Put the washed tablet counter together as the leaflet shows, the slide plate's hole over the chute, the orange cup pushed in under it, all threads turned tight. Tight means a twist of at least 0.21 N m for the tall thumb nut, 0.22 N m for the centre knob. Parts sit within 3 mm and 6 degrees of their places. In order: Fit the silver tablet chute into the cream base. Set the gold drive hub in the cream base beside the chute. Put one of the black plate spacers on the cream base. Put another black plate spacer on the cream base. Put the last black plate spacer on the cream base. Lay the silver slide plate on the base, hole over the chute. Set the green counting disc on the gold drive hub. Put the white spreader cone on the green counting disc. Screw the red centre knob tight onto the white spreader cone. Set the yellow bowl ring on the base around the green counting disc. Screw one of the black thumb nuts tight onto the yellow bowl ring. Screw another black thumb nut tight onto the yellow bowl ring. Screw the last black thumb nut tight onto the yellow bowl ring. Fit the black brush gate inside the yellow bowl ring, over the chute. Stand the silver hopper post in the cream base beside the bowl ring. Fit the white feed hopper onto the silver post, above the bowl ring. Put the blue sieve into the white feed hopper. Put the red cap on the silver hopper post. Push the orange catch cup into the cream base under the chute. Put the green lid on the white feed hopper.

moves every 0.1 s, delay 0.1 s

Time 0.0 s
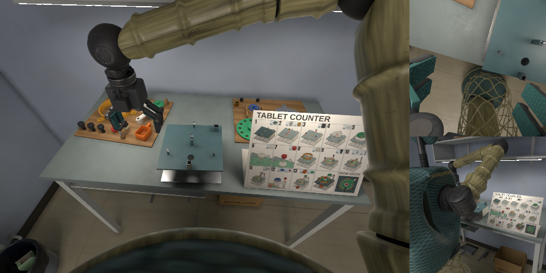C548 R449597351500600500600500492112e566510344

hold
B500500502
B500500507
B500500515
B500500523
R498500500 B500500530
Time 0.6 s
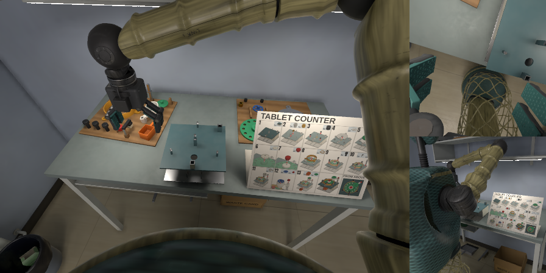C548 R449597351500600500600500492112e567511343

B500500536
B500500543
B500500550
R499500499 B500500556
B500500561
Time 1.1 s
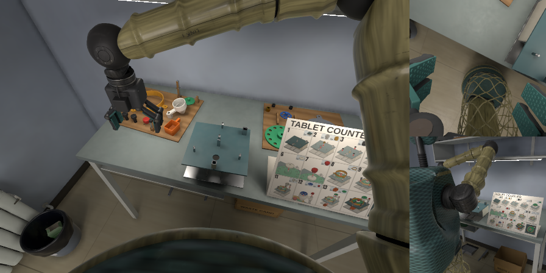C548 R448597351500600500600500492112e568511342

B500500565
B500500570
B500500574
R499500500 B500500577
B500500579
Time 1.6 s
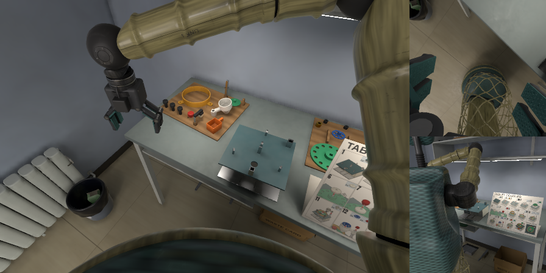C548 R448597351500600500600500492112e569510342

B500500581
B500500582
B500500582
B500500582
B500500581
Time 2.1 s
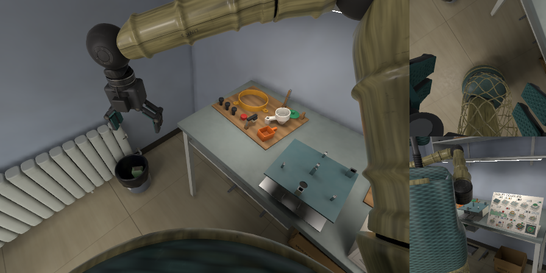C548 R448597351500600500600500492112e565510344

B500500580
B500500577
B500500574
B500500571
B500500567
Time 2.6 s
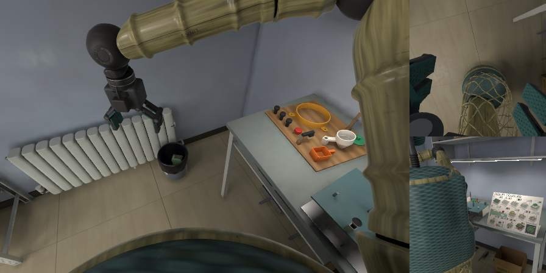C548 R448597351500600500600500492112e565510344

B500500562
B500500556
B500500550
B500500544
R501500500 B500500538
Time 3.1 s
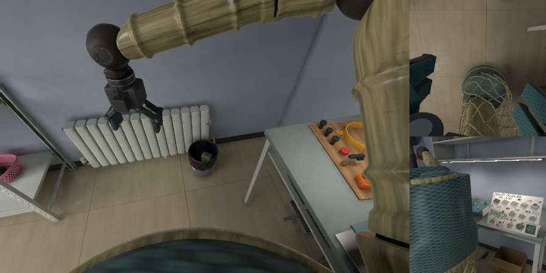C548 R448597351500600500600500492112e565510344

B500500531
B500500524
B500500517
R501499500 B500500509
B503500503
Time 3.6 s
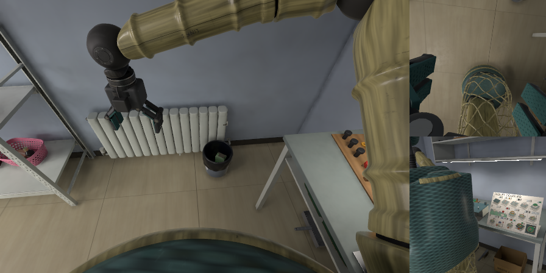C548 R449597351500600500600500492112e566510343

B511500500
B524500499
R500502503 B536500499
B545500499
B552500499
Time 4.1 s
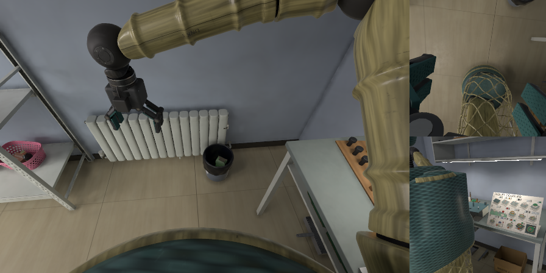C548 R449597351500600500600500491112e565510341

B555500499
B555500499
B551500499
B544500499
B533500499
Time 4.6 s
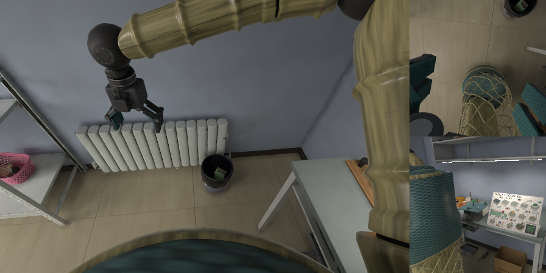C548 R449597351500600500600500492112e565510341

B520500500
B508500499
B502500495
B500500487
B499500479
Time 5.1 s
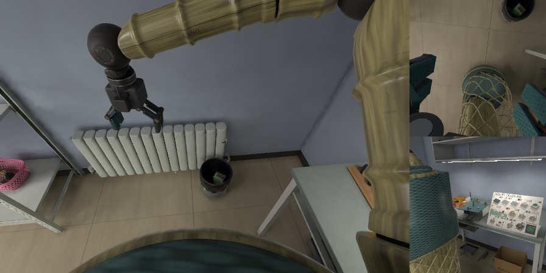C548 R449597351500600500600500492112e565511344

R502500501 B499500471
B500500463
B500500455
B499500448
R501500500 B499500443
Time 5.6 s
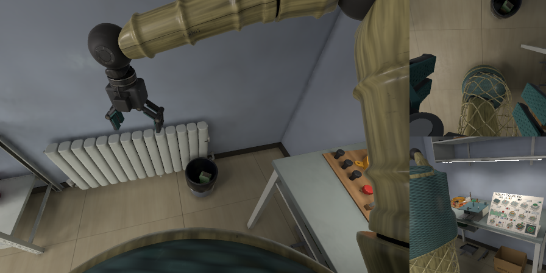C548 R449597351500600500600500492112e563510345

B500500437
B500500432
B500500428
B500500424
B500500421
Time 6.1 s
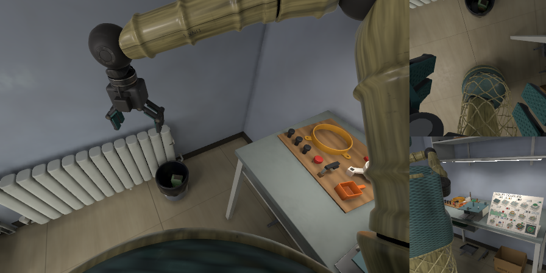C548 R449597351500600500600500492112e562511345

B500500419
R500500500 B500500418
B500500418
B500500419
B500500421
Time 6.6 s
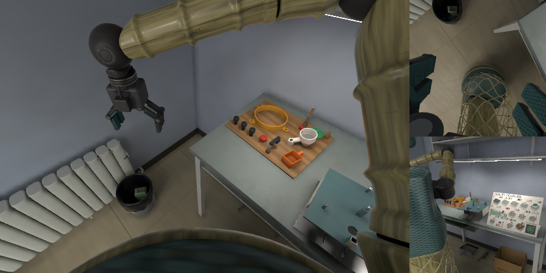C548 R449597351500600500600500492112e562511346

B500500423
B500500426
B500500430
B500500435
B500500440
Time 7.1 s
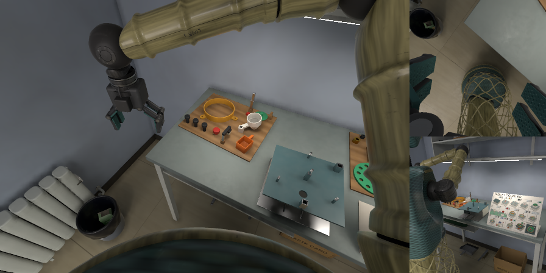C548 R449597351500600500600500492112e563511345

B500500446
B500500453
B500500460
R498500500 B500500468
B500500476
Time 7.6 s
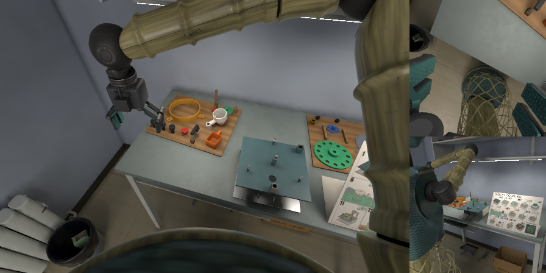C548 R449597351499600500600501492112e566511344

R499500499 B500500483
R499500499 B500500491
hold
hold
hold
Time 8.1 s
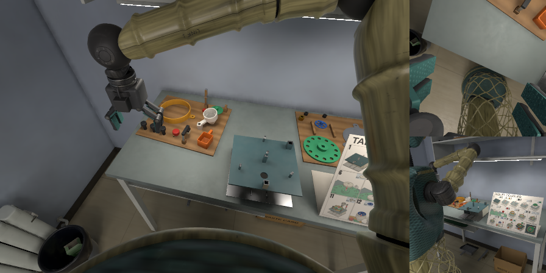C548 R449597351500600500600500492112e566511344

hold
hold
hold
R499500501501500501500
R499499503501501502500
R499499506502502503500
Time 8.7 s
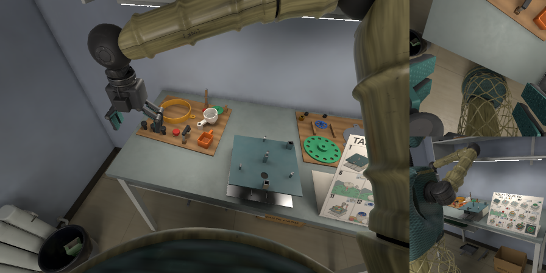C548 R449597351499600501600501492112e566511344

R498499508504503504500
R497498509504503505500
R497496511505503507500e510495496
R497495514506504508500e512493495
R497494515506504510500e514494494
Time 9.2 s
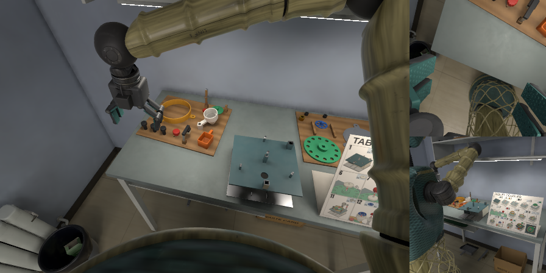C548 R448596356491599507599510487112e569509343

R497493516507504511500
R496490517508505512500
R496487517507504513500e518494493
R496485517507503514500e519493492
R496482517508504516500e521493491
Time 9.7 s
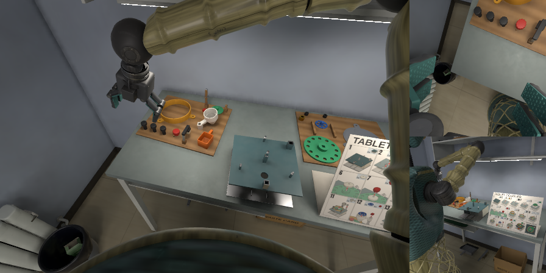C548 R445591365471593521593533482112e577506339

R496480516508503517500e522493490
R498477514508502518500e523493488
R499473512508501518500e524492487
R500472509507499519500e525492486
R501470507507498519500e525492485
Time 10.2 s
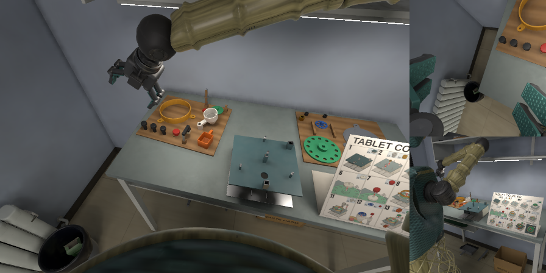C548 R444579374446576536577562484112e589502333

R504472503506497517500e523492484
R506474499505496516500e522492484
R507478495504495514500e520492484
R508482492503494511500e517492484
R510486489502493509500e516492484
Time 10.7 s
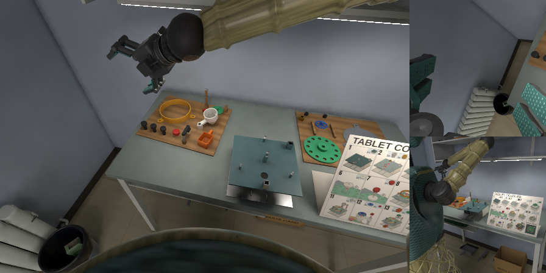C548 R446565375423551539554584496112e601497325

R511489485501492507500e516491484
R513493482500491505500e515491484
R515497479498490503500e514491483
R517500477497489501500e514491482
R519505475496489499500e513491481
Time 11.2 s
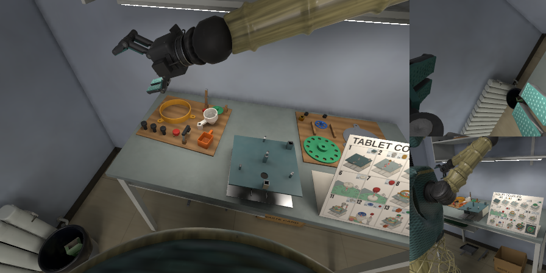C548 R453560366412541526543590505112e610493316

R523509473496489496500e513491480
R525512472495490494500e513492481
R528515474494490492500e512492482
R531519475494491490500e511492482
R534521476494492488500e511493481
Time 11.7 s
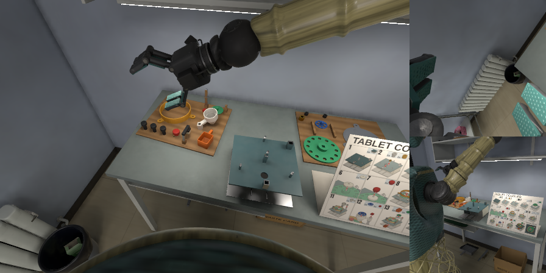C548 R466565352413548505549587506112e619489306

R536522477494493486500e511494482
R538523479494495484500e510494482
R540524482495496483500e509494483
R541524484495497483500e509495484
R543522487496499482500e509495484
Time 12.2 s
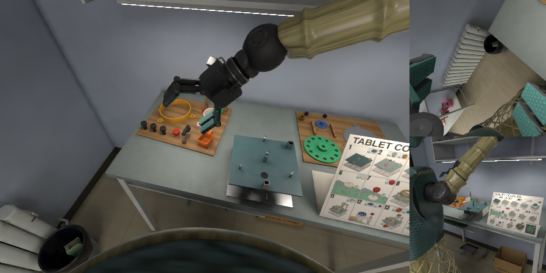C548 R487577340428569490569573504112e626487296

R543521489497500482500e508495484
R543520491498501482500e507496485
R543518494499502482500e506496485
R541516496500504483500e506496486
R540514497500504483500e505497488
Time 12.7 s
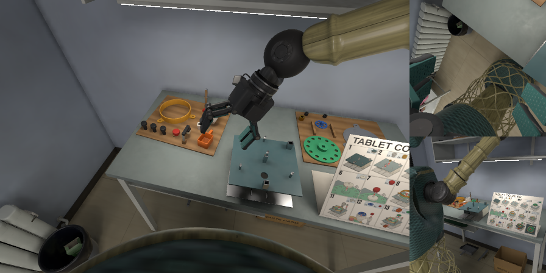C548 R512589334453587487588547500112e633487287

R538512498501504484500e504497489
R536509500501505485500e504497489
R533507501502505486500e503498491
R530507502502504487500e502498492
R527505502503504489500e502498492
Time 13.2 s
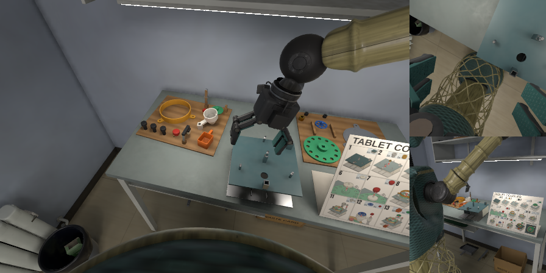C548 R531595333475597491597524492112e637487280

R523503502503504490500e502498493
R520502501502504491500e501498495
R517502501502503492500e501499496
R514501502502503494500e501498496
R511500502502502495500e500498497
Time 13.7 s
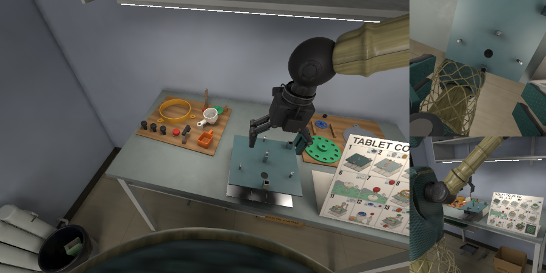C548 R546598334495600498599505484112e639487277

R507500501502501497500e500499498
R504500500501501498500e499500499
hold
hold
R499500500
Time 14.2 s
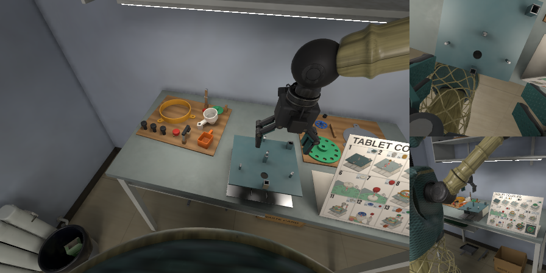C548 R550598335500600500598500481112e640487275

hold
R500500500
R506502506
R513504514
R523507524
R532509532e516518502
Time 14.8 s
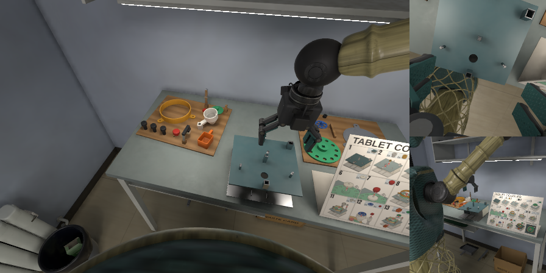C548 R554599339500600500598500482112e641488276

R537511535e517521503
R538511536e515519504
R538510535e513518503
R539511534e512517502
R541511531e512517501
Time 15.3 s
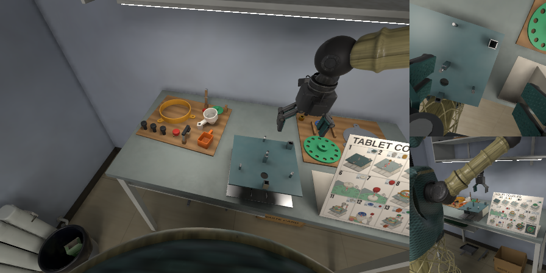C548 R575605358499600500598501482112e650499277

R543511528e513517499
R547511524e515517495
R548511520e515518493
R548511515501500500500e516518490
R550511510e517518486
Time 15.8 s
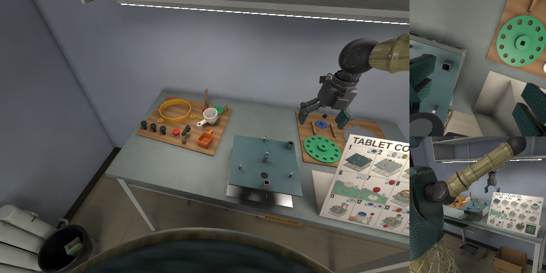C548 R598611371499600500598501482112e657509276

R551509506e517518483
R552509502e517519481
R552507498e517519478
R552506494e516519477
R551506491e516520475
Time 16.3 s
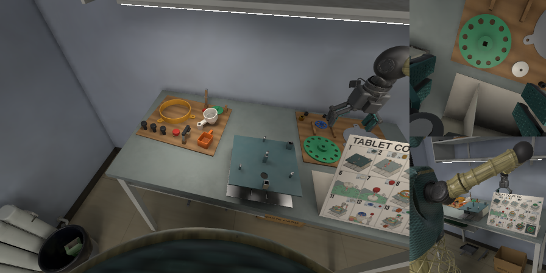C548 R629617373499600501598502482112e667520266

R550505488e516522473
R549504486e515523473
R547502486e513522474
R541502487
R536502489
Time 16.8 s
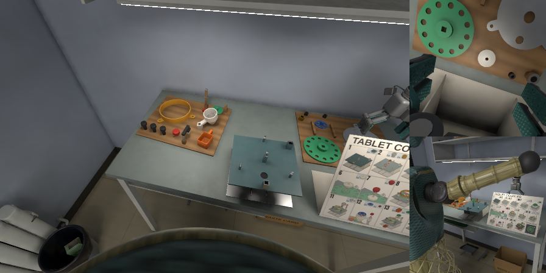C548 R654620367499600501598502482112e675533252

R527501491
R518500493
R509499496
hold
hold
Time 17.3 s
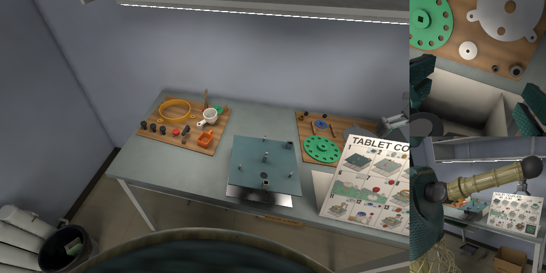C548 R668621363499600501598501481112e678539245

hold
hold
R498499501
R497499501e501503500
R497498500
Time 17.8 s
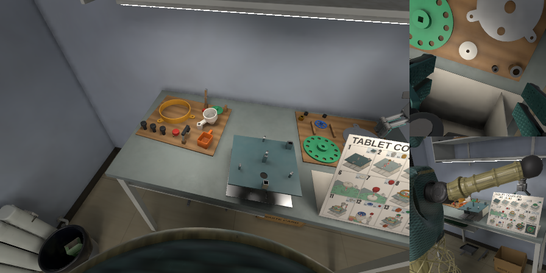C548 R667620363499600501598501481112e678538245

hold
hold
hold
R506505499500500500460
R514511497500500500460
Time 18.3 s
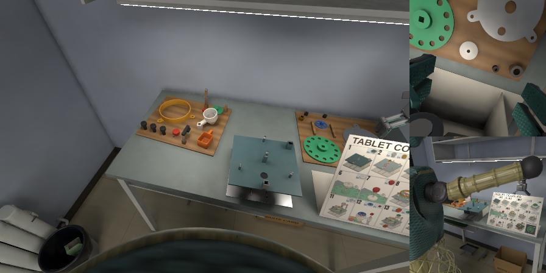C548 R668621363499600501598501481112e678539245

R524519495500500500460
R532526494500500500473e505518494
R536528493e505520496
R534527493500500499500e503513498
R529522494e502510500
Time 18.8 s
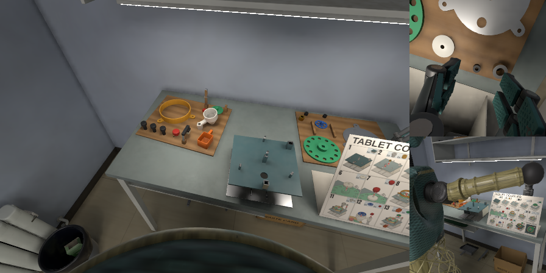C548 R682632360499600500598501481060e680546243

R522517496e502509500
R515512496500500499500e502509500
R508506497
R502502498
hold
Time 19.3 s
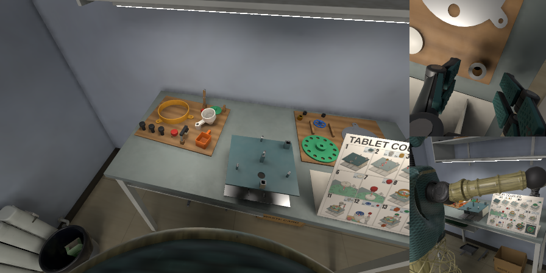C548 R691642358499600500598501481060e677550243

hold
hold
R494498501
R495500501
R496509500
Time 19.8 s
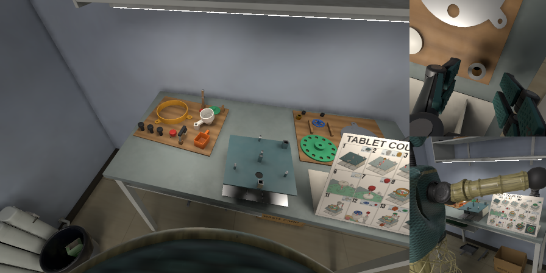C548 R688642359500600500598500481060e674550243

R497520499
R499525498
R500525499
R500520499
R500514499
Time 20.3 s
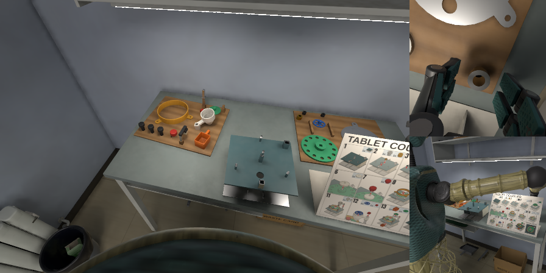C548 R689653358500600500598500481060e675550246

R500507499
R500503499
hold
hold
hold
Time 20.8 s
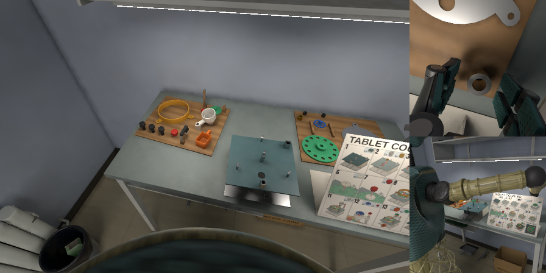C548 R691655358500600500598500481060e677550247

R500501499
R501502499
R502503498
hold
hold
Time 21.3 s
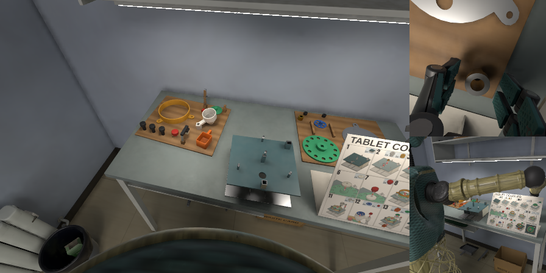C548 R693655358500600500598500481060e678551247

hold
R499500500500500500460
R499500500500500500460
R499499500500500500460
Re501505500
R498499499
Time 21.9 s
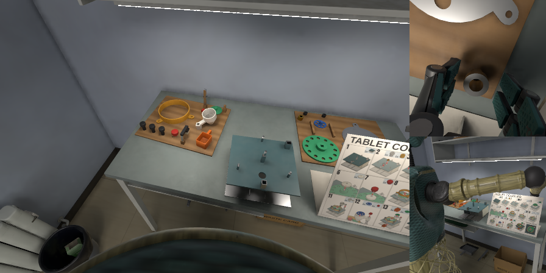C548 R693656358500600500598500481060e678551247

hold
R498499500500500499460
R498500500500500499470
R498499500500500500500
hold
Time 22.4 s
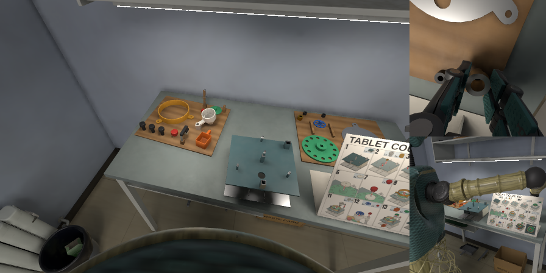C548 R692656358500600500598500481030e677551247

R497495500
R495485501
R486478505
R470478512e496488510
R456481518e494484518
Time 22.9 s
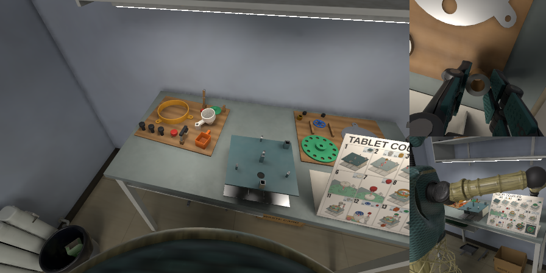C548 R690652358500600500598500481030e676550246

R450483518e494486519
R448483516e494487518
R447483514e493487517
R447482514e493488516
R448483513e493489516
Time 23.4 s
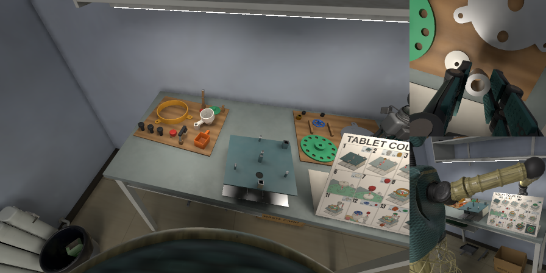C548 R661641368500600500598500481030e669537257

R449483510e493489514
R451484507e493489512
R452484505e493490510
R453484502e492488509
R456485498e491486508
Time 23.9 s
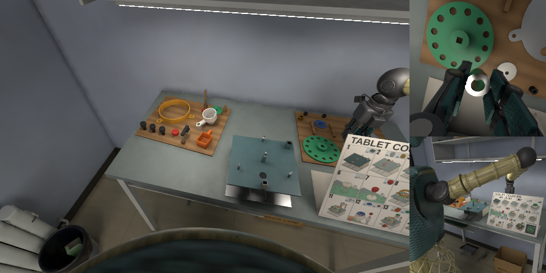C548 R637631373501600500598499481030e669526267

R457484496e490484508
R455484493e490484508
R449484491e488482509
R446488489e486482512
R445493487e486484513
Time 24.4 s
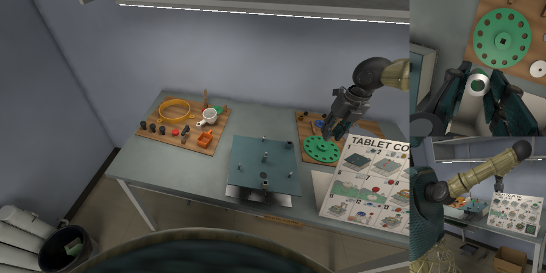C548 R611622370500600500598500481030e662516272

R448497483e486485513
R452499480e486485512
R454498477501500501500e486485510
R453497475e485485510
R452496473e483484511
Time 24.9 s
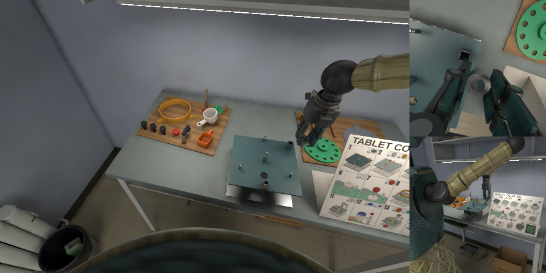C548 R583620360500600501598500481030e654507280

R453496472e480483513
R455498470e480483513
R457500469e479484513
R463506471e480488515
R472516477e481494519
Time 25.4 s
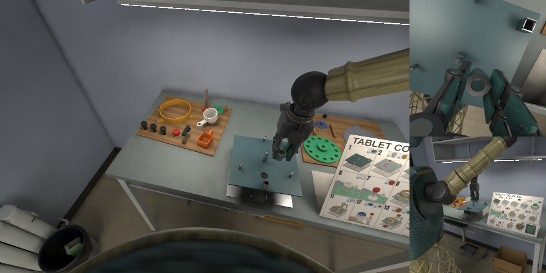C548 R559620344500600501598500482030e642497287

R482521485e485500520
R491519493
R496512497
hold
R500500500
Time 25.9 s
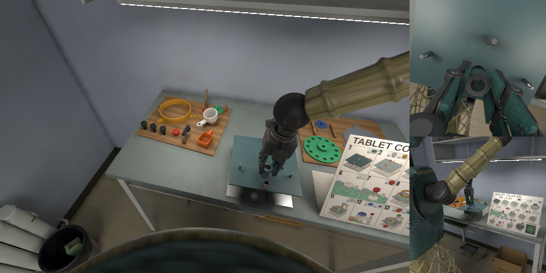C548 R549629337500600501598500481030e634495296

hold
R500500500
hold
hold
R499499500
hold
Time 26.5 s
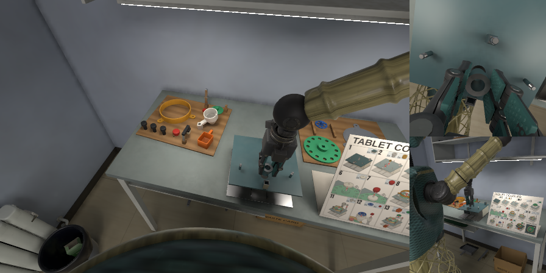C548 R550629337500600501598501482030e634495296

R500499500
R500499500
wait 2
R500501500
R499504500
R499505500499500500500
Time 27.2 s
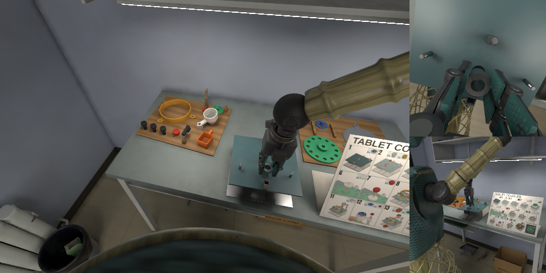C548 R550629337500600501598501482030e634495296

R500505500
R500505499
R500504499499500499500
R500504500
R499505501500500500500
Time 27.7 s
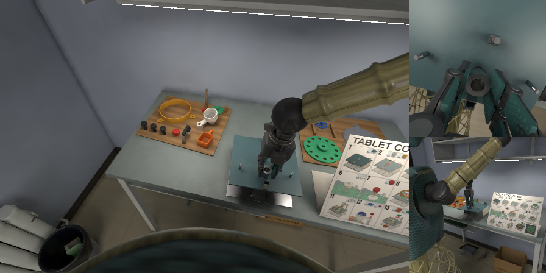C548 R550632337500600499598500482030e633496299

R499505500e501504503
R500499500
hold
R500500500
hold
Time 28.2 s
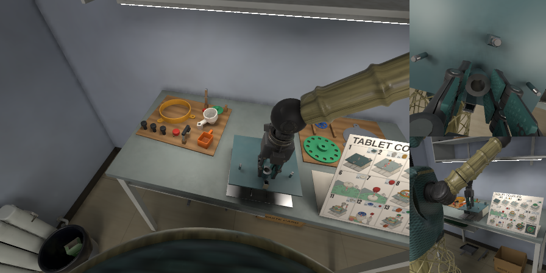C548 R550633337500600499598500482030e633497300

hold
hold
hold
R499501499
R499503499
R499504500
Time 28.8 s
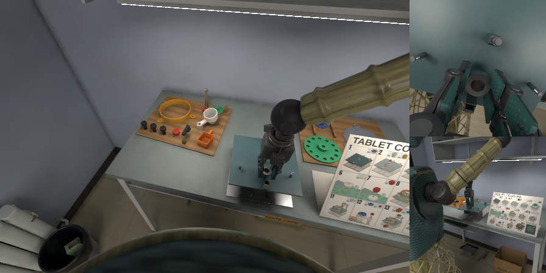C548 R550633337500600499598500482030e633497300

R500505500
R500505500
R499505500
R499505500
R499505500
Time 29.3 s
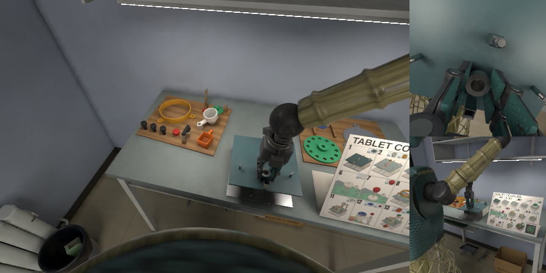C548 R550636337500600499598500482030e632498302

R500504500
R500504500
R500503500
hold
hold
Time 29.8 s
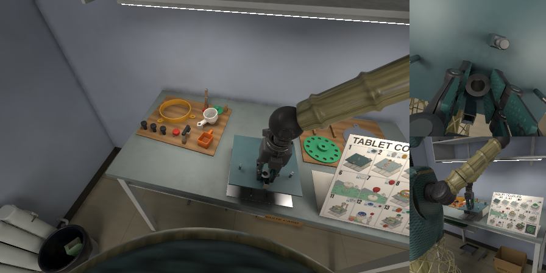C548 R550638337500600500598500482030e631499304

R500500500500500500500
hold
hold
hold
R499500500500500500530
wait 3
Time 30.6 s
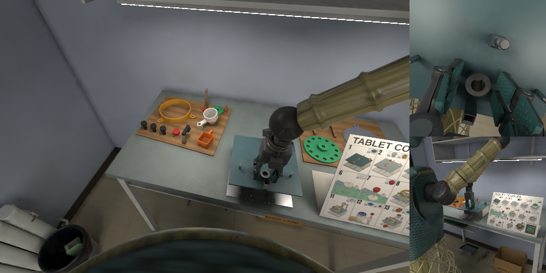C548 R550638337500600500598500482060e631499304

R500499500
R500491500
R500482500499500499500
R504470505e510491479
R509461513e518493471
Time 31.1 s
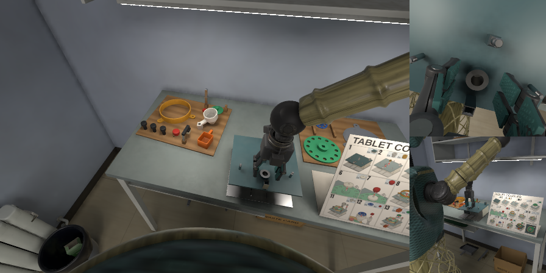C548 R550633337501600499598499482060e632496301

R517464524e520498473
R524475532e518505482
R528488538500500500500e515510492
R530498541e511513500
R530507541e508515507
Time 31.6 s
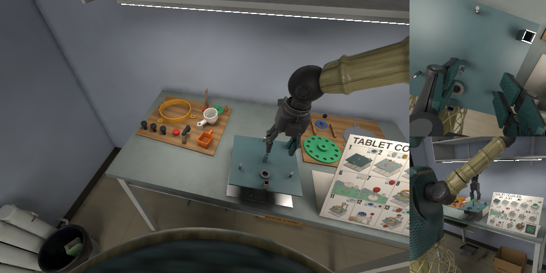C548 R562619353500600499598500482060e642498289

R530512540e506516510
R529515540e504516512
R529517539e503517514
R529518539e502517515
R529518539e501518516
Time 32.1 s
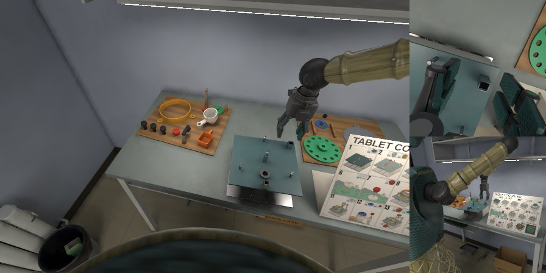C548 R579626375500600499598500482060e645507295

R528519538e500518517
R528519538e499518517
R528518539e498519518
R529518539e497520519
R529518539e496520519
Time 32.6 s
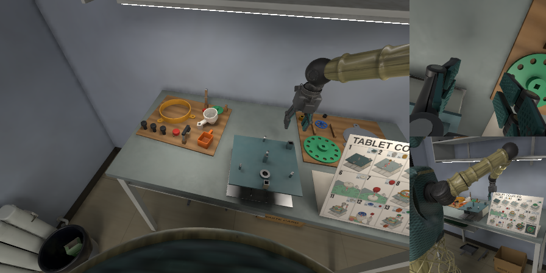C548 R595636396500600499598500482060e645517304

R529516539e496522519
R529513540
R530511541
R529508541
R528505539e491521519
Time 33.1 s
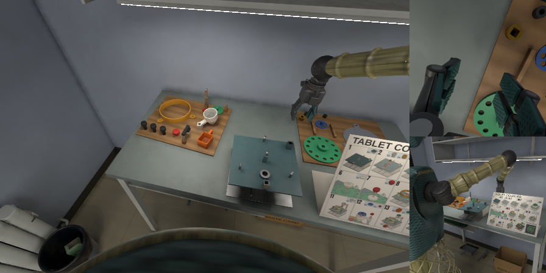C548 R611643418500600499598500482060e642529315

R525503535e493521516
R521503529
R515502522
R510501514
R504499508
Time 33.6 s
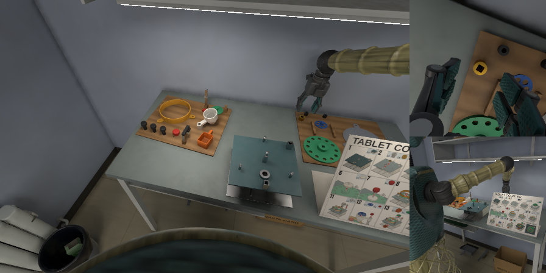C548 R623645434500600499598500482060e637539324

hold
R499500500
hold
R499501499501500500490
R499506499501499500500
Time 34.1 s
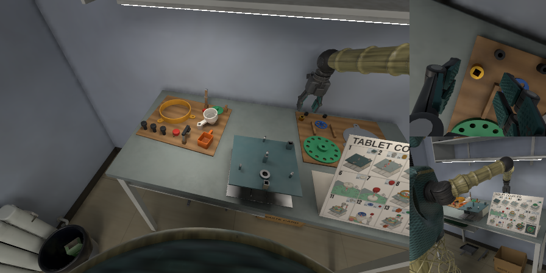C548 R624645435500600500598500482060e636540325

R499513498500498500500
R499521498500497500500
R499525498500496500500
R499522499e501514503
R499517499
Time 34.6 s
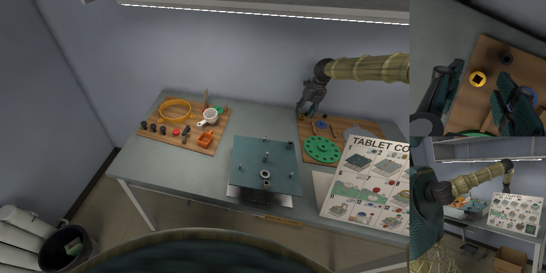C548 R624654435500600500599500486050e636544327

R500512499
R499508500
R499505500
hold
hold
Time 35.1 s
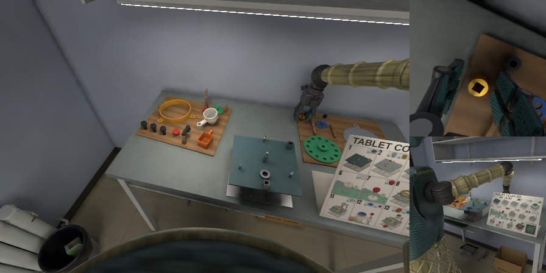C548 R624660434500600500599500487050e636548328

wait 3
R499499500
hold
hold
R499499500500500500460
R500499500500500500460
R500499500500500500460
R499499500500500500462
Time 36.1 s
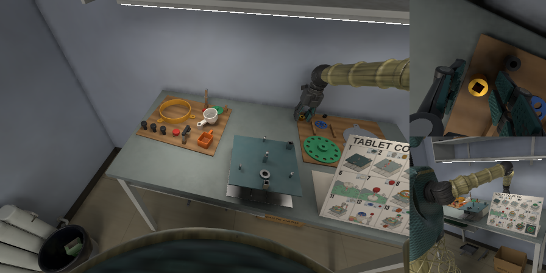C548 R624660435500600500599500487038e636548328

hold
hold
R500498499
R498490497
R494482493
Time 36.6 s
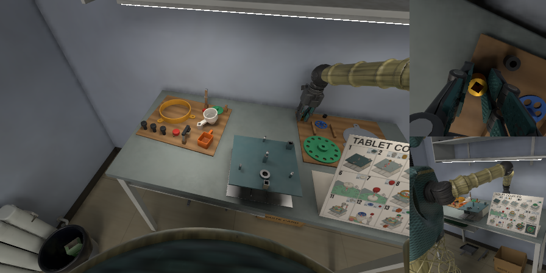C548 R624660434500600500599500487024e636548328

R482484480500498500500
R471491466500497500500e512479482
R465497459500497500500e512481482
R464499459499496500500e509481483
R464496459499496500500e506480485
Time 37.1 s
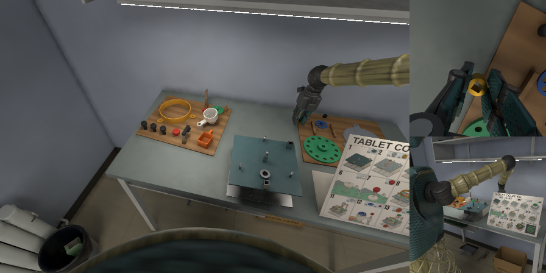C548 R611654420501600501600500491024e641537320

R465491459499497501500e505479485
R466483461499497501500e505478484
R467477462499497501500e504477483
R469472465499497500500e502476483
R471468467499497500500e502476482
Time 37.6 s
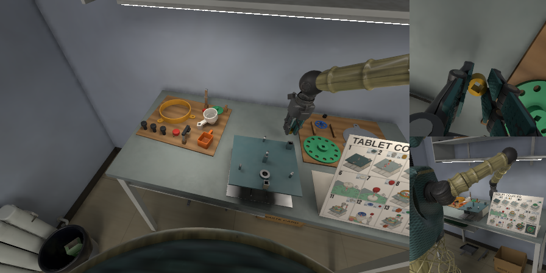C548 R592646398500600501600500497024e643525311

R471465467499497500500e501476481
R471465467499497500500e501477481
R471468467499497501500
R470471466499497501500
R468474464499497500500e496480486
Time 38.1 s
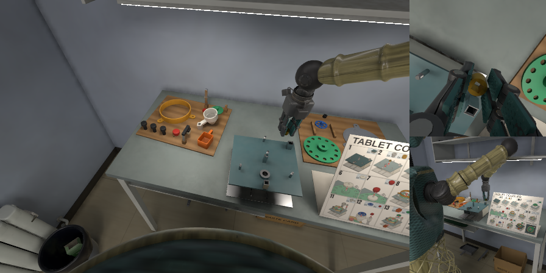C548 R577628380500600501600500503024e644511301

R467477463499497500500e496482488
R466481462499496500500e495483490
R466484462499496500500e493484492
R470489465499497501500
R474493471499498501500
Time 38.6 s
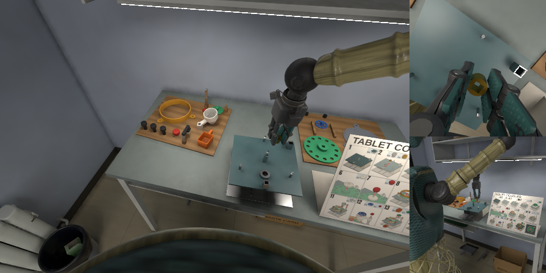C548 R559618359500600501600500509024e641501294

R482500481
R490506490500499500500
R496506496
hold
hold
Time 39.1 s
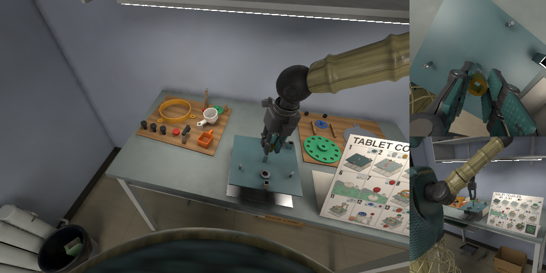C548 R553619351500600501599500512024e637497294

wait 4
R500500500
hold
hold
hold
R499502501499499500500
R499504501499498500500
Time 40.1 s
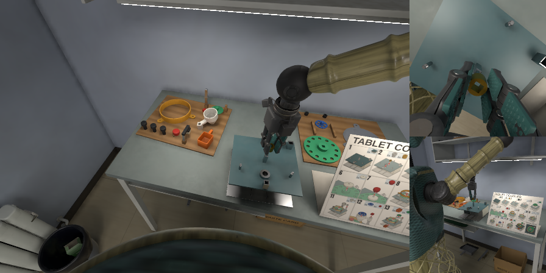C548 R553619352500600501599500511024e638497294

R500505501499498500500e501505505
R500505500e501505505
R499505500500499500500e499503504
R499505500e498502503
R499504500e499502503
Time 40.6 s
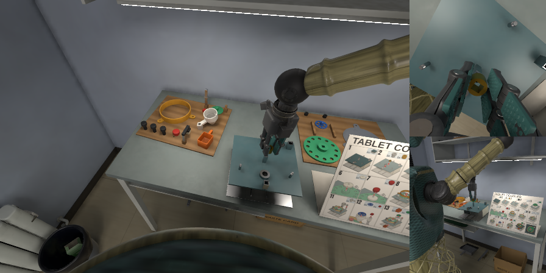C548 R552622352500600500599500514024e637499297

R500504499e499502503
R500505499e499502503
R500505500e499502503
R500505500e499502503
R499505500e499502503
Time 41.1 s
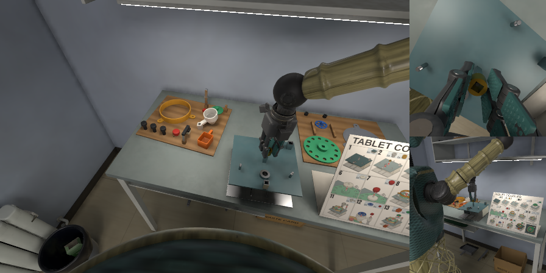C548 R552624352500600500599500515024e637500299

R499505500e498502503
R500505500e499502503
R500504500e499502503
R499504500e499502503
R499505500
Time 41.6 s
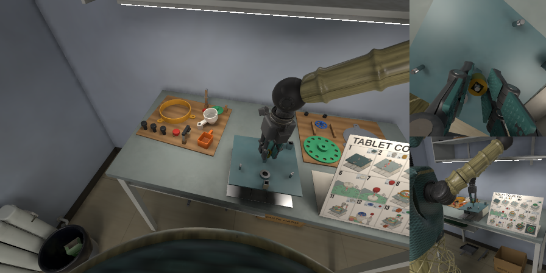C548 R553627352500600500599500514024e637501300

R500505500
R500505500
R499505500
R499505500
R499505500
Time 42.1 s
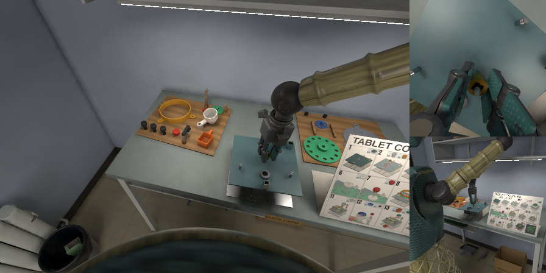C548 R553631352500600500599500514023e636502302

R500505500
R500504500
R499505500
R499505500
R500505500
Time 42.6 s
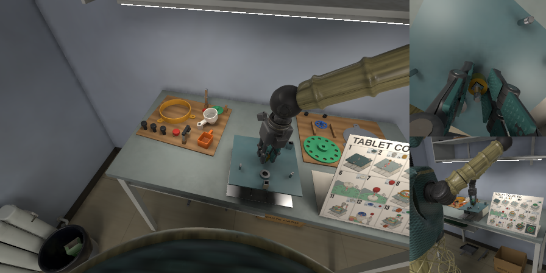C548 R552633352500600500599500515023e635503304

R500505500
R499505500e500504504
R499505500e500504504
R499505500e499503503
R499504500e499503502
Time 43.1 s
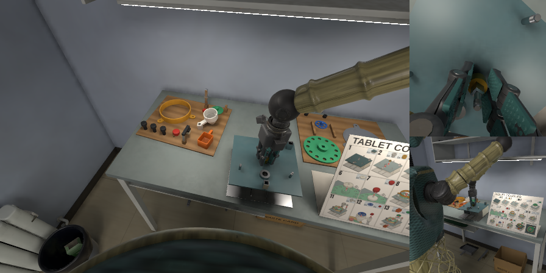C548 R552637352500600499599500515023e634504306

R499502500
hold
hold
R500500500
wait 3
R499500500500500500536
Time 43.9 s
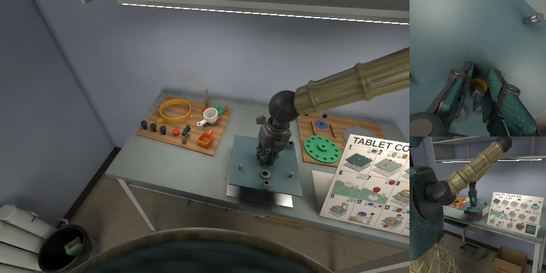C548 R553637352500600500599500515023e634505306

hold
hold
hold
R500497500
R500489501
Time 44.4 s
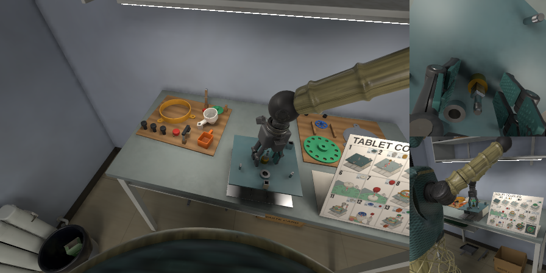C548 R552637352500600500599500515060e634505306

R502478502
R505465506501501500500e510490479
R511461512e513492476
R520471522501502500500e513498481
R527486531502503500500e513506488
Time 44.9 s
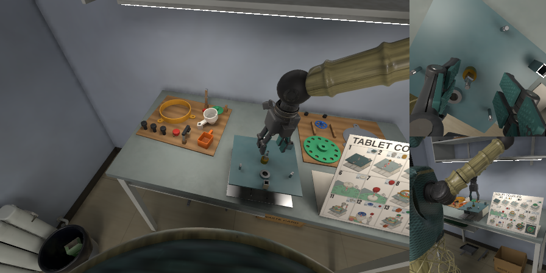C548 R556622356499600501599500513060e639500297

R530501535502503500500e512512497
R532512536503503500500e509514503
R532517535503503500500e507515506
R532518535503503499500e506516507
R531519535504503499500e505517509
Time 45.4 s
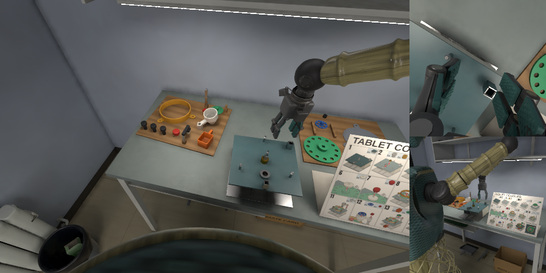C548 R572624373499600505600501508060e645507295

R531520535504503500500e505516509
R531520535503503500500e504516510
R531519535503503499500e503517511
R531519535504503499500e502517511
R532519535504503500500e501517511
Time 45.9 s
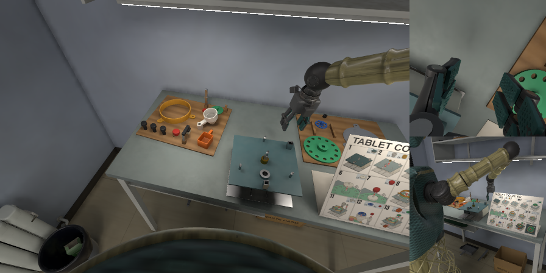C548 R589634393499600510600500502060e647516301

R533517535504503500500e501518512
R532515536504503499500e500518512
R532512537504503499500e499517512
R533510537504503499500e498517513
R533506538504503499500e497516513
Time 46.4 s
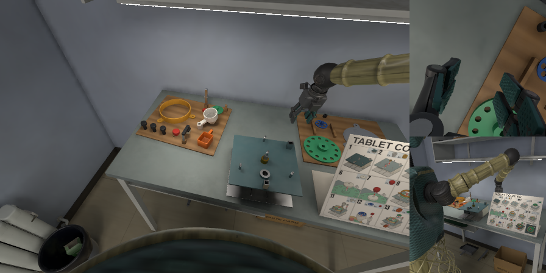C548 R609643415500599516600500496060e648526307

R533504538504503499500e497517513
R533503537504503499500e496517513
R531502535504503499500e495516513
R526501531503503499500
R521501525503502499500
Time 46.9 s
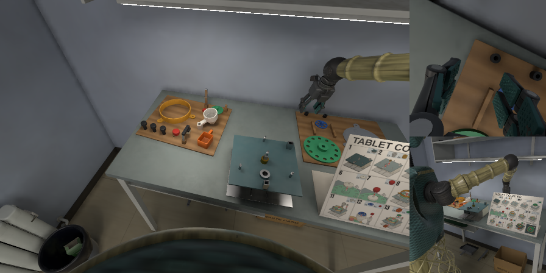C548 R627645434502598521600500490060e646536314

R514501518
R509500511502501500500
hold
hold
hold
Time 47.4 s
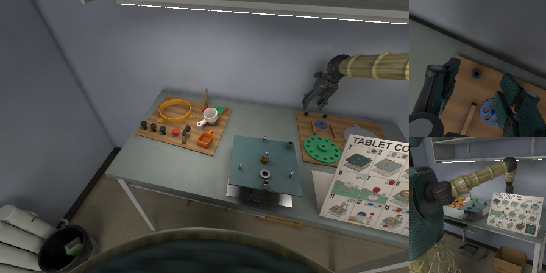C548 R633645441502597523599501488060e644540318

hold
hold
R500511501500500499483
R500521502
R500525503e498516508
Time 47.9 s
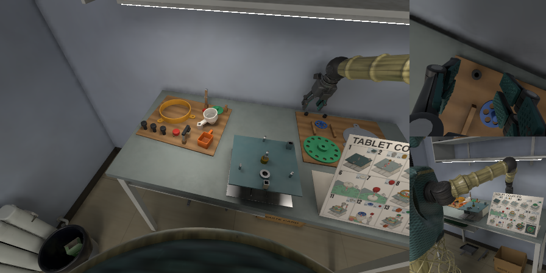C548 R633649442503597524599500488056e643541319

R500523504
R501519503
R499512502
R499505501
hold
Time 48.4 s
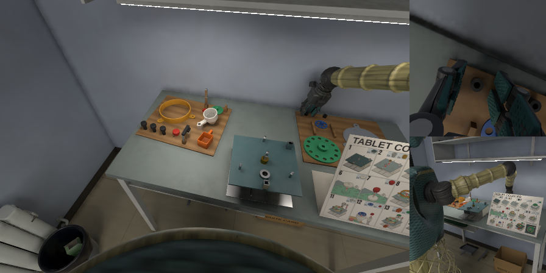C548 R633659443503597523599500488043e641548323

hold
hold
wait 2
R499498500
hold
hold
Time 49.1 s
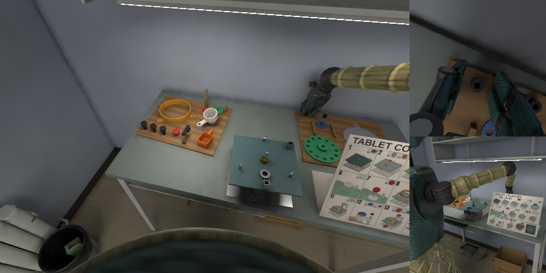C548 R633659444503597524599500488043e641548323

hold
R499500499500500500460
R499500499500500500460
R500499500500500500461
hold
hold
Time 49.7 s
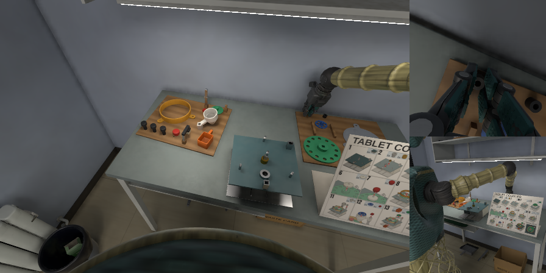C548 R634659444503597524599500488014e641548323

hold
R498494498
R496486496
R487483489
R474488477e506480487
R465494469e506479486
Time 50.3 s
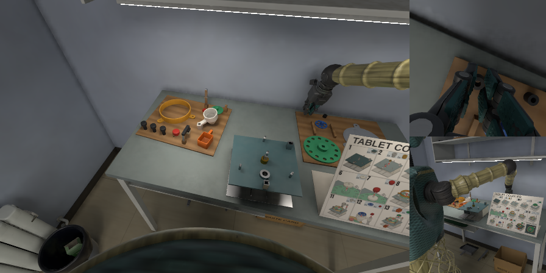C548 R632655442503597524599500488014e642543321

R462498467
R461501467
R461502466
R461500466e498481493
R461497466e498482493
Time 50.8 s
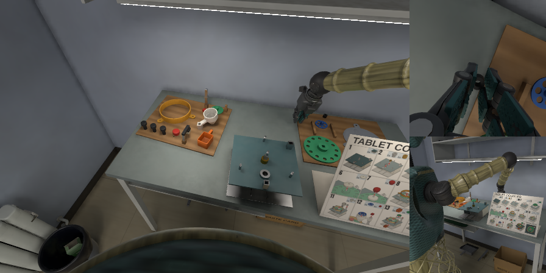C548 R611654423503597524599499488014e642530315

R462493466500500501500
R462489467
R464483469e493477492
R465476471e494477490
R468472472e494476488
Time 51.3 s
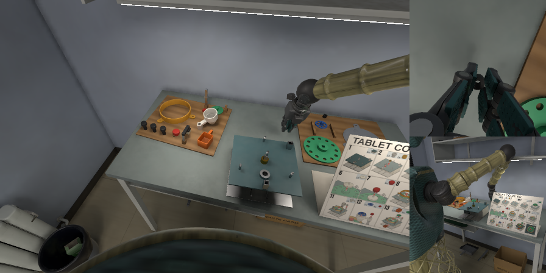C548 R591649405503597525599500488014e640518311

R469470473e494475487
R469469474e494476487
R469468474e492476487
R469470474e491476488
R468472473e490478489
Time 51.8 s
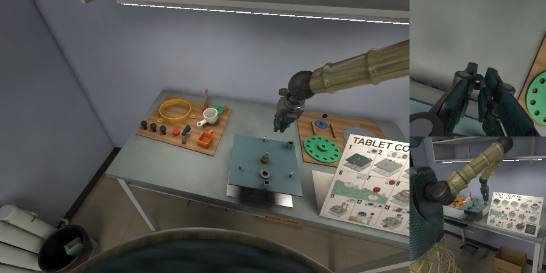C548 R573633390503597525599500488014e636504304

R469479474e489481493
R473488477e489485497
R479496483e490491501
R488504491
R494506496
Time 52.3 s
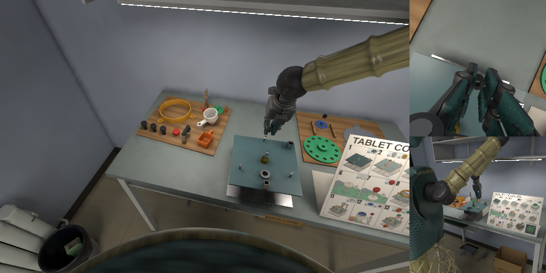C548 R559624378503597525599500488014e630495301

R498503499
hold
hold
R500492499504500500500
R500486499509500499500
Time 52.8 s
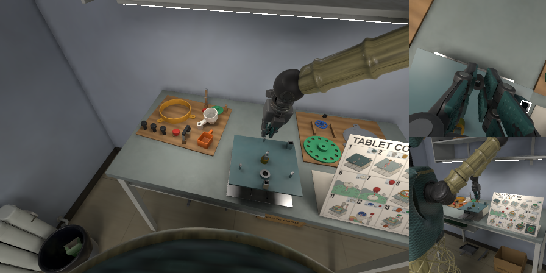C548 R557625376502597524599500488014e629495302

R500489498515501498500e486477488
R499496497518501497500e486483494
R498500496519500497500e506504499
R499502497521499497500e531532504
R501504497523499497500e542551509
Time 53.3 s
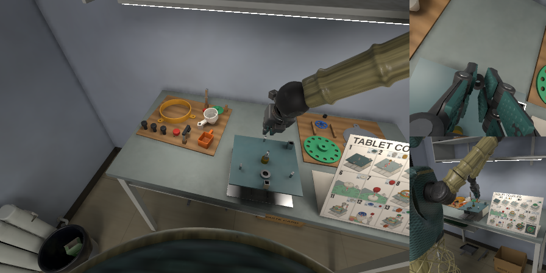C548 R557621375506589546599500488014e627489298

R500504496524500498500e534550513
R498503496525500498500
R497503496524500497500
R498506498518500498500
R500510499510500499500
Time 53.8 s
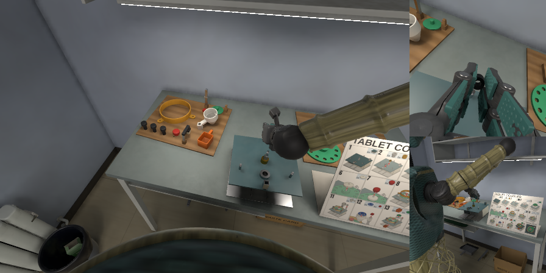C548 R557623373509561579599500488014e641512305

R501508500
hold
R499500499
hold
hold
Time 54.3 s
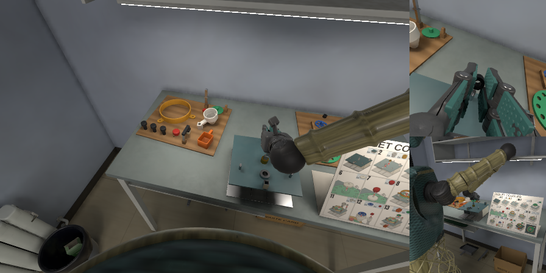C548 R557626372510550586599500489014e641518310

hold
R500500500498500500500
R500501500492500501500
R501501501484500502500
R501502501476500502500
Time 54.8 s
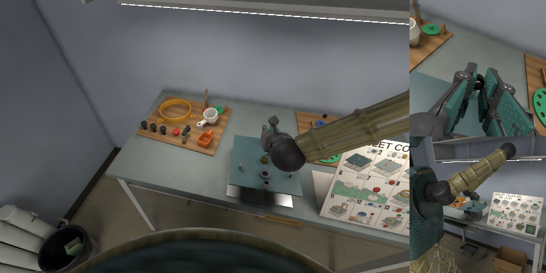C548 R557626372510553584599500489014e641516308

R500501501472500503500e474448483
R499500502473500503500
R499499502477500502500
R501499502479500502500e475473497
R502500502479500503500e485486500
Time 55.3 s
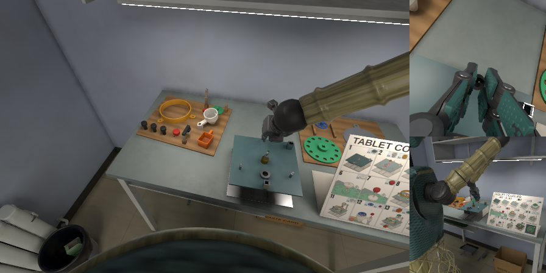C548 R558627373506586551599500489014e630495301

R501500501479500503500e493498504
R499501501483500502500
R499501501489500501500
R500503500494500500500
R500504500
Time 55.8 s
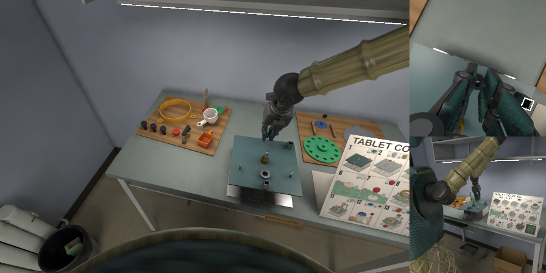C548 R557628374502598521599500489014e626493303

R499505500
R499506500
R500506500
R500508500
R500500501500500500500
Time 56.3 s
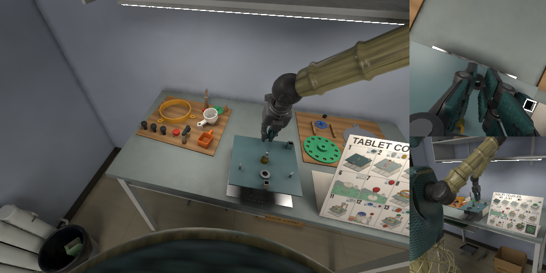C548 R557629374503598520599500489014e625494305

R500500500
hold
hold
hold
hold
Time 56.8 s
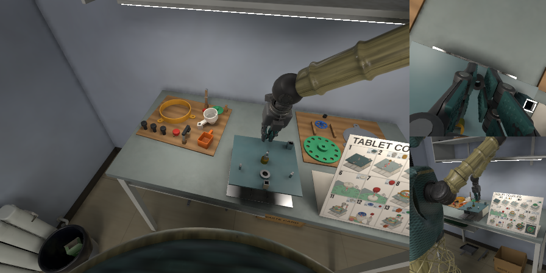C548 R557629374502598520599500489014e625494304

hold
R500502500499500500500
R500504500
R500506500
R500509500
R500500501500500500500
R500500500
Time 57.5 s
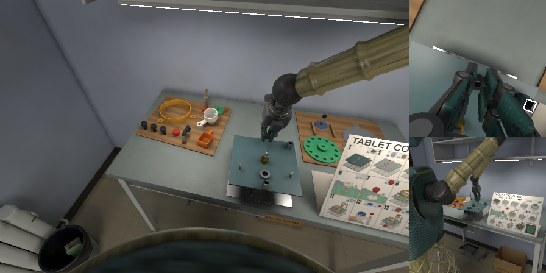C548 R557629374502598520599500489014e625494305

hold
hold
hold
hold
R500500500
R500497500
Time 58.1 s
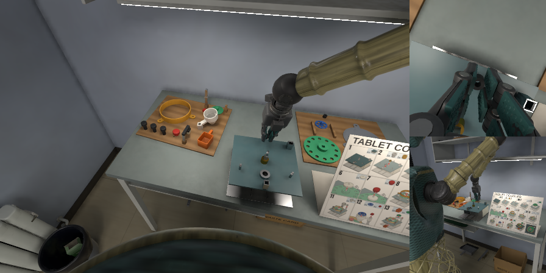C548 R557629374502598520599500489014e625493304

R500494500
R500493500499500500500
R500494500
hold
hold
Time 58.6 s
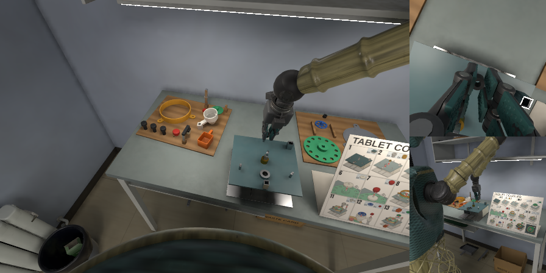C548 R558627374502598519599500489014e626493303

hold
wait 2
R499501500
R498503501
R499505501
R499505500
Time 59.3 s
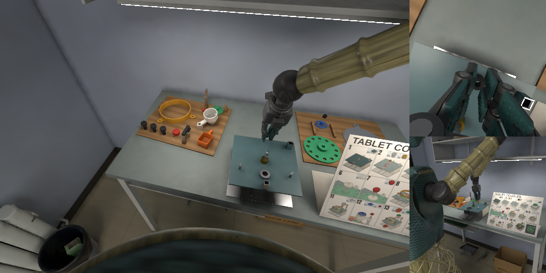C548 R557627374502598519599500489014e625493304

R500505500
R500505500
R500506500e502505504
R499507499499501500500
R500510500
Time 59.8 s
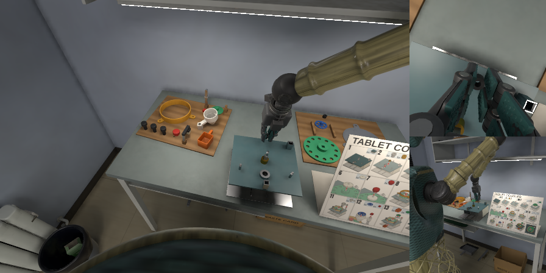C548 R557630375502598519599500488014e625494305

R500500500499500500500
hold
hold
hold
hold
hold
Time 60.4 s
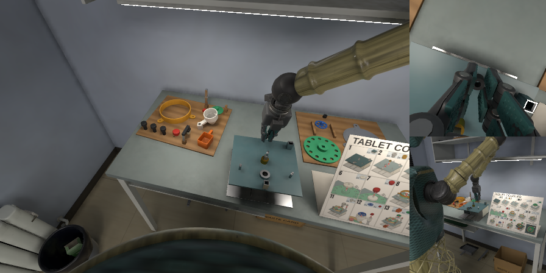C548 R557630374502598518599500488014e625494305

R500501500
R499503499
R499505499
R500507499
R500510499
R500500500
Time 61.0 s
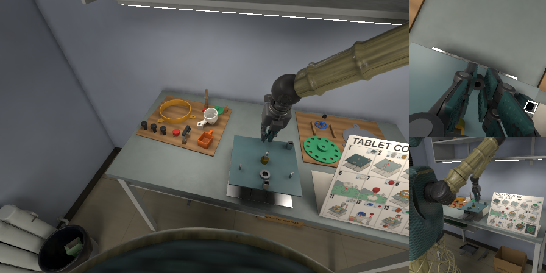C548 R557630375502598520599500488014e624493305

hold
hold
R499499499
hold
hold
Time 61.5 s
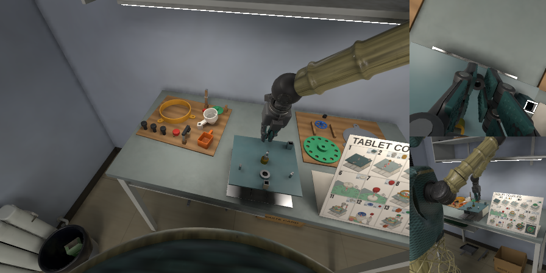C548 R557630375502598519599500488014e624493305

R500501499
R500503499
R500505499
R500507499
R500509499
R500508498
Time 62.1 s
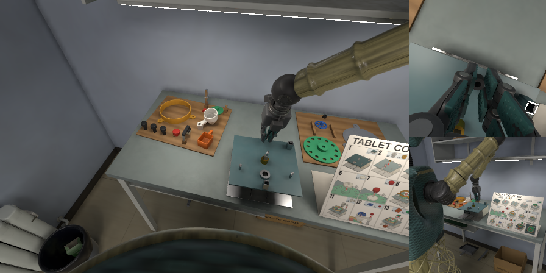C548 R557630375502598519599500488014e624493306

R500507497
R500509497
R500500498
hold
R500500498
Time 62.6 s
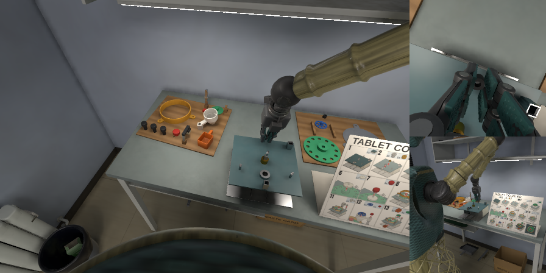C548 R557632375502598519599500488014e623493306

R500500498500500500500
hold
hold
R500500497498500500500
R500500498495500500500
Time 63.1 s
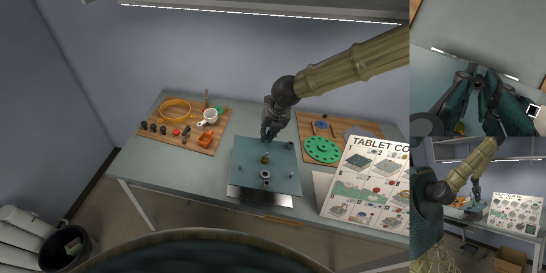C548 R557632375502598519599500488014e623493306

R500500499492500501500
R500500500491500501500
R500500501491500501500
R500500501492500501500
R500502501495500501500
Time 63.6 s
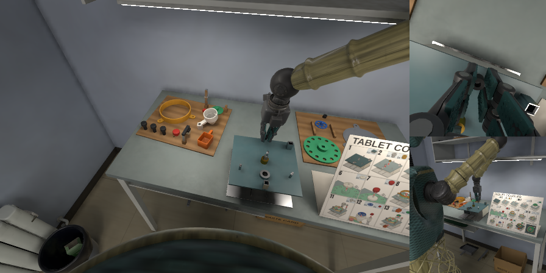C548 R557631376501600506599500488014e626498309

R500504500497500501500
R499504500
R499505500e501504503
R500505500e500504503
R500505500e499503503
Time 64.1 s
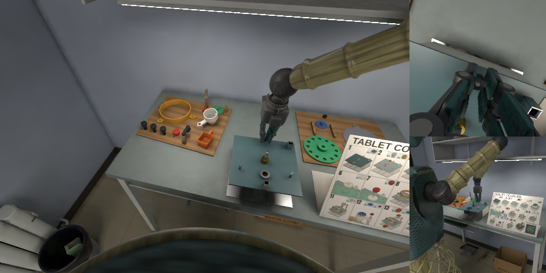C548 R557633376499600500599501488014e627502311

R500505500e499502503
R499505499e499502503
R499505499e498502503
R500506500e498502503
R500504500e499502503
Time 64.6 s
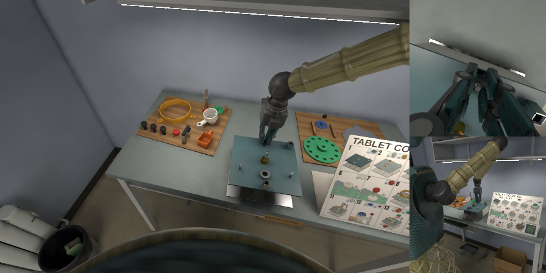C548 R557636376499600501599501488014e626503312

Re500501501
hold
hold
hold
R500500500
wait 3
R499500500500500500540
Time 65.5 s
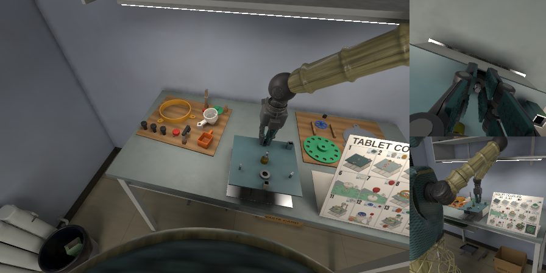C548 R557637376499600500599501488014e626503313

R499500500500500500540
R500500500500500500540
R500499500500500500523
hold
hold
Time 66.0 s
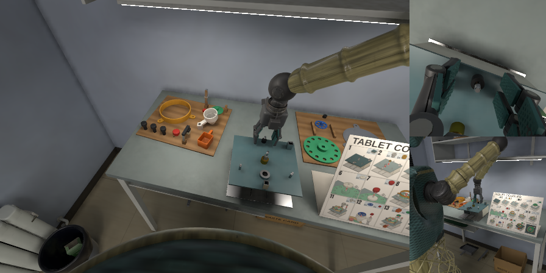C548 R557637376499600500599501488060e626503313

R500497500
R500489500
R506480503501500499500
R518476511e513495484
R529481518502500500500e520503484
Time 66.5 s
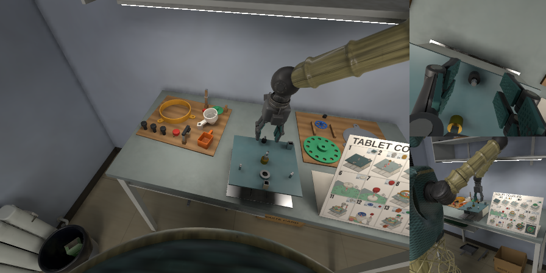C548 R559632377500600501599501488060e627501310

R537498522502500500500e519510490
R539514523502500499500e516516497
R537524523503500499500e513520503
R535527522503500499500e512520505
R536526521503500499500
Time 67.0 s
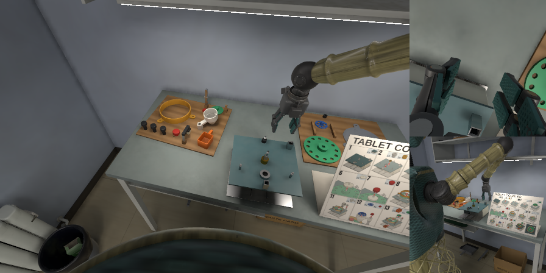C548 R578633388500600505599501488060e637507306

R538523522503500499500
R540517524504500499500e513519500
R542511525504500500500
R543506525504500500500
R543503526504500499500e511515498
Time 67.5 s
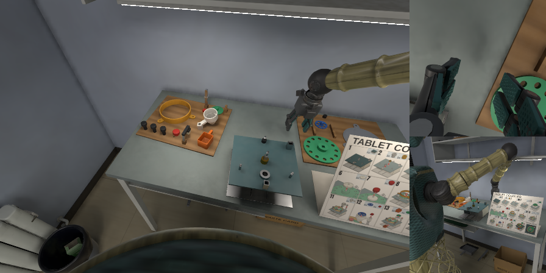C548 R602644403500599510599501488060e644518307

R542502526503500499500e510515498
R542501526503500499500e509516499
R543501526504500499500e508516500
R543500526504500499500e507516501
R543501526504500499500e506517502
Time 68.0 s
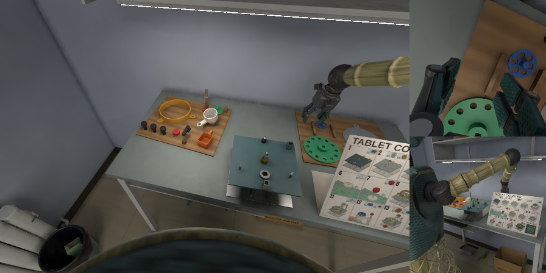C548 R626645417501599516599501489060e649527306

R542500526504500499500e504518505
R542500526503500499500e503519506
R539501524503501499500
R533501521503500499500
R525500516503500499500
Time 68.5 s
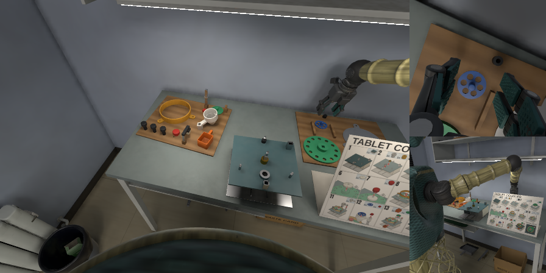C548 R649646431502598521599501488060e651538309

R518499511
R511499507502500499500
hold
hold
hold
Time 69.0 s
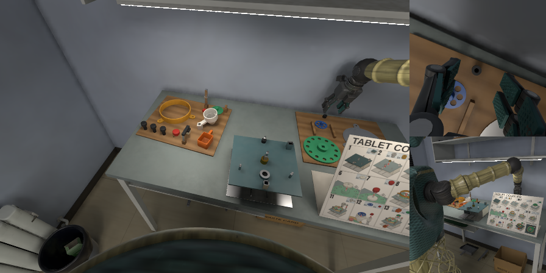C548 R656646435503597523599500489060e651542311

hold
R499510503500500500483
R499520506
R499525507e496517510
R500523506e497517509
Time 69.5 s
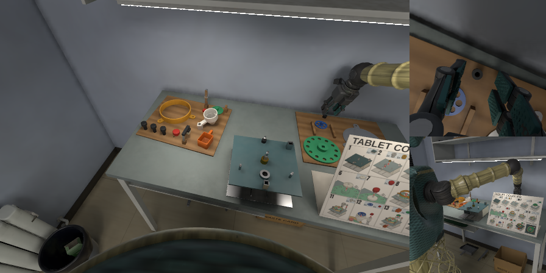C548 R656650436503597523599500489045e650544314

R500518503e497512507
R499511503e498508504
R499505502
hold
hold
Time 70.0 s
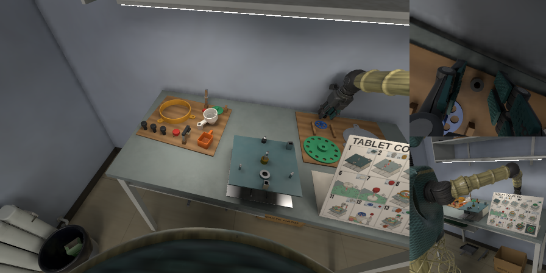C548 R656659439503597523599500489043e648551317

R499499499
R499499499500500500460
R499499500500500500460
R499499500500500500460
hold
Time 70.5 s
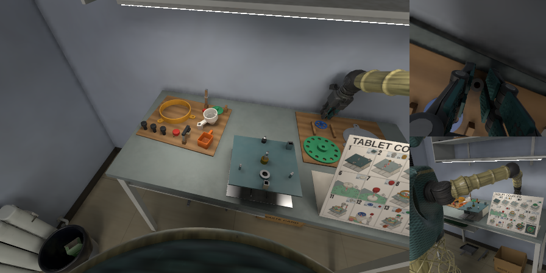C548 R656659439503597524599500489014e648551317

R499498499
R499489499
R495479497
R481474487499500500500
R468476476498500500500
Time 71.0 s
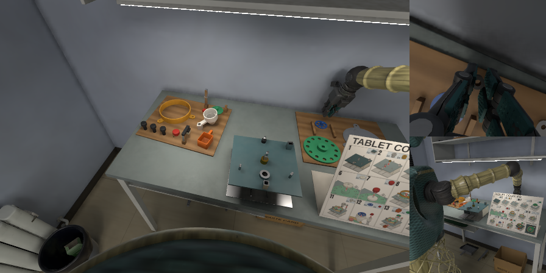C548 R655655438502597524599500489014e649547315

R460479471498500500500e505470482
R458483469497500500500e503473484
R458486468496500501500e501475486
R457486468e499476488
R457486468497500501500e498476488
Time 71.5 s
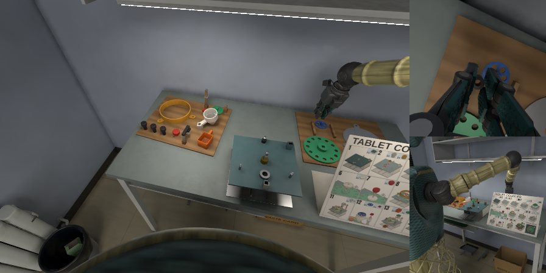C548 R635645423503598521599500488014e651531306

R457485468497500500500e496477490
R457485469496500500500e495478491
R457486469
R457486468497500501500
R457485468497500501500e493480493
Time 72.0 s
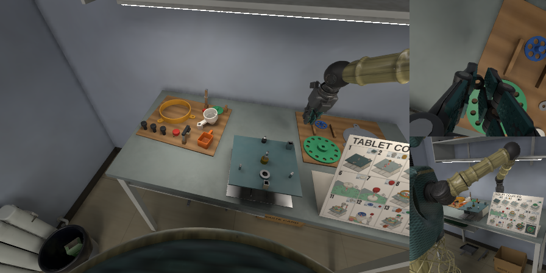C548 R610636404502599516599500488014e648518300

R457485469497500501500e493482494
R457486469497500501500e490482496
R458486469497500501500e489481496
R458486469497500500500e488482498
R457486468497500500500
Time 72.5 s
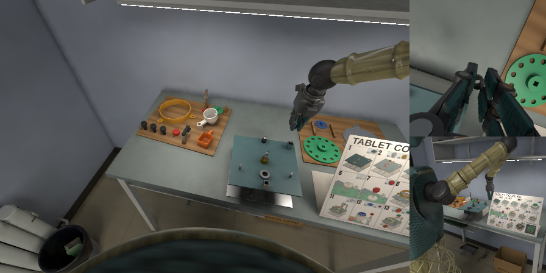C548 R587628386501599512599500488014e643506296

R456486469497500501500
R457487469497500501500e485483500
R457487469497500501500e484484501
R457488468497499501500e482484502
R457488468497499501500e480484503
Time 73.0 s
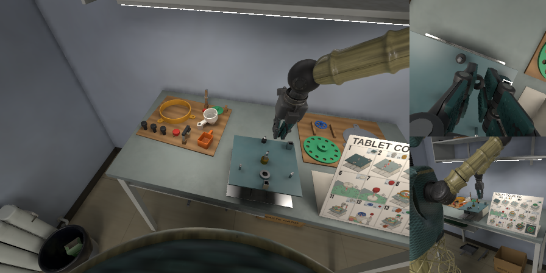C548 R566622371501600508599500488014e635495296

R456492469497500500500e478485507
R456497469497500500500
R457504469497500501500
R458509470497500501500e471492517
R463511473497500501500e473496518
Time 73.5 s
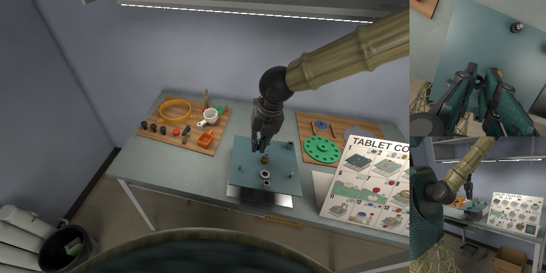C548 R540620352501600503599500488014e620486300

R470512478e476497517
R481512486
R490511493499500501500
R496507498
hold
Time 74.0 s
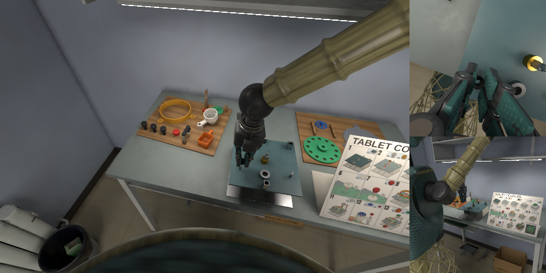C548 R529626343500600501599500488014e608484308

hold
hold
R500500499501500500500
R500501499503500500500
R499501499506500499500
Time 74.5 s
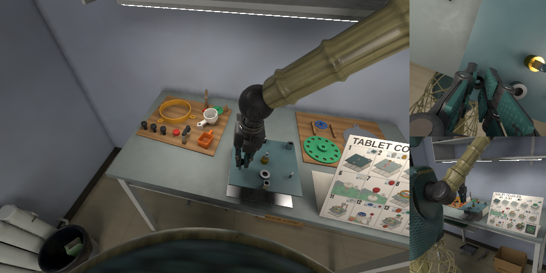C548 R529627343500600502599501488014e608484308

R499502499510500499500
R499502499510500499500
R499501499508500499500
R499501500506500499500
R500502500504500499500
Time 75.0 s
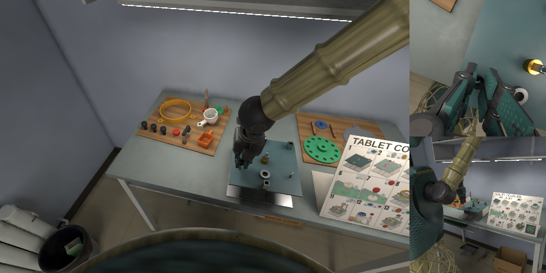C548 R529628343501599517599501488014e597476305

R500502499
R500503499501500500500
R500505500
R500506500
R499505500e500504505
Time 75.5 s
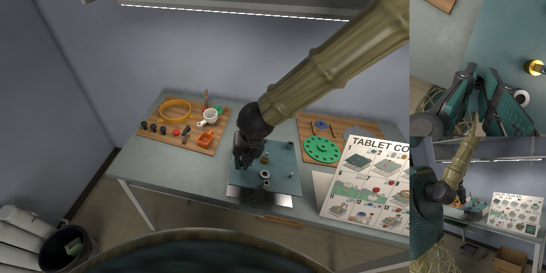C548 R529630343502598520599501488014e592474306

R499504500
R500505500
R500505500
R499505500
R499505500
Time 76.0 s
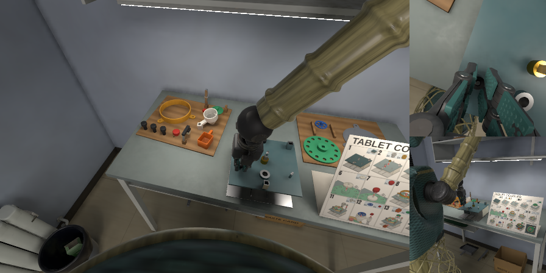C548 R529632343502598520599501489014e591476308

R500505500
R500505500
R500505500
R500505500
R499505500
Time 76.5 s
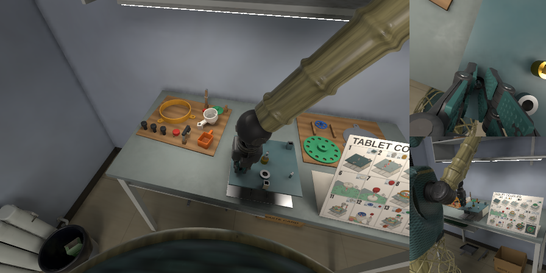C548 R529635342502598520599501488014e589477311

R499505500
R499504500
R500500500
hold
hold
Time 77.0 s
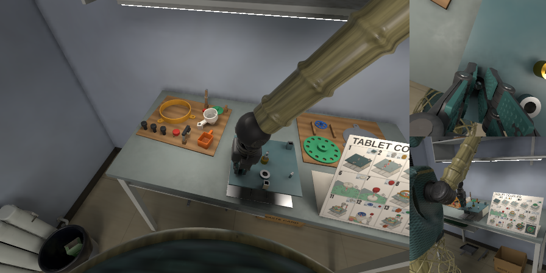C548 R529637343502598520599501488014e588478312

hold
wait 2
R499500500500500500540
R499500500500500500540
R500500500500500500540
R500500500500500500528
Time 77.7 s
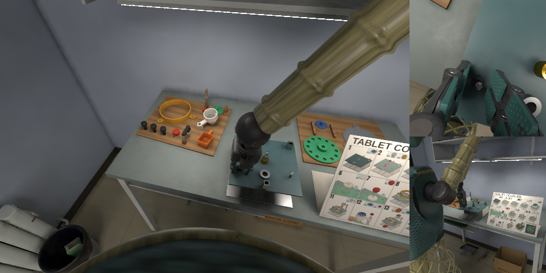C548 R528637343502598520599501488032e588478312

hold
hold
hold
R501493501
R502482501
R510471504499500500500e525488473
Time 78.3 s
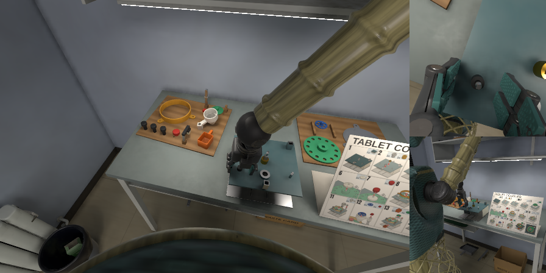C548 R529636343502598520599501489060e589478311

R522464510e545493466
R534469516498500501500e555502466
R543481518497500501500e556511472
R547490520496500500500e553518479
R549496520496501499500e547521482
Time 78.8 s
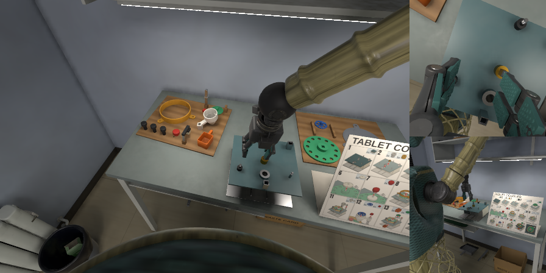C548 R543620349500599517599502489060e612476295

R550499519497501499500e543521482
R551499517497500500500e540521481
R552499515497500500500e536520481
R551502514497500499500e532520483
R551504513497500499500e529521484
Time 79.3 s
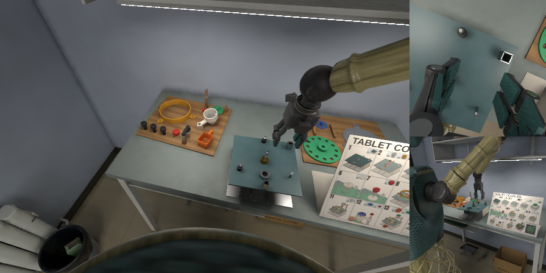C548 R571619359500599511599502488060e637489284

R552505511497500499500e527520484
R554504509497500499500e525519483
R554504508497500499500e523519483
R553503507497501499500e521519484
R553503506497501499500e519517484
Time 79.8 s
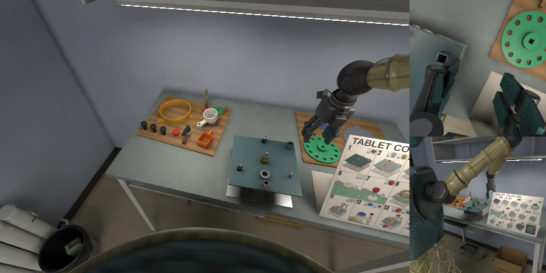C548 R597621364499600505599501489060e653501274

R554503503497500499500e517516484
R554502501497500499500e515516484
R553506500497500499500e514517487
R552513498496500499500e513518491
R550519497497500499500e512519494
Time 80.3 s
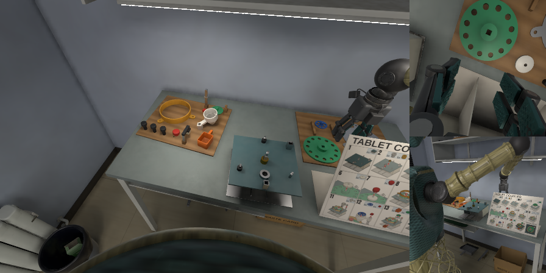C548 R629623366499600499599501488060e663511265

R549523496497500499500e511519495
R549523494497500499500e511519496
R549523493497500499500e510519496
R548522492497500499500e509518496
R547522491497501499500e508518497
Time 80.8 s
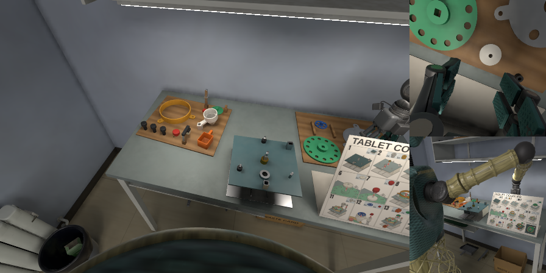C548 R657634364498600493599501489060e669522261

R543520491498500499500e507516497
R537518491498500499500e506514498
R528513493
R519509496499500499500
R509504497
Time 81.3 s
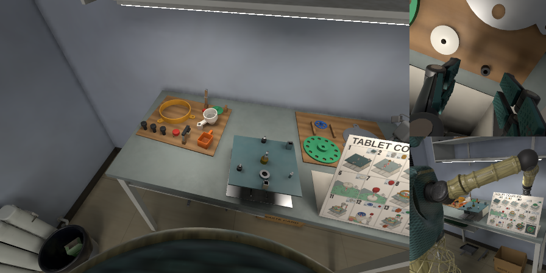C548 R679645359498599489599501488060e673531259

R502500499
hold
hold
hold
hold
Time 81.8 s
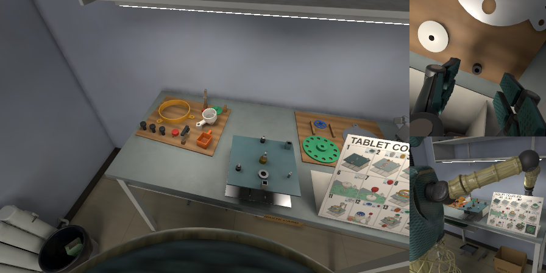C548 R680646359498599488599500488060e671531260

hold
R498500500
R498500500
hold
hold
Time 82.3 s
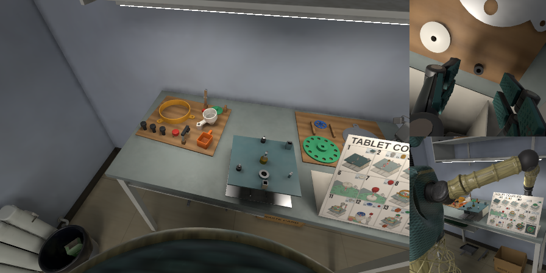C548 R680646359499599488599500488060e672531260

hold
R501508498500500500483
R501515498
R500520497e502509504
R499521497e503511503
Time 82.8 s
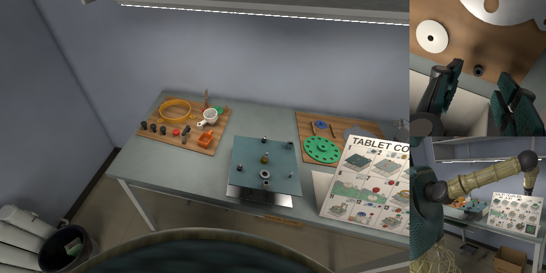C548 R681649358499599488599500488044e673533261

R499519497
R499514498
R498510499
R498507499
R499503499
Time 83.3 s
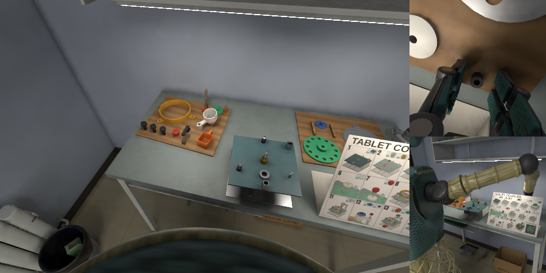C548 R681659357499599488599500488043e674536263

hold
hold
hold
R499500500
R499500500500500500460
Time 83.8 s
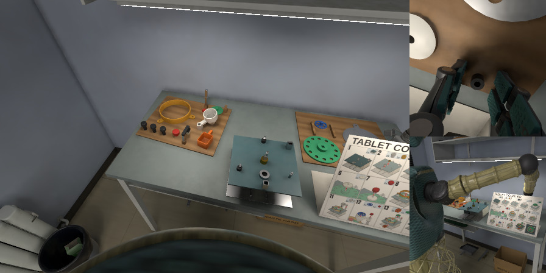C548 R681660357499599488599500488043e674537263

R500499500500500500460
R500499500500500500460
R499500500500500500473
hold
hold
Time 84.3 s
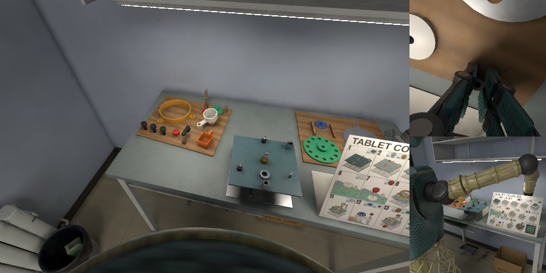C548 R681660357499599488599500488014e674537264

R498494500
R496485501
R486478506e498492498
R471478513501500500500
R460479519
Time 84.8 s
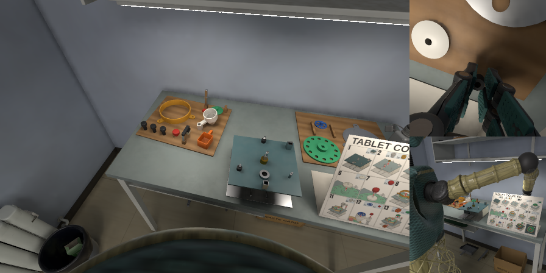C548 R677654359498599489599500488014e673535263

R455480520501500500500e488482518
R453480518e489485516
R453478515501500500500e489485513
R454477513502500500500e489484511
R454477510e489484509
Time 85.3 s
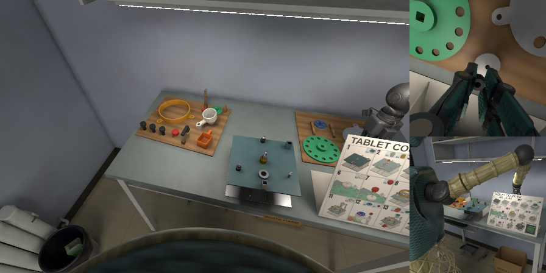C548 R652643369499600491599500488014e666524271

R455478507501500501500e490484507
R457478504502500501500e489483505
R458477500e489481502
R456475497501500500500e489481501
R454474494501500500500e489480499
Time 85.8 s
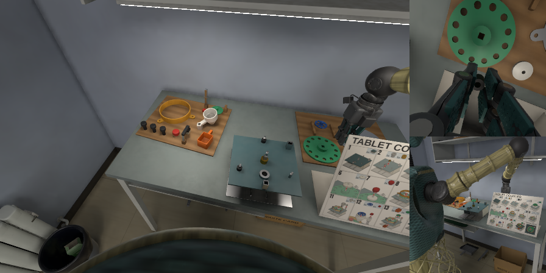C548 R628630371499600494599500489014e660513275

R454477489501500500500e489480497
R455481485501500501500e489481496
R456484481501500501500e489482496
R456487478501501500500e490483496
R455490476501500500500
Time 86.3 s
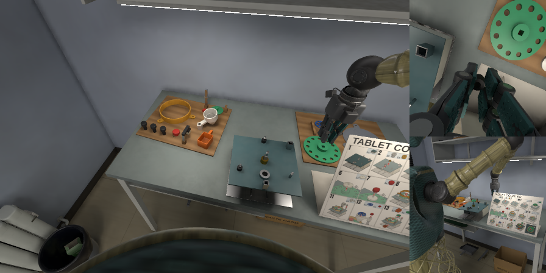C548 R603619363500600497599500488014e653502274

R457496473501500501500
R461504469501500501500e491488498
R465510466501500501500e492491500
R467513465501500501500e490490503
R469512468501500500500e489490506
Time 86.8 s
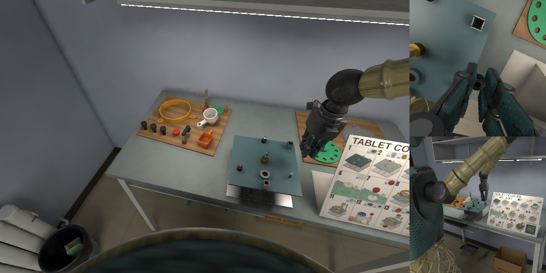C548 R582621346500600499599500488014e647493273

R473511472501500500500
R481510480
R490511489
R496509496
hold
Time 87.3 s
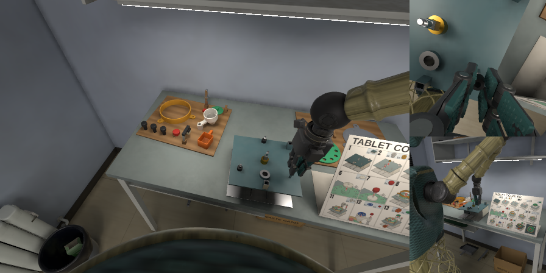C548 R571627335500600500599500488014e640489278

hold
hold
hold
hold
R501501501
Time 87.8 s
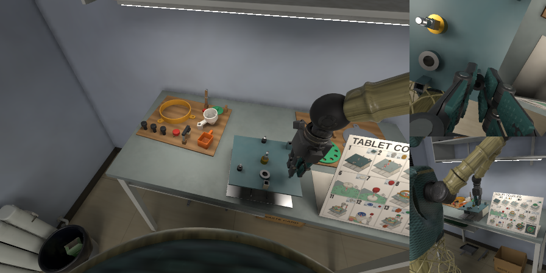C548 R571627335500600500599501488014e640489279

hold
hold
hold
R500500500499500500500
R500500500497500501500
R500501500495500501500
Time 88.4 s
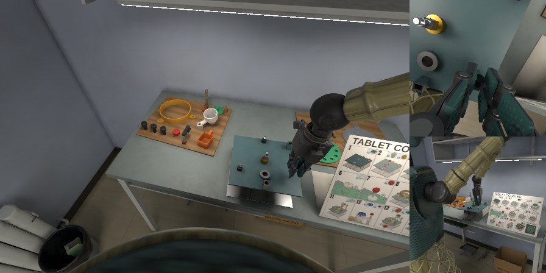C548 R572628335499600499599501488014e641489279

R501502501493500500500
R501502501493500500500
R500502500495500501500
R500502499
R500503500e502504503
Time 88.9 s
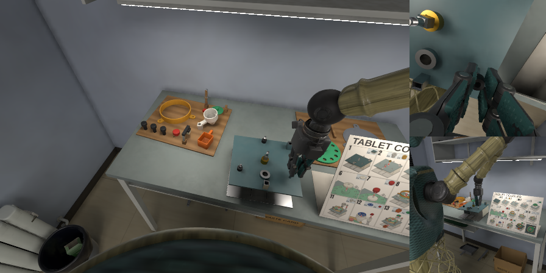C548 R572629336498599489599501488014e642493282

R499504500e500503504
R499505500e499502504
R499505500e499502504
R500506500e498502505
R500505500e499502504
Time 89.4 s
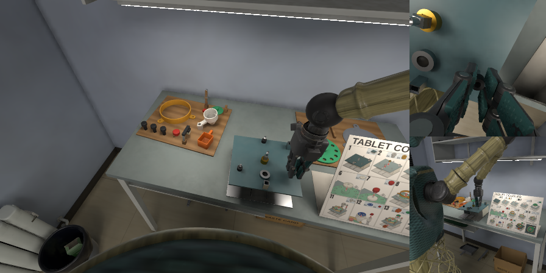C548 R572631336498599489599501488014e642494284

R500505500e499502504
R500505500e499502504
R500507500e498503505
R500500500
hold
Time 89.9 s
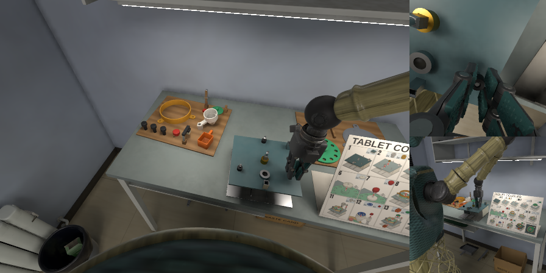C548 R572634336498599489599501488014e642495286

hold
hold
hold
hold
R500500500
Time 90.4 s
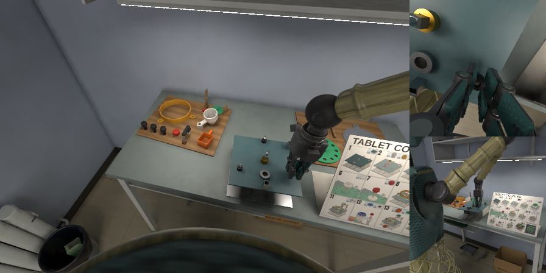C548 R572633336498599489599501488014e641494285

R500502500
R500504500
R499504500
R500504500
R500505499
R500505499
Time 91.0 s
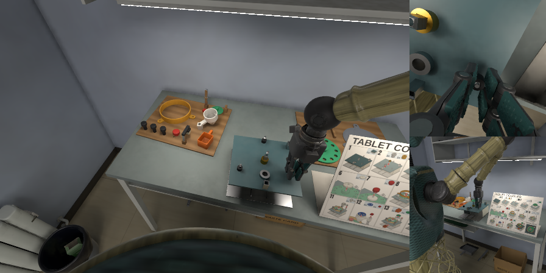C548 R572634336498599489599501488014e641495287

R500505500
R500505500
R500505500
R500504500
R500502500
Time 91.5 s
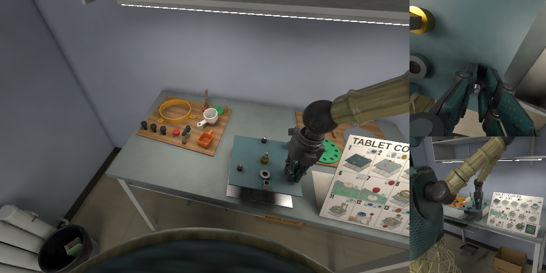C548 R572637336498599489599501488014e640495289

R500501500
hold
hold
R500501500500500500540
R500501500500500500540
R500501500500500500540
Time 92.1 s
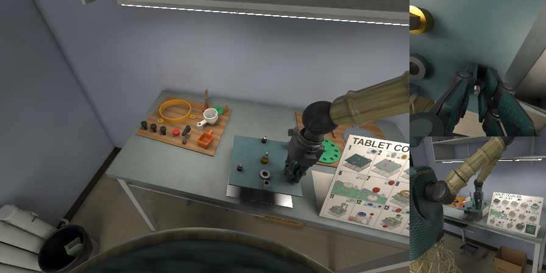C548 R572638336498599489599501488014e640495289

R499500500500500500532
hold
hold
R500495501
R502485502500499500500e505497489
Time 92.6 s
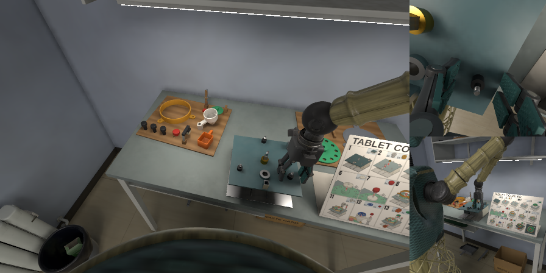C548 R572638336498599489599501488060e640495289

R507477509500498500500e510498483
R518475522500495499500e513502483
R527478533501493499500e514507486
R532483539501492500500e514510491
R535488538501491500500e512512496
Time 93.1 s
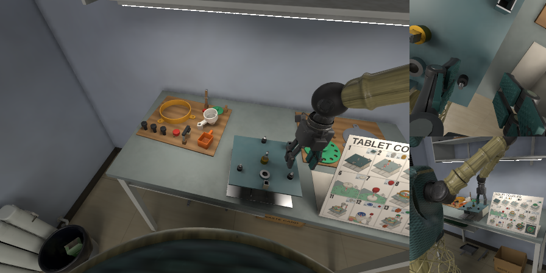C548 R578628343499599489600500494060e646496282

R536491536501491500500e511513498
R538494535501490500500e511514499
R541499534502490499500e511516501
R543505532502490499500e510517502
R544508529502490500500e510518503
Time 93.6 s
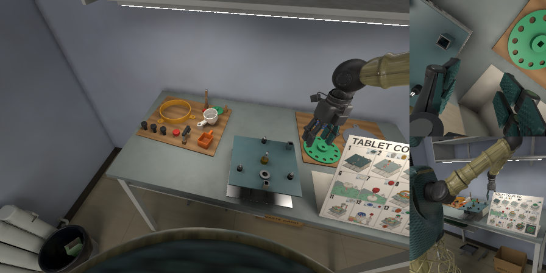C548 R598623363500600491599501511060e653504280

R545509526502490500500e511519502
R546510525502490499500e511519502
R547511522502490499500e511520502
R548510519502490499500e511519499
R549510516502489500500e511519497
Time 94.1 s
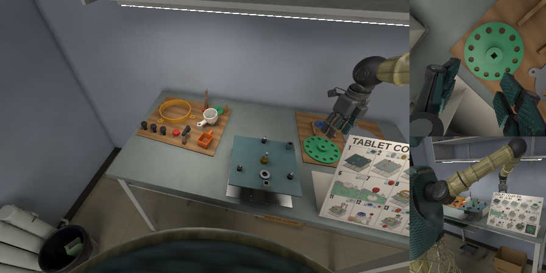C548 R623627378501600493595501530060e659515281

R550509513502489500500e511519496
R551509510502490500500e511519495
R551509507502490500500e512519492
R552510503501490499500e511519493
R552509500501490499500e511518492
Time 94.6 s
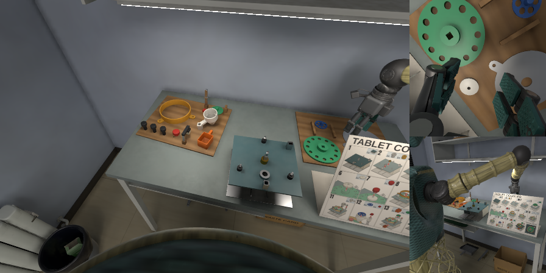C548 R651632385501600496588501548060e665526278

R551508499502490500500e510517491
R552508496502490500500e510517490
R551508493501491500500e510519490
R550509491501491500500
R547508491501492500500
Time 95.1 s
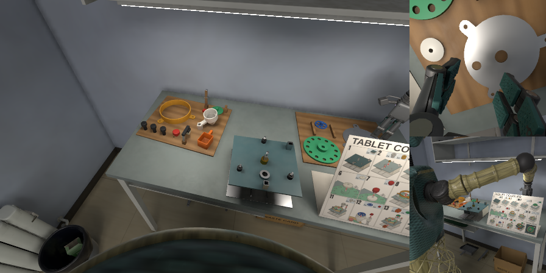C548 R683638384500600498576501565060e671537273

R540507491501493499500
R530505492501494499500
R520503494501496499500
R511501496
hold
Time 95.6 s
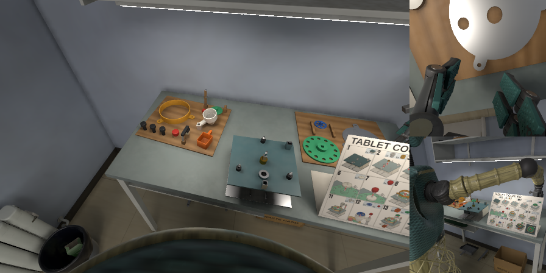C548 R702642380500600500567500574060e672542271

hold
hold
hold
hold
R495497500
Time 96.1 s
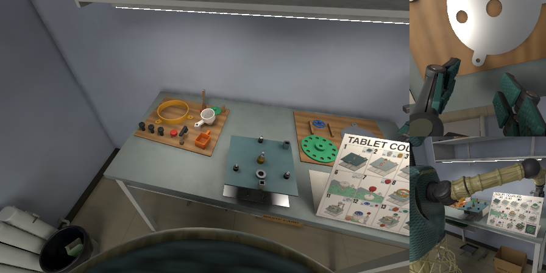C548 R701642380500600500567500574060e668541270

R494497500
R493497500
hold
hold
hold
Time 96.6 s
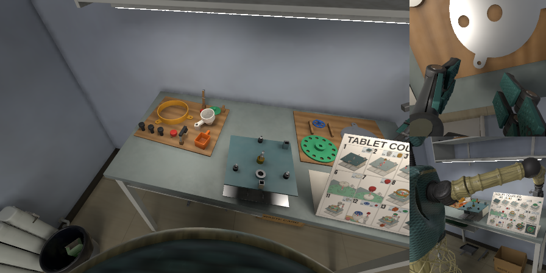C548 R698641380501600500567499574060e668540270

hold
R499501500500499501500
R498501502 B500500498
R497502504 B500500494
R496502505500499500500 B500500490
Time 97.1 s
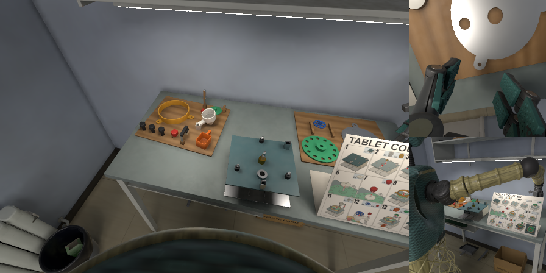C548 R700641380500600500566500575060e670541270

R495501507e499506508 B500500487
R492501511500499500500e497505511 B500500484
R488502515500498500500 B500500481
R485501519500497500500 B500500480
R483501522500496500500 B500500479
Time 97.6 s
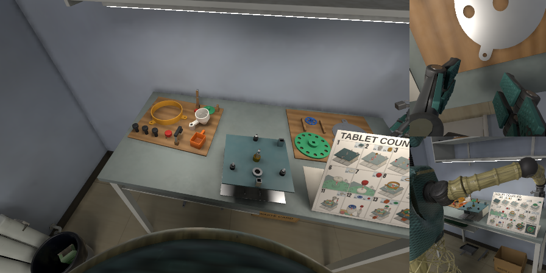C548 R698640386500600500564500577060e671541276

R480501524501496500500 B500500479
R477500524501497500500 B500500479
R475498525500497500500 B500500481
R475498524500496500500 B500500483
R476498523500496500500e490502519 B500500486
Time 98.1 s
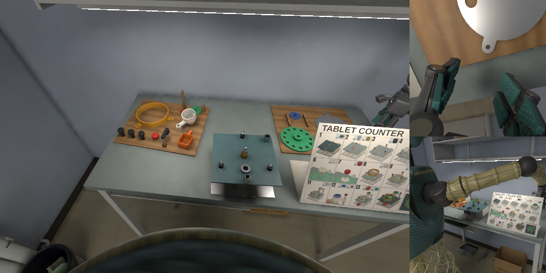C548 R686641399500600500559500581060e664539289

R478499520500497500500 B500500489
R482499516501497500500 B500500492
R486499513
R489500510500499500500
R490500509500498500500
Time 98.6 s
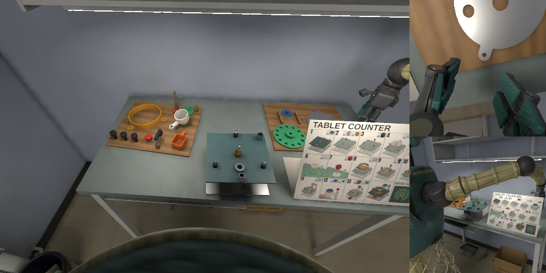C548 R676641409500600500554500584060e660540298

R492499506
R496498502
hold
R499499500
hold
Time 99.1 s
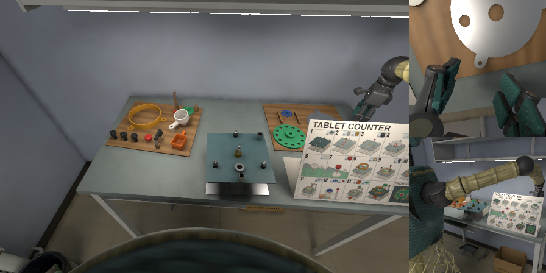C548 R673641412500600500553500585060e658540301

hold
hold
R500508500500500500490
R501519500
R501529500
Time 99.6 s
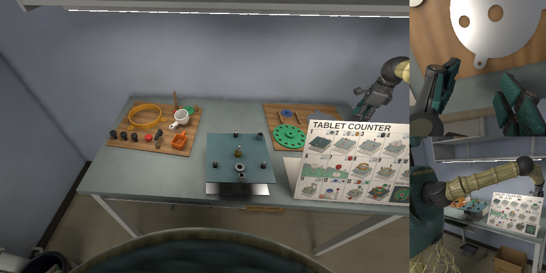C548 R673642412500600500553500585057e658540301

R501533500
R500529500
R500521500
R499514499
R499510499e501507501
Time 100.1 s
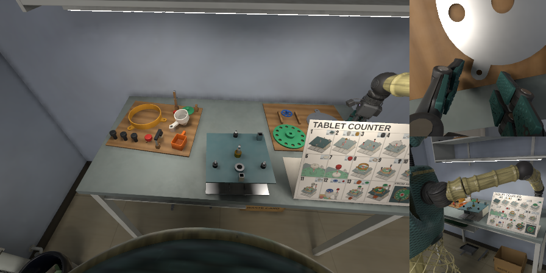C548 R674658412500600500553500585050e657547305

R499505500e501505500
Re501502499
R500499500
hold
hold
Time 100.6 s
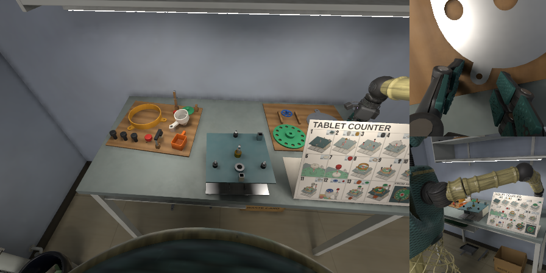C548 R674661412500600500553500585050e657549306

hold
R500499499
R502500499
R503500500
R501500500
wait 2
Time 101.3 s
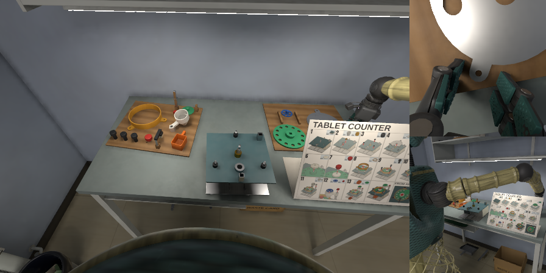C548 R675661412500600500553500585050e657550306

R499499500500500499460
R499499500500500499460
R499499500500500500460
R500499499500500500469
hold
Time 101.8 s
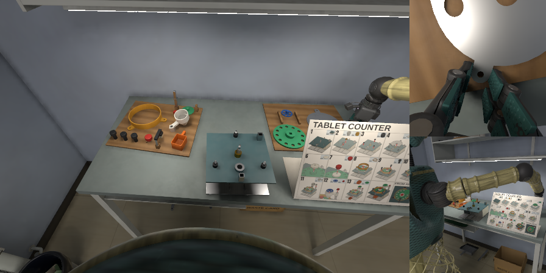C548 R675661412500600500553500585026e657549306

R503498500
R509497500
R516497499
R523498499
R526498499
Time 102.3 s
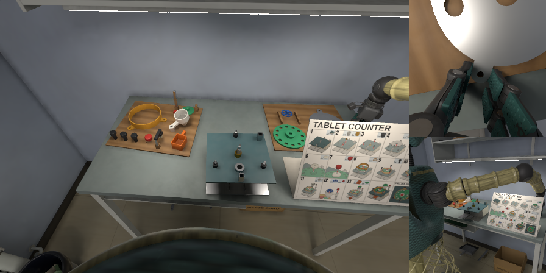C548 R679661412501600500553500585026e657550306

R527499498
R523499498
R517500499
R509500500
R503499500
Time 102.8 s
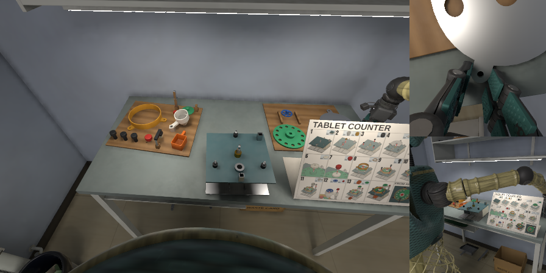C548 R692661411500600500553500585026e658555306

R500499500
hold
R499499500500500500540
R499499500500500500540
R499499500500500500538
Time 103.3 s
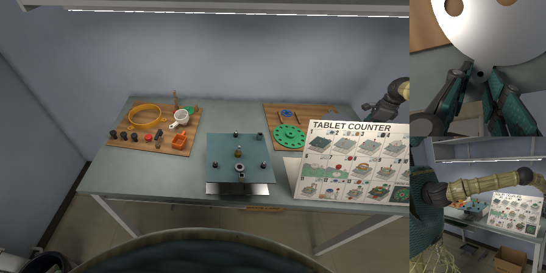C548 R694661411500600500553500585031e657556307

hold
hold
R498500500
R497501501
R497502501
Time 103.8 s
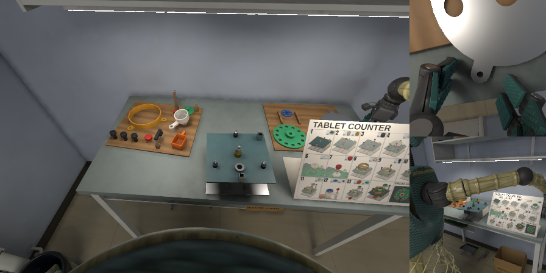C548 R693661411500600500553500585068e657556307

R497502502500499500500
R496502502
R496502501
R497502500e501503500
R499500500e501502498
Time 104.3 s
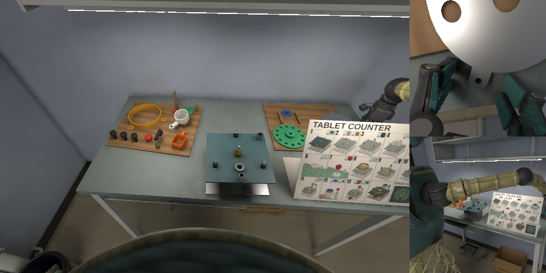C548 R692663412500600500552500585068e657556308

Re501502500
hold
R499499500500500499460
R499499500500500499460
R499499500500500500460
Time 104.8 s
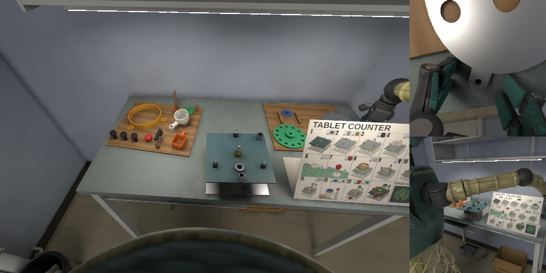C548 R692663412500600500552500585068e657557308

R499499500500500500460
R499499500500500500467
hold
hold
R499496500500500499500
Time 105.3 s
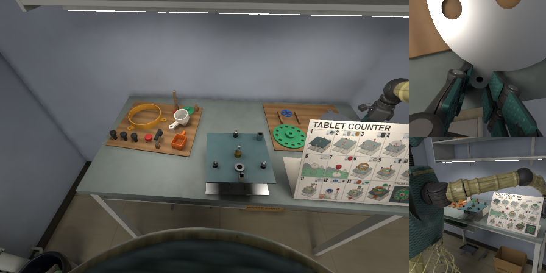C548 R692663413500600500552500585025e657557308

R498490500499500498500
R497483501498500496500
R496476501496500494500
R494471502495500493500
R492470504495500492500
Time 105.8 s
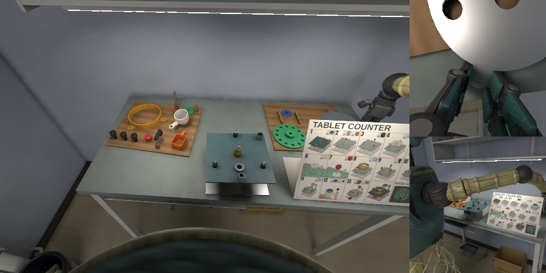C548 R691657413507600496552500585025e655552309

R491470505495500492500
R490470506495500492500e487483509
R491472504496500494500
R493473503498500496500
R496477502
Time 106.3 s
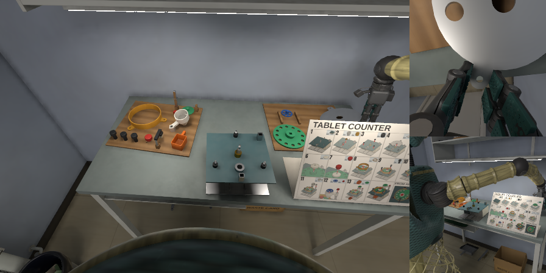C548 R687642415521597487552500586026e648541314

R498482501
R499490500
hold
hold
R493496498500501501500
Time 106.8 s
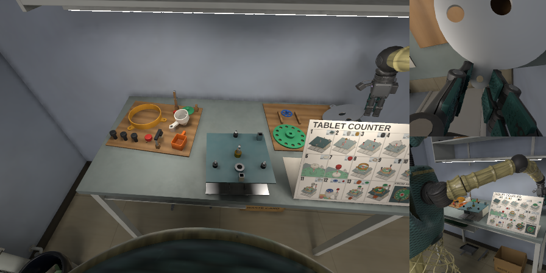C548 R686635416523596486552500585025e647537314

R485493495500502501500
R476491491501503501500
R469489488501505501500e503482488
R461486485500506501500e501479488
R454486483500507501500e499477489
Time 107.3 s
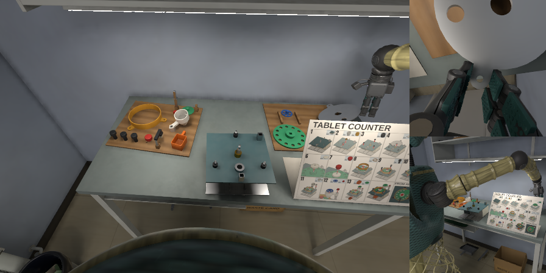C548 R679633413523596486555499583025e647531310

R450486482500508501500e499478488
R450486481499509501500e497479490
R450488480499509501500e496480491
R449490480500509501500e495481492
R449492480500509502500e494482493
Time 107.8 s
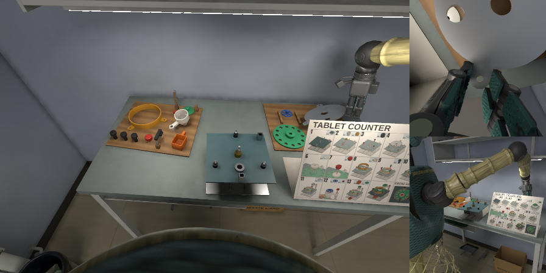C548 R651626403521596483568499574025e646518304

R449492479500509502500e493483495
R449493479500509501500e492484496
R449494479500509501500e491485498
R449493480500507501500e490485499
R449491481500505501500e489485499
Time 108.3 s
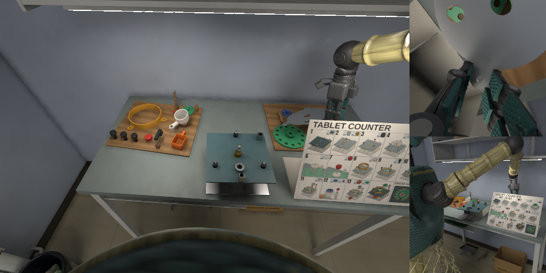C548 R624623391517596480579499561025e641508302

R449489481e488485499
R450486482e487484499
R450484483500498502500e486483499
R451482484500494502500e485484500
R452479485500491501500e484484500
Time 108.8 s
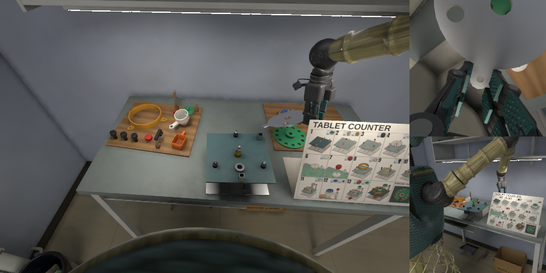C548 R597617381516596479581499559025e633498301

R452478486500490501500e483484500
R452478485500489501500e482484499
R452479482500488501500e482484499
R453483478501488501500e483485498
R456487473501489501500e485486497
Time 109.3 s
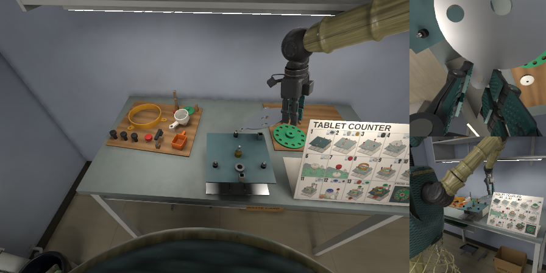C548 R571606372520596482567500574025e623489301

R461495467500491501500e487489497
R467502464500493501500e490491497
R474508466500494502500e493494498
R481510471500495502500e496497500
R487509479500497502500e497499500
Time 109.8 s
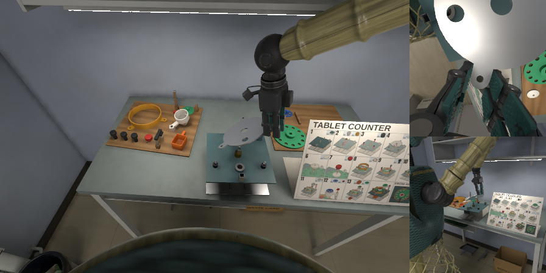C548 R552604356523596486555499583025e615482299

R492506487500498501500e499500500
R496503493
R498500498
hold
R499499500501500501500
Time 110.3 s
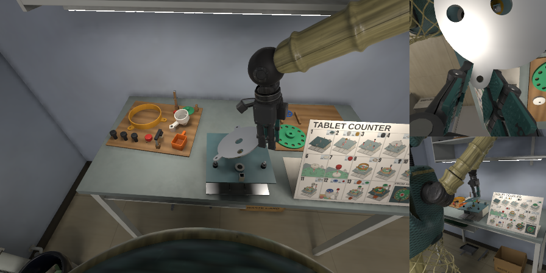C548 R547608348523596487551499586025e614481300

hold
hold
R499504500
R498510500
R500514500500500502500
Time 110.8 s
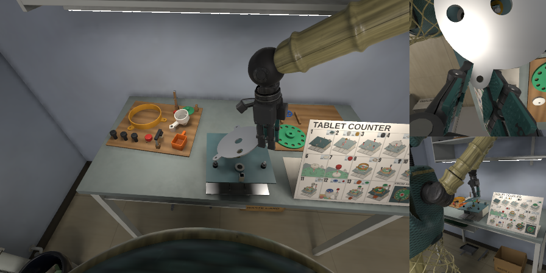C548 R547608348522597488551499586025e614481300

R502514498501500503500
R505514496503500504500e513509499
R506514495504500505500
R506514495503500505500
R506515495502500504500
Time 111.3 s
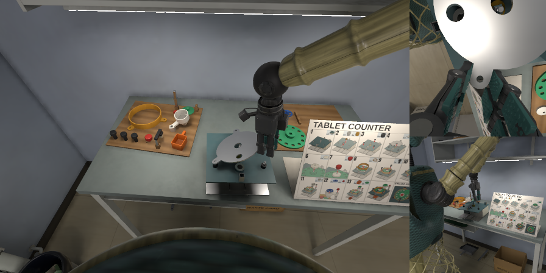C548 R549617347516598491552499586025e619486301

R505515496502500504500
R504515496502500504500
R503516496502500504500e510511502
R503516497502500504500e510512502
R502514497502499504500e508510501
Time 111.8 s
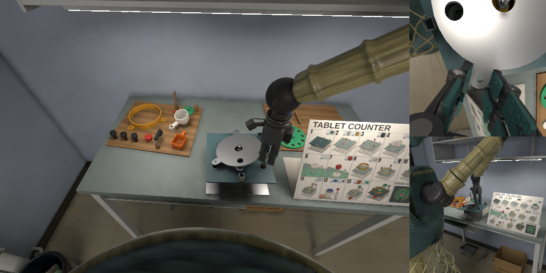C548 R551626345507600497552499585025e626490300

R502512497502499503500e508509501
R501506498501500502500
hold
hold
hold
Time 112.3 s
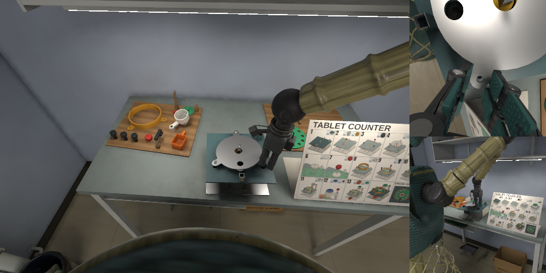C548 R552631345501600500552499586025e630494300

R500501499
R501503499500500501500
R501504499501500501500
R501505499500500501500
R501505499
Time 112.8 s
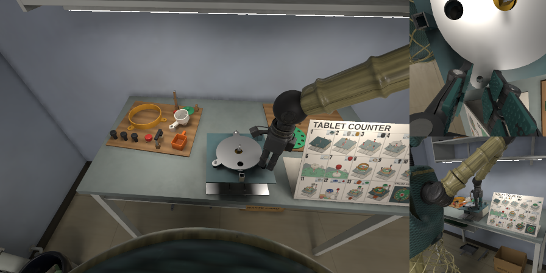C548 R552632345499600501552499586025e631495300

R500505499
R500504499
R500504500
R500505500
R500505500
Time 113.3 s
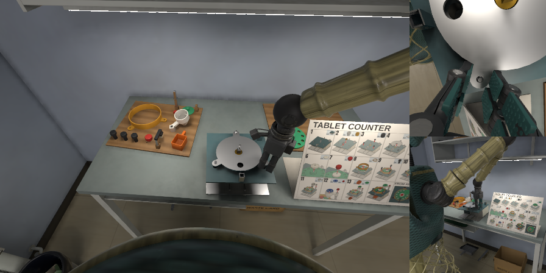C548 R553635345499600501552500586025e631496301

R499505500
R499505499500500499500
R500505499
hold
R500500500500500500500
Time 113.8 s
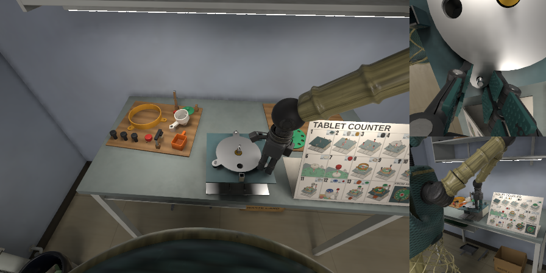C548 R553638345499600501552500585025e630497303

hold
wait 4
R499500500499500499540
hold
hold
hold
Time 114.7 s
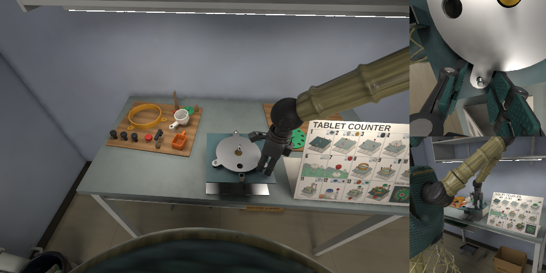C548 R552638345500600500552500586051e629496304

R500499500
R500492500
R500482501
R506474508500502500500
R515470519500505500500e515496478
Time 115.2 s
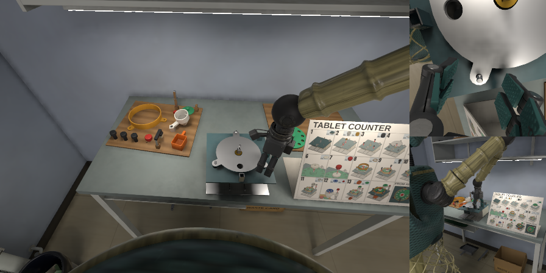C548 R553634345500600500552500585065e630495301

R522472528500507500500e517501480
R526475533500508500500e514502485
R527480536500509499500e511504491
R528485537500509499500
R529494538500509499500
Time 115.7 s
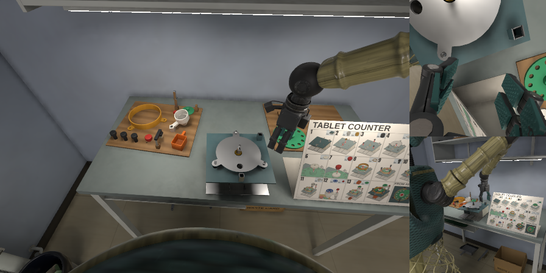C548 R565619360500600500563500578065e638495292

R530503539500510499500
R530510538500510499500e502514514
R529514538500509500500
R529519536501509500500
R528523535501509499500
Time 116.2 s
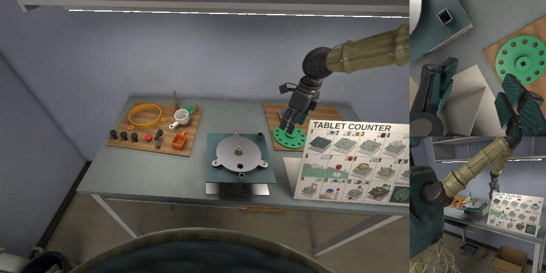C548 R581621381500600499576501565065e640502297

R525526533501508499500e498519521
R524527531501508499500e499522521
R522525527501507499500
R518521523501506499500
R512516516501505500500
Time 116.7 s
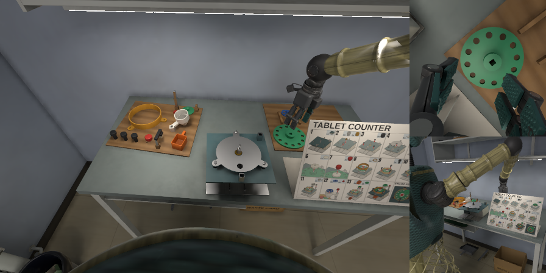C548 R595633398500600499584501554065e639512308

R507511510501503500500
R504505505
hold
hold
R498509500
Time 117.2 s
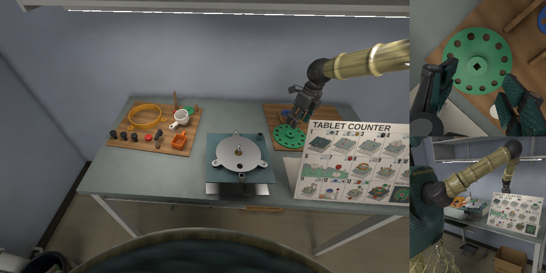C548 R600640404500600500587500549065e638516311

R498520500
R499529500e498514511
R499532500e499517512
R498528500e498515511
R499521499e498511508
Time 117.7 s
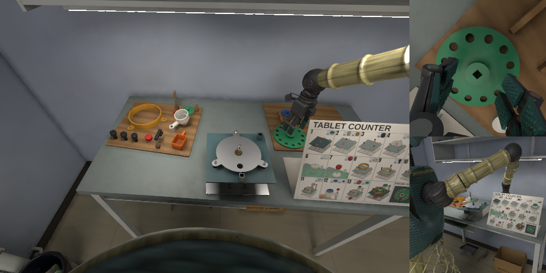C548 R600649405500600500587500549065e637521316

R499515499e499507505
R499511499e499505504
R499505500e500503502
hold
hold
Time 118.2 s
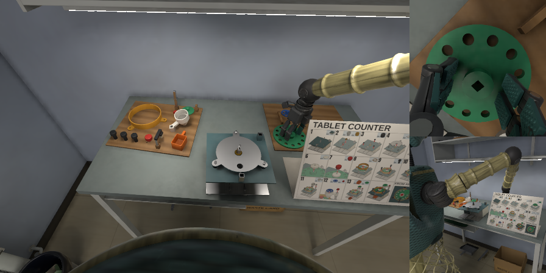C548 R599659405500600500587500549065e636525319

hold
R500500500500500500460
R500500500500500500460
R500500500500500500460
R499499500500500500460
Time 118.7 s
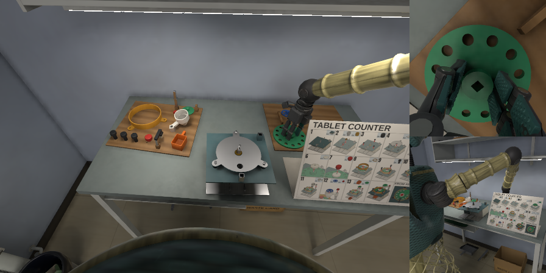C548 R599659405500600500587500549040e636525319

R499499500500500500490
R499499500500500500490
R500494500500500500490
R500485500
R495473497
R487461492e500477486
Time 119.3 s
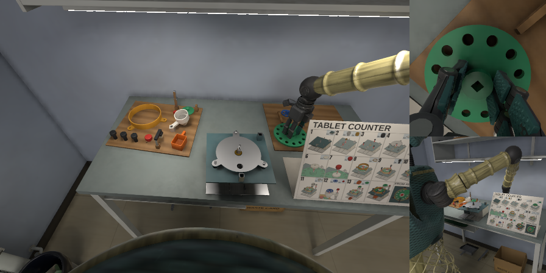C548 R599657405500600500587500549040e636524318

R479458487500500499500e498474485
R472461482
R469465480
R467467479
R465469478e492477489
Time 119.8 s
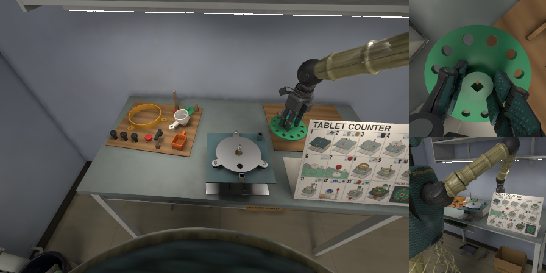C548 R586635396501600501587499549040e634509310

R463472476
R462476475
R460479475499499501500
R458482474e485482496
R458486473500499500500e483484498
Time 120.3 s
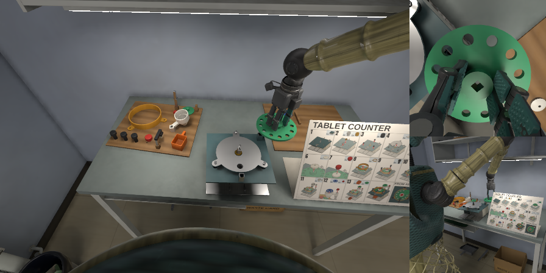C548 R565622383500600500587500549040e627496305

R458489473e480483499
R457490473e478484501
R457492473e477485502
R458494473e475486504
R462497475e476488504
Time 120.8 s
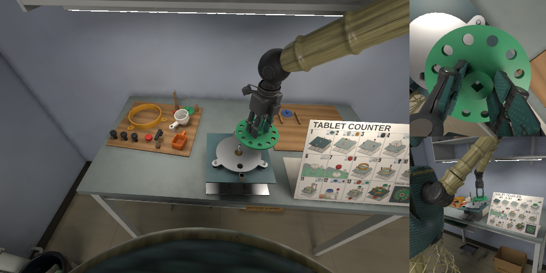C548 R545616369501600501587499550040e616486305

R467498479
R476502485499499501500
R486506492
R495507497
R499503499
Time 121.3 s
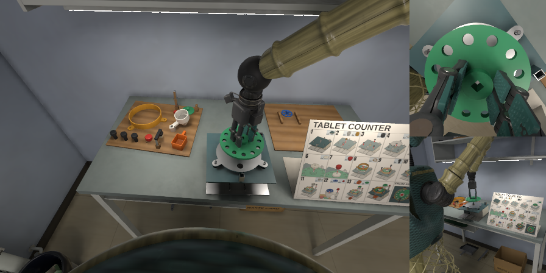C548 R530617359500600500586500551040e605482307

R499500499
hold
hold
hold
hold
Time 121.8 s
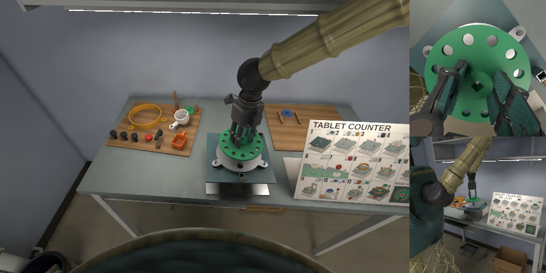C548 R529618359500600500586500551040e604482308

R500500500
hold
hold
R500499500
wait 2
R500501500
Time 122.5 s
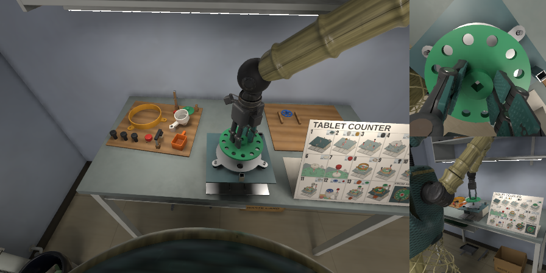C548 R529618359500600500586500551040e604482308

R499503500
R499505500500499499500
R499505501
R499504500499500500500
R499504500
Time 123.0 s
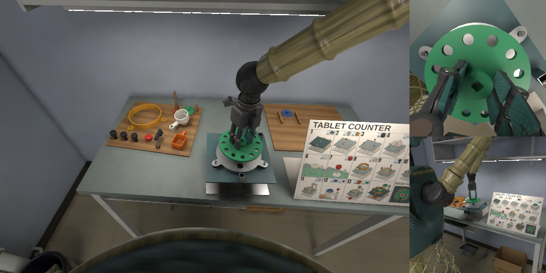C548 R529621359501600499586500551040e603482309

R500505500
R500505499
R499504499e501503503
R499504500
R500504500
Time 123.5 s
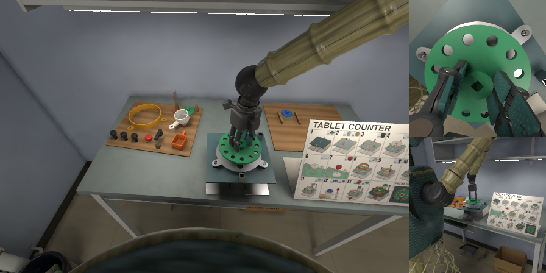C548 R529624359500600499586500551040e603484312

R500504500
R500504500
R500505500
R500505500
R499505499
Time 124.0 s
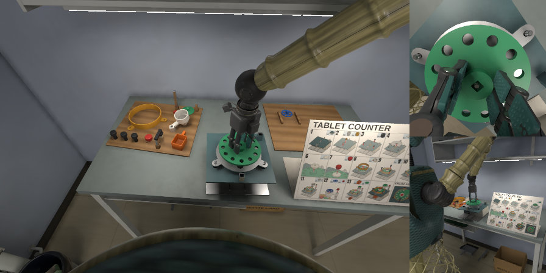C548 R529627359500600499586500551040e601485313

R499504499
R500505500
R500505500
R500505500
R500504500
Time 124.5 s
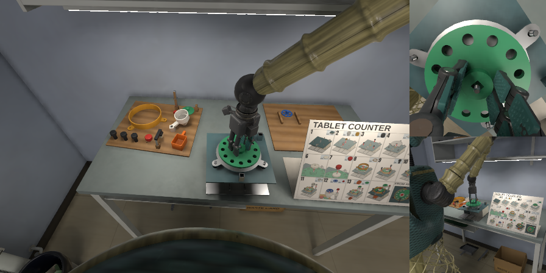C548 R529630359500600499586500551040e600486315

R500504500
R500504500
R500504500e500503503
Re501502502
hold
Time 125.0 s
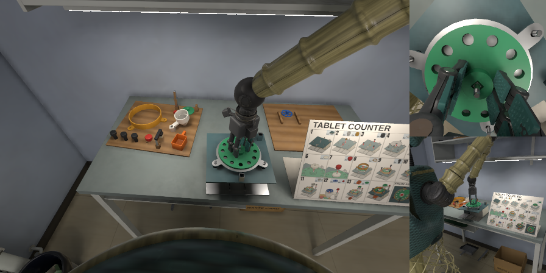C548 R529632360500600499586500551040e599487317

hold
R500499500
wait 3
R500500500500500500536
hold
hold
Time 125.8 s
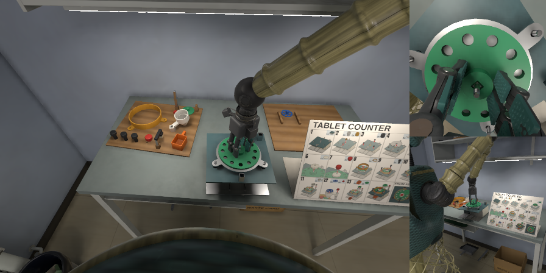C548 R529632359500600499586501551042e600487316

hold
R499499500
R500492500
R502483501
R513476507
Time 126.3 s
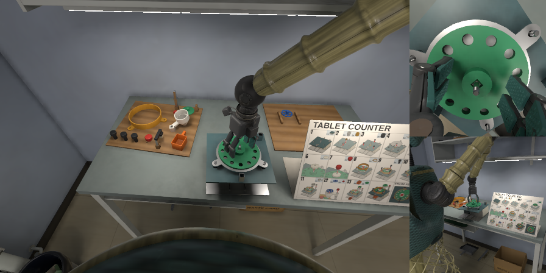C548 R529631359500600499586501551076e600487315

R526474516e530500481
R538484522500500500500e536508484
R545496525e534513489
R547502525e531515492
R547503524e529514492
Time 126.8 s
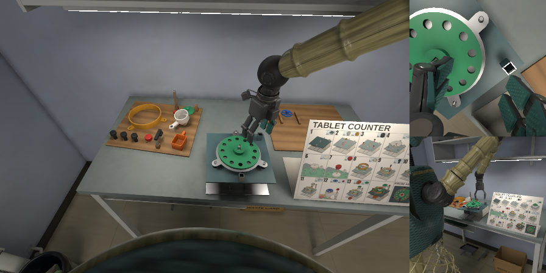C548 R547621370500600499586501551076e615488307

R548502522e527514490
R549502521e526514489
R549501520e526514489
R550501519e524514489
R550504517e523515489
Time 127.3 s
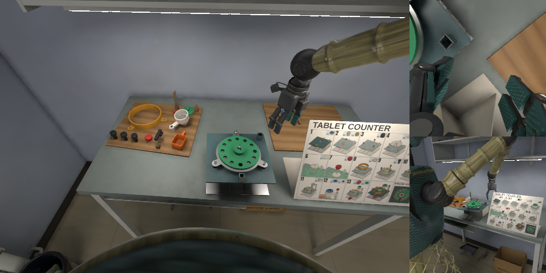C548 R575622382500600499586501551076e632497301

R549509515501500499500e521516491
R548516513e519517495
R546522510e518519497
R546526509e517521497
R546526508e516522498
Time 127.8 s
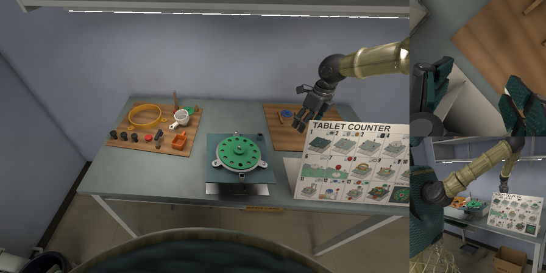C548 R602630389500600499586501551076e644507297

R546525507e516521497
R545524506e515520497
R540522504e513519497
R534518503
R525513502
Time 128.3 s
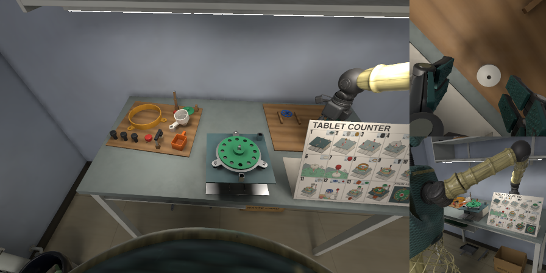C548 R626643393500600499586500551076e652519296

R516509501
R508504501
hold
hold
hold
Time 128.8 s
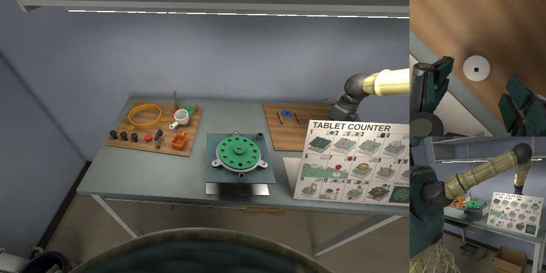C548 R633647393500600500586500551076e655523295

hold
hold
R498499499
hold
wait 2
R499507500
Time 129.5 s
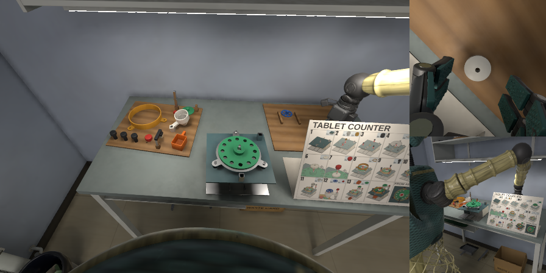C548 R632647393501600500586500551076e654523295

R499515500
R499521500
R499523500e501513507
R499520500e502513506
R500515500e501508504
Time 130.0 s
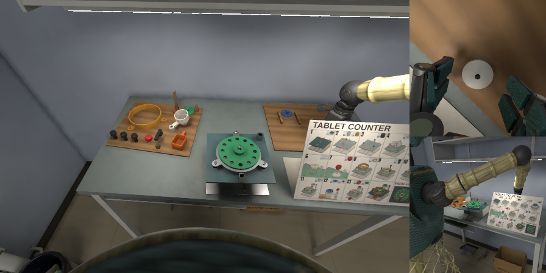C548 R632654393501600500586500551076e654527299

R500511500e500505504
R499509499e500504503
Re500502501
hold
R500499500
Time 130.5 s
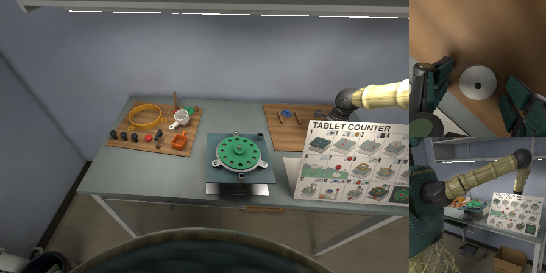C548 R632662393501600500586500551076e654530301

hold
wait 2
R499500500500500500460
R499500500500500500460
R500499500500500500460
R500499500500500500460
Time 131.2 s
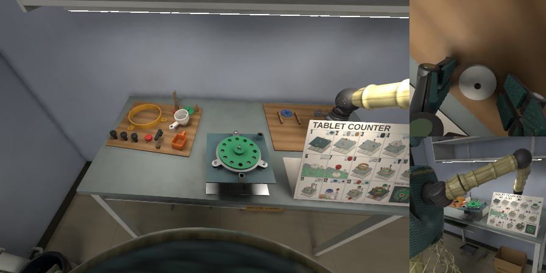C548 R632662393500600500586500551070e654530301

R499499499500500500490
R499499499500500500490
R498494500500500500490
R496486501
R485479502
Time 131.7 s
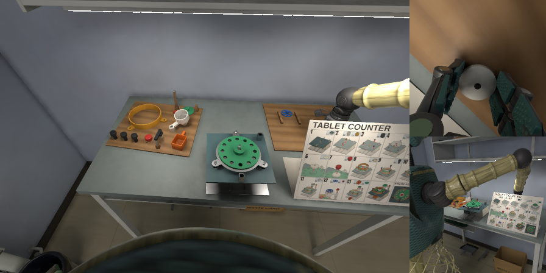C548 R632660393500600500586500551048e654529301

R469478503
R457480504
R453482504e482484512
R452482502e483485510
R453481500e482484510
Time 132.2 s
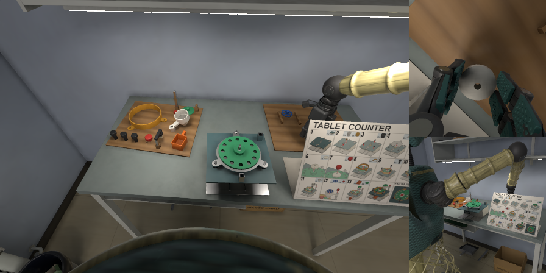C548 R613649395501600500586499551048e647520304

R453480498e482482508
R453479496
R454479494
R455479492e482481504
R455479489500500501500e483482502
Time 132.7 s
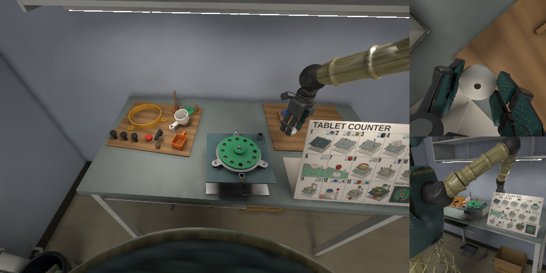C548 R587638393501600500586499551048e636510309

R456478487e483481501
R457478485e482481500
R457480482e481481500
R457483479e481481500
R458486477e480482500
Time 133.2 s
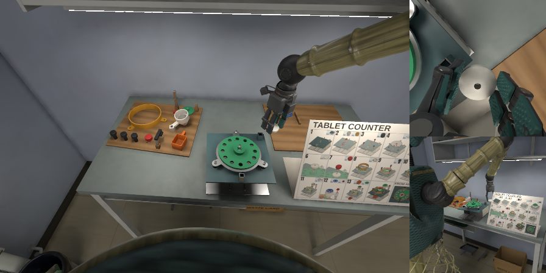C548 R565628385500600500586500551048e625499310

R458488475e479483500
R459489473e479483499
R460488472e479483498
R462488471e480483497
R467491471e482485497
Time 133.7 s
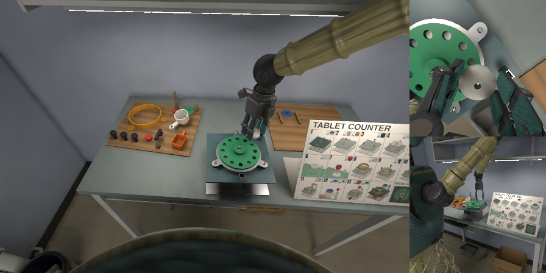C548 R540620370500600500586500551048e613488309

R473494474e484488497
R481500481e488493500
R489506490e492498504
R495507496e497501504
Re500502502
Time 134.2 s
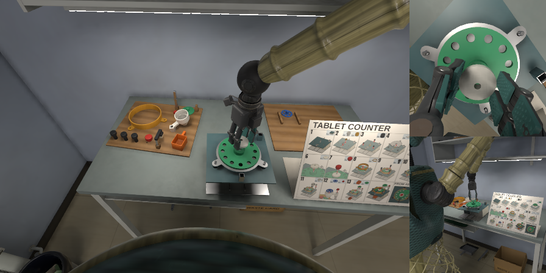C548 R529620359500600500586500551048e604482309

R500500500
hold
hold
hold
hold
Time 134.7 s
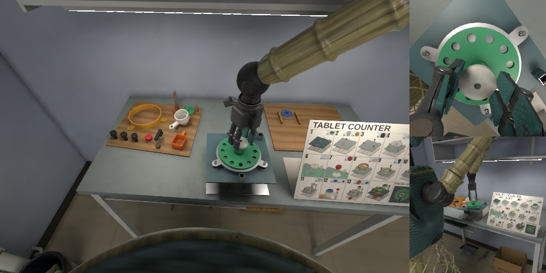C548 R529621359499600500586501551048e604483309

R500500500
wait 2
R500501500
R500504500
R500505500
R500505500
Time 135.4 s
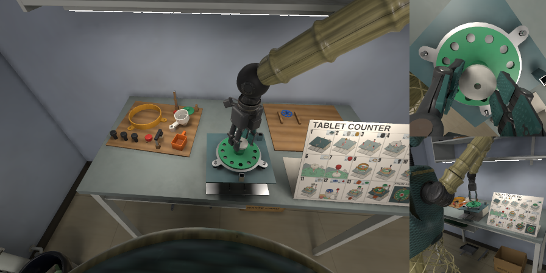C548 R529622359500600500586501551048e603483310

R500505500
R499505500
R499505500
R500505500
R500505500
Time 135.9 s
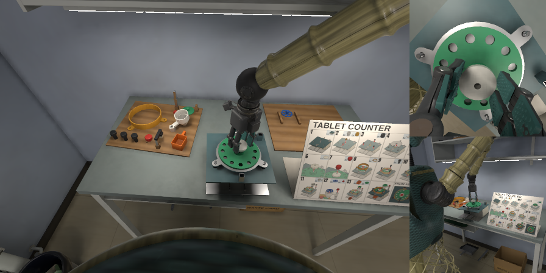C548 R529625359500600500586500551048e602484312

R500505500
R500505500
R500506500
R500506500
R500505500e499504504
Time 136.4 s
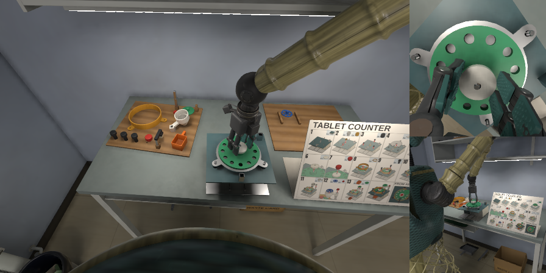C548 R529628359499600500586501551048e601485313

R500504500e500503503
Re501502502
hold
hold
R500500500
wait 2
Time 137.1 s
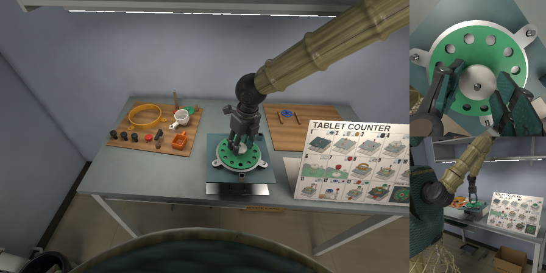C548 R529629359500600500586500551048e601486314

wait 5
R500500500500500500524
hold
hold
hold
R499498500
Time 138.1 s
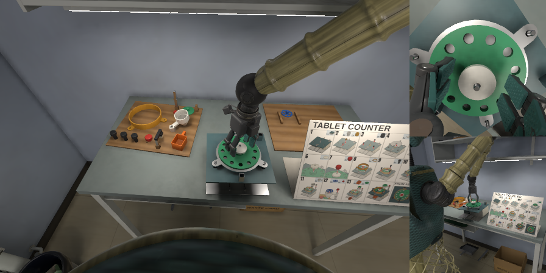C548 R529629359499600500586501551073e601486314

R498491500
R494485502500498499500
R480486508500493499500
R464491515500489500500e483507516
R456500518499487500500e476513525
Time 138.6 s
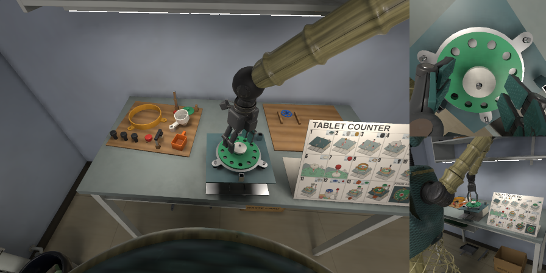C548 R525624361500600500583500555073e599484314

R455507519500486500500e471516529
R455510518500486500500e469518529
R454510518500486501500e469519527
R454510518501485501500e469520525
R454510518501485501500e468521524
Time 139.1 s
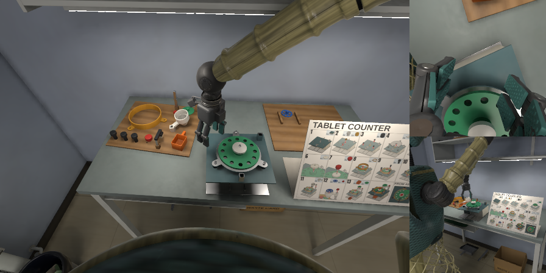C548 R500626371501600499566500575073e583493329

R455510518500486501500e468522522
R455510519501486501500e467523521
R455511519501486500500e467524520
R454511518501486500500e467525519
R454510519501486501500
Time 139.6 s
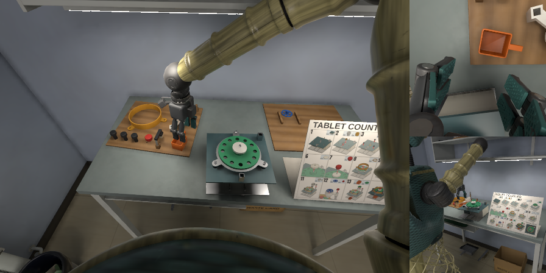C548 R475632381501600499543500590073e565506341

R454510519501486501500
R455510518500486501500
R455510518501486501500e466528512
R456510519501486500500e466530511
R458510518501486500500e466530509
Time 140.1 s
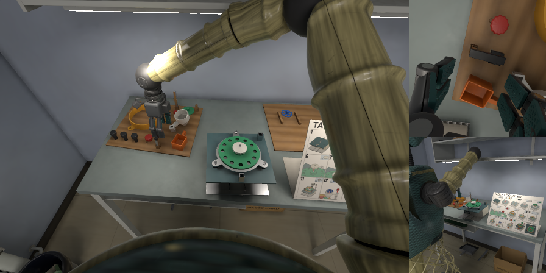C548 R450637391500600499517501598073e546521349

R464511515501488501500
R472511511501492501500
R486511506501496501500
R496512502
hold
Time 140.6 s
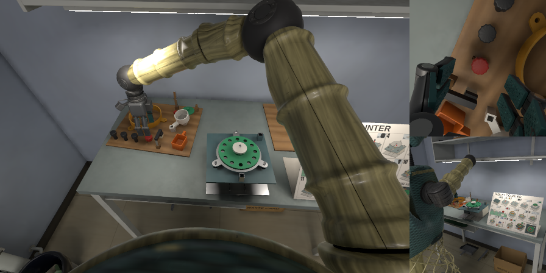C548 R433643398500600499499501600073e531534352

R501502500501500500500
hold
hold
Re503504502
Re510514506
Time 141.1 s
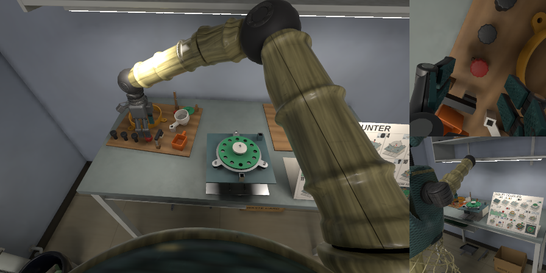C548 R433645398500600500499500600073e531534352

R500500500e515523509
Re515527510
R499500500e515528509
Re514529508
Re513530507
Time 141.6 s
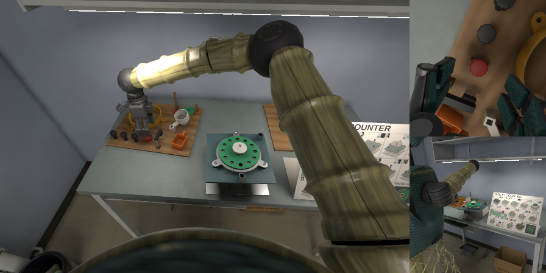C548 R433645398500600500499500600073e538546356

Re512530506
Re512531505
Re508522503
hold
hold
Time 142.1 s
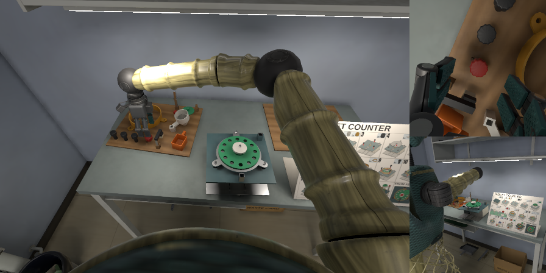C548 R433645398500600500499500600073e544561359

hold
hold
hold
R498510500500500500486
R496521500e494515501
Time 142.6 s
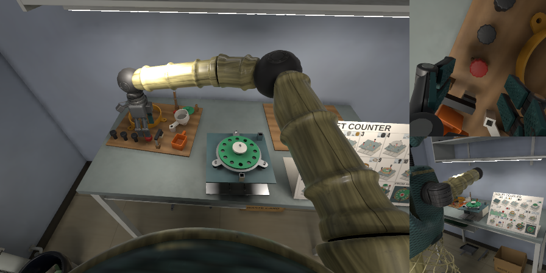C548 R433645398500600500499500600072e544561359

R497525500
R499524501
R500519500
R500513499
R499506500
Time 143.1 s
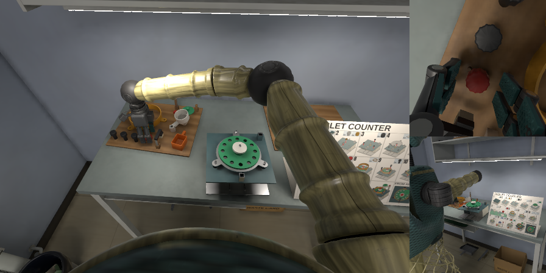C548 R432657398500600500499500600059e541568360

R500502500
hold
hold
R500499500500500500460
R500500500500500500460
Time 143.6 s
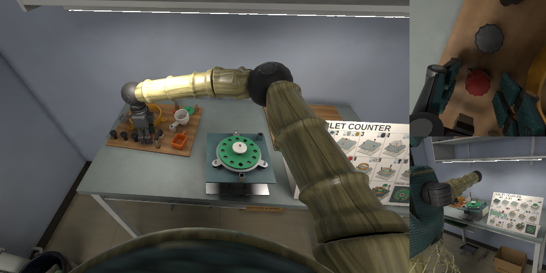C548 R432659398500600500499500600059e541568360

R500500500500500500460
R500500500500500500460
R500500500500500500490
R500500500500500500490
R500498500500500500490e502502500
R500489500e503497500
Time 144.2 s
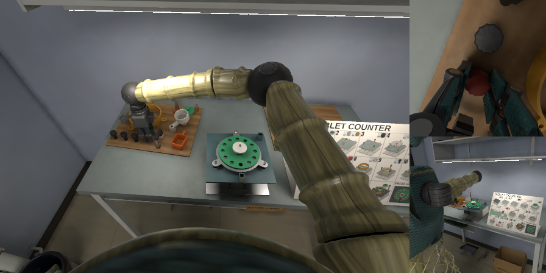C548 R432659398500600500499500600030e541568360

R500479500e503491500
R500467500e504482499
R502462498500499500500e506478499
R514462494499494500500e519476499
R528469489499487500500e534479499
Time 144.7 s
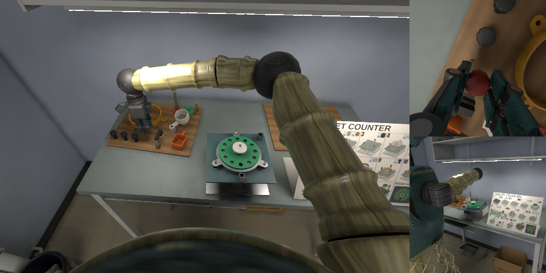C548 R433644398500600500497500600030e544562359

R540478484499482500500e545487499
R545485482499479500500e550489497
R547488481499479500500e551490495
R547489481499479499500e550491493
R547488481499478499500e549492491
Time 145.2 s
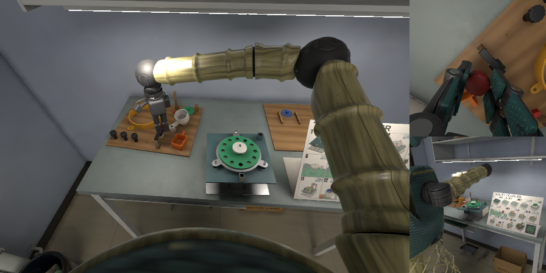C548 R453634390499600501466499594030e567553358

R547489481499478499500e548493489
R547489480499478499500e548494487
R546489480499478500500e548495485
R546488481499478500500e548496483
R547488481499478499500e547496481
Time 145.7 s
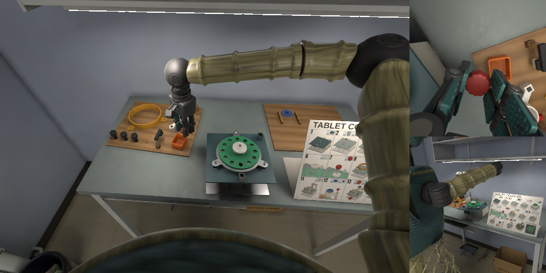C548 R481627378499600501428499569030e595549352

R547488481499478499500e546497479
R547489481499478500500e546498476
R547489481499478500500e546499474
R547489481499478499500e545499472
R546489481499479499500e544499470
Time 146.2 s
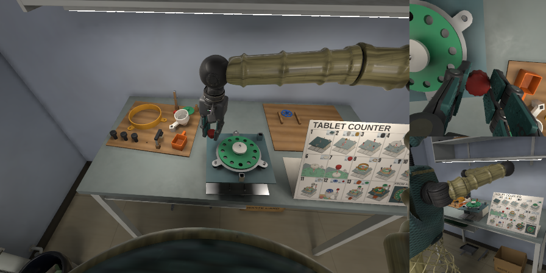C548 R504621369499600501408498538030e621548339

R544490481499479500500e541502469
R538492484499481500500e536501471
R532496487500485500500e528502475
R520502492500491499500e518505485
R509506496499495499500
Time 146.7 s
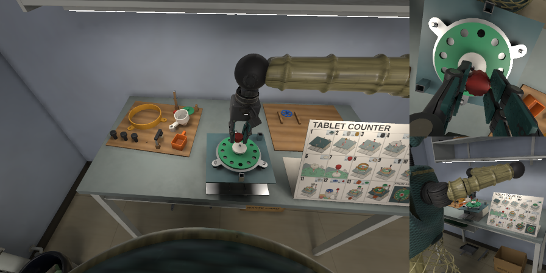C548 R528616360498600501400498501030e642548323

R503506499
hold
R500500499
hold
R499500500
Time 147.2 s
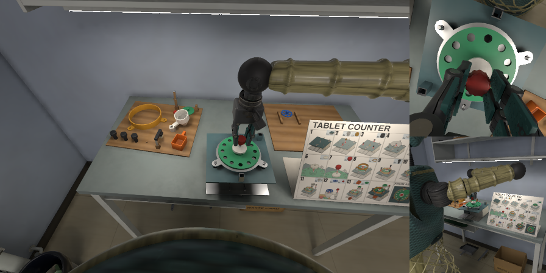C548 R529618359499600500400499499030e644550322

hold
hold
hold
R500501500
R500503499
R500504499
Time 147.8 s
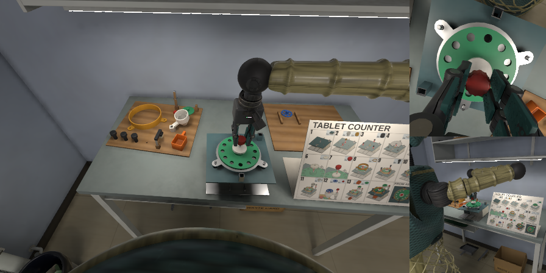C548 R529618359499600500400499499030e644550322

R500504499500499500500
R500504500
R500504500
R500504500
R499505500
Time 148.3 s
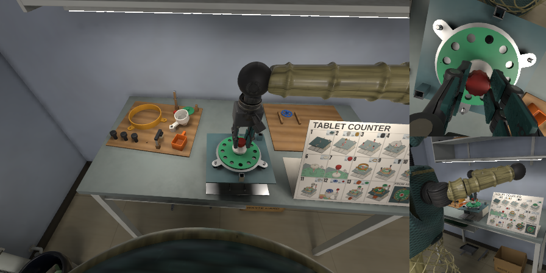C548 R530621359499600500400499498030e644551322

R500500500
hold
hold
hold
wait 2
R500500500500504500500
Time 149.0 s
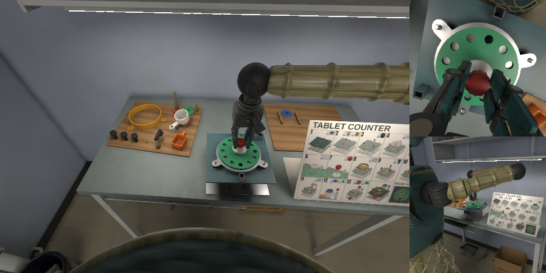C548 R529621359499600500400499498030e644551322

R500500500500521500500
R500500500500540499500e499495500
R500500500500548499500
R501500500500549500500e499495499
R501499500500550499500e498494500
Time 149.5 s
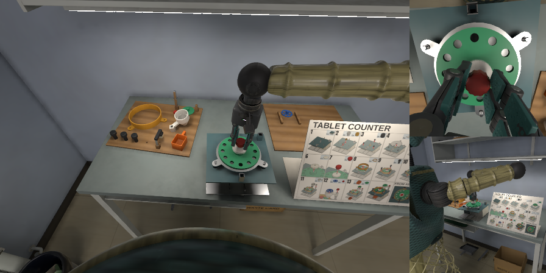C548 R529621359499600500408499538030e644548321

R500499500499550499500e499494500
R500499500499549499500
R500499500499550499500e498493500
R501499500499550499500
R501499500499550499500e498493500
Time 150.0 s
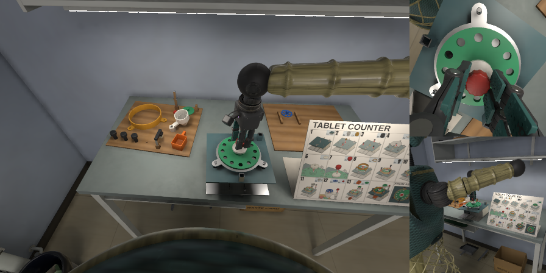C548 R529621359499600500486499599030e643545321

R501499500499550499500
R501499500499549499500e498493500
R501499500499549499500
R501499500499550500500e497492499
R501499500499550500500e498493499
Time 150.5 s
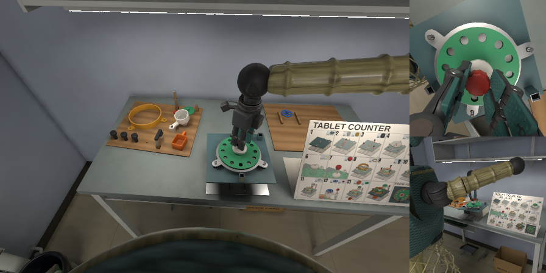C548 R529621359499600500572500569030e642541321

R501498500499549500500e497493499
R500498500499549500500e497492499
R500498500500550499500e498492499
R500498500500550499500
R501498500499549500500e497489498
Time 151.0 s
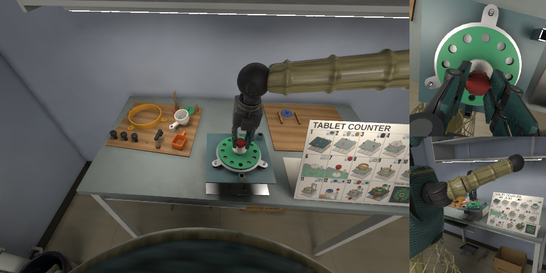C548 R529621359499600500598501481030e641537320

R501498500500549499500e497491499
R501498500500550499500
R500498500499547499500e496489499
R500498500499531499500
hold
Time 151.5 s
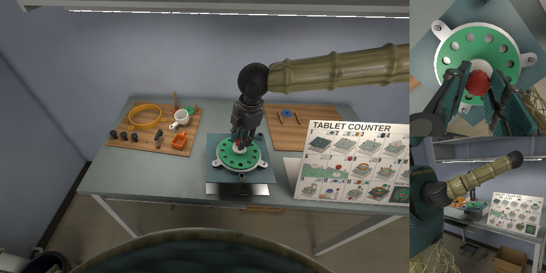C548 R529621359499600500543501410030e639531319

hold
hold
R500500500500500500500
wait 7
R500499500500480499510
R500498500500460500500e502507501
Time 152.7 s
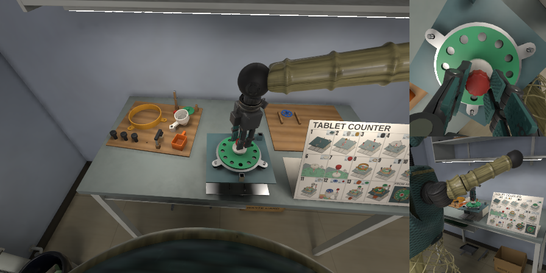C548 R529621359499600500534501406030e639531319

R500498500500452500500e505512501
R500500500500450500500
R499501500500449500500e502509502
R499500500500449500500e503512502
R500500500500449500500
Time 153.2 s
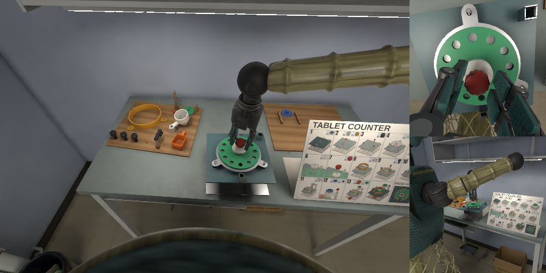C548 R529621359499600500594501466040e640535320

R500500500500449500500e503508501
R499500499500449500500
R499500499500449500500e504510501
R499499500500449501500
R500501500500449500500e501509502
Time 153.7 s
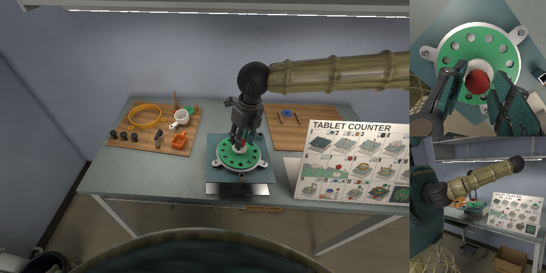C548 R529621359500600500581500559040e642540321

R500500500500449500500
R499500500500449500500e503509501
R499500500500449500500
R500501500500449501500e502507500
R500500500500449501500e503509500
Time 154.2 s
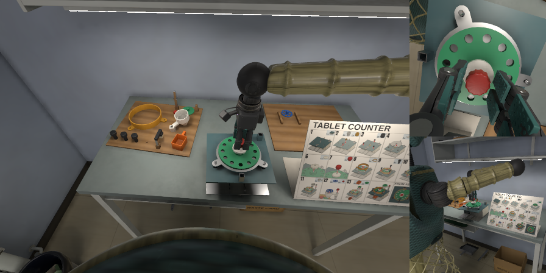C548 R529621359500600500496500600040e642544321

R500500500500449500500e502509501
R500500500500449500500
R499500500500449500500e501507501
R499499500500449501500
R500500499500448501500e502507500
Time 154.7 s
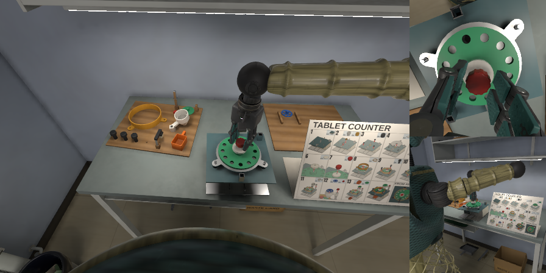C548 R529621359500600500415500552040e643548322

R500500500501448500500e501507501
R499500500500450500500e502507501
R499500500500467500500
R500500500500488500500
R500500500500498500500
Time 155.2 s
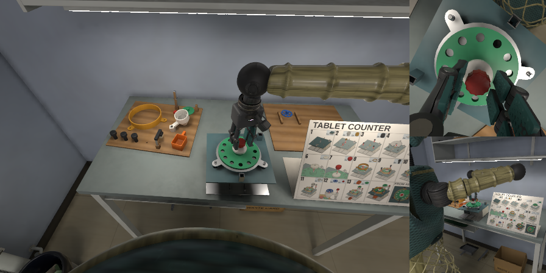C548 R529621359499600499404499471040e644551322

hold
R499500500500502500460
R499500500500517500500e500499500
R499499500500537500500
R500499500500547500500e499495499
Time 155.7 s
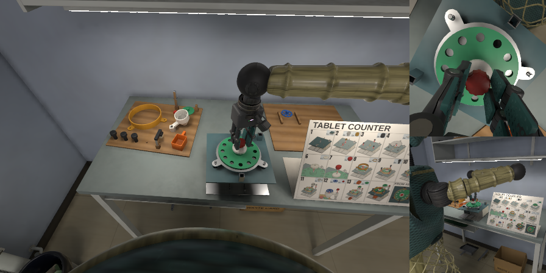C548 R529621359499600500403499476031e644551322

R500499500500549499500
R500499500500549499500e499496500
R500499500500549499500
R500499500500549499500e498493500
R500499500500549499500
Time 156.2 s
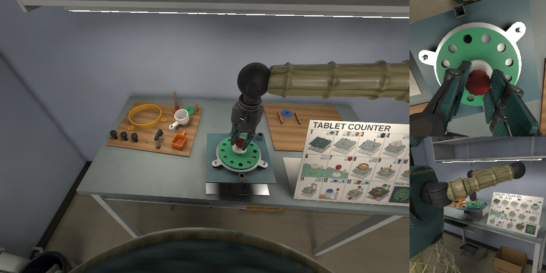C548 R529621359499600500422499563030e643548321

R500499500500550499500e498493500
R500499500500550499500
R500499500499549499500e498493500
R500499500499549499500
R500499500499549499500e498493500
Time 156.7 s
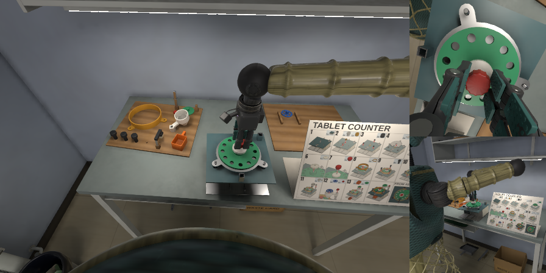C548 R529621359499600500497500600030e643544321

R500499500499549499500
R500499500499549500500e498492499
R500499500499550500500e499494499
R500499500499551500500e497495500
R500499500499552500500
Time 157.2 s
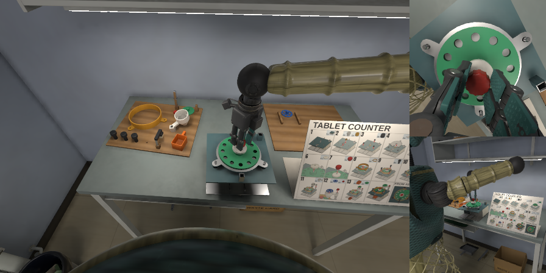C548 R529621359499600500584500554030e642540321

R500499500500552500500e496491499
R500499500500552499500e499493499
R500499500500552500500
R500499500500552499500e497489499
R500499500499552499500
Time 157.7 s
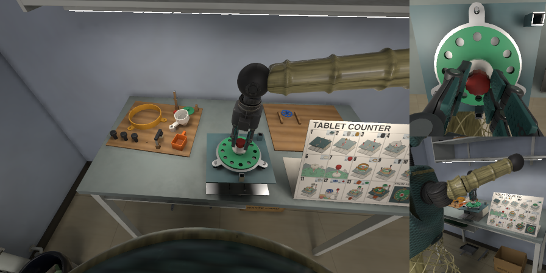C548 R529621359499600500595501467030e640535320

R500499500499551500500e497490498
R500499500500546499500e497492499
R500499500500528499500
hold
hold
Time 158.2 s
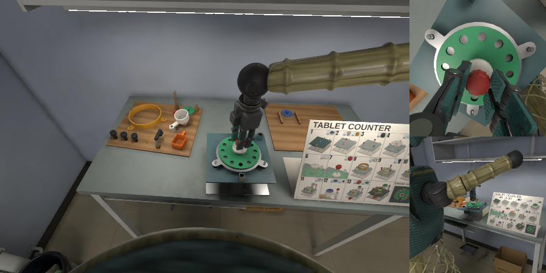C548 R529621359499600500531501405030e639531319

R500499500500496500510
R500499500500478500500e501504501
R500499500500458499500e503508502
R500501500500450499500
R499501500500449500500e502510502
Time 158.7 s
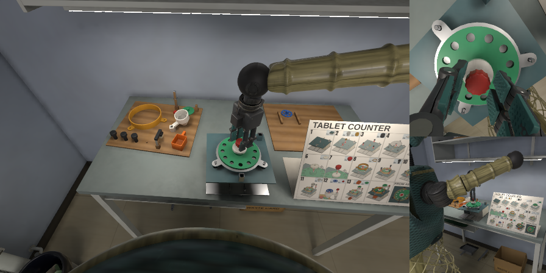C548 R529621359499600500559501419040e639533320

R499499500500448500500
R500500500500448500500e502510502
R500500500500448500500e503512502
R500500500500449500500
R500500499500450500500e502508501
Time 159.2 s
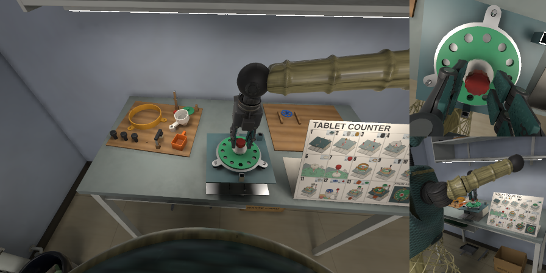C548 R529621359499600500600501505040e641538320

R499500499500450500500
R499500500500450501500e502509501
R499500500500451501500e502510501
R500500500500451500500e502509501
R500500500500451500500
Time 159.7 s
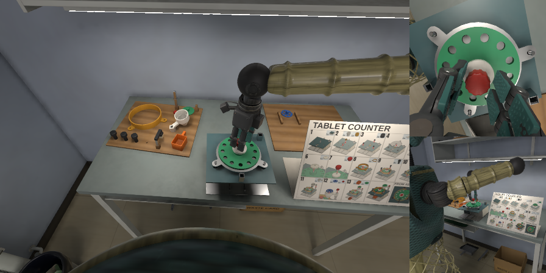C548 R529621359499600500553501585040e642543321

R499500500500451500500e502507501
R499500500500451500500
R500500500500451500500e502508501
R500499500500451500500
R500500499500451501500e501506500
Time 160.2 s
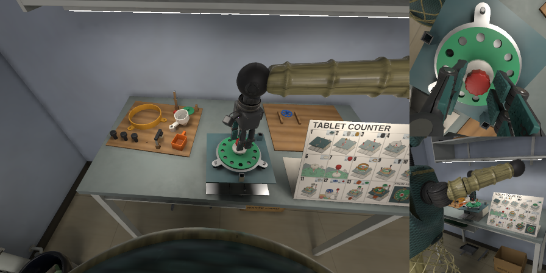C548 R529621359500600500463500593040e643546322

R499500500500451501500e503509500
R499500500500451500500
R500500500500451500500e501506501
R499499500500451501500
R500500500500451501500e501506500
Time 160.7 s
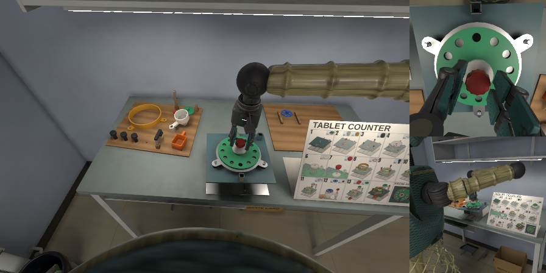C548 R529621359500600499403500524040e643549322

R500500500501457500500e500507501
R499500500500476500500
R499500500500493500500
hold
hold
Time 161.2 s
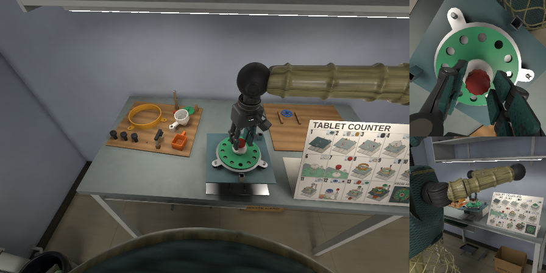C548 R529621359499600500406499466040e644552322

R500499500500521500460
R500499500500542500500e500496499
R499500499500549500500
R500501499500549500500e499495499
R500501499500549499500e499496500
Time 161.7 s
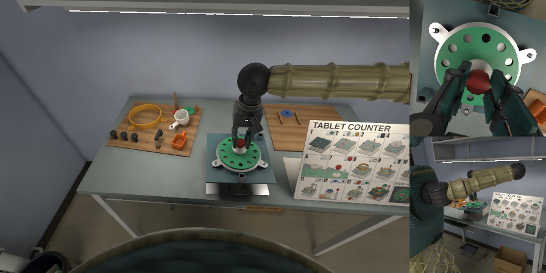C548 R529621359499600500400499506030e644550322

R499500499499549499500
R499500499499549500500e498494500
R499500499500549500500e498496500
R499500500499549499500
R499501500499549500500e498494500
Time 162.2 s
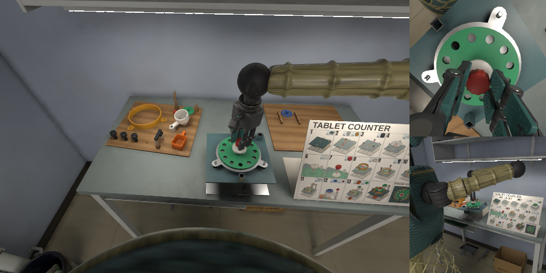C548 R529621359499600500454499589030e643547321

R499501500500550500500e500496499
R499501500499550499500e498496501
R499501500499549500500
R499501500500549500500e498492499
R499501500500550500500e497494500
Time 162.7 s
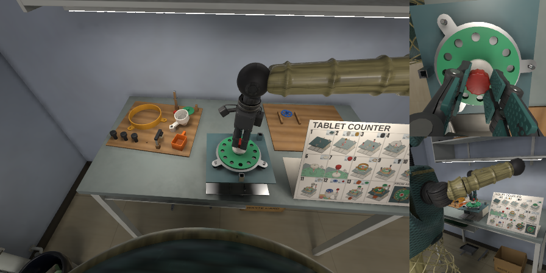C548 R529621359499600500537500593030e642543321

R499501500499551500500e498494500
R499501500499551500500e497493500
R500501500500551500500e497493499
R500501500500552500500e497493499
R500501500499552499500e497492500
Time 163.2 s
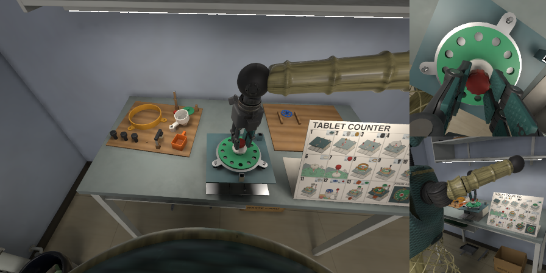C548 R529621359499600500599501513030e641538320

R500501500499552499500e497491500
R500501500500552499500e498491499
R500501500500551499500
R500501500499551499500e495490500
R500501500499544499500
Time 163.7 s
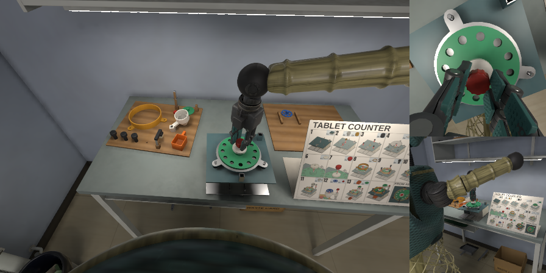C548 R529621359499600500572501431030e640533320

R500501500499524499500
hold
hold
R500500500500500500500
hold
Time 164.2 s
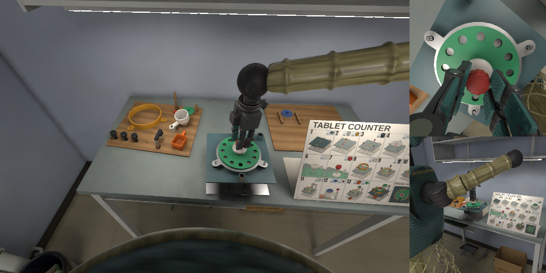C548 R529621359499600501529501404030e639530319

hold
hold
R500500500500500500500
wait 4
R500500500499481500510
R500500500499462500500e502508502
R500500500500455500500e504512502
R500501500500451500500
R500500500500449500500e504510501
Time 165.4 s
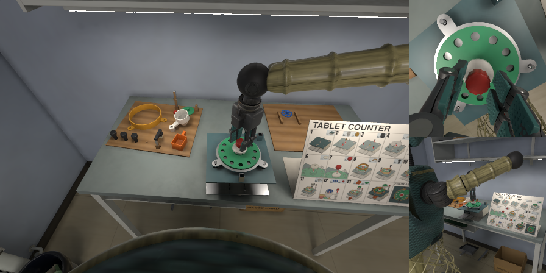C548 R529621359499600500569500427040e639533320

R499499500500449500500
R500500500500448500500e504510501
R500500500500448501500
R499500500500449501500e503510501
R499500500500450500500
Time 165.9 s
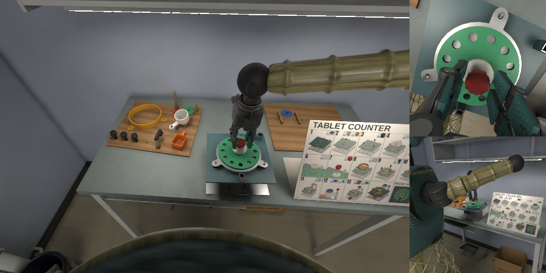C548 R529621359499600500598501517040e641538320

R499500500500451500500e503508501
R499499500500451500500e504510501
R500500499500451500500
R500500500500451500500e502507501
R499500500501451501500
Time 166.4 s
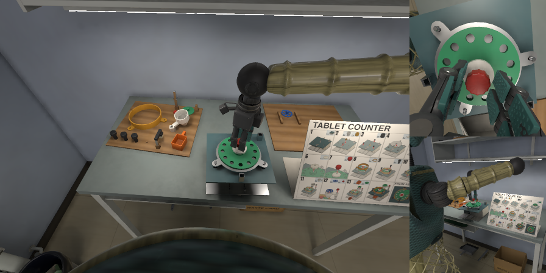C548 R529621359499600499543501590040e642542321

R500500500500451501500e502508500
R500500500500451500500
R499500500500451500500e502506501
R499499500500451500500e503509501
R500500500500451500500
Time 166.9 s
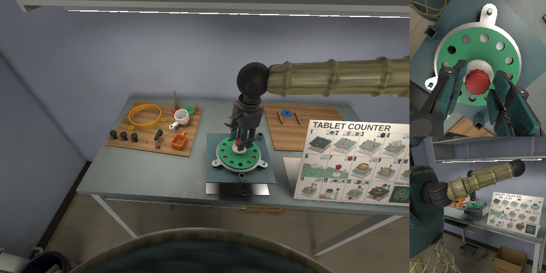C548 R529621359499600500452500588040e643546321

R500500500500451501500e501505500
R499500499500451501500e502508500
R500500499500453500500
R500500500501470500500e501504500
R499499500500489500500
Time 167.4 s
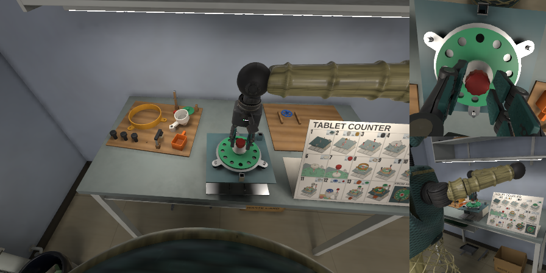C548 R529621359499600499401500514040e643549322

R499500500500498500500
hold
R500500500500503500460
R500500500500519500500
R500500500500538500500e500496499
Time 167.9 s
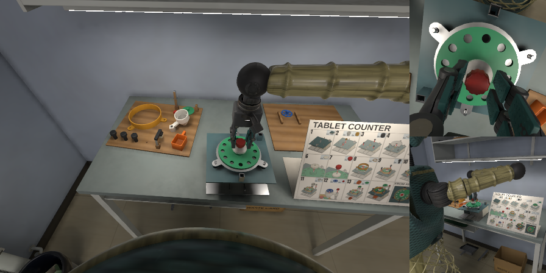C548 R529621359499600500400499506037e643550322

R500500500500548500500e498497500
R500500500500550499500
R499500500500549499500e499493500
R499500500500549500500
R500500500499549500500e497495500
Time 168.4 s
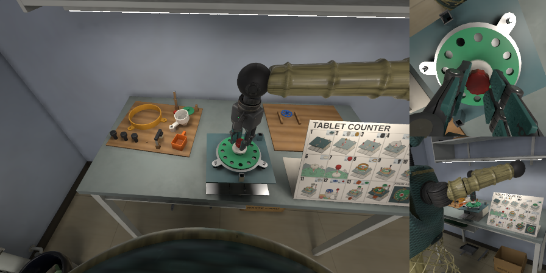C548 R529621359499600500439499579030e643547321

R500500500499549499500e499495500
R500500500499550499500e498494500
R499500500499550499500
R499500500499549499500e497493501
R500500500499549500500
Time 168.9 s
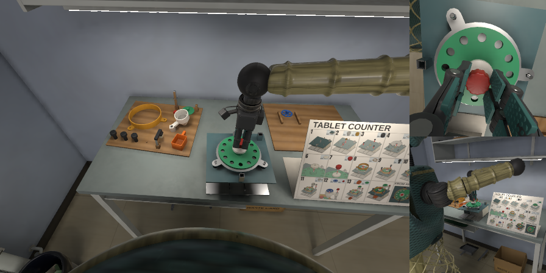C548 R529621359499600500528500596030e642542321

R500500500499549500500e499494499
R500500500499549500500e498495500
R500500500499549500500e498492499
R500500500499549500500e497492499
R500500500500550500500e497493499
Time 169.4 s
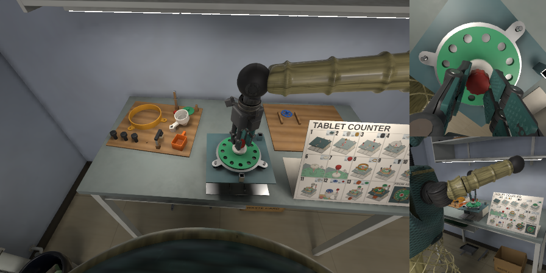C548 R529621359499600500591501542030e641539321

R500500500500551500500e497492499
R500500500499552499500e496491500
R500500500499552499500e498491499
R500500500500551499500
R500500500500551499500e496489499
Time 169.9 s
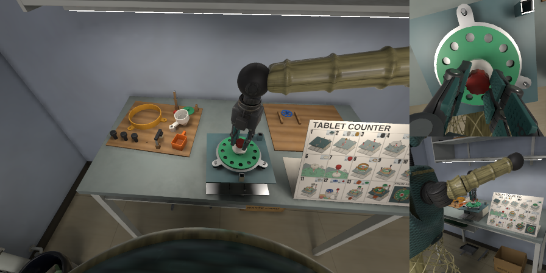C548 R529621359499600500586501449030e640534320

R500500500499547499500
R500500500499528499500e498494500
hold
hold
R500500500499496499510
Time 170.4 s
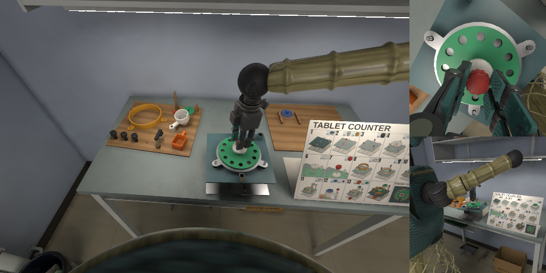C548 R529621359499600500529501404030e639530319

R500500500500478499500e500505502
R500500500500459500500
R500500500499450500500e503510502
R499500500500448500500e503512503
R499500500500448500500e503510502
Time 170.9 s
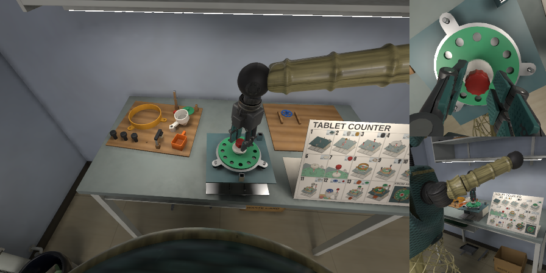C548 R529621359499600500566501425040e640533320

R500500500500448500500e503509501
R500500499500449500500e503509501
R499499500500449500500e502509502
R499500500500448500500
R499500500500448501500e501508501
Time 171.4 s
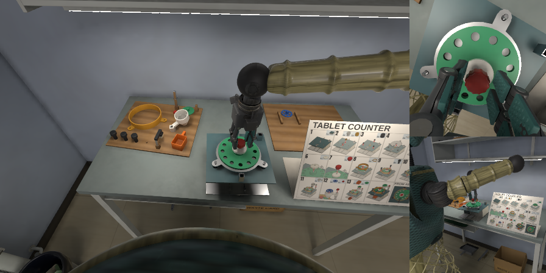C548 R529621359499600500599501514040e641539321

R499499500500449501500e502510501
R500500500500450500500
R500501500500451500500e502507501
R499500500500451500500e502511502
R500500500500451500500
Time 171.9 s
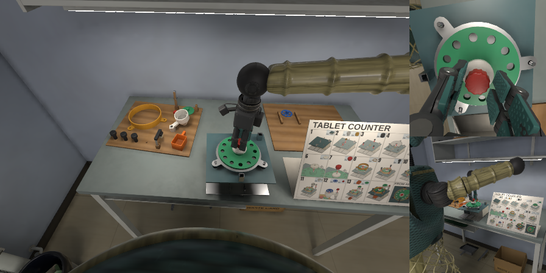C548 R529621359499600499535501594040e642543321

R500500500500451501500e502506500
R499500499500451501500e503508500
R499500499501451500500
R500500500501451500500e502506500
R500499500500451500500
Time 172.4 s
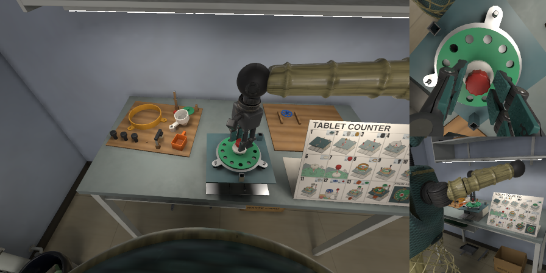C548 R529621359499600500453500588040e643546322

R500500500500451500500e501508501
R499500500500451501500
R499500500500461500500e501506501
R500499500500480500500
hold
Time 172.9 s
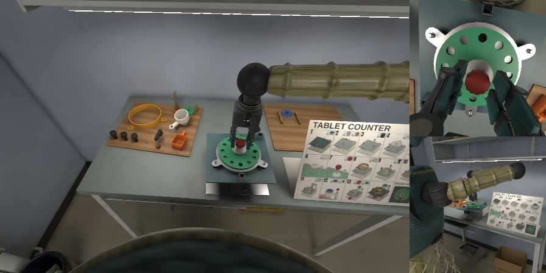C548 R529621359499600500401499510040e643550322

hold
hold
R499500500500521500460
R499500500500542500500e498496500
R499500500500549499500
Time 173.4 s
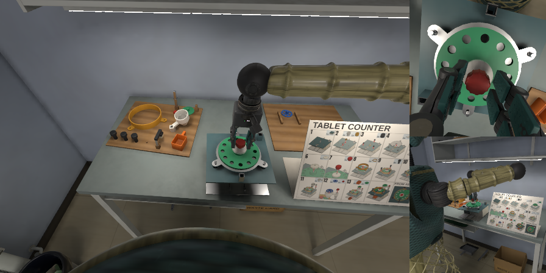C548 R529621359499600500402499518040e643549322

R499500500500549499500e497494501
R499500500500549500500
R500500500500549500500e499495499
R500500500500549499500
R499500500500549499500e497494501
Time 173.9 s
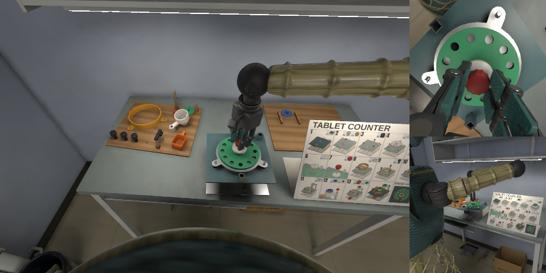C548 R529621359499600500456500590030e643546321

R499500500499550499500
R499500500499550500500e498494500
R499500500500549500500
R500500500499549500500e498494499
R500500500499550500500e499496499
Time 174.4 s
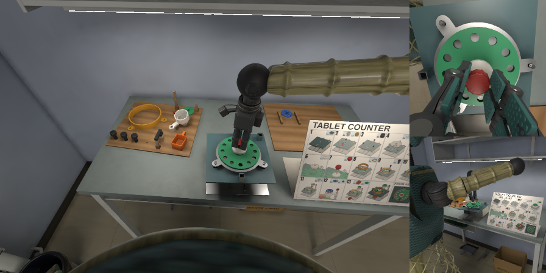C548 R529622359499600500547500588030e642542321

R499500500499551500500e497494500
R499500500499551500500e497492500
R499500500500551500500e498492499
R499500500500551500500e498492499
R500500500499552500500e497492499
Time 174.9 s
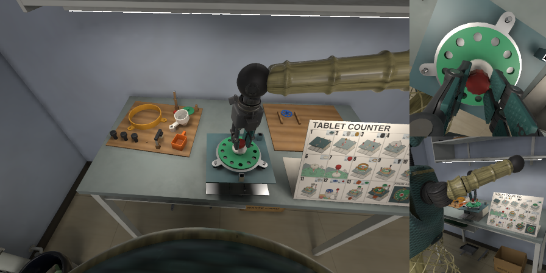C548 R529621359499600500599501511030e641538321

R500500500499552499500e497491499
R499500500500552499500e498491499
R499500500500552499500
R499500500499551499500e496489500
R499500500499541499500
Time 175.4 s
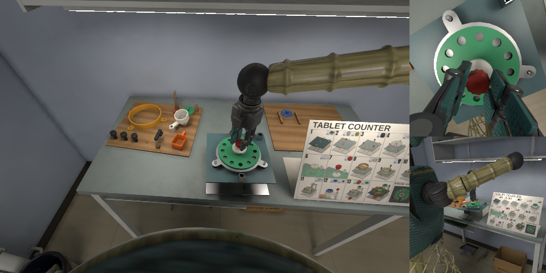C548 R529621359499600500563501422030e639533320

R500500500499521499500
hold
hold
R499500500500478500510e501507502
R499500500500456500500e503511502
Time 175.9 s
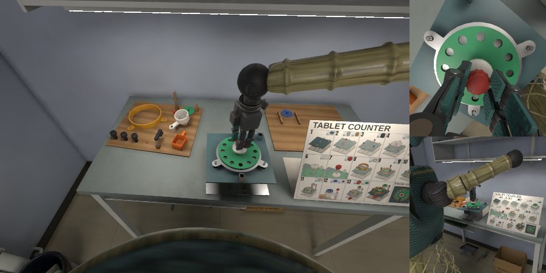C548 R529622359499600500530501405030e639530319

R500500500499449500500e503511502
R500500500499449500500e502510502
R499500500500448500500e502509502
R500500499501448500500e503509501
R500500500500448500500e504509501
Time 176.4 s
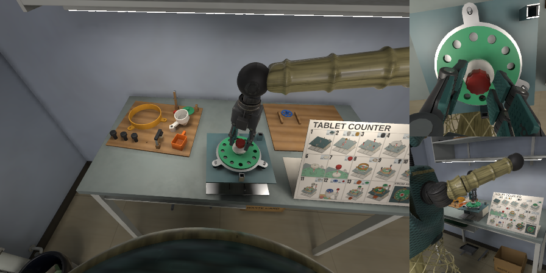C548 R529621359499600500594501466040e640536320

R499500500500449500500e502509502
R499501500500450500500
R499500500500450500500e503508501
R500499500500451500500
R500500500500451501500e503508500
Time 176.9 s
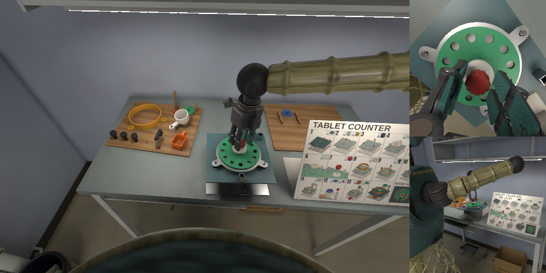C548 R529621359500600500581501559040e641540321

R499500500500451501500e502509501
R500500500500451500500e502508501
R500500500501451500500e501508501
R499500499500451500500
R500499499500451500500e501506501
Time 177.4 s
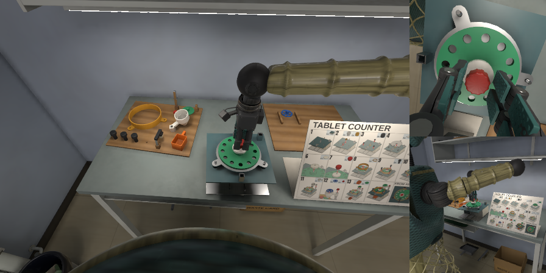C548 R529621359499600500500500600040e642545321

R500499500500451501500
R500500500500451501500e502508500
R499500500500451500500
R499501500500451500500e501507501
R499500500500451500500e502509501
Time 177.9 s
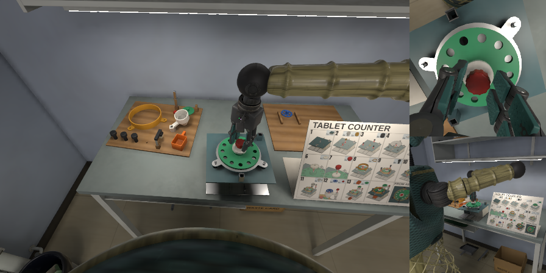C548 R529621359499600500425500566040e643548322

R500500500500451500500
R500499500500451501500e501505500
R499500500500457501500
R500500500500476500500
hold
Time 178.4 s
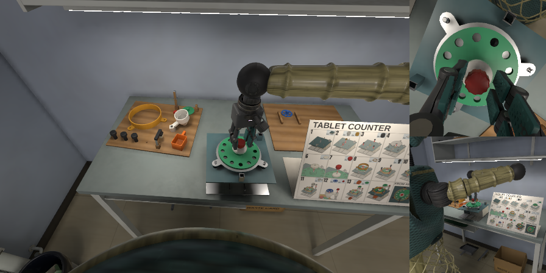C548 R529621359499600499404499472040e644551322

R499500500500499500500
hold
hold
R500500499500521500460e500502500
R500500499500542500500
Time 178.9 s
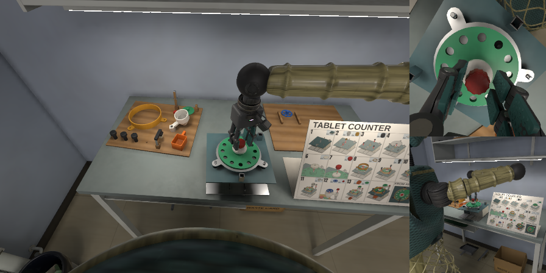C548 R529621359499600499406499466040e643551322

R500500500500549500500e499495499
R499499500500550499500e499495500
R499499500500550499500
R499499500500549499500e499494500
R500499500500549499500
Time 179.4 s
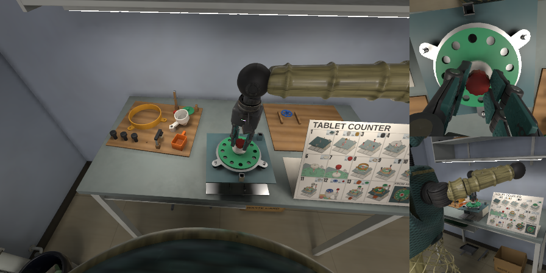C548 R529622359499600500414499551030e643548321

R500499500500549499500e498493500
R500499500499549499500
R500499500499549499500e496493501
R500499500499549499500e496494501
R500499500499549499500e498493500
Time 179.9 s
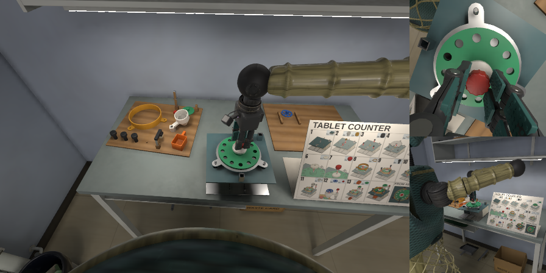C548 R529622359499600500491499600030e643545321

R500499500499550499500
R500499499499550499500e497491500
R500499499499549500500e499495499
R500499499499549500500e497494500
R500499499499549500500e498492499
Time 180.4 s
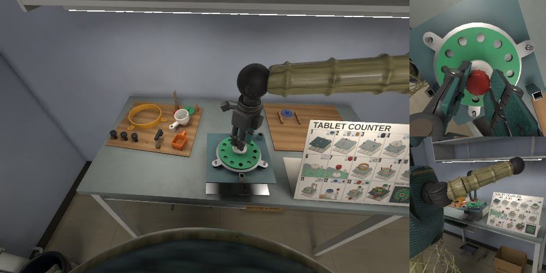C548 R529622359499600500575500566030e642541321

R500499499499550500500e498493499
R500499499499551500500e498493499
R499499499499552500500e498492499
R499499499499548500500
R499499499500535500500e498494499
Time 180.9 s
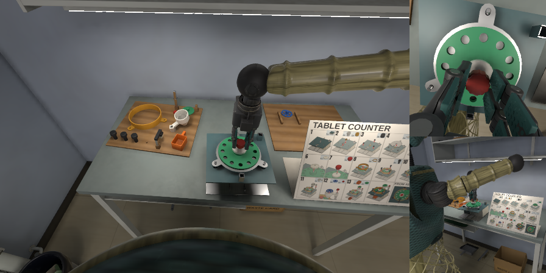C548 R529622359499600500597501475030e640537320

R499500500500485500500e502505501
hold
hold
hold
hold
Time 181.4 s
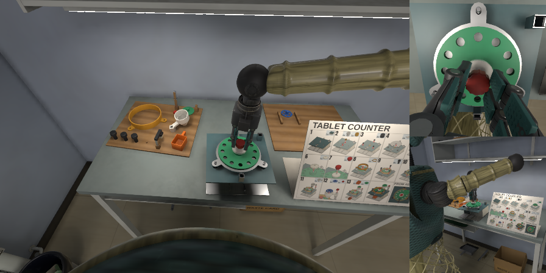C548 R529622359499600500596501471030e640537321

R499500500500506500500
R499500500500513500500
R499500500500516500500
R499500500500516500500e501499499
R499500500500516500500
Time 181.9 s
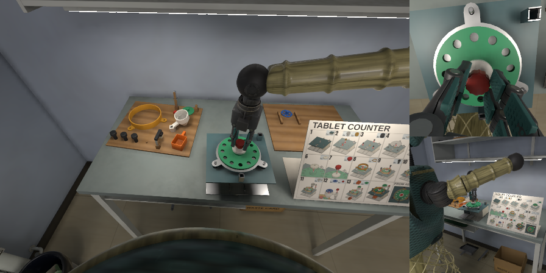C548 R529622359499600500591501458030e640535320

R499500500500514500500
R499500500500509500500
hold
hold
R500500500500501500516
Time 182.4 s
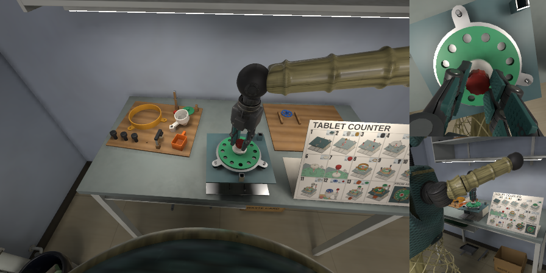C548 R529622359499600500582500442030e640534320

hold
hold
hold
R499498500
R498489501e501497498
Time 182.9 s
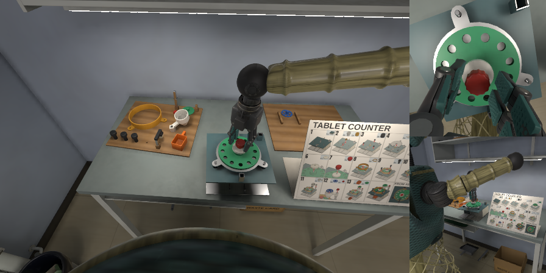C548 R529622359499600500581500442046e640534320

R495480503500501500500e498493499
R481482511500503500500e483490511
R465491521500504500500e467491525
R455501527500505499500e457496533
R453507528500505500500e455499533
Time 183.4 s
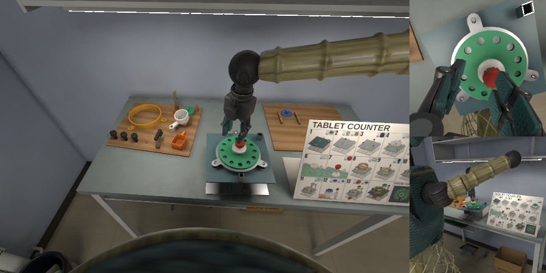C548 R521615364499600500579501439046e632531325

R455510527501505500500e455502531
R456511526501505500500e455505529
R454512527501505500500e454507527
R454513528501505500500e454507524
R455513527501505501500e454509522
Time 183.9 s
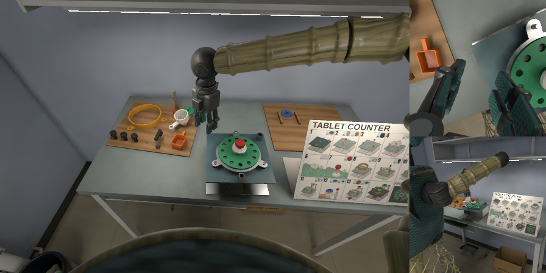C548 R496620379500600500573500431046e606532342

R455512527501506501500e454511520
R455512527501505501500e453512518
R454512527501505500500e452512516
R454512527501505500500e452514514
R455512527501505500500e451515512
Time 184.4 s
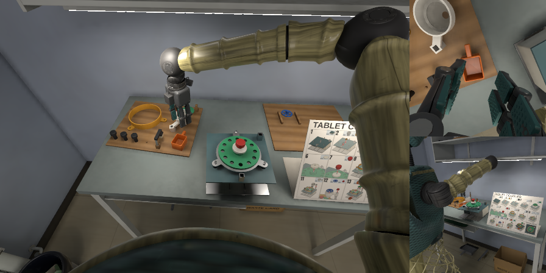C548 R471627394500600499565499424046e580538353

R455512527501505501500e450516510
R455512528502506501500e450518508
R455512527502506500500e449519505
R457512526501505500500e447519503
R462511523501504500500e453517500
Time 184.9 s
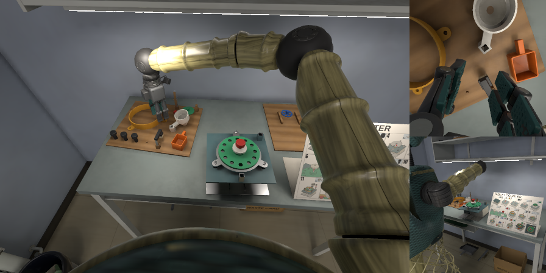C548 R446633409500600499557499418046e551548358

R468509520502503501500e461515499
R477506515502503501500e472511498
R486504509e481508499
R494502505
hold
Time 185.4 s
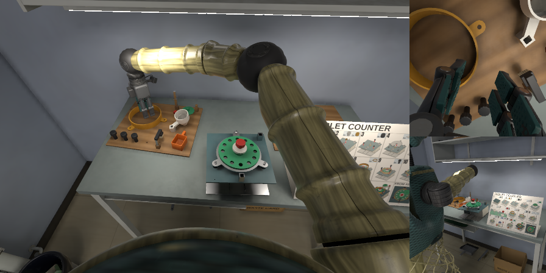C548 R431637418500600500552500414046e532556357

hold
hold
R500509500500501500487
R500520501
R500530501e496518502
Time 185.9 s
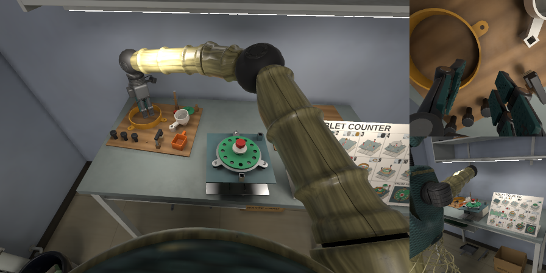C548 R430639419500600500551500414046e531556357

R501534502e497521502
R501530500500501500500e498517501
R500522500e498513500
R500516500e499510500
R500512500
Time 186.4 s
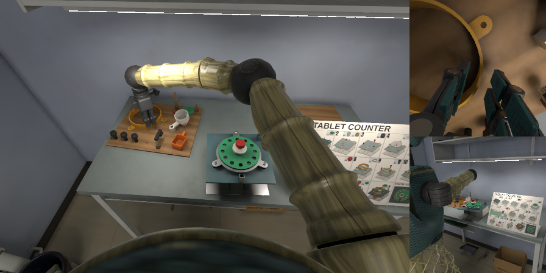C548 R430655419500600500550500414033e529566358

R500505500
hold
hold
hold
R500500500500500500467
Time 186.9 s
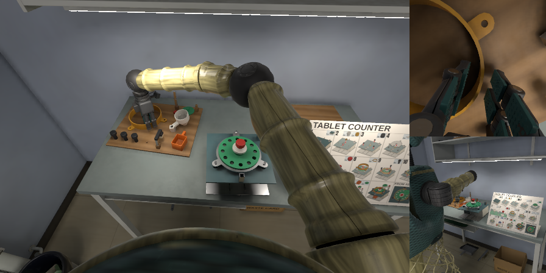C548 R430658419500600500550500414033e529568358

hold
hold
hold
R500498500
R501489499500499500500
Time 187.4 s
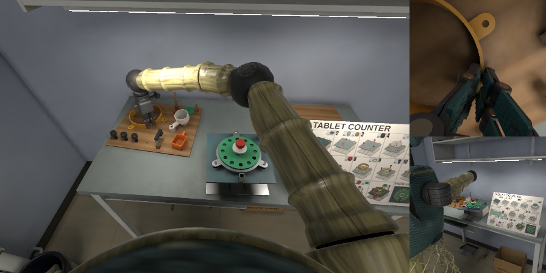C548 R430658419500600500550500414007e529568358

R504478498500498500500
R514466494500494500500e521477502
R525460490500490500500e534473503
R534460487500486500500e543471502
R538465484499484500500e547474500
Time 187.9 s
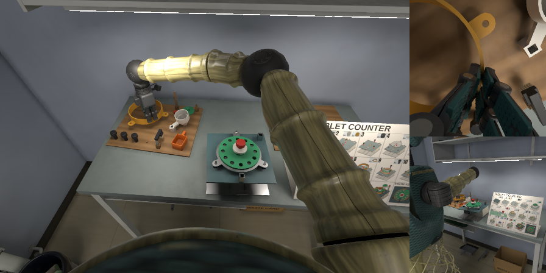C548 R436645417500600501558500419006e538558358

R542473482499482500500e551477498
R545478481499481500500e552481496
R547481480499480500500e553485494
R548484480499480500500e553488492
R548485480499480500500e551489490
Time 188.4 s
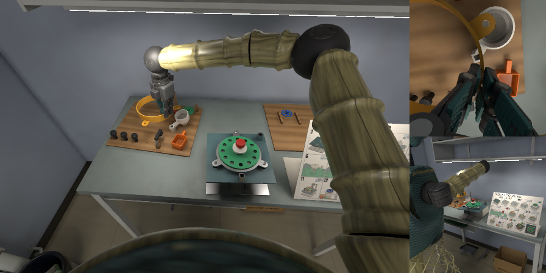C548 R459630407500600501582501443006e566545357

R548485479499479499500e551491488
R548486479499479499500e550492486
R547486480499480500500e550492483
R547486480499480500500e549494481
R548485480499479500500e549496479
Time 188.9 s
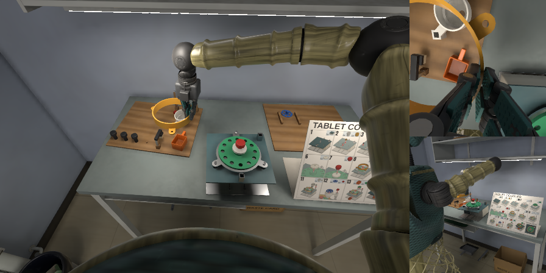C548 R483623397500600501597501475006e594540349

R548485480499479500500e548497477
R548485480499480500500e547498475
R548486479499480499500e546499473
R548487479499479499500e545499471
R548490479499479500500e544501469
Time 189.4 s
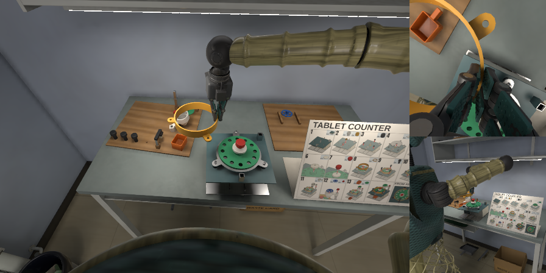C548 R509615386499600501599501514006e621538336

R548494480499479500500e544506468
R547505480499480500500e541513469
R543516482499482500500e536515471
R534524485499485500500e527518478
R524525489499489499500e520517485
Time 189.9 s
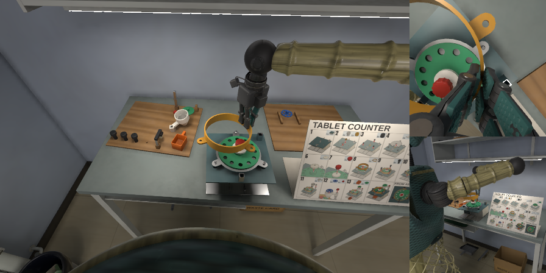C548 R537615374499600500585501553006e644543319

R513521494499494499500
R505515497500498500500
R501508499
hold
hold
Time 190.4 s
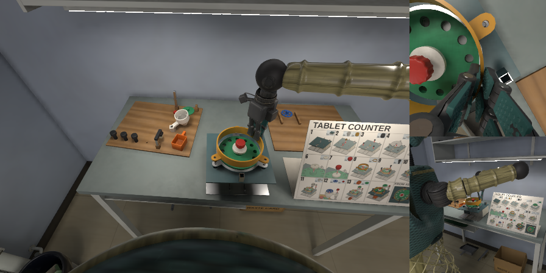C548 R545625371500600500578500562006e650548315

hold
R500500500500499500500
R500501500500498500500
R500503501500498500500
R500504501500498500500
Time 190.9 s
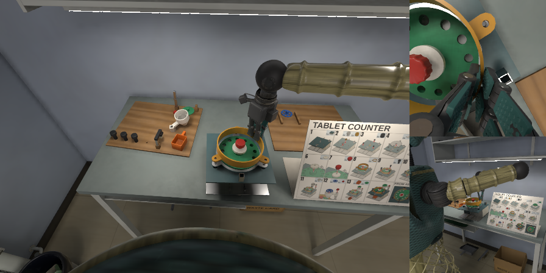C548 R545625371500600500577500563006e650548315

R499505500
R499505500
R500504500
R500504500
R500506500
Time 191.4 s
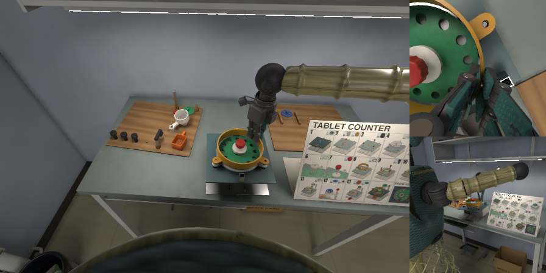C548 R545628372499600500576500565006e650549315

R500505500500500500500
R500504500
R500504500
R500504500
R500504500e499505502
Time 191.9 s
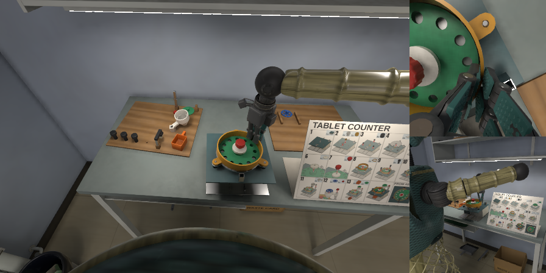C548 R545630372499600501576501565006e650550316

hold
hold
R500500500500500500500
hold
hold
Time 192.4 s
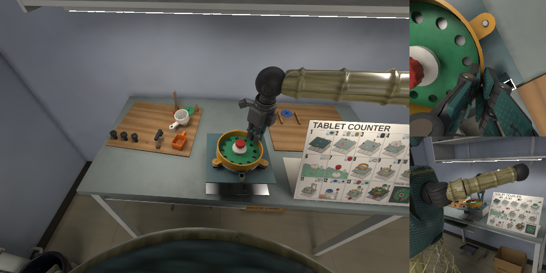C548 R545630371499600500576501565006e650551315

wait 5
R500500500500500500540
R500500500500500500540
R500500500500500500540
R499500500500500500525
hold
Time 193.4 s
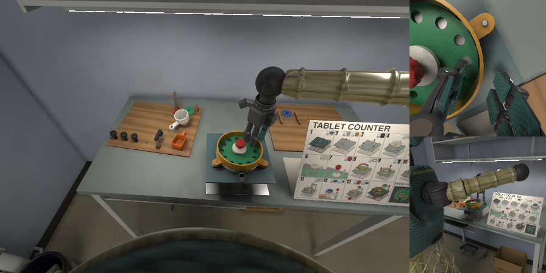C548 R545630372498600500576501565047e650551315

hold
hold
hold
hold
R499494500500500499500
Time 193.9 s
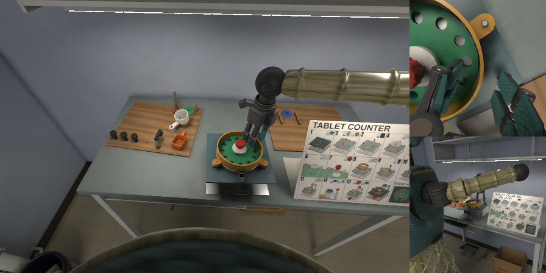C548 R545630372498600500576501565053e650551315

R498486500
R491475502500498499500
R481465504500496500500e487484509
R468470506500493500500e478488519
R457485508499490500500e468491529
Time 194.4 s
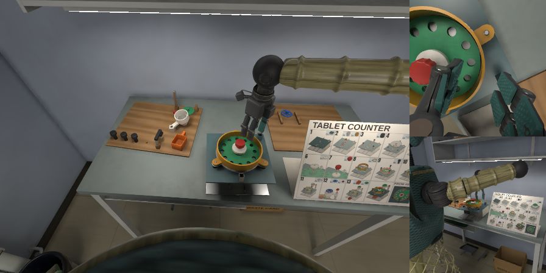C548 R542622372499600500575500566052e647546317

R450499510499488500500e460495535
R448506510500488500500e459499534
R449508510501488500500e458502532
R449509510501488500500e457505531
R449511510500488500500e456506529
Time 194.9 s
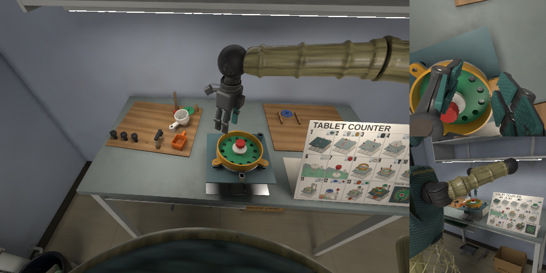C548 R515618377500600500558500581052e626543334

R449512510500488501500e456506526
R449512510501488501500e456508524
R450512509501488500500e453509523
R450512509500488500500e454509520
R449512510501489501500e453511518
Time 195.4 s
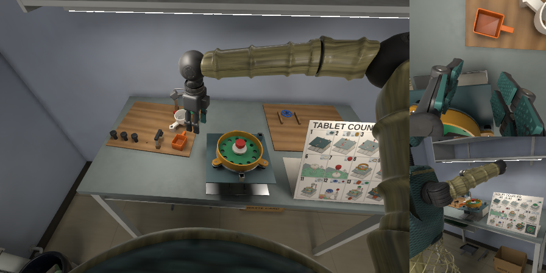C548 R487624383501600499538500593052e600547349

R449512510501489501500e452511516
R450511510501488501500e453509513
R450511510501488501500e453511511
R449512510501488500500e452513509
R449512511501488500500e450513507
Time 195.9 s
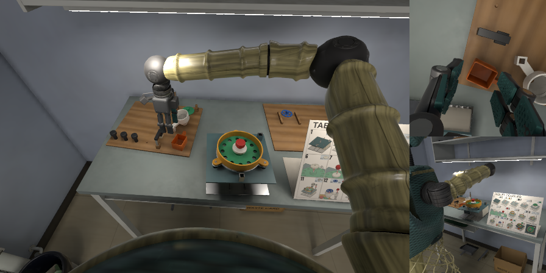C548 R459630388500600499516501599052e573553357

R450512510501488501500e450512505
R450511510501488501500e450514503
R451511510501489500500e450515500
R455511509501490500500e453514498
R462509508501491501500e461511497
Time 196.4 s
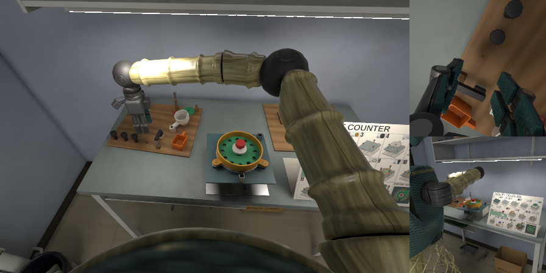C548 R431637393501600499494501600052e545561360

R472506506501493501500e470508497
R481505504501495501500
R489503503
hold
hold
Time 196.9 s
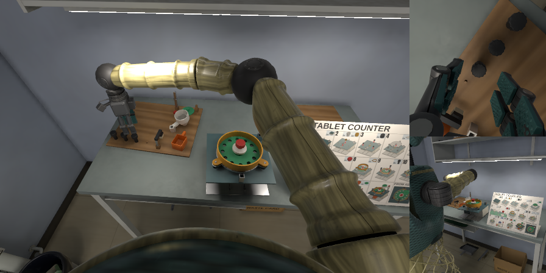C548 R417640396500600499482501598052e529565358

hold
hold
R500507501
R500514500
R500521500
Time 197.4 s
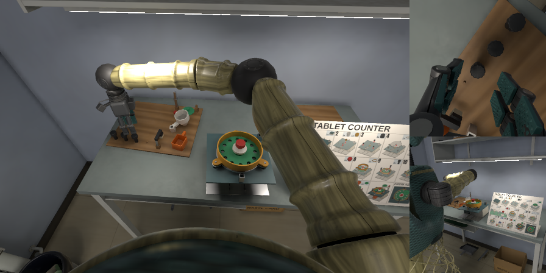C548 R417642396500600500482500598052e529565358

R500523500e499514500
R500521500e500514500
R500516500e499510500
R500510500
R500509499
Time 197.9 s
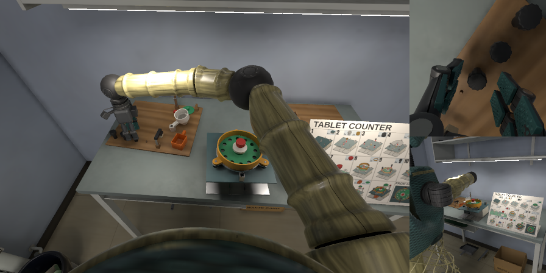C548 R417651397500600500482500598052e528570358

R500505499
R500501500500499500500
hold
hold
hold
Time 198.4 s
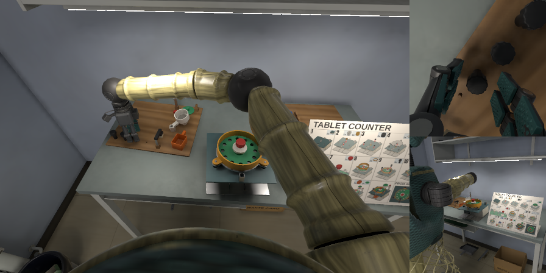C548 R417654397500600500482500598052e528571358

hold
R500500499500500500460
R500500499500500500460
R500500500500500500460
R500500500500500500468
hold
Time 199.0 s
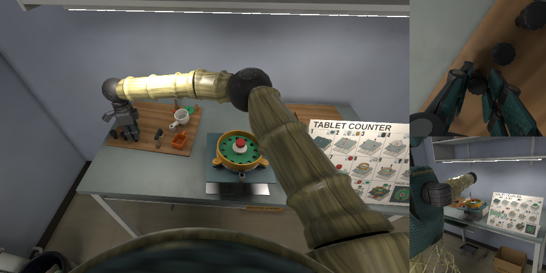C548 R417654396500600500482500598025e528571358

hold
R500494500
R500484500e503493500
R507474497500498500500e510487502
R520468493500494500500e524481504
R532467489500490500500e539477504
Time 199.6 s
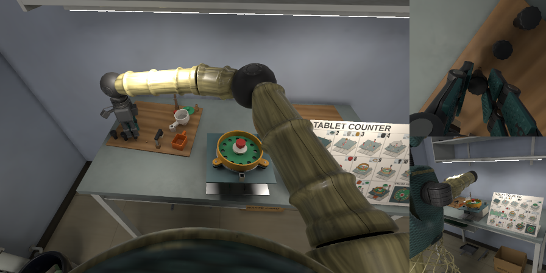C548 R419647395500600500479500598025e531569358

R540472485499487500500e546480503
R543475484499485500500e547483502
R545479483499485499500e548486500
R546480483499485499500e548487498
R547483482499484499500e548490496
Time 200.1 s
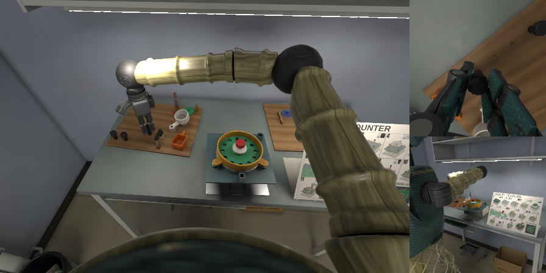C548 R441632387500600501455499589025e555558359

R547485482499484499500e547491494
R547486482498484499500e547491492
R547486482498484500500e550490489
R547486482499484500500e550492487
R548485482499484499500e549493485
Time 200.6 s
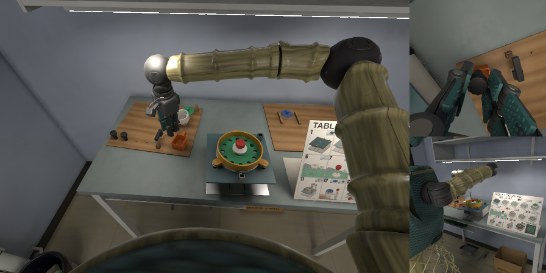C548 R467624377499600501430499571025e582552356

R548485483499484499500e546495484
R547486482499484499500e546497482
R547487482499485499500e547495479
R547486482499485499500e546495477
R547485482499484500500e547497474
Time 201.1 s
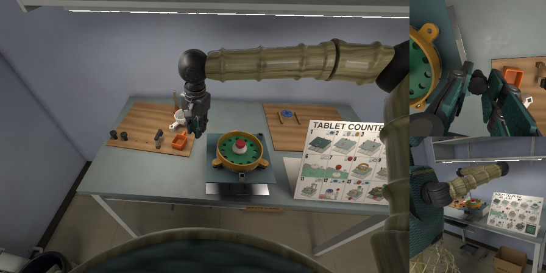C548 R493616368499600501412499548025e609549346

R547486482499484500500e545498472
R548487482499484499500e545499470
R548488482499484499500e544501468
R547490482499483499500e543502466
R548495482499483499500e542506464
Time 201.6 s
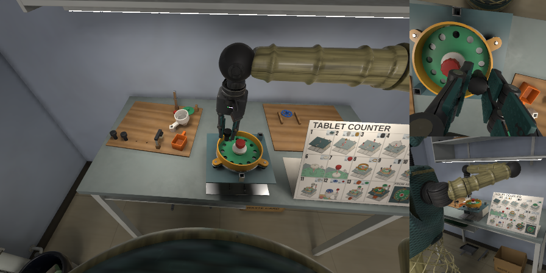C548 R519608358499600501402499519025e634548330

R549501482499484499500e542509461
R548507482499484500500e540513459
R546512482499484500500e537516459
R538518485500487499500e530516465
R526523489500491499500e519515476
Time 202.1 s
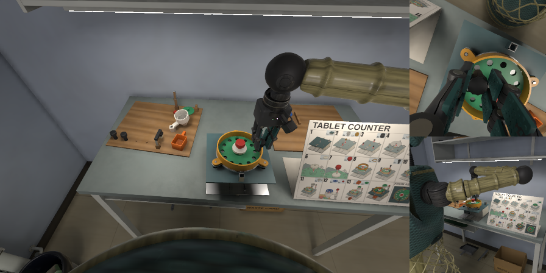C548 R545612348499600500401499489025e657554308

R514523494499495499500e511513487
R505518499
R500512500
R499505499
hold
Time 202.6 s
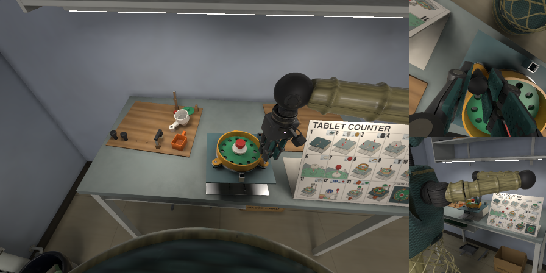C548 R551621346500600499402500482025e662560301

hold
hold
R503500506
R506500512
R506500516
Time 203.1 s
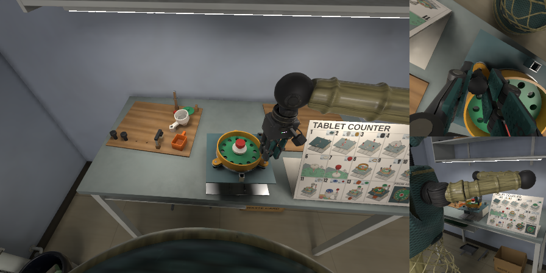C548 R552621348500600500402500482025e663560301

R506499519
R503499520e497502505
R501500519e496504507
R500500515
R500500510
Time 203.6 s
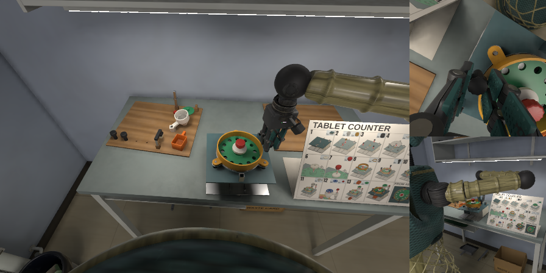C548 R554621358500600499402500482025e661561303

R499500505
hold
hold
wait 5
R498500499
R497500499
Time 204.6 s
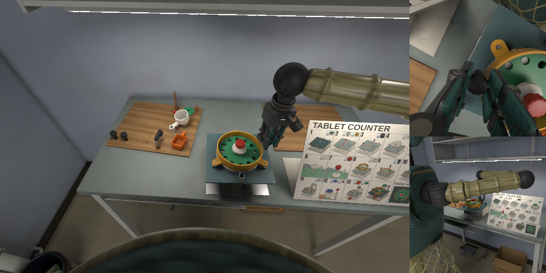C548 R554622360500600500402500482025e661561304

R497500500
R497500500
R497501500
hold
R498500500
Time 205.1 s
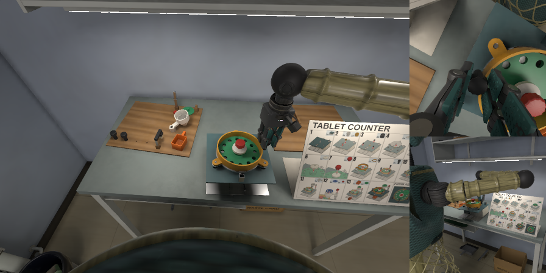C548 R553622360500600500402500482025e660561305

R498500499
R498500499
R498500500
hold
R499500500
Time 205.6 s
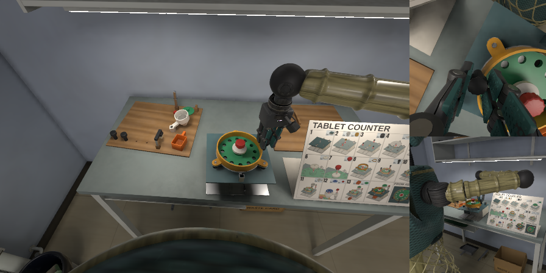C548 R552622360500600500402500482025e659560306

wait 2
R502499494
R505498489
R504497484
R500498481e506503492
R496499480
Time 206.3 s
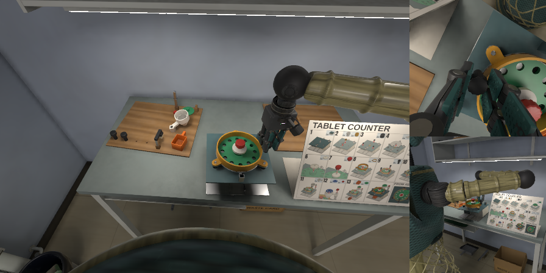C548 R553622357500600500402500482025e661560303

R494500481
R494500485
R495499489
R497499495
hold
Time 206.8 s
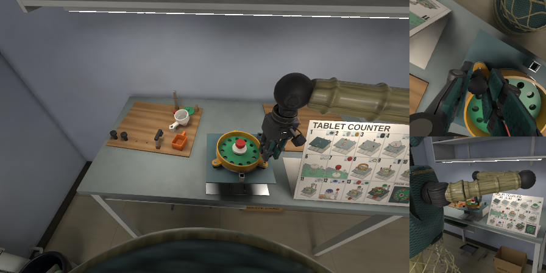C548 R551621346500600500402500482025e662560301

hold
hold
R499502499
R500504499
R500505499
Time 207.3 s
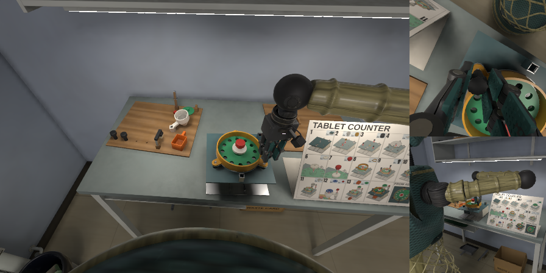C548 R551622346500600500402500482025e662560301

R500505499
R499504500500500499500
R499504500
R499505500
R500504500
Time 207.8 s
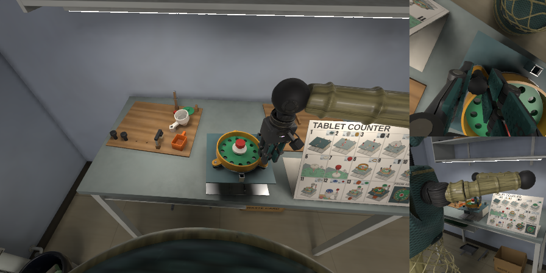C548 R551625346501600500402501482025e662561302

R500500500
hold
hold
hold
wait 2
R499500500500521500500
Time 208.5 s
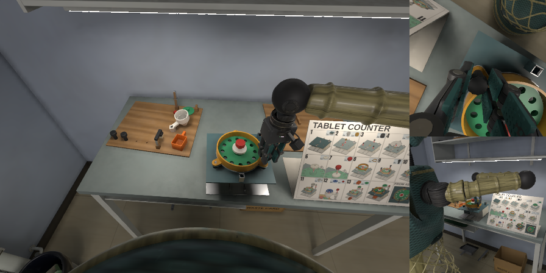C548 R551625346501600500402501482025e662561301

R499499500500543500500e500499500
R499499500500550500500
R500499500501550499500e500498500
R500499500501550499500
R500499500500551499500e500497500
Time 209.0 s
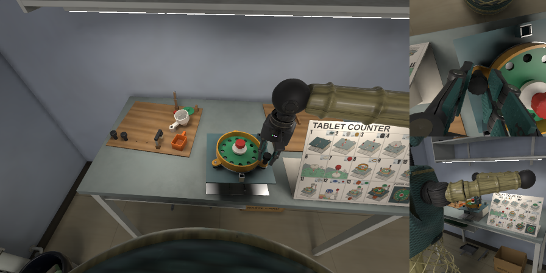C548 R551625346500600500419500558025e662560301

R500499500500551499500
R500499499501550499500e499496500
R500499499500550499500e500499500
R500499499500551499500
R500499499500551499500e500497500
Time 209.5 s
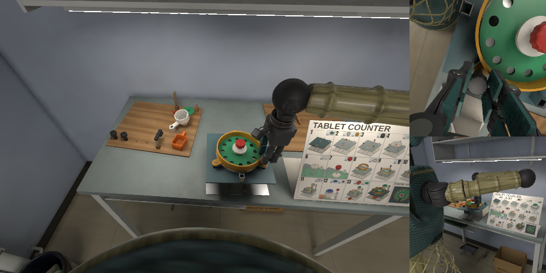C548 R551625346500600500502500600025e662558301

R500499499500550499500
R500499499500550499500e500498500
R500498499500551499500
R500498499500551499500e498497501
R500498499500550498500
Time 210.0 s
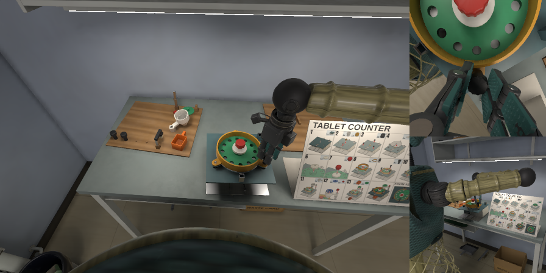C548 R551625346499600499584501555025e662557301

R500498499500550498500e498496502
R500498499500551499500
R500498499501551499500e499497500
R499498499500550499500
R499498499500550499500e499497501
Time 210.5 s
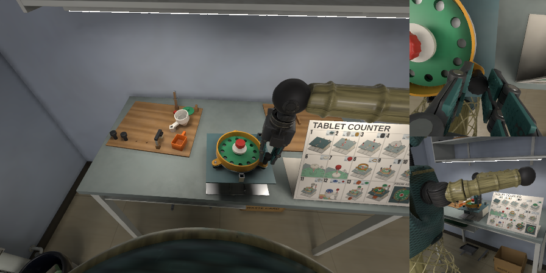C548 R551625346500600500593500462025e662555301

R499498499500551499500
R499498499500551499500e499496501
R499498499500547499500
R499498499500529500500
R499498499500510500500
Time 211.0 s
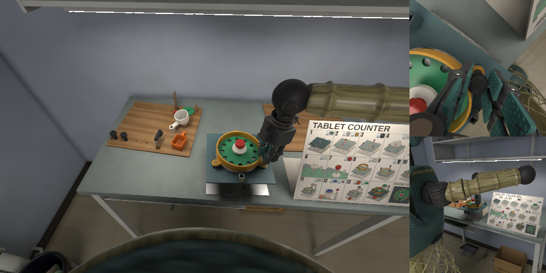C548 R551625346500600500527500404024e661553301

hold
hold
R499499500
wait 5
R499500500
hold
R499500500500500500510
R499499500500487500500
R499498499499468500500e501501500
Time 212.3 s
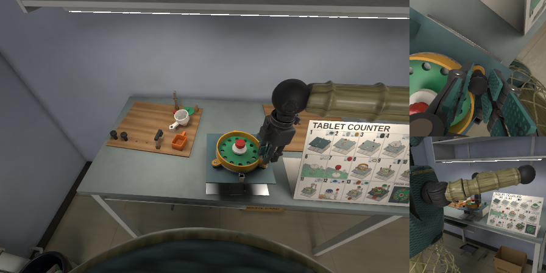C548 R551625346500600500524500403026e661553301

R500498499499456500500
R500500500500452500500e501504500
R499500500500451501500
R499500500499450500500e502503500
R500499500499450500500
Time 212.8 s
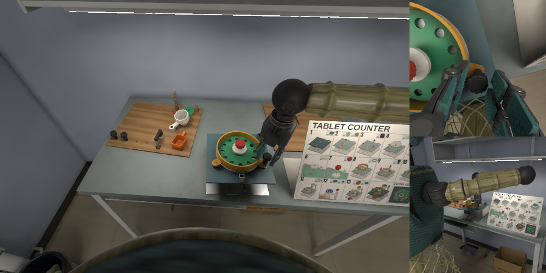C548 R551625346500600500586500448035e661554301

R500500500500451500500e502504499
R500500500500451500500
R499500499499451500500e501504501
R499500500499451501500
R499500500500451501500e501503499
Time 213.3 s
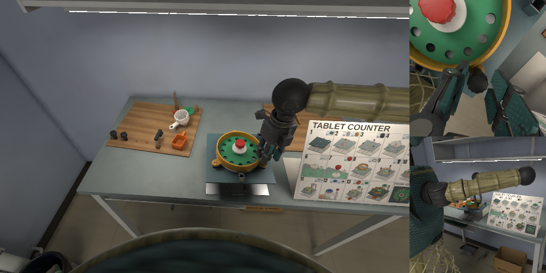C548 R551624346501600500592500540035e661555301

R500499500500450500500e501503500
R500500500500450500500
R499500500500451500500e500505501
R499500500499451500500
R500500500499451500500e501502500
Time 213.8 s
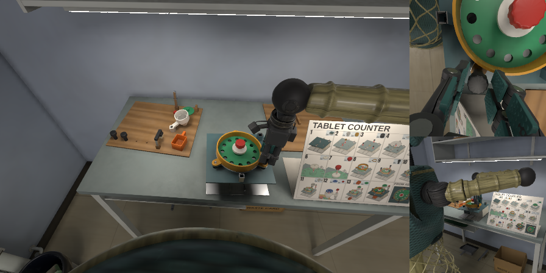C548 R551625346501600500521500598035e662557301

R500500500500451501500
R499500499500450501500e501504499
R499499499500450500500
R500500500499451500500e500504501
R500500501499451500500
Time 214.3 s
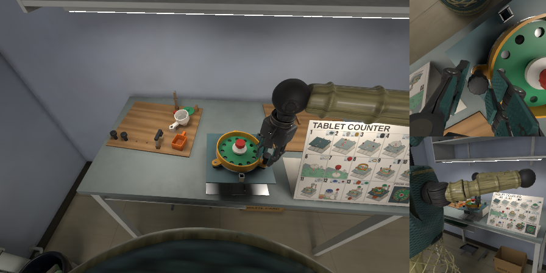C548 R551625346500600500433500574035e662558301

R499500500500450501500e500504500
R499500499500450501500
R500500499500451500500e500503500
R500500500500459500500
R499500501500478500500
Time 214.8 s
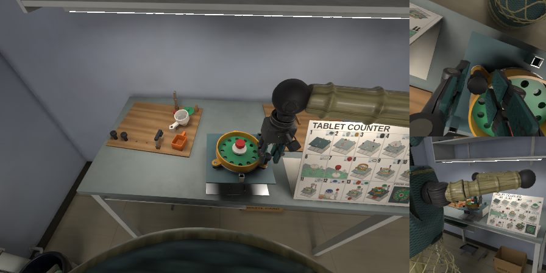C548 R551625346500600500401500488035e662560301

R499499501500494500500
hold
hold
R500500499500521500465e501502499
R500500499500542500500
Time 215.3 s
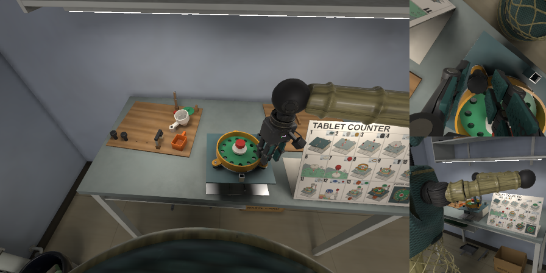C548 R551625346501600500405500469035e662560301

R499500500500549500500e500499500
R499499501500550499500
R500499500501550499500e499496500
R500499500501549499500e499498500
R500499500500549499500
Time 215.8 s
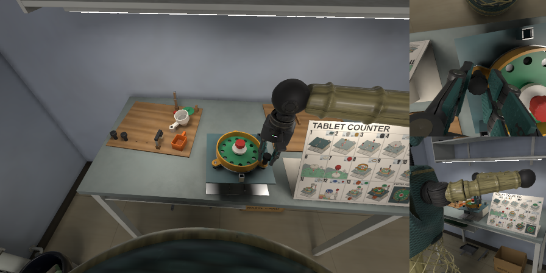C548 R551625346500600500416500554025e662559301

R500499500500550499500e501498500
R500499500500550499500
R500499500500550499500e499499501
R500499500500550499500
R501499499500549499500e500495499
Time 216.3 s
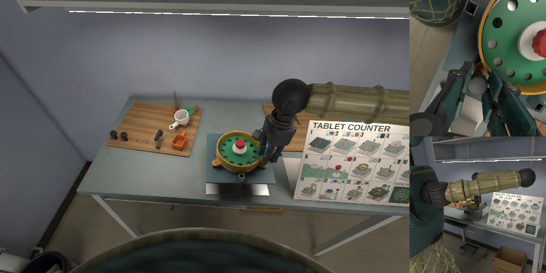C548 R551625346500600500495500600025e662558301

R500499499500549499500e500498500
R500499499500550499500
R500499499500550499500e500496500
R500499499500549499500
R500499499500549499500e499496500
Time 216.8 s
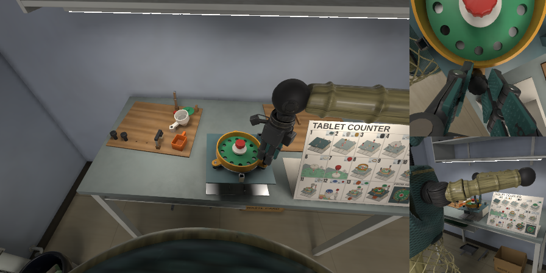C548 R551625346500600500579501562025e662556301

R500499498500550499500e498499501
R500499498500550499500
R500499498500549499500e499495500
R499499498500549499500e499498501
R499499499500549499500
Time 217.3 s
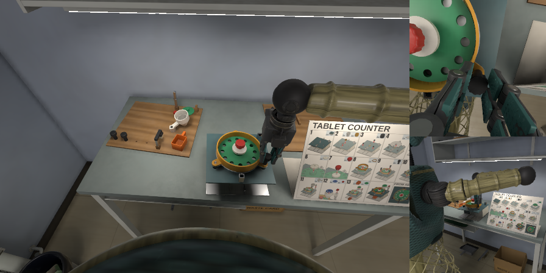C548 R551625346500600500596500472025e662555301

R499500499500549499500e499496501
R499500499500550499500e499499501
R499500499500548499500
R499500499500533500500
hold
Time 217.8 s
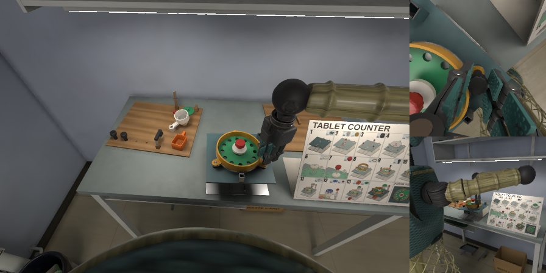C548 R551625346501600500534500406024e661553301

R499500499499502500500
hold
R499500499500498500510
R499500499500483500500e500506501
R499499500499463500500
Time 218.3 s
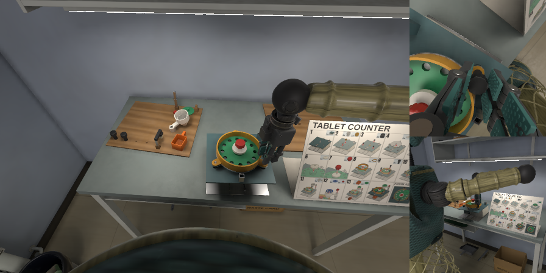C548 R551625346500600500524500403028e661552301

R500500500499452500500e501503500
R500500500499450501500
R499500500499451501500e501504500
R499499500500451500500
R500500500500450500500e501504500
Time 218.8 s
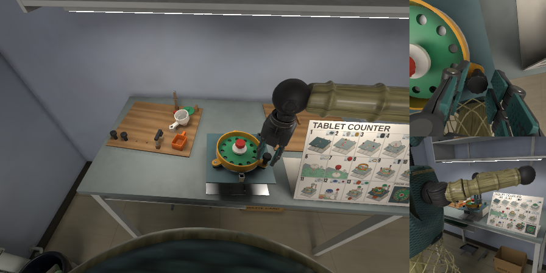C548 R551625346500600499588500453035e662554301

R500499500500450500500
R500500500499451500500e500503501
R499500500499451500500
R499500500500451501500e500506500
R499499500500451501500
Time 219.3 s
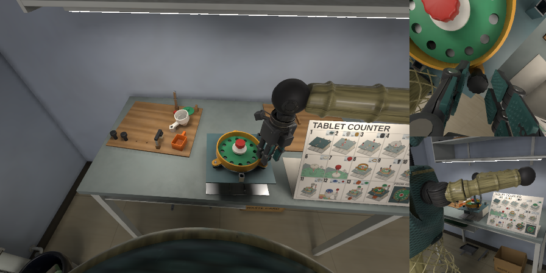C548 R551625346501600499593500536035e661555301

R500500499500450500500e499503501
R499500500500450500500
R499500500499451500500e500503501
R500499500499451500500
R500500500500451501500e501505499
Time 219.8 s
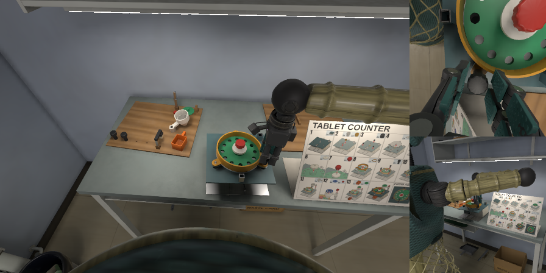C548 R551625346500600500525500597035e662557301

R500500500500451501500
R500500499500450500500e500503500
R499499500500450500500
R499500500499451500500e500503501
R499499500499451500500
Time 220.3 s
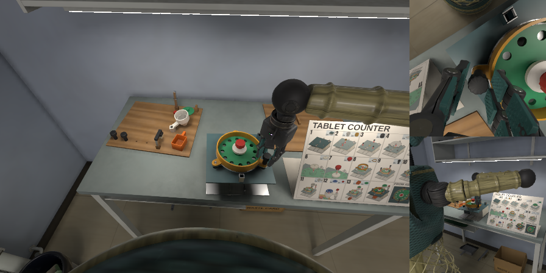C548 R551625346500600500429500570035e662558301

R500500500500451501500e501505499
R500500500500466501500
R500500499500486500500
hold
hold
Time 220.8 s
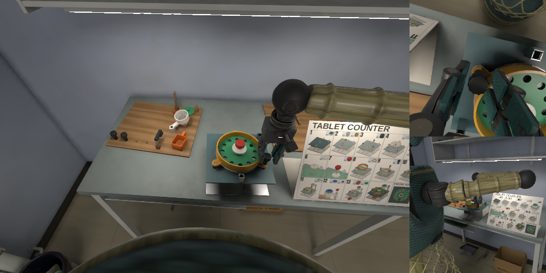C548 R551625346500600500400500509035e662560301

R499500500500522500465
R499500500500543500500e500499500
R500500500500549499500
R500500500500549499500e500498500
R500500500501550499500
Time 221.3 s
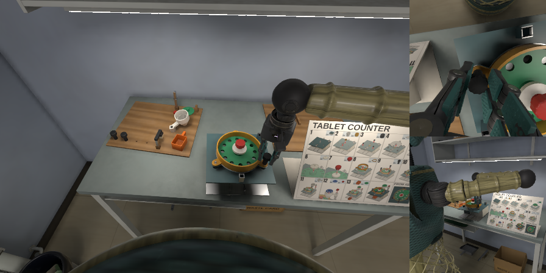C548 R551625346500600499417500556024e662559301

R500500500501550499500e500497500
R500500500500549499500e501499500
R500500500500549500500
R500500500500550499500e501499500
R500500499500550499500
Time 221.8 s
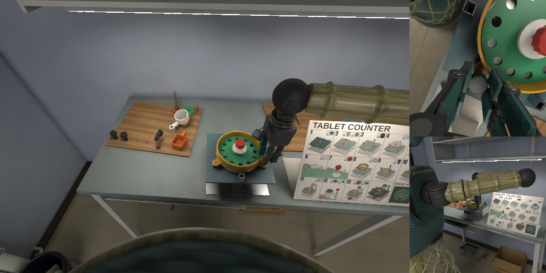C548 R551625346500600500497500600024e662557301

R500500499500549499500e500498500
R500500499500549499500
R500500499500550499500e498497501
R500500499500550499500
R500500499501550499500e499496500
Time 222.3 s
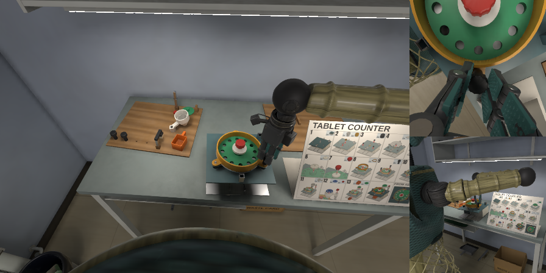C548 R551625346500600499574501568024e662556301

R500500499500549498500e499499502
R500500499500549498500
R500500499500550499500e498496501
R500500499500550499500
R500500499500549499500e497499502
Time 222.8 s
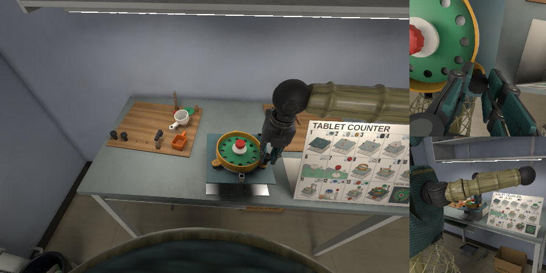C548 R551625346500600500598500479024e662555301

R500500499500549499500
R500500499500550499500e498496501
R499500499500547499500
R499500499500530499500e498499502
R500500499499511499500
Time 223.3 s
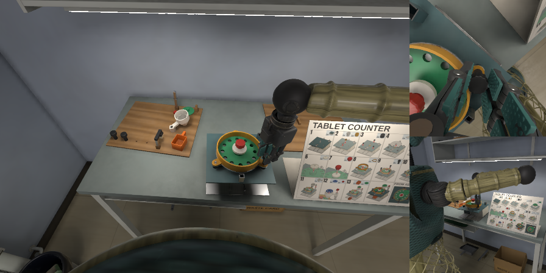C548 R551625346500600500532500405024e662553300

hold
hold
R500500499499479500510
R500500499499457500500e498502502
R499500499499450500500
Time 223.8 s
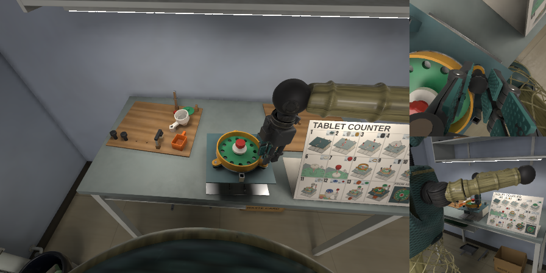C548 R551625346500600500535500406024e662553300

R499500500499450500500e500505502
R499500501500450500500
R500500501500451500500e501504500
R500499500499451500500
R499500499499450500500e500503501
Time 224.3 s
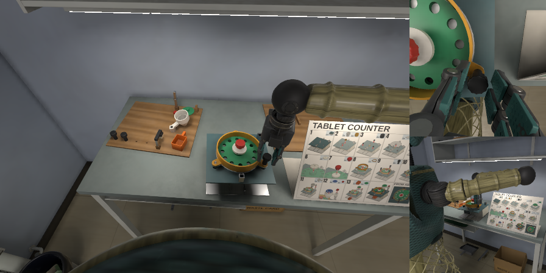C548 R551625346500600500597500474034e662555301

R499500500500450500500
R500500500500451501500e500503499
R500499500499451501500
R500500499499450500500e500504501
R499500500500450500500
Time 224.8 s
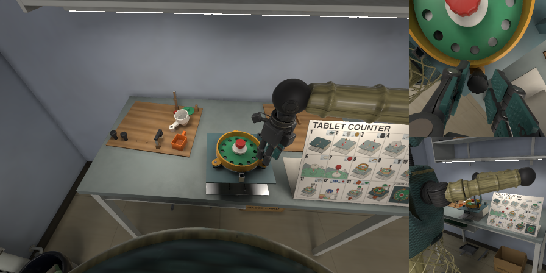C548 R551625346500600500583500556034e662556301

R499500500500451500500e500504501
R499499500500451500500
R499500500499451501500e501503500
R499500500499451501500
R500500500500450500500e501505500
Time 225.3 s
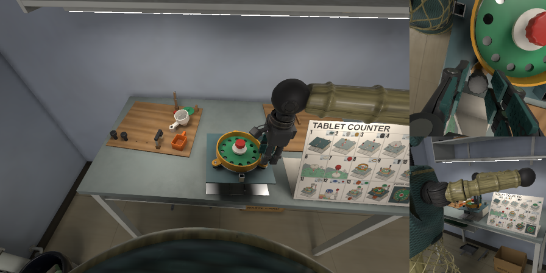C548 R551625346500600499494501600034e662558301

R500500500500450500500
R500500500500451501500e500503499
R499499500500451501500
R499500499500451500500e501503500
R499500500500453500500
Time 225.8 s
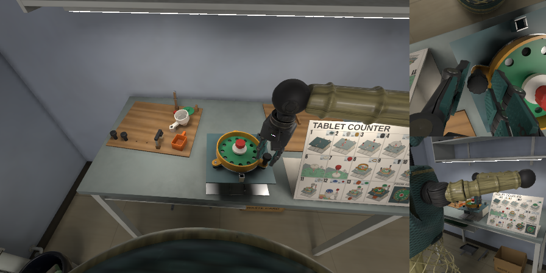C548 R551625346500600500420500561034e662559301

R500500500499469500500
hold
hold
R499500500500500500500
hold
R500500500500502500466
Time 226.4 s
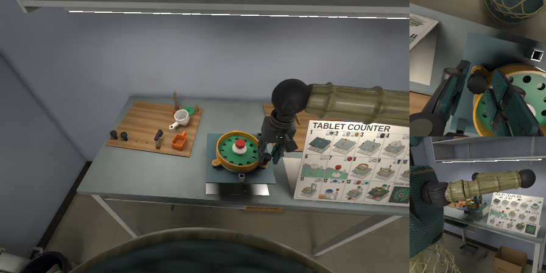C548 R551625346500600499400501509034e662559302

R500500500501519500500e501503499
R499499500501539500500
R499500500500548499500e500499501
R499500500500549499500
R500500500500549500500e500499499
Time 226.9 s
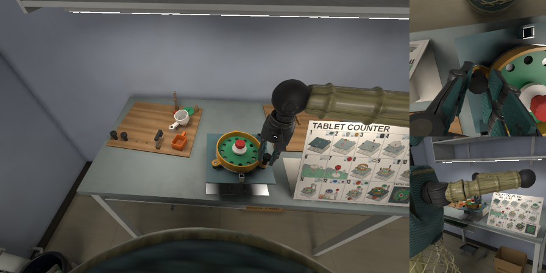C548 R551625346500600500416500555024e662559302

R500500500500550499500
R500500500501550499500e500498500
R499500500501549499500
R499500500501549499500e501498500
R499500500501550499500
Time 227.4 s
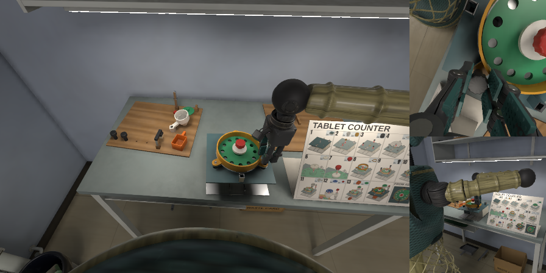C548 R551625346500600499486501599024e662557301

R499500500501550499500e499498501
R500500499501549499500
R500500499501549499500e499498500
R499500499501550499500
R499500500501550499500e499498501
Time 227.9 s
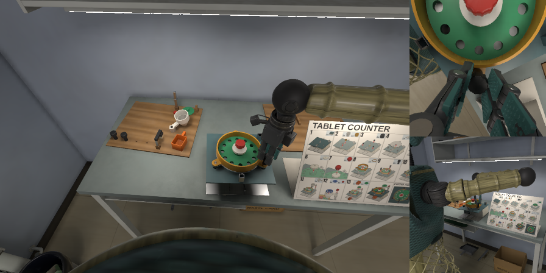C548 R551625346500600499578501562024e662556301

R499500500500549499500
R499500500500549499500e499498501
R499500500500550498500
R499500500500550498500e498497503
R499500500500549499500
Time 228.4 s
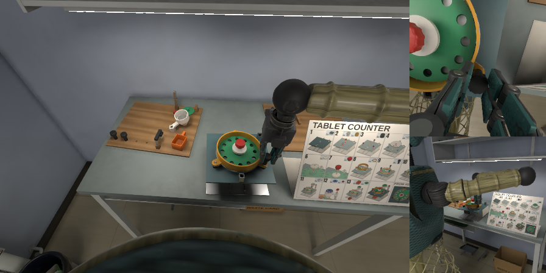C548 R551625346500600500596500472024e662554301

R500500500500549499500e499498501
R500500500500550499500
R499500500500549499500e499497501
R499500500500532499500
R499500500500512499500
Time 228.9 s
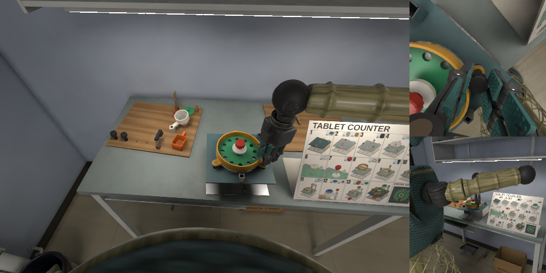C548 R551625346500600500534500406024e661553301

hold
hold
R500500500500479500510e501504500
R500500500499458500500
R500500500499451500500e501501500
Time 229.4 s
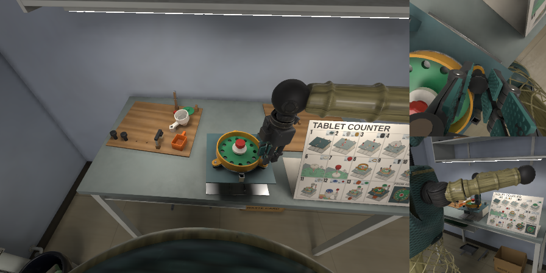C548 R551625346500600500536500407024e661554301

R499499500500451501500e501504499
R499499499500451501500
R500500499500450500500e499503501
R499500500500450500500
R499500500499451500500e499504502
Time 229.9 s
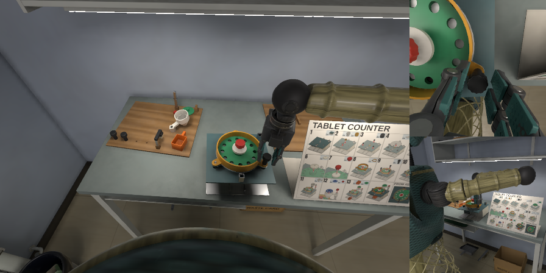C548 R551625346500600500597500474034e662555301

R500500500499451500500
R500500500500451500500e501505500
R500499500500451501500
R499500500499450501500e500502500
R499500500500450500500
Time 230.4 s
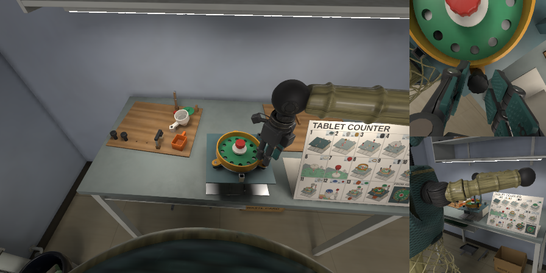C548 R551625346500600500577500563034e662557301

R499500500500451500500e500503501
R500499500500451500500
R500500500500450500500e501504500
R499500499499450500500
R499500500499451500500e500503501
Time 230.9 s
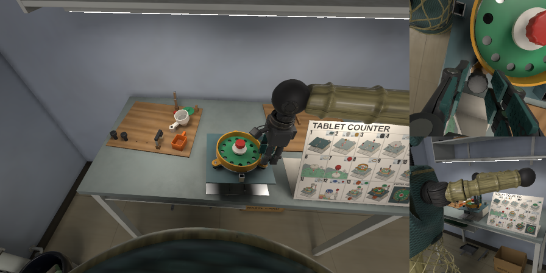C548 R551625346501600500503500600034e662558301

R500499500500451501500
R500500499500451501500e500504499
R500500500500451500500
R499500501499451500500e501504501
R499499500499453500500
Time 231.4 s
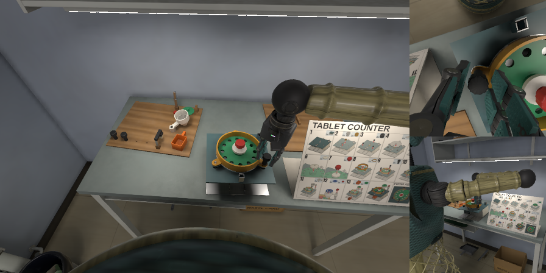C548 R551625346500600500415500553034e662559301

R500500499500469500500
hold
hold
R499500501500500500500
hold
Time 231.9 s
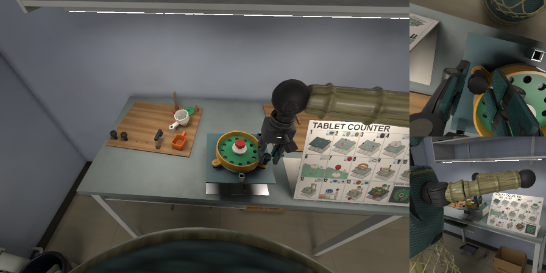C548 R551625346501600500400501509034e662559301

R499500500500502500466
R500500499500519500500e501501499
R500500499500539500500e501502499
R500500500500548500500
R500500500500549499500e499498501
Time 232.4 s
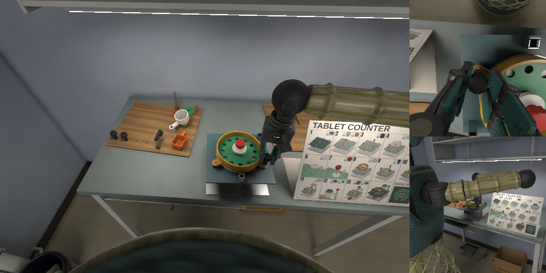C548 R551625346500600500404500529024e662560301

R500500500500549499500
R500500500501550499500e500498500
R500500500501550499500
R500500500500549499500e499499501
R500500500500549499500
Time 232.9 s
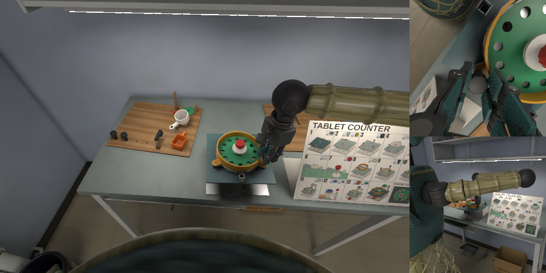C548 R551625346500600500468500595024e662558301

R500500499501550499500e499496500
R500500499501550499500
R500500499500549499500e500498500
R500500499500549499500
R500500499500549499500e500498500
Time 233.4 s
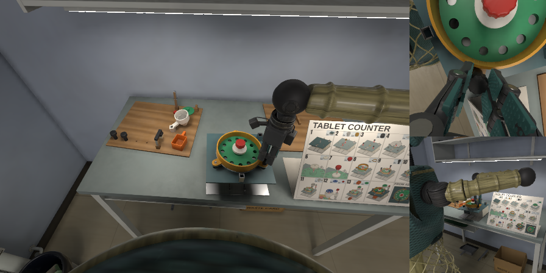C548 R551625346500600500558501581024e662557301

R499500499500549498500
R499500499500550498500e498497503
R500500499500550499500
R500500499500549499500e498498501
R500500499500549498500
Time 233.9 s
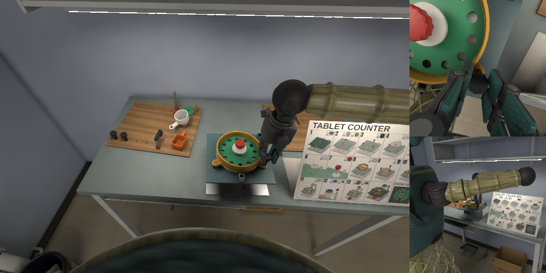C548 R551626346499600499600500491024e662555301

R500500499500550499500e498497501
R499500499500550499500e499498501
R499500499500549499500e498498502
R500500499500548499500
R500500499500532499500e498497501
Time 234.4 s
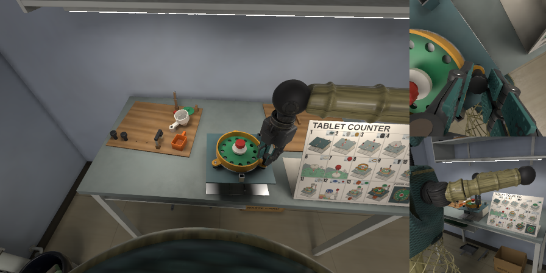C548 R551625346500600500551500414024e662554301

R500500500500512499500
hold
hold
R499500500499479499510e499502503
R500500500499458500500
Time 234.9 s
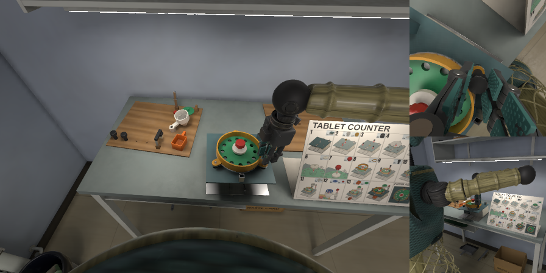C548 R551625346500600500524500403024e662553301

R500500500500451500500e500502500
R499499499500451500500
R499499499499451500500e499503502
R499499500499451500500
R500500500500451501500e501505499
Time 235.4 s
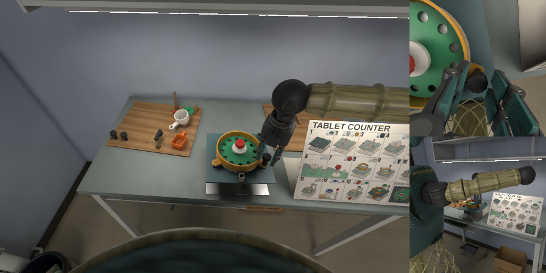C548 R551625346500600499590499457034e661554301

R500500500500450501500
R500500500500450500500e499502501
R499500500500451500500e500504501
R499500500499451500500
R500500500500451500500e499503501
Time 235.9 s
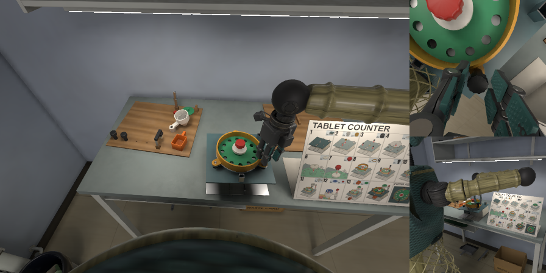C548 R551625346500600500588500548034e662556301

R499500500500451501500
R499500500499450501500e502503499
R500499500500450500500
R499500500500451500500e500504501
R499500499500451500500
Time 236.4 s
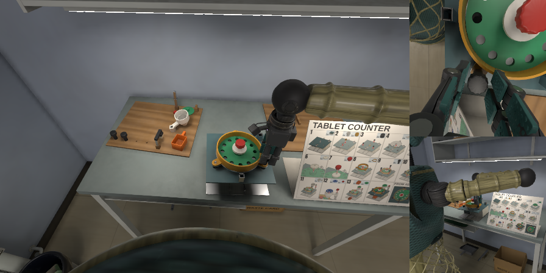C548 R551625346500600499521501598034e662557301

R500500500499451500500e500504501
R500499500499451500500
R499500500500451501500e501502499
R499500500500450501500e501503499
R500500500500450500500
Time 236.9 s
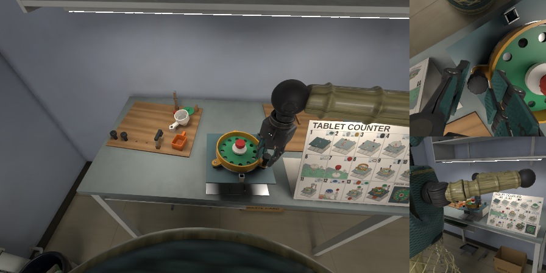C548 R551625346501600499434501575034e662559301

R500500500500451500500e499503501
R499499500499451500500
R499500500499452500500e500503501
R499500500500468501500
R500500499500488501500
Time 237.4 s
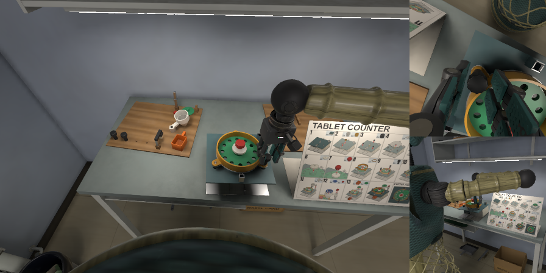C548 R551625346501600500401501490034e662560302

R500499500500498500500
hold
R499500500
hold
R500500499500508500466
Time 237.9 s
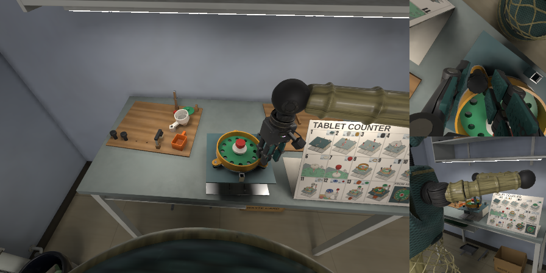C548 R551625346500600500405500470034e662560301

R500500500500527500500e500501500
R499500500500543499500
R499500500501549499500e499497501
R499500500501549499500
R500500500500549500500e500499499
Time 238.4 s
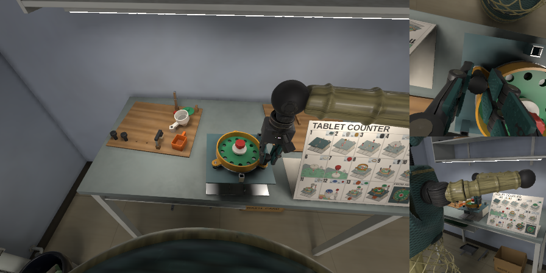C548 R551626346500600500403500526025e662560302

R500500500500547500500
R500500500500536499500e501499500
R500500500500523499500
R500500500500517499500
R500500500500517499500
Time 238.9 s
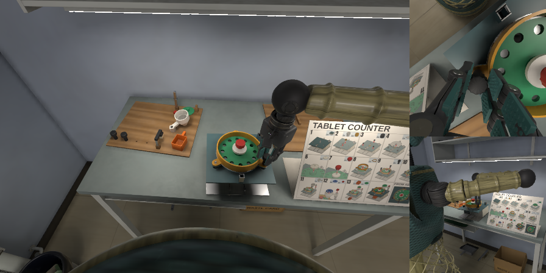C548 R551625346500600499443500582024e662559301

R500500500500517499500e500502501
R500500500500517500500
R500500500500528500500
R500500500500541499500e500496500
R500500500501548499500e500499500
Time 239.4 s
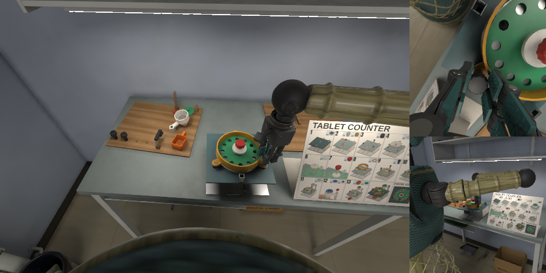C548 R551625346500600499482501598024e662558301

R500500499501549499500
R500500499501549499500e500498500
R500500499500549499500
R500500499500549499500e500498500
R500500499500550499500
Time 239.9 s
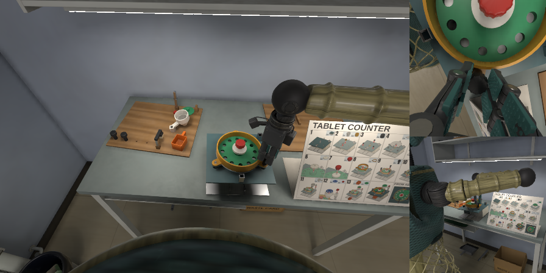C548 R551626346500600499568500573024e662557301

R500500499500550499500e500498500
R500500499500549499500
R499500499500549498500e499496502
R499500499500550498500e498499503
R499500499500546499500
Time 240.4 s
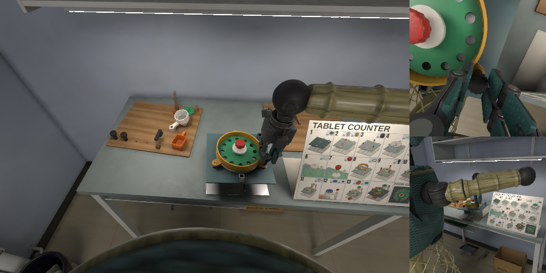C548 R551626346500600500599500487024e662555301

R499500500500489500500e500499500
hold
hold
hold
hold
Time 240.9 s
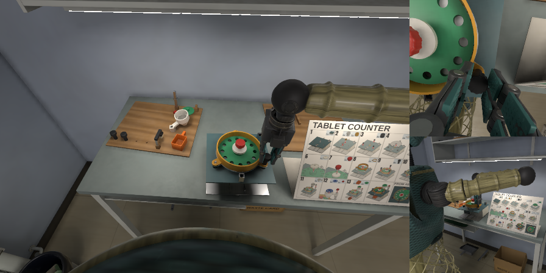C548 R551625346500600500597500477024e661555301

R500500500500506500500
R500500500500513500500
R499500500500516500500
R499500500500516500500e501502500
R499500500500515500500
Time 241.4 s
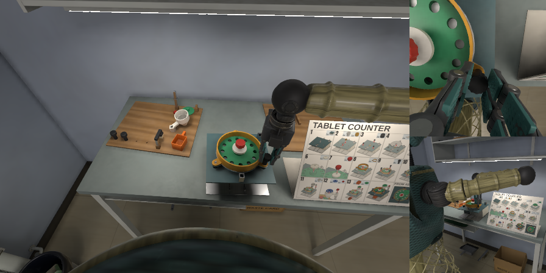C548 R551625346500600499593500463024e661554301

R499500500500513500500
R499500500500508500500
hold
hold
R499500500500501500528
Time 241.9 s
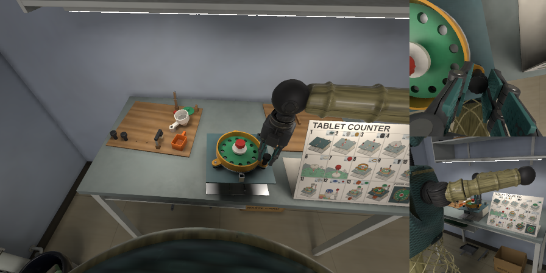C548 R551625346500600499585500448024e661554301

hold
hold
hold
R500498500
R500489500
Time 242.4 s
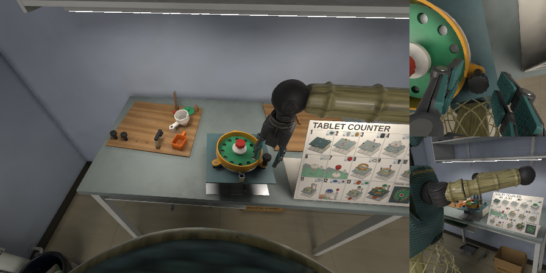C548 R551625346500600499585500447052e661554301

R496480501500499500500
R482478506500494500500e488489515
R467481512500488500500e475489531
R456489517500485500500e465489541
R451496518500483500500e461493544
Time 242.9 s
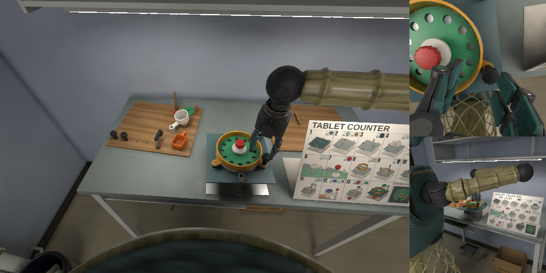C548 R543617349500600499589500455052e656550308

R451500517500482500500e458496543
R451501517501482500500e457497540
R451503518501483501500e456500537
R451505518500483501500e457502534
R451507517500482501500e455503532
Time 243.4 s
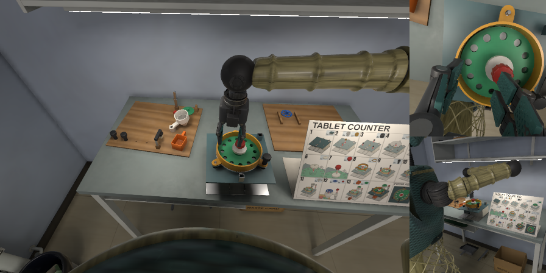C548 R519616357501600500599499484052e633547330

R451509517501482500500e455504530
R452509518501483500500e454507528
R452510518501483501500e454509525
R452511517501483501500e456510522
R452511517501483501500e454510520
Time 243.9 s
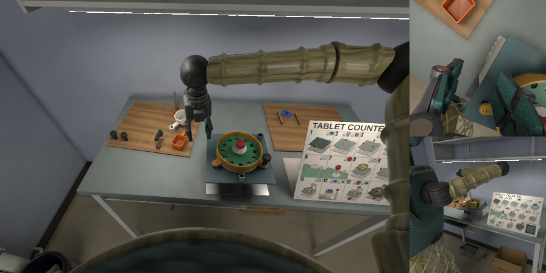C548 R490621368501600499598499520052e607550347

R452511517501483501500e454511518
R452512518501483501500e453512516
R452511518501483501500e452511514
R452511517501483501500e453509511
R452511517501483500500e453511509
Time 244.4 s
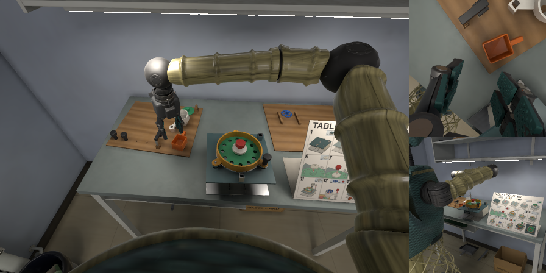C548 R463627377500600500586500551052e581556356

R452511518501482500500e452512507
R452511518501482501500e453512505
R453512518501483501500e452512503
R453511518501483501500e450512501
R452512518501483500500e449514498
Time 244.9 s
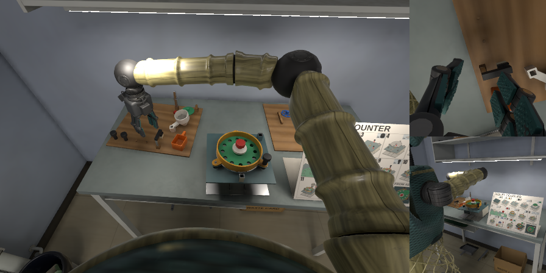C548 R436632387500600500565500576052e553562360

R453512518501483500500e447514496
R455510517501484501500e449512494
R461509515501486501500e457511492
R467508512501488501500e461510492
R477505510502491501500e473505493
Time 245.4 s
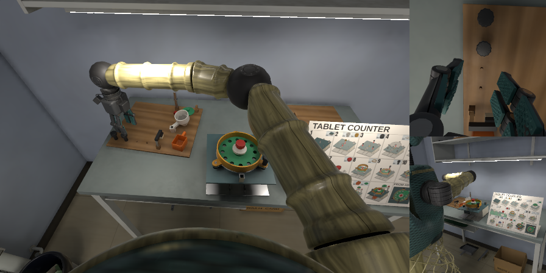C548 R412639395500600499539501592052e525569357

R485504507502494501500e483503496
R494502504
R499499502
hold
hold
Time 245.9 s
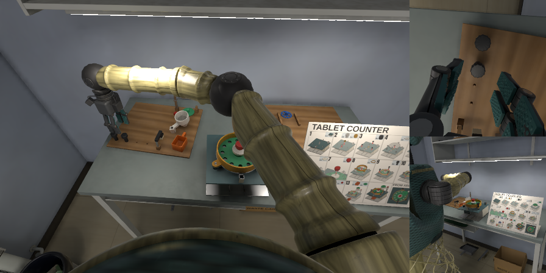C548 R404642398500600500530500595052e516573355

hold
hold
R501500500
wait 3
R502499501 B500500501
R505500502 B500500504
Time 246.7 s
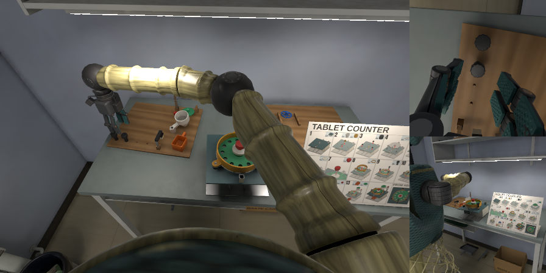C548 R404642398499600500530500595052e516572355

R506500503500501500500 B500500508
R507500504 B500500512
R509500505500502499500 B500500516
R513500506 B500500519
R516499507500502500500 B500500520
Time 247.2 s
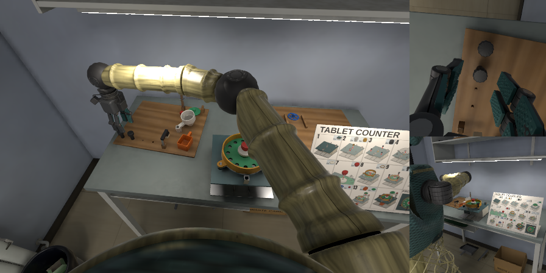C548 R408642401500600500532500595052e519572356

R520499509500504500500e520501504 B500500520
R523500510500504500500e520504505 B500500519
R523501509499503500500 B500500518
R522500509500503500500 B500500516
R520499508500503500500 B500500513
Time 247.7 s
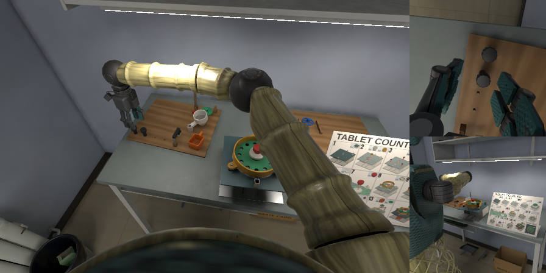C548 R420642406500600500537500593052e530572358

R518499507500503500500 B500500509
R516500506500503500500e515503502 B500500505
R513500504
R510500503499501500500
R508500503500501500500
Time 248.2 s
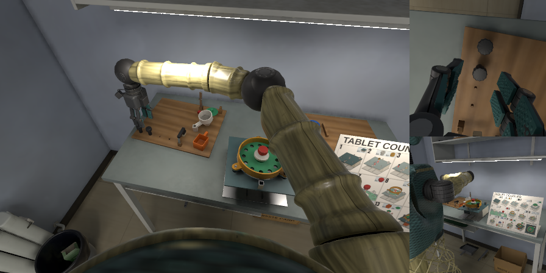C548 R429642409500600500542500591052e537572359

R505500502500501500500
hold
hold
hold
R499507500
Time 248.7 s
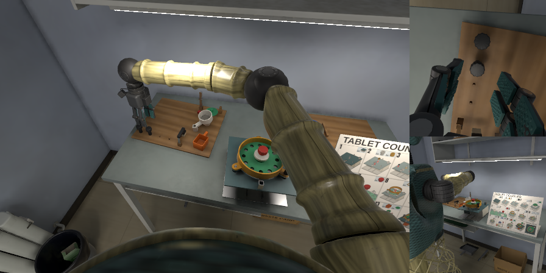C548 R431642410500600500543500590052e539572360

R499515500
R499521500
R499524499e497515500
R499522499e499514499
R499517499e497510500
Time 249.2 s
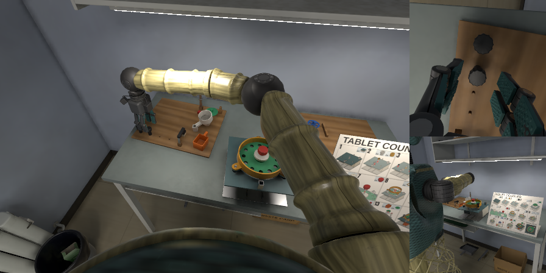C548 R430652410500600500543500590052e538576360

R500511500e499507500
R500509500
hold
hold
hold
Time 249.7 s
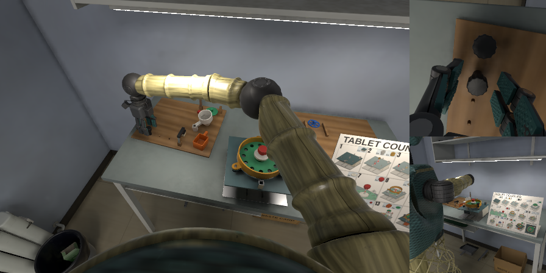C548 R430656410500600500543500590052e537579359

R500500499500501500460
R501500500500501500460
R500500500500500500460
R500500500500500500471
R500498499
R501489500
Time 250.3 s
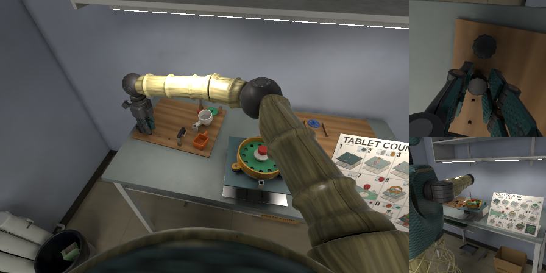C548 R430657410500600500543500590025e538579359

R503479499500498500500
R516472495500492500500e519485503
R531471491500487500500
R542476489499483500500e547485502
R548481488499480500500e552489500
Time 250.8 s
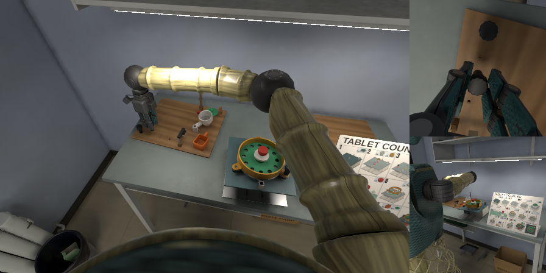C548 R437647408500600501533499594025e547573360

R549483487499479500500e552490498
R549483486499479499500e552491495
R549484486499479499500e549489493
R549485487498478499500e548491491
R550487487498478500500e551493488
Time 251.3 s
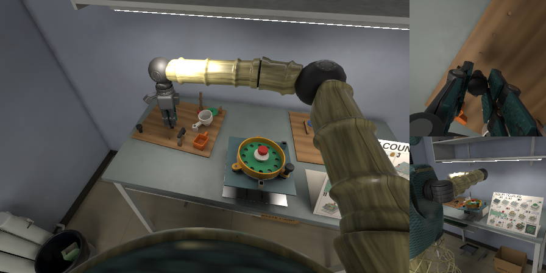C548 R463636401500600501495499600025e576566358

R550488486499479500500e550493486
R551488486499479499500e549494484
R551488486499478499500e548496482
R550489486499478500500e547497480
R550490486499478500500e545495478
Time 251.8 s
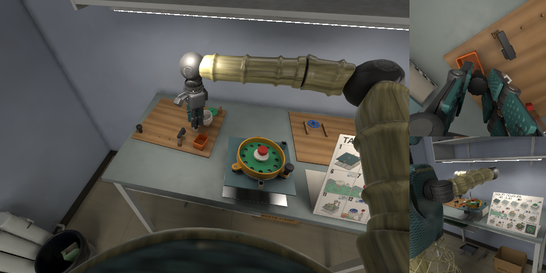C548 R488630394500600501459499591025e603563350

R550489486499478499500e545496476
R550489486499479499500e544497474
R550489487499479499500e543497472
R550489487499478500500e541496470
R550488487499478500500e539498469
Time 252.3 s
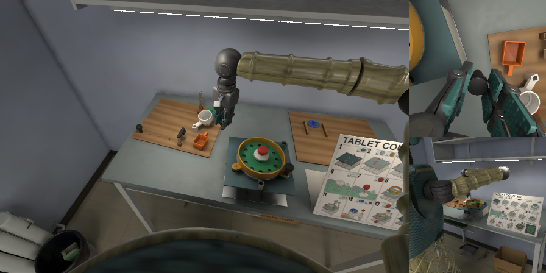C548 R516624387500600500426499567025e628561336

R550489486499478500500e538499467
R550490486499478499500e538501465
R548492487499480499500e535501465
R537501490499484500500e525504473
R525511493499488500500e516507482
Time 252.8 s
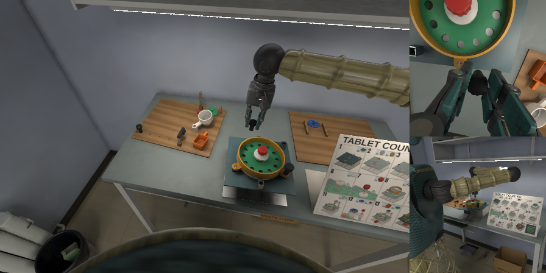C548 R546617379500600500404500529025e649560318

R513515497e507507492
R504514499e502506498
R500508499
R499502500
hold
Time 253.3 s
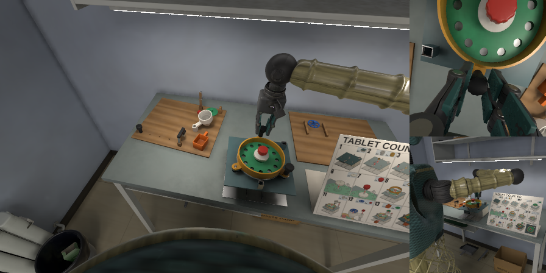C548 R553624377500600499402500519025e654564312

hold
hold
hold
R499500500
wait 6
R499501499
R499503500501499499500
R499504500
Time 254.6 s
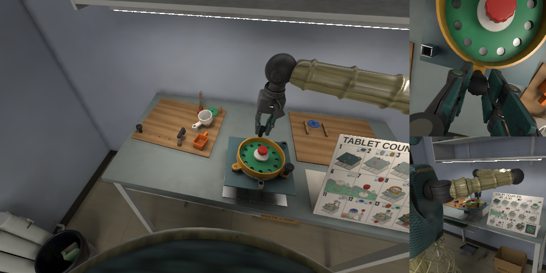C548 R553624377500600499402500519025e654564313

R499504500
R500505500
R500505500
R500505499
R499505499
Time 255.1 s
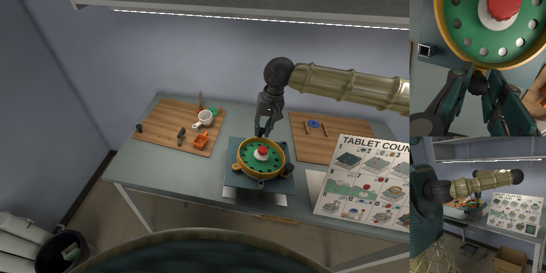C548 R553626377500600500402500518025e654564313

R499500500
hold
hold
hold
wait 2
R499499499500521500500
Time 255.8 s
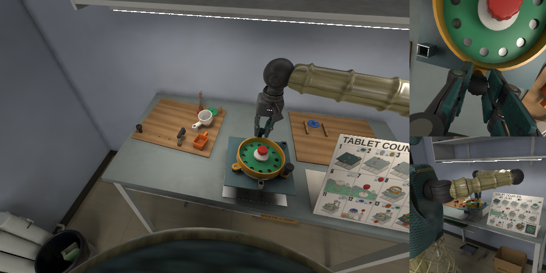C548 R552627377500600500402500518025e654564313

R499499499500542500500e501498499
R499499499500549500500e500500500
R500499499500550500500e501499499
R500499499500550500500e499497500
R500499499500550499500e500498500
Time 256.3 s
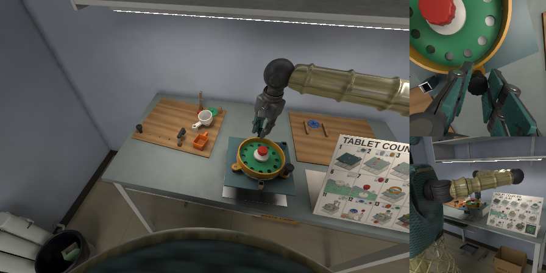C548 R552627377500600500443500583025e654564313

R500499499501550499500
R500499499500549499500e500497500
R500499499500549500500e501500499
R500499498500550500500e499498500
R500499498500550499500e500497500
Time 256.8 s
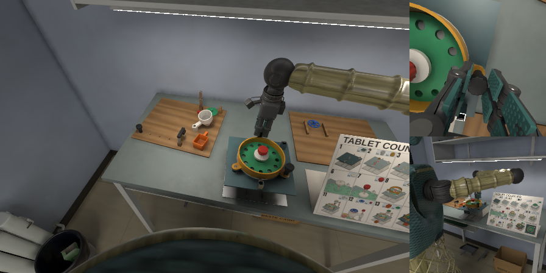C548 R552627377500600500534500594025e654562313

R500499498500550499500
R500498498500550499500e500498500
R500498498500549499500
R500498498500549500500e499497500
R500498498500550500500e501499499
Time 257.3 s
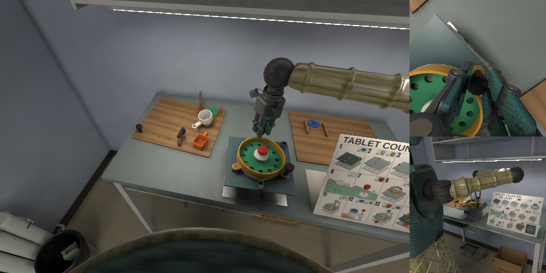C548 R552627378500600500596500527025e654560313

R499498498500550500500
R499498498500549500500e498497501
R499498498500550500500
R499498498500550500500e501498499
R499498498500550500500
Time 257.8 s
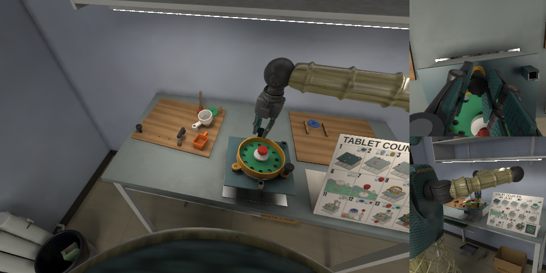C548 R553627378500600501578500437025e654559312

R499498498500550500500e501498499
R499498498500547500500
R499498498500530500500e501499499
R499498499500511500500
hold
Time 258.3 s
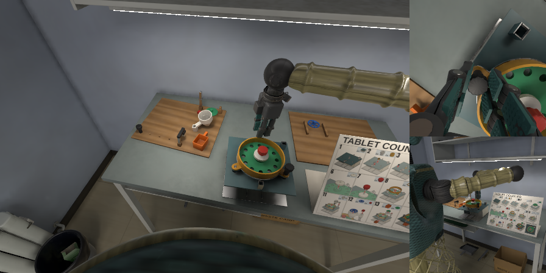C548 R553627377500600500515500401025e654558312

hold
R499499499
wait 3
R499499499500479500510
R499498499500458500500e500502500
R499498499499450500500
R499500500499450500500e500504501
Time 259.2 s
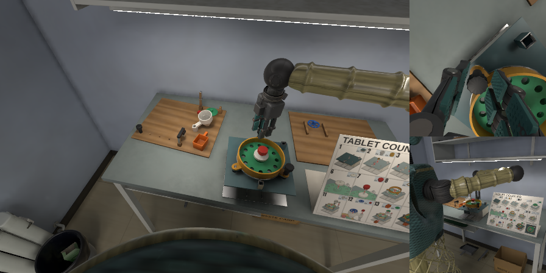C548 R553627377500600501544500410035e654559313

R499500500500449500500
R500500500500449500500e500503500
R500499500500449500500e502505499
R499499500499449500500
R499500500499449500500e501502500
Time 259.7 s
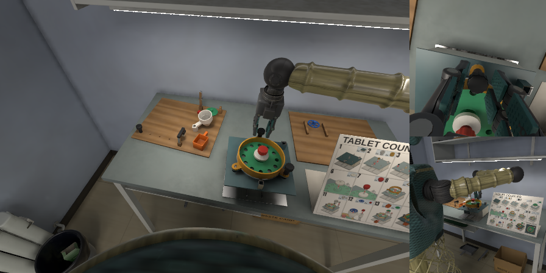C548 R553627377500600501599500486035e654560313

R499501500500449500500
R500500499500449500500e500504500
R500499499500449500500
R500500500499449500500e499503501
R499499500499449500500
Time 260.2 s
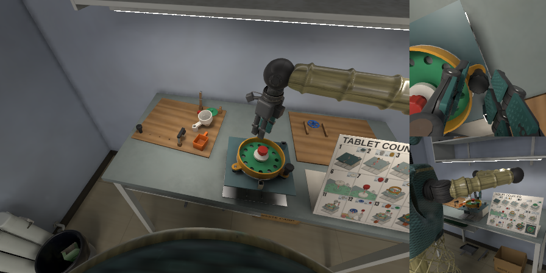C548 R553627377500600500574500567035e654561313

R499500500500449500500e499504501
R499499500500450500500
R500500500499449500500e501503500
R500500500500449501500
R500501500500449501500e502503498
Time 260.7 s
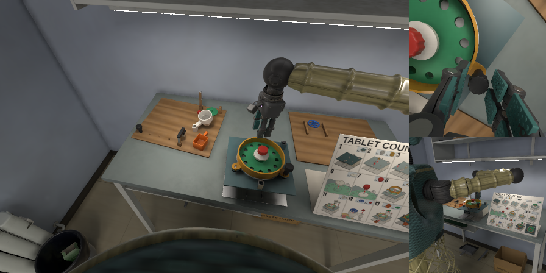C548 R552626377501600500486500599035e654562313

R499500499500449500500e499504501
R499500500499449500500e500505501
R499499500499449500500
R500500500500449500500e500501500
R500499500500452500500
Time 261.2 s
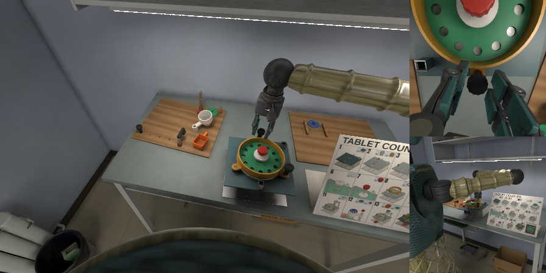C548 R552627377500600500406500534035e654564313

R500500500500469500500e500502500
R499500500500488500500
hold
hold
R500500500500522500465
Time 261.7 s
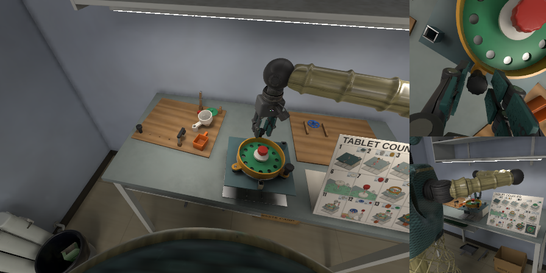C548 R552627377500600500401500487035e654564313

R500500500500543500500e501499499
R499499500501549500500
R499499500501549500500e501499499
R500499500500550500500e501500499
R500499499500550500500e499498500
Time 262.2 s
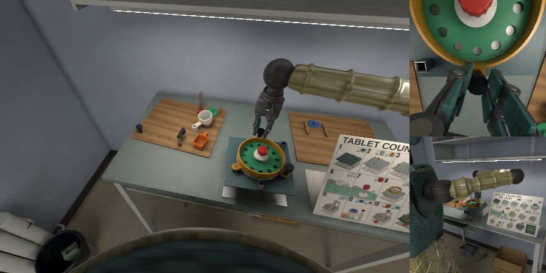C548 R552627377500600500411500545025e654564313

R500499499501550499500e500498500
R500499499500550499500
R500499499500549500500e501498499
R500499499500549500500
R500499499500550499500e499499501
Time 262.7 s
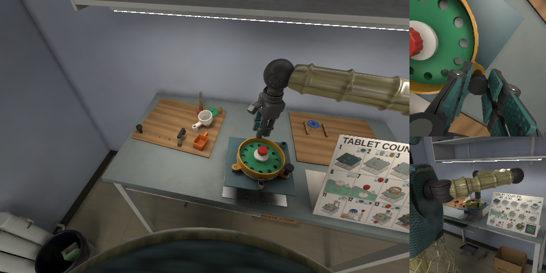C548 R553627377500600500495500600025e654563313

R500499499500550499500
R500499499500549499500e500498500
R500499498500549499500
R500499498500550499500e500498500
R500499498500550499500
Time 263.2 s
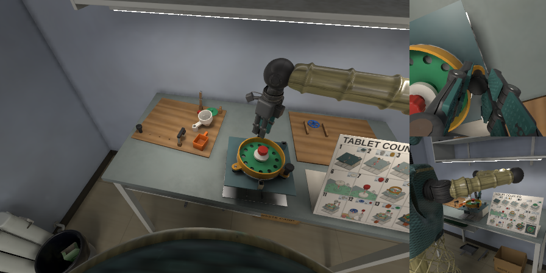C548 R553627378500600500572500570025e654561313

R500499498500549499500e500499500
R500499498500549499500
R499499498500550499500e500497500
R499499498500550499500e499499501
R499499498500549499500
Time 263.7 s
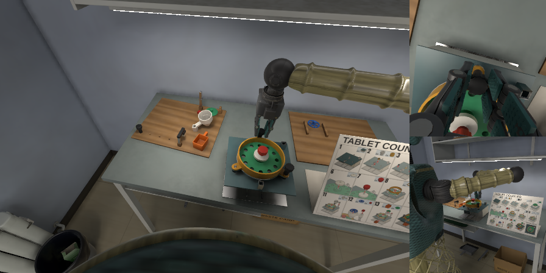C548 R553627378500600500596500472024e654560313

R499499498500549499500e500496500
R499499498500549499500e499499501
R499499498500550500500
R499499499500548500500e500498500
R499499499500532500500
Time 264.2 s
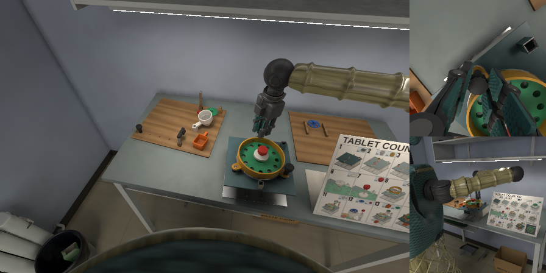C548 R553627377500600500533500406024e653558312

R499499499500513500500
hold
hold
R499499499500478500510e500502500
R499499499500457500500
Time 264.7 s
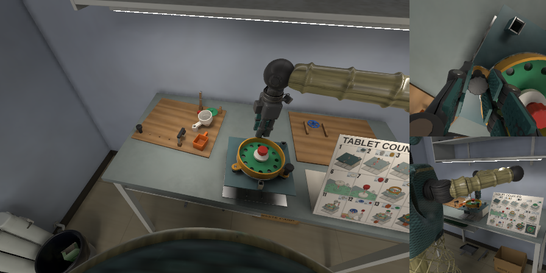C548 R553627378500600500504500400024e653559313

R499499499499450500500e501503500
R499500499499450500500
R499501500500450500500e501505500
R499499500500450500500
R500500500499451500500e499502501
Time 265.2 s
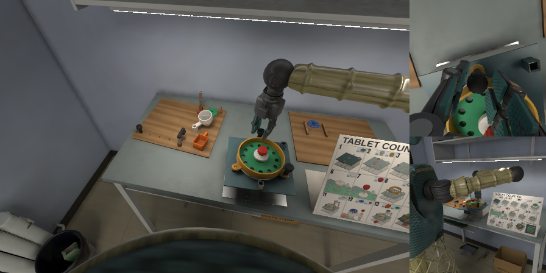C548 R553627377500600500581500441035e654560313

R500500500499451500500e499504501
R499500500500451500500
R500500500500451500500e500501500
R500500499500450500500e500503500
R500500500499450500500e501504500
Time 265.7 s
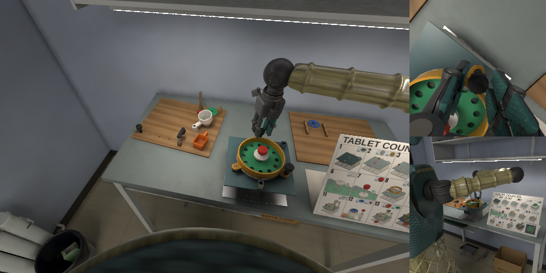C548 R553627377500600500595500531035e654560313

R499499500499451500500
R499499500500451500500e499502501
R499499500500451500500
R500500500500450501500e501504499
R500500500500450501500
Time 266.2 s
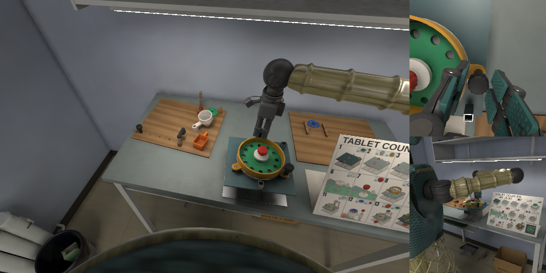C548 R553627377501600500539500592035e654562313

R500500499499451500500e499503501
R499500499499451500500
R499500500500450500500e499503501
R500499500500450500500
R500500500500451500500e500502500
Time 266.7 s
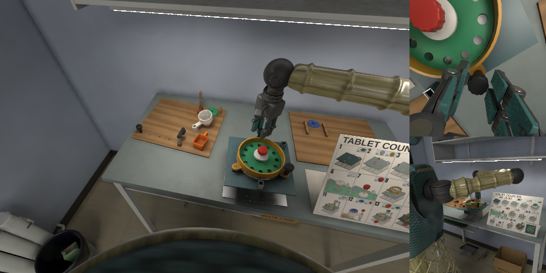C548 R553627377500600500440500580035e654563313

R499500500500451500500e499504501
R499500500499451500500
R500499500500452500500e500503500
R500499500500468501500
R500500499500488500500
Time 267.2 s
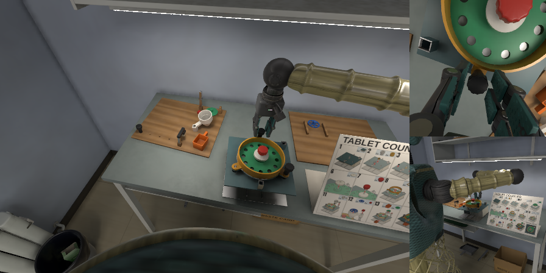C548 R553627378501600500400501507035e654564313

hold
R499500500500500500500
hold
R500500500500501500465
R500500500500517500500
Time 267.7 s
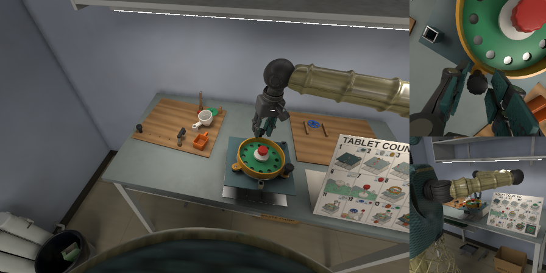C548 R553627377500600500401500487035e654565313

R499500500500537500500e500499500
R499499500500548500500
R500499500500550500500e501499499
R500499500501549499500
R500499500501549499500e500498500
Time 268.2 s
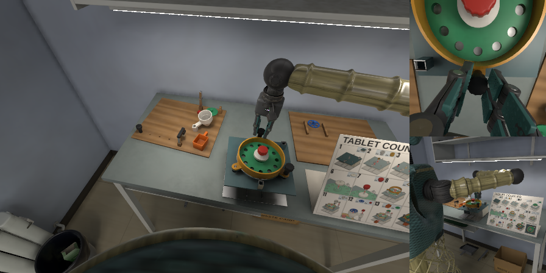C548 R553627377500600500414500551025e654564313

R500499500500550500500
R500499500500550500500e500499500
R500499499500549499500
R500499499500549499500e499499501
R500499499500550499500
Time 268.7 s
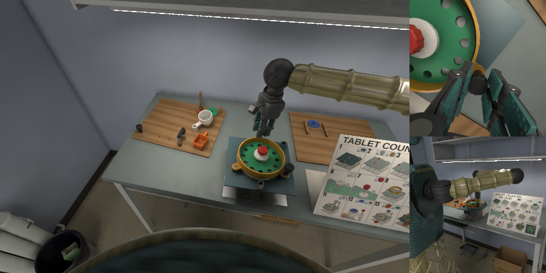C548 R552627377500600500491500600025e654562313

R500499499501550499500e500499500
R500499499501549499500
R500499499500549500500e501499499
R500500498500549500500
R500500498500550499500e500498500
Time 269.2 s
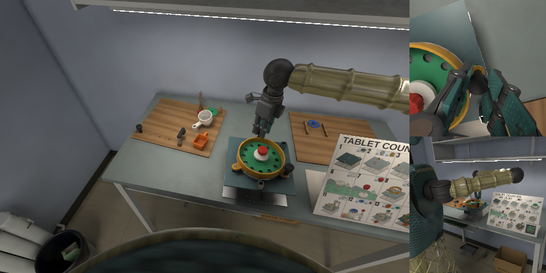C548 R552627378500600500569500572025e654562313

R500500498500550499500
R500500498500549500500e499497500
R500500498500549500500e501499499
R499500498500550499500e498499502
R499500498500550500500
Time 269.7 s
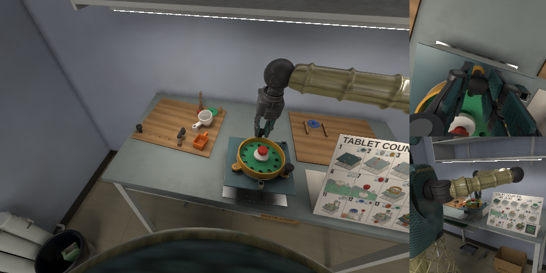C548 R553627378500600501597500477025e654561313

R499500498500549500500e501498499
R499500498500549500500
R499500498500549500500e500500500
R499500498500549500500
R499500499500536500500
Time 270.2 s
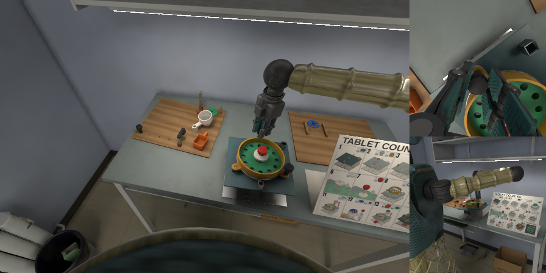C548 R553628378500600501538500407025e654559313

R499500499500516500500e500500500
hold
hold
R499500499500496500510
R499500499500479500500
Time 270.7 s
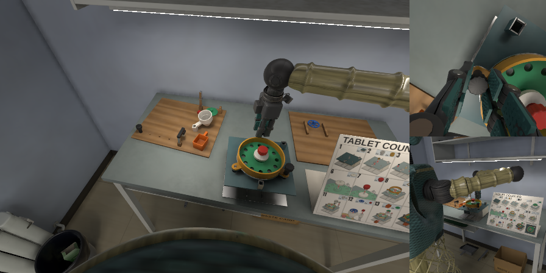C548 R553627378500600500505500400024e653559313

R499499499500460500500e499503501
R499499500499452500500
R500500500499450500500e501504500
R499499500500450500500
R499500500500451500500e502503499
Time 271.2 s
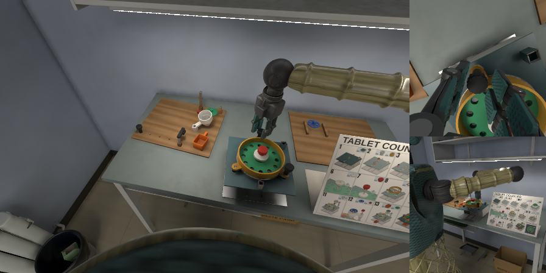C548 R553627377500600500568500427035e654560313

R499500500500451500500
R500500500499451500500e501505500
R500499500499450500500
R500500500499450500500e499502501
R499500500500451500500
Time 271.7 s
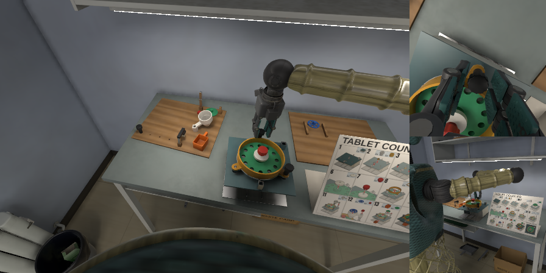C548 R553628377500600500600500503035e654561313

R499500499500451500500e500502500
R500499500500451500500e500503500
R500500500499451500500e501505500
R499499500499450500500
R499500500500450501500e501502499
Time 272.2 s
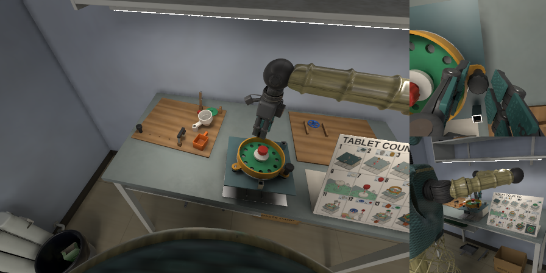C548 R553627377501600500547500588035e654562313

R499500500500451501500
R500500499500451500500e500503500
R500500500500451500500
R500500500499451500500e499503501
R499499500500451500500
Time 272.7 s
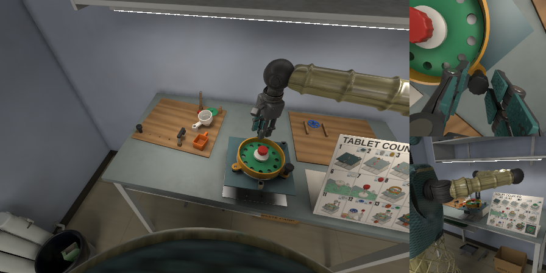C548 R553627377500600500464500593035e654563313

R499500500500450500500e499503501
R500499500500453500500
R500500499500470500500
R499499500500489500500
R499500500e501504500
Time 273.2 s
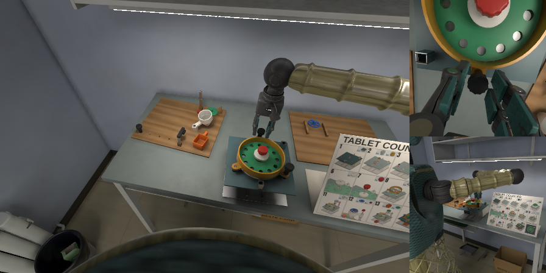C548 R553627377500600500404500528035e654563313

hold
hold
R500500500500521500465
R499499500500542500500e500498500
R499499500500549500500
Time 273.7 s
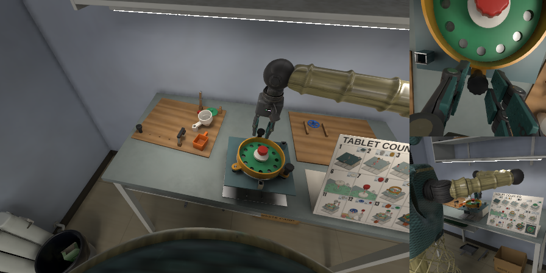C548 R553627377500600500405500531035e654564313

R500500499500550500500e501499499
R500500499500550499500e499501501
R500500499500549499500
R500500499501549500500e499499500
R500500499500550499500
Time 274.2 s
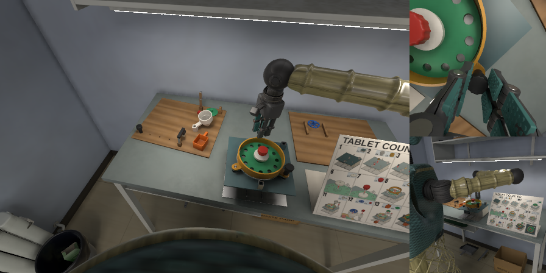C548 R553627378500600500477500597024e654563313

R500500499500550499500e500497500
R500500499501550499500e500500500
R500500499501550499500
R500500499500549499500e499498501
R500500499500549499500
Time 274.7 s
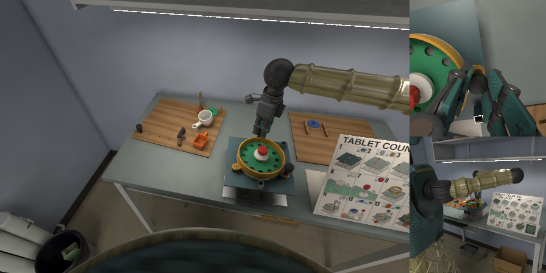C548 R553627378500600500559500581024e654562313

R500500499500550499500e500498500
R500500499501550499500
R500500499501549499500e500499500
R499500499500549499500
R499500499500550499500e498498502
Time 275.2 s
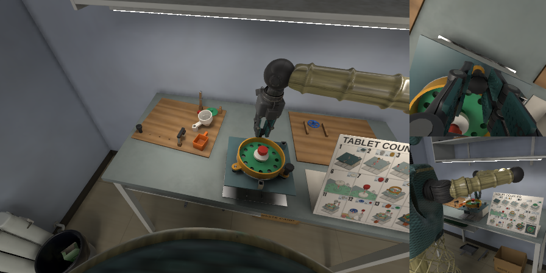C548 R553627378500600501599500490024e654561313

R499500499500550499500
R499500499500549500500e500500500
R499500499500549500500
R499500499500550500500e498497501
R499500499500547499500e499498501
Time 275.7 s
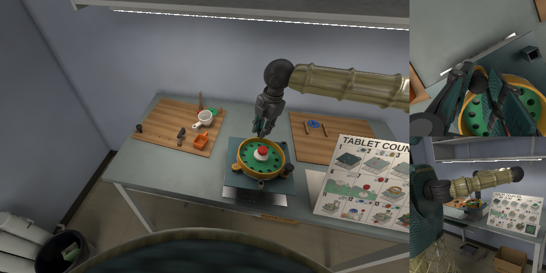C548 R553627378500600500550500413024e654559313

R499500499500530499500
R499500499500511500500
hold
hold
R499500500500500500500
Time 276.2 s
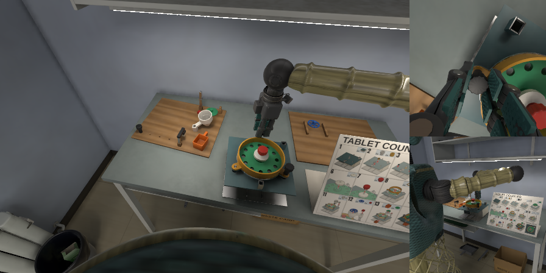C548 R553627378500600500505500400024e653558313

hold
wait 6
R499500500500480500510
R499500499500461500500e500502500
R499500499499454500500
R500500500499452500500e501504500
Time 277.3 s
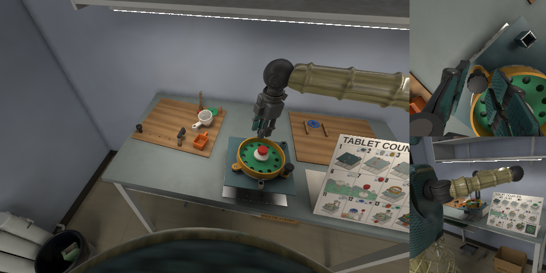C548 R553627377500600500542500409034e653558313

R500499500500451500500
R500500500500451500500e502504499
R499499500500450500500
R499500500499450500500e501504500
R499500500499451500500
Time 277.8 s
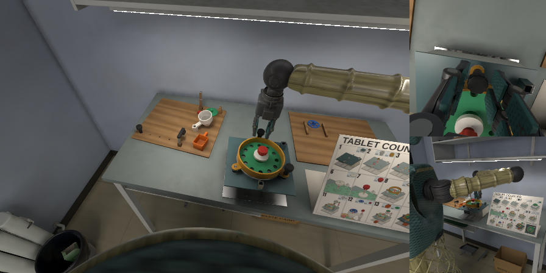C548 R553628378500600500598500481034e654560313

R500500500499451500500e502503499
R500499500500450500500
R500500499500450500500e500504500
R499500500500451500500
R499500500499451500500e501504500
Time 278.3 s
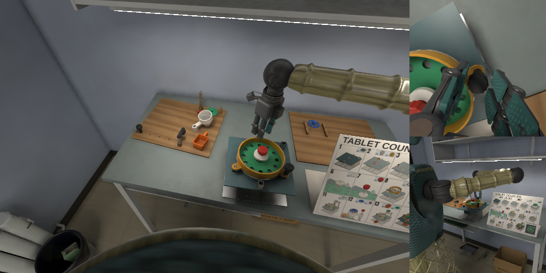C548 R553627377500600500573500569034e654561313

R499499500499451500500
R500500500500450500500e500502500
R500499500500450501500
R499500499499451500500e502503499
R499500500500451500500
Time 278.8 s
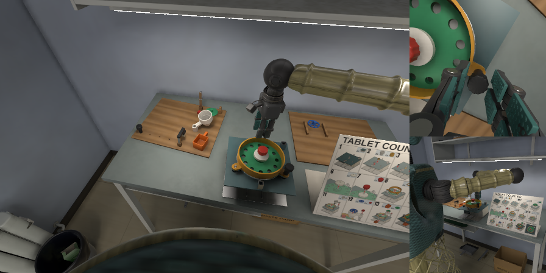C548 R553627378500600500487500599034e654562313

R499500500500451500500e499503501
R500499500500451500500
R500500500499450500500e502503499
R500500500499451500500
R499501500500466500500e499502501
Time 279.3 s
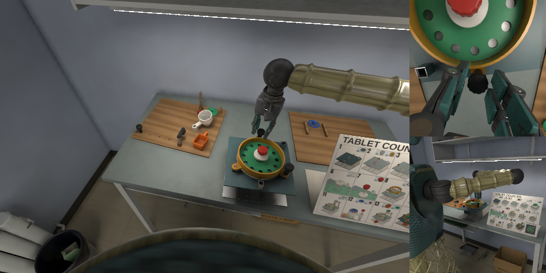C548 R553627378500600500412500547034e654563313

R499499500500486500500
hold
hold
R500500500500521500466
R500500500501542500500e502499498
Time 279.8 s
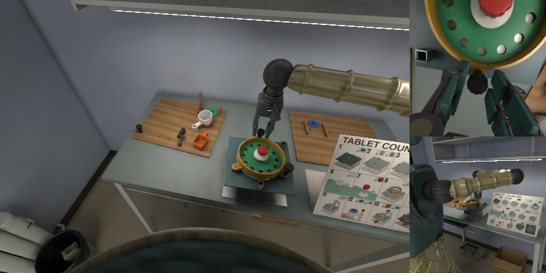C548 R553628378500600500405501531034e654564313

R499499500501549500500
R499500499500550500500e500500500
R499500499500550500500
R499500499500550500500e501499499
R499500499500550500500e500501500
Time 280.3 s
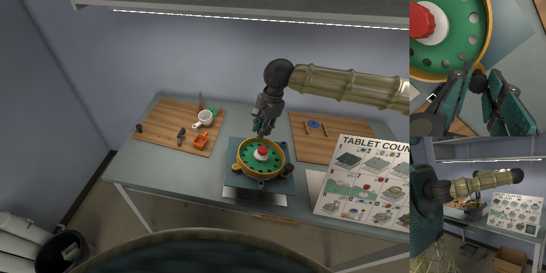C548 R553627378500600500469500595024e654562313

R499500499500549500500
R499500499501549499500e500497500
R499500499501550499500e500499500
R499500500500549500500e500500500
R499500500501549500500
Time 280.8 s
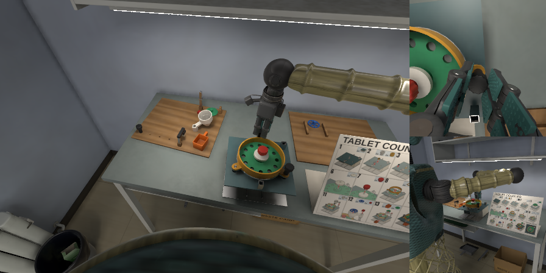C548 R553627378500600500551500586024e654562313

R499500500501550499500e500497500
R499500500500550499500e501501500
R499500500500549499500
R499500500501549499500e500497500
R499500500501550499500
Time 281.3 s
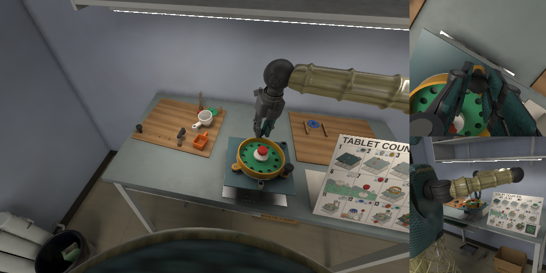C548 R552628378500600500600500499024e654561313

R499500500500550499500e499498501
R500500500500549499500
R500500500500549499500e499498501
R500500500500550499500
R500500500500550499500e499498501
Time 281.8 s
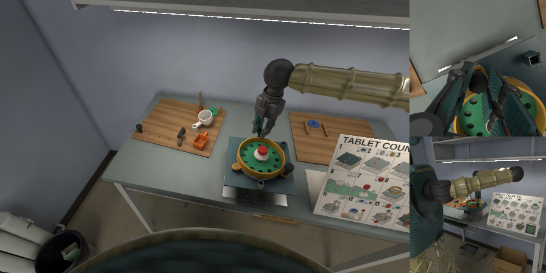C548 R553627378500600500565500424024e654559313

R500500500500547499500
R500500500500530500500e500500500
R500500499500511500500
hold
hold
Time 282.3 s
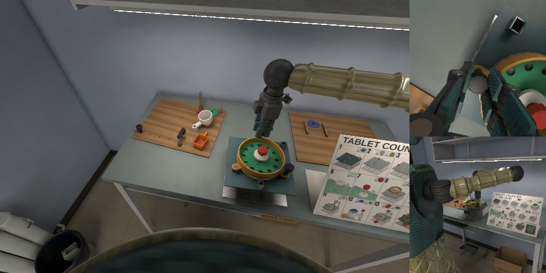C548 R553628378500600500505500400024e654559313

R500500499500479500510
R500500499500458500500e500502500
R499500500500451500500e501505500
R499500500500450500500
R499499500500450500500e499502501
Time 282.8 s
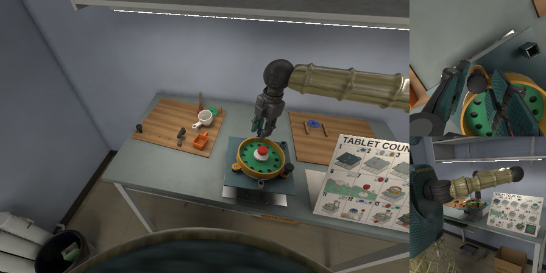C548 R553628377500600500560500420034e654559313

R499499500499451500500
R500500500499451500500e501505500
R500500500500450500500
R500500500500450500500e500502500
R499499500500451500500e499503501
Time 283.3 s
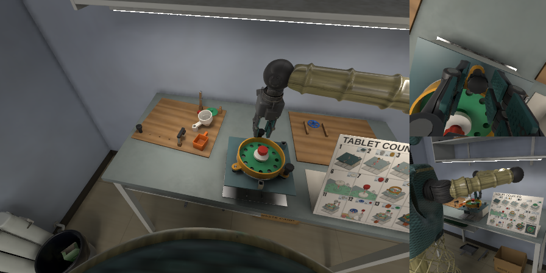C548 R553628377500600500600500503034e654560313

R499500500499451500500
R500500500499451500500e501504500
R500500500500451500500
R500500499500451500500e500502500
R499499500500450500500
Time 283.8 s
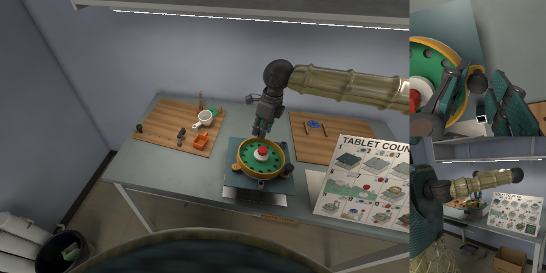C548 R553628378500600500556500583034e654562313

R499500500500450500500e500502500
R499499500499451500500e501504500
R500500500499451500500
R499500500500451501500e501502499
R499500499500450501500e501505499
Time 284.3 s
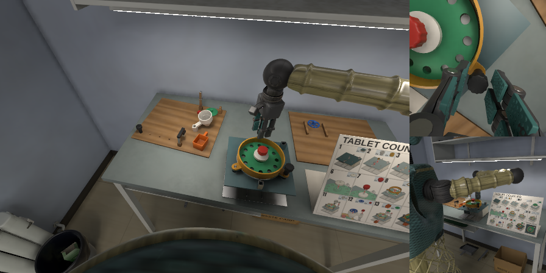C548 R553628378500600500465500594034e654562313

R500500499500450500500
R500500500500451500500e500501500
R499499500499453500500e501504500
R499500500499470500500
R499500500500489500500
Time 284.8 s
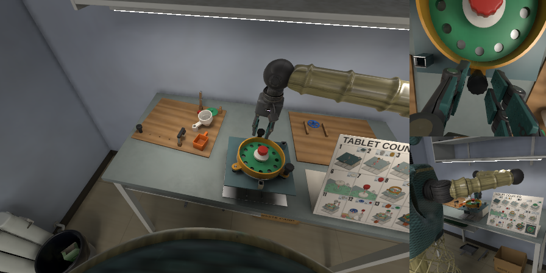C548 R553627377500600500405500531034e654564313

R500499500
R500499500
hold
hold
R499500500500521500466e500500500
R499500500501542500500
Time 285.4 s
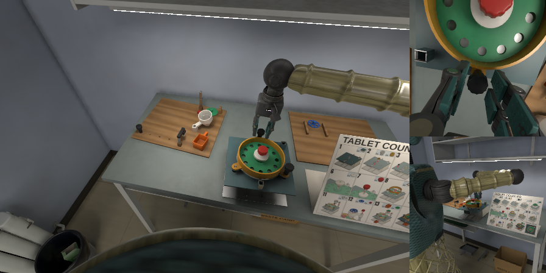C548 R553627378500600500404500527034e654564313

R500499500501549499500e500498500
R499499500500550499500
R499499500500550500500e500499500
R499499500500550500500
R499499500500549500500e500499500
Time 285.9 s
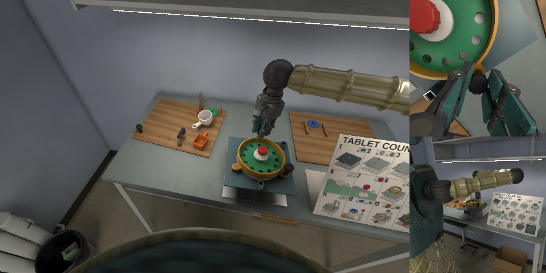C548 R553628378500600500460500592024e654563313

R499499500501549500500
R499499500501550499500e499499501
R499499500501550499500
R499499500501549500500e501499499
R499499499501549500500
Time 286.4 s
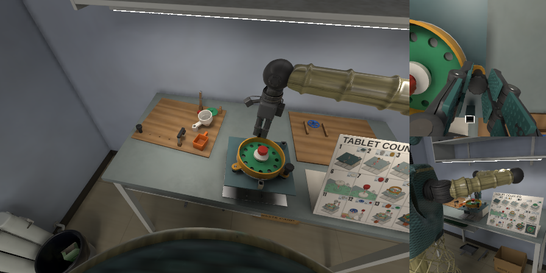C548 R552628378500600500543500590024e654562313

R499499499501550499500e500499500
R499499499500550499500
R499499499500549499500e500497500
R499499499500549499500
R499499499500550499500e499498501
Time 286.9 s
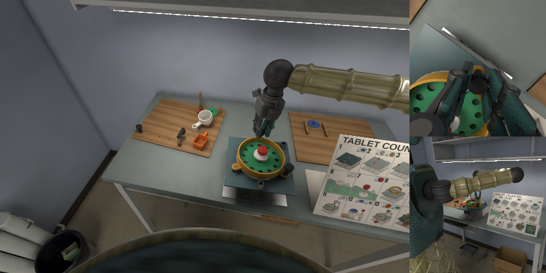C548 R553628378500600500600500508024e654561313

R499499499500550499500
R499499499500546499500e499499501
R499499499500534499500
R499499499500522499500
R499499499500518499500
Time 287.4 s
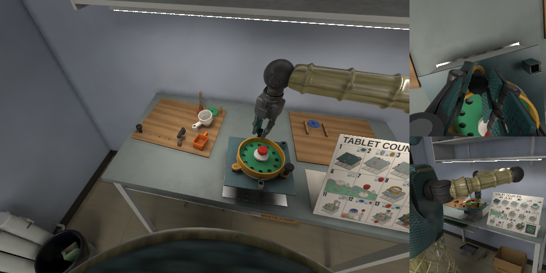C548 R553628378500600500575500434024e654560313

R499499499500517500500e500501500
R499500500500499500500
hold
hold
hold
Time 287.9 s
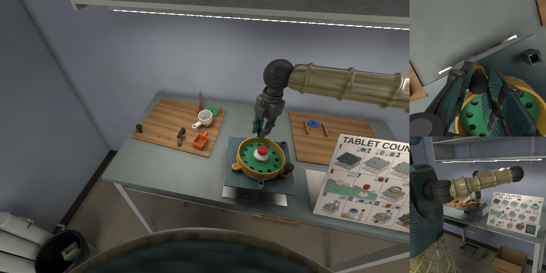C548 R553628378500600500562500422024e653559313

hold
R499499500500506500500
R499499500500513500500
R499499500500516500500
R499499500500516500500
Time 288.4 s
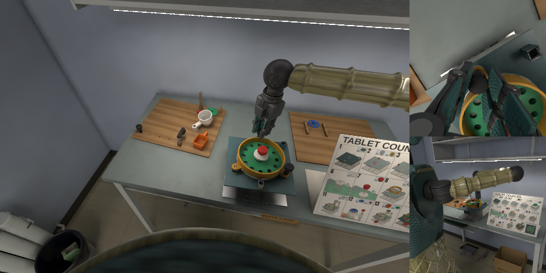C548 R553628378500600500555500416024e653558313

R499499500500515500500e500500500
R499499500500513500500
R499499500500508500500
hold
hold
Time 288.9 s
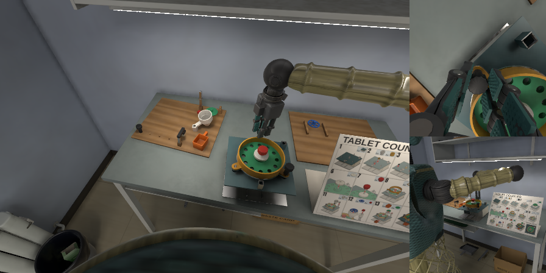C548 R553627378500600500534500406024e653558313

R499499500500508500500
R499499500500514500500
R499499500500514500500e499502501
R499499500500512500500
R499499500501508500500
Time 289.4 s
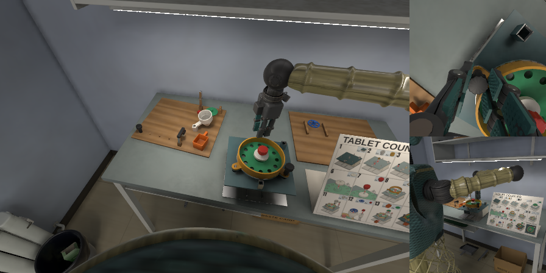C548 R553627378500600500520500402024e653558313

hold
hold
R499500500500501500528
hold
hold
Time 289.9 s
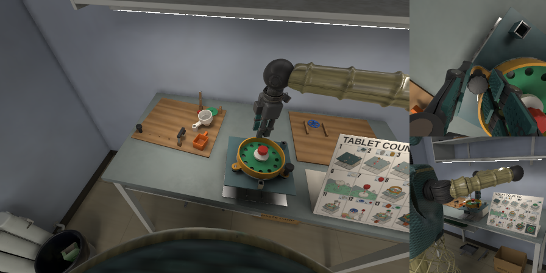C548 R552627378500600500514500401036e653558313

hold
R500498499
R499489500
R495480501500498500500
R478481505500492500500e486493515
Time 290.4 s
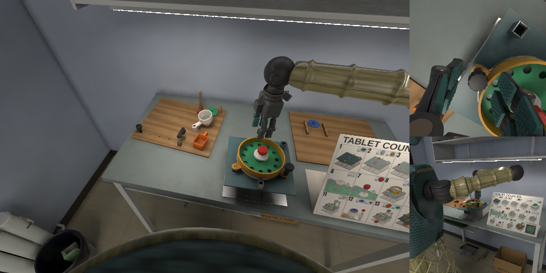C548 R552626378500600500513500401052e653557313

R460489511500485500500e472496530
R450500514500481499500e464498537
R448505514500480500500e460499537
R449508513500480500500e460502535
R449509513500480500500e460506533
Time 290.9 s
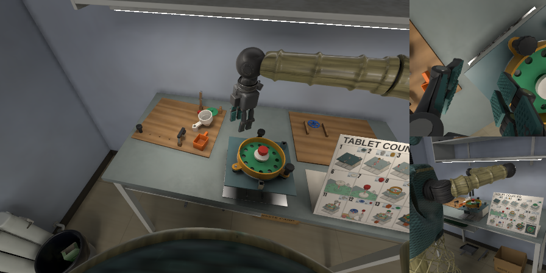C548 R529622384500600500544500410052e638554327

R448510513500480501500e458507531
R448510514500480501500e458505528
R449509514501480500500e455506527
R449509513501480500500e454508525
R449510513501480501500e455508522
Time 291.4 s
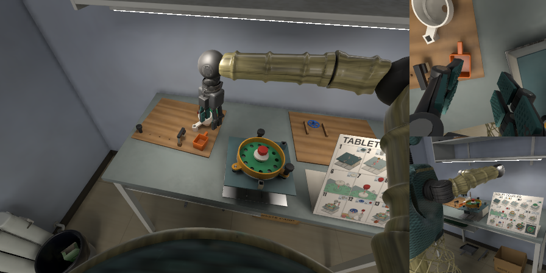C548 R501627391501600500574499433052e614557345

R449510514501480501500e454508520
R449509514500480500500e452507518
R448509514500480500500e451509516
R448509514501480501500e450509514
R449510513501480501500e452510511
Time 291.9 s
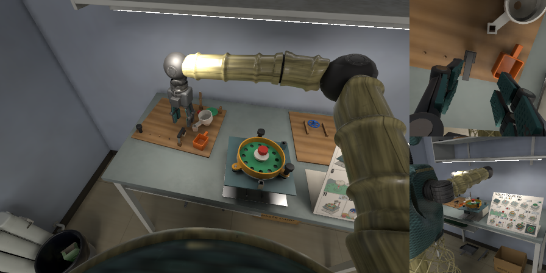C548 R475632398501600499593499462052e587562356

R450510513501480500500e450511509
R449510514501481500500e447511507
R448509514501480501500e448508504
R449510514501480501500e446510502
R450509514501480500500e445512499
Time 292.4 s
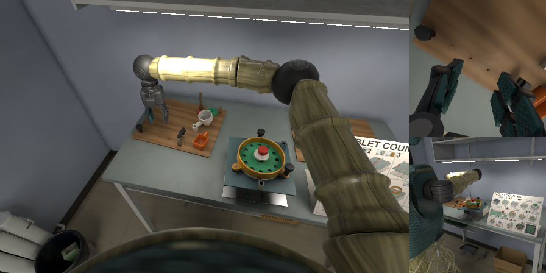C548 R444638406500600499600500504052e558567360

R451509514501481500500e445511496
R456508512501483501500e452507494
R464507510501486501500e458508494
R475504508501490500500e470506494
R484503505502494500500
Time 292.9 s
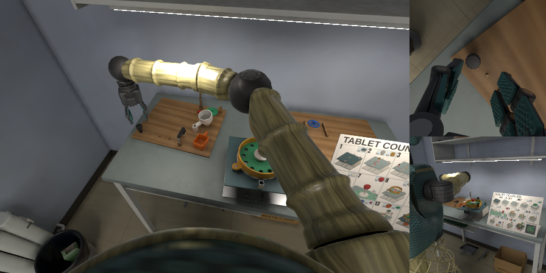C548 R420642412500600499594500535052e529573358

R493502503502497501500
R499500502501499501500
R501500501
hold
hold
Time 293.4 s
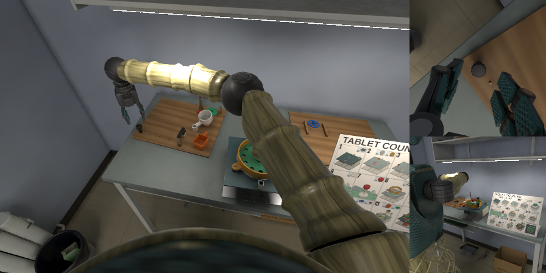C548 R417643413500600500592500539052e523574357

R500507500
R501514501
R500521501500499500500
R500523501e496515500
R500520500e497514500
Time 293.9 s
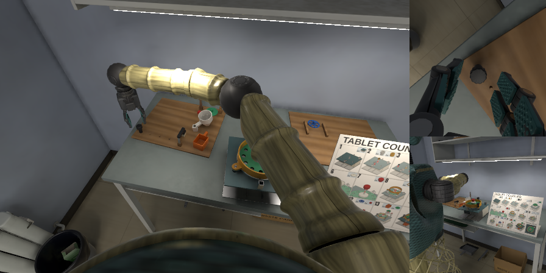C548 R417650414500600500592500539052e523576357

R500515499500500500500e500510499
R500511499
R500508500
hold
R501501500
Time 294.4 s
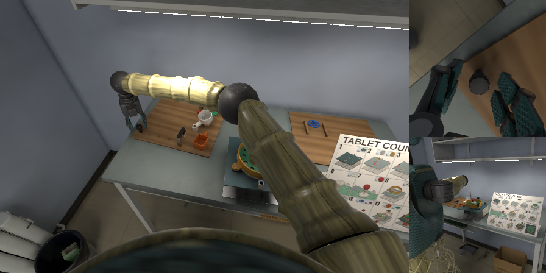C548 R417657414500600500592500539053e522581356

hold
hold
R499500500500500500460
R499500500500500500460
R500500500500500500460
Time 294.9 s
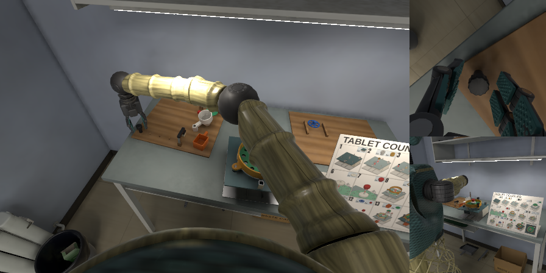C548 R417657414500600500592500539043e522581356

R501499500500500500468
hold
hold
R500498500
R500489499
R503480497500498500500
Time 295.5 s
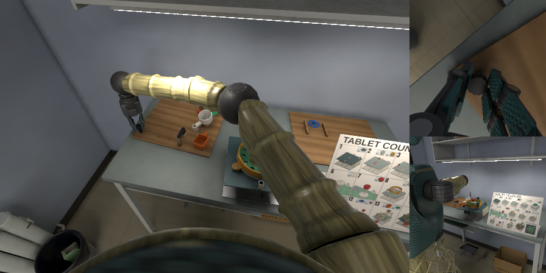C548 R418657414500600500592500539025e522581356

R517475489500492500500e526486507
R531476480500486500500
R540480476499481500500e554487509
R543484473498479500500
R543488471498479499500e552488503
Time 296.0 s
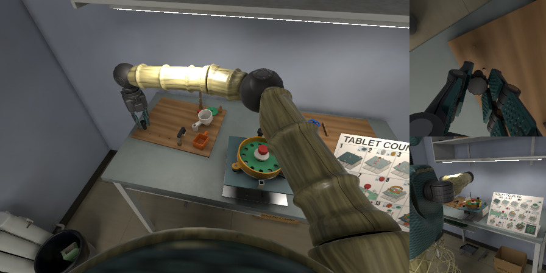C548 R427645408500600502585499553025e540572360

R543488471499479499500e552490500
R544487472498479499500e550491498
R544487472498479499500e549492496
R543487472499479500500e548490494
R543488471499479499500e547492492
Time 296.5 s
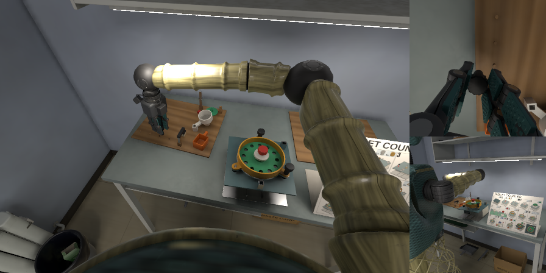C548 R453638391500600501554499584025e568567359

R543487471498479499500e546492490
R543487472498479499500e547494488
R543487472499479499500e547494486
R543487472499479499500e546491484
R543487471499478499500e546492482
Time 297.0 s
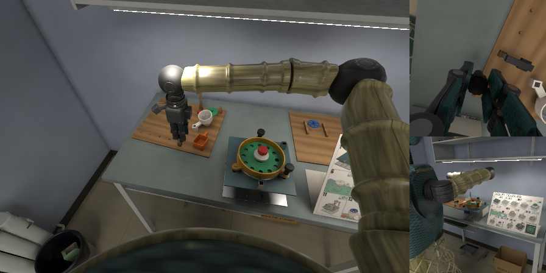C548 R476631375500600501517499598025e595563353

R543487471499478500500e545496480
R543487472498479500500e544495478
R543487472498479499500e544493476
R543487472499479499500e543495474
R543487472499479499500e543498472
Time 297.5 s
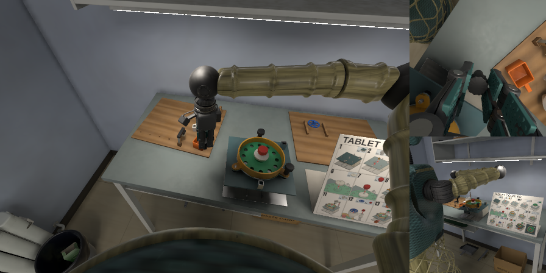C548 R498624362499600501481499598025e619559342

R543487472499479499500e541497470
R541489473499480499500e539498469
R533498478499484499500e531502474
R523508484499488499500e523505481
R512513492e511508491
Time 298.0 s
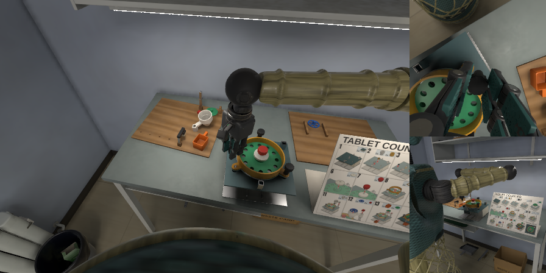C548 R522619346500600501444499583025e641559326

R503513498500498500500
R499508500
hold
R500500500
hold
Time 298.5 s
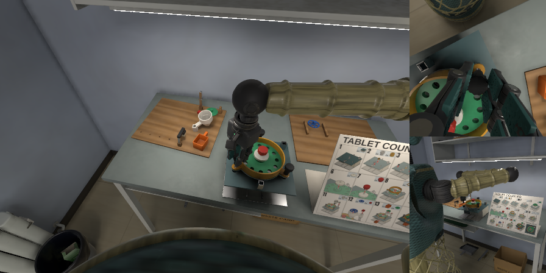C548 R525624344500600500439500579024e644561324

hold
hold
R499501500
R499502501
R499504501499499500500
R500505501
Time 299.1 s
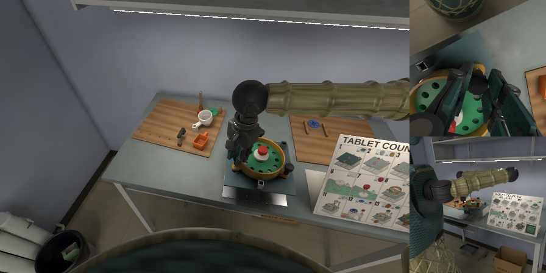C548 R525624344500600500439500579024e644562324

R500504500
R499504500
R499504500
R499504500
R500500500
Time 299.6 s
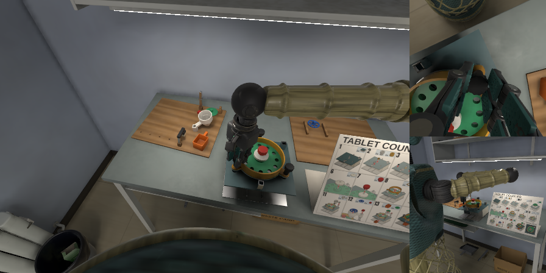C548 R525627344500600500438500579024e644563324

hold
hold
hold
R499500500
hold
R499500500500509500500
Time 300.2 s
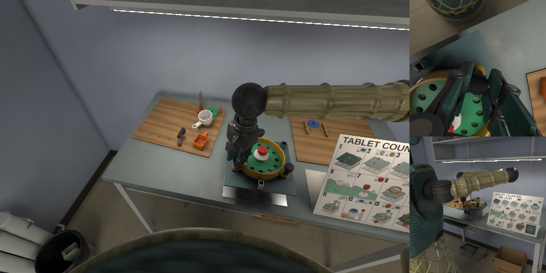C548 R525627344500600500438500579024e644562324

R500500500500529500500e501499499
R500500500500543500500e501499499
R500500500500548500500e501498499
R499500500500549499500e499497501
R499500499500548499500e498496501
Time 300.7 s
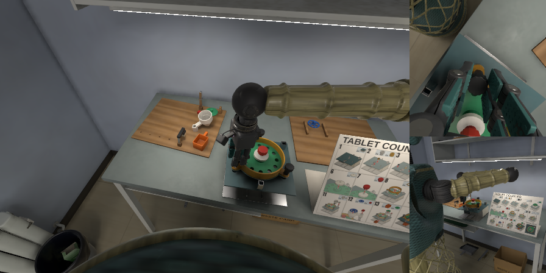C548 R525627344499600500491500600025e644562324

R499499499500548499500e498497501
R500499500500549500500
R500500500501549500500e501498499
R500499500500548500500
R499500500500548500500e499497500
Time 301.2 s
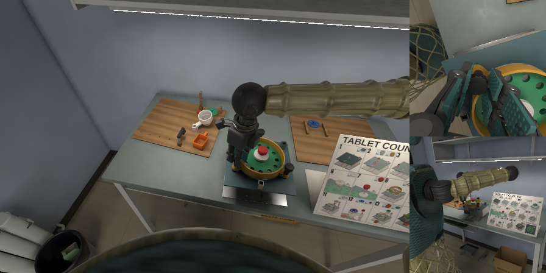C548 R525626344500600500574500567025e644560324

R499500500500549499500e499498501
R499500500500549499500
R500499500500549500500e500496499
R500499499500548500500e500498499
R500499500500548500500e501498499
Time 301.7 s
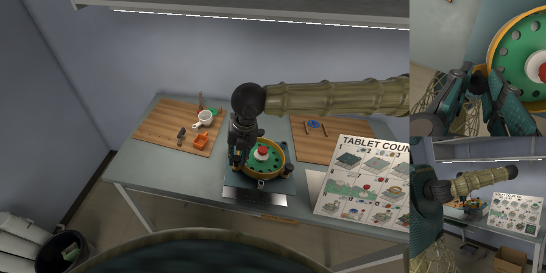C548 R525626344500600500598500480024e643557324

R499500500500549500500e499497500
R499500500500549499500e498496501
R500499500500539499500
R500499500500519500500
R500500499500505500500
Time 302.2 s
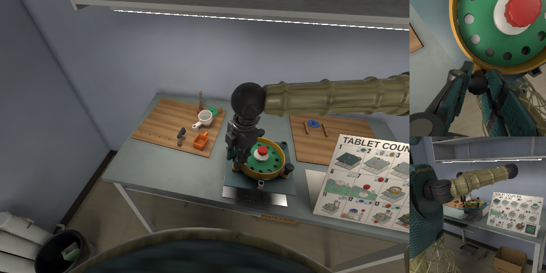C548 R525626344500600499547499412024e643555324

hold
R499500500
R499499500
R499497500
R500496500
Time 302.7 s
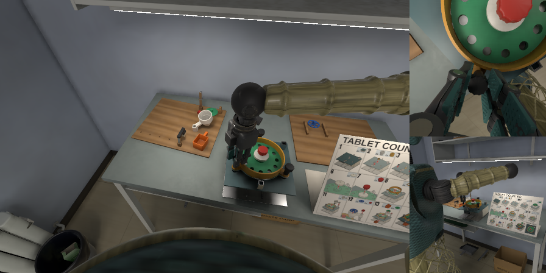C548 R525626344500600499543499410024e643555324

hold
hold
hold
R499500500500493500500e502503500
R499499500500485500500
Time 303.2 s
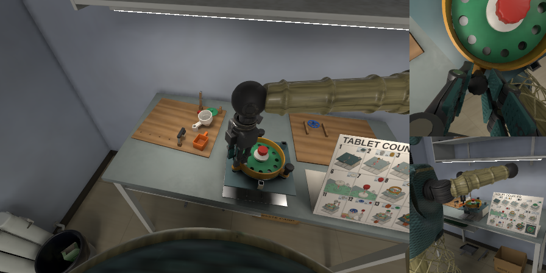C548 R525625344500600499545500411024e643554323

R500499500500476500500e501504500
R500499500500469500500
R500499500500466500500e501503500
R499499500500465500500
R499499499500465500500e499503501
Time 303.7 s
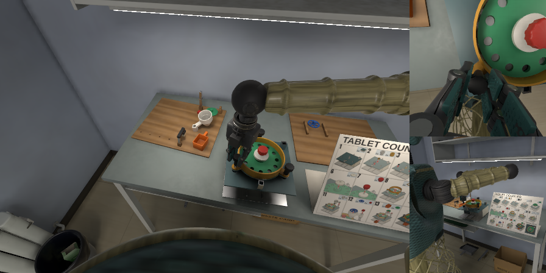C548 R525625344500600500584500446024e643556324

R500498500500465500500
R500499500500465500500e501504500
R500499500500465500500
R500499500500465500500e500503500
R499498500500465500500
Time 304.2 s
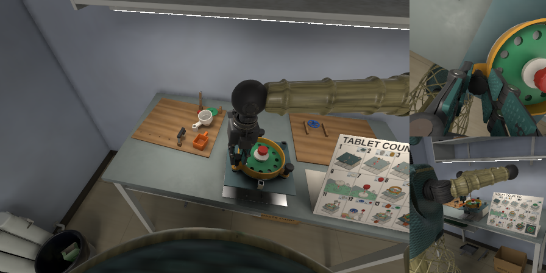C548 R525624344500600500599500511024e643557324

R499499500500465500500e499503501
R500499500500465500500
R500499500500465500500e500503500
R500499500500465500500
R500499500500465500500e500504500
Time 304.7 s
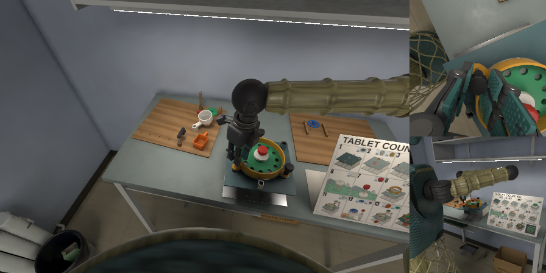C548 R525624344500600500571500571024e643558324

R500499500499465500500
R499499500499464500500e500505501
R499498500500465500500
R500499500500465500500e500502500
R500499500500465500500
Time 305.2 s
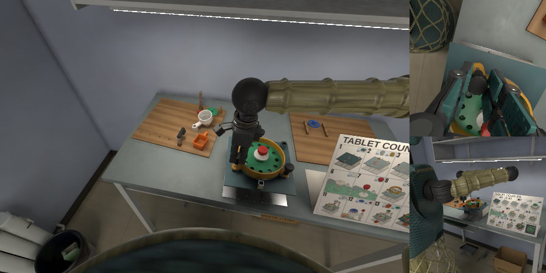C548 R525623344500600500518500598024e644560324

R499499500500465500500e502503500
R499498500500466500500
R500499500500470500500e500503500
R500499499500476500500
R500500499499482500500
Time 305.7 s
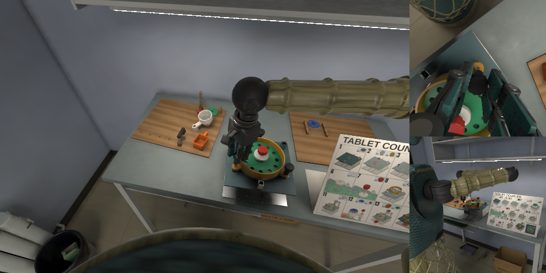C548 R525623344500600500451500587025e644561324

R499500500499488500500
R499500500500494500500
hold
hold
hold
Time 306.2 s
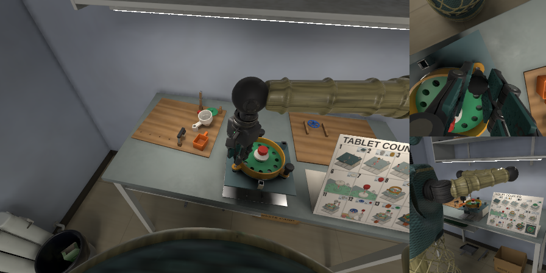C548 R525623344500600500438500578025e644561324

hold
R500501500
R500503500e501505500
R499504500e500505501
R499505500e500504501
R499504500
R500504500500499500500
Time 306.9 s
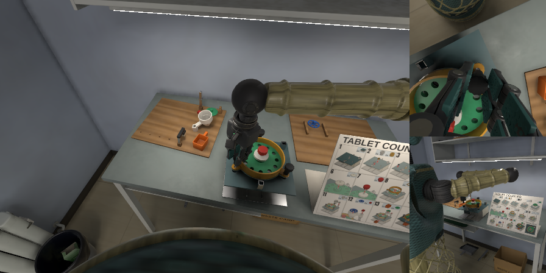C548 R525624344500600500438500579025e644563324

R500505500
R500505500
R499504500
R499504499
R499500500
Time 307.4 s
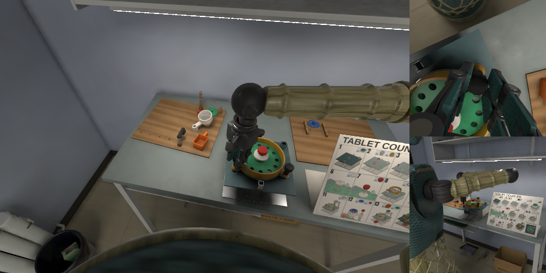C548 R525627344500600500437500578025e644563324

hold
R500500500
hold
hold
hold
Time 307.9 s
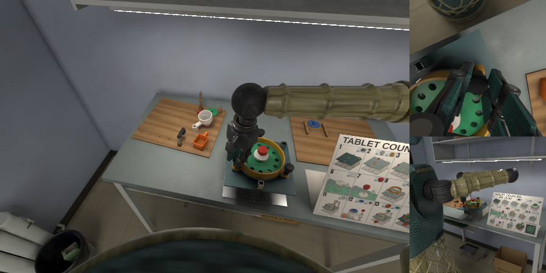C548 R525627344500600500437500578025e644563324

hold
R499501500
hold
R499502500
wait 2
R500502499
R499501500
R498502500
R499502501
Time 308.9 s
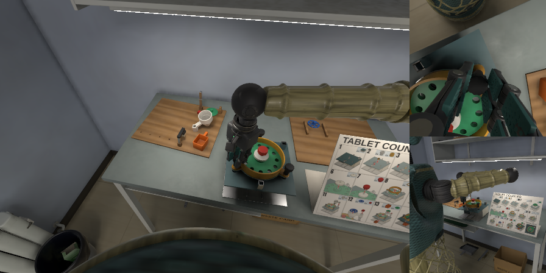C548 R525627344500600500437500578024e644563324

R500502501
R501501501
R501502500
R501502500
R501502499
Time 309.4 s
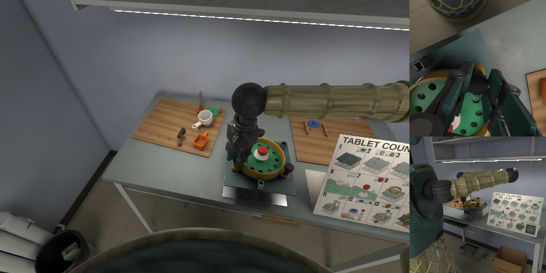C548 R525627345500600500438500578024e644563324

R500502498
hold
R498502498
hold
R497501499
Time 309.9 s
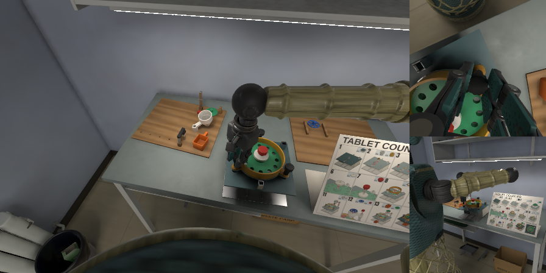C548 R525627344500600500438500578024e644563324

R499500500
R499501500
hold
R500502500
hold
R500503500
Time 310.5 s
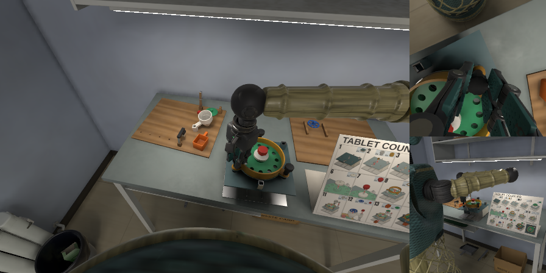C548 R525627344500600500437501578024e643563324

hold
R499502500500500500500
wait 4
R500502500
hold
R499501499
hold
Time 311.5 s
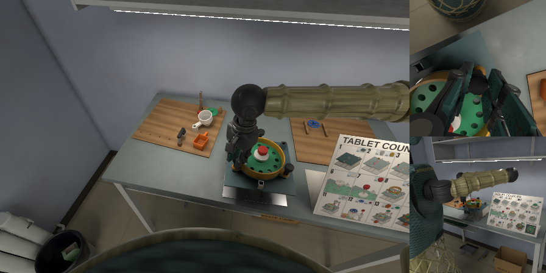C548 R525627344500600500437501578024e644563324

R499502500
R498502500
R498502501
R499502501
R500502501500500500500
hold
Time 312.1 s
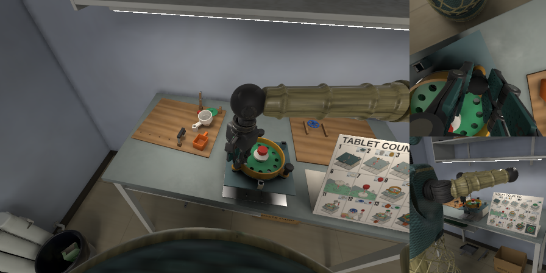C548 R525627344500600499437501578024e643563325

hold
R501502501
R501502500
hold
R501502499
R501502498
hold
R500502498
R499502497
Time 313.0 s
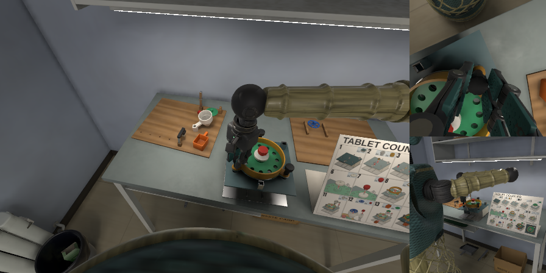C548 R525627344500600500437500578024e644562324

hold
R498502498
R499500499500500500500
hold
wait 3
R499499499500521500500e500500500
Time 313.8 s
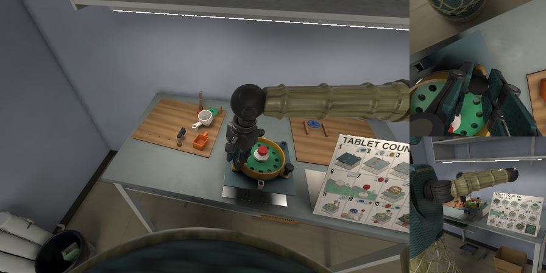C548 R525627344500600500437501578024e643562324

R499499499500542500500
R499499499501548500500e501497499
R499499499501549499500
R499499499501549499500e499498501
R499499499501549500500
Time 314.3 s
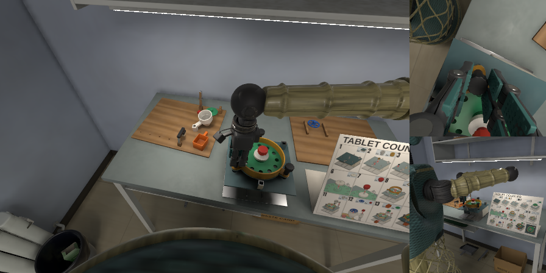C548 R525627344500600499501500600024e643560324

R499499499501549500500e499498500
R499499499501549499500
R499499500501548499500e498497501
R499499500501548499500
R499498499501549499500e498497501
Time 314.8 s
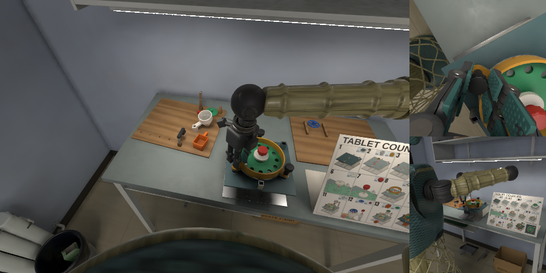C548 R525627344500600500586500551024e643559324

R499498499501549499500
R499498500500549499500e499497501
R499498500500549499500
R499498500501549499500e498496501
R499498499501548499500
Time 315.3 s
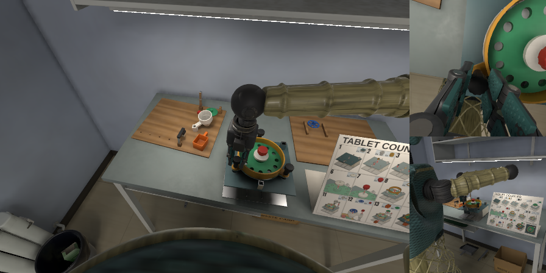C548 R525627344500600499592500461024e643557324

R499498500501548500500e498497500
R499498500500546500500
R499498500500528500500
R499498500500509500500
hold
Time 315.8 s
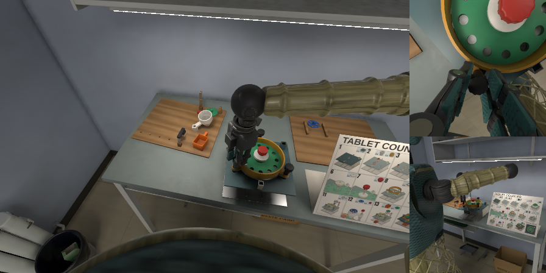C548 R525627344500600500544499410024e643555324

hold
R499500500
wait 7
R499499500500479500510
R499498500500458500500e501501500
R499498500500451500500e502504500
R500500500499451500500e500505501
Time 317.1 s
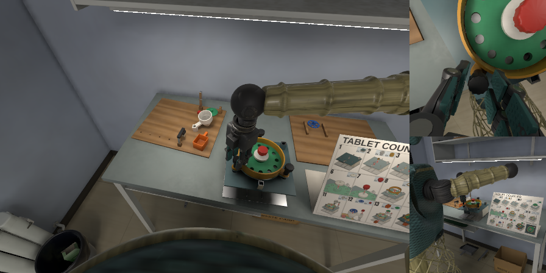C548 R525627344500600500569500428035e643555324

R500500499499451500500e500505501
R500500499500450500500
R500500500500450500500e501503500
R500500500499451500500e502505500
R500500500499451500500e502505500
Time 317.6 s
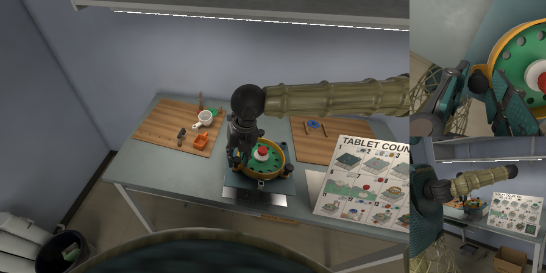C548 R525627344501600500599499515035e643557324

R499500500500451501500
R499500500500451501500e499503500
R499500500500450500500e500506501
R500500500499450500500
R500500500499451500500e501502500
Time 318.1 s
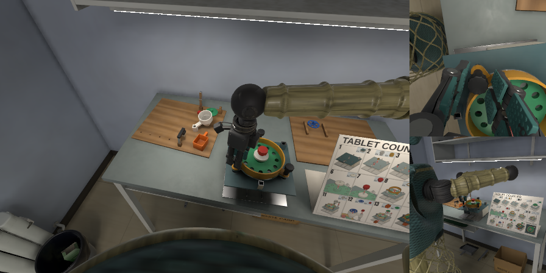C548 R525627344500600500546500589035e643560324

R499500500500451500500e500506501
R500500499500451500500
R500500500500451500500e500501500
R499500500500451500500e502505500
R499500500499450500500e500505501
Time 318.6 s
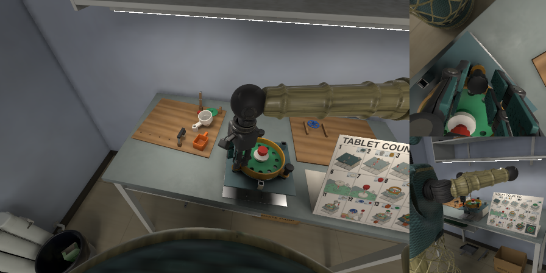C548 R525627344501600500455500589035e643561324

R500500500499450500500
R500500500499451501500e501503499
R500499499499451501500e502507499
R500500499500451500500
R499500500500451500500e500503501
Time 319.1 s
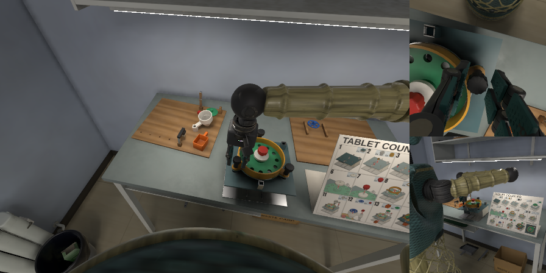C548 R525627344500600499403500524035e644563324

R499500500500452500500
R500500500500467500500
hold
hold
R499500500500500500500
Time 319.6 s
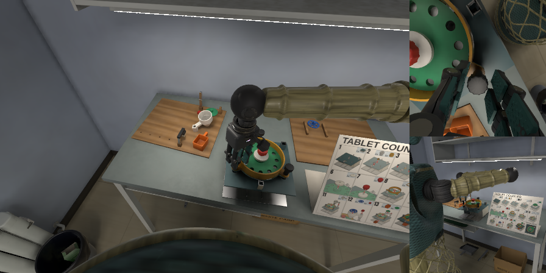C548 R525627344501600500413501450035e643563324

hold
R499500500500502500466e502505500
R500500500500517500500e500504500
R500500500500537500500
R499500500500547500500e499497500
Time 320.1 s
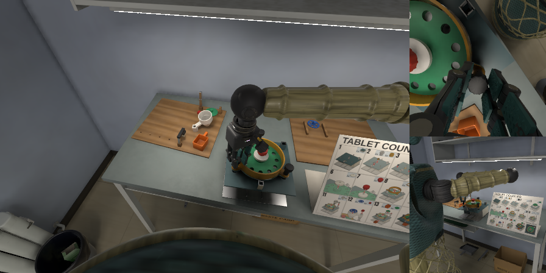C548 R525627344501600500406500467025e643564324

R499500500500549500500e499499500
R499500500501550500500e500499500
R499500500501550499500
R499500500501549499500e499497501
R499500500501549500500
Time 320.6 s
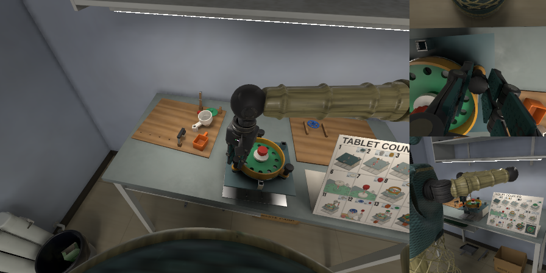C548 R525627344500600500413501549024e643562324

R499500500500550500500e499498500
R499500500500550500500e499500500
R499500500501549500500e501499499
R499500500501549499500e499498501
R499500500501550499500
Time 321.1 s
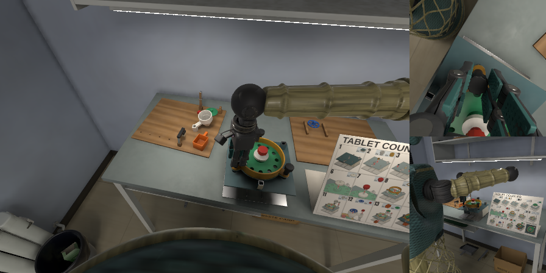C548 R525627344500600499499501600024e643560324

R499500500501549499500e498496501
R499500500501549499500
R499500500501550499500e501496500
R499500500501550499500e501498500
R499500500501549499500e498498501
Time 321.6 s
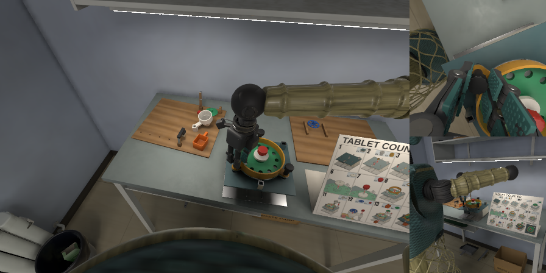C548 R525627344500600499581501559024e643559324

R499500500501549499500e498497501
R499500500501549499500e497495501
R499500500501549499500e498496501
R499500500501549499500e498497501
R499500500500550499500e498496501
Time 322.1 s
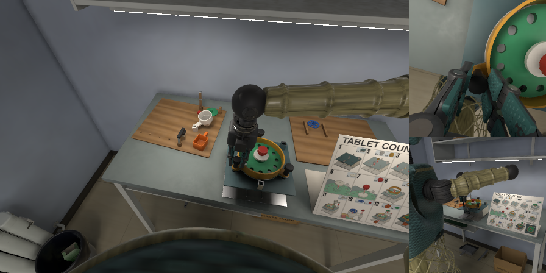C548 R525628344500600500595500470024e643557324

R499500500500550499500e499497501
R499500500500549499500
R499500500500536499500e499495501
R499500500500516499500
hold
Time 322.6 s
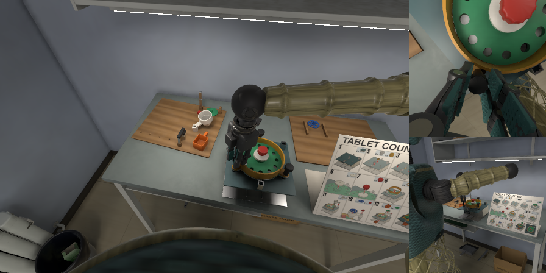C548 R525627344500600500545500411024e643555324

hold
R499500500499479500510e499502501
R499500500499458500500e500505501
R500500500500450500500e501505500
R500500500500450500500e502505500
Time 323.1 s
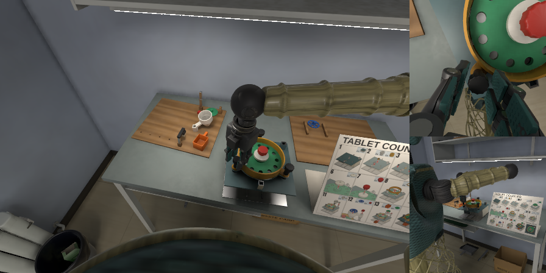C548 R525627344500600500569500428034e643556324

R500499500499451500500
R500500500499451500500e501502500
R499500500500450500500e500506501
R500500499500450500500
R500499500500451500500e500501500
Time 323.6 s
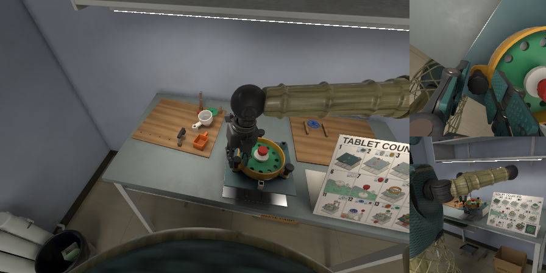C548 R525628344500600500597500524034e643558324

R499500500499451500500e500505501
R499500500499450500500
R500500500500450501500e501504499
R500500499500451501500
R500500499499451500500e499504501
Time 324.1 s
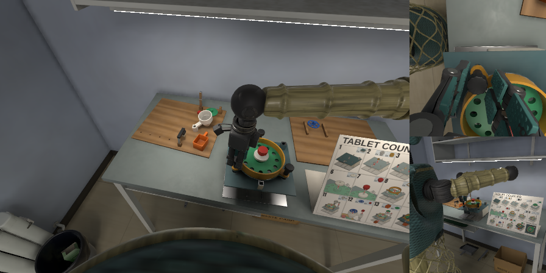C548 R525628344500600500537500593034e643559324

R499499500500451500500e499504501
R499500500500451500500e501503500
R500500500500451500500e501504500
R500500500499450500500
R500500500499450500500e501502500
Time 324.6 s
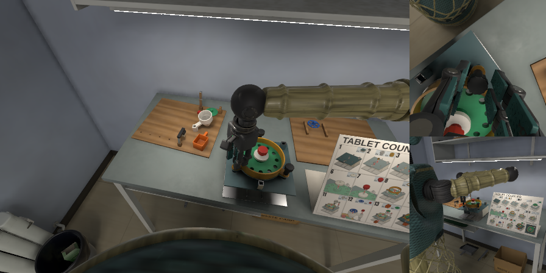C548 R525627344500600500454500589034e643561324

R499500500500451500500e501504500
R499500500500451501500e502504499
R500499500499450500500e501502500
R500500500499451500500e501502500
R499500500500451500500e499503501
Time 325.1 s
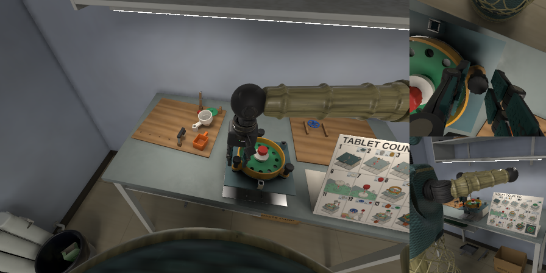C548 R525627344501600500400501505034e643562324

R499500500500452500500
R500499500500468500500e500502500
R500500500500488500500
hold
R499500500500500500500
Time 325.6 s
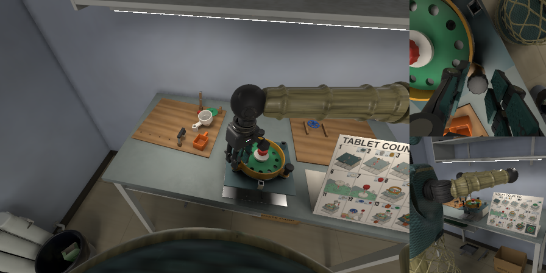C548 R525627344501600500413501450034e643564324

R499499499500501500466
R500499499500517500500
R500500500500537500500e502499499
R499500500500547500500
R499500500500550500500e500499500
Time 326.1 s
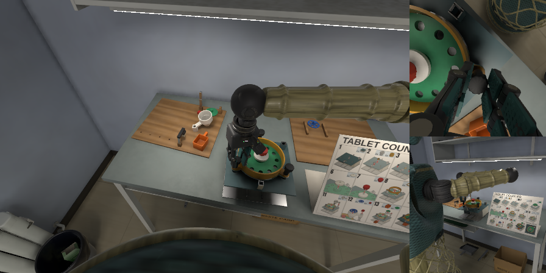C548 R525627344500600500401500484024e643563324

R499500500501550500500
R499500500501550500500e499499500
R499500500501549499500
R499500500501549499500e499498501
R499500500500550499500
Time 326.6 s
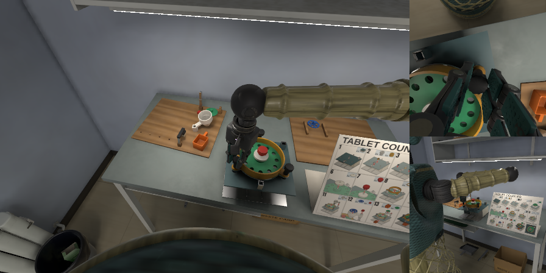C548 R525627344500600500430500571024e643561324

R500500500500550500500e500497499
R499500500501549500500e499499500
R499500500501549499500e500500501
R499500500501549499500
R499500500501549499500e501495500
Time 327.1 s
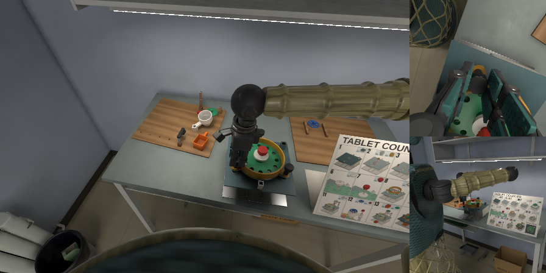C548 R525627344500600499517500599024e643560324

R499500500501550499500e501497500
R499500500501550499500e499498501
R499500500501549499500
R499500500501549499500e498496501
R499500500501550499500e498499501
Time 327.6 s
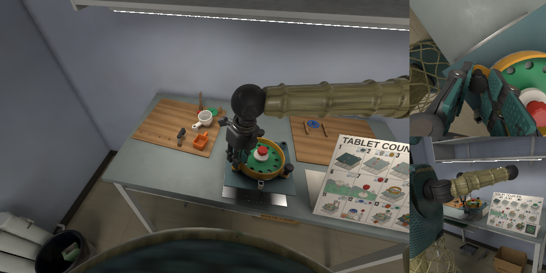C548 R525627344500600499590500544024e643558324

R499500500501550499500
R499500500501549499500e498496501
R499500500501549499500e499499501
R499500500500549499500
R499500500500549499500e499497501
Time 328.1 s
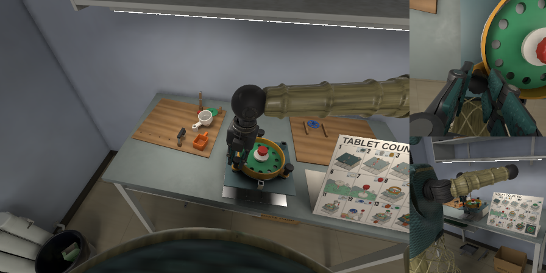C548 R525628344500600500592500461024e643557324

R499500500500550499500
R499500500500537499500e499497501
R499500500500516499500
hold
hold
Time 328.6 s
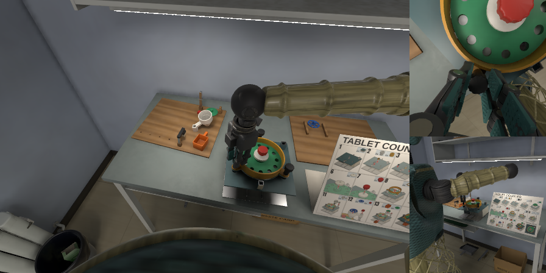C548 R525627344500600500544500410024e643555324

R499500500500479500510e501501500
R500500500499458500500e499504501
R500500500499451500500e499505501
R499500500500450500500e500505501
R500500499500450500500
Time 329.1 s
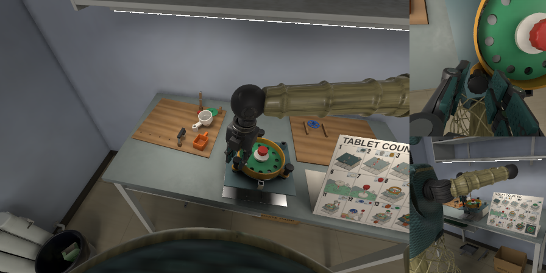C548 R525628344500600500587499451034e643557324

R500500499499450500500e501502500
R500500500499451500500e501505500
R500500501500451500500
R499500500500451501500e500503500
R499499499499450500500e501507501
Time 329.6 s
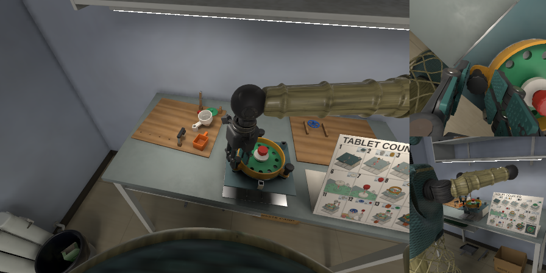C548 R525627344501600500594500533034e643557324

R500500500499450500500
R500501500500451500500e500502500
R499500500500451500500e502503500
R499499499499451500500e500504501
R500499500499451500500
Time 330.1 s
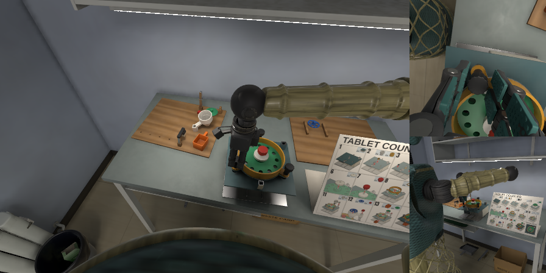C548 R525628344501600500528500596034e643560324

R500500500500450501500e500502499
R500500500500450501500e501505499
R500500500500451500500e501504500
R499500500499451500500e500503501
R499500500499450500500e499503501
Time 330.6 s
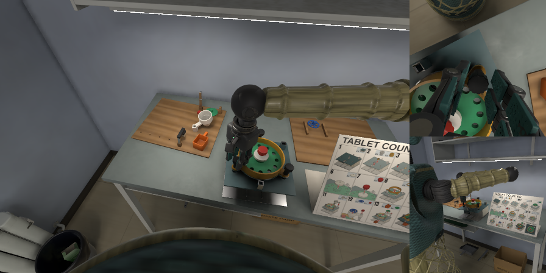C548 R525627344500600500438500579034e643561324

R500500500500451500500e500502500
R500500499500451501500e501504499
R499500499499450501500
R499500500499450500500e500502501
R499499500500452500500e499504501
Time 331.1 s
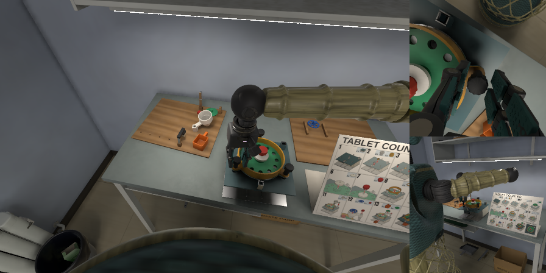C548 R525628344500600499401500486034e643563324

R500500500500468500500
R500500500500488500500
hold
hold
R500500500500521500466e501500499
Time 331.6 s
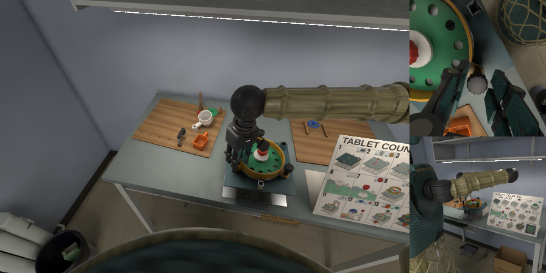C548 R525628344501600500414500450034e643564324

R500500500501542500500e501499499
R500500500501549500500e501498499
R499499500500550500500e499496500
R500499500500550499500e498497501
R500499500501549499500e501498500
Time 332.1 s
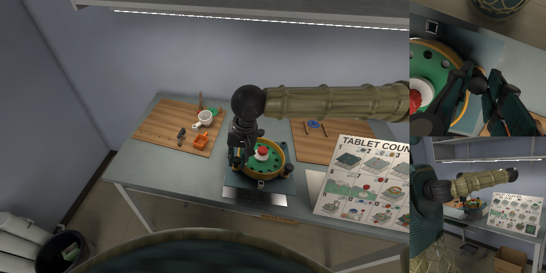C548 R525628344500600500404500526024e643563324

R500499500501549499500
R500499500501550499500e498496501
R500499500501550499500
R500499500500549500500e501498499
R500499500501549500500e501499499
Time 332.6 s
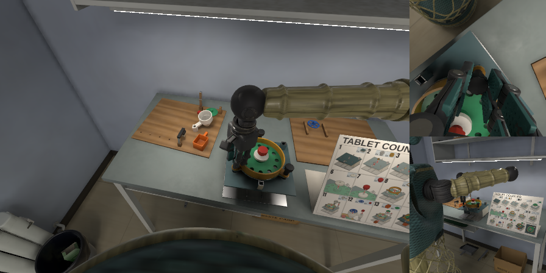C548 R525628344500600500465501594024e643561324

R500499500501550499500e498498501
R500499500501550499500
R500499500501549499500e500496500
R500499499501549499500
R500499499501550499500e500496500
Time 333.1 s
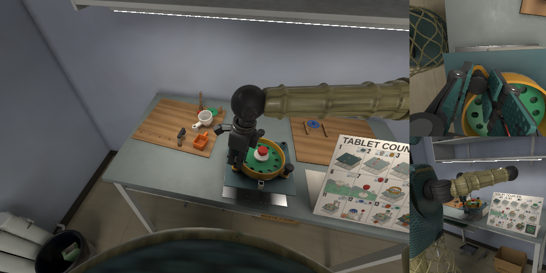C548 R525628344500600499556500583024e643560324

R500499499501550499500e498499501
R500499499500549499500
R500499499500549499500e500495500
R500499499501549499500e500499500
R500499499500550499500
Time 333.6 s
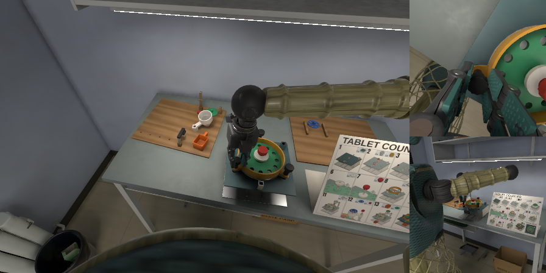C548 R525628344500600500600500503024e643558324

R500499499500550499500e497494501
R499499499500549499500e499498501
R499499499500549499500
R499499499500548499500e498495501
R499499499500533499500
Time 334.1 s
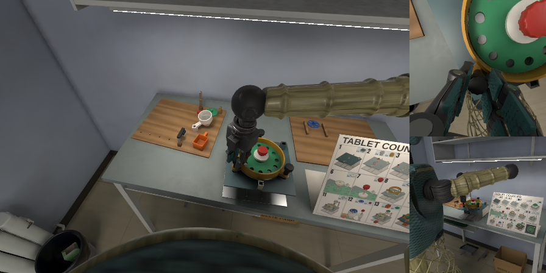C548 R525628344500600500561500421024e643556324

hold
R499499499500502500500
hold
R499499499500498500510
R499499499500483500500e499503501
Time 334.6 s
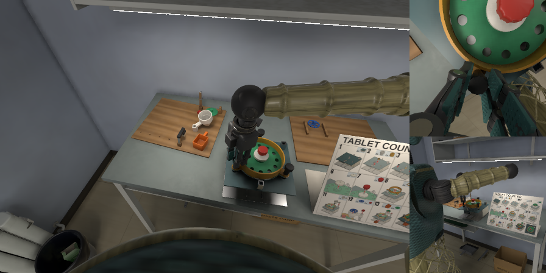C548 R525628344500600500544500410024e643555324

R500499500499463500500
R500500500499452500500e499504501
R500500500500450500500
R500500500500451500500e501504500
R499500500499451500500e501507501
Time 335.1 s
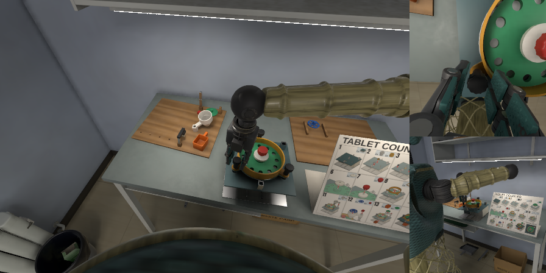C548 R525628344500600500594500465034e643557324

R499500500499451500500
R500500501500451500500e501503500
R500500500500450500500
R500500499499450501500e501502499
R499499500499451501500e500505500
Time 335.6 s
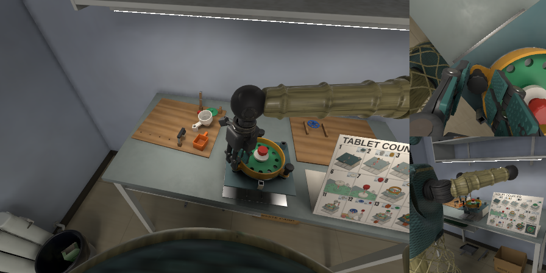C548 R525628344501600500588499547034e643558324

R499500500500451500500e500505501
R500500500500450500500e501503500
R500500500500451500500e500503500
R500500500500451500500
R499500500499450500500e500502501
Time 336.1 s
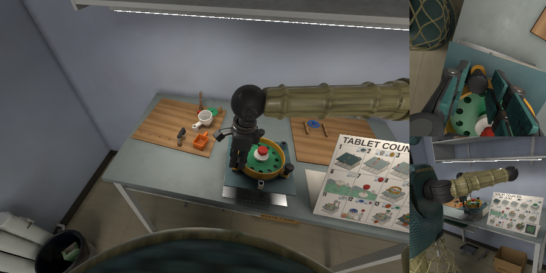C548 R525628344500600500504500600034e643560324

R499499500499451500500e500505501
R500500500500451500500e501505500
R500500499500451501500
R499500499499451501500e499501500
R499500500499450500500e500504501
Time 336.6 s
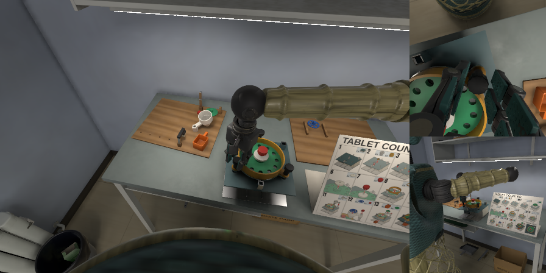C548 R525628344500600500421500562034e643562324

R500500500500450500500e500504500
R500500500500451500500e501503500
R500499500500451500500e501503500
R499500500499451500500
R499500500499464500500e499502501
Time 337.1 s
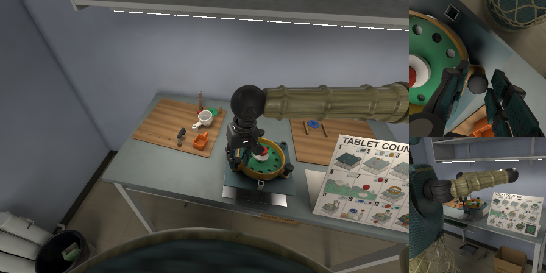C548 R525628344501600500404501472034e643563324

R499500500500484501500
R500500500
R500500500500500500500
R499500500500500500466
R499500500500513500500
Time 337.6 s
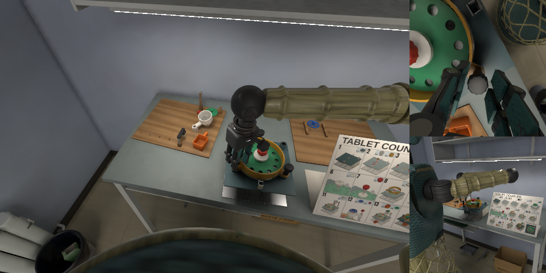C548 R525628344500600500414500450034e643564324

R500499500500534499500e501497500
R500499499501546499500e498499501
R500499499501549499500
R500499500500550500500e501497499
R499499500500550500500e500499500
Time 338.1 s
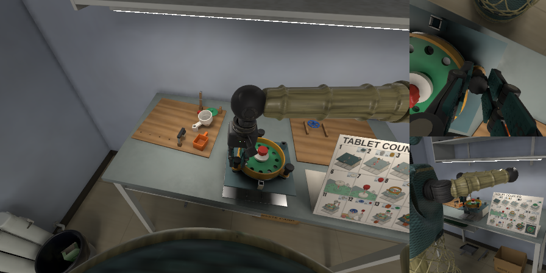C548 R525628344500600500402500519024e643563324

R499499499501549499500e499497501
R499499499501549499500e498497501
R499499500500550499500
R499499500500550500500e499496500
R499499500500549500500e499498500
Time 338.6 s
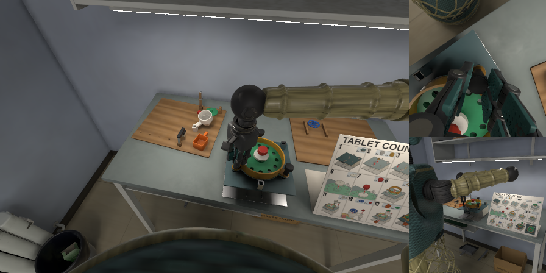C548 R525628344500600500458500591024e643561324

R499499500501549499500e499498501
R499499500501550499500
R499499500501550500500e499498500
R499499500501550500500
R499499500501549500500e499498500
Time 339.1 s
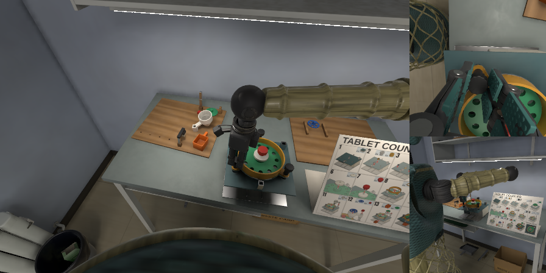C548 R525628344500600499550500587024e643560324

R499499500501549499500
R499499500501550499500e500496500
R499499500501550499500e500497500
R499499500501549499500e498497501
R500499500501549499500e500497500
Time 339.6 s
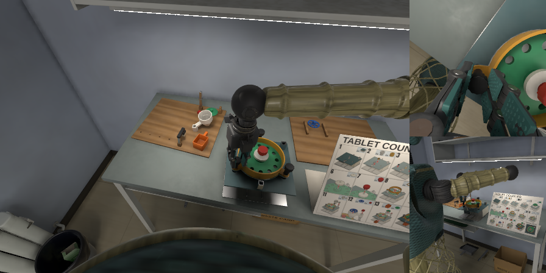C548 R525628344500600499599500510024e643558324

R500499500501550499500e500497500
R500499500500550499500
R500499500500549499500e497494501
R500499500500549499500e497497501
R500499500500540499500
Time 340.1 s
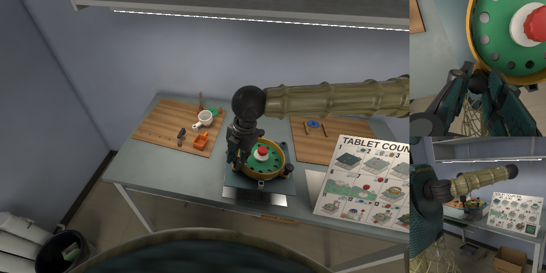C548 R525628344500600500567500425024e643557324

R500499500500521499500
hold
hold
R500499500500479499510e498504502
R500499500500458499500e499506502
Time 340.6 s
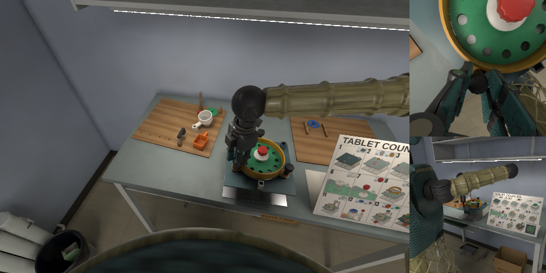C548 R525628344500600500543500410024e643555323

R499500500499451500500
R499500500499450500500e500503501
R500500500500450500500
R500500500500450500500e501504500
R500500499499450500500
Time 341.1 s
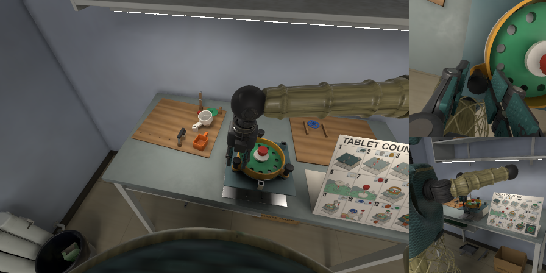C548 R525628344500600500597500477034e643557324

R500500499499451500500e501504500
R499500500500451500500e499505501
R499500500500451500500e500504501
R499500500499451500500e500502501
R500500500499450500500e501503500
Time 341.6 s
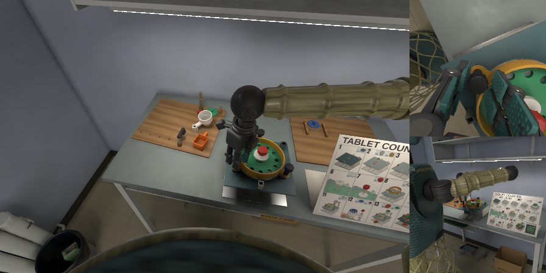C548 R525628344501600500569500572034e643560324

R500500500500450501500
R500499500500451501500e501504499
R499499499500451500500
R499500500499451500500e500504501
R499500500499451500500
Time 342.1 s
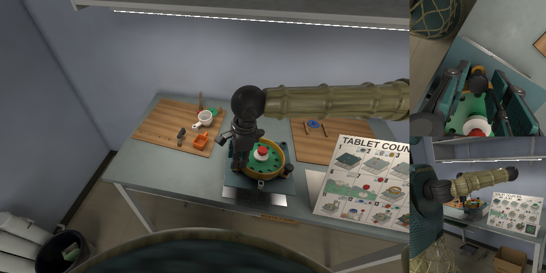C548 R525628344500600500481500598034e643561324

R500500500500450500500e501504500
R500500500500450500500
R500500500499451500500e501502500
R499500500499451501500e500505500
R499500500500451501500e502505499
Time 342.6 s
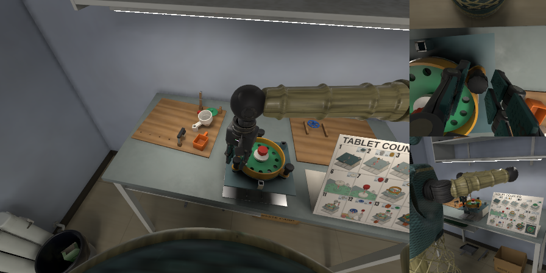C548 R525628344501600499409501542034e643562324

R500500500500450500500e501501500
R500500499500450500500e500501500
R499499500500452500500e501502500
R500500500500468500500
R500500500500488500500
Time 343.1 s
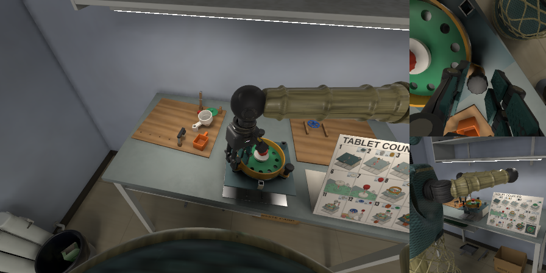C548 R525628344501600500409501459034e644563324

hold
hold
R499500500500521500466e501501500
R499500500500542500500
R500500500500549500500e499499500
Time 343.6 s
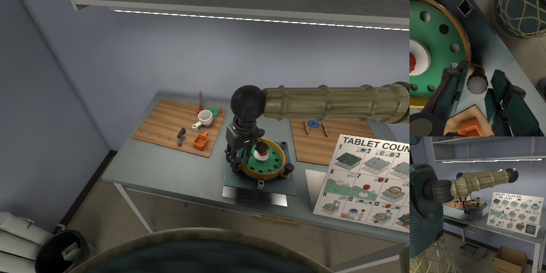C548 R525628344500600500408500461034e643564324

R500500500500550500500
R500500500500550500500e501498499
R500499500501549499500e498499501
R499500499501549499500
R499500500500549500500e499498500
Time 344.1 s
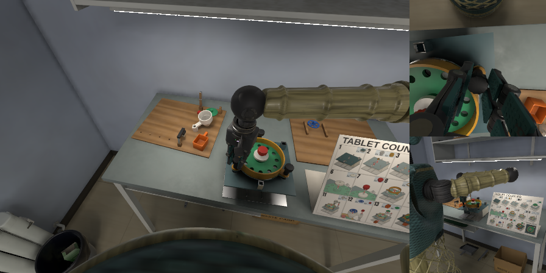C548 R525628344500600500420500560024e643563324

R499500500500549500500e500500500
R499500500500550500500e500499500
R499500500500550499500e499498501
R499500500501549499500
R499500500501549499500e499497501
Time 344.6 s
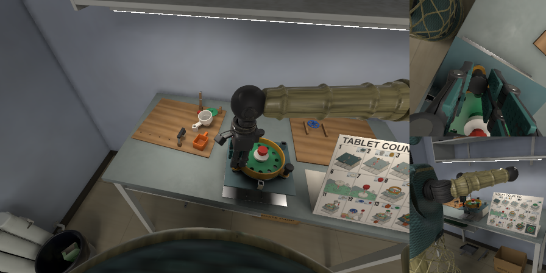C548 R525628344500600500502500600024e643561324

R499500500501550500500
R500500500501550500500e500498499
R499500500501550499500e501498500
R499500500501549499500e499499501
R499500500501549499500
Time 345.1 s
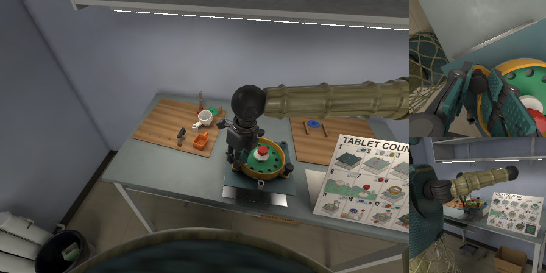C548 R525628344500600499583501556024e643559324

R499500500501549499500e498496501
R499500500501549499500e498497501
R500500500500550499500e497497501
R500500500500550499500e497496501
R500500500500549499500e497496501
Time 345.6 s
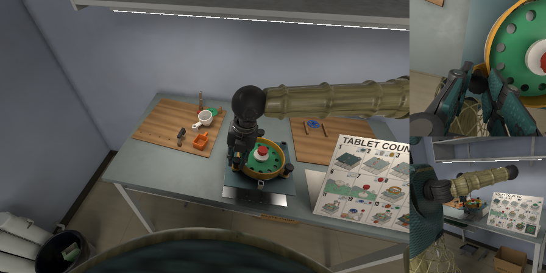C548 R525628344499600500594500466024e643558324

R500500500500500500500e499499500
Re500502500
hold
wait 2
R500500500500501500500
R500500500500506500500
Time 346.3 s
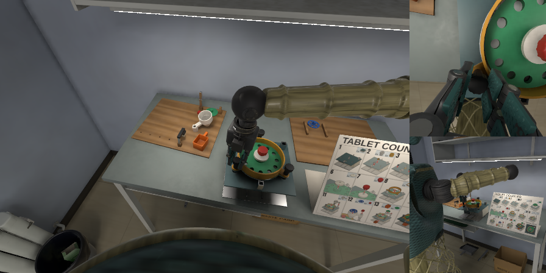C548 R525628344500600500590500457024e643558324

R500500500500513500500
R500500500500516500500
R500500500500516500500e499501500
R500500500500515500500
R500500500500514500500
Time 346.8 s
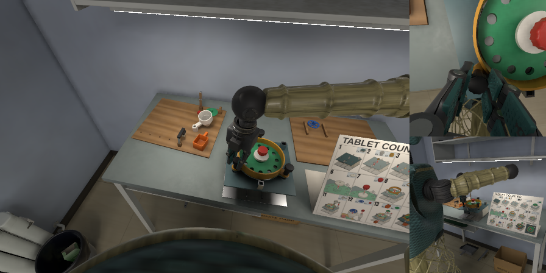C548 R525628344499600500579500439024e643557324

hold
R500500500500503500500
hold
hold
R500500500500502500518
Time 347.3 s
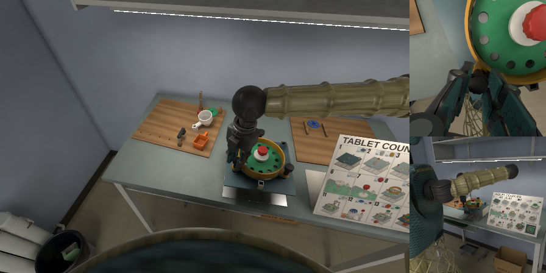C548 R525628344499600500572500430024e643556323

hold
hold
hold
R499494500
R499484500e499494499
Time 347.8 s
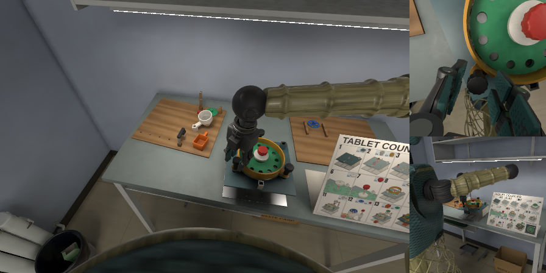C548 R525628344499600500571500429042e643556323

R491480508500498500500e491492506
R478484521499494500500e479492518
R468493532499492500500e468496527
R464503536499491500500e463502530
R463510536500491500500e461507530
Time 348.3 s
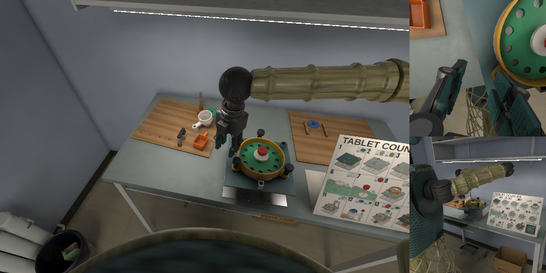C548 R515621354499600498577500436042e635553330

R464512536500491500500e461508528
R464513537500491500500e460509526
R463514537500491501500e462510523
R463515536500491501500e460512522
R464514536501491500500e458512521
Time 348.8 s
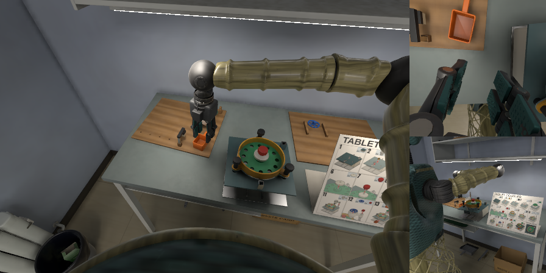C548 R497627372500600496586499449042e613557345

R464514536501491500500e460510518
R464515536500491501500e460510516
R467513533500492501500e461510514
R471511529501493500500e465509511
R478509522501495500500e472508508
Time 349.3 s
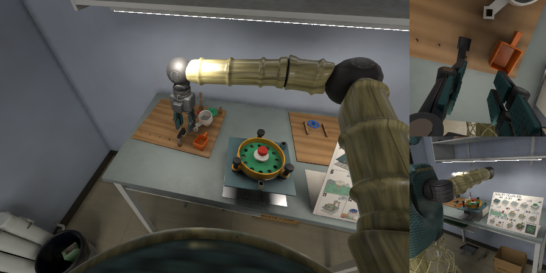C548 R476635393500600495594498465042e590563355

R485506515501496500500e481506505
R491503509
hold
hold
hold
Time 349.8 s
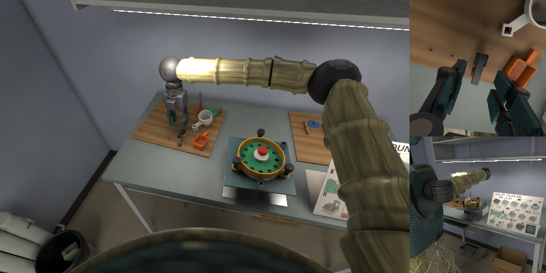C548 R470637399501600495595498469042e581565357

hold
hold
R501500500
hold
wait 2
R500507500500500501496
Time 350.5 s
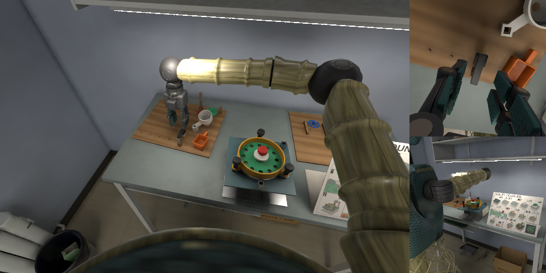C548 R470637399500600496595498469042e581565357

R501515500499500502500
R501521500499500502500e503515500
R501523500500500502500e503516500
R501521499e502513500
R500516498e500510501
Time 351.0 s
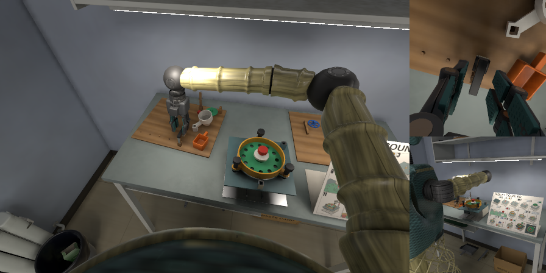C548 R471646399498600495595501469038e582571357

R499512499
R499508500
R500505499
R500501499
hold
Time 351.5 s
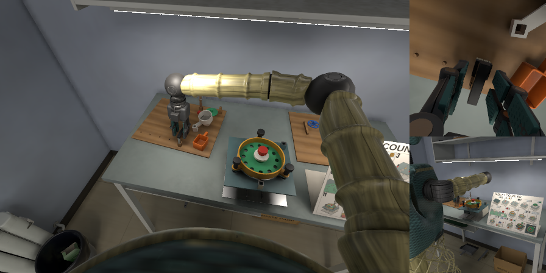C548 R471652399497600495595501469038e582574357

hold
R500500500500500500462
hold
hold
hold
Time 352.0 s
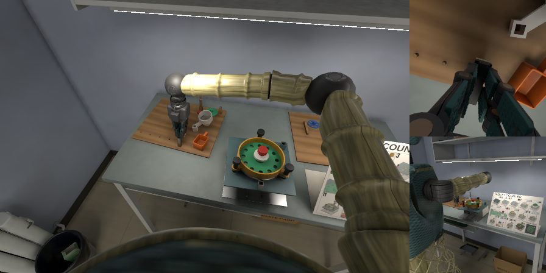C548 R471652399497600495595501469013e582574357

R499499500
R500489500
R501477499e504490499
R508466493500499500500e511482497
R517462485e521479494
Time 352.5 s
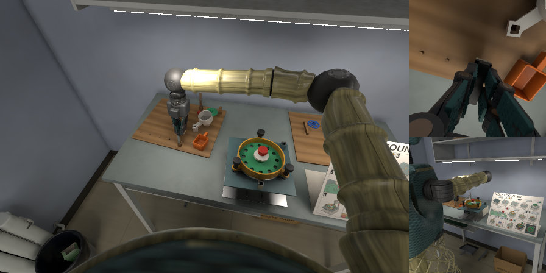C548 R471645398497600495595501469013e583572357

R526465476500498500500e532480490
R534472470e540481486
R537476468500498499500e541484484
R537475468500498499500e541485482
R536476467499498499500e539486481
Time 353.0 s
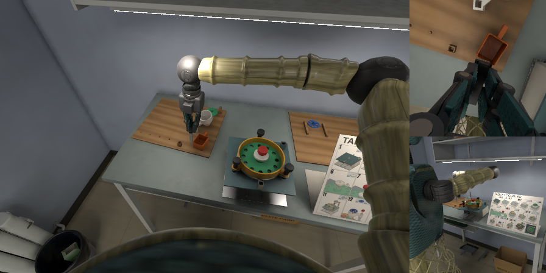C548 R488628384498600497596502473013e601561351

R536476467499498499500e540488479
R537476467500498499500e539487477
R537476468500498499500e539486475
R537476467499498499500e537488474
R537477467499498499500e536489472
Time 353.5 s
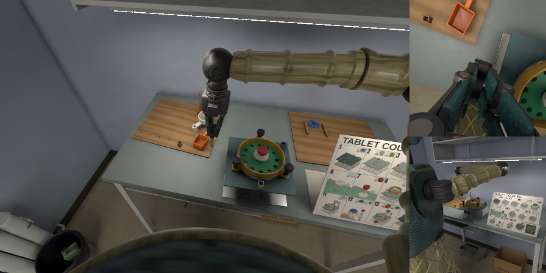C548 R506616368498600498597501476013e623554339

R537481466500498499500e539492469
R539485465500498499500e539494466
R540492465500497499500e539499464
R540499464e539504462
R540504464499498500500e538507459
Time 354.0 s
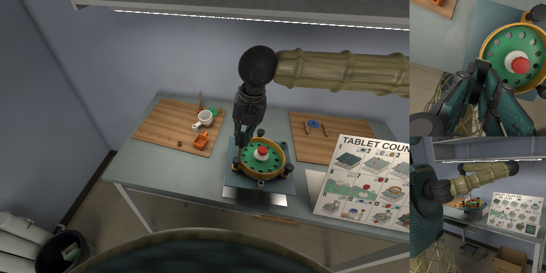C548 R529607348499600500598501481013e645550321

R538508466500498500500e536510458
R529516473500498499500e527513468
R519522482
R509521492
R502516497
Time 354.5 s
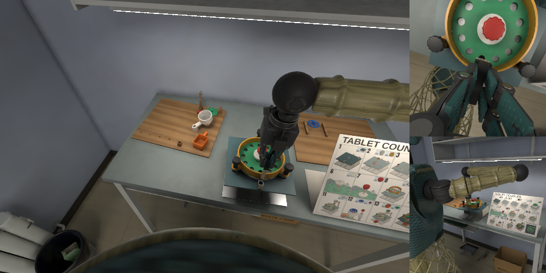C548 R545615334499600500599501483013e661556302

R499508499
hold
hold
R500500500
R500502500500499500500
R500504501
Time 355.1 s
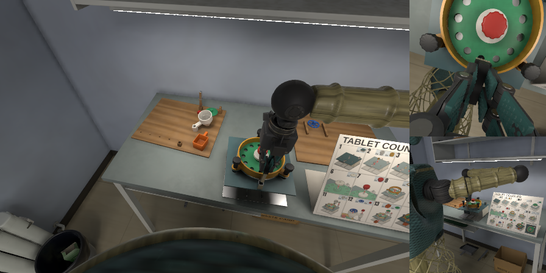C548 R545618334500600500599500483013e662557302

R500505501
R500505500499500501500
R500504500
R500504500500500500500
R499505500e500507502
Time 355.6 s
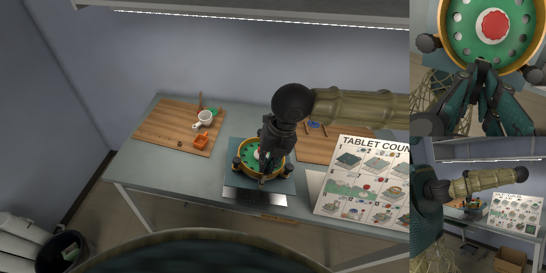C548 R546621334499600499599501484013e662559301

R498505500e500506502
R499505500
R500505499
R500504500
R499504500
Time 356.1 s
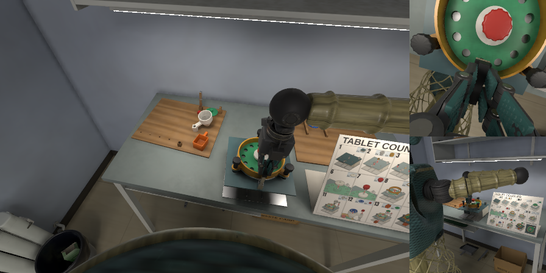C548 R546624334499600499599501484013e662561302

R499505500
R500505500
R500505500
R500505500
R499505500
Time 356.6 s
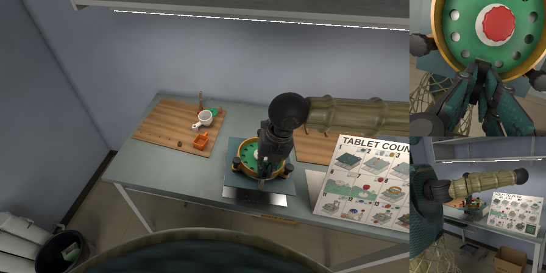C548 R546627334499600499599501484013e662562302

R499504500
hold
hold
hold
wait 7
R500500500500500500522
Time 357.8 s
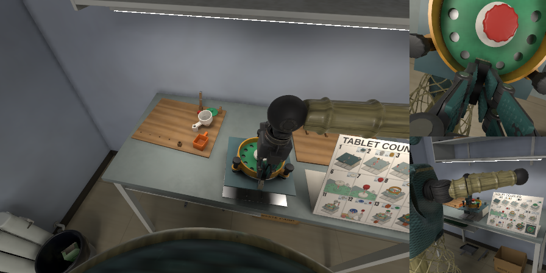C548 R546629334499600499599501484013e662563302

hold
hold
hold
R499497500
R499488500
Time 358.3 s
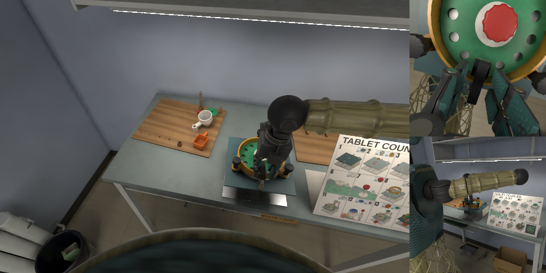C548 R546629334499600499599501484036e662563302

R498480504
R492477518
R486479532500499500500e483489521
R481488543500498500500e477496529
R479496548500498500500e474498532
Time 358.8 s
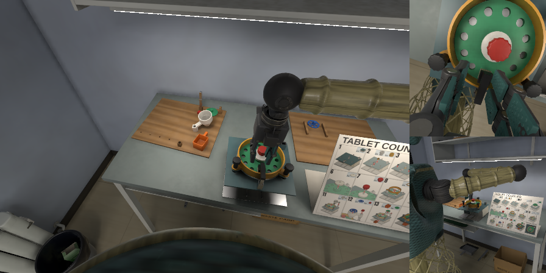C548 R542618344499600499599501485036e658557307

R479500549e472499532
R479502549501499500500e472500530
R479503549501498500500e471501529
R479503550e470500528
R479503550502498500500e469501527
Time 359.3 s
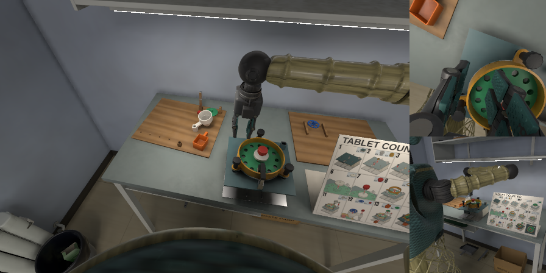C548 R530618371499600498599501488036e643557324

R479503549e468502526
R479503549501499500500e468503525
R479504550501498500500e467503524
R479504550e464503524
R479503549502499499500e463504523
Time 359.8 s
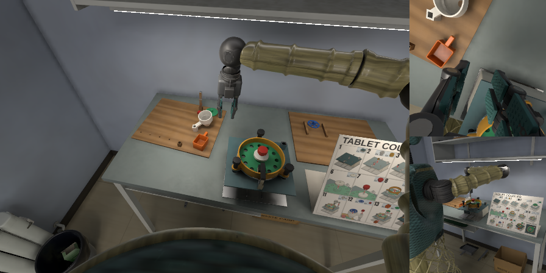C548 R519620396499600498600501491036e625558338

R479503549502498499500e463504521
R479504549e461503520
R479504550501498500500e459505519
R479503550e457506518
R479503549502499500500e455505517
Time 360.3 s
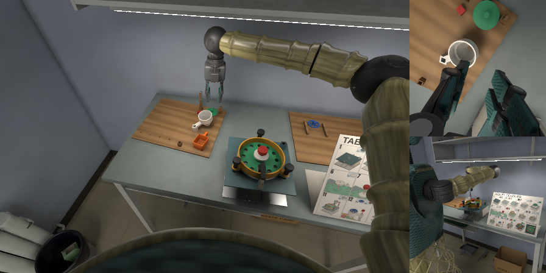C548 R507621426500600498600500495036e603560350

R478503549502498500500e452505515
R479503549e449506513
R480504548502499500500e444507513
R482503542502499499500e446505509
R485502534502499499500e453507505
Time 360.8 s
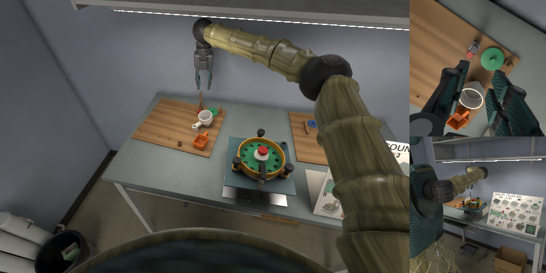C548 R496623452499600498600501497036e574563358

R490500524
R494502516502499500500
hold
R500501502
hold
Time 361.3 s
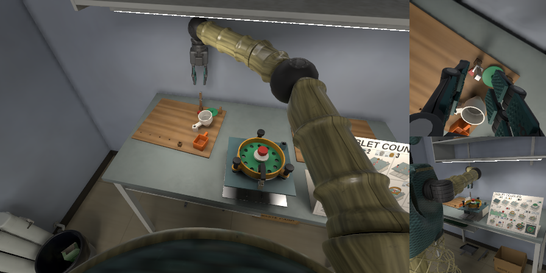C548 R492624462499600499600500498036e556566360

hold
R499501500500493500500
R499503499500484500500
R498505498500475500500
R498506498500469500500e501505500
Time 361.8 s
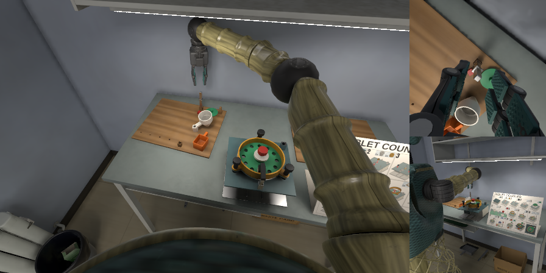C548 R491625461500600500599500515036e557566360

R497506498500466500500e501508500
R497507498500465500500
R497507497500464500500
R497507497500464500500
R497509498500466501500e502508500
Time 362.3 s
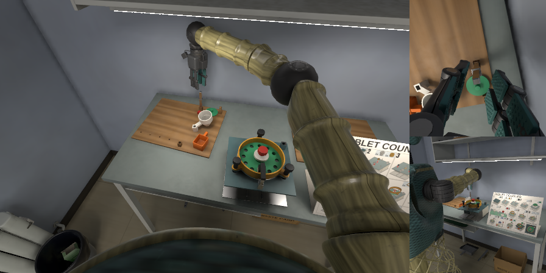C548 R490628460500600500568500573036e557568360

R498512498500469501500e502510501
R499518498500477500500e501511501
R499522499500486500500
R499524499500494500500
R499524499
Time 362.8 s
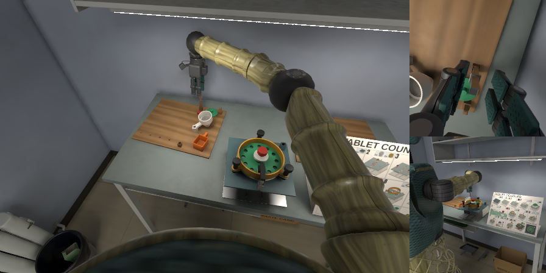C548 R489639459499600500531500595036e557574361

R500518500
R500511500
R499505500
hold
hold
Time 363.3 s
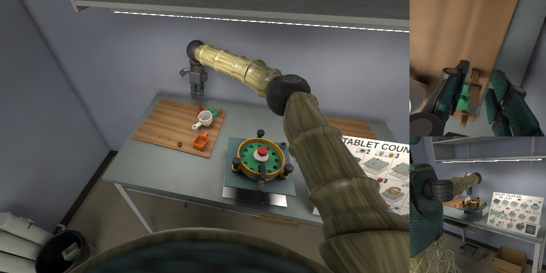C548 R489646459500600500531500595036e556578360

hold
R500500499500500500465
hold
hold
hold
R500499500
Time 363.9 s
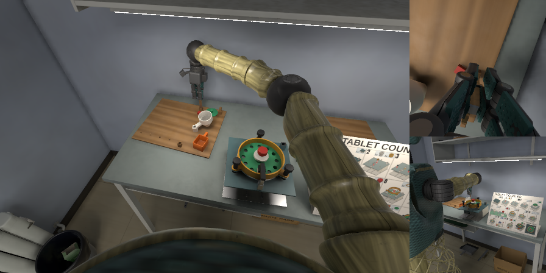C548 R489646459500600500531500595011e557578360

hold
R500494500
R500485500e503495499
R504475496e512489500
R512470488500499500500e527484499
R522475478e545484496
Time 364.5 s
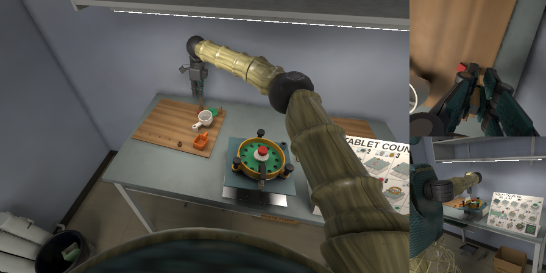C548 R489639459500600500531500595011e559574360

R530489468499498500500e558492492
R535498463499498500500
R535502462499498500500
R535502462499498500500e555499484
R535501461498498500500e552500482
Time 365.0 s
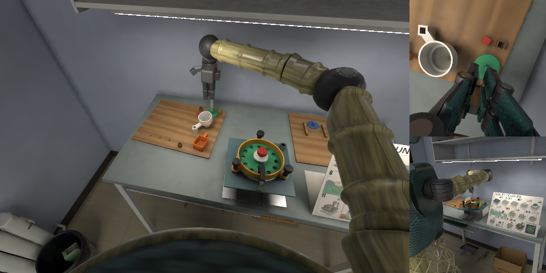C548 R505635442500600501528499596011e589570356

R536501461498498500500e549500481
R536499462e547497479
R535501461499498500500e546500477
R535500462e546499474
R535499462498498500500e542498474
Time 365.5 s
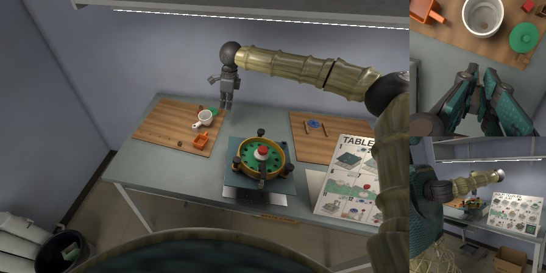C548 R524633422500600501524499597011e617568344

R535496462498498500500e542497471
R534491463499498500500e540496470
R534486463e536493470
R532481465499498500500e534490469
R531477466e531490469
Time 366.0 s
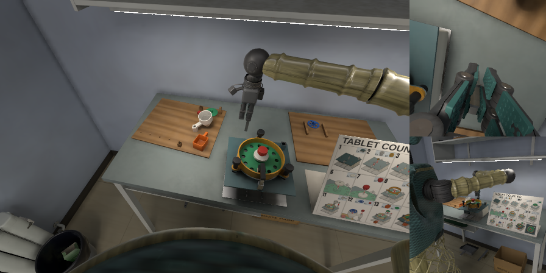C548 R543629401499600501521499598011e639565328

R530474467e530490468
R530474467499498499500e528492468
R530474467
R529476468499498500500
R528480470
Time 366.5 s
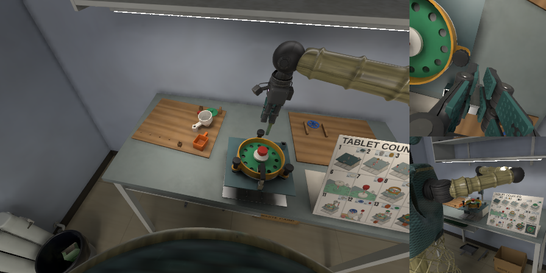C548 R560616383500600502518499598011e656561310

R525488473499499500500e519500470
R518498480e513505479
R509506489
R503508496
R500505499499499499500
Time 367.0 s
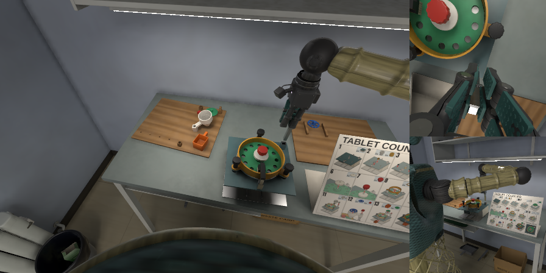C548 R571611371499600501517499599011e665560296

hold
R499499499500500500500
hold
R500501500
R499503500499500500500
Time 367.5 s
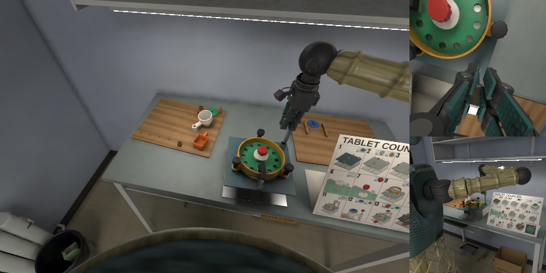C548 R572613371500600500516500599011e666560296

R499504499
R499504499500500499500
R500504500
R499504500
R499505500
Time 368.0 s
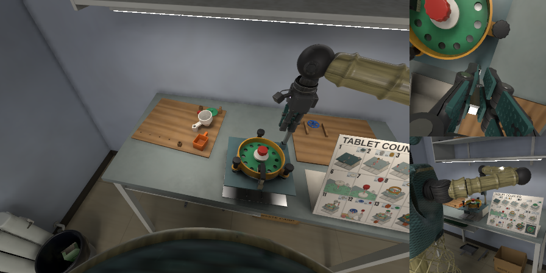C548 R572615371500600500516500599011e665561296

R499505500
R500504500
R500504500
R500505500
R499505500
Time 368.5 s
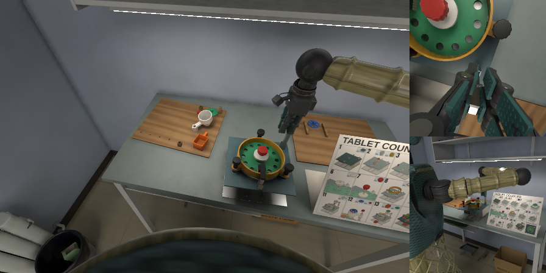C548 R572618371500600500516500599011e666561296

R499505500
R499505499
R500505499
R500504500e501507500
R500504500e501507500
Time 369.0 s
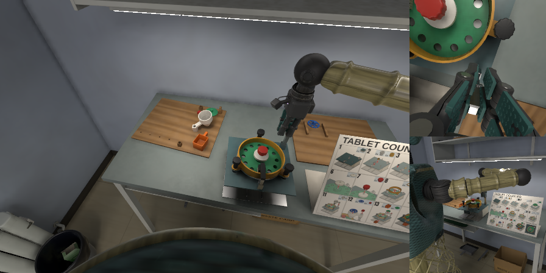C548 R571621371500600500516500599011e666562296

R499505500e500501500
R499504500
hold
hold
hold
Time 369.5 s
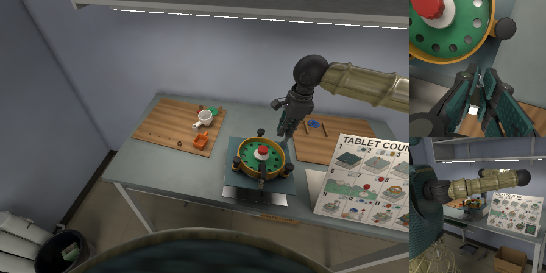C548 R571621371501600500516500599011e666563297

R500500500500500500500
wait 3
R499500500500500500540
R499500500500500500540
R500500500500500499540
R500500500500500499524
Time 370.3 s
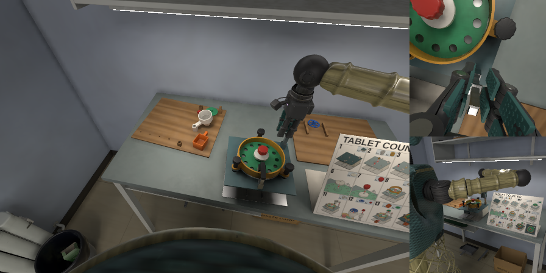C548 R571622371500600500516500599030e666563296

hold
hold
R496499501500502501500
R488500505500508502500
R478500510501516502500
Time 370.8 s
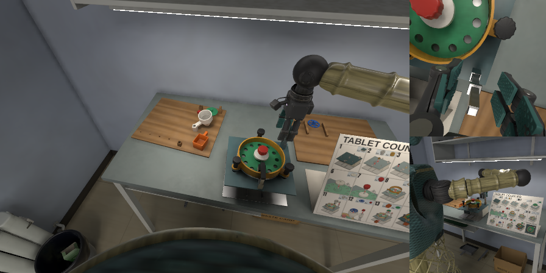C548 R571622371501600500516500599054e665563297

R465499516501524502500e481497528
R457497519501530502500e475498535
R455498521502532502500e475498534
R455500521503533502500e472497534
R455503521503533502500e471497533
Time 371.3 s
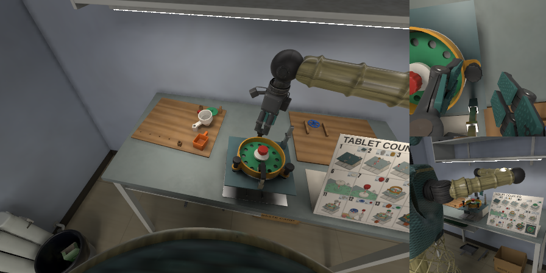C548 R555621379497600501555500584054e655561312

R455506521503533502500e468498533
R455508521504533502500e466498532
R456510521504532501500e464501532
R457511521504532501500e462501531
R457512521504532500500e460502530
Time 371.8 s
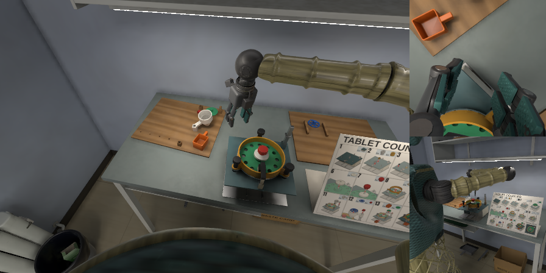C548 R528625391498600509596500529054e636560331

R456513520504532500500e455501530
R456513520504532499500e452501529
R457513521504531499500e450502527
R457513521504531499500e449506525
R459512520504531498500e446505523
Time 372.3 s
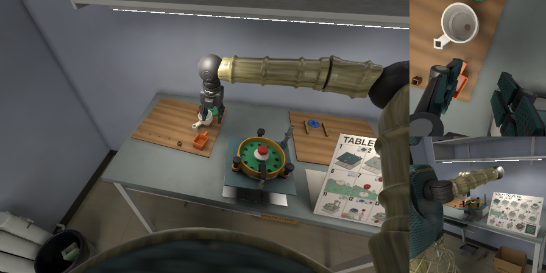C548 R504631403506599514595499469054e610561347

R461511519504529498500e449506519
R466510516503525498500e454507515
R474508512502519499500
R483505509502513499500
R490503506502509499500
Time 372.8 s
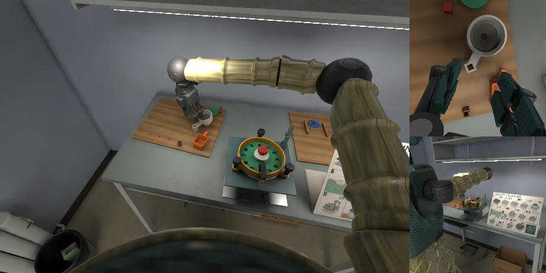C548 R484638412516598512568498427054e584564357

hold
R499500500
hold
hold
R501509500500500501500
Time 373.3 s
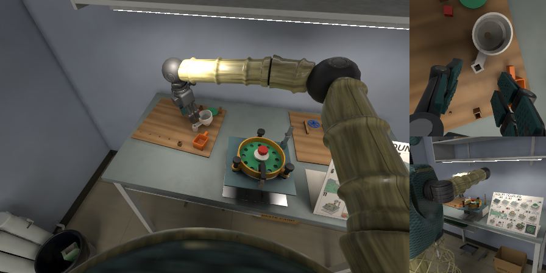C548 R481638414518598512562499421054e580564358

R503519501501500502500e505514500
R505526502e505519500
R506529503e503516500
R505528503e502515500
R504526503
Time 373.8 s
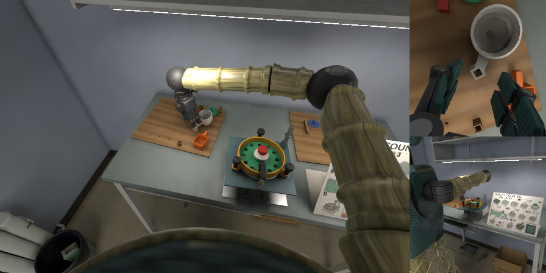C548 R483649415516598513562500421054e581570357

R504523503
R503519502
R502515502e502510501
R501511501
R501505501
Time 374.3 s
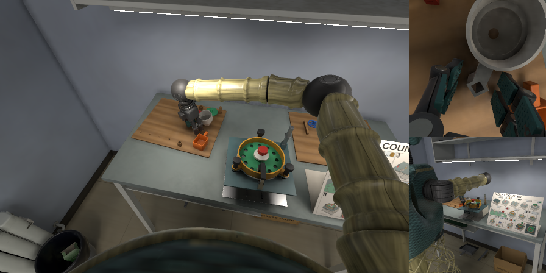C548 R485661416516598513562500421054e581577358

hold
hold
hold
hold
R500500500500500500460
R500500500500500500460
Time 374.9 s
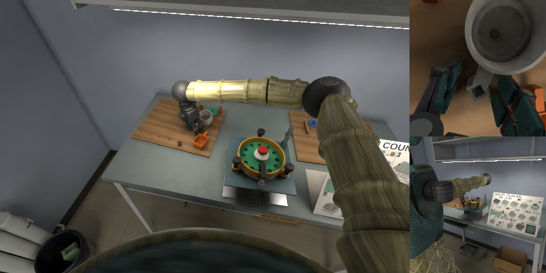C548 R485662416516598513562501421054e581577357

R500500500500500500460
R500500500500500500465
hold
hold
R499494500
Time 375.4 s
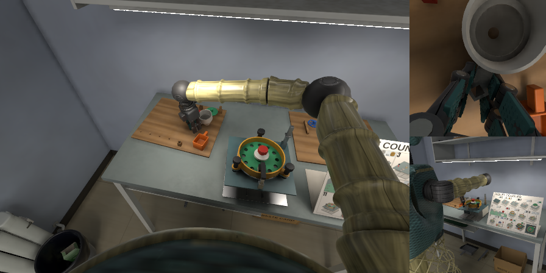C548 R485662416516598513562501421019e581577357

R499483500
R504473496500495501500e512486498
R512468488499486501500
R521470482499477501500e536483490
R527476477498470501500e546485485
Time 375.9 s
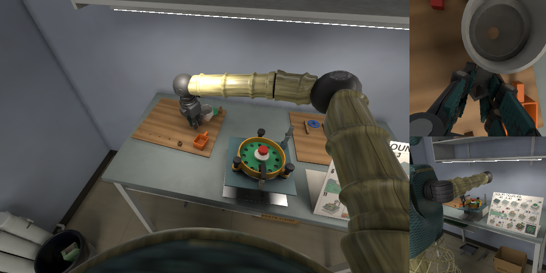C548 R488652414514598515569501428018e587571356

R531481474497466501500e549490482
R532481474497465501500e550490479
R532481475496465500500e546490478
R533481476496464500500e544489476
R533480477496464500500e542491475
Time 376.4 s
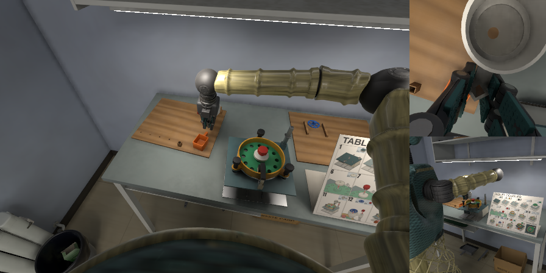C548 R502642402503598517597501476018e613565346

R534479478497464499500e541494474
R535479479497464499500e536492474
R535480480497465499500e535494473
R535480481497465498500e533495473
R536480481497464498500e530494473
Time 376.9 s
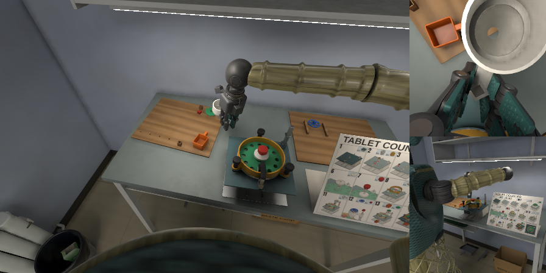C548 R523629389493599511587500549018e635560331

R536480482498464498500e529495472
R537479484498464498500e526495473
R538479485498464497500e525496473
R538479486498464497500e522496474
R539479487499464497500e520496474
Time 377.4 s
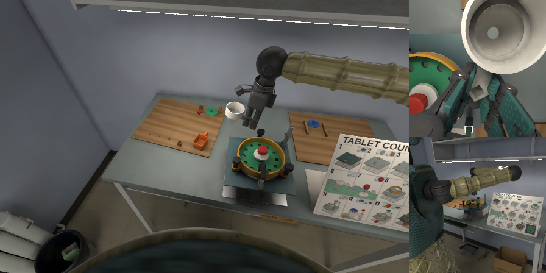C548 R543618379493600503537500593018e651558316

R539479488499464497500e521498473
R539481488499465497500
R539484489500465497500
R536488491500467498500e518502473
R531494492500472498500e515505477
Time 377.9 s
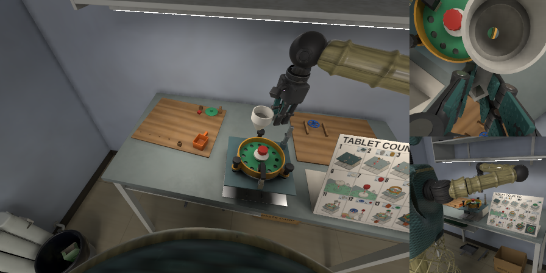C548 R565607373497600500470499595018e662556300

R523502495500480498500e510505484
R512508498500489499500
R503508499
R500504500
hold
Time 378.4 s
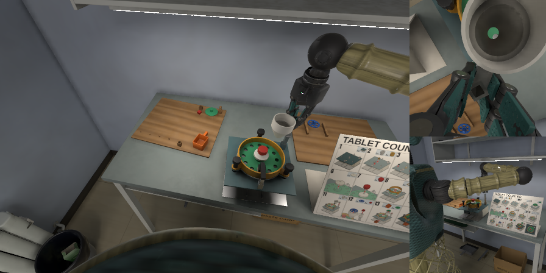C548 R575608370499600500441500581018e667559293

hold
hold
Re499492499
Re499483497
Re499482497
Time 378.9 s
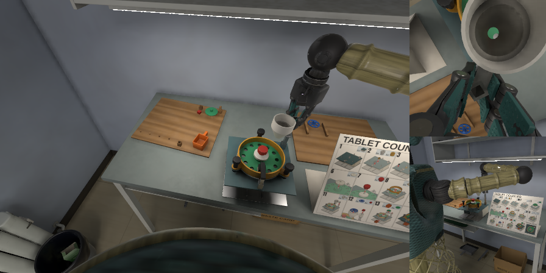C548 R576608370500600500442500581018e667557292

Re498482498
Re498481497
Re497480497
Re497480497
Re496481498
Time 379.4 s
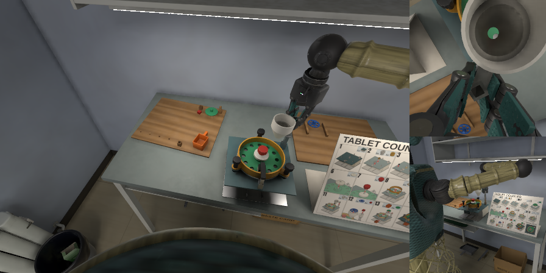C548 R575608370499600500441500581018e666547291

Re496480497
Re495479497
Re495479497
Re494479498
Re495482498
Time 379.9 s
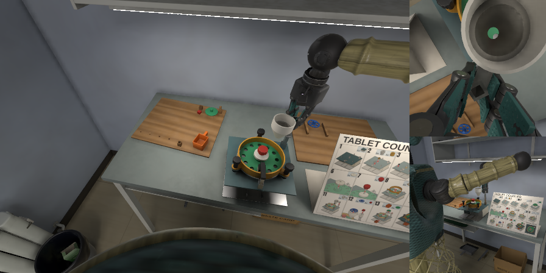C548 R575608370499600500441500581018e663536289

hold
hold
hold
hold
R499501499500501499500
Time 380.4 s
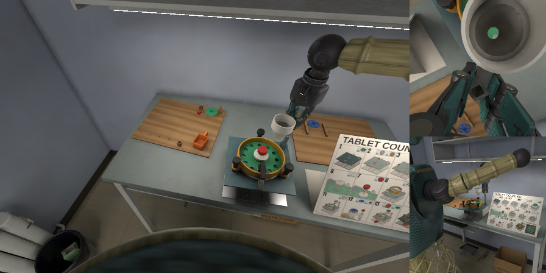C548 R575609370500600500441500581018e662531289

R499503499500503499500
R499504499
R499505500
R500505500
R500505500
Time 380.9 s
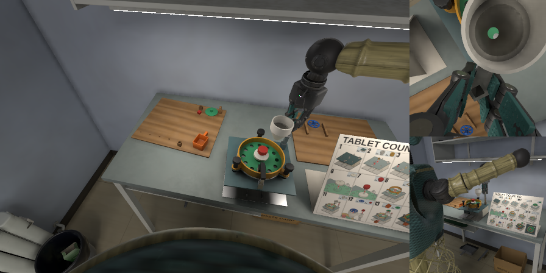C548 R575611370500600500444500583018e662532290

R499505500
R499505499
R499505499
R499505500
R500505500
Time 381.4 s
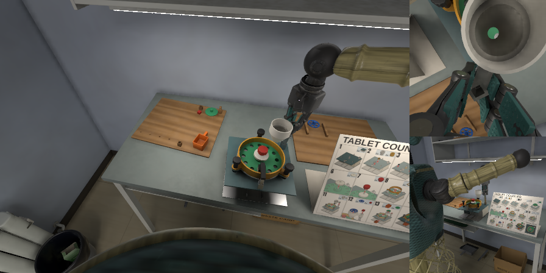C548 R575614370500600500444500583018e662532290

R500505500
R499505500
R499505500
R500505500
R500505499
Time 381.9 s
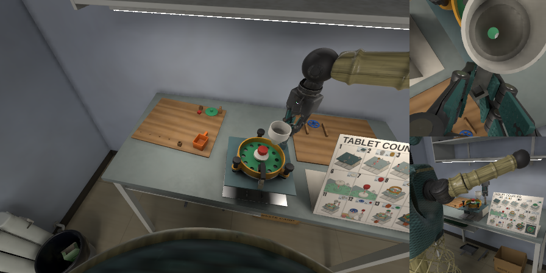C548 R575617370500600500444500583018e662533291

R499505499
R499504500
R499504500
R500505500
R500505500
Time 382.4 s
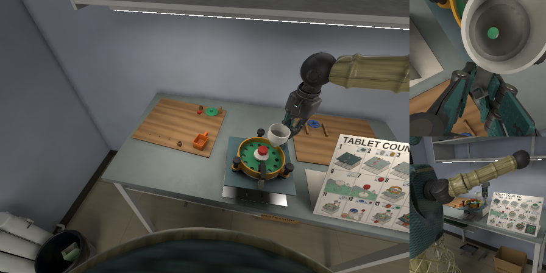C548 R575620370500600500444500583018e662534291

R499504500
hold
hold
R500501500499500500530
hold
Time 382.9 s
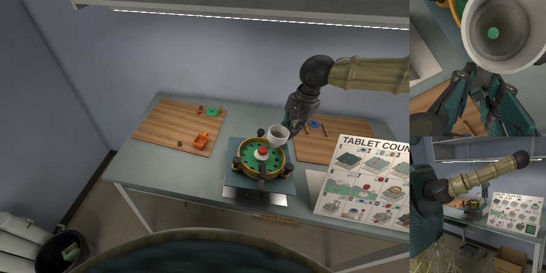C548 R575621370501600500444500583018e662534292

hold
R499500499
hold
R499492500
R500482501e502497495
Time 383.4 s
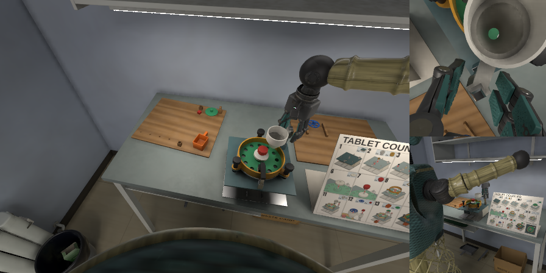C548 R575621370500600499444501583048e662534292

R504475505500508502500e502497493
R509473510498519504500e503496491
R513481515497528506500e504499492
R516493519498533507500e505504493
R517501520499534507500e507507492
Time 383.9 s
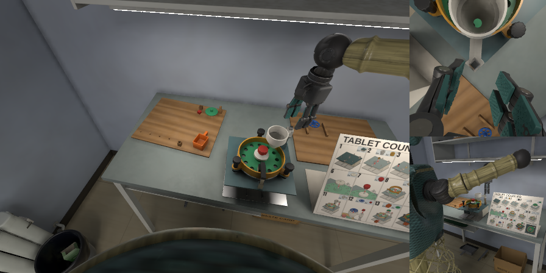C548 R580610375493600498473500596048e663533288

R517506519499535507500e508509491
R516510519501535507500e508509490
R516513519502534507500e509511489
R517514519503534507500
R517516519504535507500
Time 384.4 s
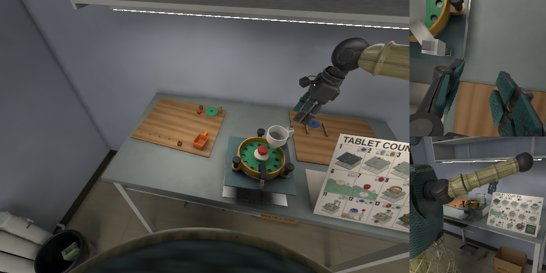C548 R589614385480598506532501595048e667537284

R517516520506535506500
R517515520507535505500e507509490
R517514519507534504500e506508492
R518515519508534504500e503504495
R518515520509535503500
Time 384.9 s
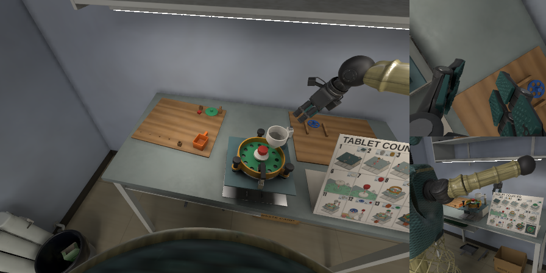C548 R600623397482593531587501549048e670542279

R517515520509535501500e497499506
R517514519508535500500e497504510
R518515519509535499500e494507517
R518515520509534498500e491504522
R518515519509534497500e486501528
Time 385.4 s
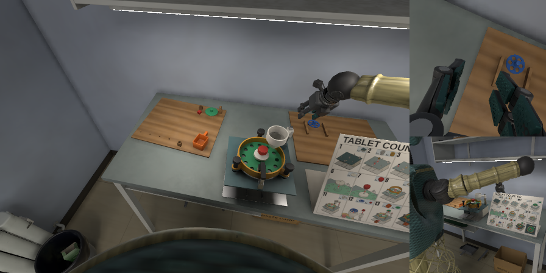C548 R610632408507587549599501484048e669543283

R518514519508535495500e482501534
R518514519507535494500e478501539
R518514519507535493500e473503544
R518514518506535493500e469504546
R517514518505534492500e466508547
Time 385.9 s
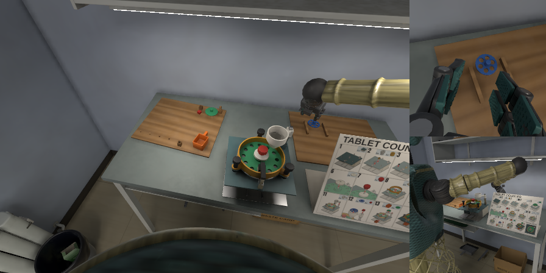C548 R621640419546578542568500426048e658544302

R517513518504534491500e463513548
R515512516503531492500
R512511513502526493500
R509508509501519494500
R505504506500513495500
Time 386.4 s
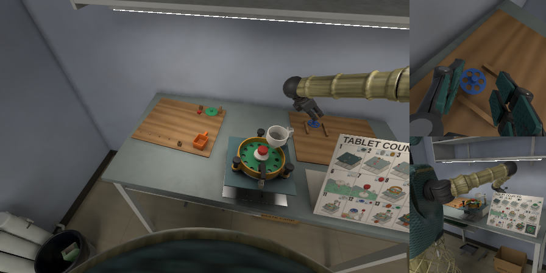C548 R630648427571569512517500401048e640550325

R502501503500507497500
hold
R500500500
R500500500500500500500
hold
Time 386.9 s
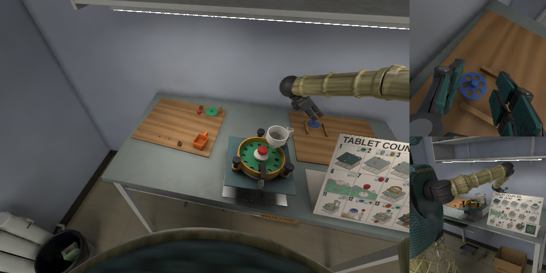C548 R632649429574567506508500400048e635553330

R499499500
hold
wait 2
R499499499
hold
hold
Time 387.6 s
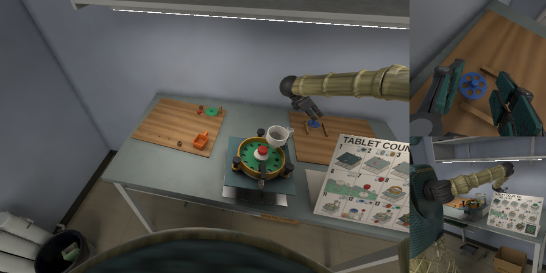C548 R631649428574567506508500400048e635553330

hold
R507507500500501500490e503508499
R515515500
R518519500
R517517501
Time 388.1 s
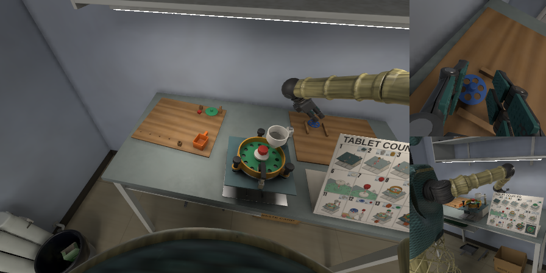C548 R636653428574567505507499400038e636555330

R513513500
R508507500
R504503500
hold
hold
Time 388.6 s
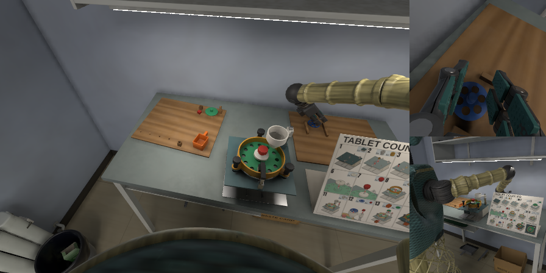C548 R641658429574567505507500400038e637558329

hold
R499499500500500500462
hold
hold
hold
hold
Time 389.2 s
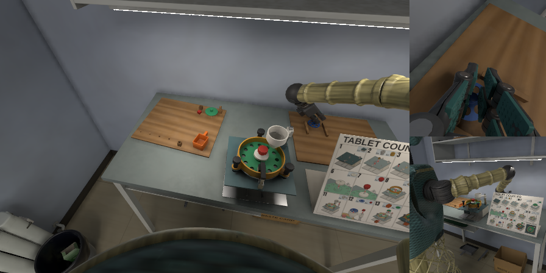C548 R641658429574567505507500400013e637558329

hold
R499494500
R499484500e504495496
R494473495500496500500
R485465487500488500500
R476464480500480500500e524470470
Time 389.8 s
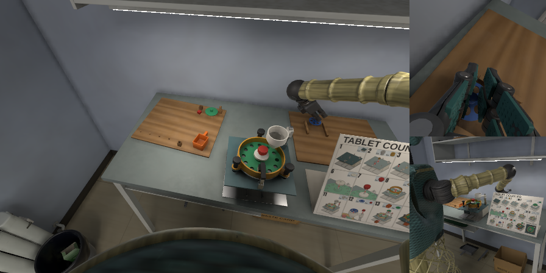C548 R640652428574567507510500400012e639555327

R469467475499476500500e527473465
R466472473498473500500e526475463
R466473473498472500500e526479461
R465473473499472500500e526485460
R465472472499472500500
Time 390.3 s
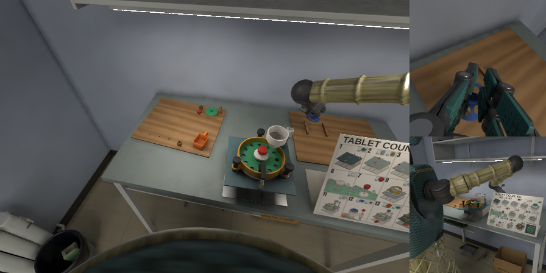C548 R626636416565567536549499413012e653540308

R465472472499472500500
R464472473499472500500
R464473473498471500500
R465473472498471500500
R465472472499471500500e520505457
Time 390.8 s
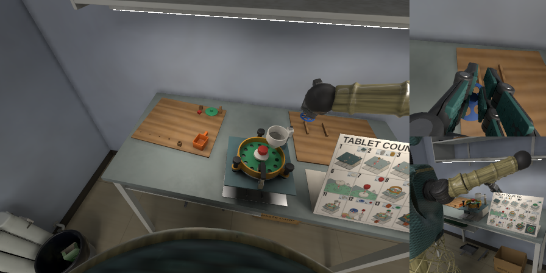C548 R605619400536567565589496455012e665534286

R464472472500471500500
R464473472500471500500
R463473472499471499500
R463476471499470499500
R461480469499469500500
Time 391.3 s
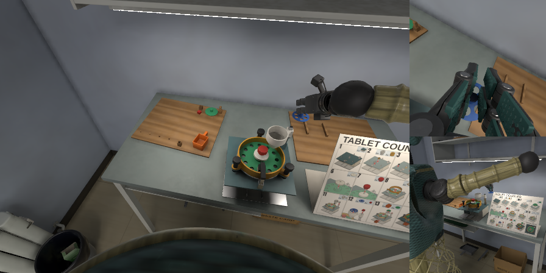C548 R585604384498567574600494507012e674536264

R461486468500468500500
R460493468500467500500e507509482
R462498470500469500500
R467500474500473500500
R476503481499480500500
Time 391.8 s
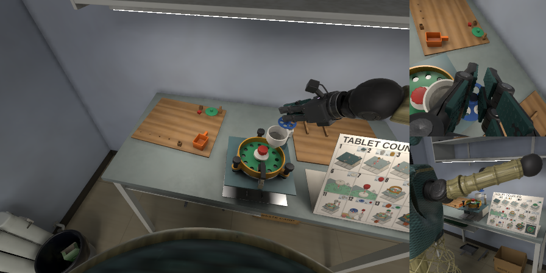C548 R566597368462568563582492557012e677539253

R487508489499489500500
R495509496500495501500
hold
hold
hold
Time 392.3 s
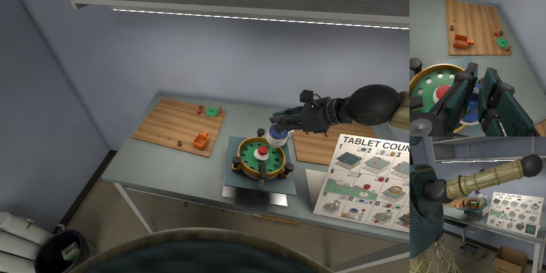C548 R557600360448568552565492576012e678540253

hold
hold
R499500500
R499500501
hold
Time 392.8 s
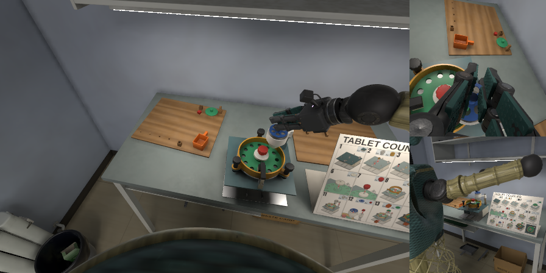C548 R557600361448568552565492576012e677540254

hold
hold
hold
R500502500
R500504500
R501505500
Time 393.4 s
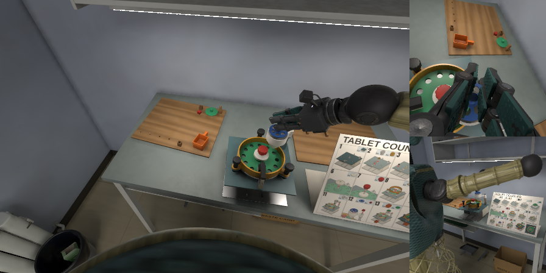C548 R558601361448568552565492576012e677540254

R501505500
R500505500
R500505500501500499500
R500506500
R499505500500500500500
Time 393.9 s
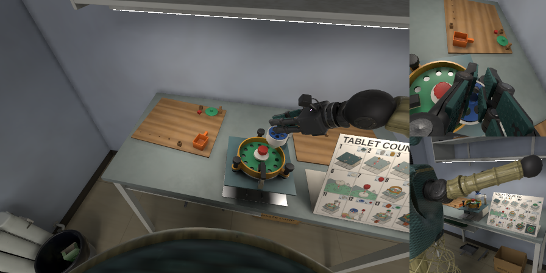C548 R558603361448568552565492576012e678541254

R499505500
R500505500
R500505500
R500505500
R499505500
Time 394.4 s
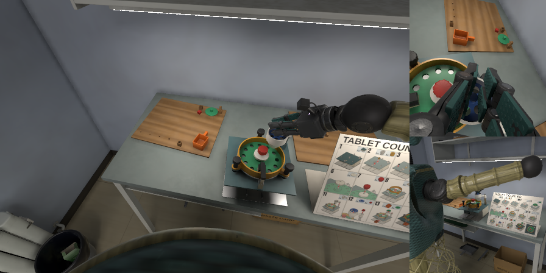C548 R558607361448568552565492576012e678541255

R499505500
R500505500
R500505500
R500505500
R500504500
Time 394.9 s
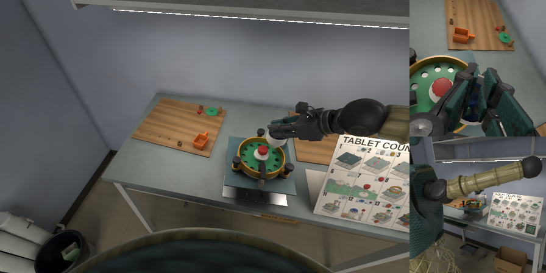C548 R558610361448568552565492576012e678542256

R499502500
R499501500
hold
hold
R500500500
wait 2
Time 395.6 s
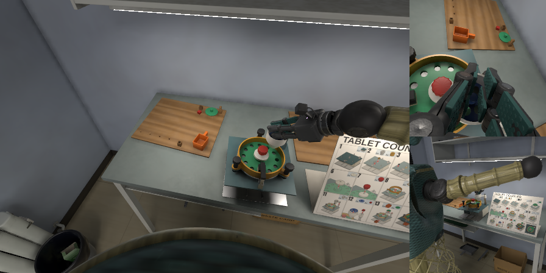C548 R558610361448568552565491576012e678542256

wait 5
R499500500500500500510
R499500500500500500506
hold
hold
R499498500
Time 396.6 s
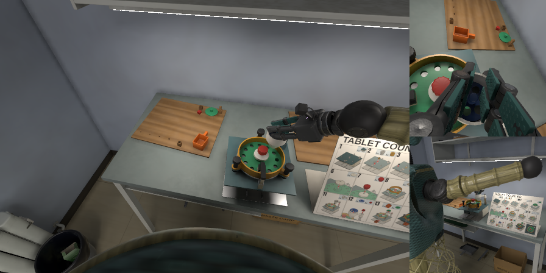C548 R558611361448567552565492576019e678542256

R499491500
R499485499
R498484499
R498486499
R499492500
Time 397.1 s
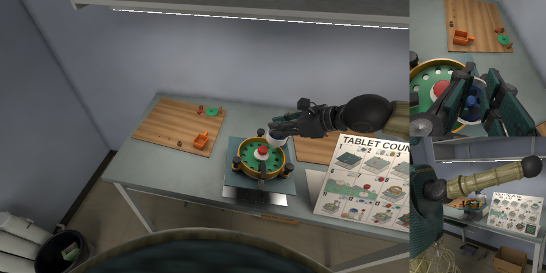C548 R558605361448567552565492576019e678541255

hold
hold
R499498501500500500540
R495493505499498499540
R490490511498494499538
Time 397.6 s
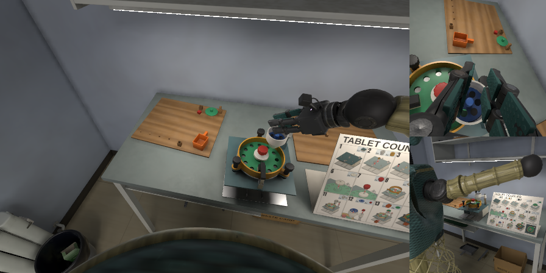C548 R558603361448568552565492576031e677540254

R482499523497488497500
R475512533497483496500e478480555
R472522537497482496500e477495562
R474528535497483496500e477507561
R476531532497483496500
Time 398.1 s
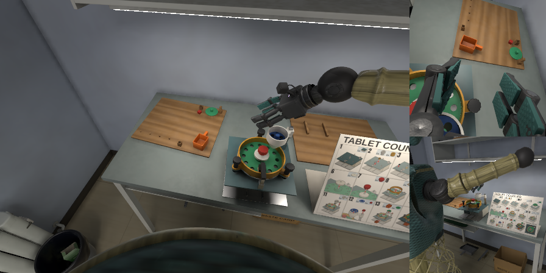C548 R546607376441574533542493591060e668530277

R476532531498483496500
R476533532499484496500
R476533532499484496500
R477533532499484496500
R477533532499484495500
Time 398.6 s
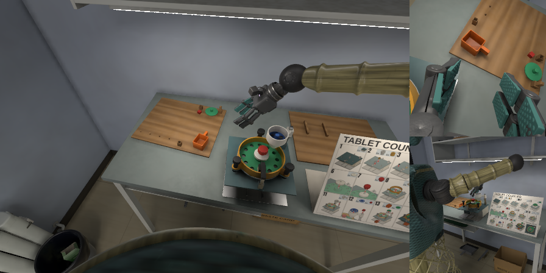C548 R533625394440580510510495599060e653539308

R476533532500484495500e463525546
R475531533500484495500e461525543
R475528534500483495500e456524542
R474524536501482494500e450521541
R472520538502481494500e445519539
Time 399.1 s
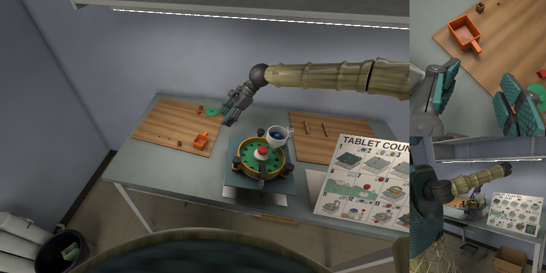C548 R519642413448585490477497597060e631553333

R471514540502481494500e439516537
R471508541502480493500e433513534
R470504541503480493500e429514531
R470502542504480494500e427516526
R472502541504481494500
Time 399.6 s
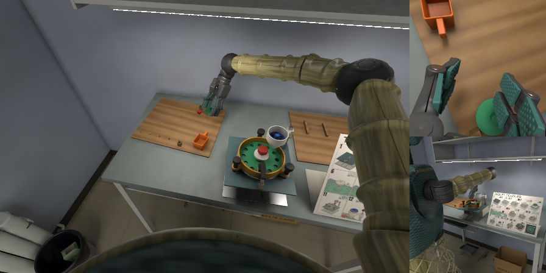C548 R503648435464590475442499581060e596563353

R475501536504483494500
R479500530504486495500
R486500521504490497500
R492500514503493498500
R497499507502497498500
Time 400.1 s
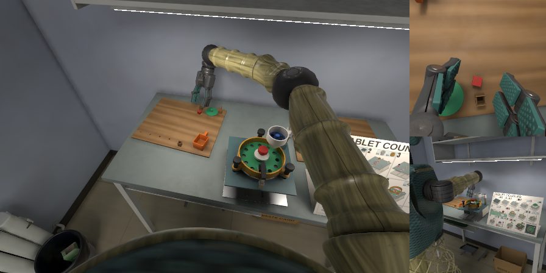C548 R492649450477593472423500563060e559572360

R499500502
hold
hold
hold
hold
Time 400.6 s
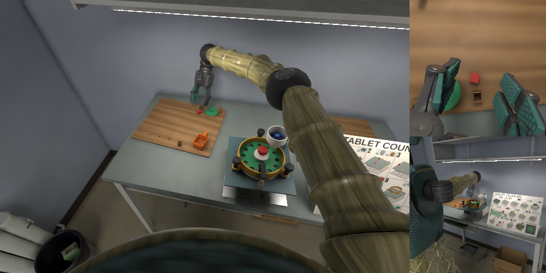C548 R491649451479594473421500561060e555573360

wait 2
R500507498500498500468
R498514496500497500500
R496520494500496500500
R496522493500496500500
R496520494
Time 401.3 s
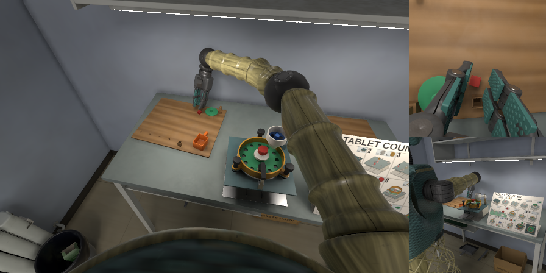C548 R490654450480594472418500558028e554575360

R497515496
R498511496
R498508497
R499504498
hold
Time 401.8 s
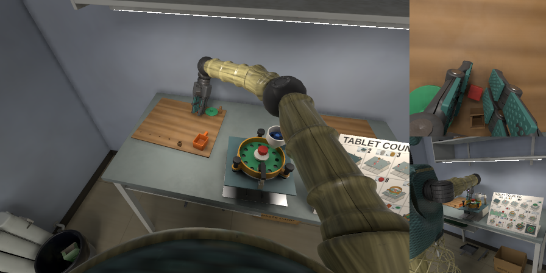C548 R489662448481594472417500556028e554579360

hold
R499500500
R499499500
R500498499
hold
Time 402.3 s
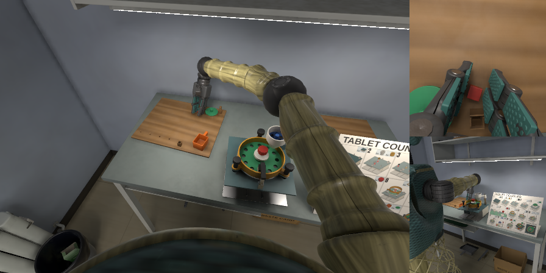C548 R489662448481594472417500556028e554579360

R500499500
hold
R500500500500500500472
hold
hold
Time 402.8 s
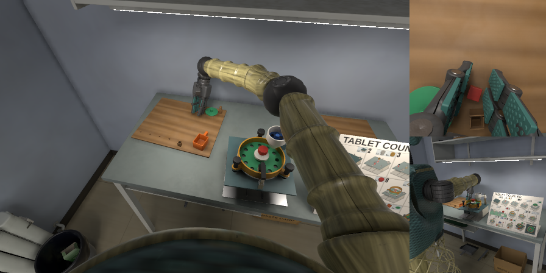C548 R489662447481594472417500556025e554578360

hold
R499498500
R500489500e504497500
R502478499
R510469492500503500500
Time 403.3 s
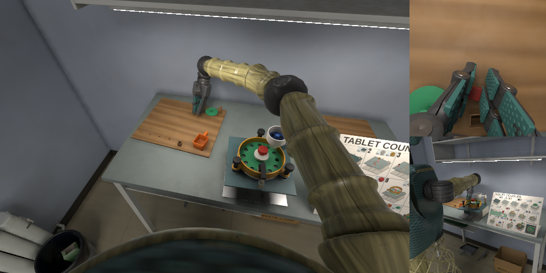C548 R489660447481594472417500556017e555577360

R519467483500506500500
R531475475499510501500
R539486469499513501500e572476486
R542491466499513501500
R541491465499513501500
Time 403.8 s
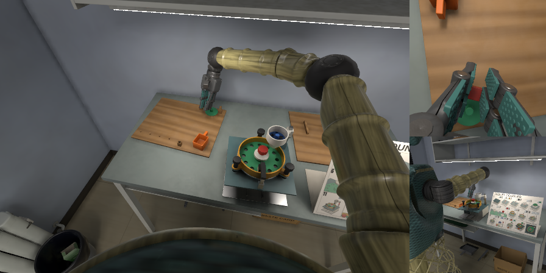C548 R501647438477594476426500568017e582562357

R541490465498514500500
R541490466498514500500e557481472
R541489466499516501500e557483469
R541489466499520500500e555481465
R537485468499527500500
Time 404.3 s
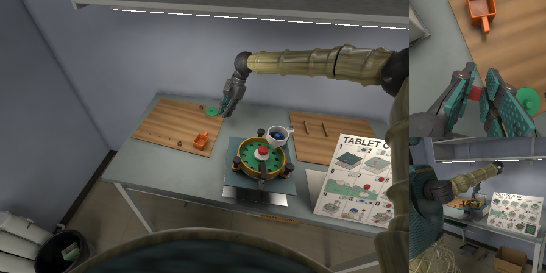C548 R524641419470594483448499585017e616550342

R532482470499533500500
R526480474499536500500
R521480478499536500500e527468464
R517480481499536500500e518467468
R515480483500536500500e510461470
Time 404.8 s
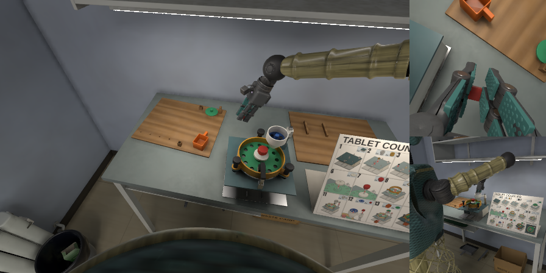C548 R540633405465594500500499600017e638534322

R514479484500536499500e502456472
R515479483499536499500e496454473
R517478482500537499500e491450472
R519477480500537499500
R523474477500536499500
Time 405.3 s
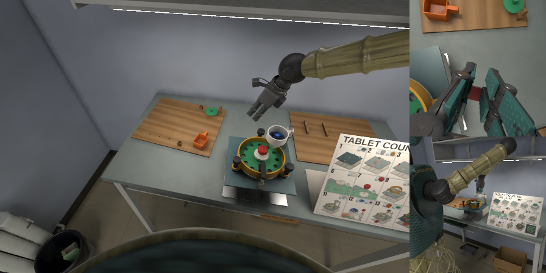C548 R550620395474593525569500572017e639509305

R527472474501535499500e483449462
R531471472501533498500e488457459
R533474471500530498500e490464459
R532484473500526498500e491471466
R528494477500523498500
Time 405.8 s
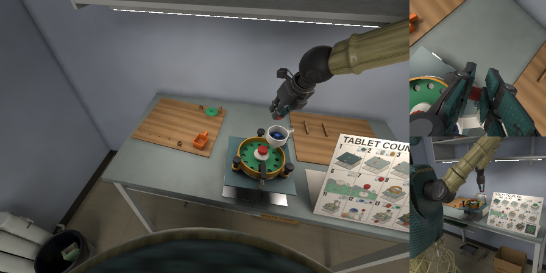C548 R565606380495593537599499517017e633485283

R520501484499517499500
R512505490499511499500
R506504496499506499500
hold
hold
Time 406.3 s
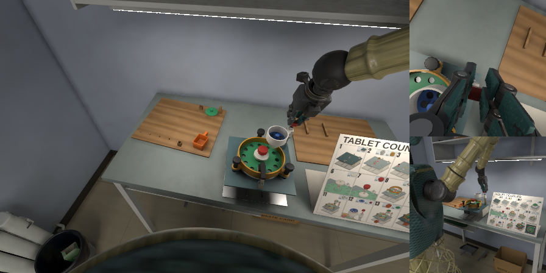C548 R575606372506593537599498490017e629478276

hold
hold
hold
R499500500
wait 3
R499501500500501500500
R499503500501503501500
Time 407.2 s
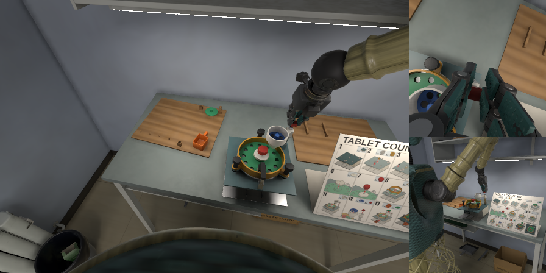C548 R575606372506593536599497489017e629477276

R498504500501503502500
R498505499500502501500
R500505499
R500505500500501500500
R499505500
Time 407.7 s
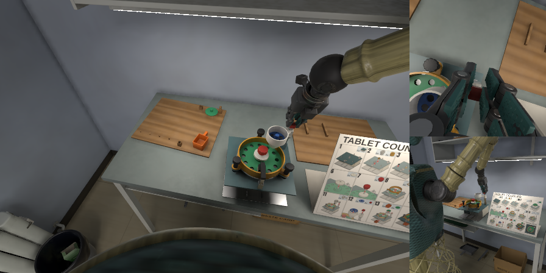C548 R575608372506593537599499485017e627477278

R499505500
R500505500e503504503
R500506500
R500505499
R499506499
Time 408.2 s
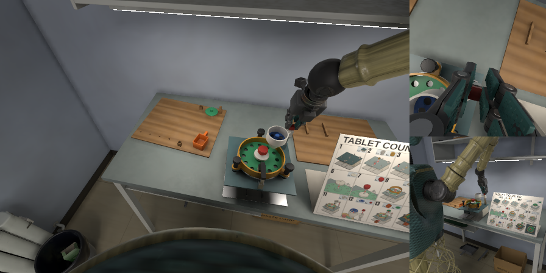C548 R575611372507593537599499484017e628478280

R499508499
R500500500500500500500
R500500500
hold
hold
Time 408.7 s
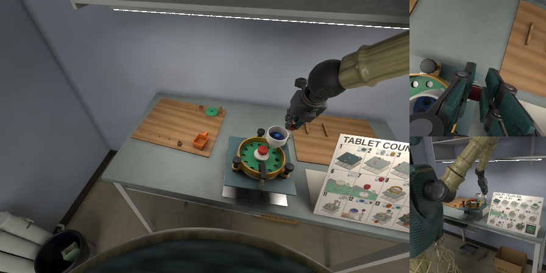C548 R575611372507593537599499484017e627478280

hold
hold
R499500500500500500521
R499500499
hold
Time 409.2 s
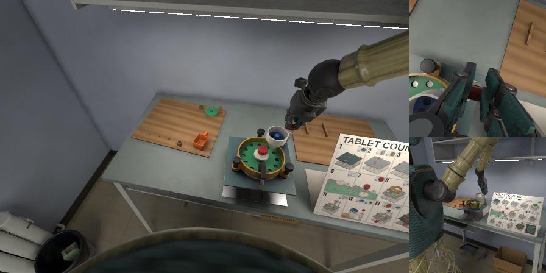C548 R575611372507592538599499484018e627478280

hold
R500498501
R500490501
R498480501499498500500
R492477504500487501500e520508485
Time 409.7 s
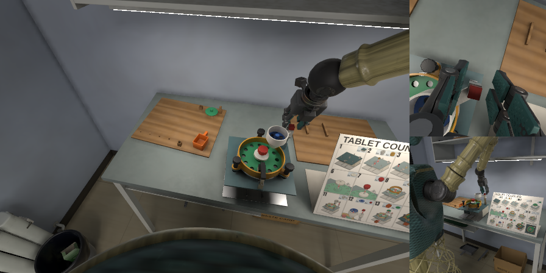C548 R575609372507592537599499484038e627477279

R486480509500474501500e533522490
R484490514500467500500e535531500
R481499516501464501500e534538509
R476507516501463501500e529541518
R473513517500464501500e522542528
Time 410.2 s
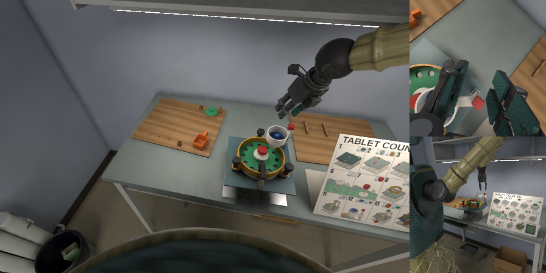C548 R567601377489592536595499531038e641489276

R471521520500466501500e508536537
R469527522500467501500e491522542
R466531522500469501500e482519546
R464534522501471501500e485529549
R465536522501472501500
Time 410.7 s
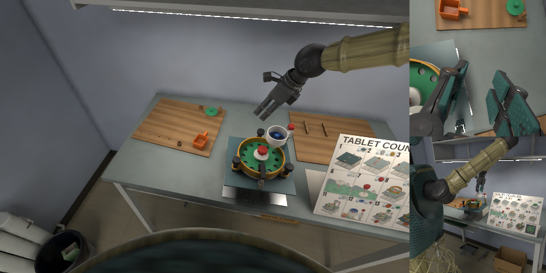C548 R553611387470593523562500579038e641505297

R467537522500472501500
R466536522500472501500
R464535523500471501500
R463531522500468501500e475548544
R464527521501466501500e470547542
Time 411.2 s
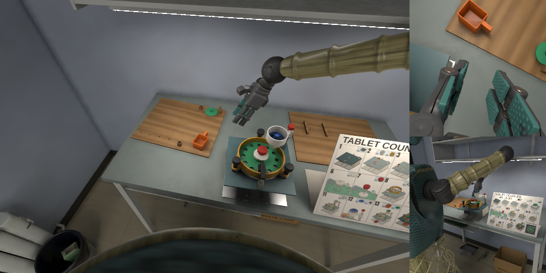C548 R532632401462592502506501600038e632527323

R467520520501465501500e466539537
R469514518500464501500e462534534
R470508515500464501500
R473506514500465501500
R477504513500469501500
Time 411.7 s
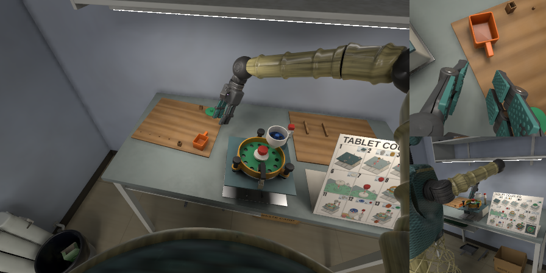C548 R516641410466592479448501585038e612548344

R481503511500474501500
R486501508500481500500
R490501505500487500500e481508508
R494500502500493500500e491507504
Re497501501
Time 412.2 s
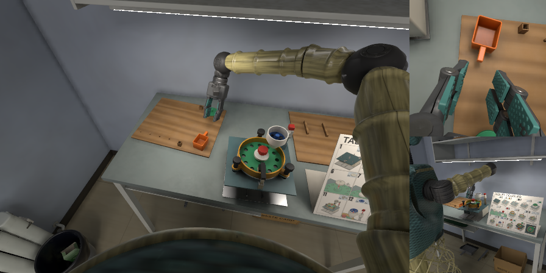C548 R506643416480591464413500550038e595555352

hold
hold
R500500500
hold
hold
hold
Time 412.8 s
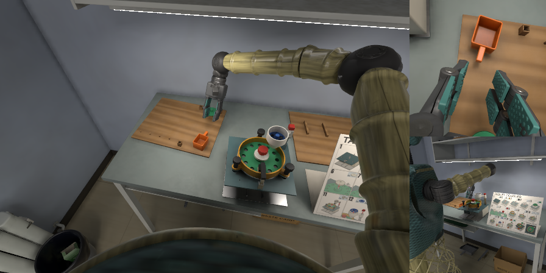C548 R505643417481591463412500547038e594555353

Re502504500
Re506514500
Re508521500
Re509523499
R499500500e507521499
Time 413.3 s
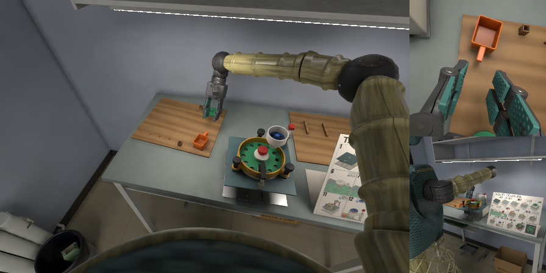C548 R505643417481591464412500547038e596560353

Re503514500
hold
hold
R500501499501500500497
R498508495
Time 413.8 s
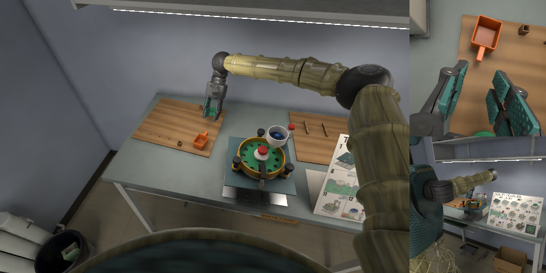C548 R505643417481591463412500547038e598566353

R497515491
R495524488
R494528486500501500500
R495525487
R496518491e503513499
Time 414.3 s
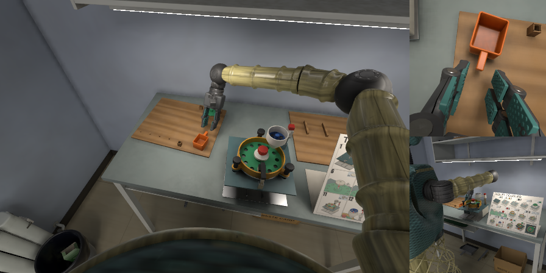C548 R503655411481591464412500547035e599570352

R497513494e501511500
R498511496
R498505498
hold
hold
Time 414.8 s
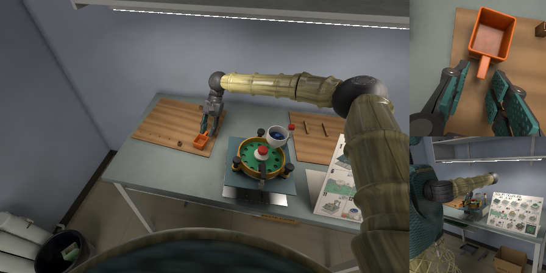C548 R502660409481591464412500547035e599574352

hold
R500500500500500500465
hold
hold
hold
R500498500
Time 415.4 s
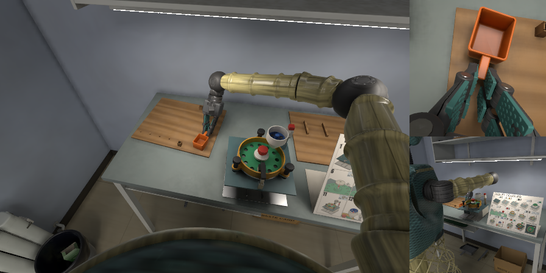C548 R502660409481591464412500547011e599574352

R499488499500501500500
R498479495500504500500
R493476480500515500500e521483491
R488479464500527500500e533481485
R486482456500533501500e536478482
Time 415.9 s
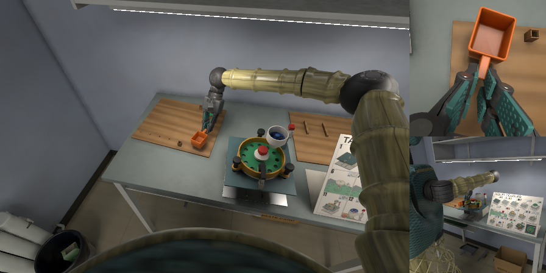C548 R500653405477592467418500557011e604569350

R485486454500535501500e532477482
R485489455499535501500e524473484
R486490457499533501500e517470486
R487490461500530501500e509469489
R489491466500526500500e502468492
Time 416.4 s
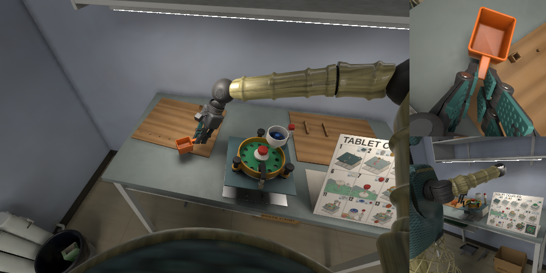C548 R493646383462592486462499593011e618554342

R491493474499520500500e497472495
R493496483499514500500
R497498491499507500500
hold
hold
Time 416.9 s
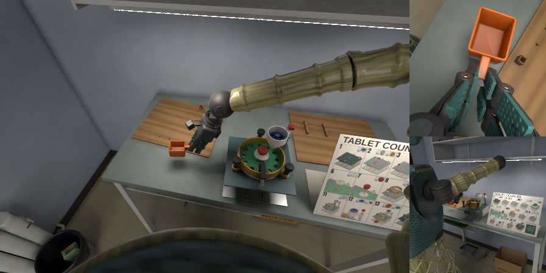C548 R488643369460591501501500600011e617540339

hold
R499500500
hold
hold
B494500500
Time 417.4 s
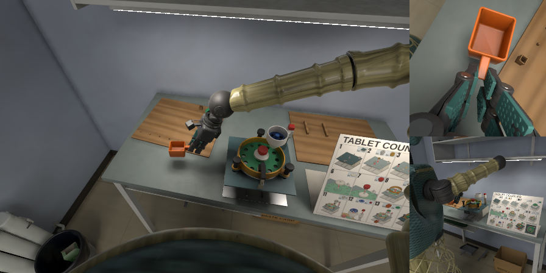C548 R488643369459591501501500600011e617541339

B483500500
B470500501
B458500501
B449500501
B443500501
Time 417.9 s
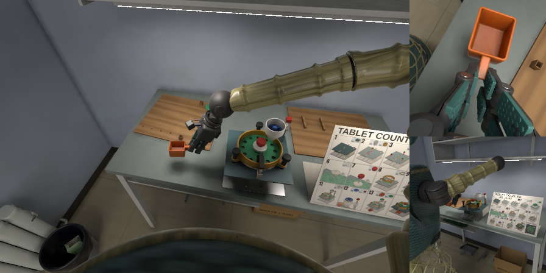C548 R488643369459591500501500600011e617541339

B440500500
B441500500
B447500500
B455500500
B466500500
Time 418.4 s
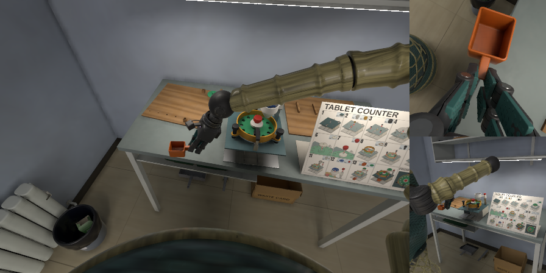C547 R488643369459591501501500600011e617541340

B480500500
hold
hold
hold
hold
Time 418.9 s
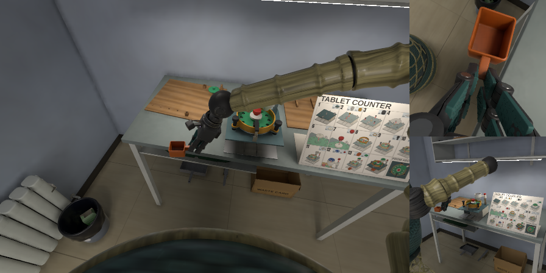C548 R488643369460591501501500600011e617541339

hold
hold
hold
hold
hold
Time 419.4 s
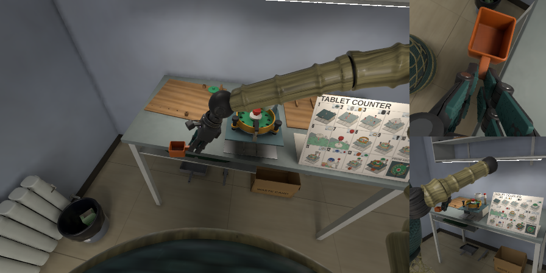C548 R488643369459591500501500600011e617541339

R502501498500506500500
R504503496500514500500
R507503493500521500500e498481495
R508503492500525500500e500487495
R509504492500527500500e503497497
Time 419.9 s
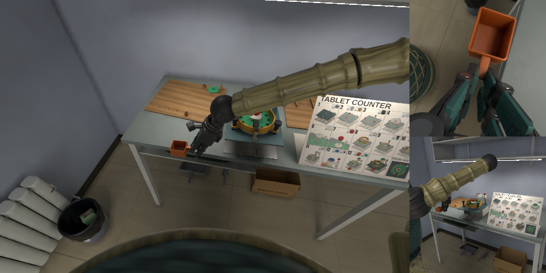C548 R490644367460591508520500598011e617536338

R510505492500528500500e505503498
R510505492500529500500e504507500
R511506490500531499500e502512503
R513506490501533499500e500515505
R515507490501534500500e500516505
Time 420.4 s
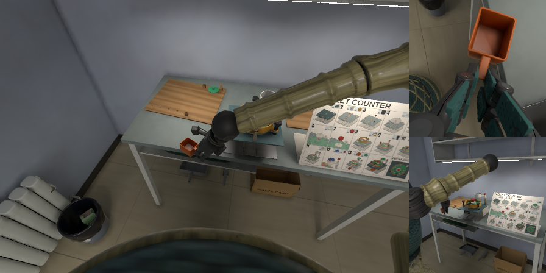C548 R496647363470591527568500573011e619538337

R517507489500534500500e497515506
R520508489500534499500e498515506
R524508489500533499500
R532509488500533499500
R539509489500530499500
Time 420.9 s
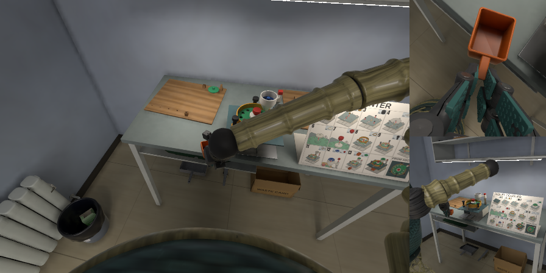C548 R507651357492591540598500518011e619546339

R543509492499520500500e526511485
R544508495499511500500e536509477
R544506496e538506471
R541505497500501499500e536502470
R535504499e532501472
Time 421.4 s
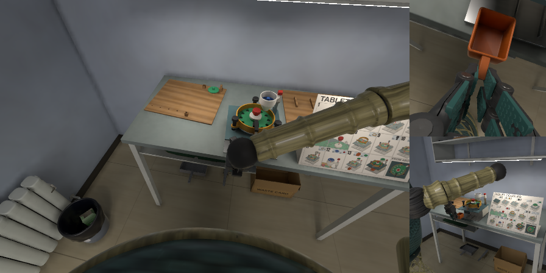C548 R530656353505591540599501485011e635551330

R530504499e526502475
R522502499e518501481
R514501499e513501487
hold
hold
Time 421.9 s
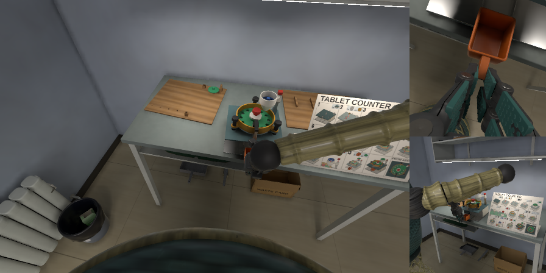C548 R544657353506591540599500485011e648552317

R499500500
hold
hold
R500502504500501500500
R500504509
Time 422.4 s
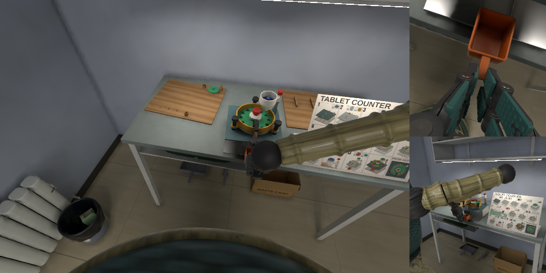C548 R545658353506591540599500485011e648552317

R500505513500501501500
R501504516500501501500
R503501519
R503500520
R503500520
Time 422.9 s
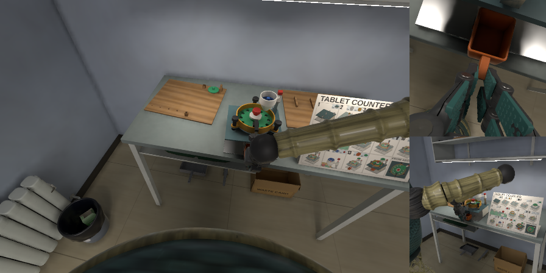C548 R546660362506592540599501483011e647552318

R503500520
R502500516e499502501
R502500512
R501500506
hold
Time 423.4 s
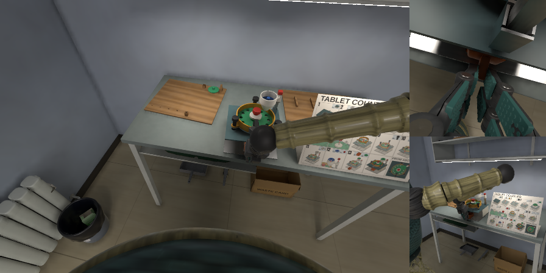C548 R547660370506592540599501483011e647552319

hold
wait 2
R500499501
R500500503
R500500505
R500500505
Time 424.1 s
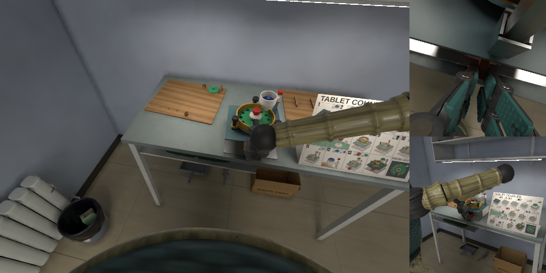C548 R547660371506591540599501483011e647552319

R501499505
R501499504
R500500504
R500500505
R500500505
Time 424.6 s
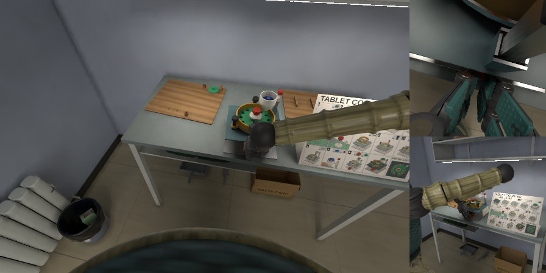C548 R548660374506592540599501483011e646551319

R501500505
R500500500
hold
R499500500
hold
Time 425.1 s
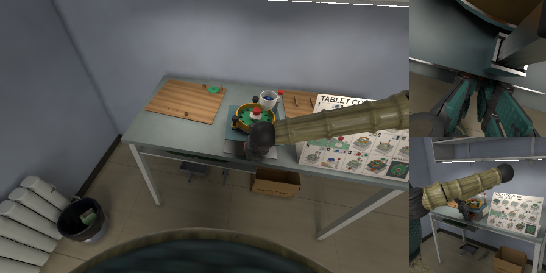C548 R548660374506591540599501483011e646551319

hold
hold
R499500500500500500523
hold
hold
hold
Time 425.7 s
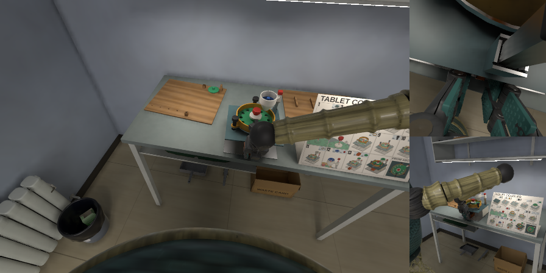C548 R548660374506592540599501483025e646551320

R500495498
R499486494
R498476489
R497467486
R497460486e506479486
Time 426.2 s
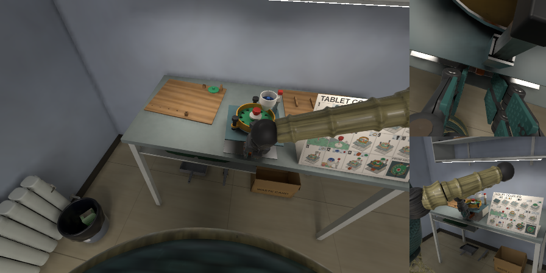C548 R547656373506592540599501483034e647547317

R497454490e505478485
R496451498500500499500e502474487
R495451508e497473491
R493456521501501499500e493476497
R490466534502501499500e486481507
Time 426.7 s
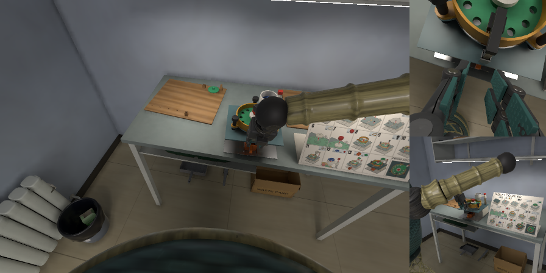C548 R546632368506591541599501484034e649534310

R488478543502500499500e481488515
R486488548503500499500e479494520
R485494550504500500500e476498523
R486498550504500500500e475501524
R486501550504500499500e476503524
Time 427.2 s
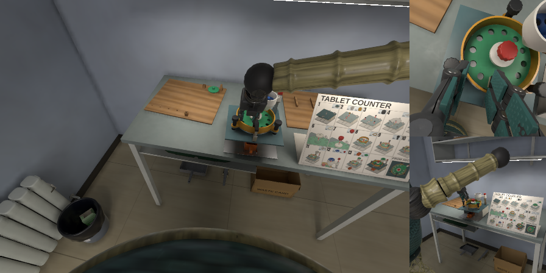C548 R539618392508589544598500483034e638528319

R486504550504500499500e475506524
R486507550504499500500e474508523
R486510549504500500500e475511523
R486514548504500499500e473513524
R486519546504500499500e474516523
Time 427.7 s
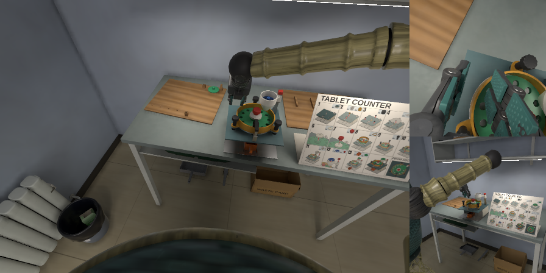C548 R531620420509587549598500482034e624532332

R487523544504500500500e473520523
R488526543504499500500e475522521
R488529542504499499500e474523520
R488530542504500499500e472525520
R488528542504500500500e471526519
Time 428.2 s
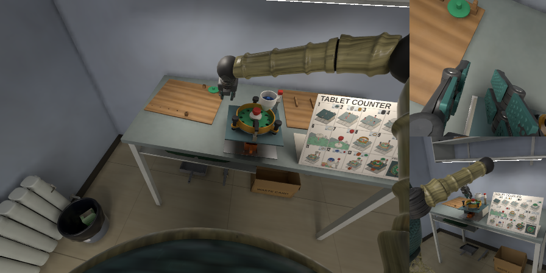C548 R524633444509584554599500483034e608542345

R488525543504500500500e470525517
R488521545504500499500e466526517
R486516547504500499500e463525516
R486511548504500499500e463524513
R486506549505499499500e460525513
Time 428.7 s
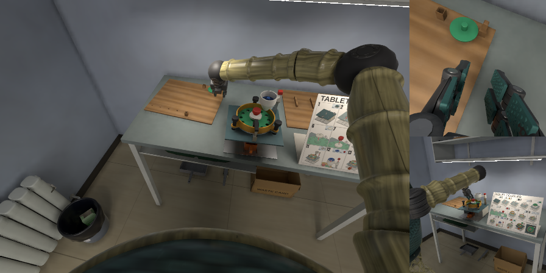C548 R518644466511581557598500482034e589556354

R487504546
R488502539504500500500
R491501530504500500500
R494501521
R497500513502500499500
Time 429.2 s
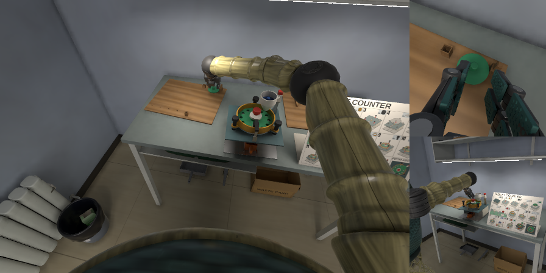C548 R511647490511578562598500483034e568568359

hold
R499500501
hold
hold
R501505505501500500492
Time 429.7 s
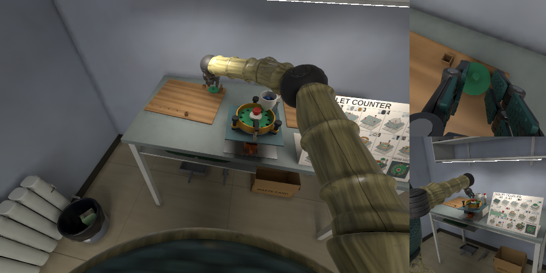C548 R510647495511577563598500483034e564570360

R502509511
R502514515
R502516517500500500500
R501515514
R502511510
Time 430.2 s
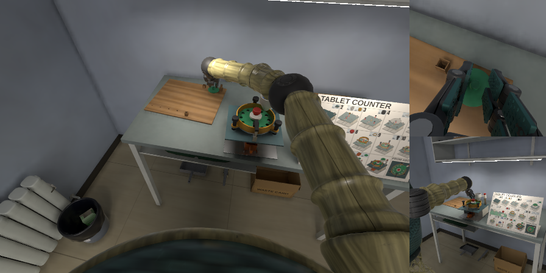C548 R511653501511577563598500483026e556578360

R502508507
R501507505
hold
hold
hold
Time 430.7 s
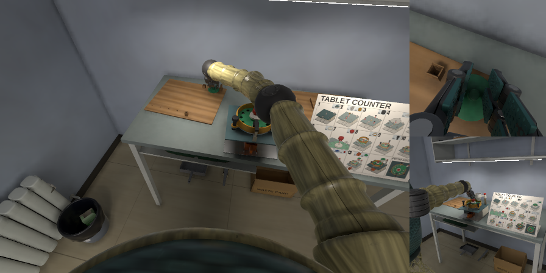C548 R512658505511577563598500483026e549585360

R500500500
hold
R499500500500500500474
hold
hold
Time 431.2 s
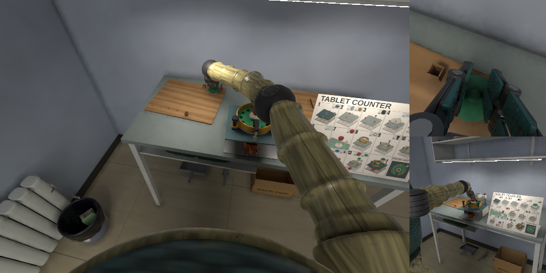C548 R512658505511576564598500483026e549585360

hold
hold
hold
hold
hold
R500498500
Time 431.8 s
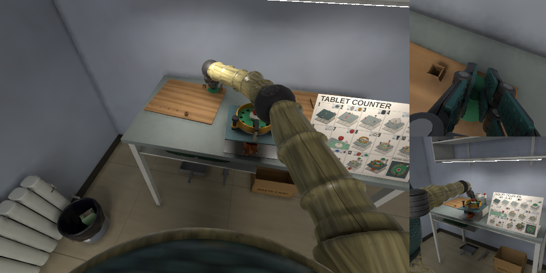C548 R512658505511576564598500483015e549585360

R500489500e506497500
R500477499e511487501
R502465497e517474501
R505459493500499500500e527466501
R511473481499496500500e546467498
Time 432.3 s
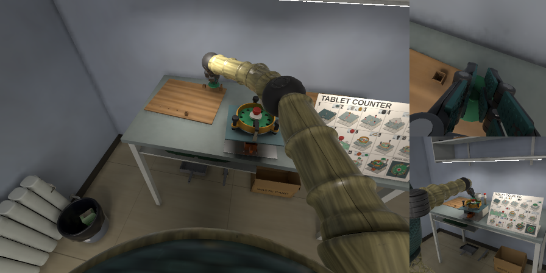C548 R512648504512576564598500483014e554579360

R518490470499494500500e559469495
R523498462500494500500e564472491
R525497456499493499500e564472486
R525492454499492499500e562473482
R525484455499492499500e558473479
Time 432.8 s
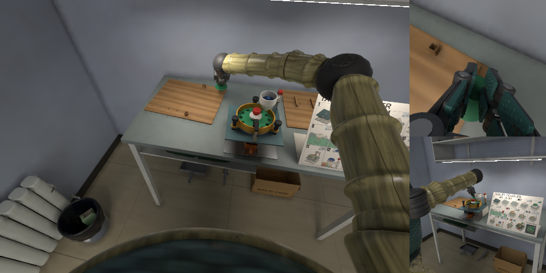C548 R523640485506575566600498494014e584562356

R524478457499493500500e552472477
R522472460499494500500e547471475
R521469462499494499500e543474474
R521468463499493499500e541476473
R521467463499493499500e540478471
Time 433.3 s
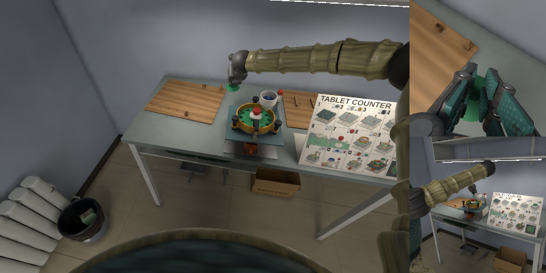C548 R535626463498575566600497506014e612546343

R521467463499494499500e538479469
R521467463499494499500e536481468
R520467463500494499500
R520468463500494499500
R522470461499493499500
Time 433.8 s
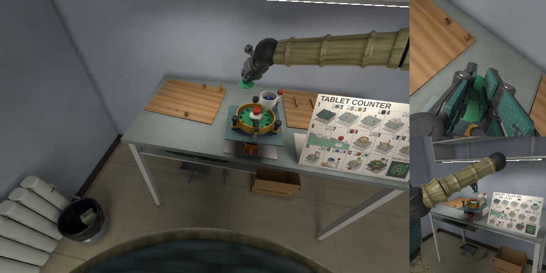C548 R546608443492574566598495518014e633535326

R523474459499493499500e536493460
R523481458500493499500e538500458
R523488459500493499500e535503459
R520495463500494500500
R515502472499495500500
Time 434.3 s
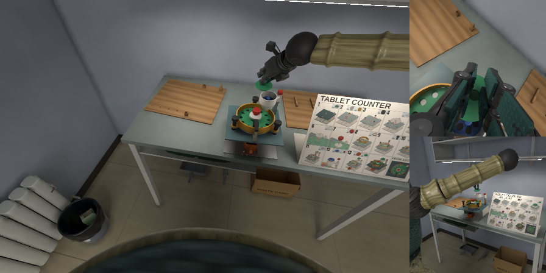C548 R559597420485574565595493530014e652531304

R508507484
R503508494
R501505498500499499500
hold
R500500499500500500500
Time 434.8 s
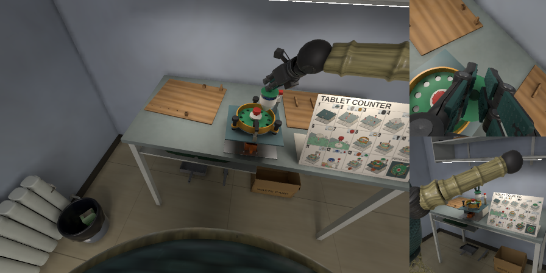C548 R563600414482575564594493534014e659534296

R499500500
R499501501
R500503500
R500505499
R500505499
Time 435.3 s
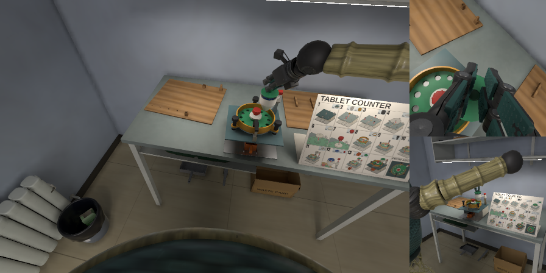C548 R563601414482575564594493534014e659534296

R500505500
R500505500
R499505500
R499505500
R500504500
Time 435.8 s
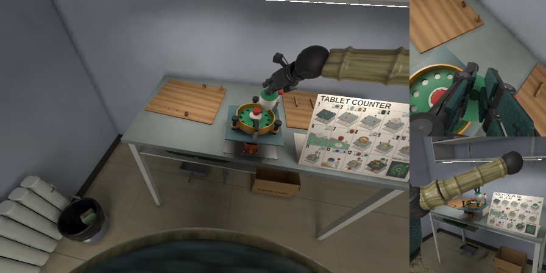C548 R563604414482575564594493534014e659535297

hold
hold
R500501500499500500521
hold
hold
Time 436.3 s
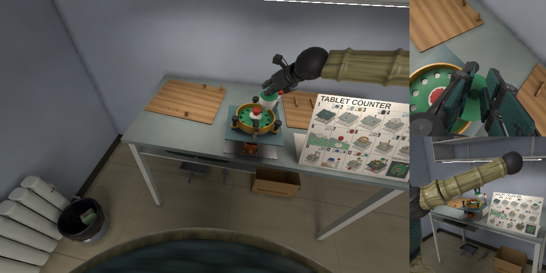C548 R563604414482575564594493534029e659535297

hold
R499495500
R499487500
R500479494e503495492
R503474481e509496482
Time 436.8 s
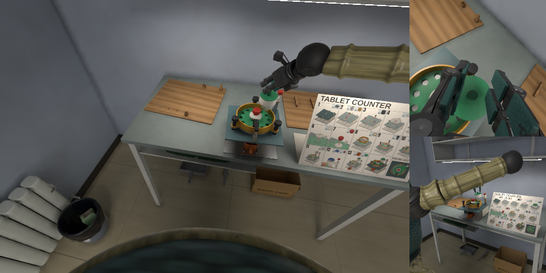C548 R563601414482575564594493534036e659534296

R507475470e515496472
R511483460e519503466
R513490456e521510463
R513492456
R512493459
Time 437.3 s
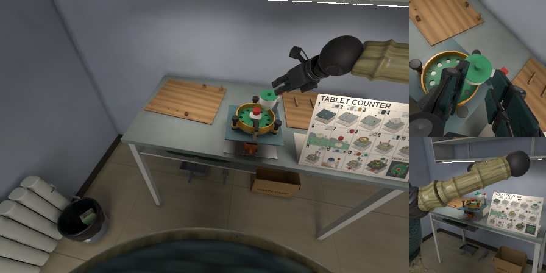C548 R568591395482575564594493534036e667535281

R509494465
R507496473
R505498482
R503499489
hold
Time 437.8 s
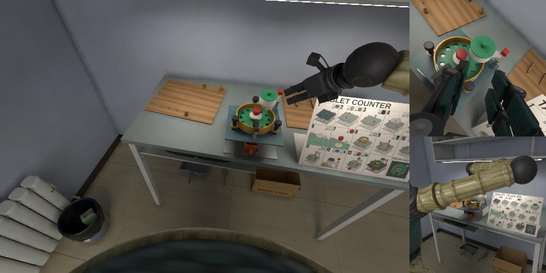C548 R573588379482575564594493534036e675540265

hold
hold
hold
hold
hold
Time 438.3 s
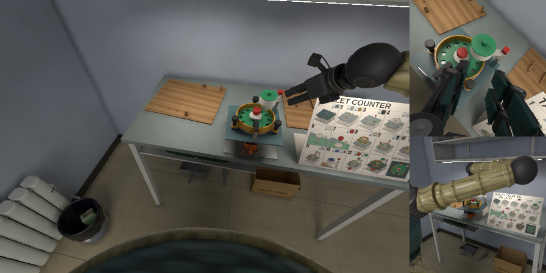C548 R573588379482575564594493534036e675540264

hold
hold
hold
hold
hold
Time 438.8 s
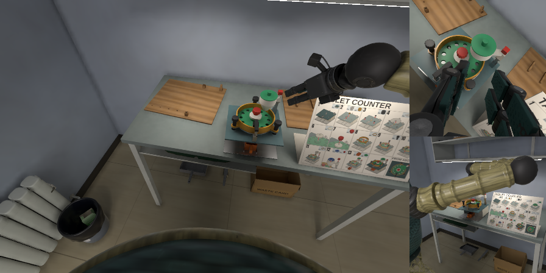C548 R573588379482575564594493534036e675540264

done
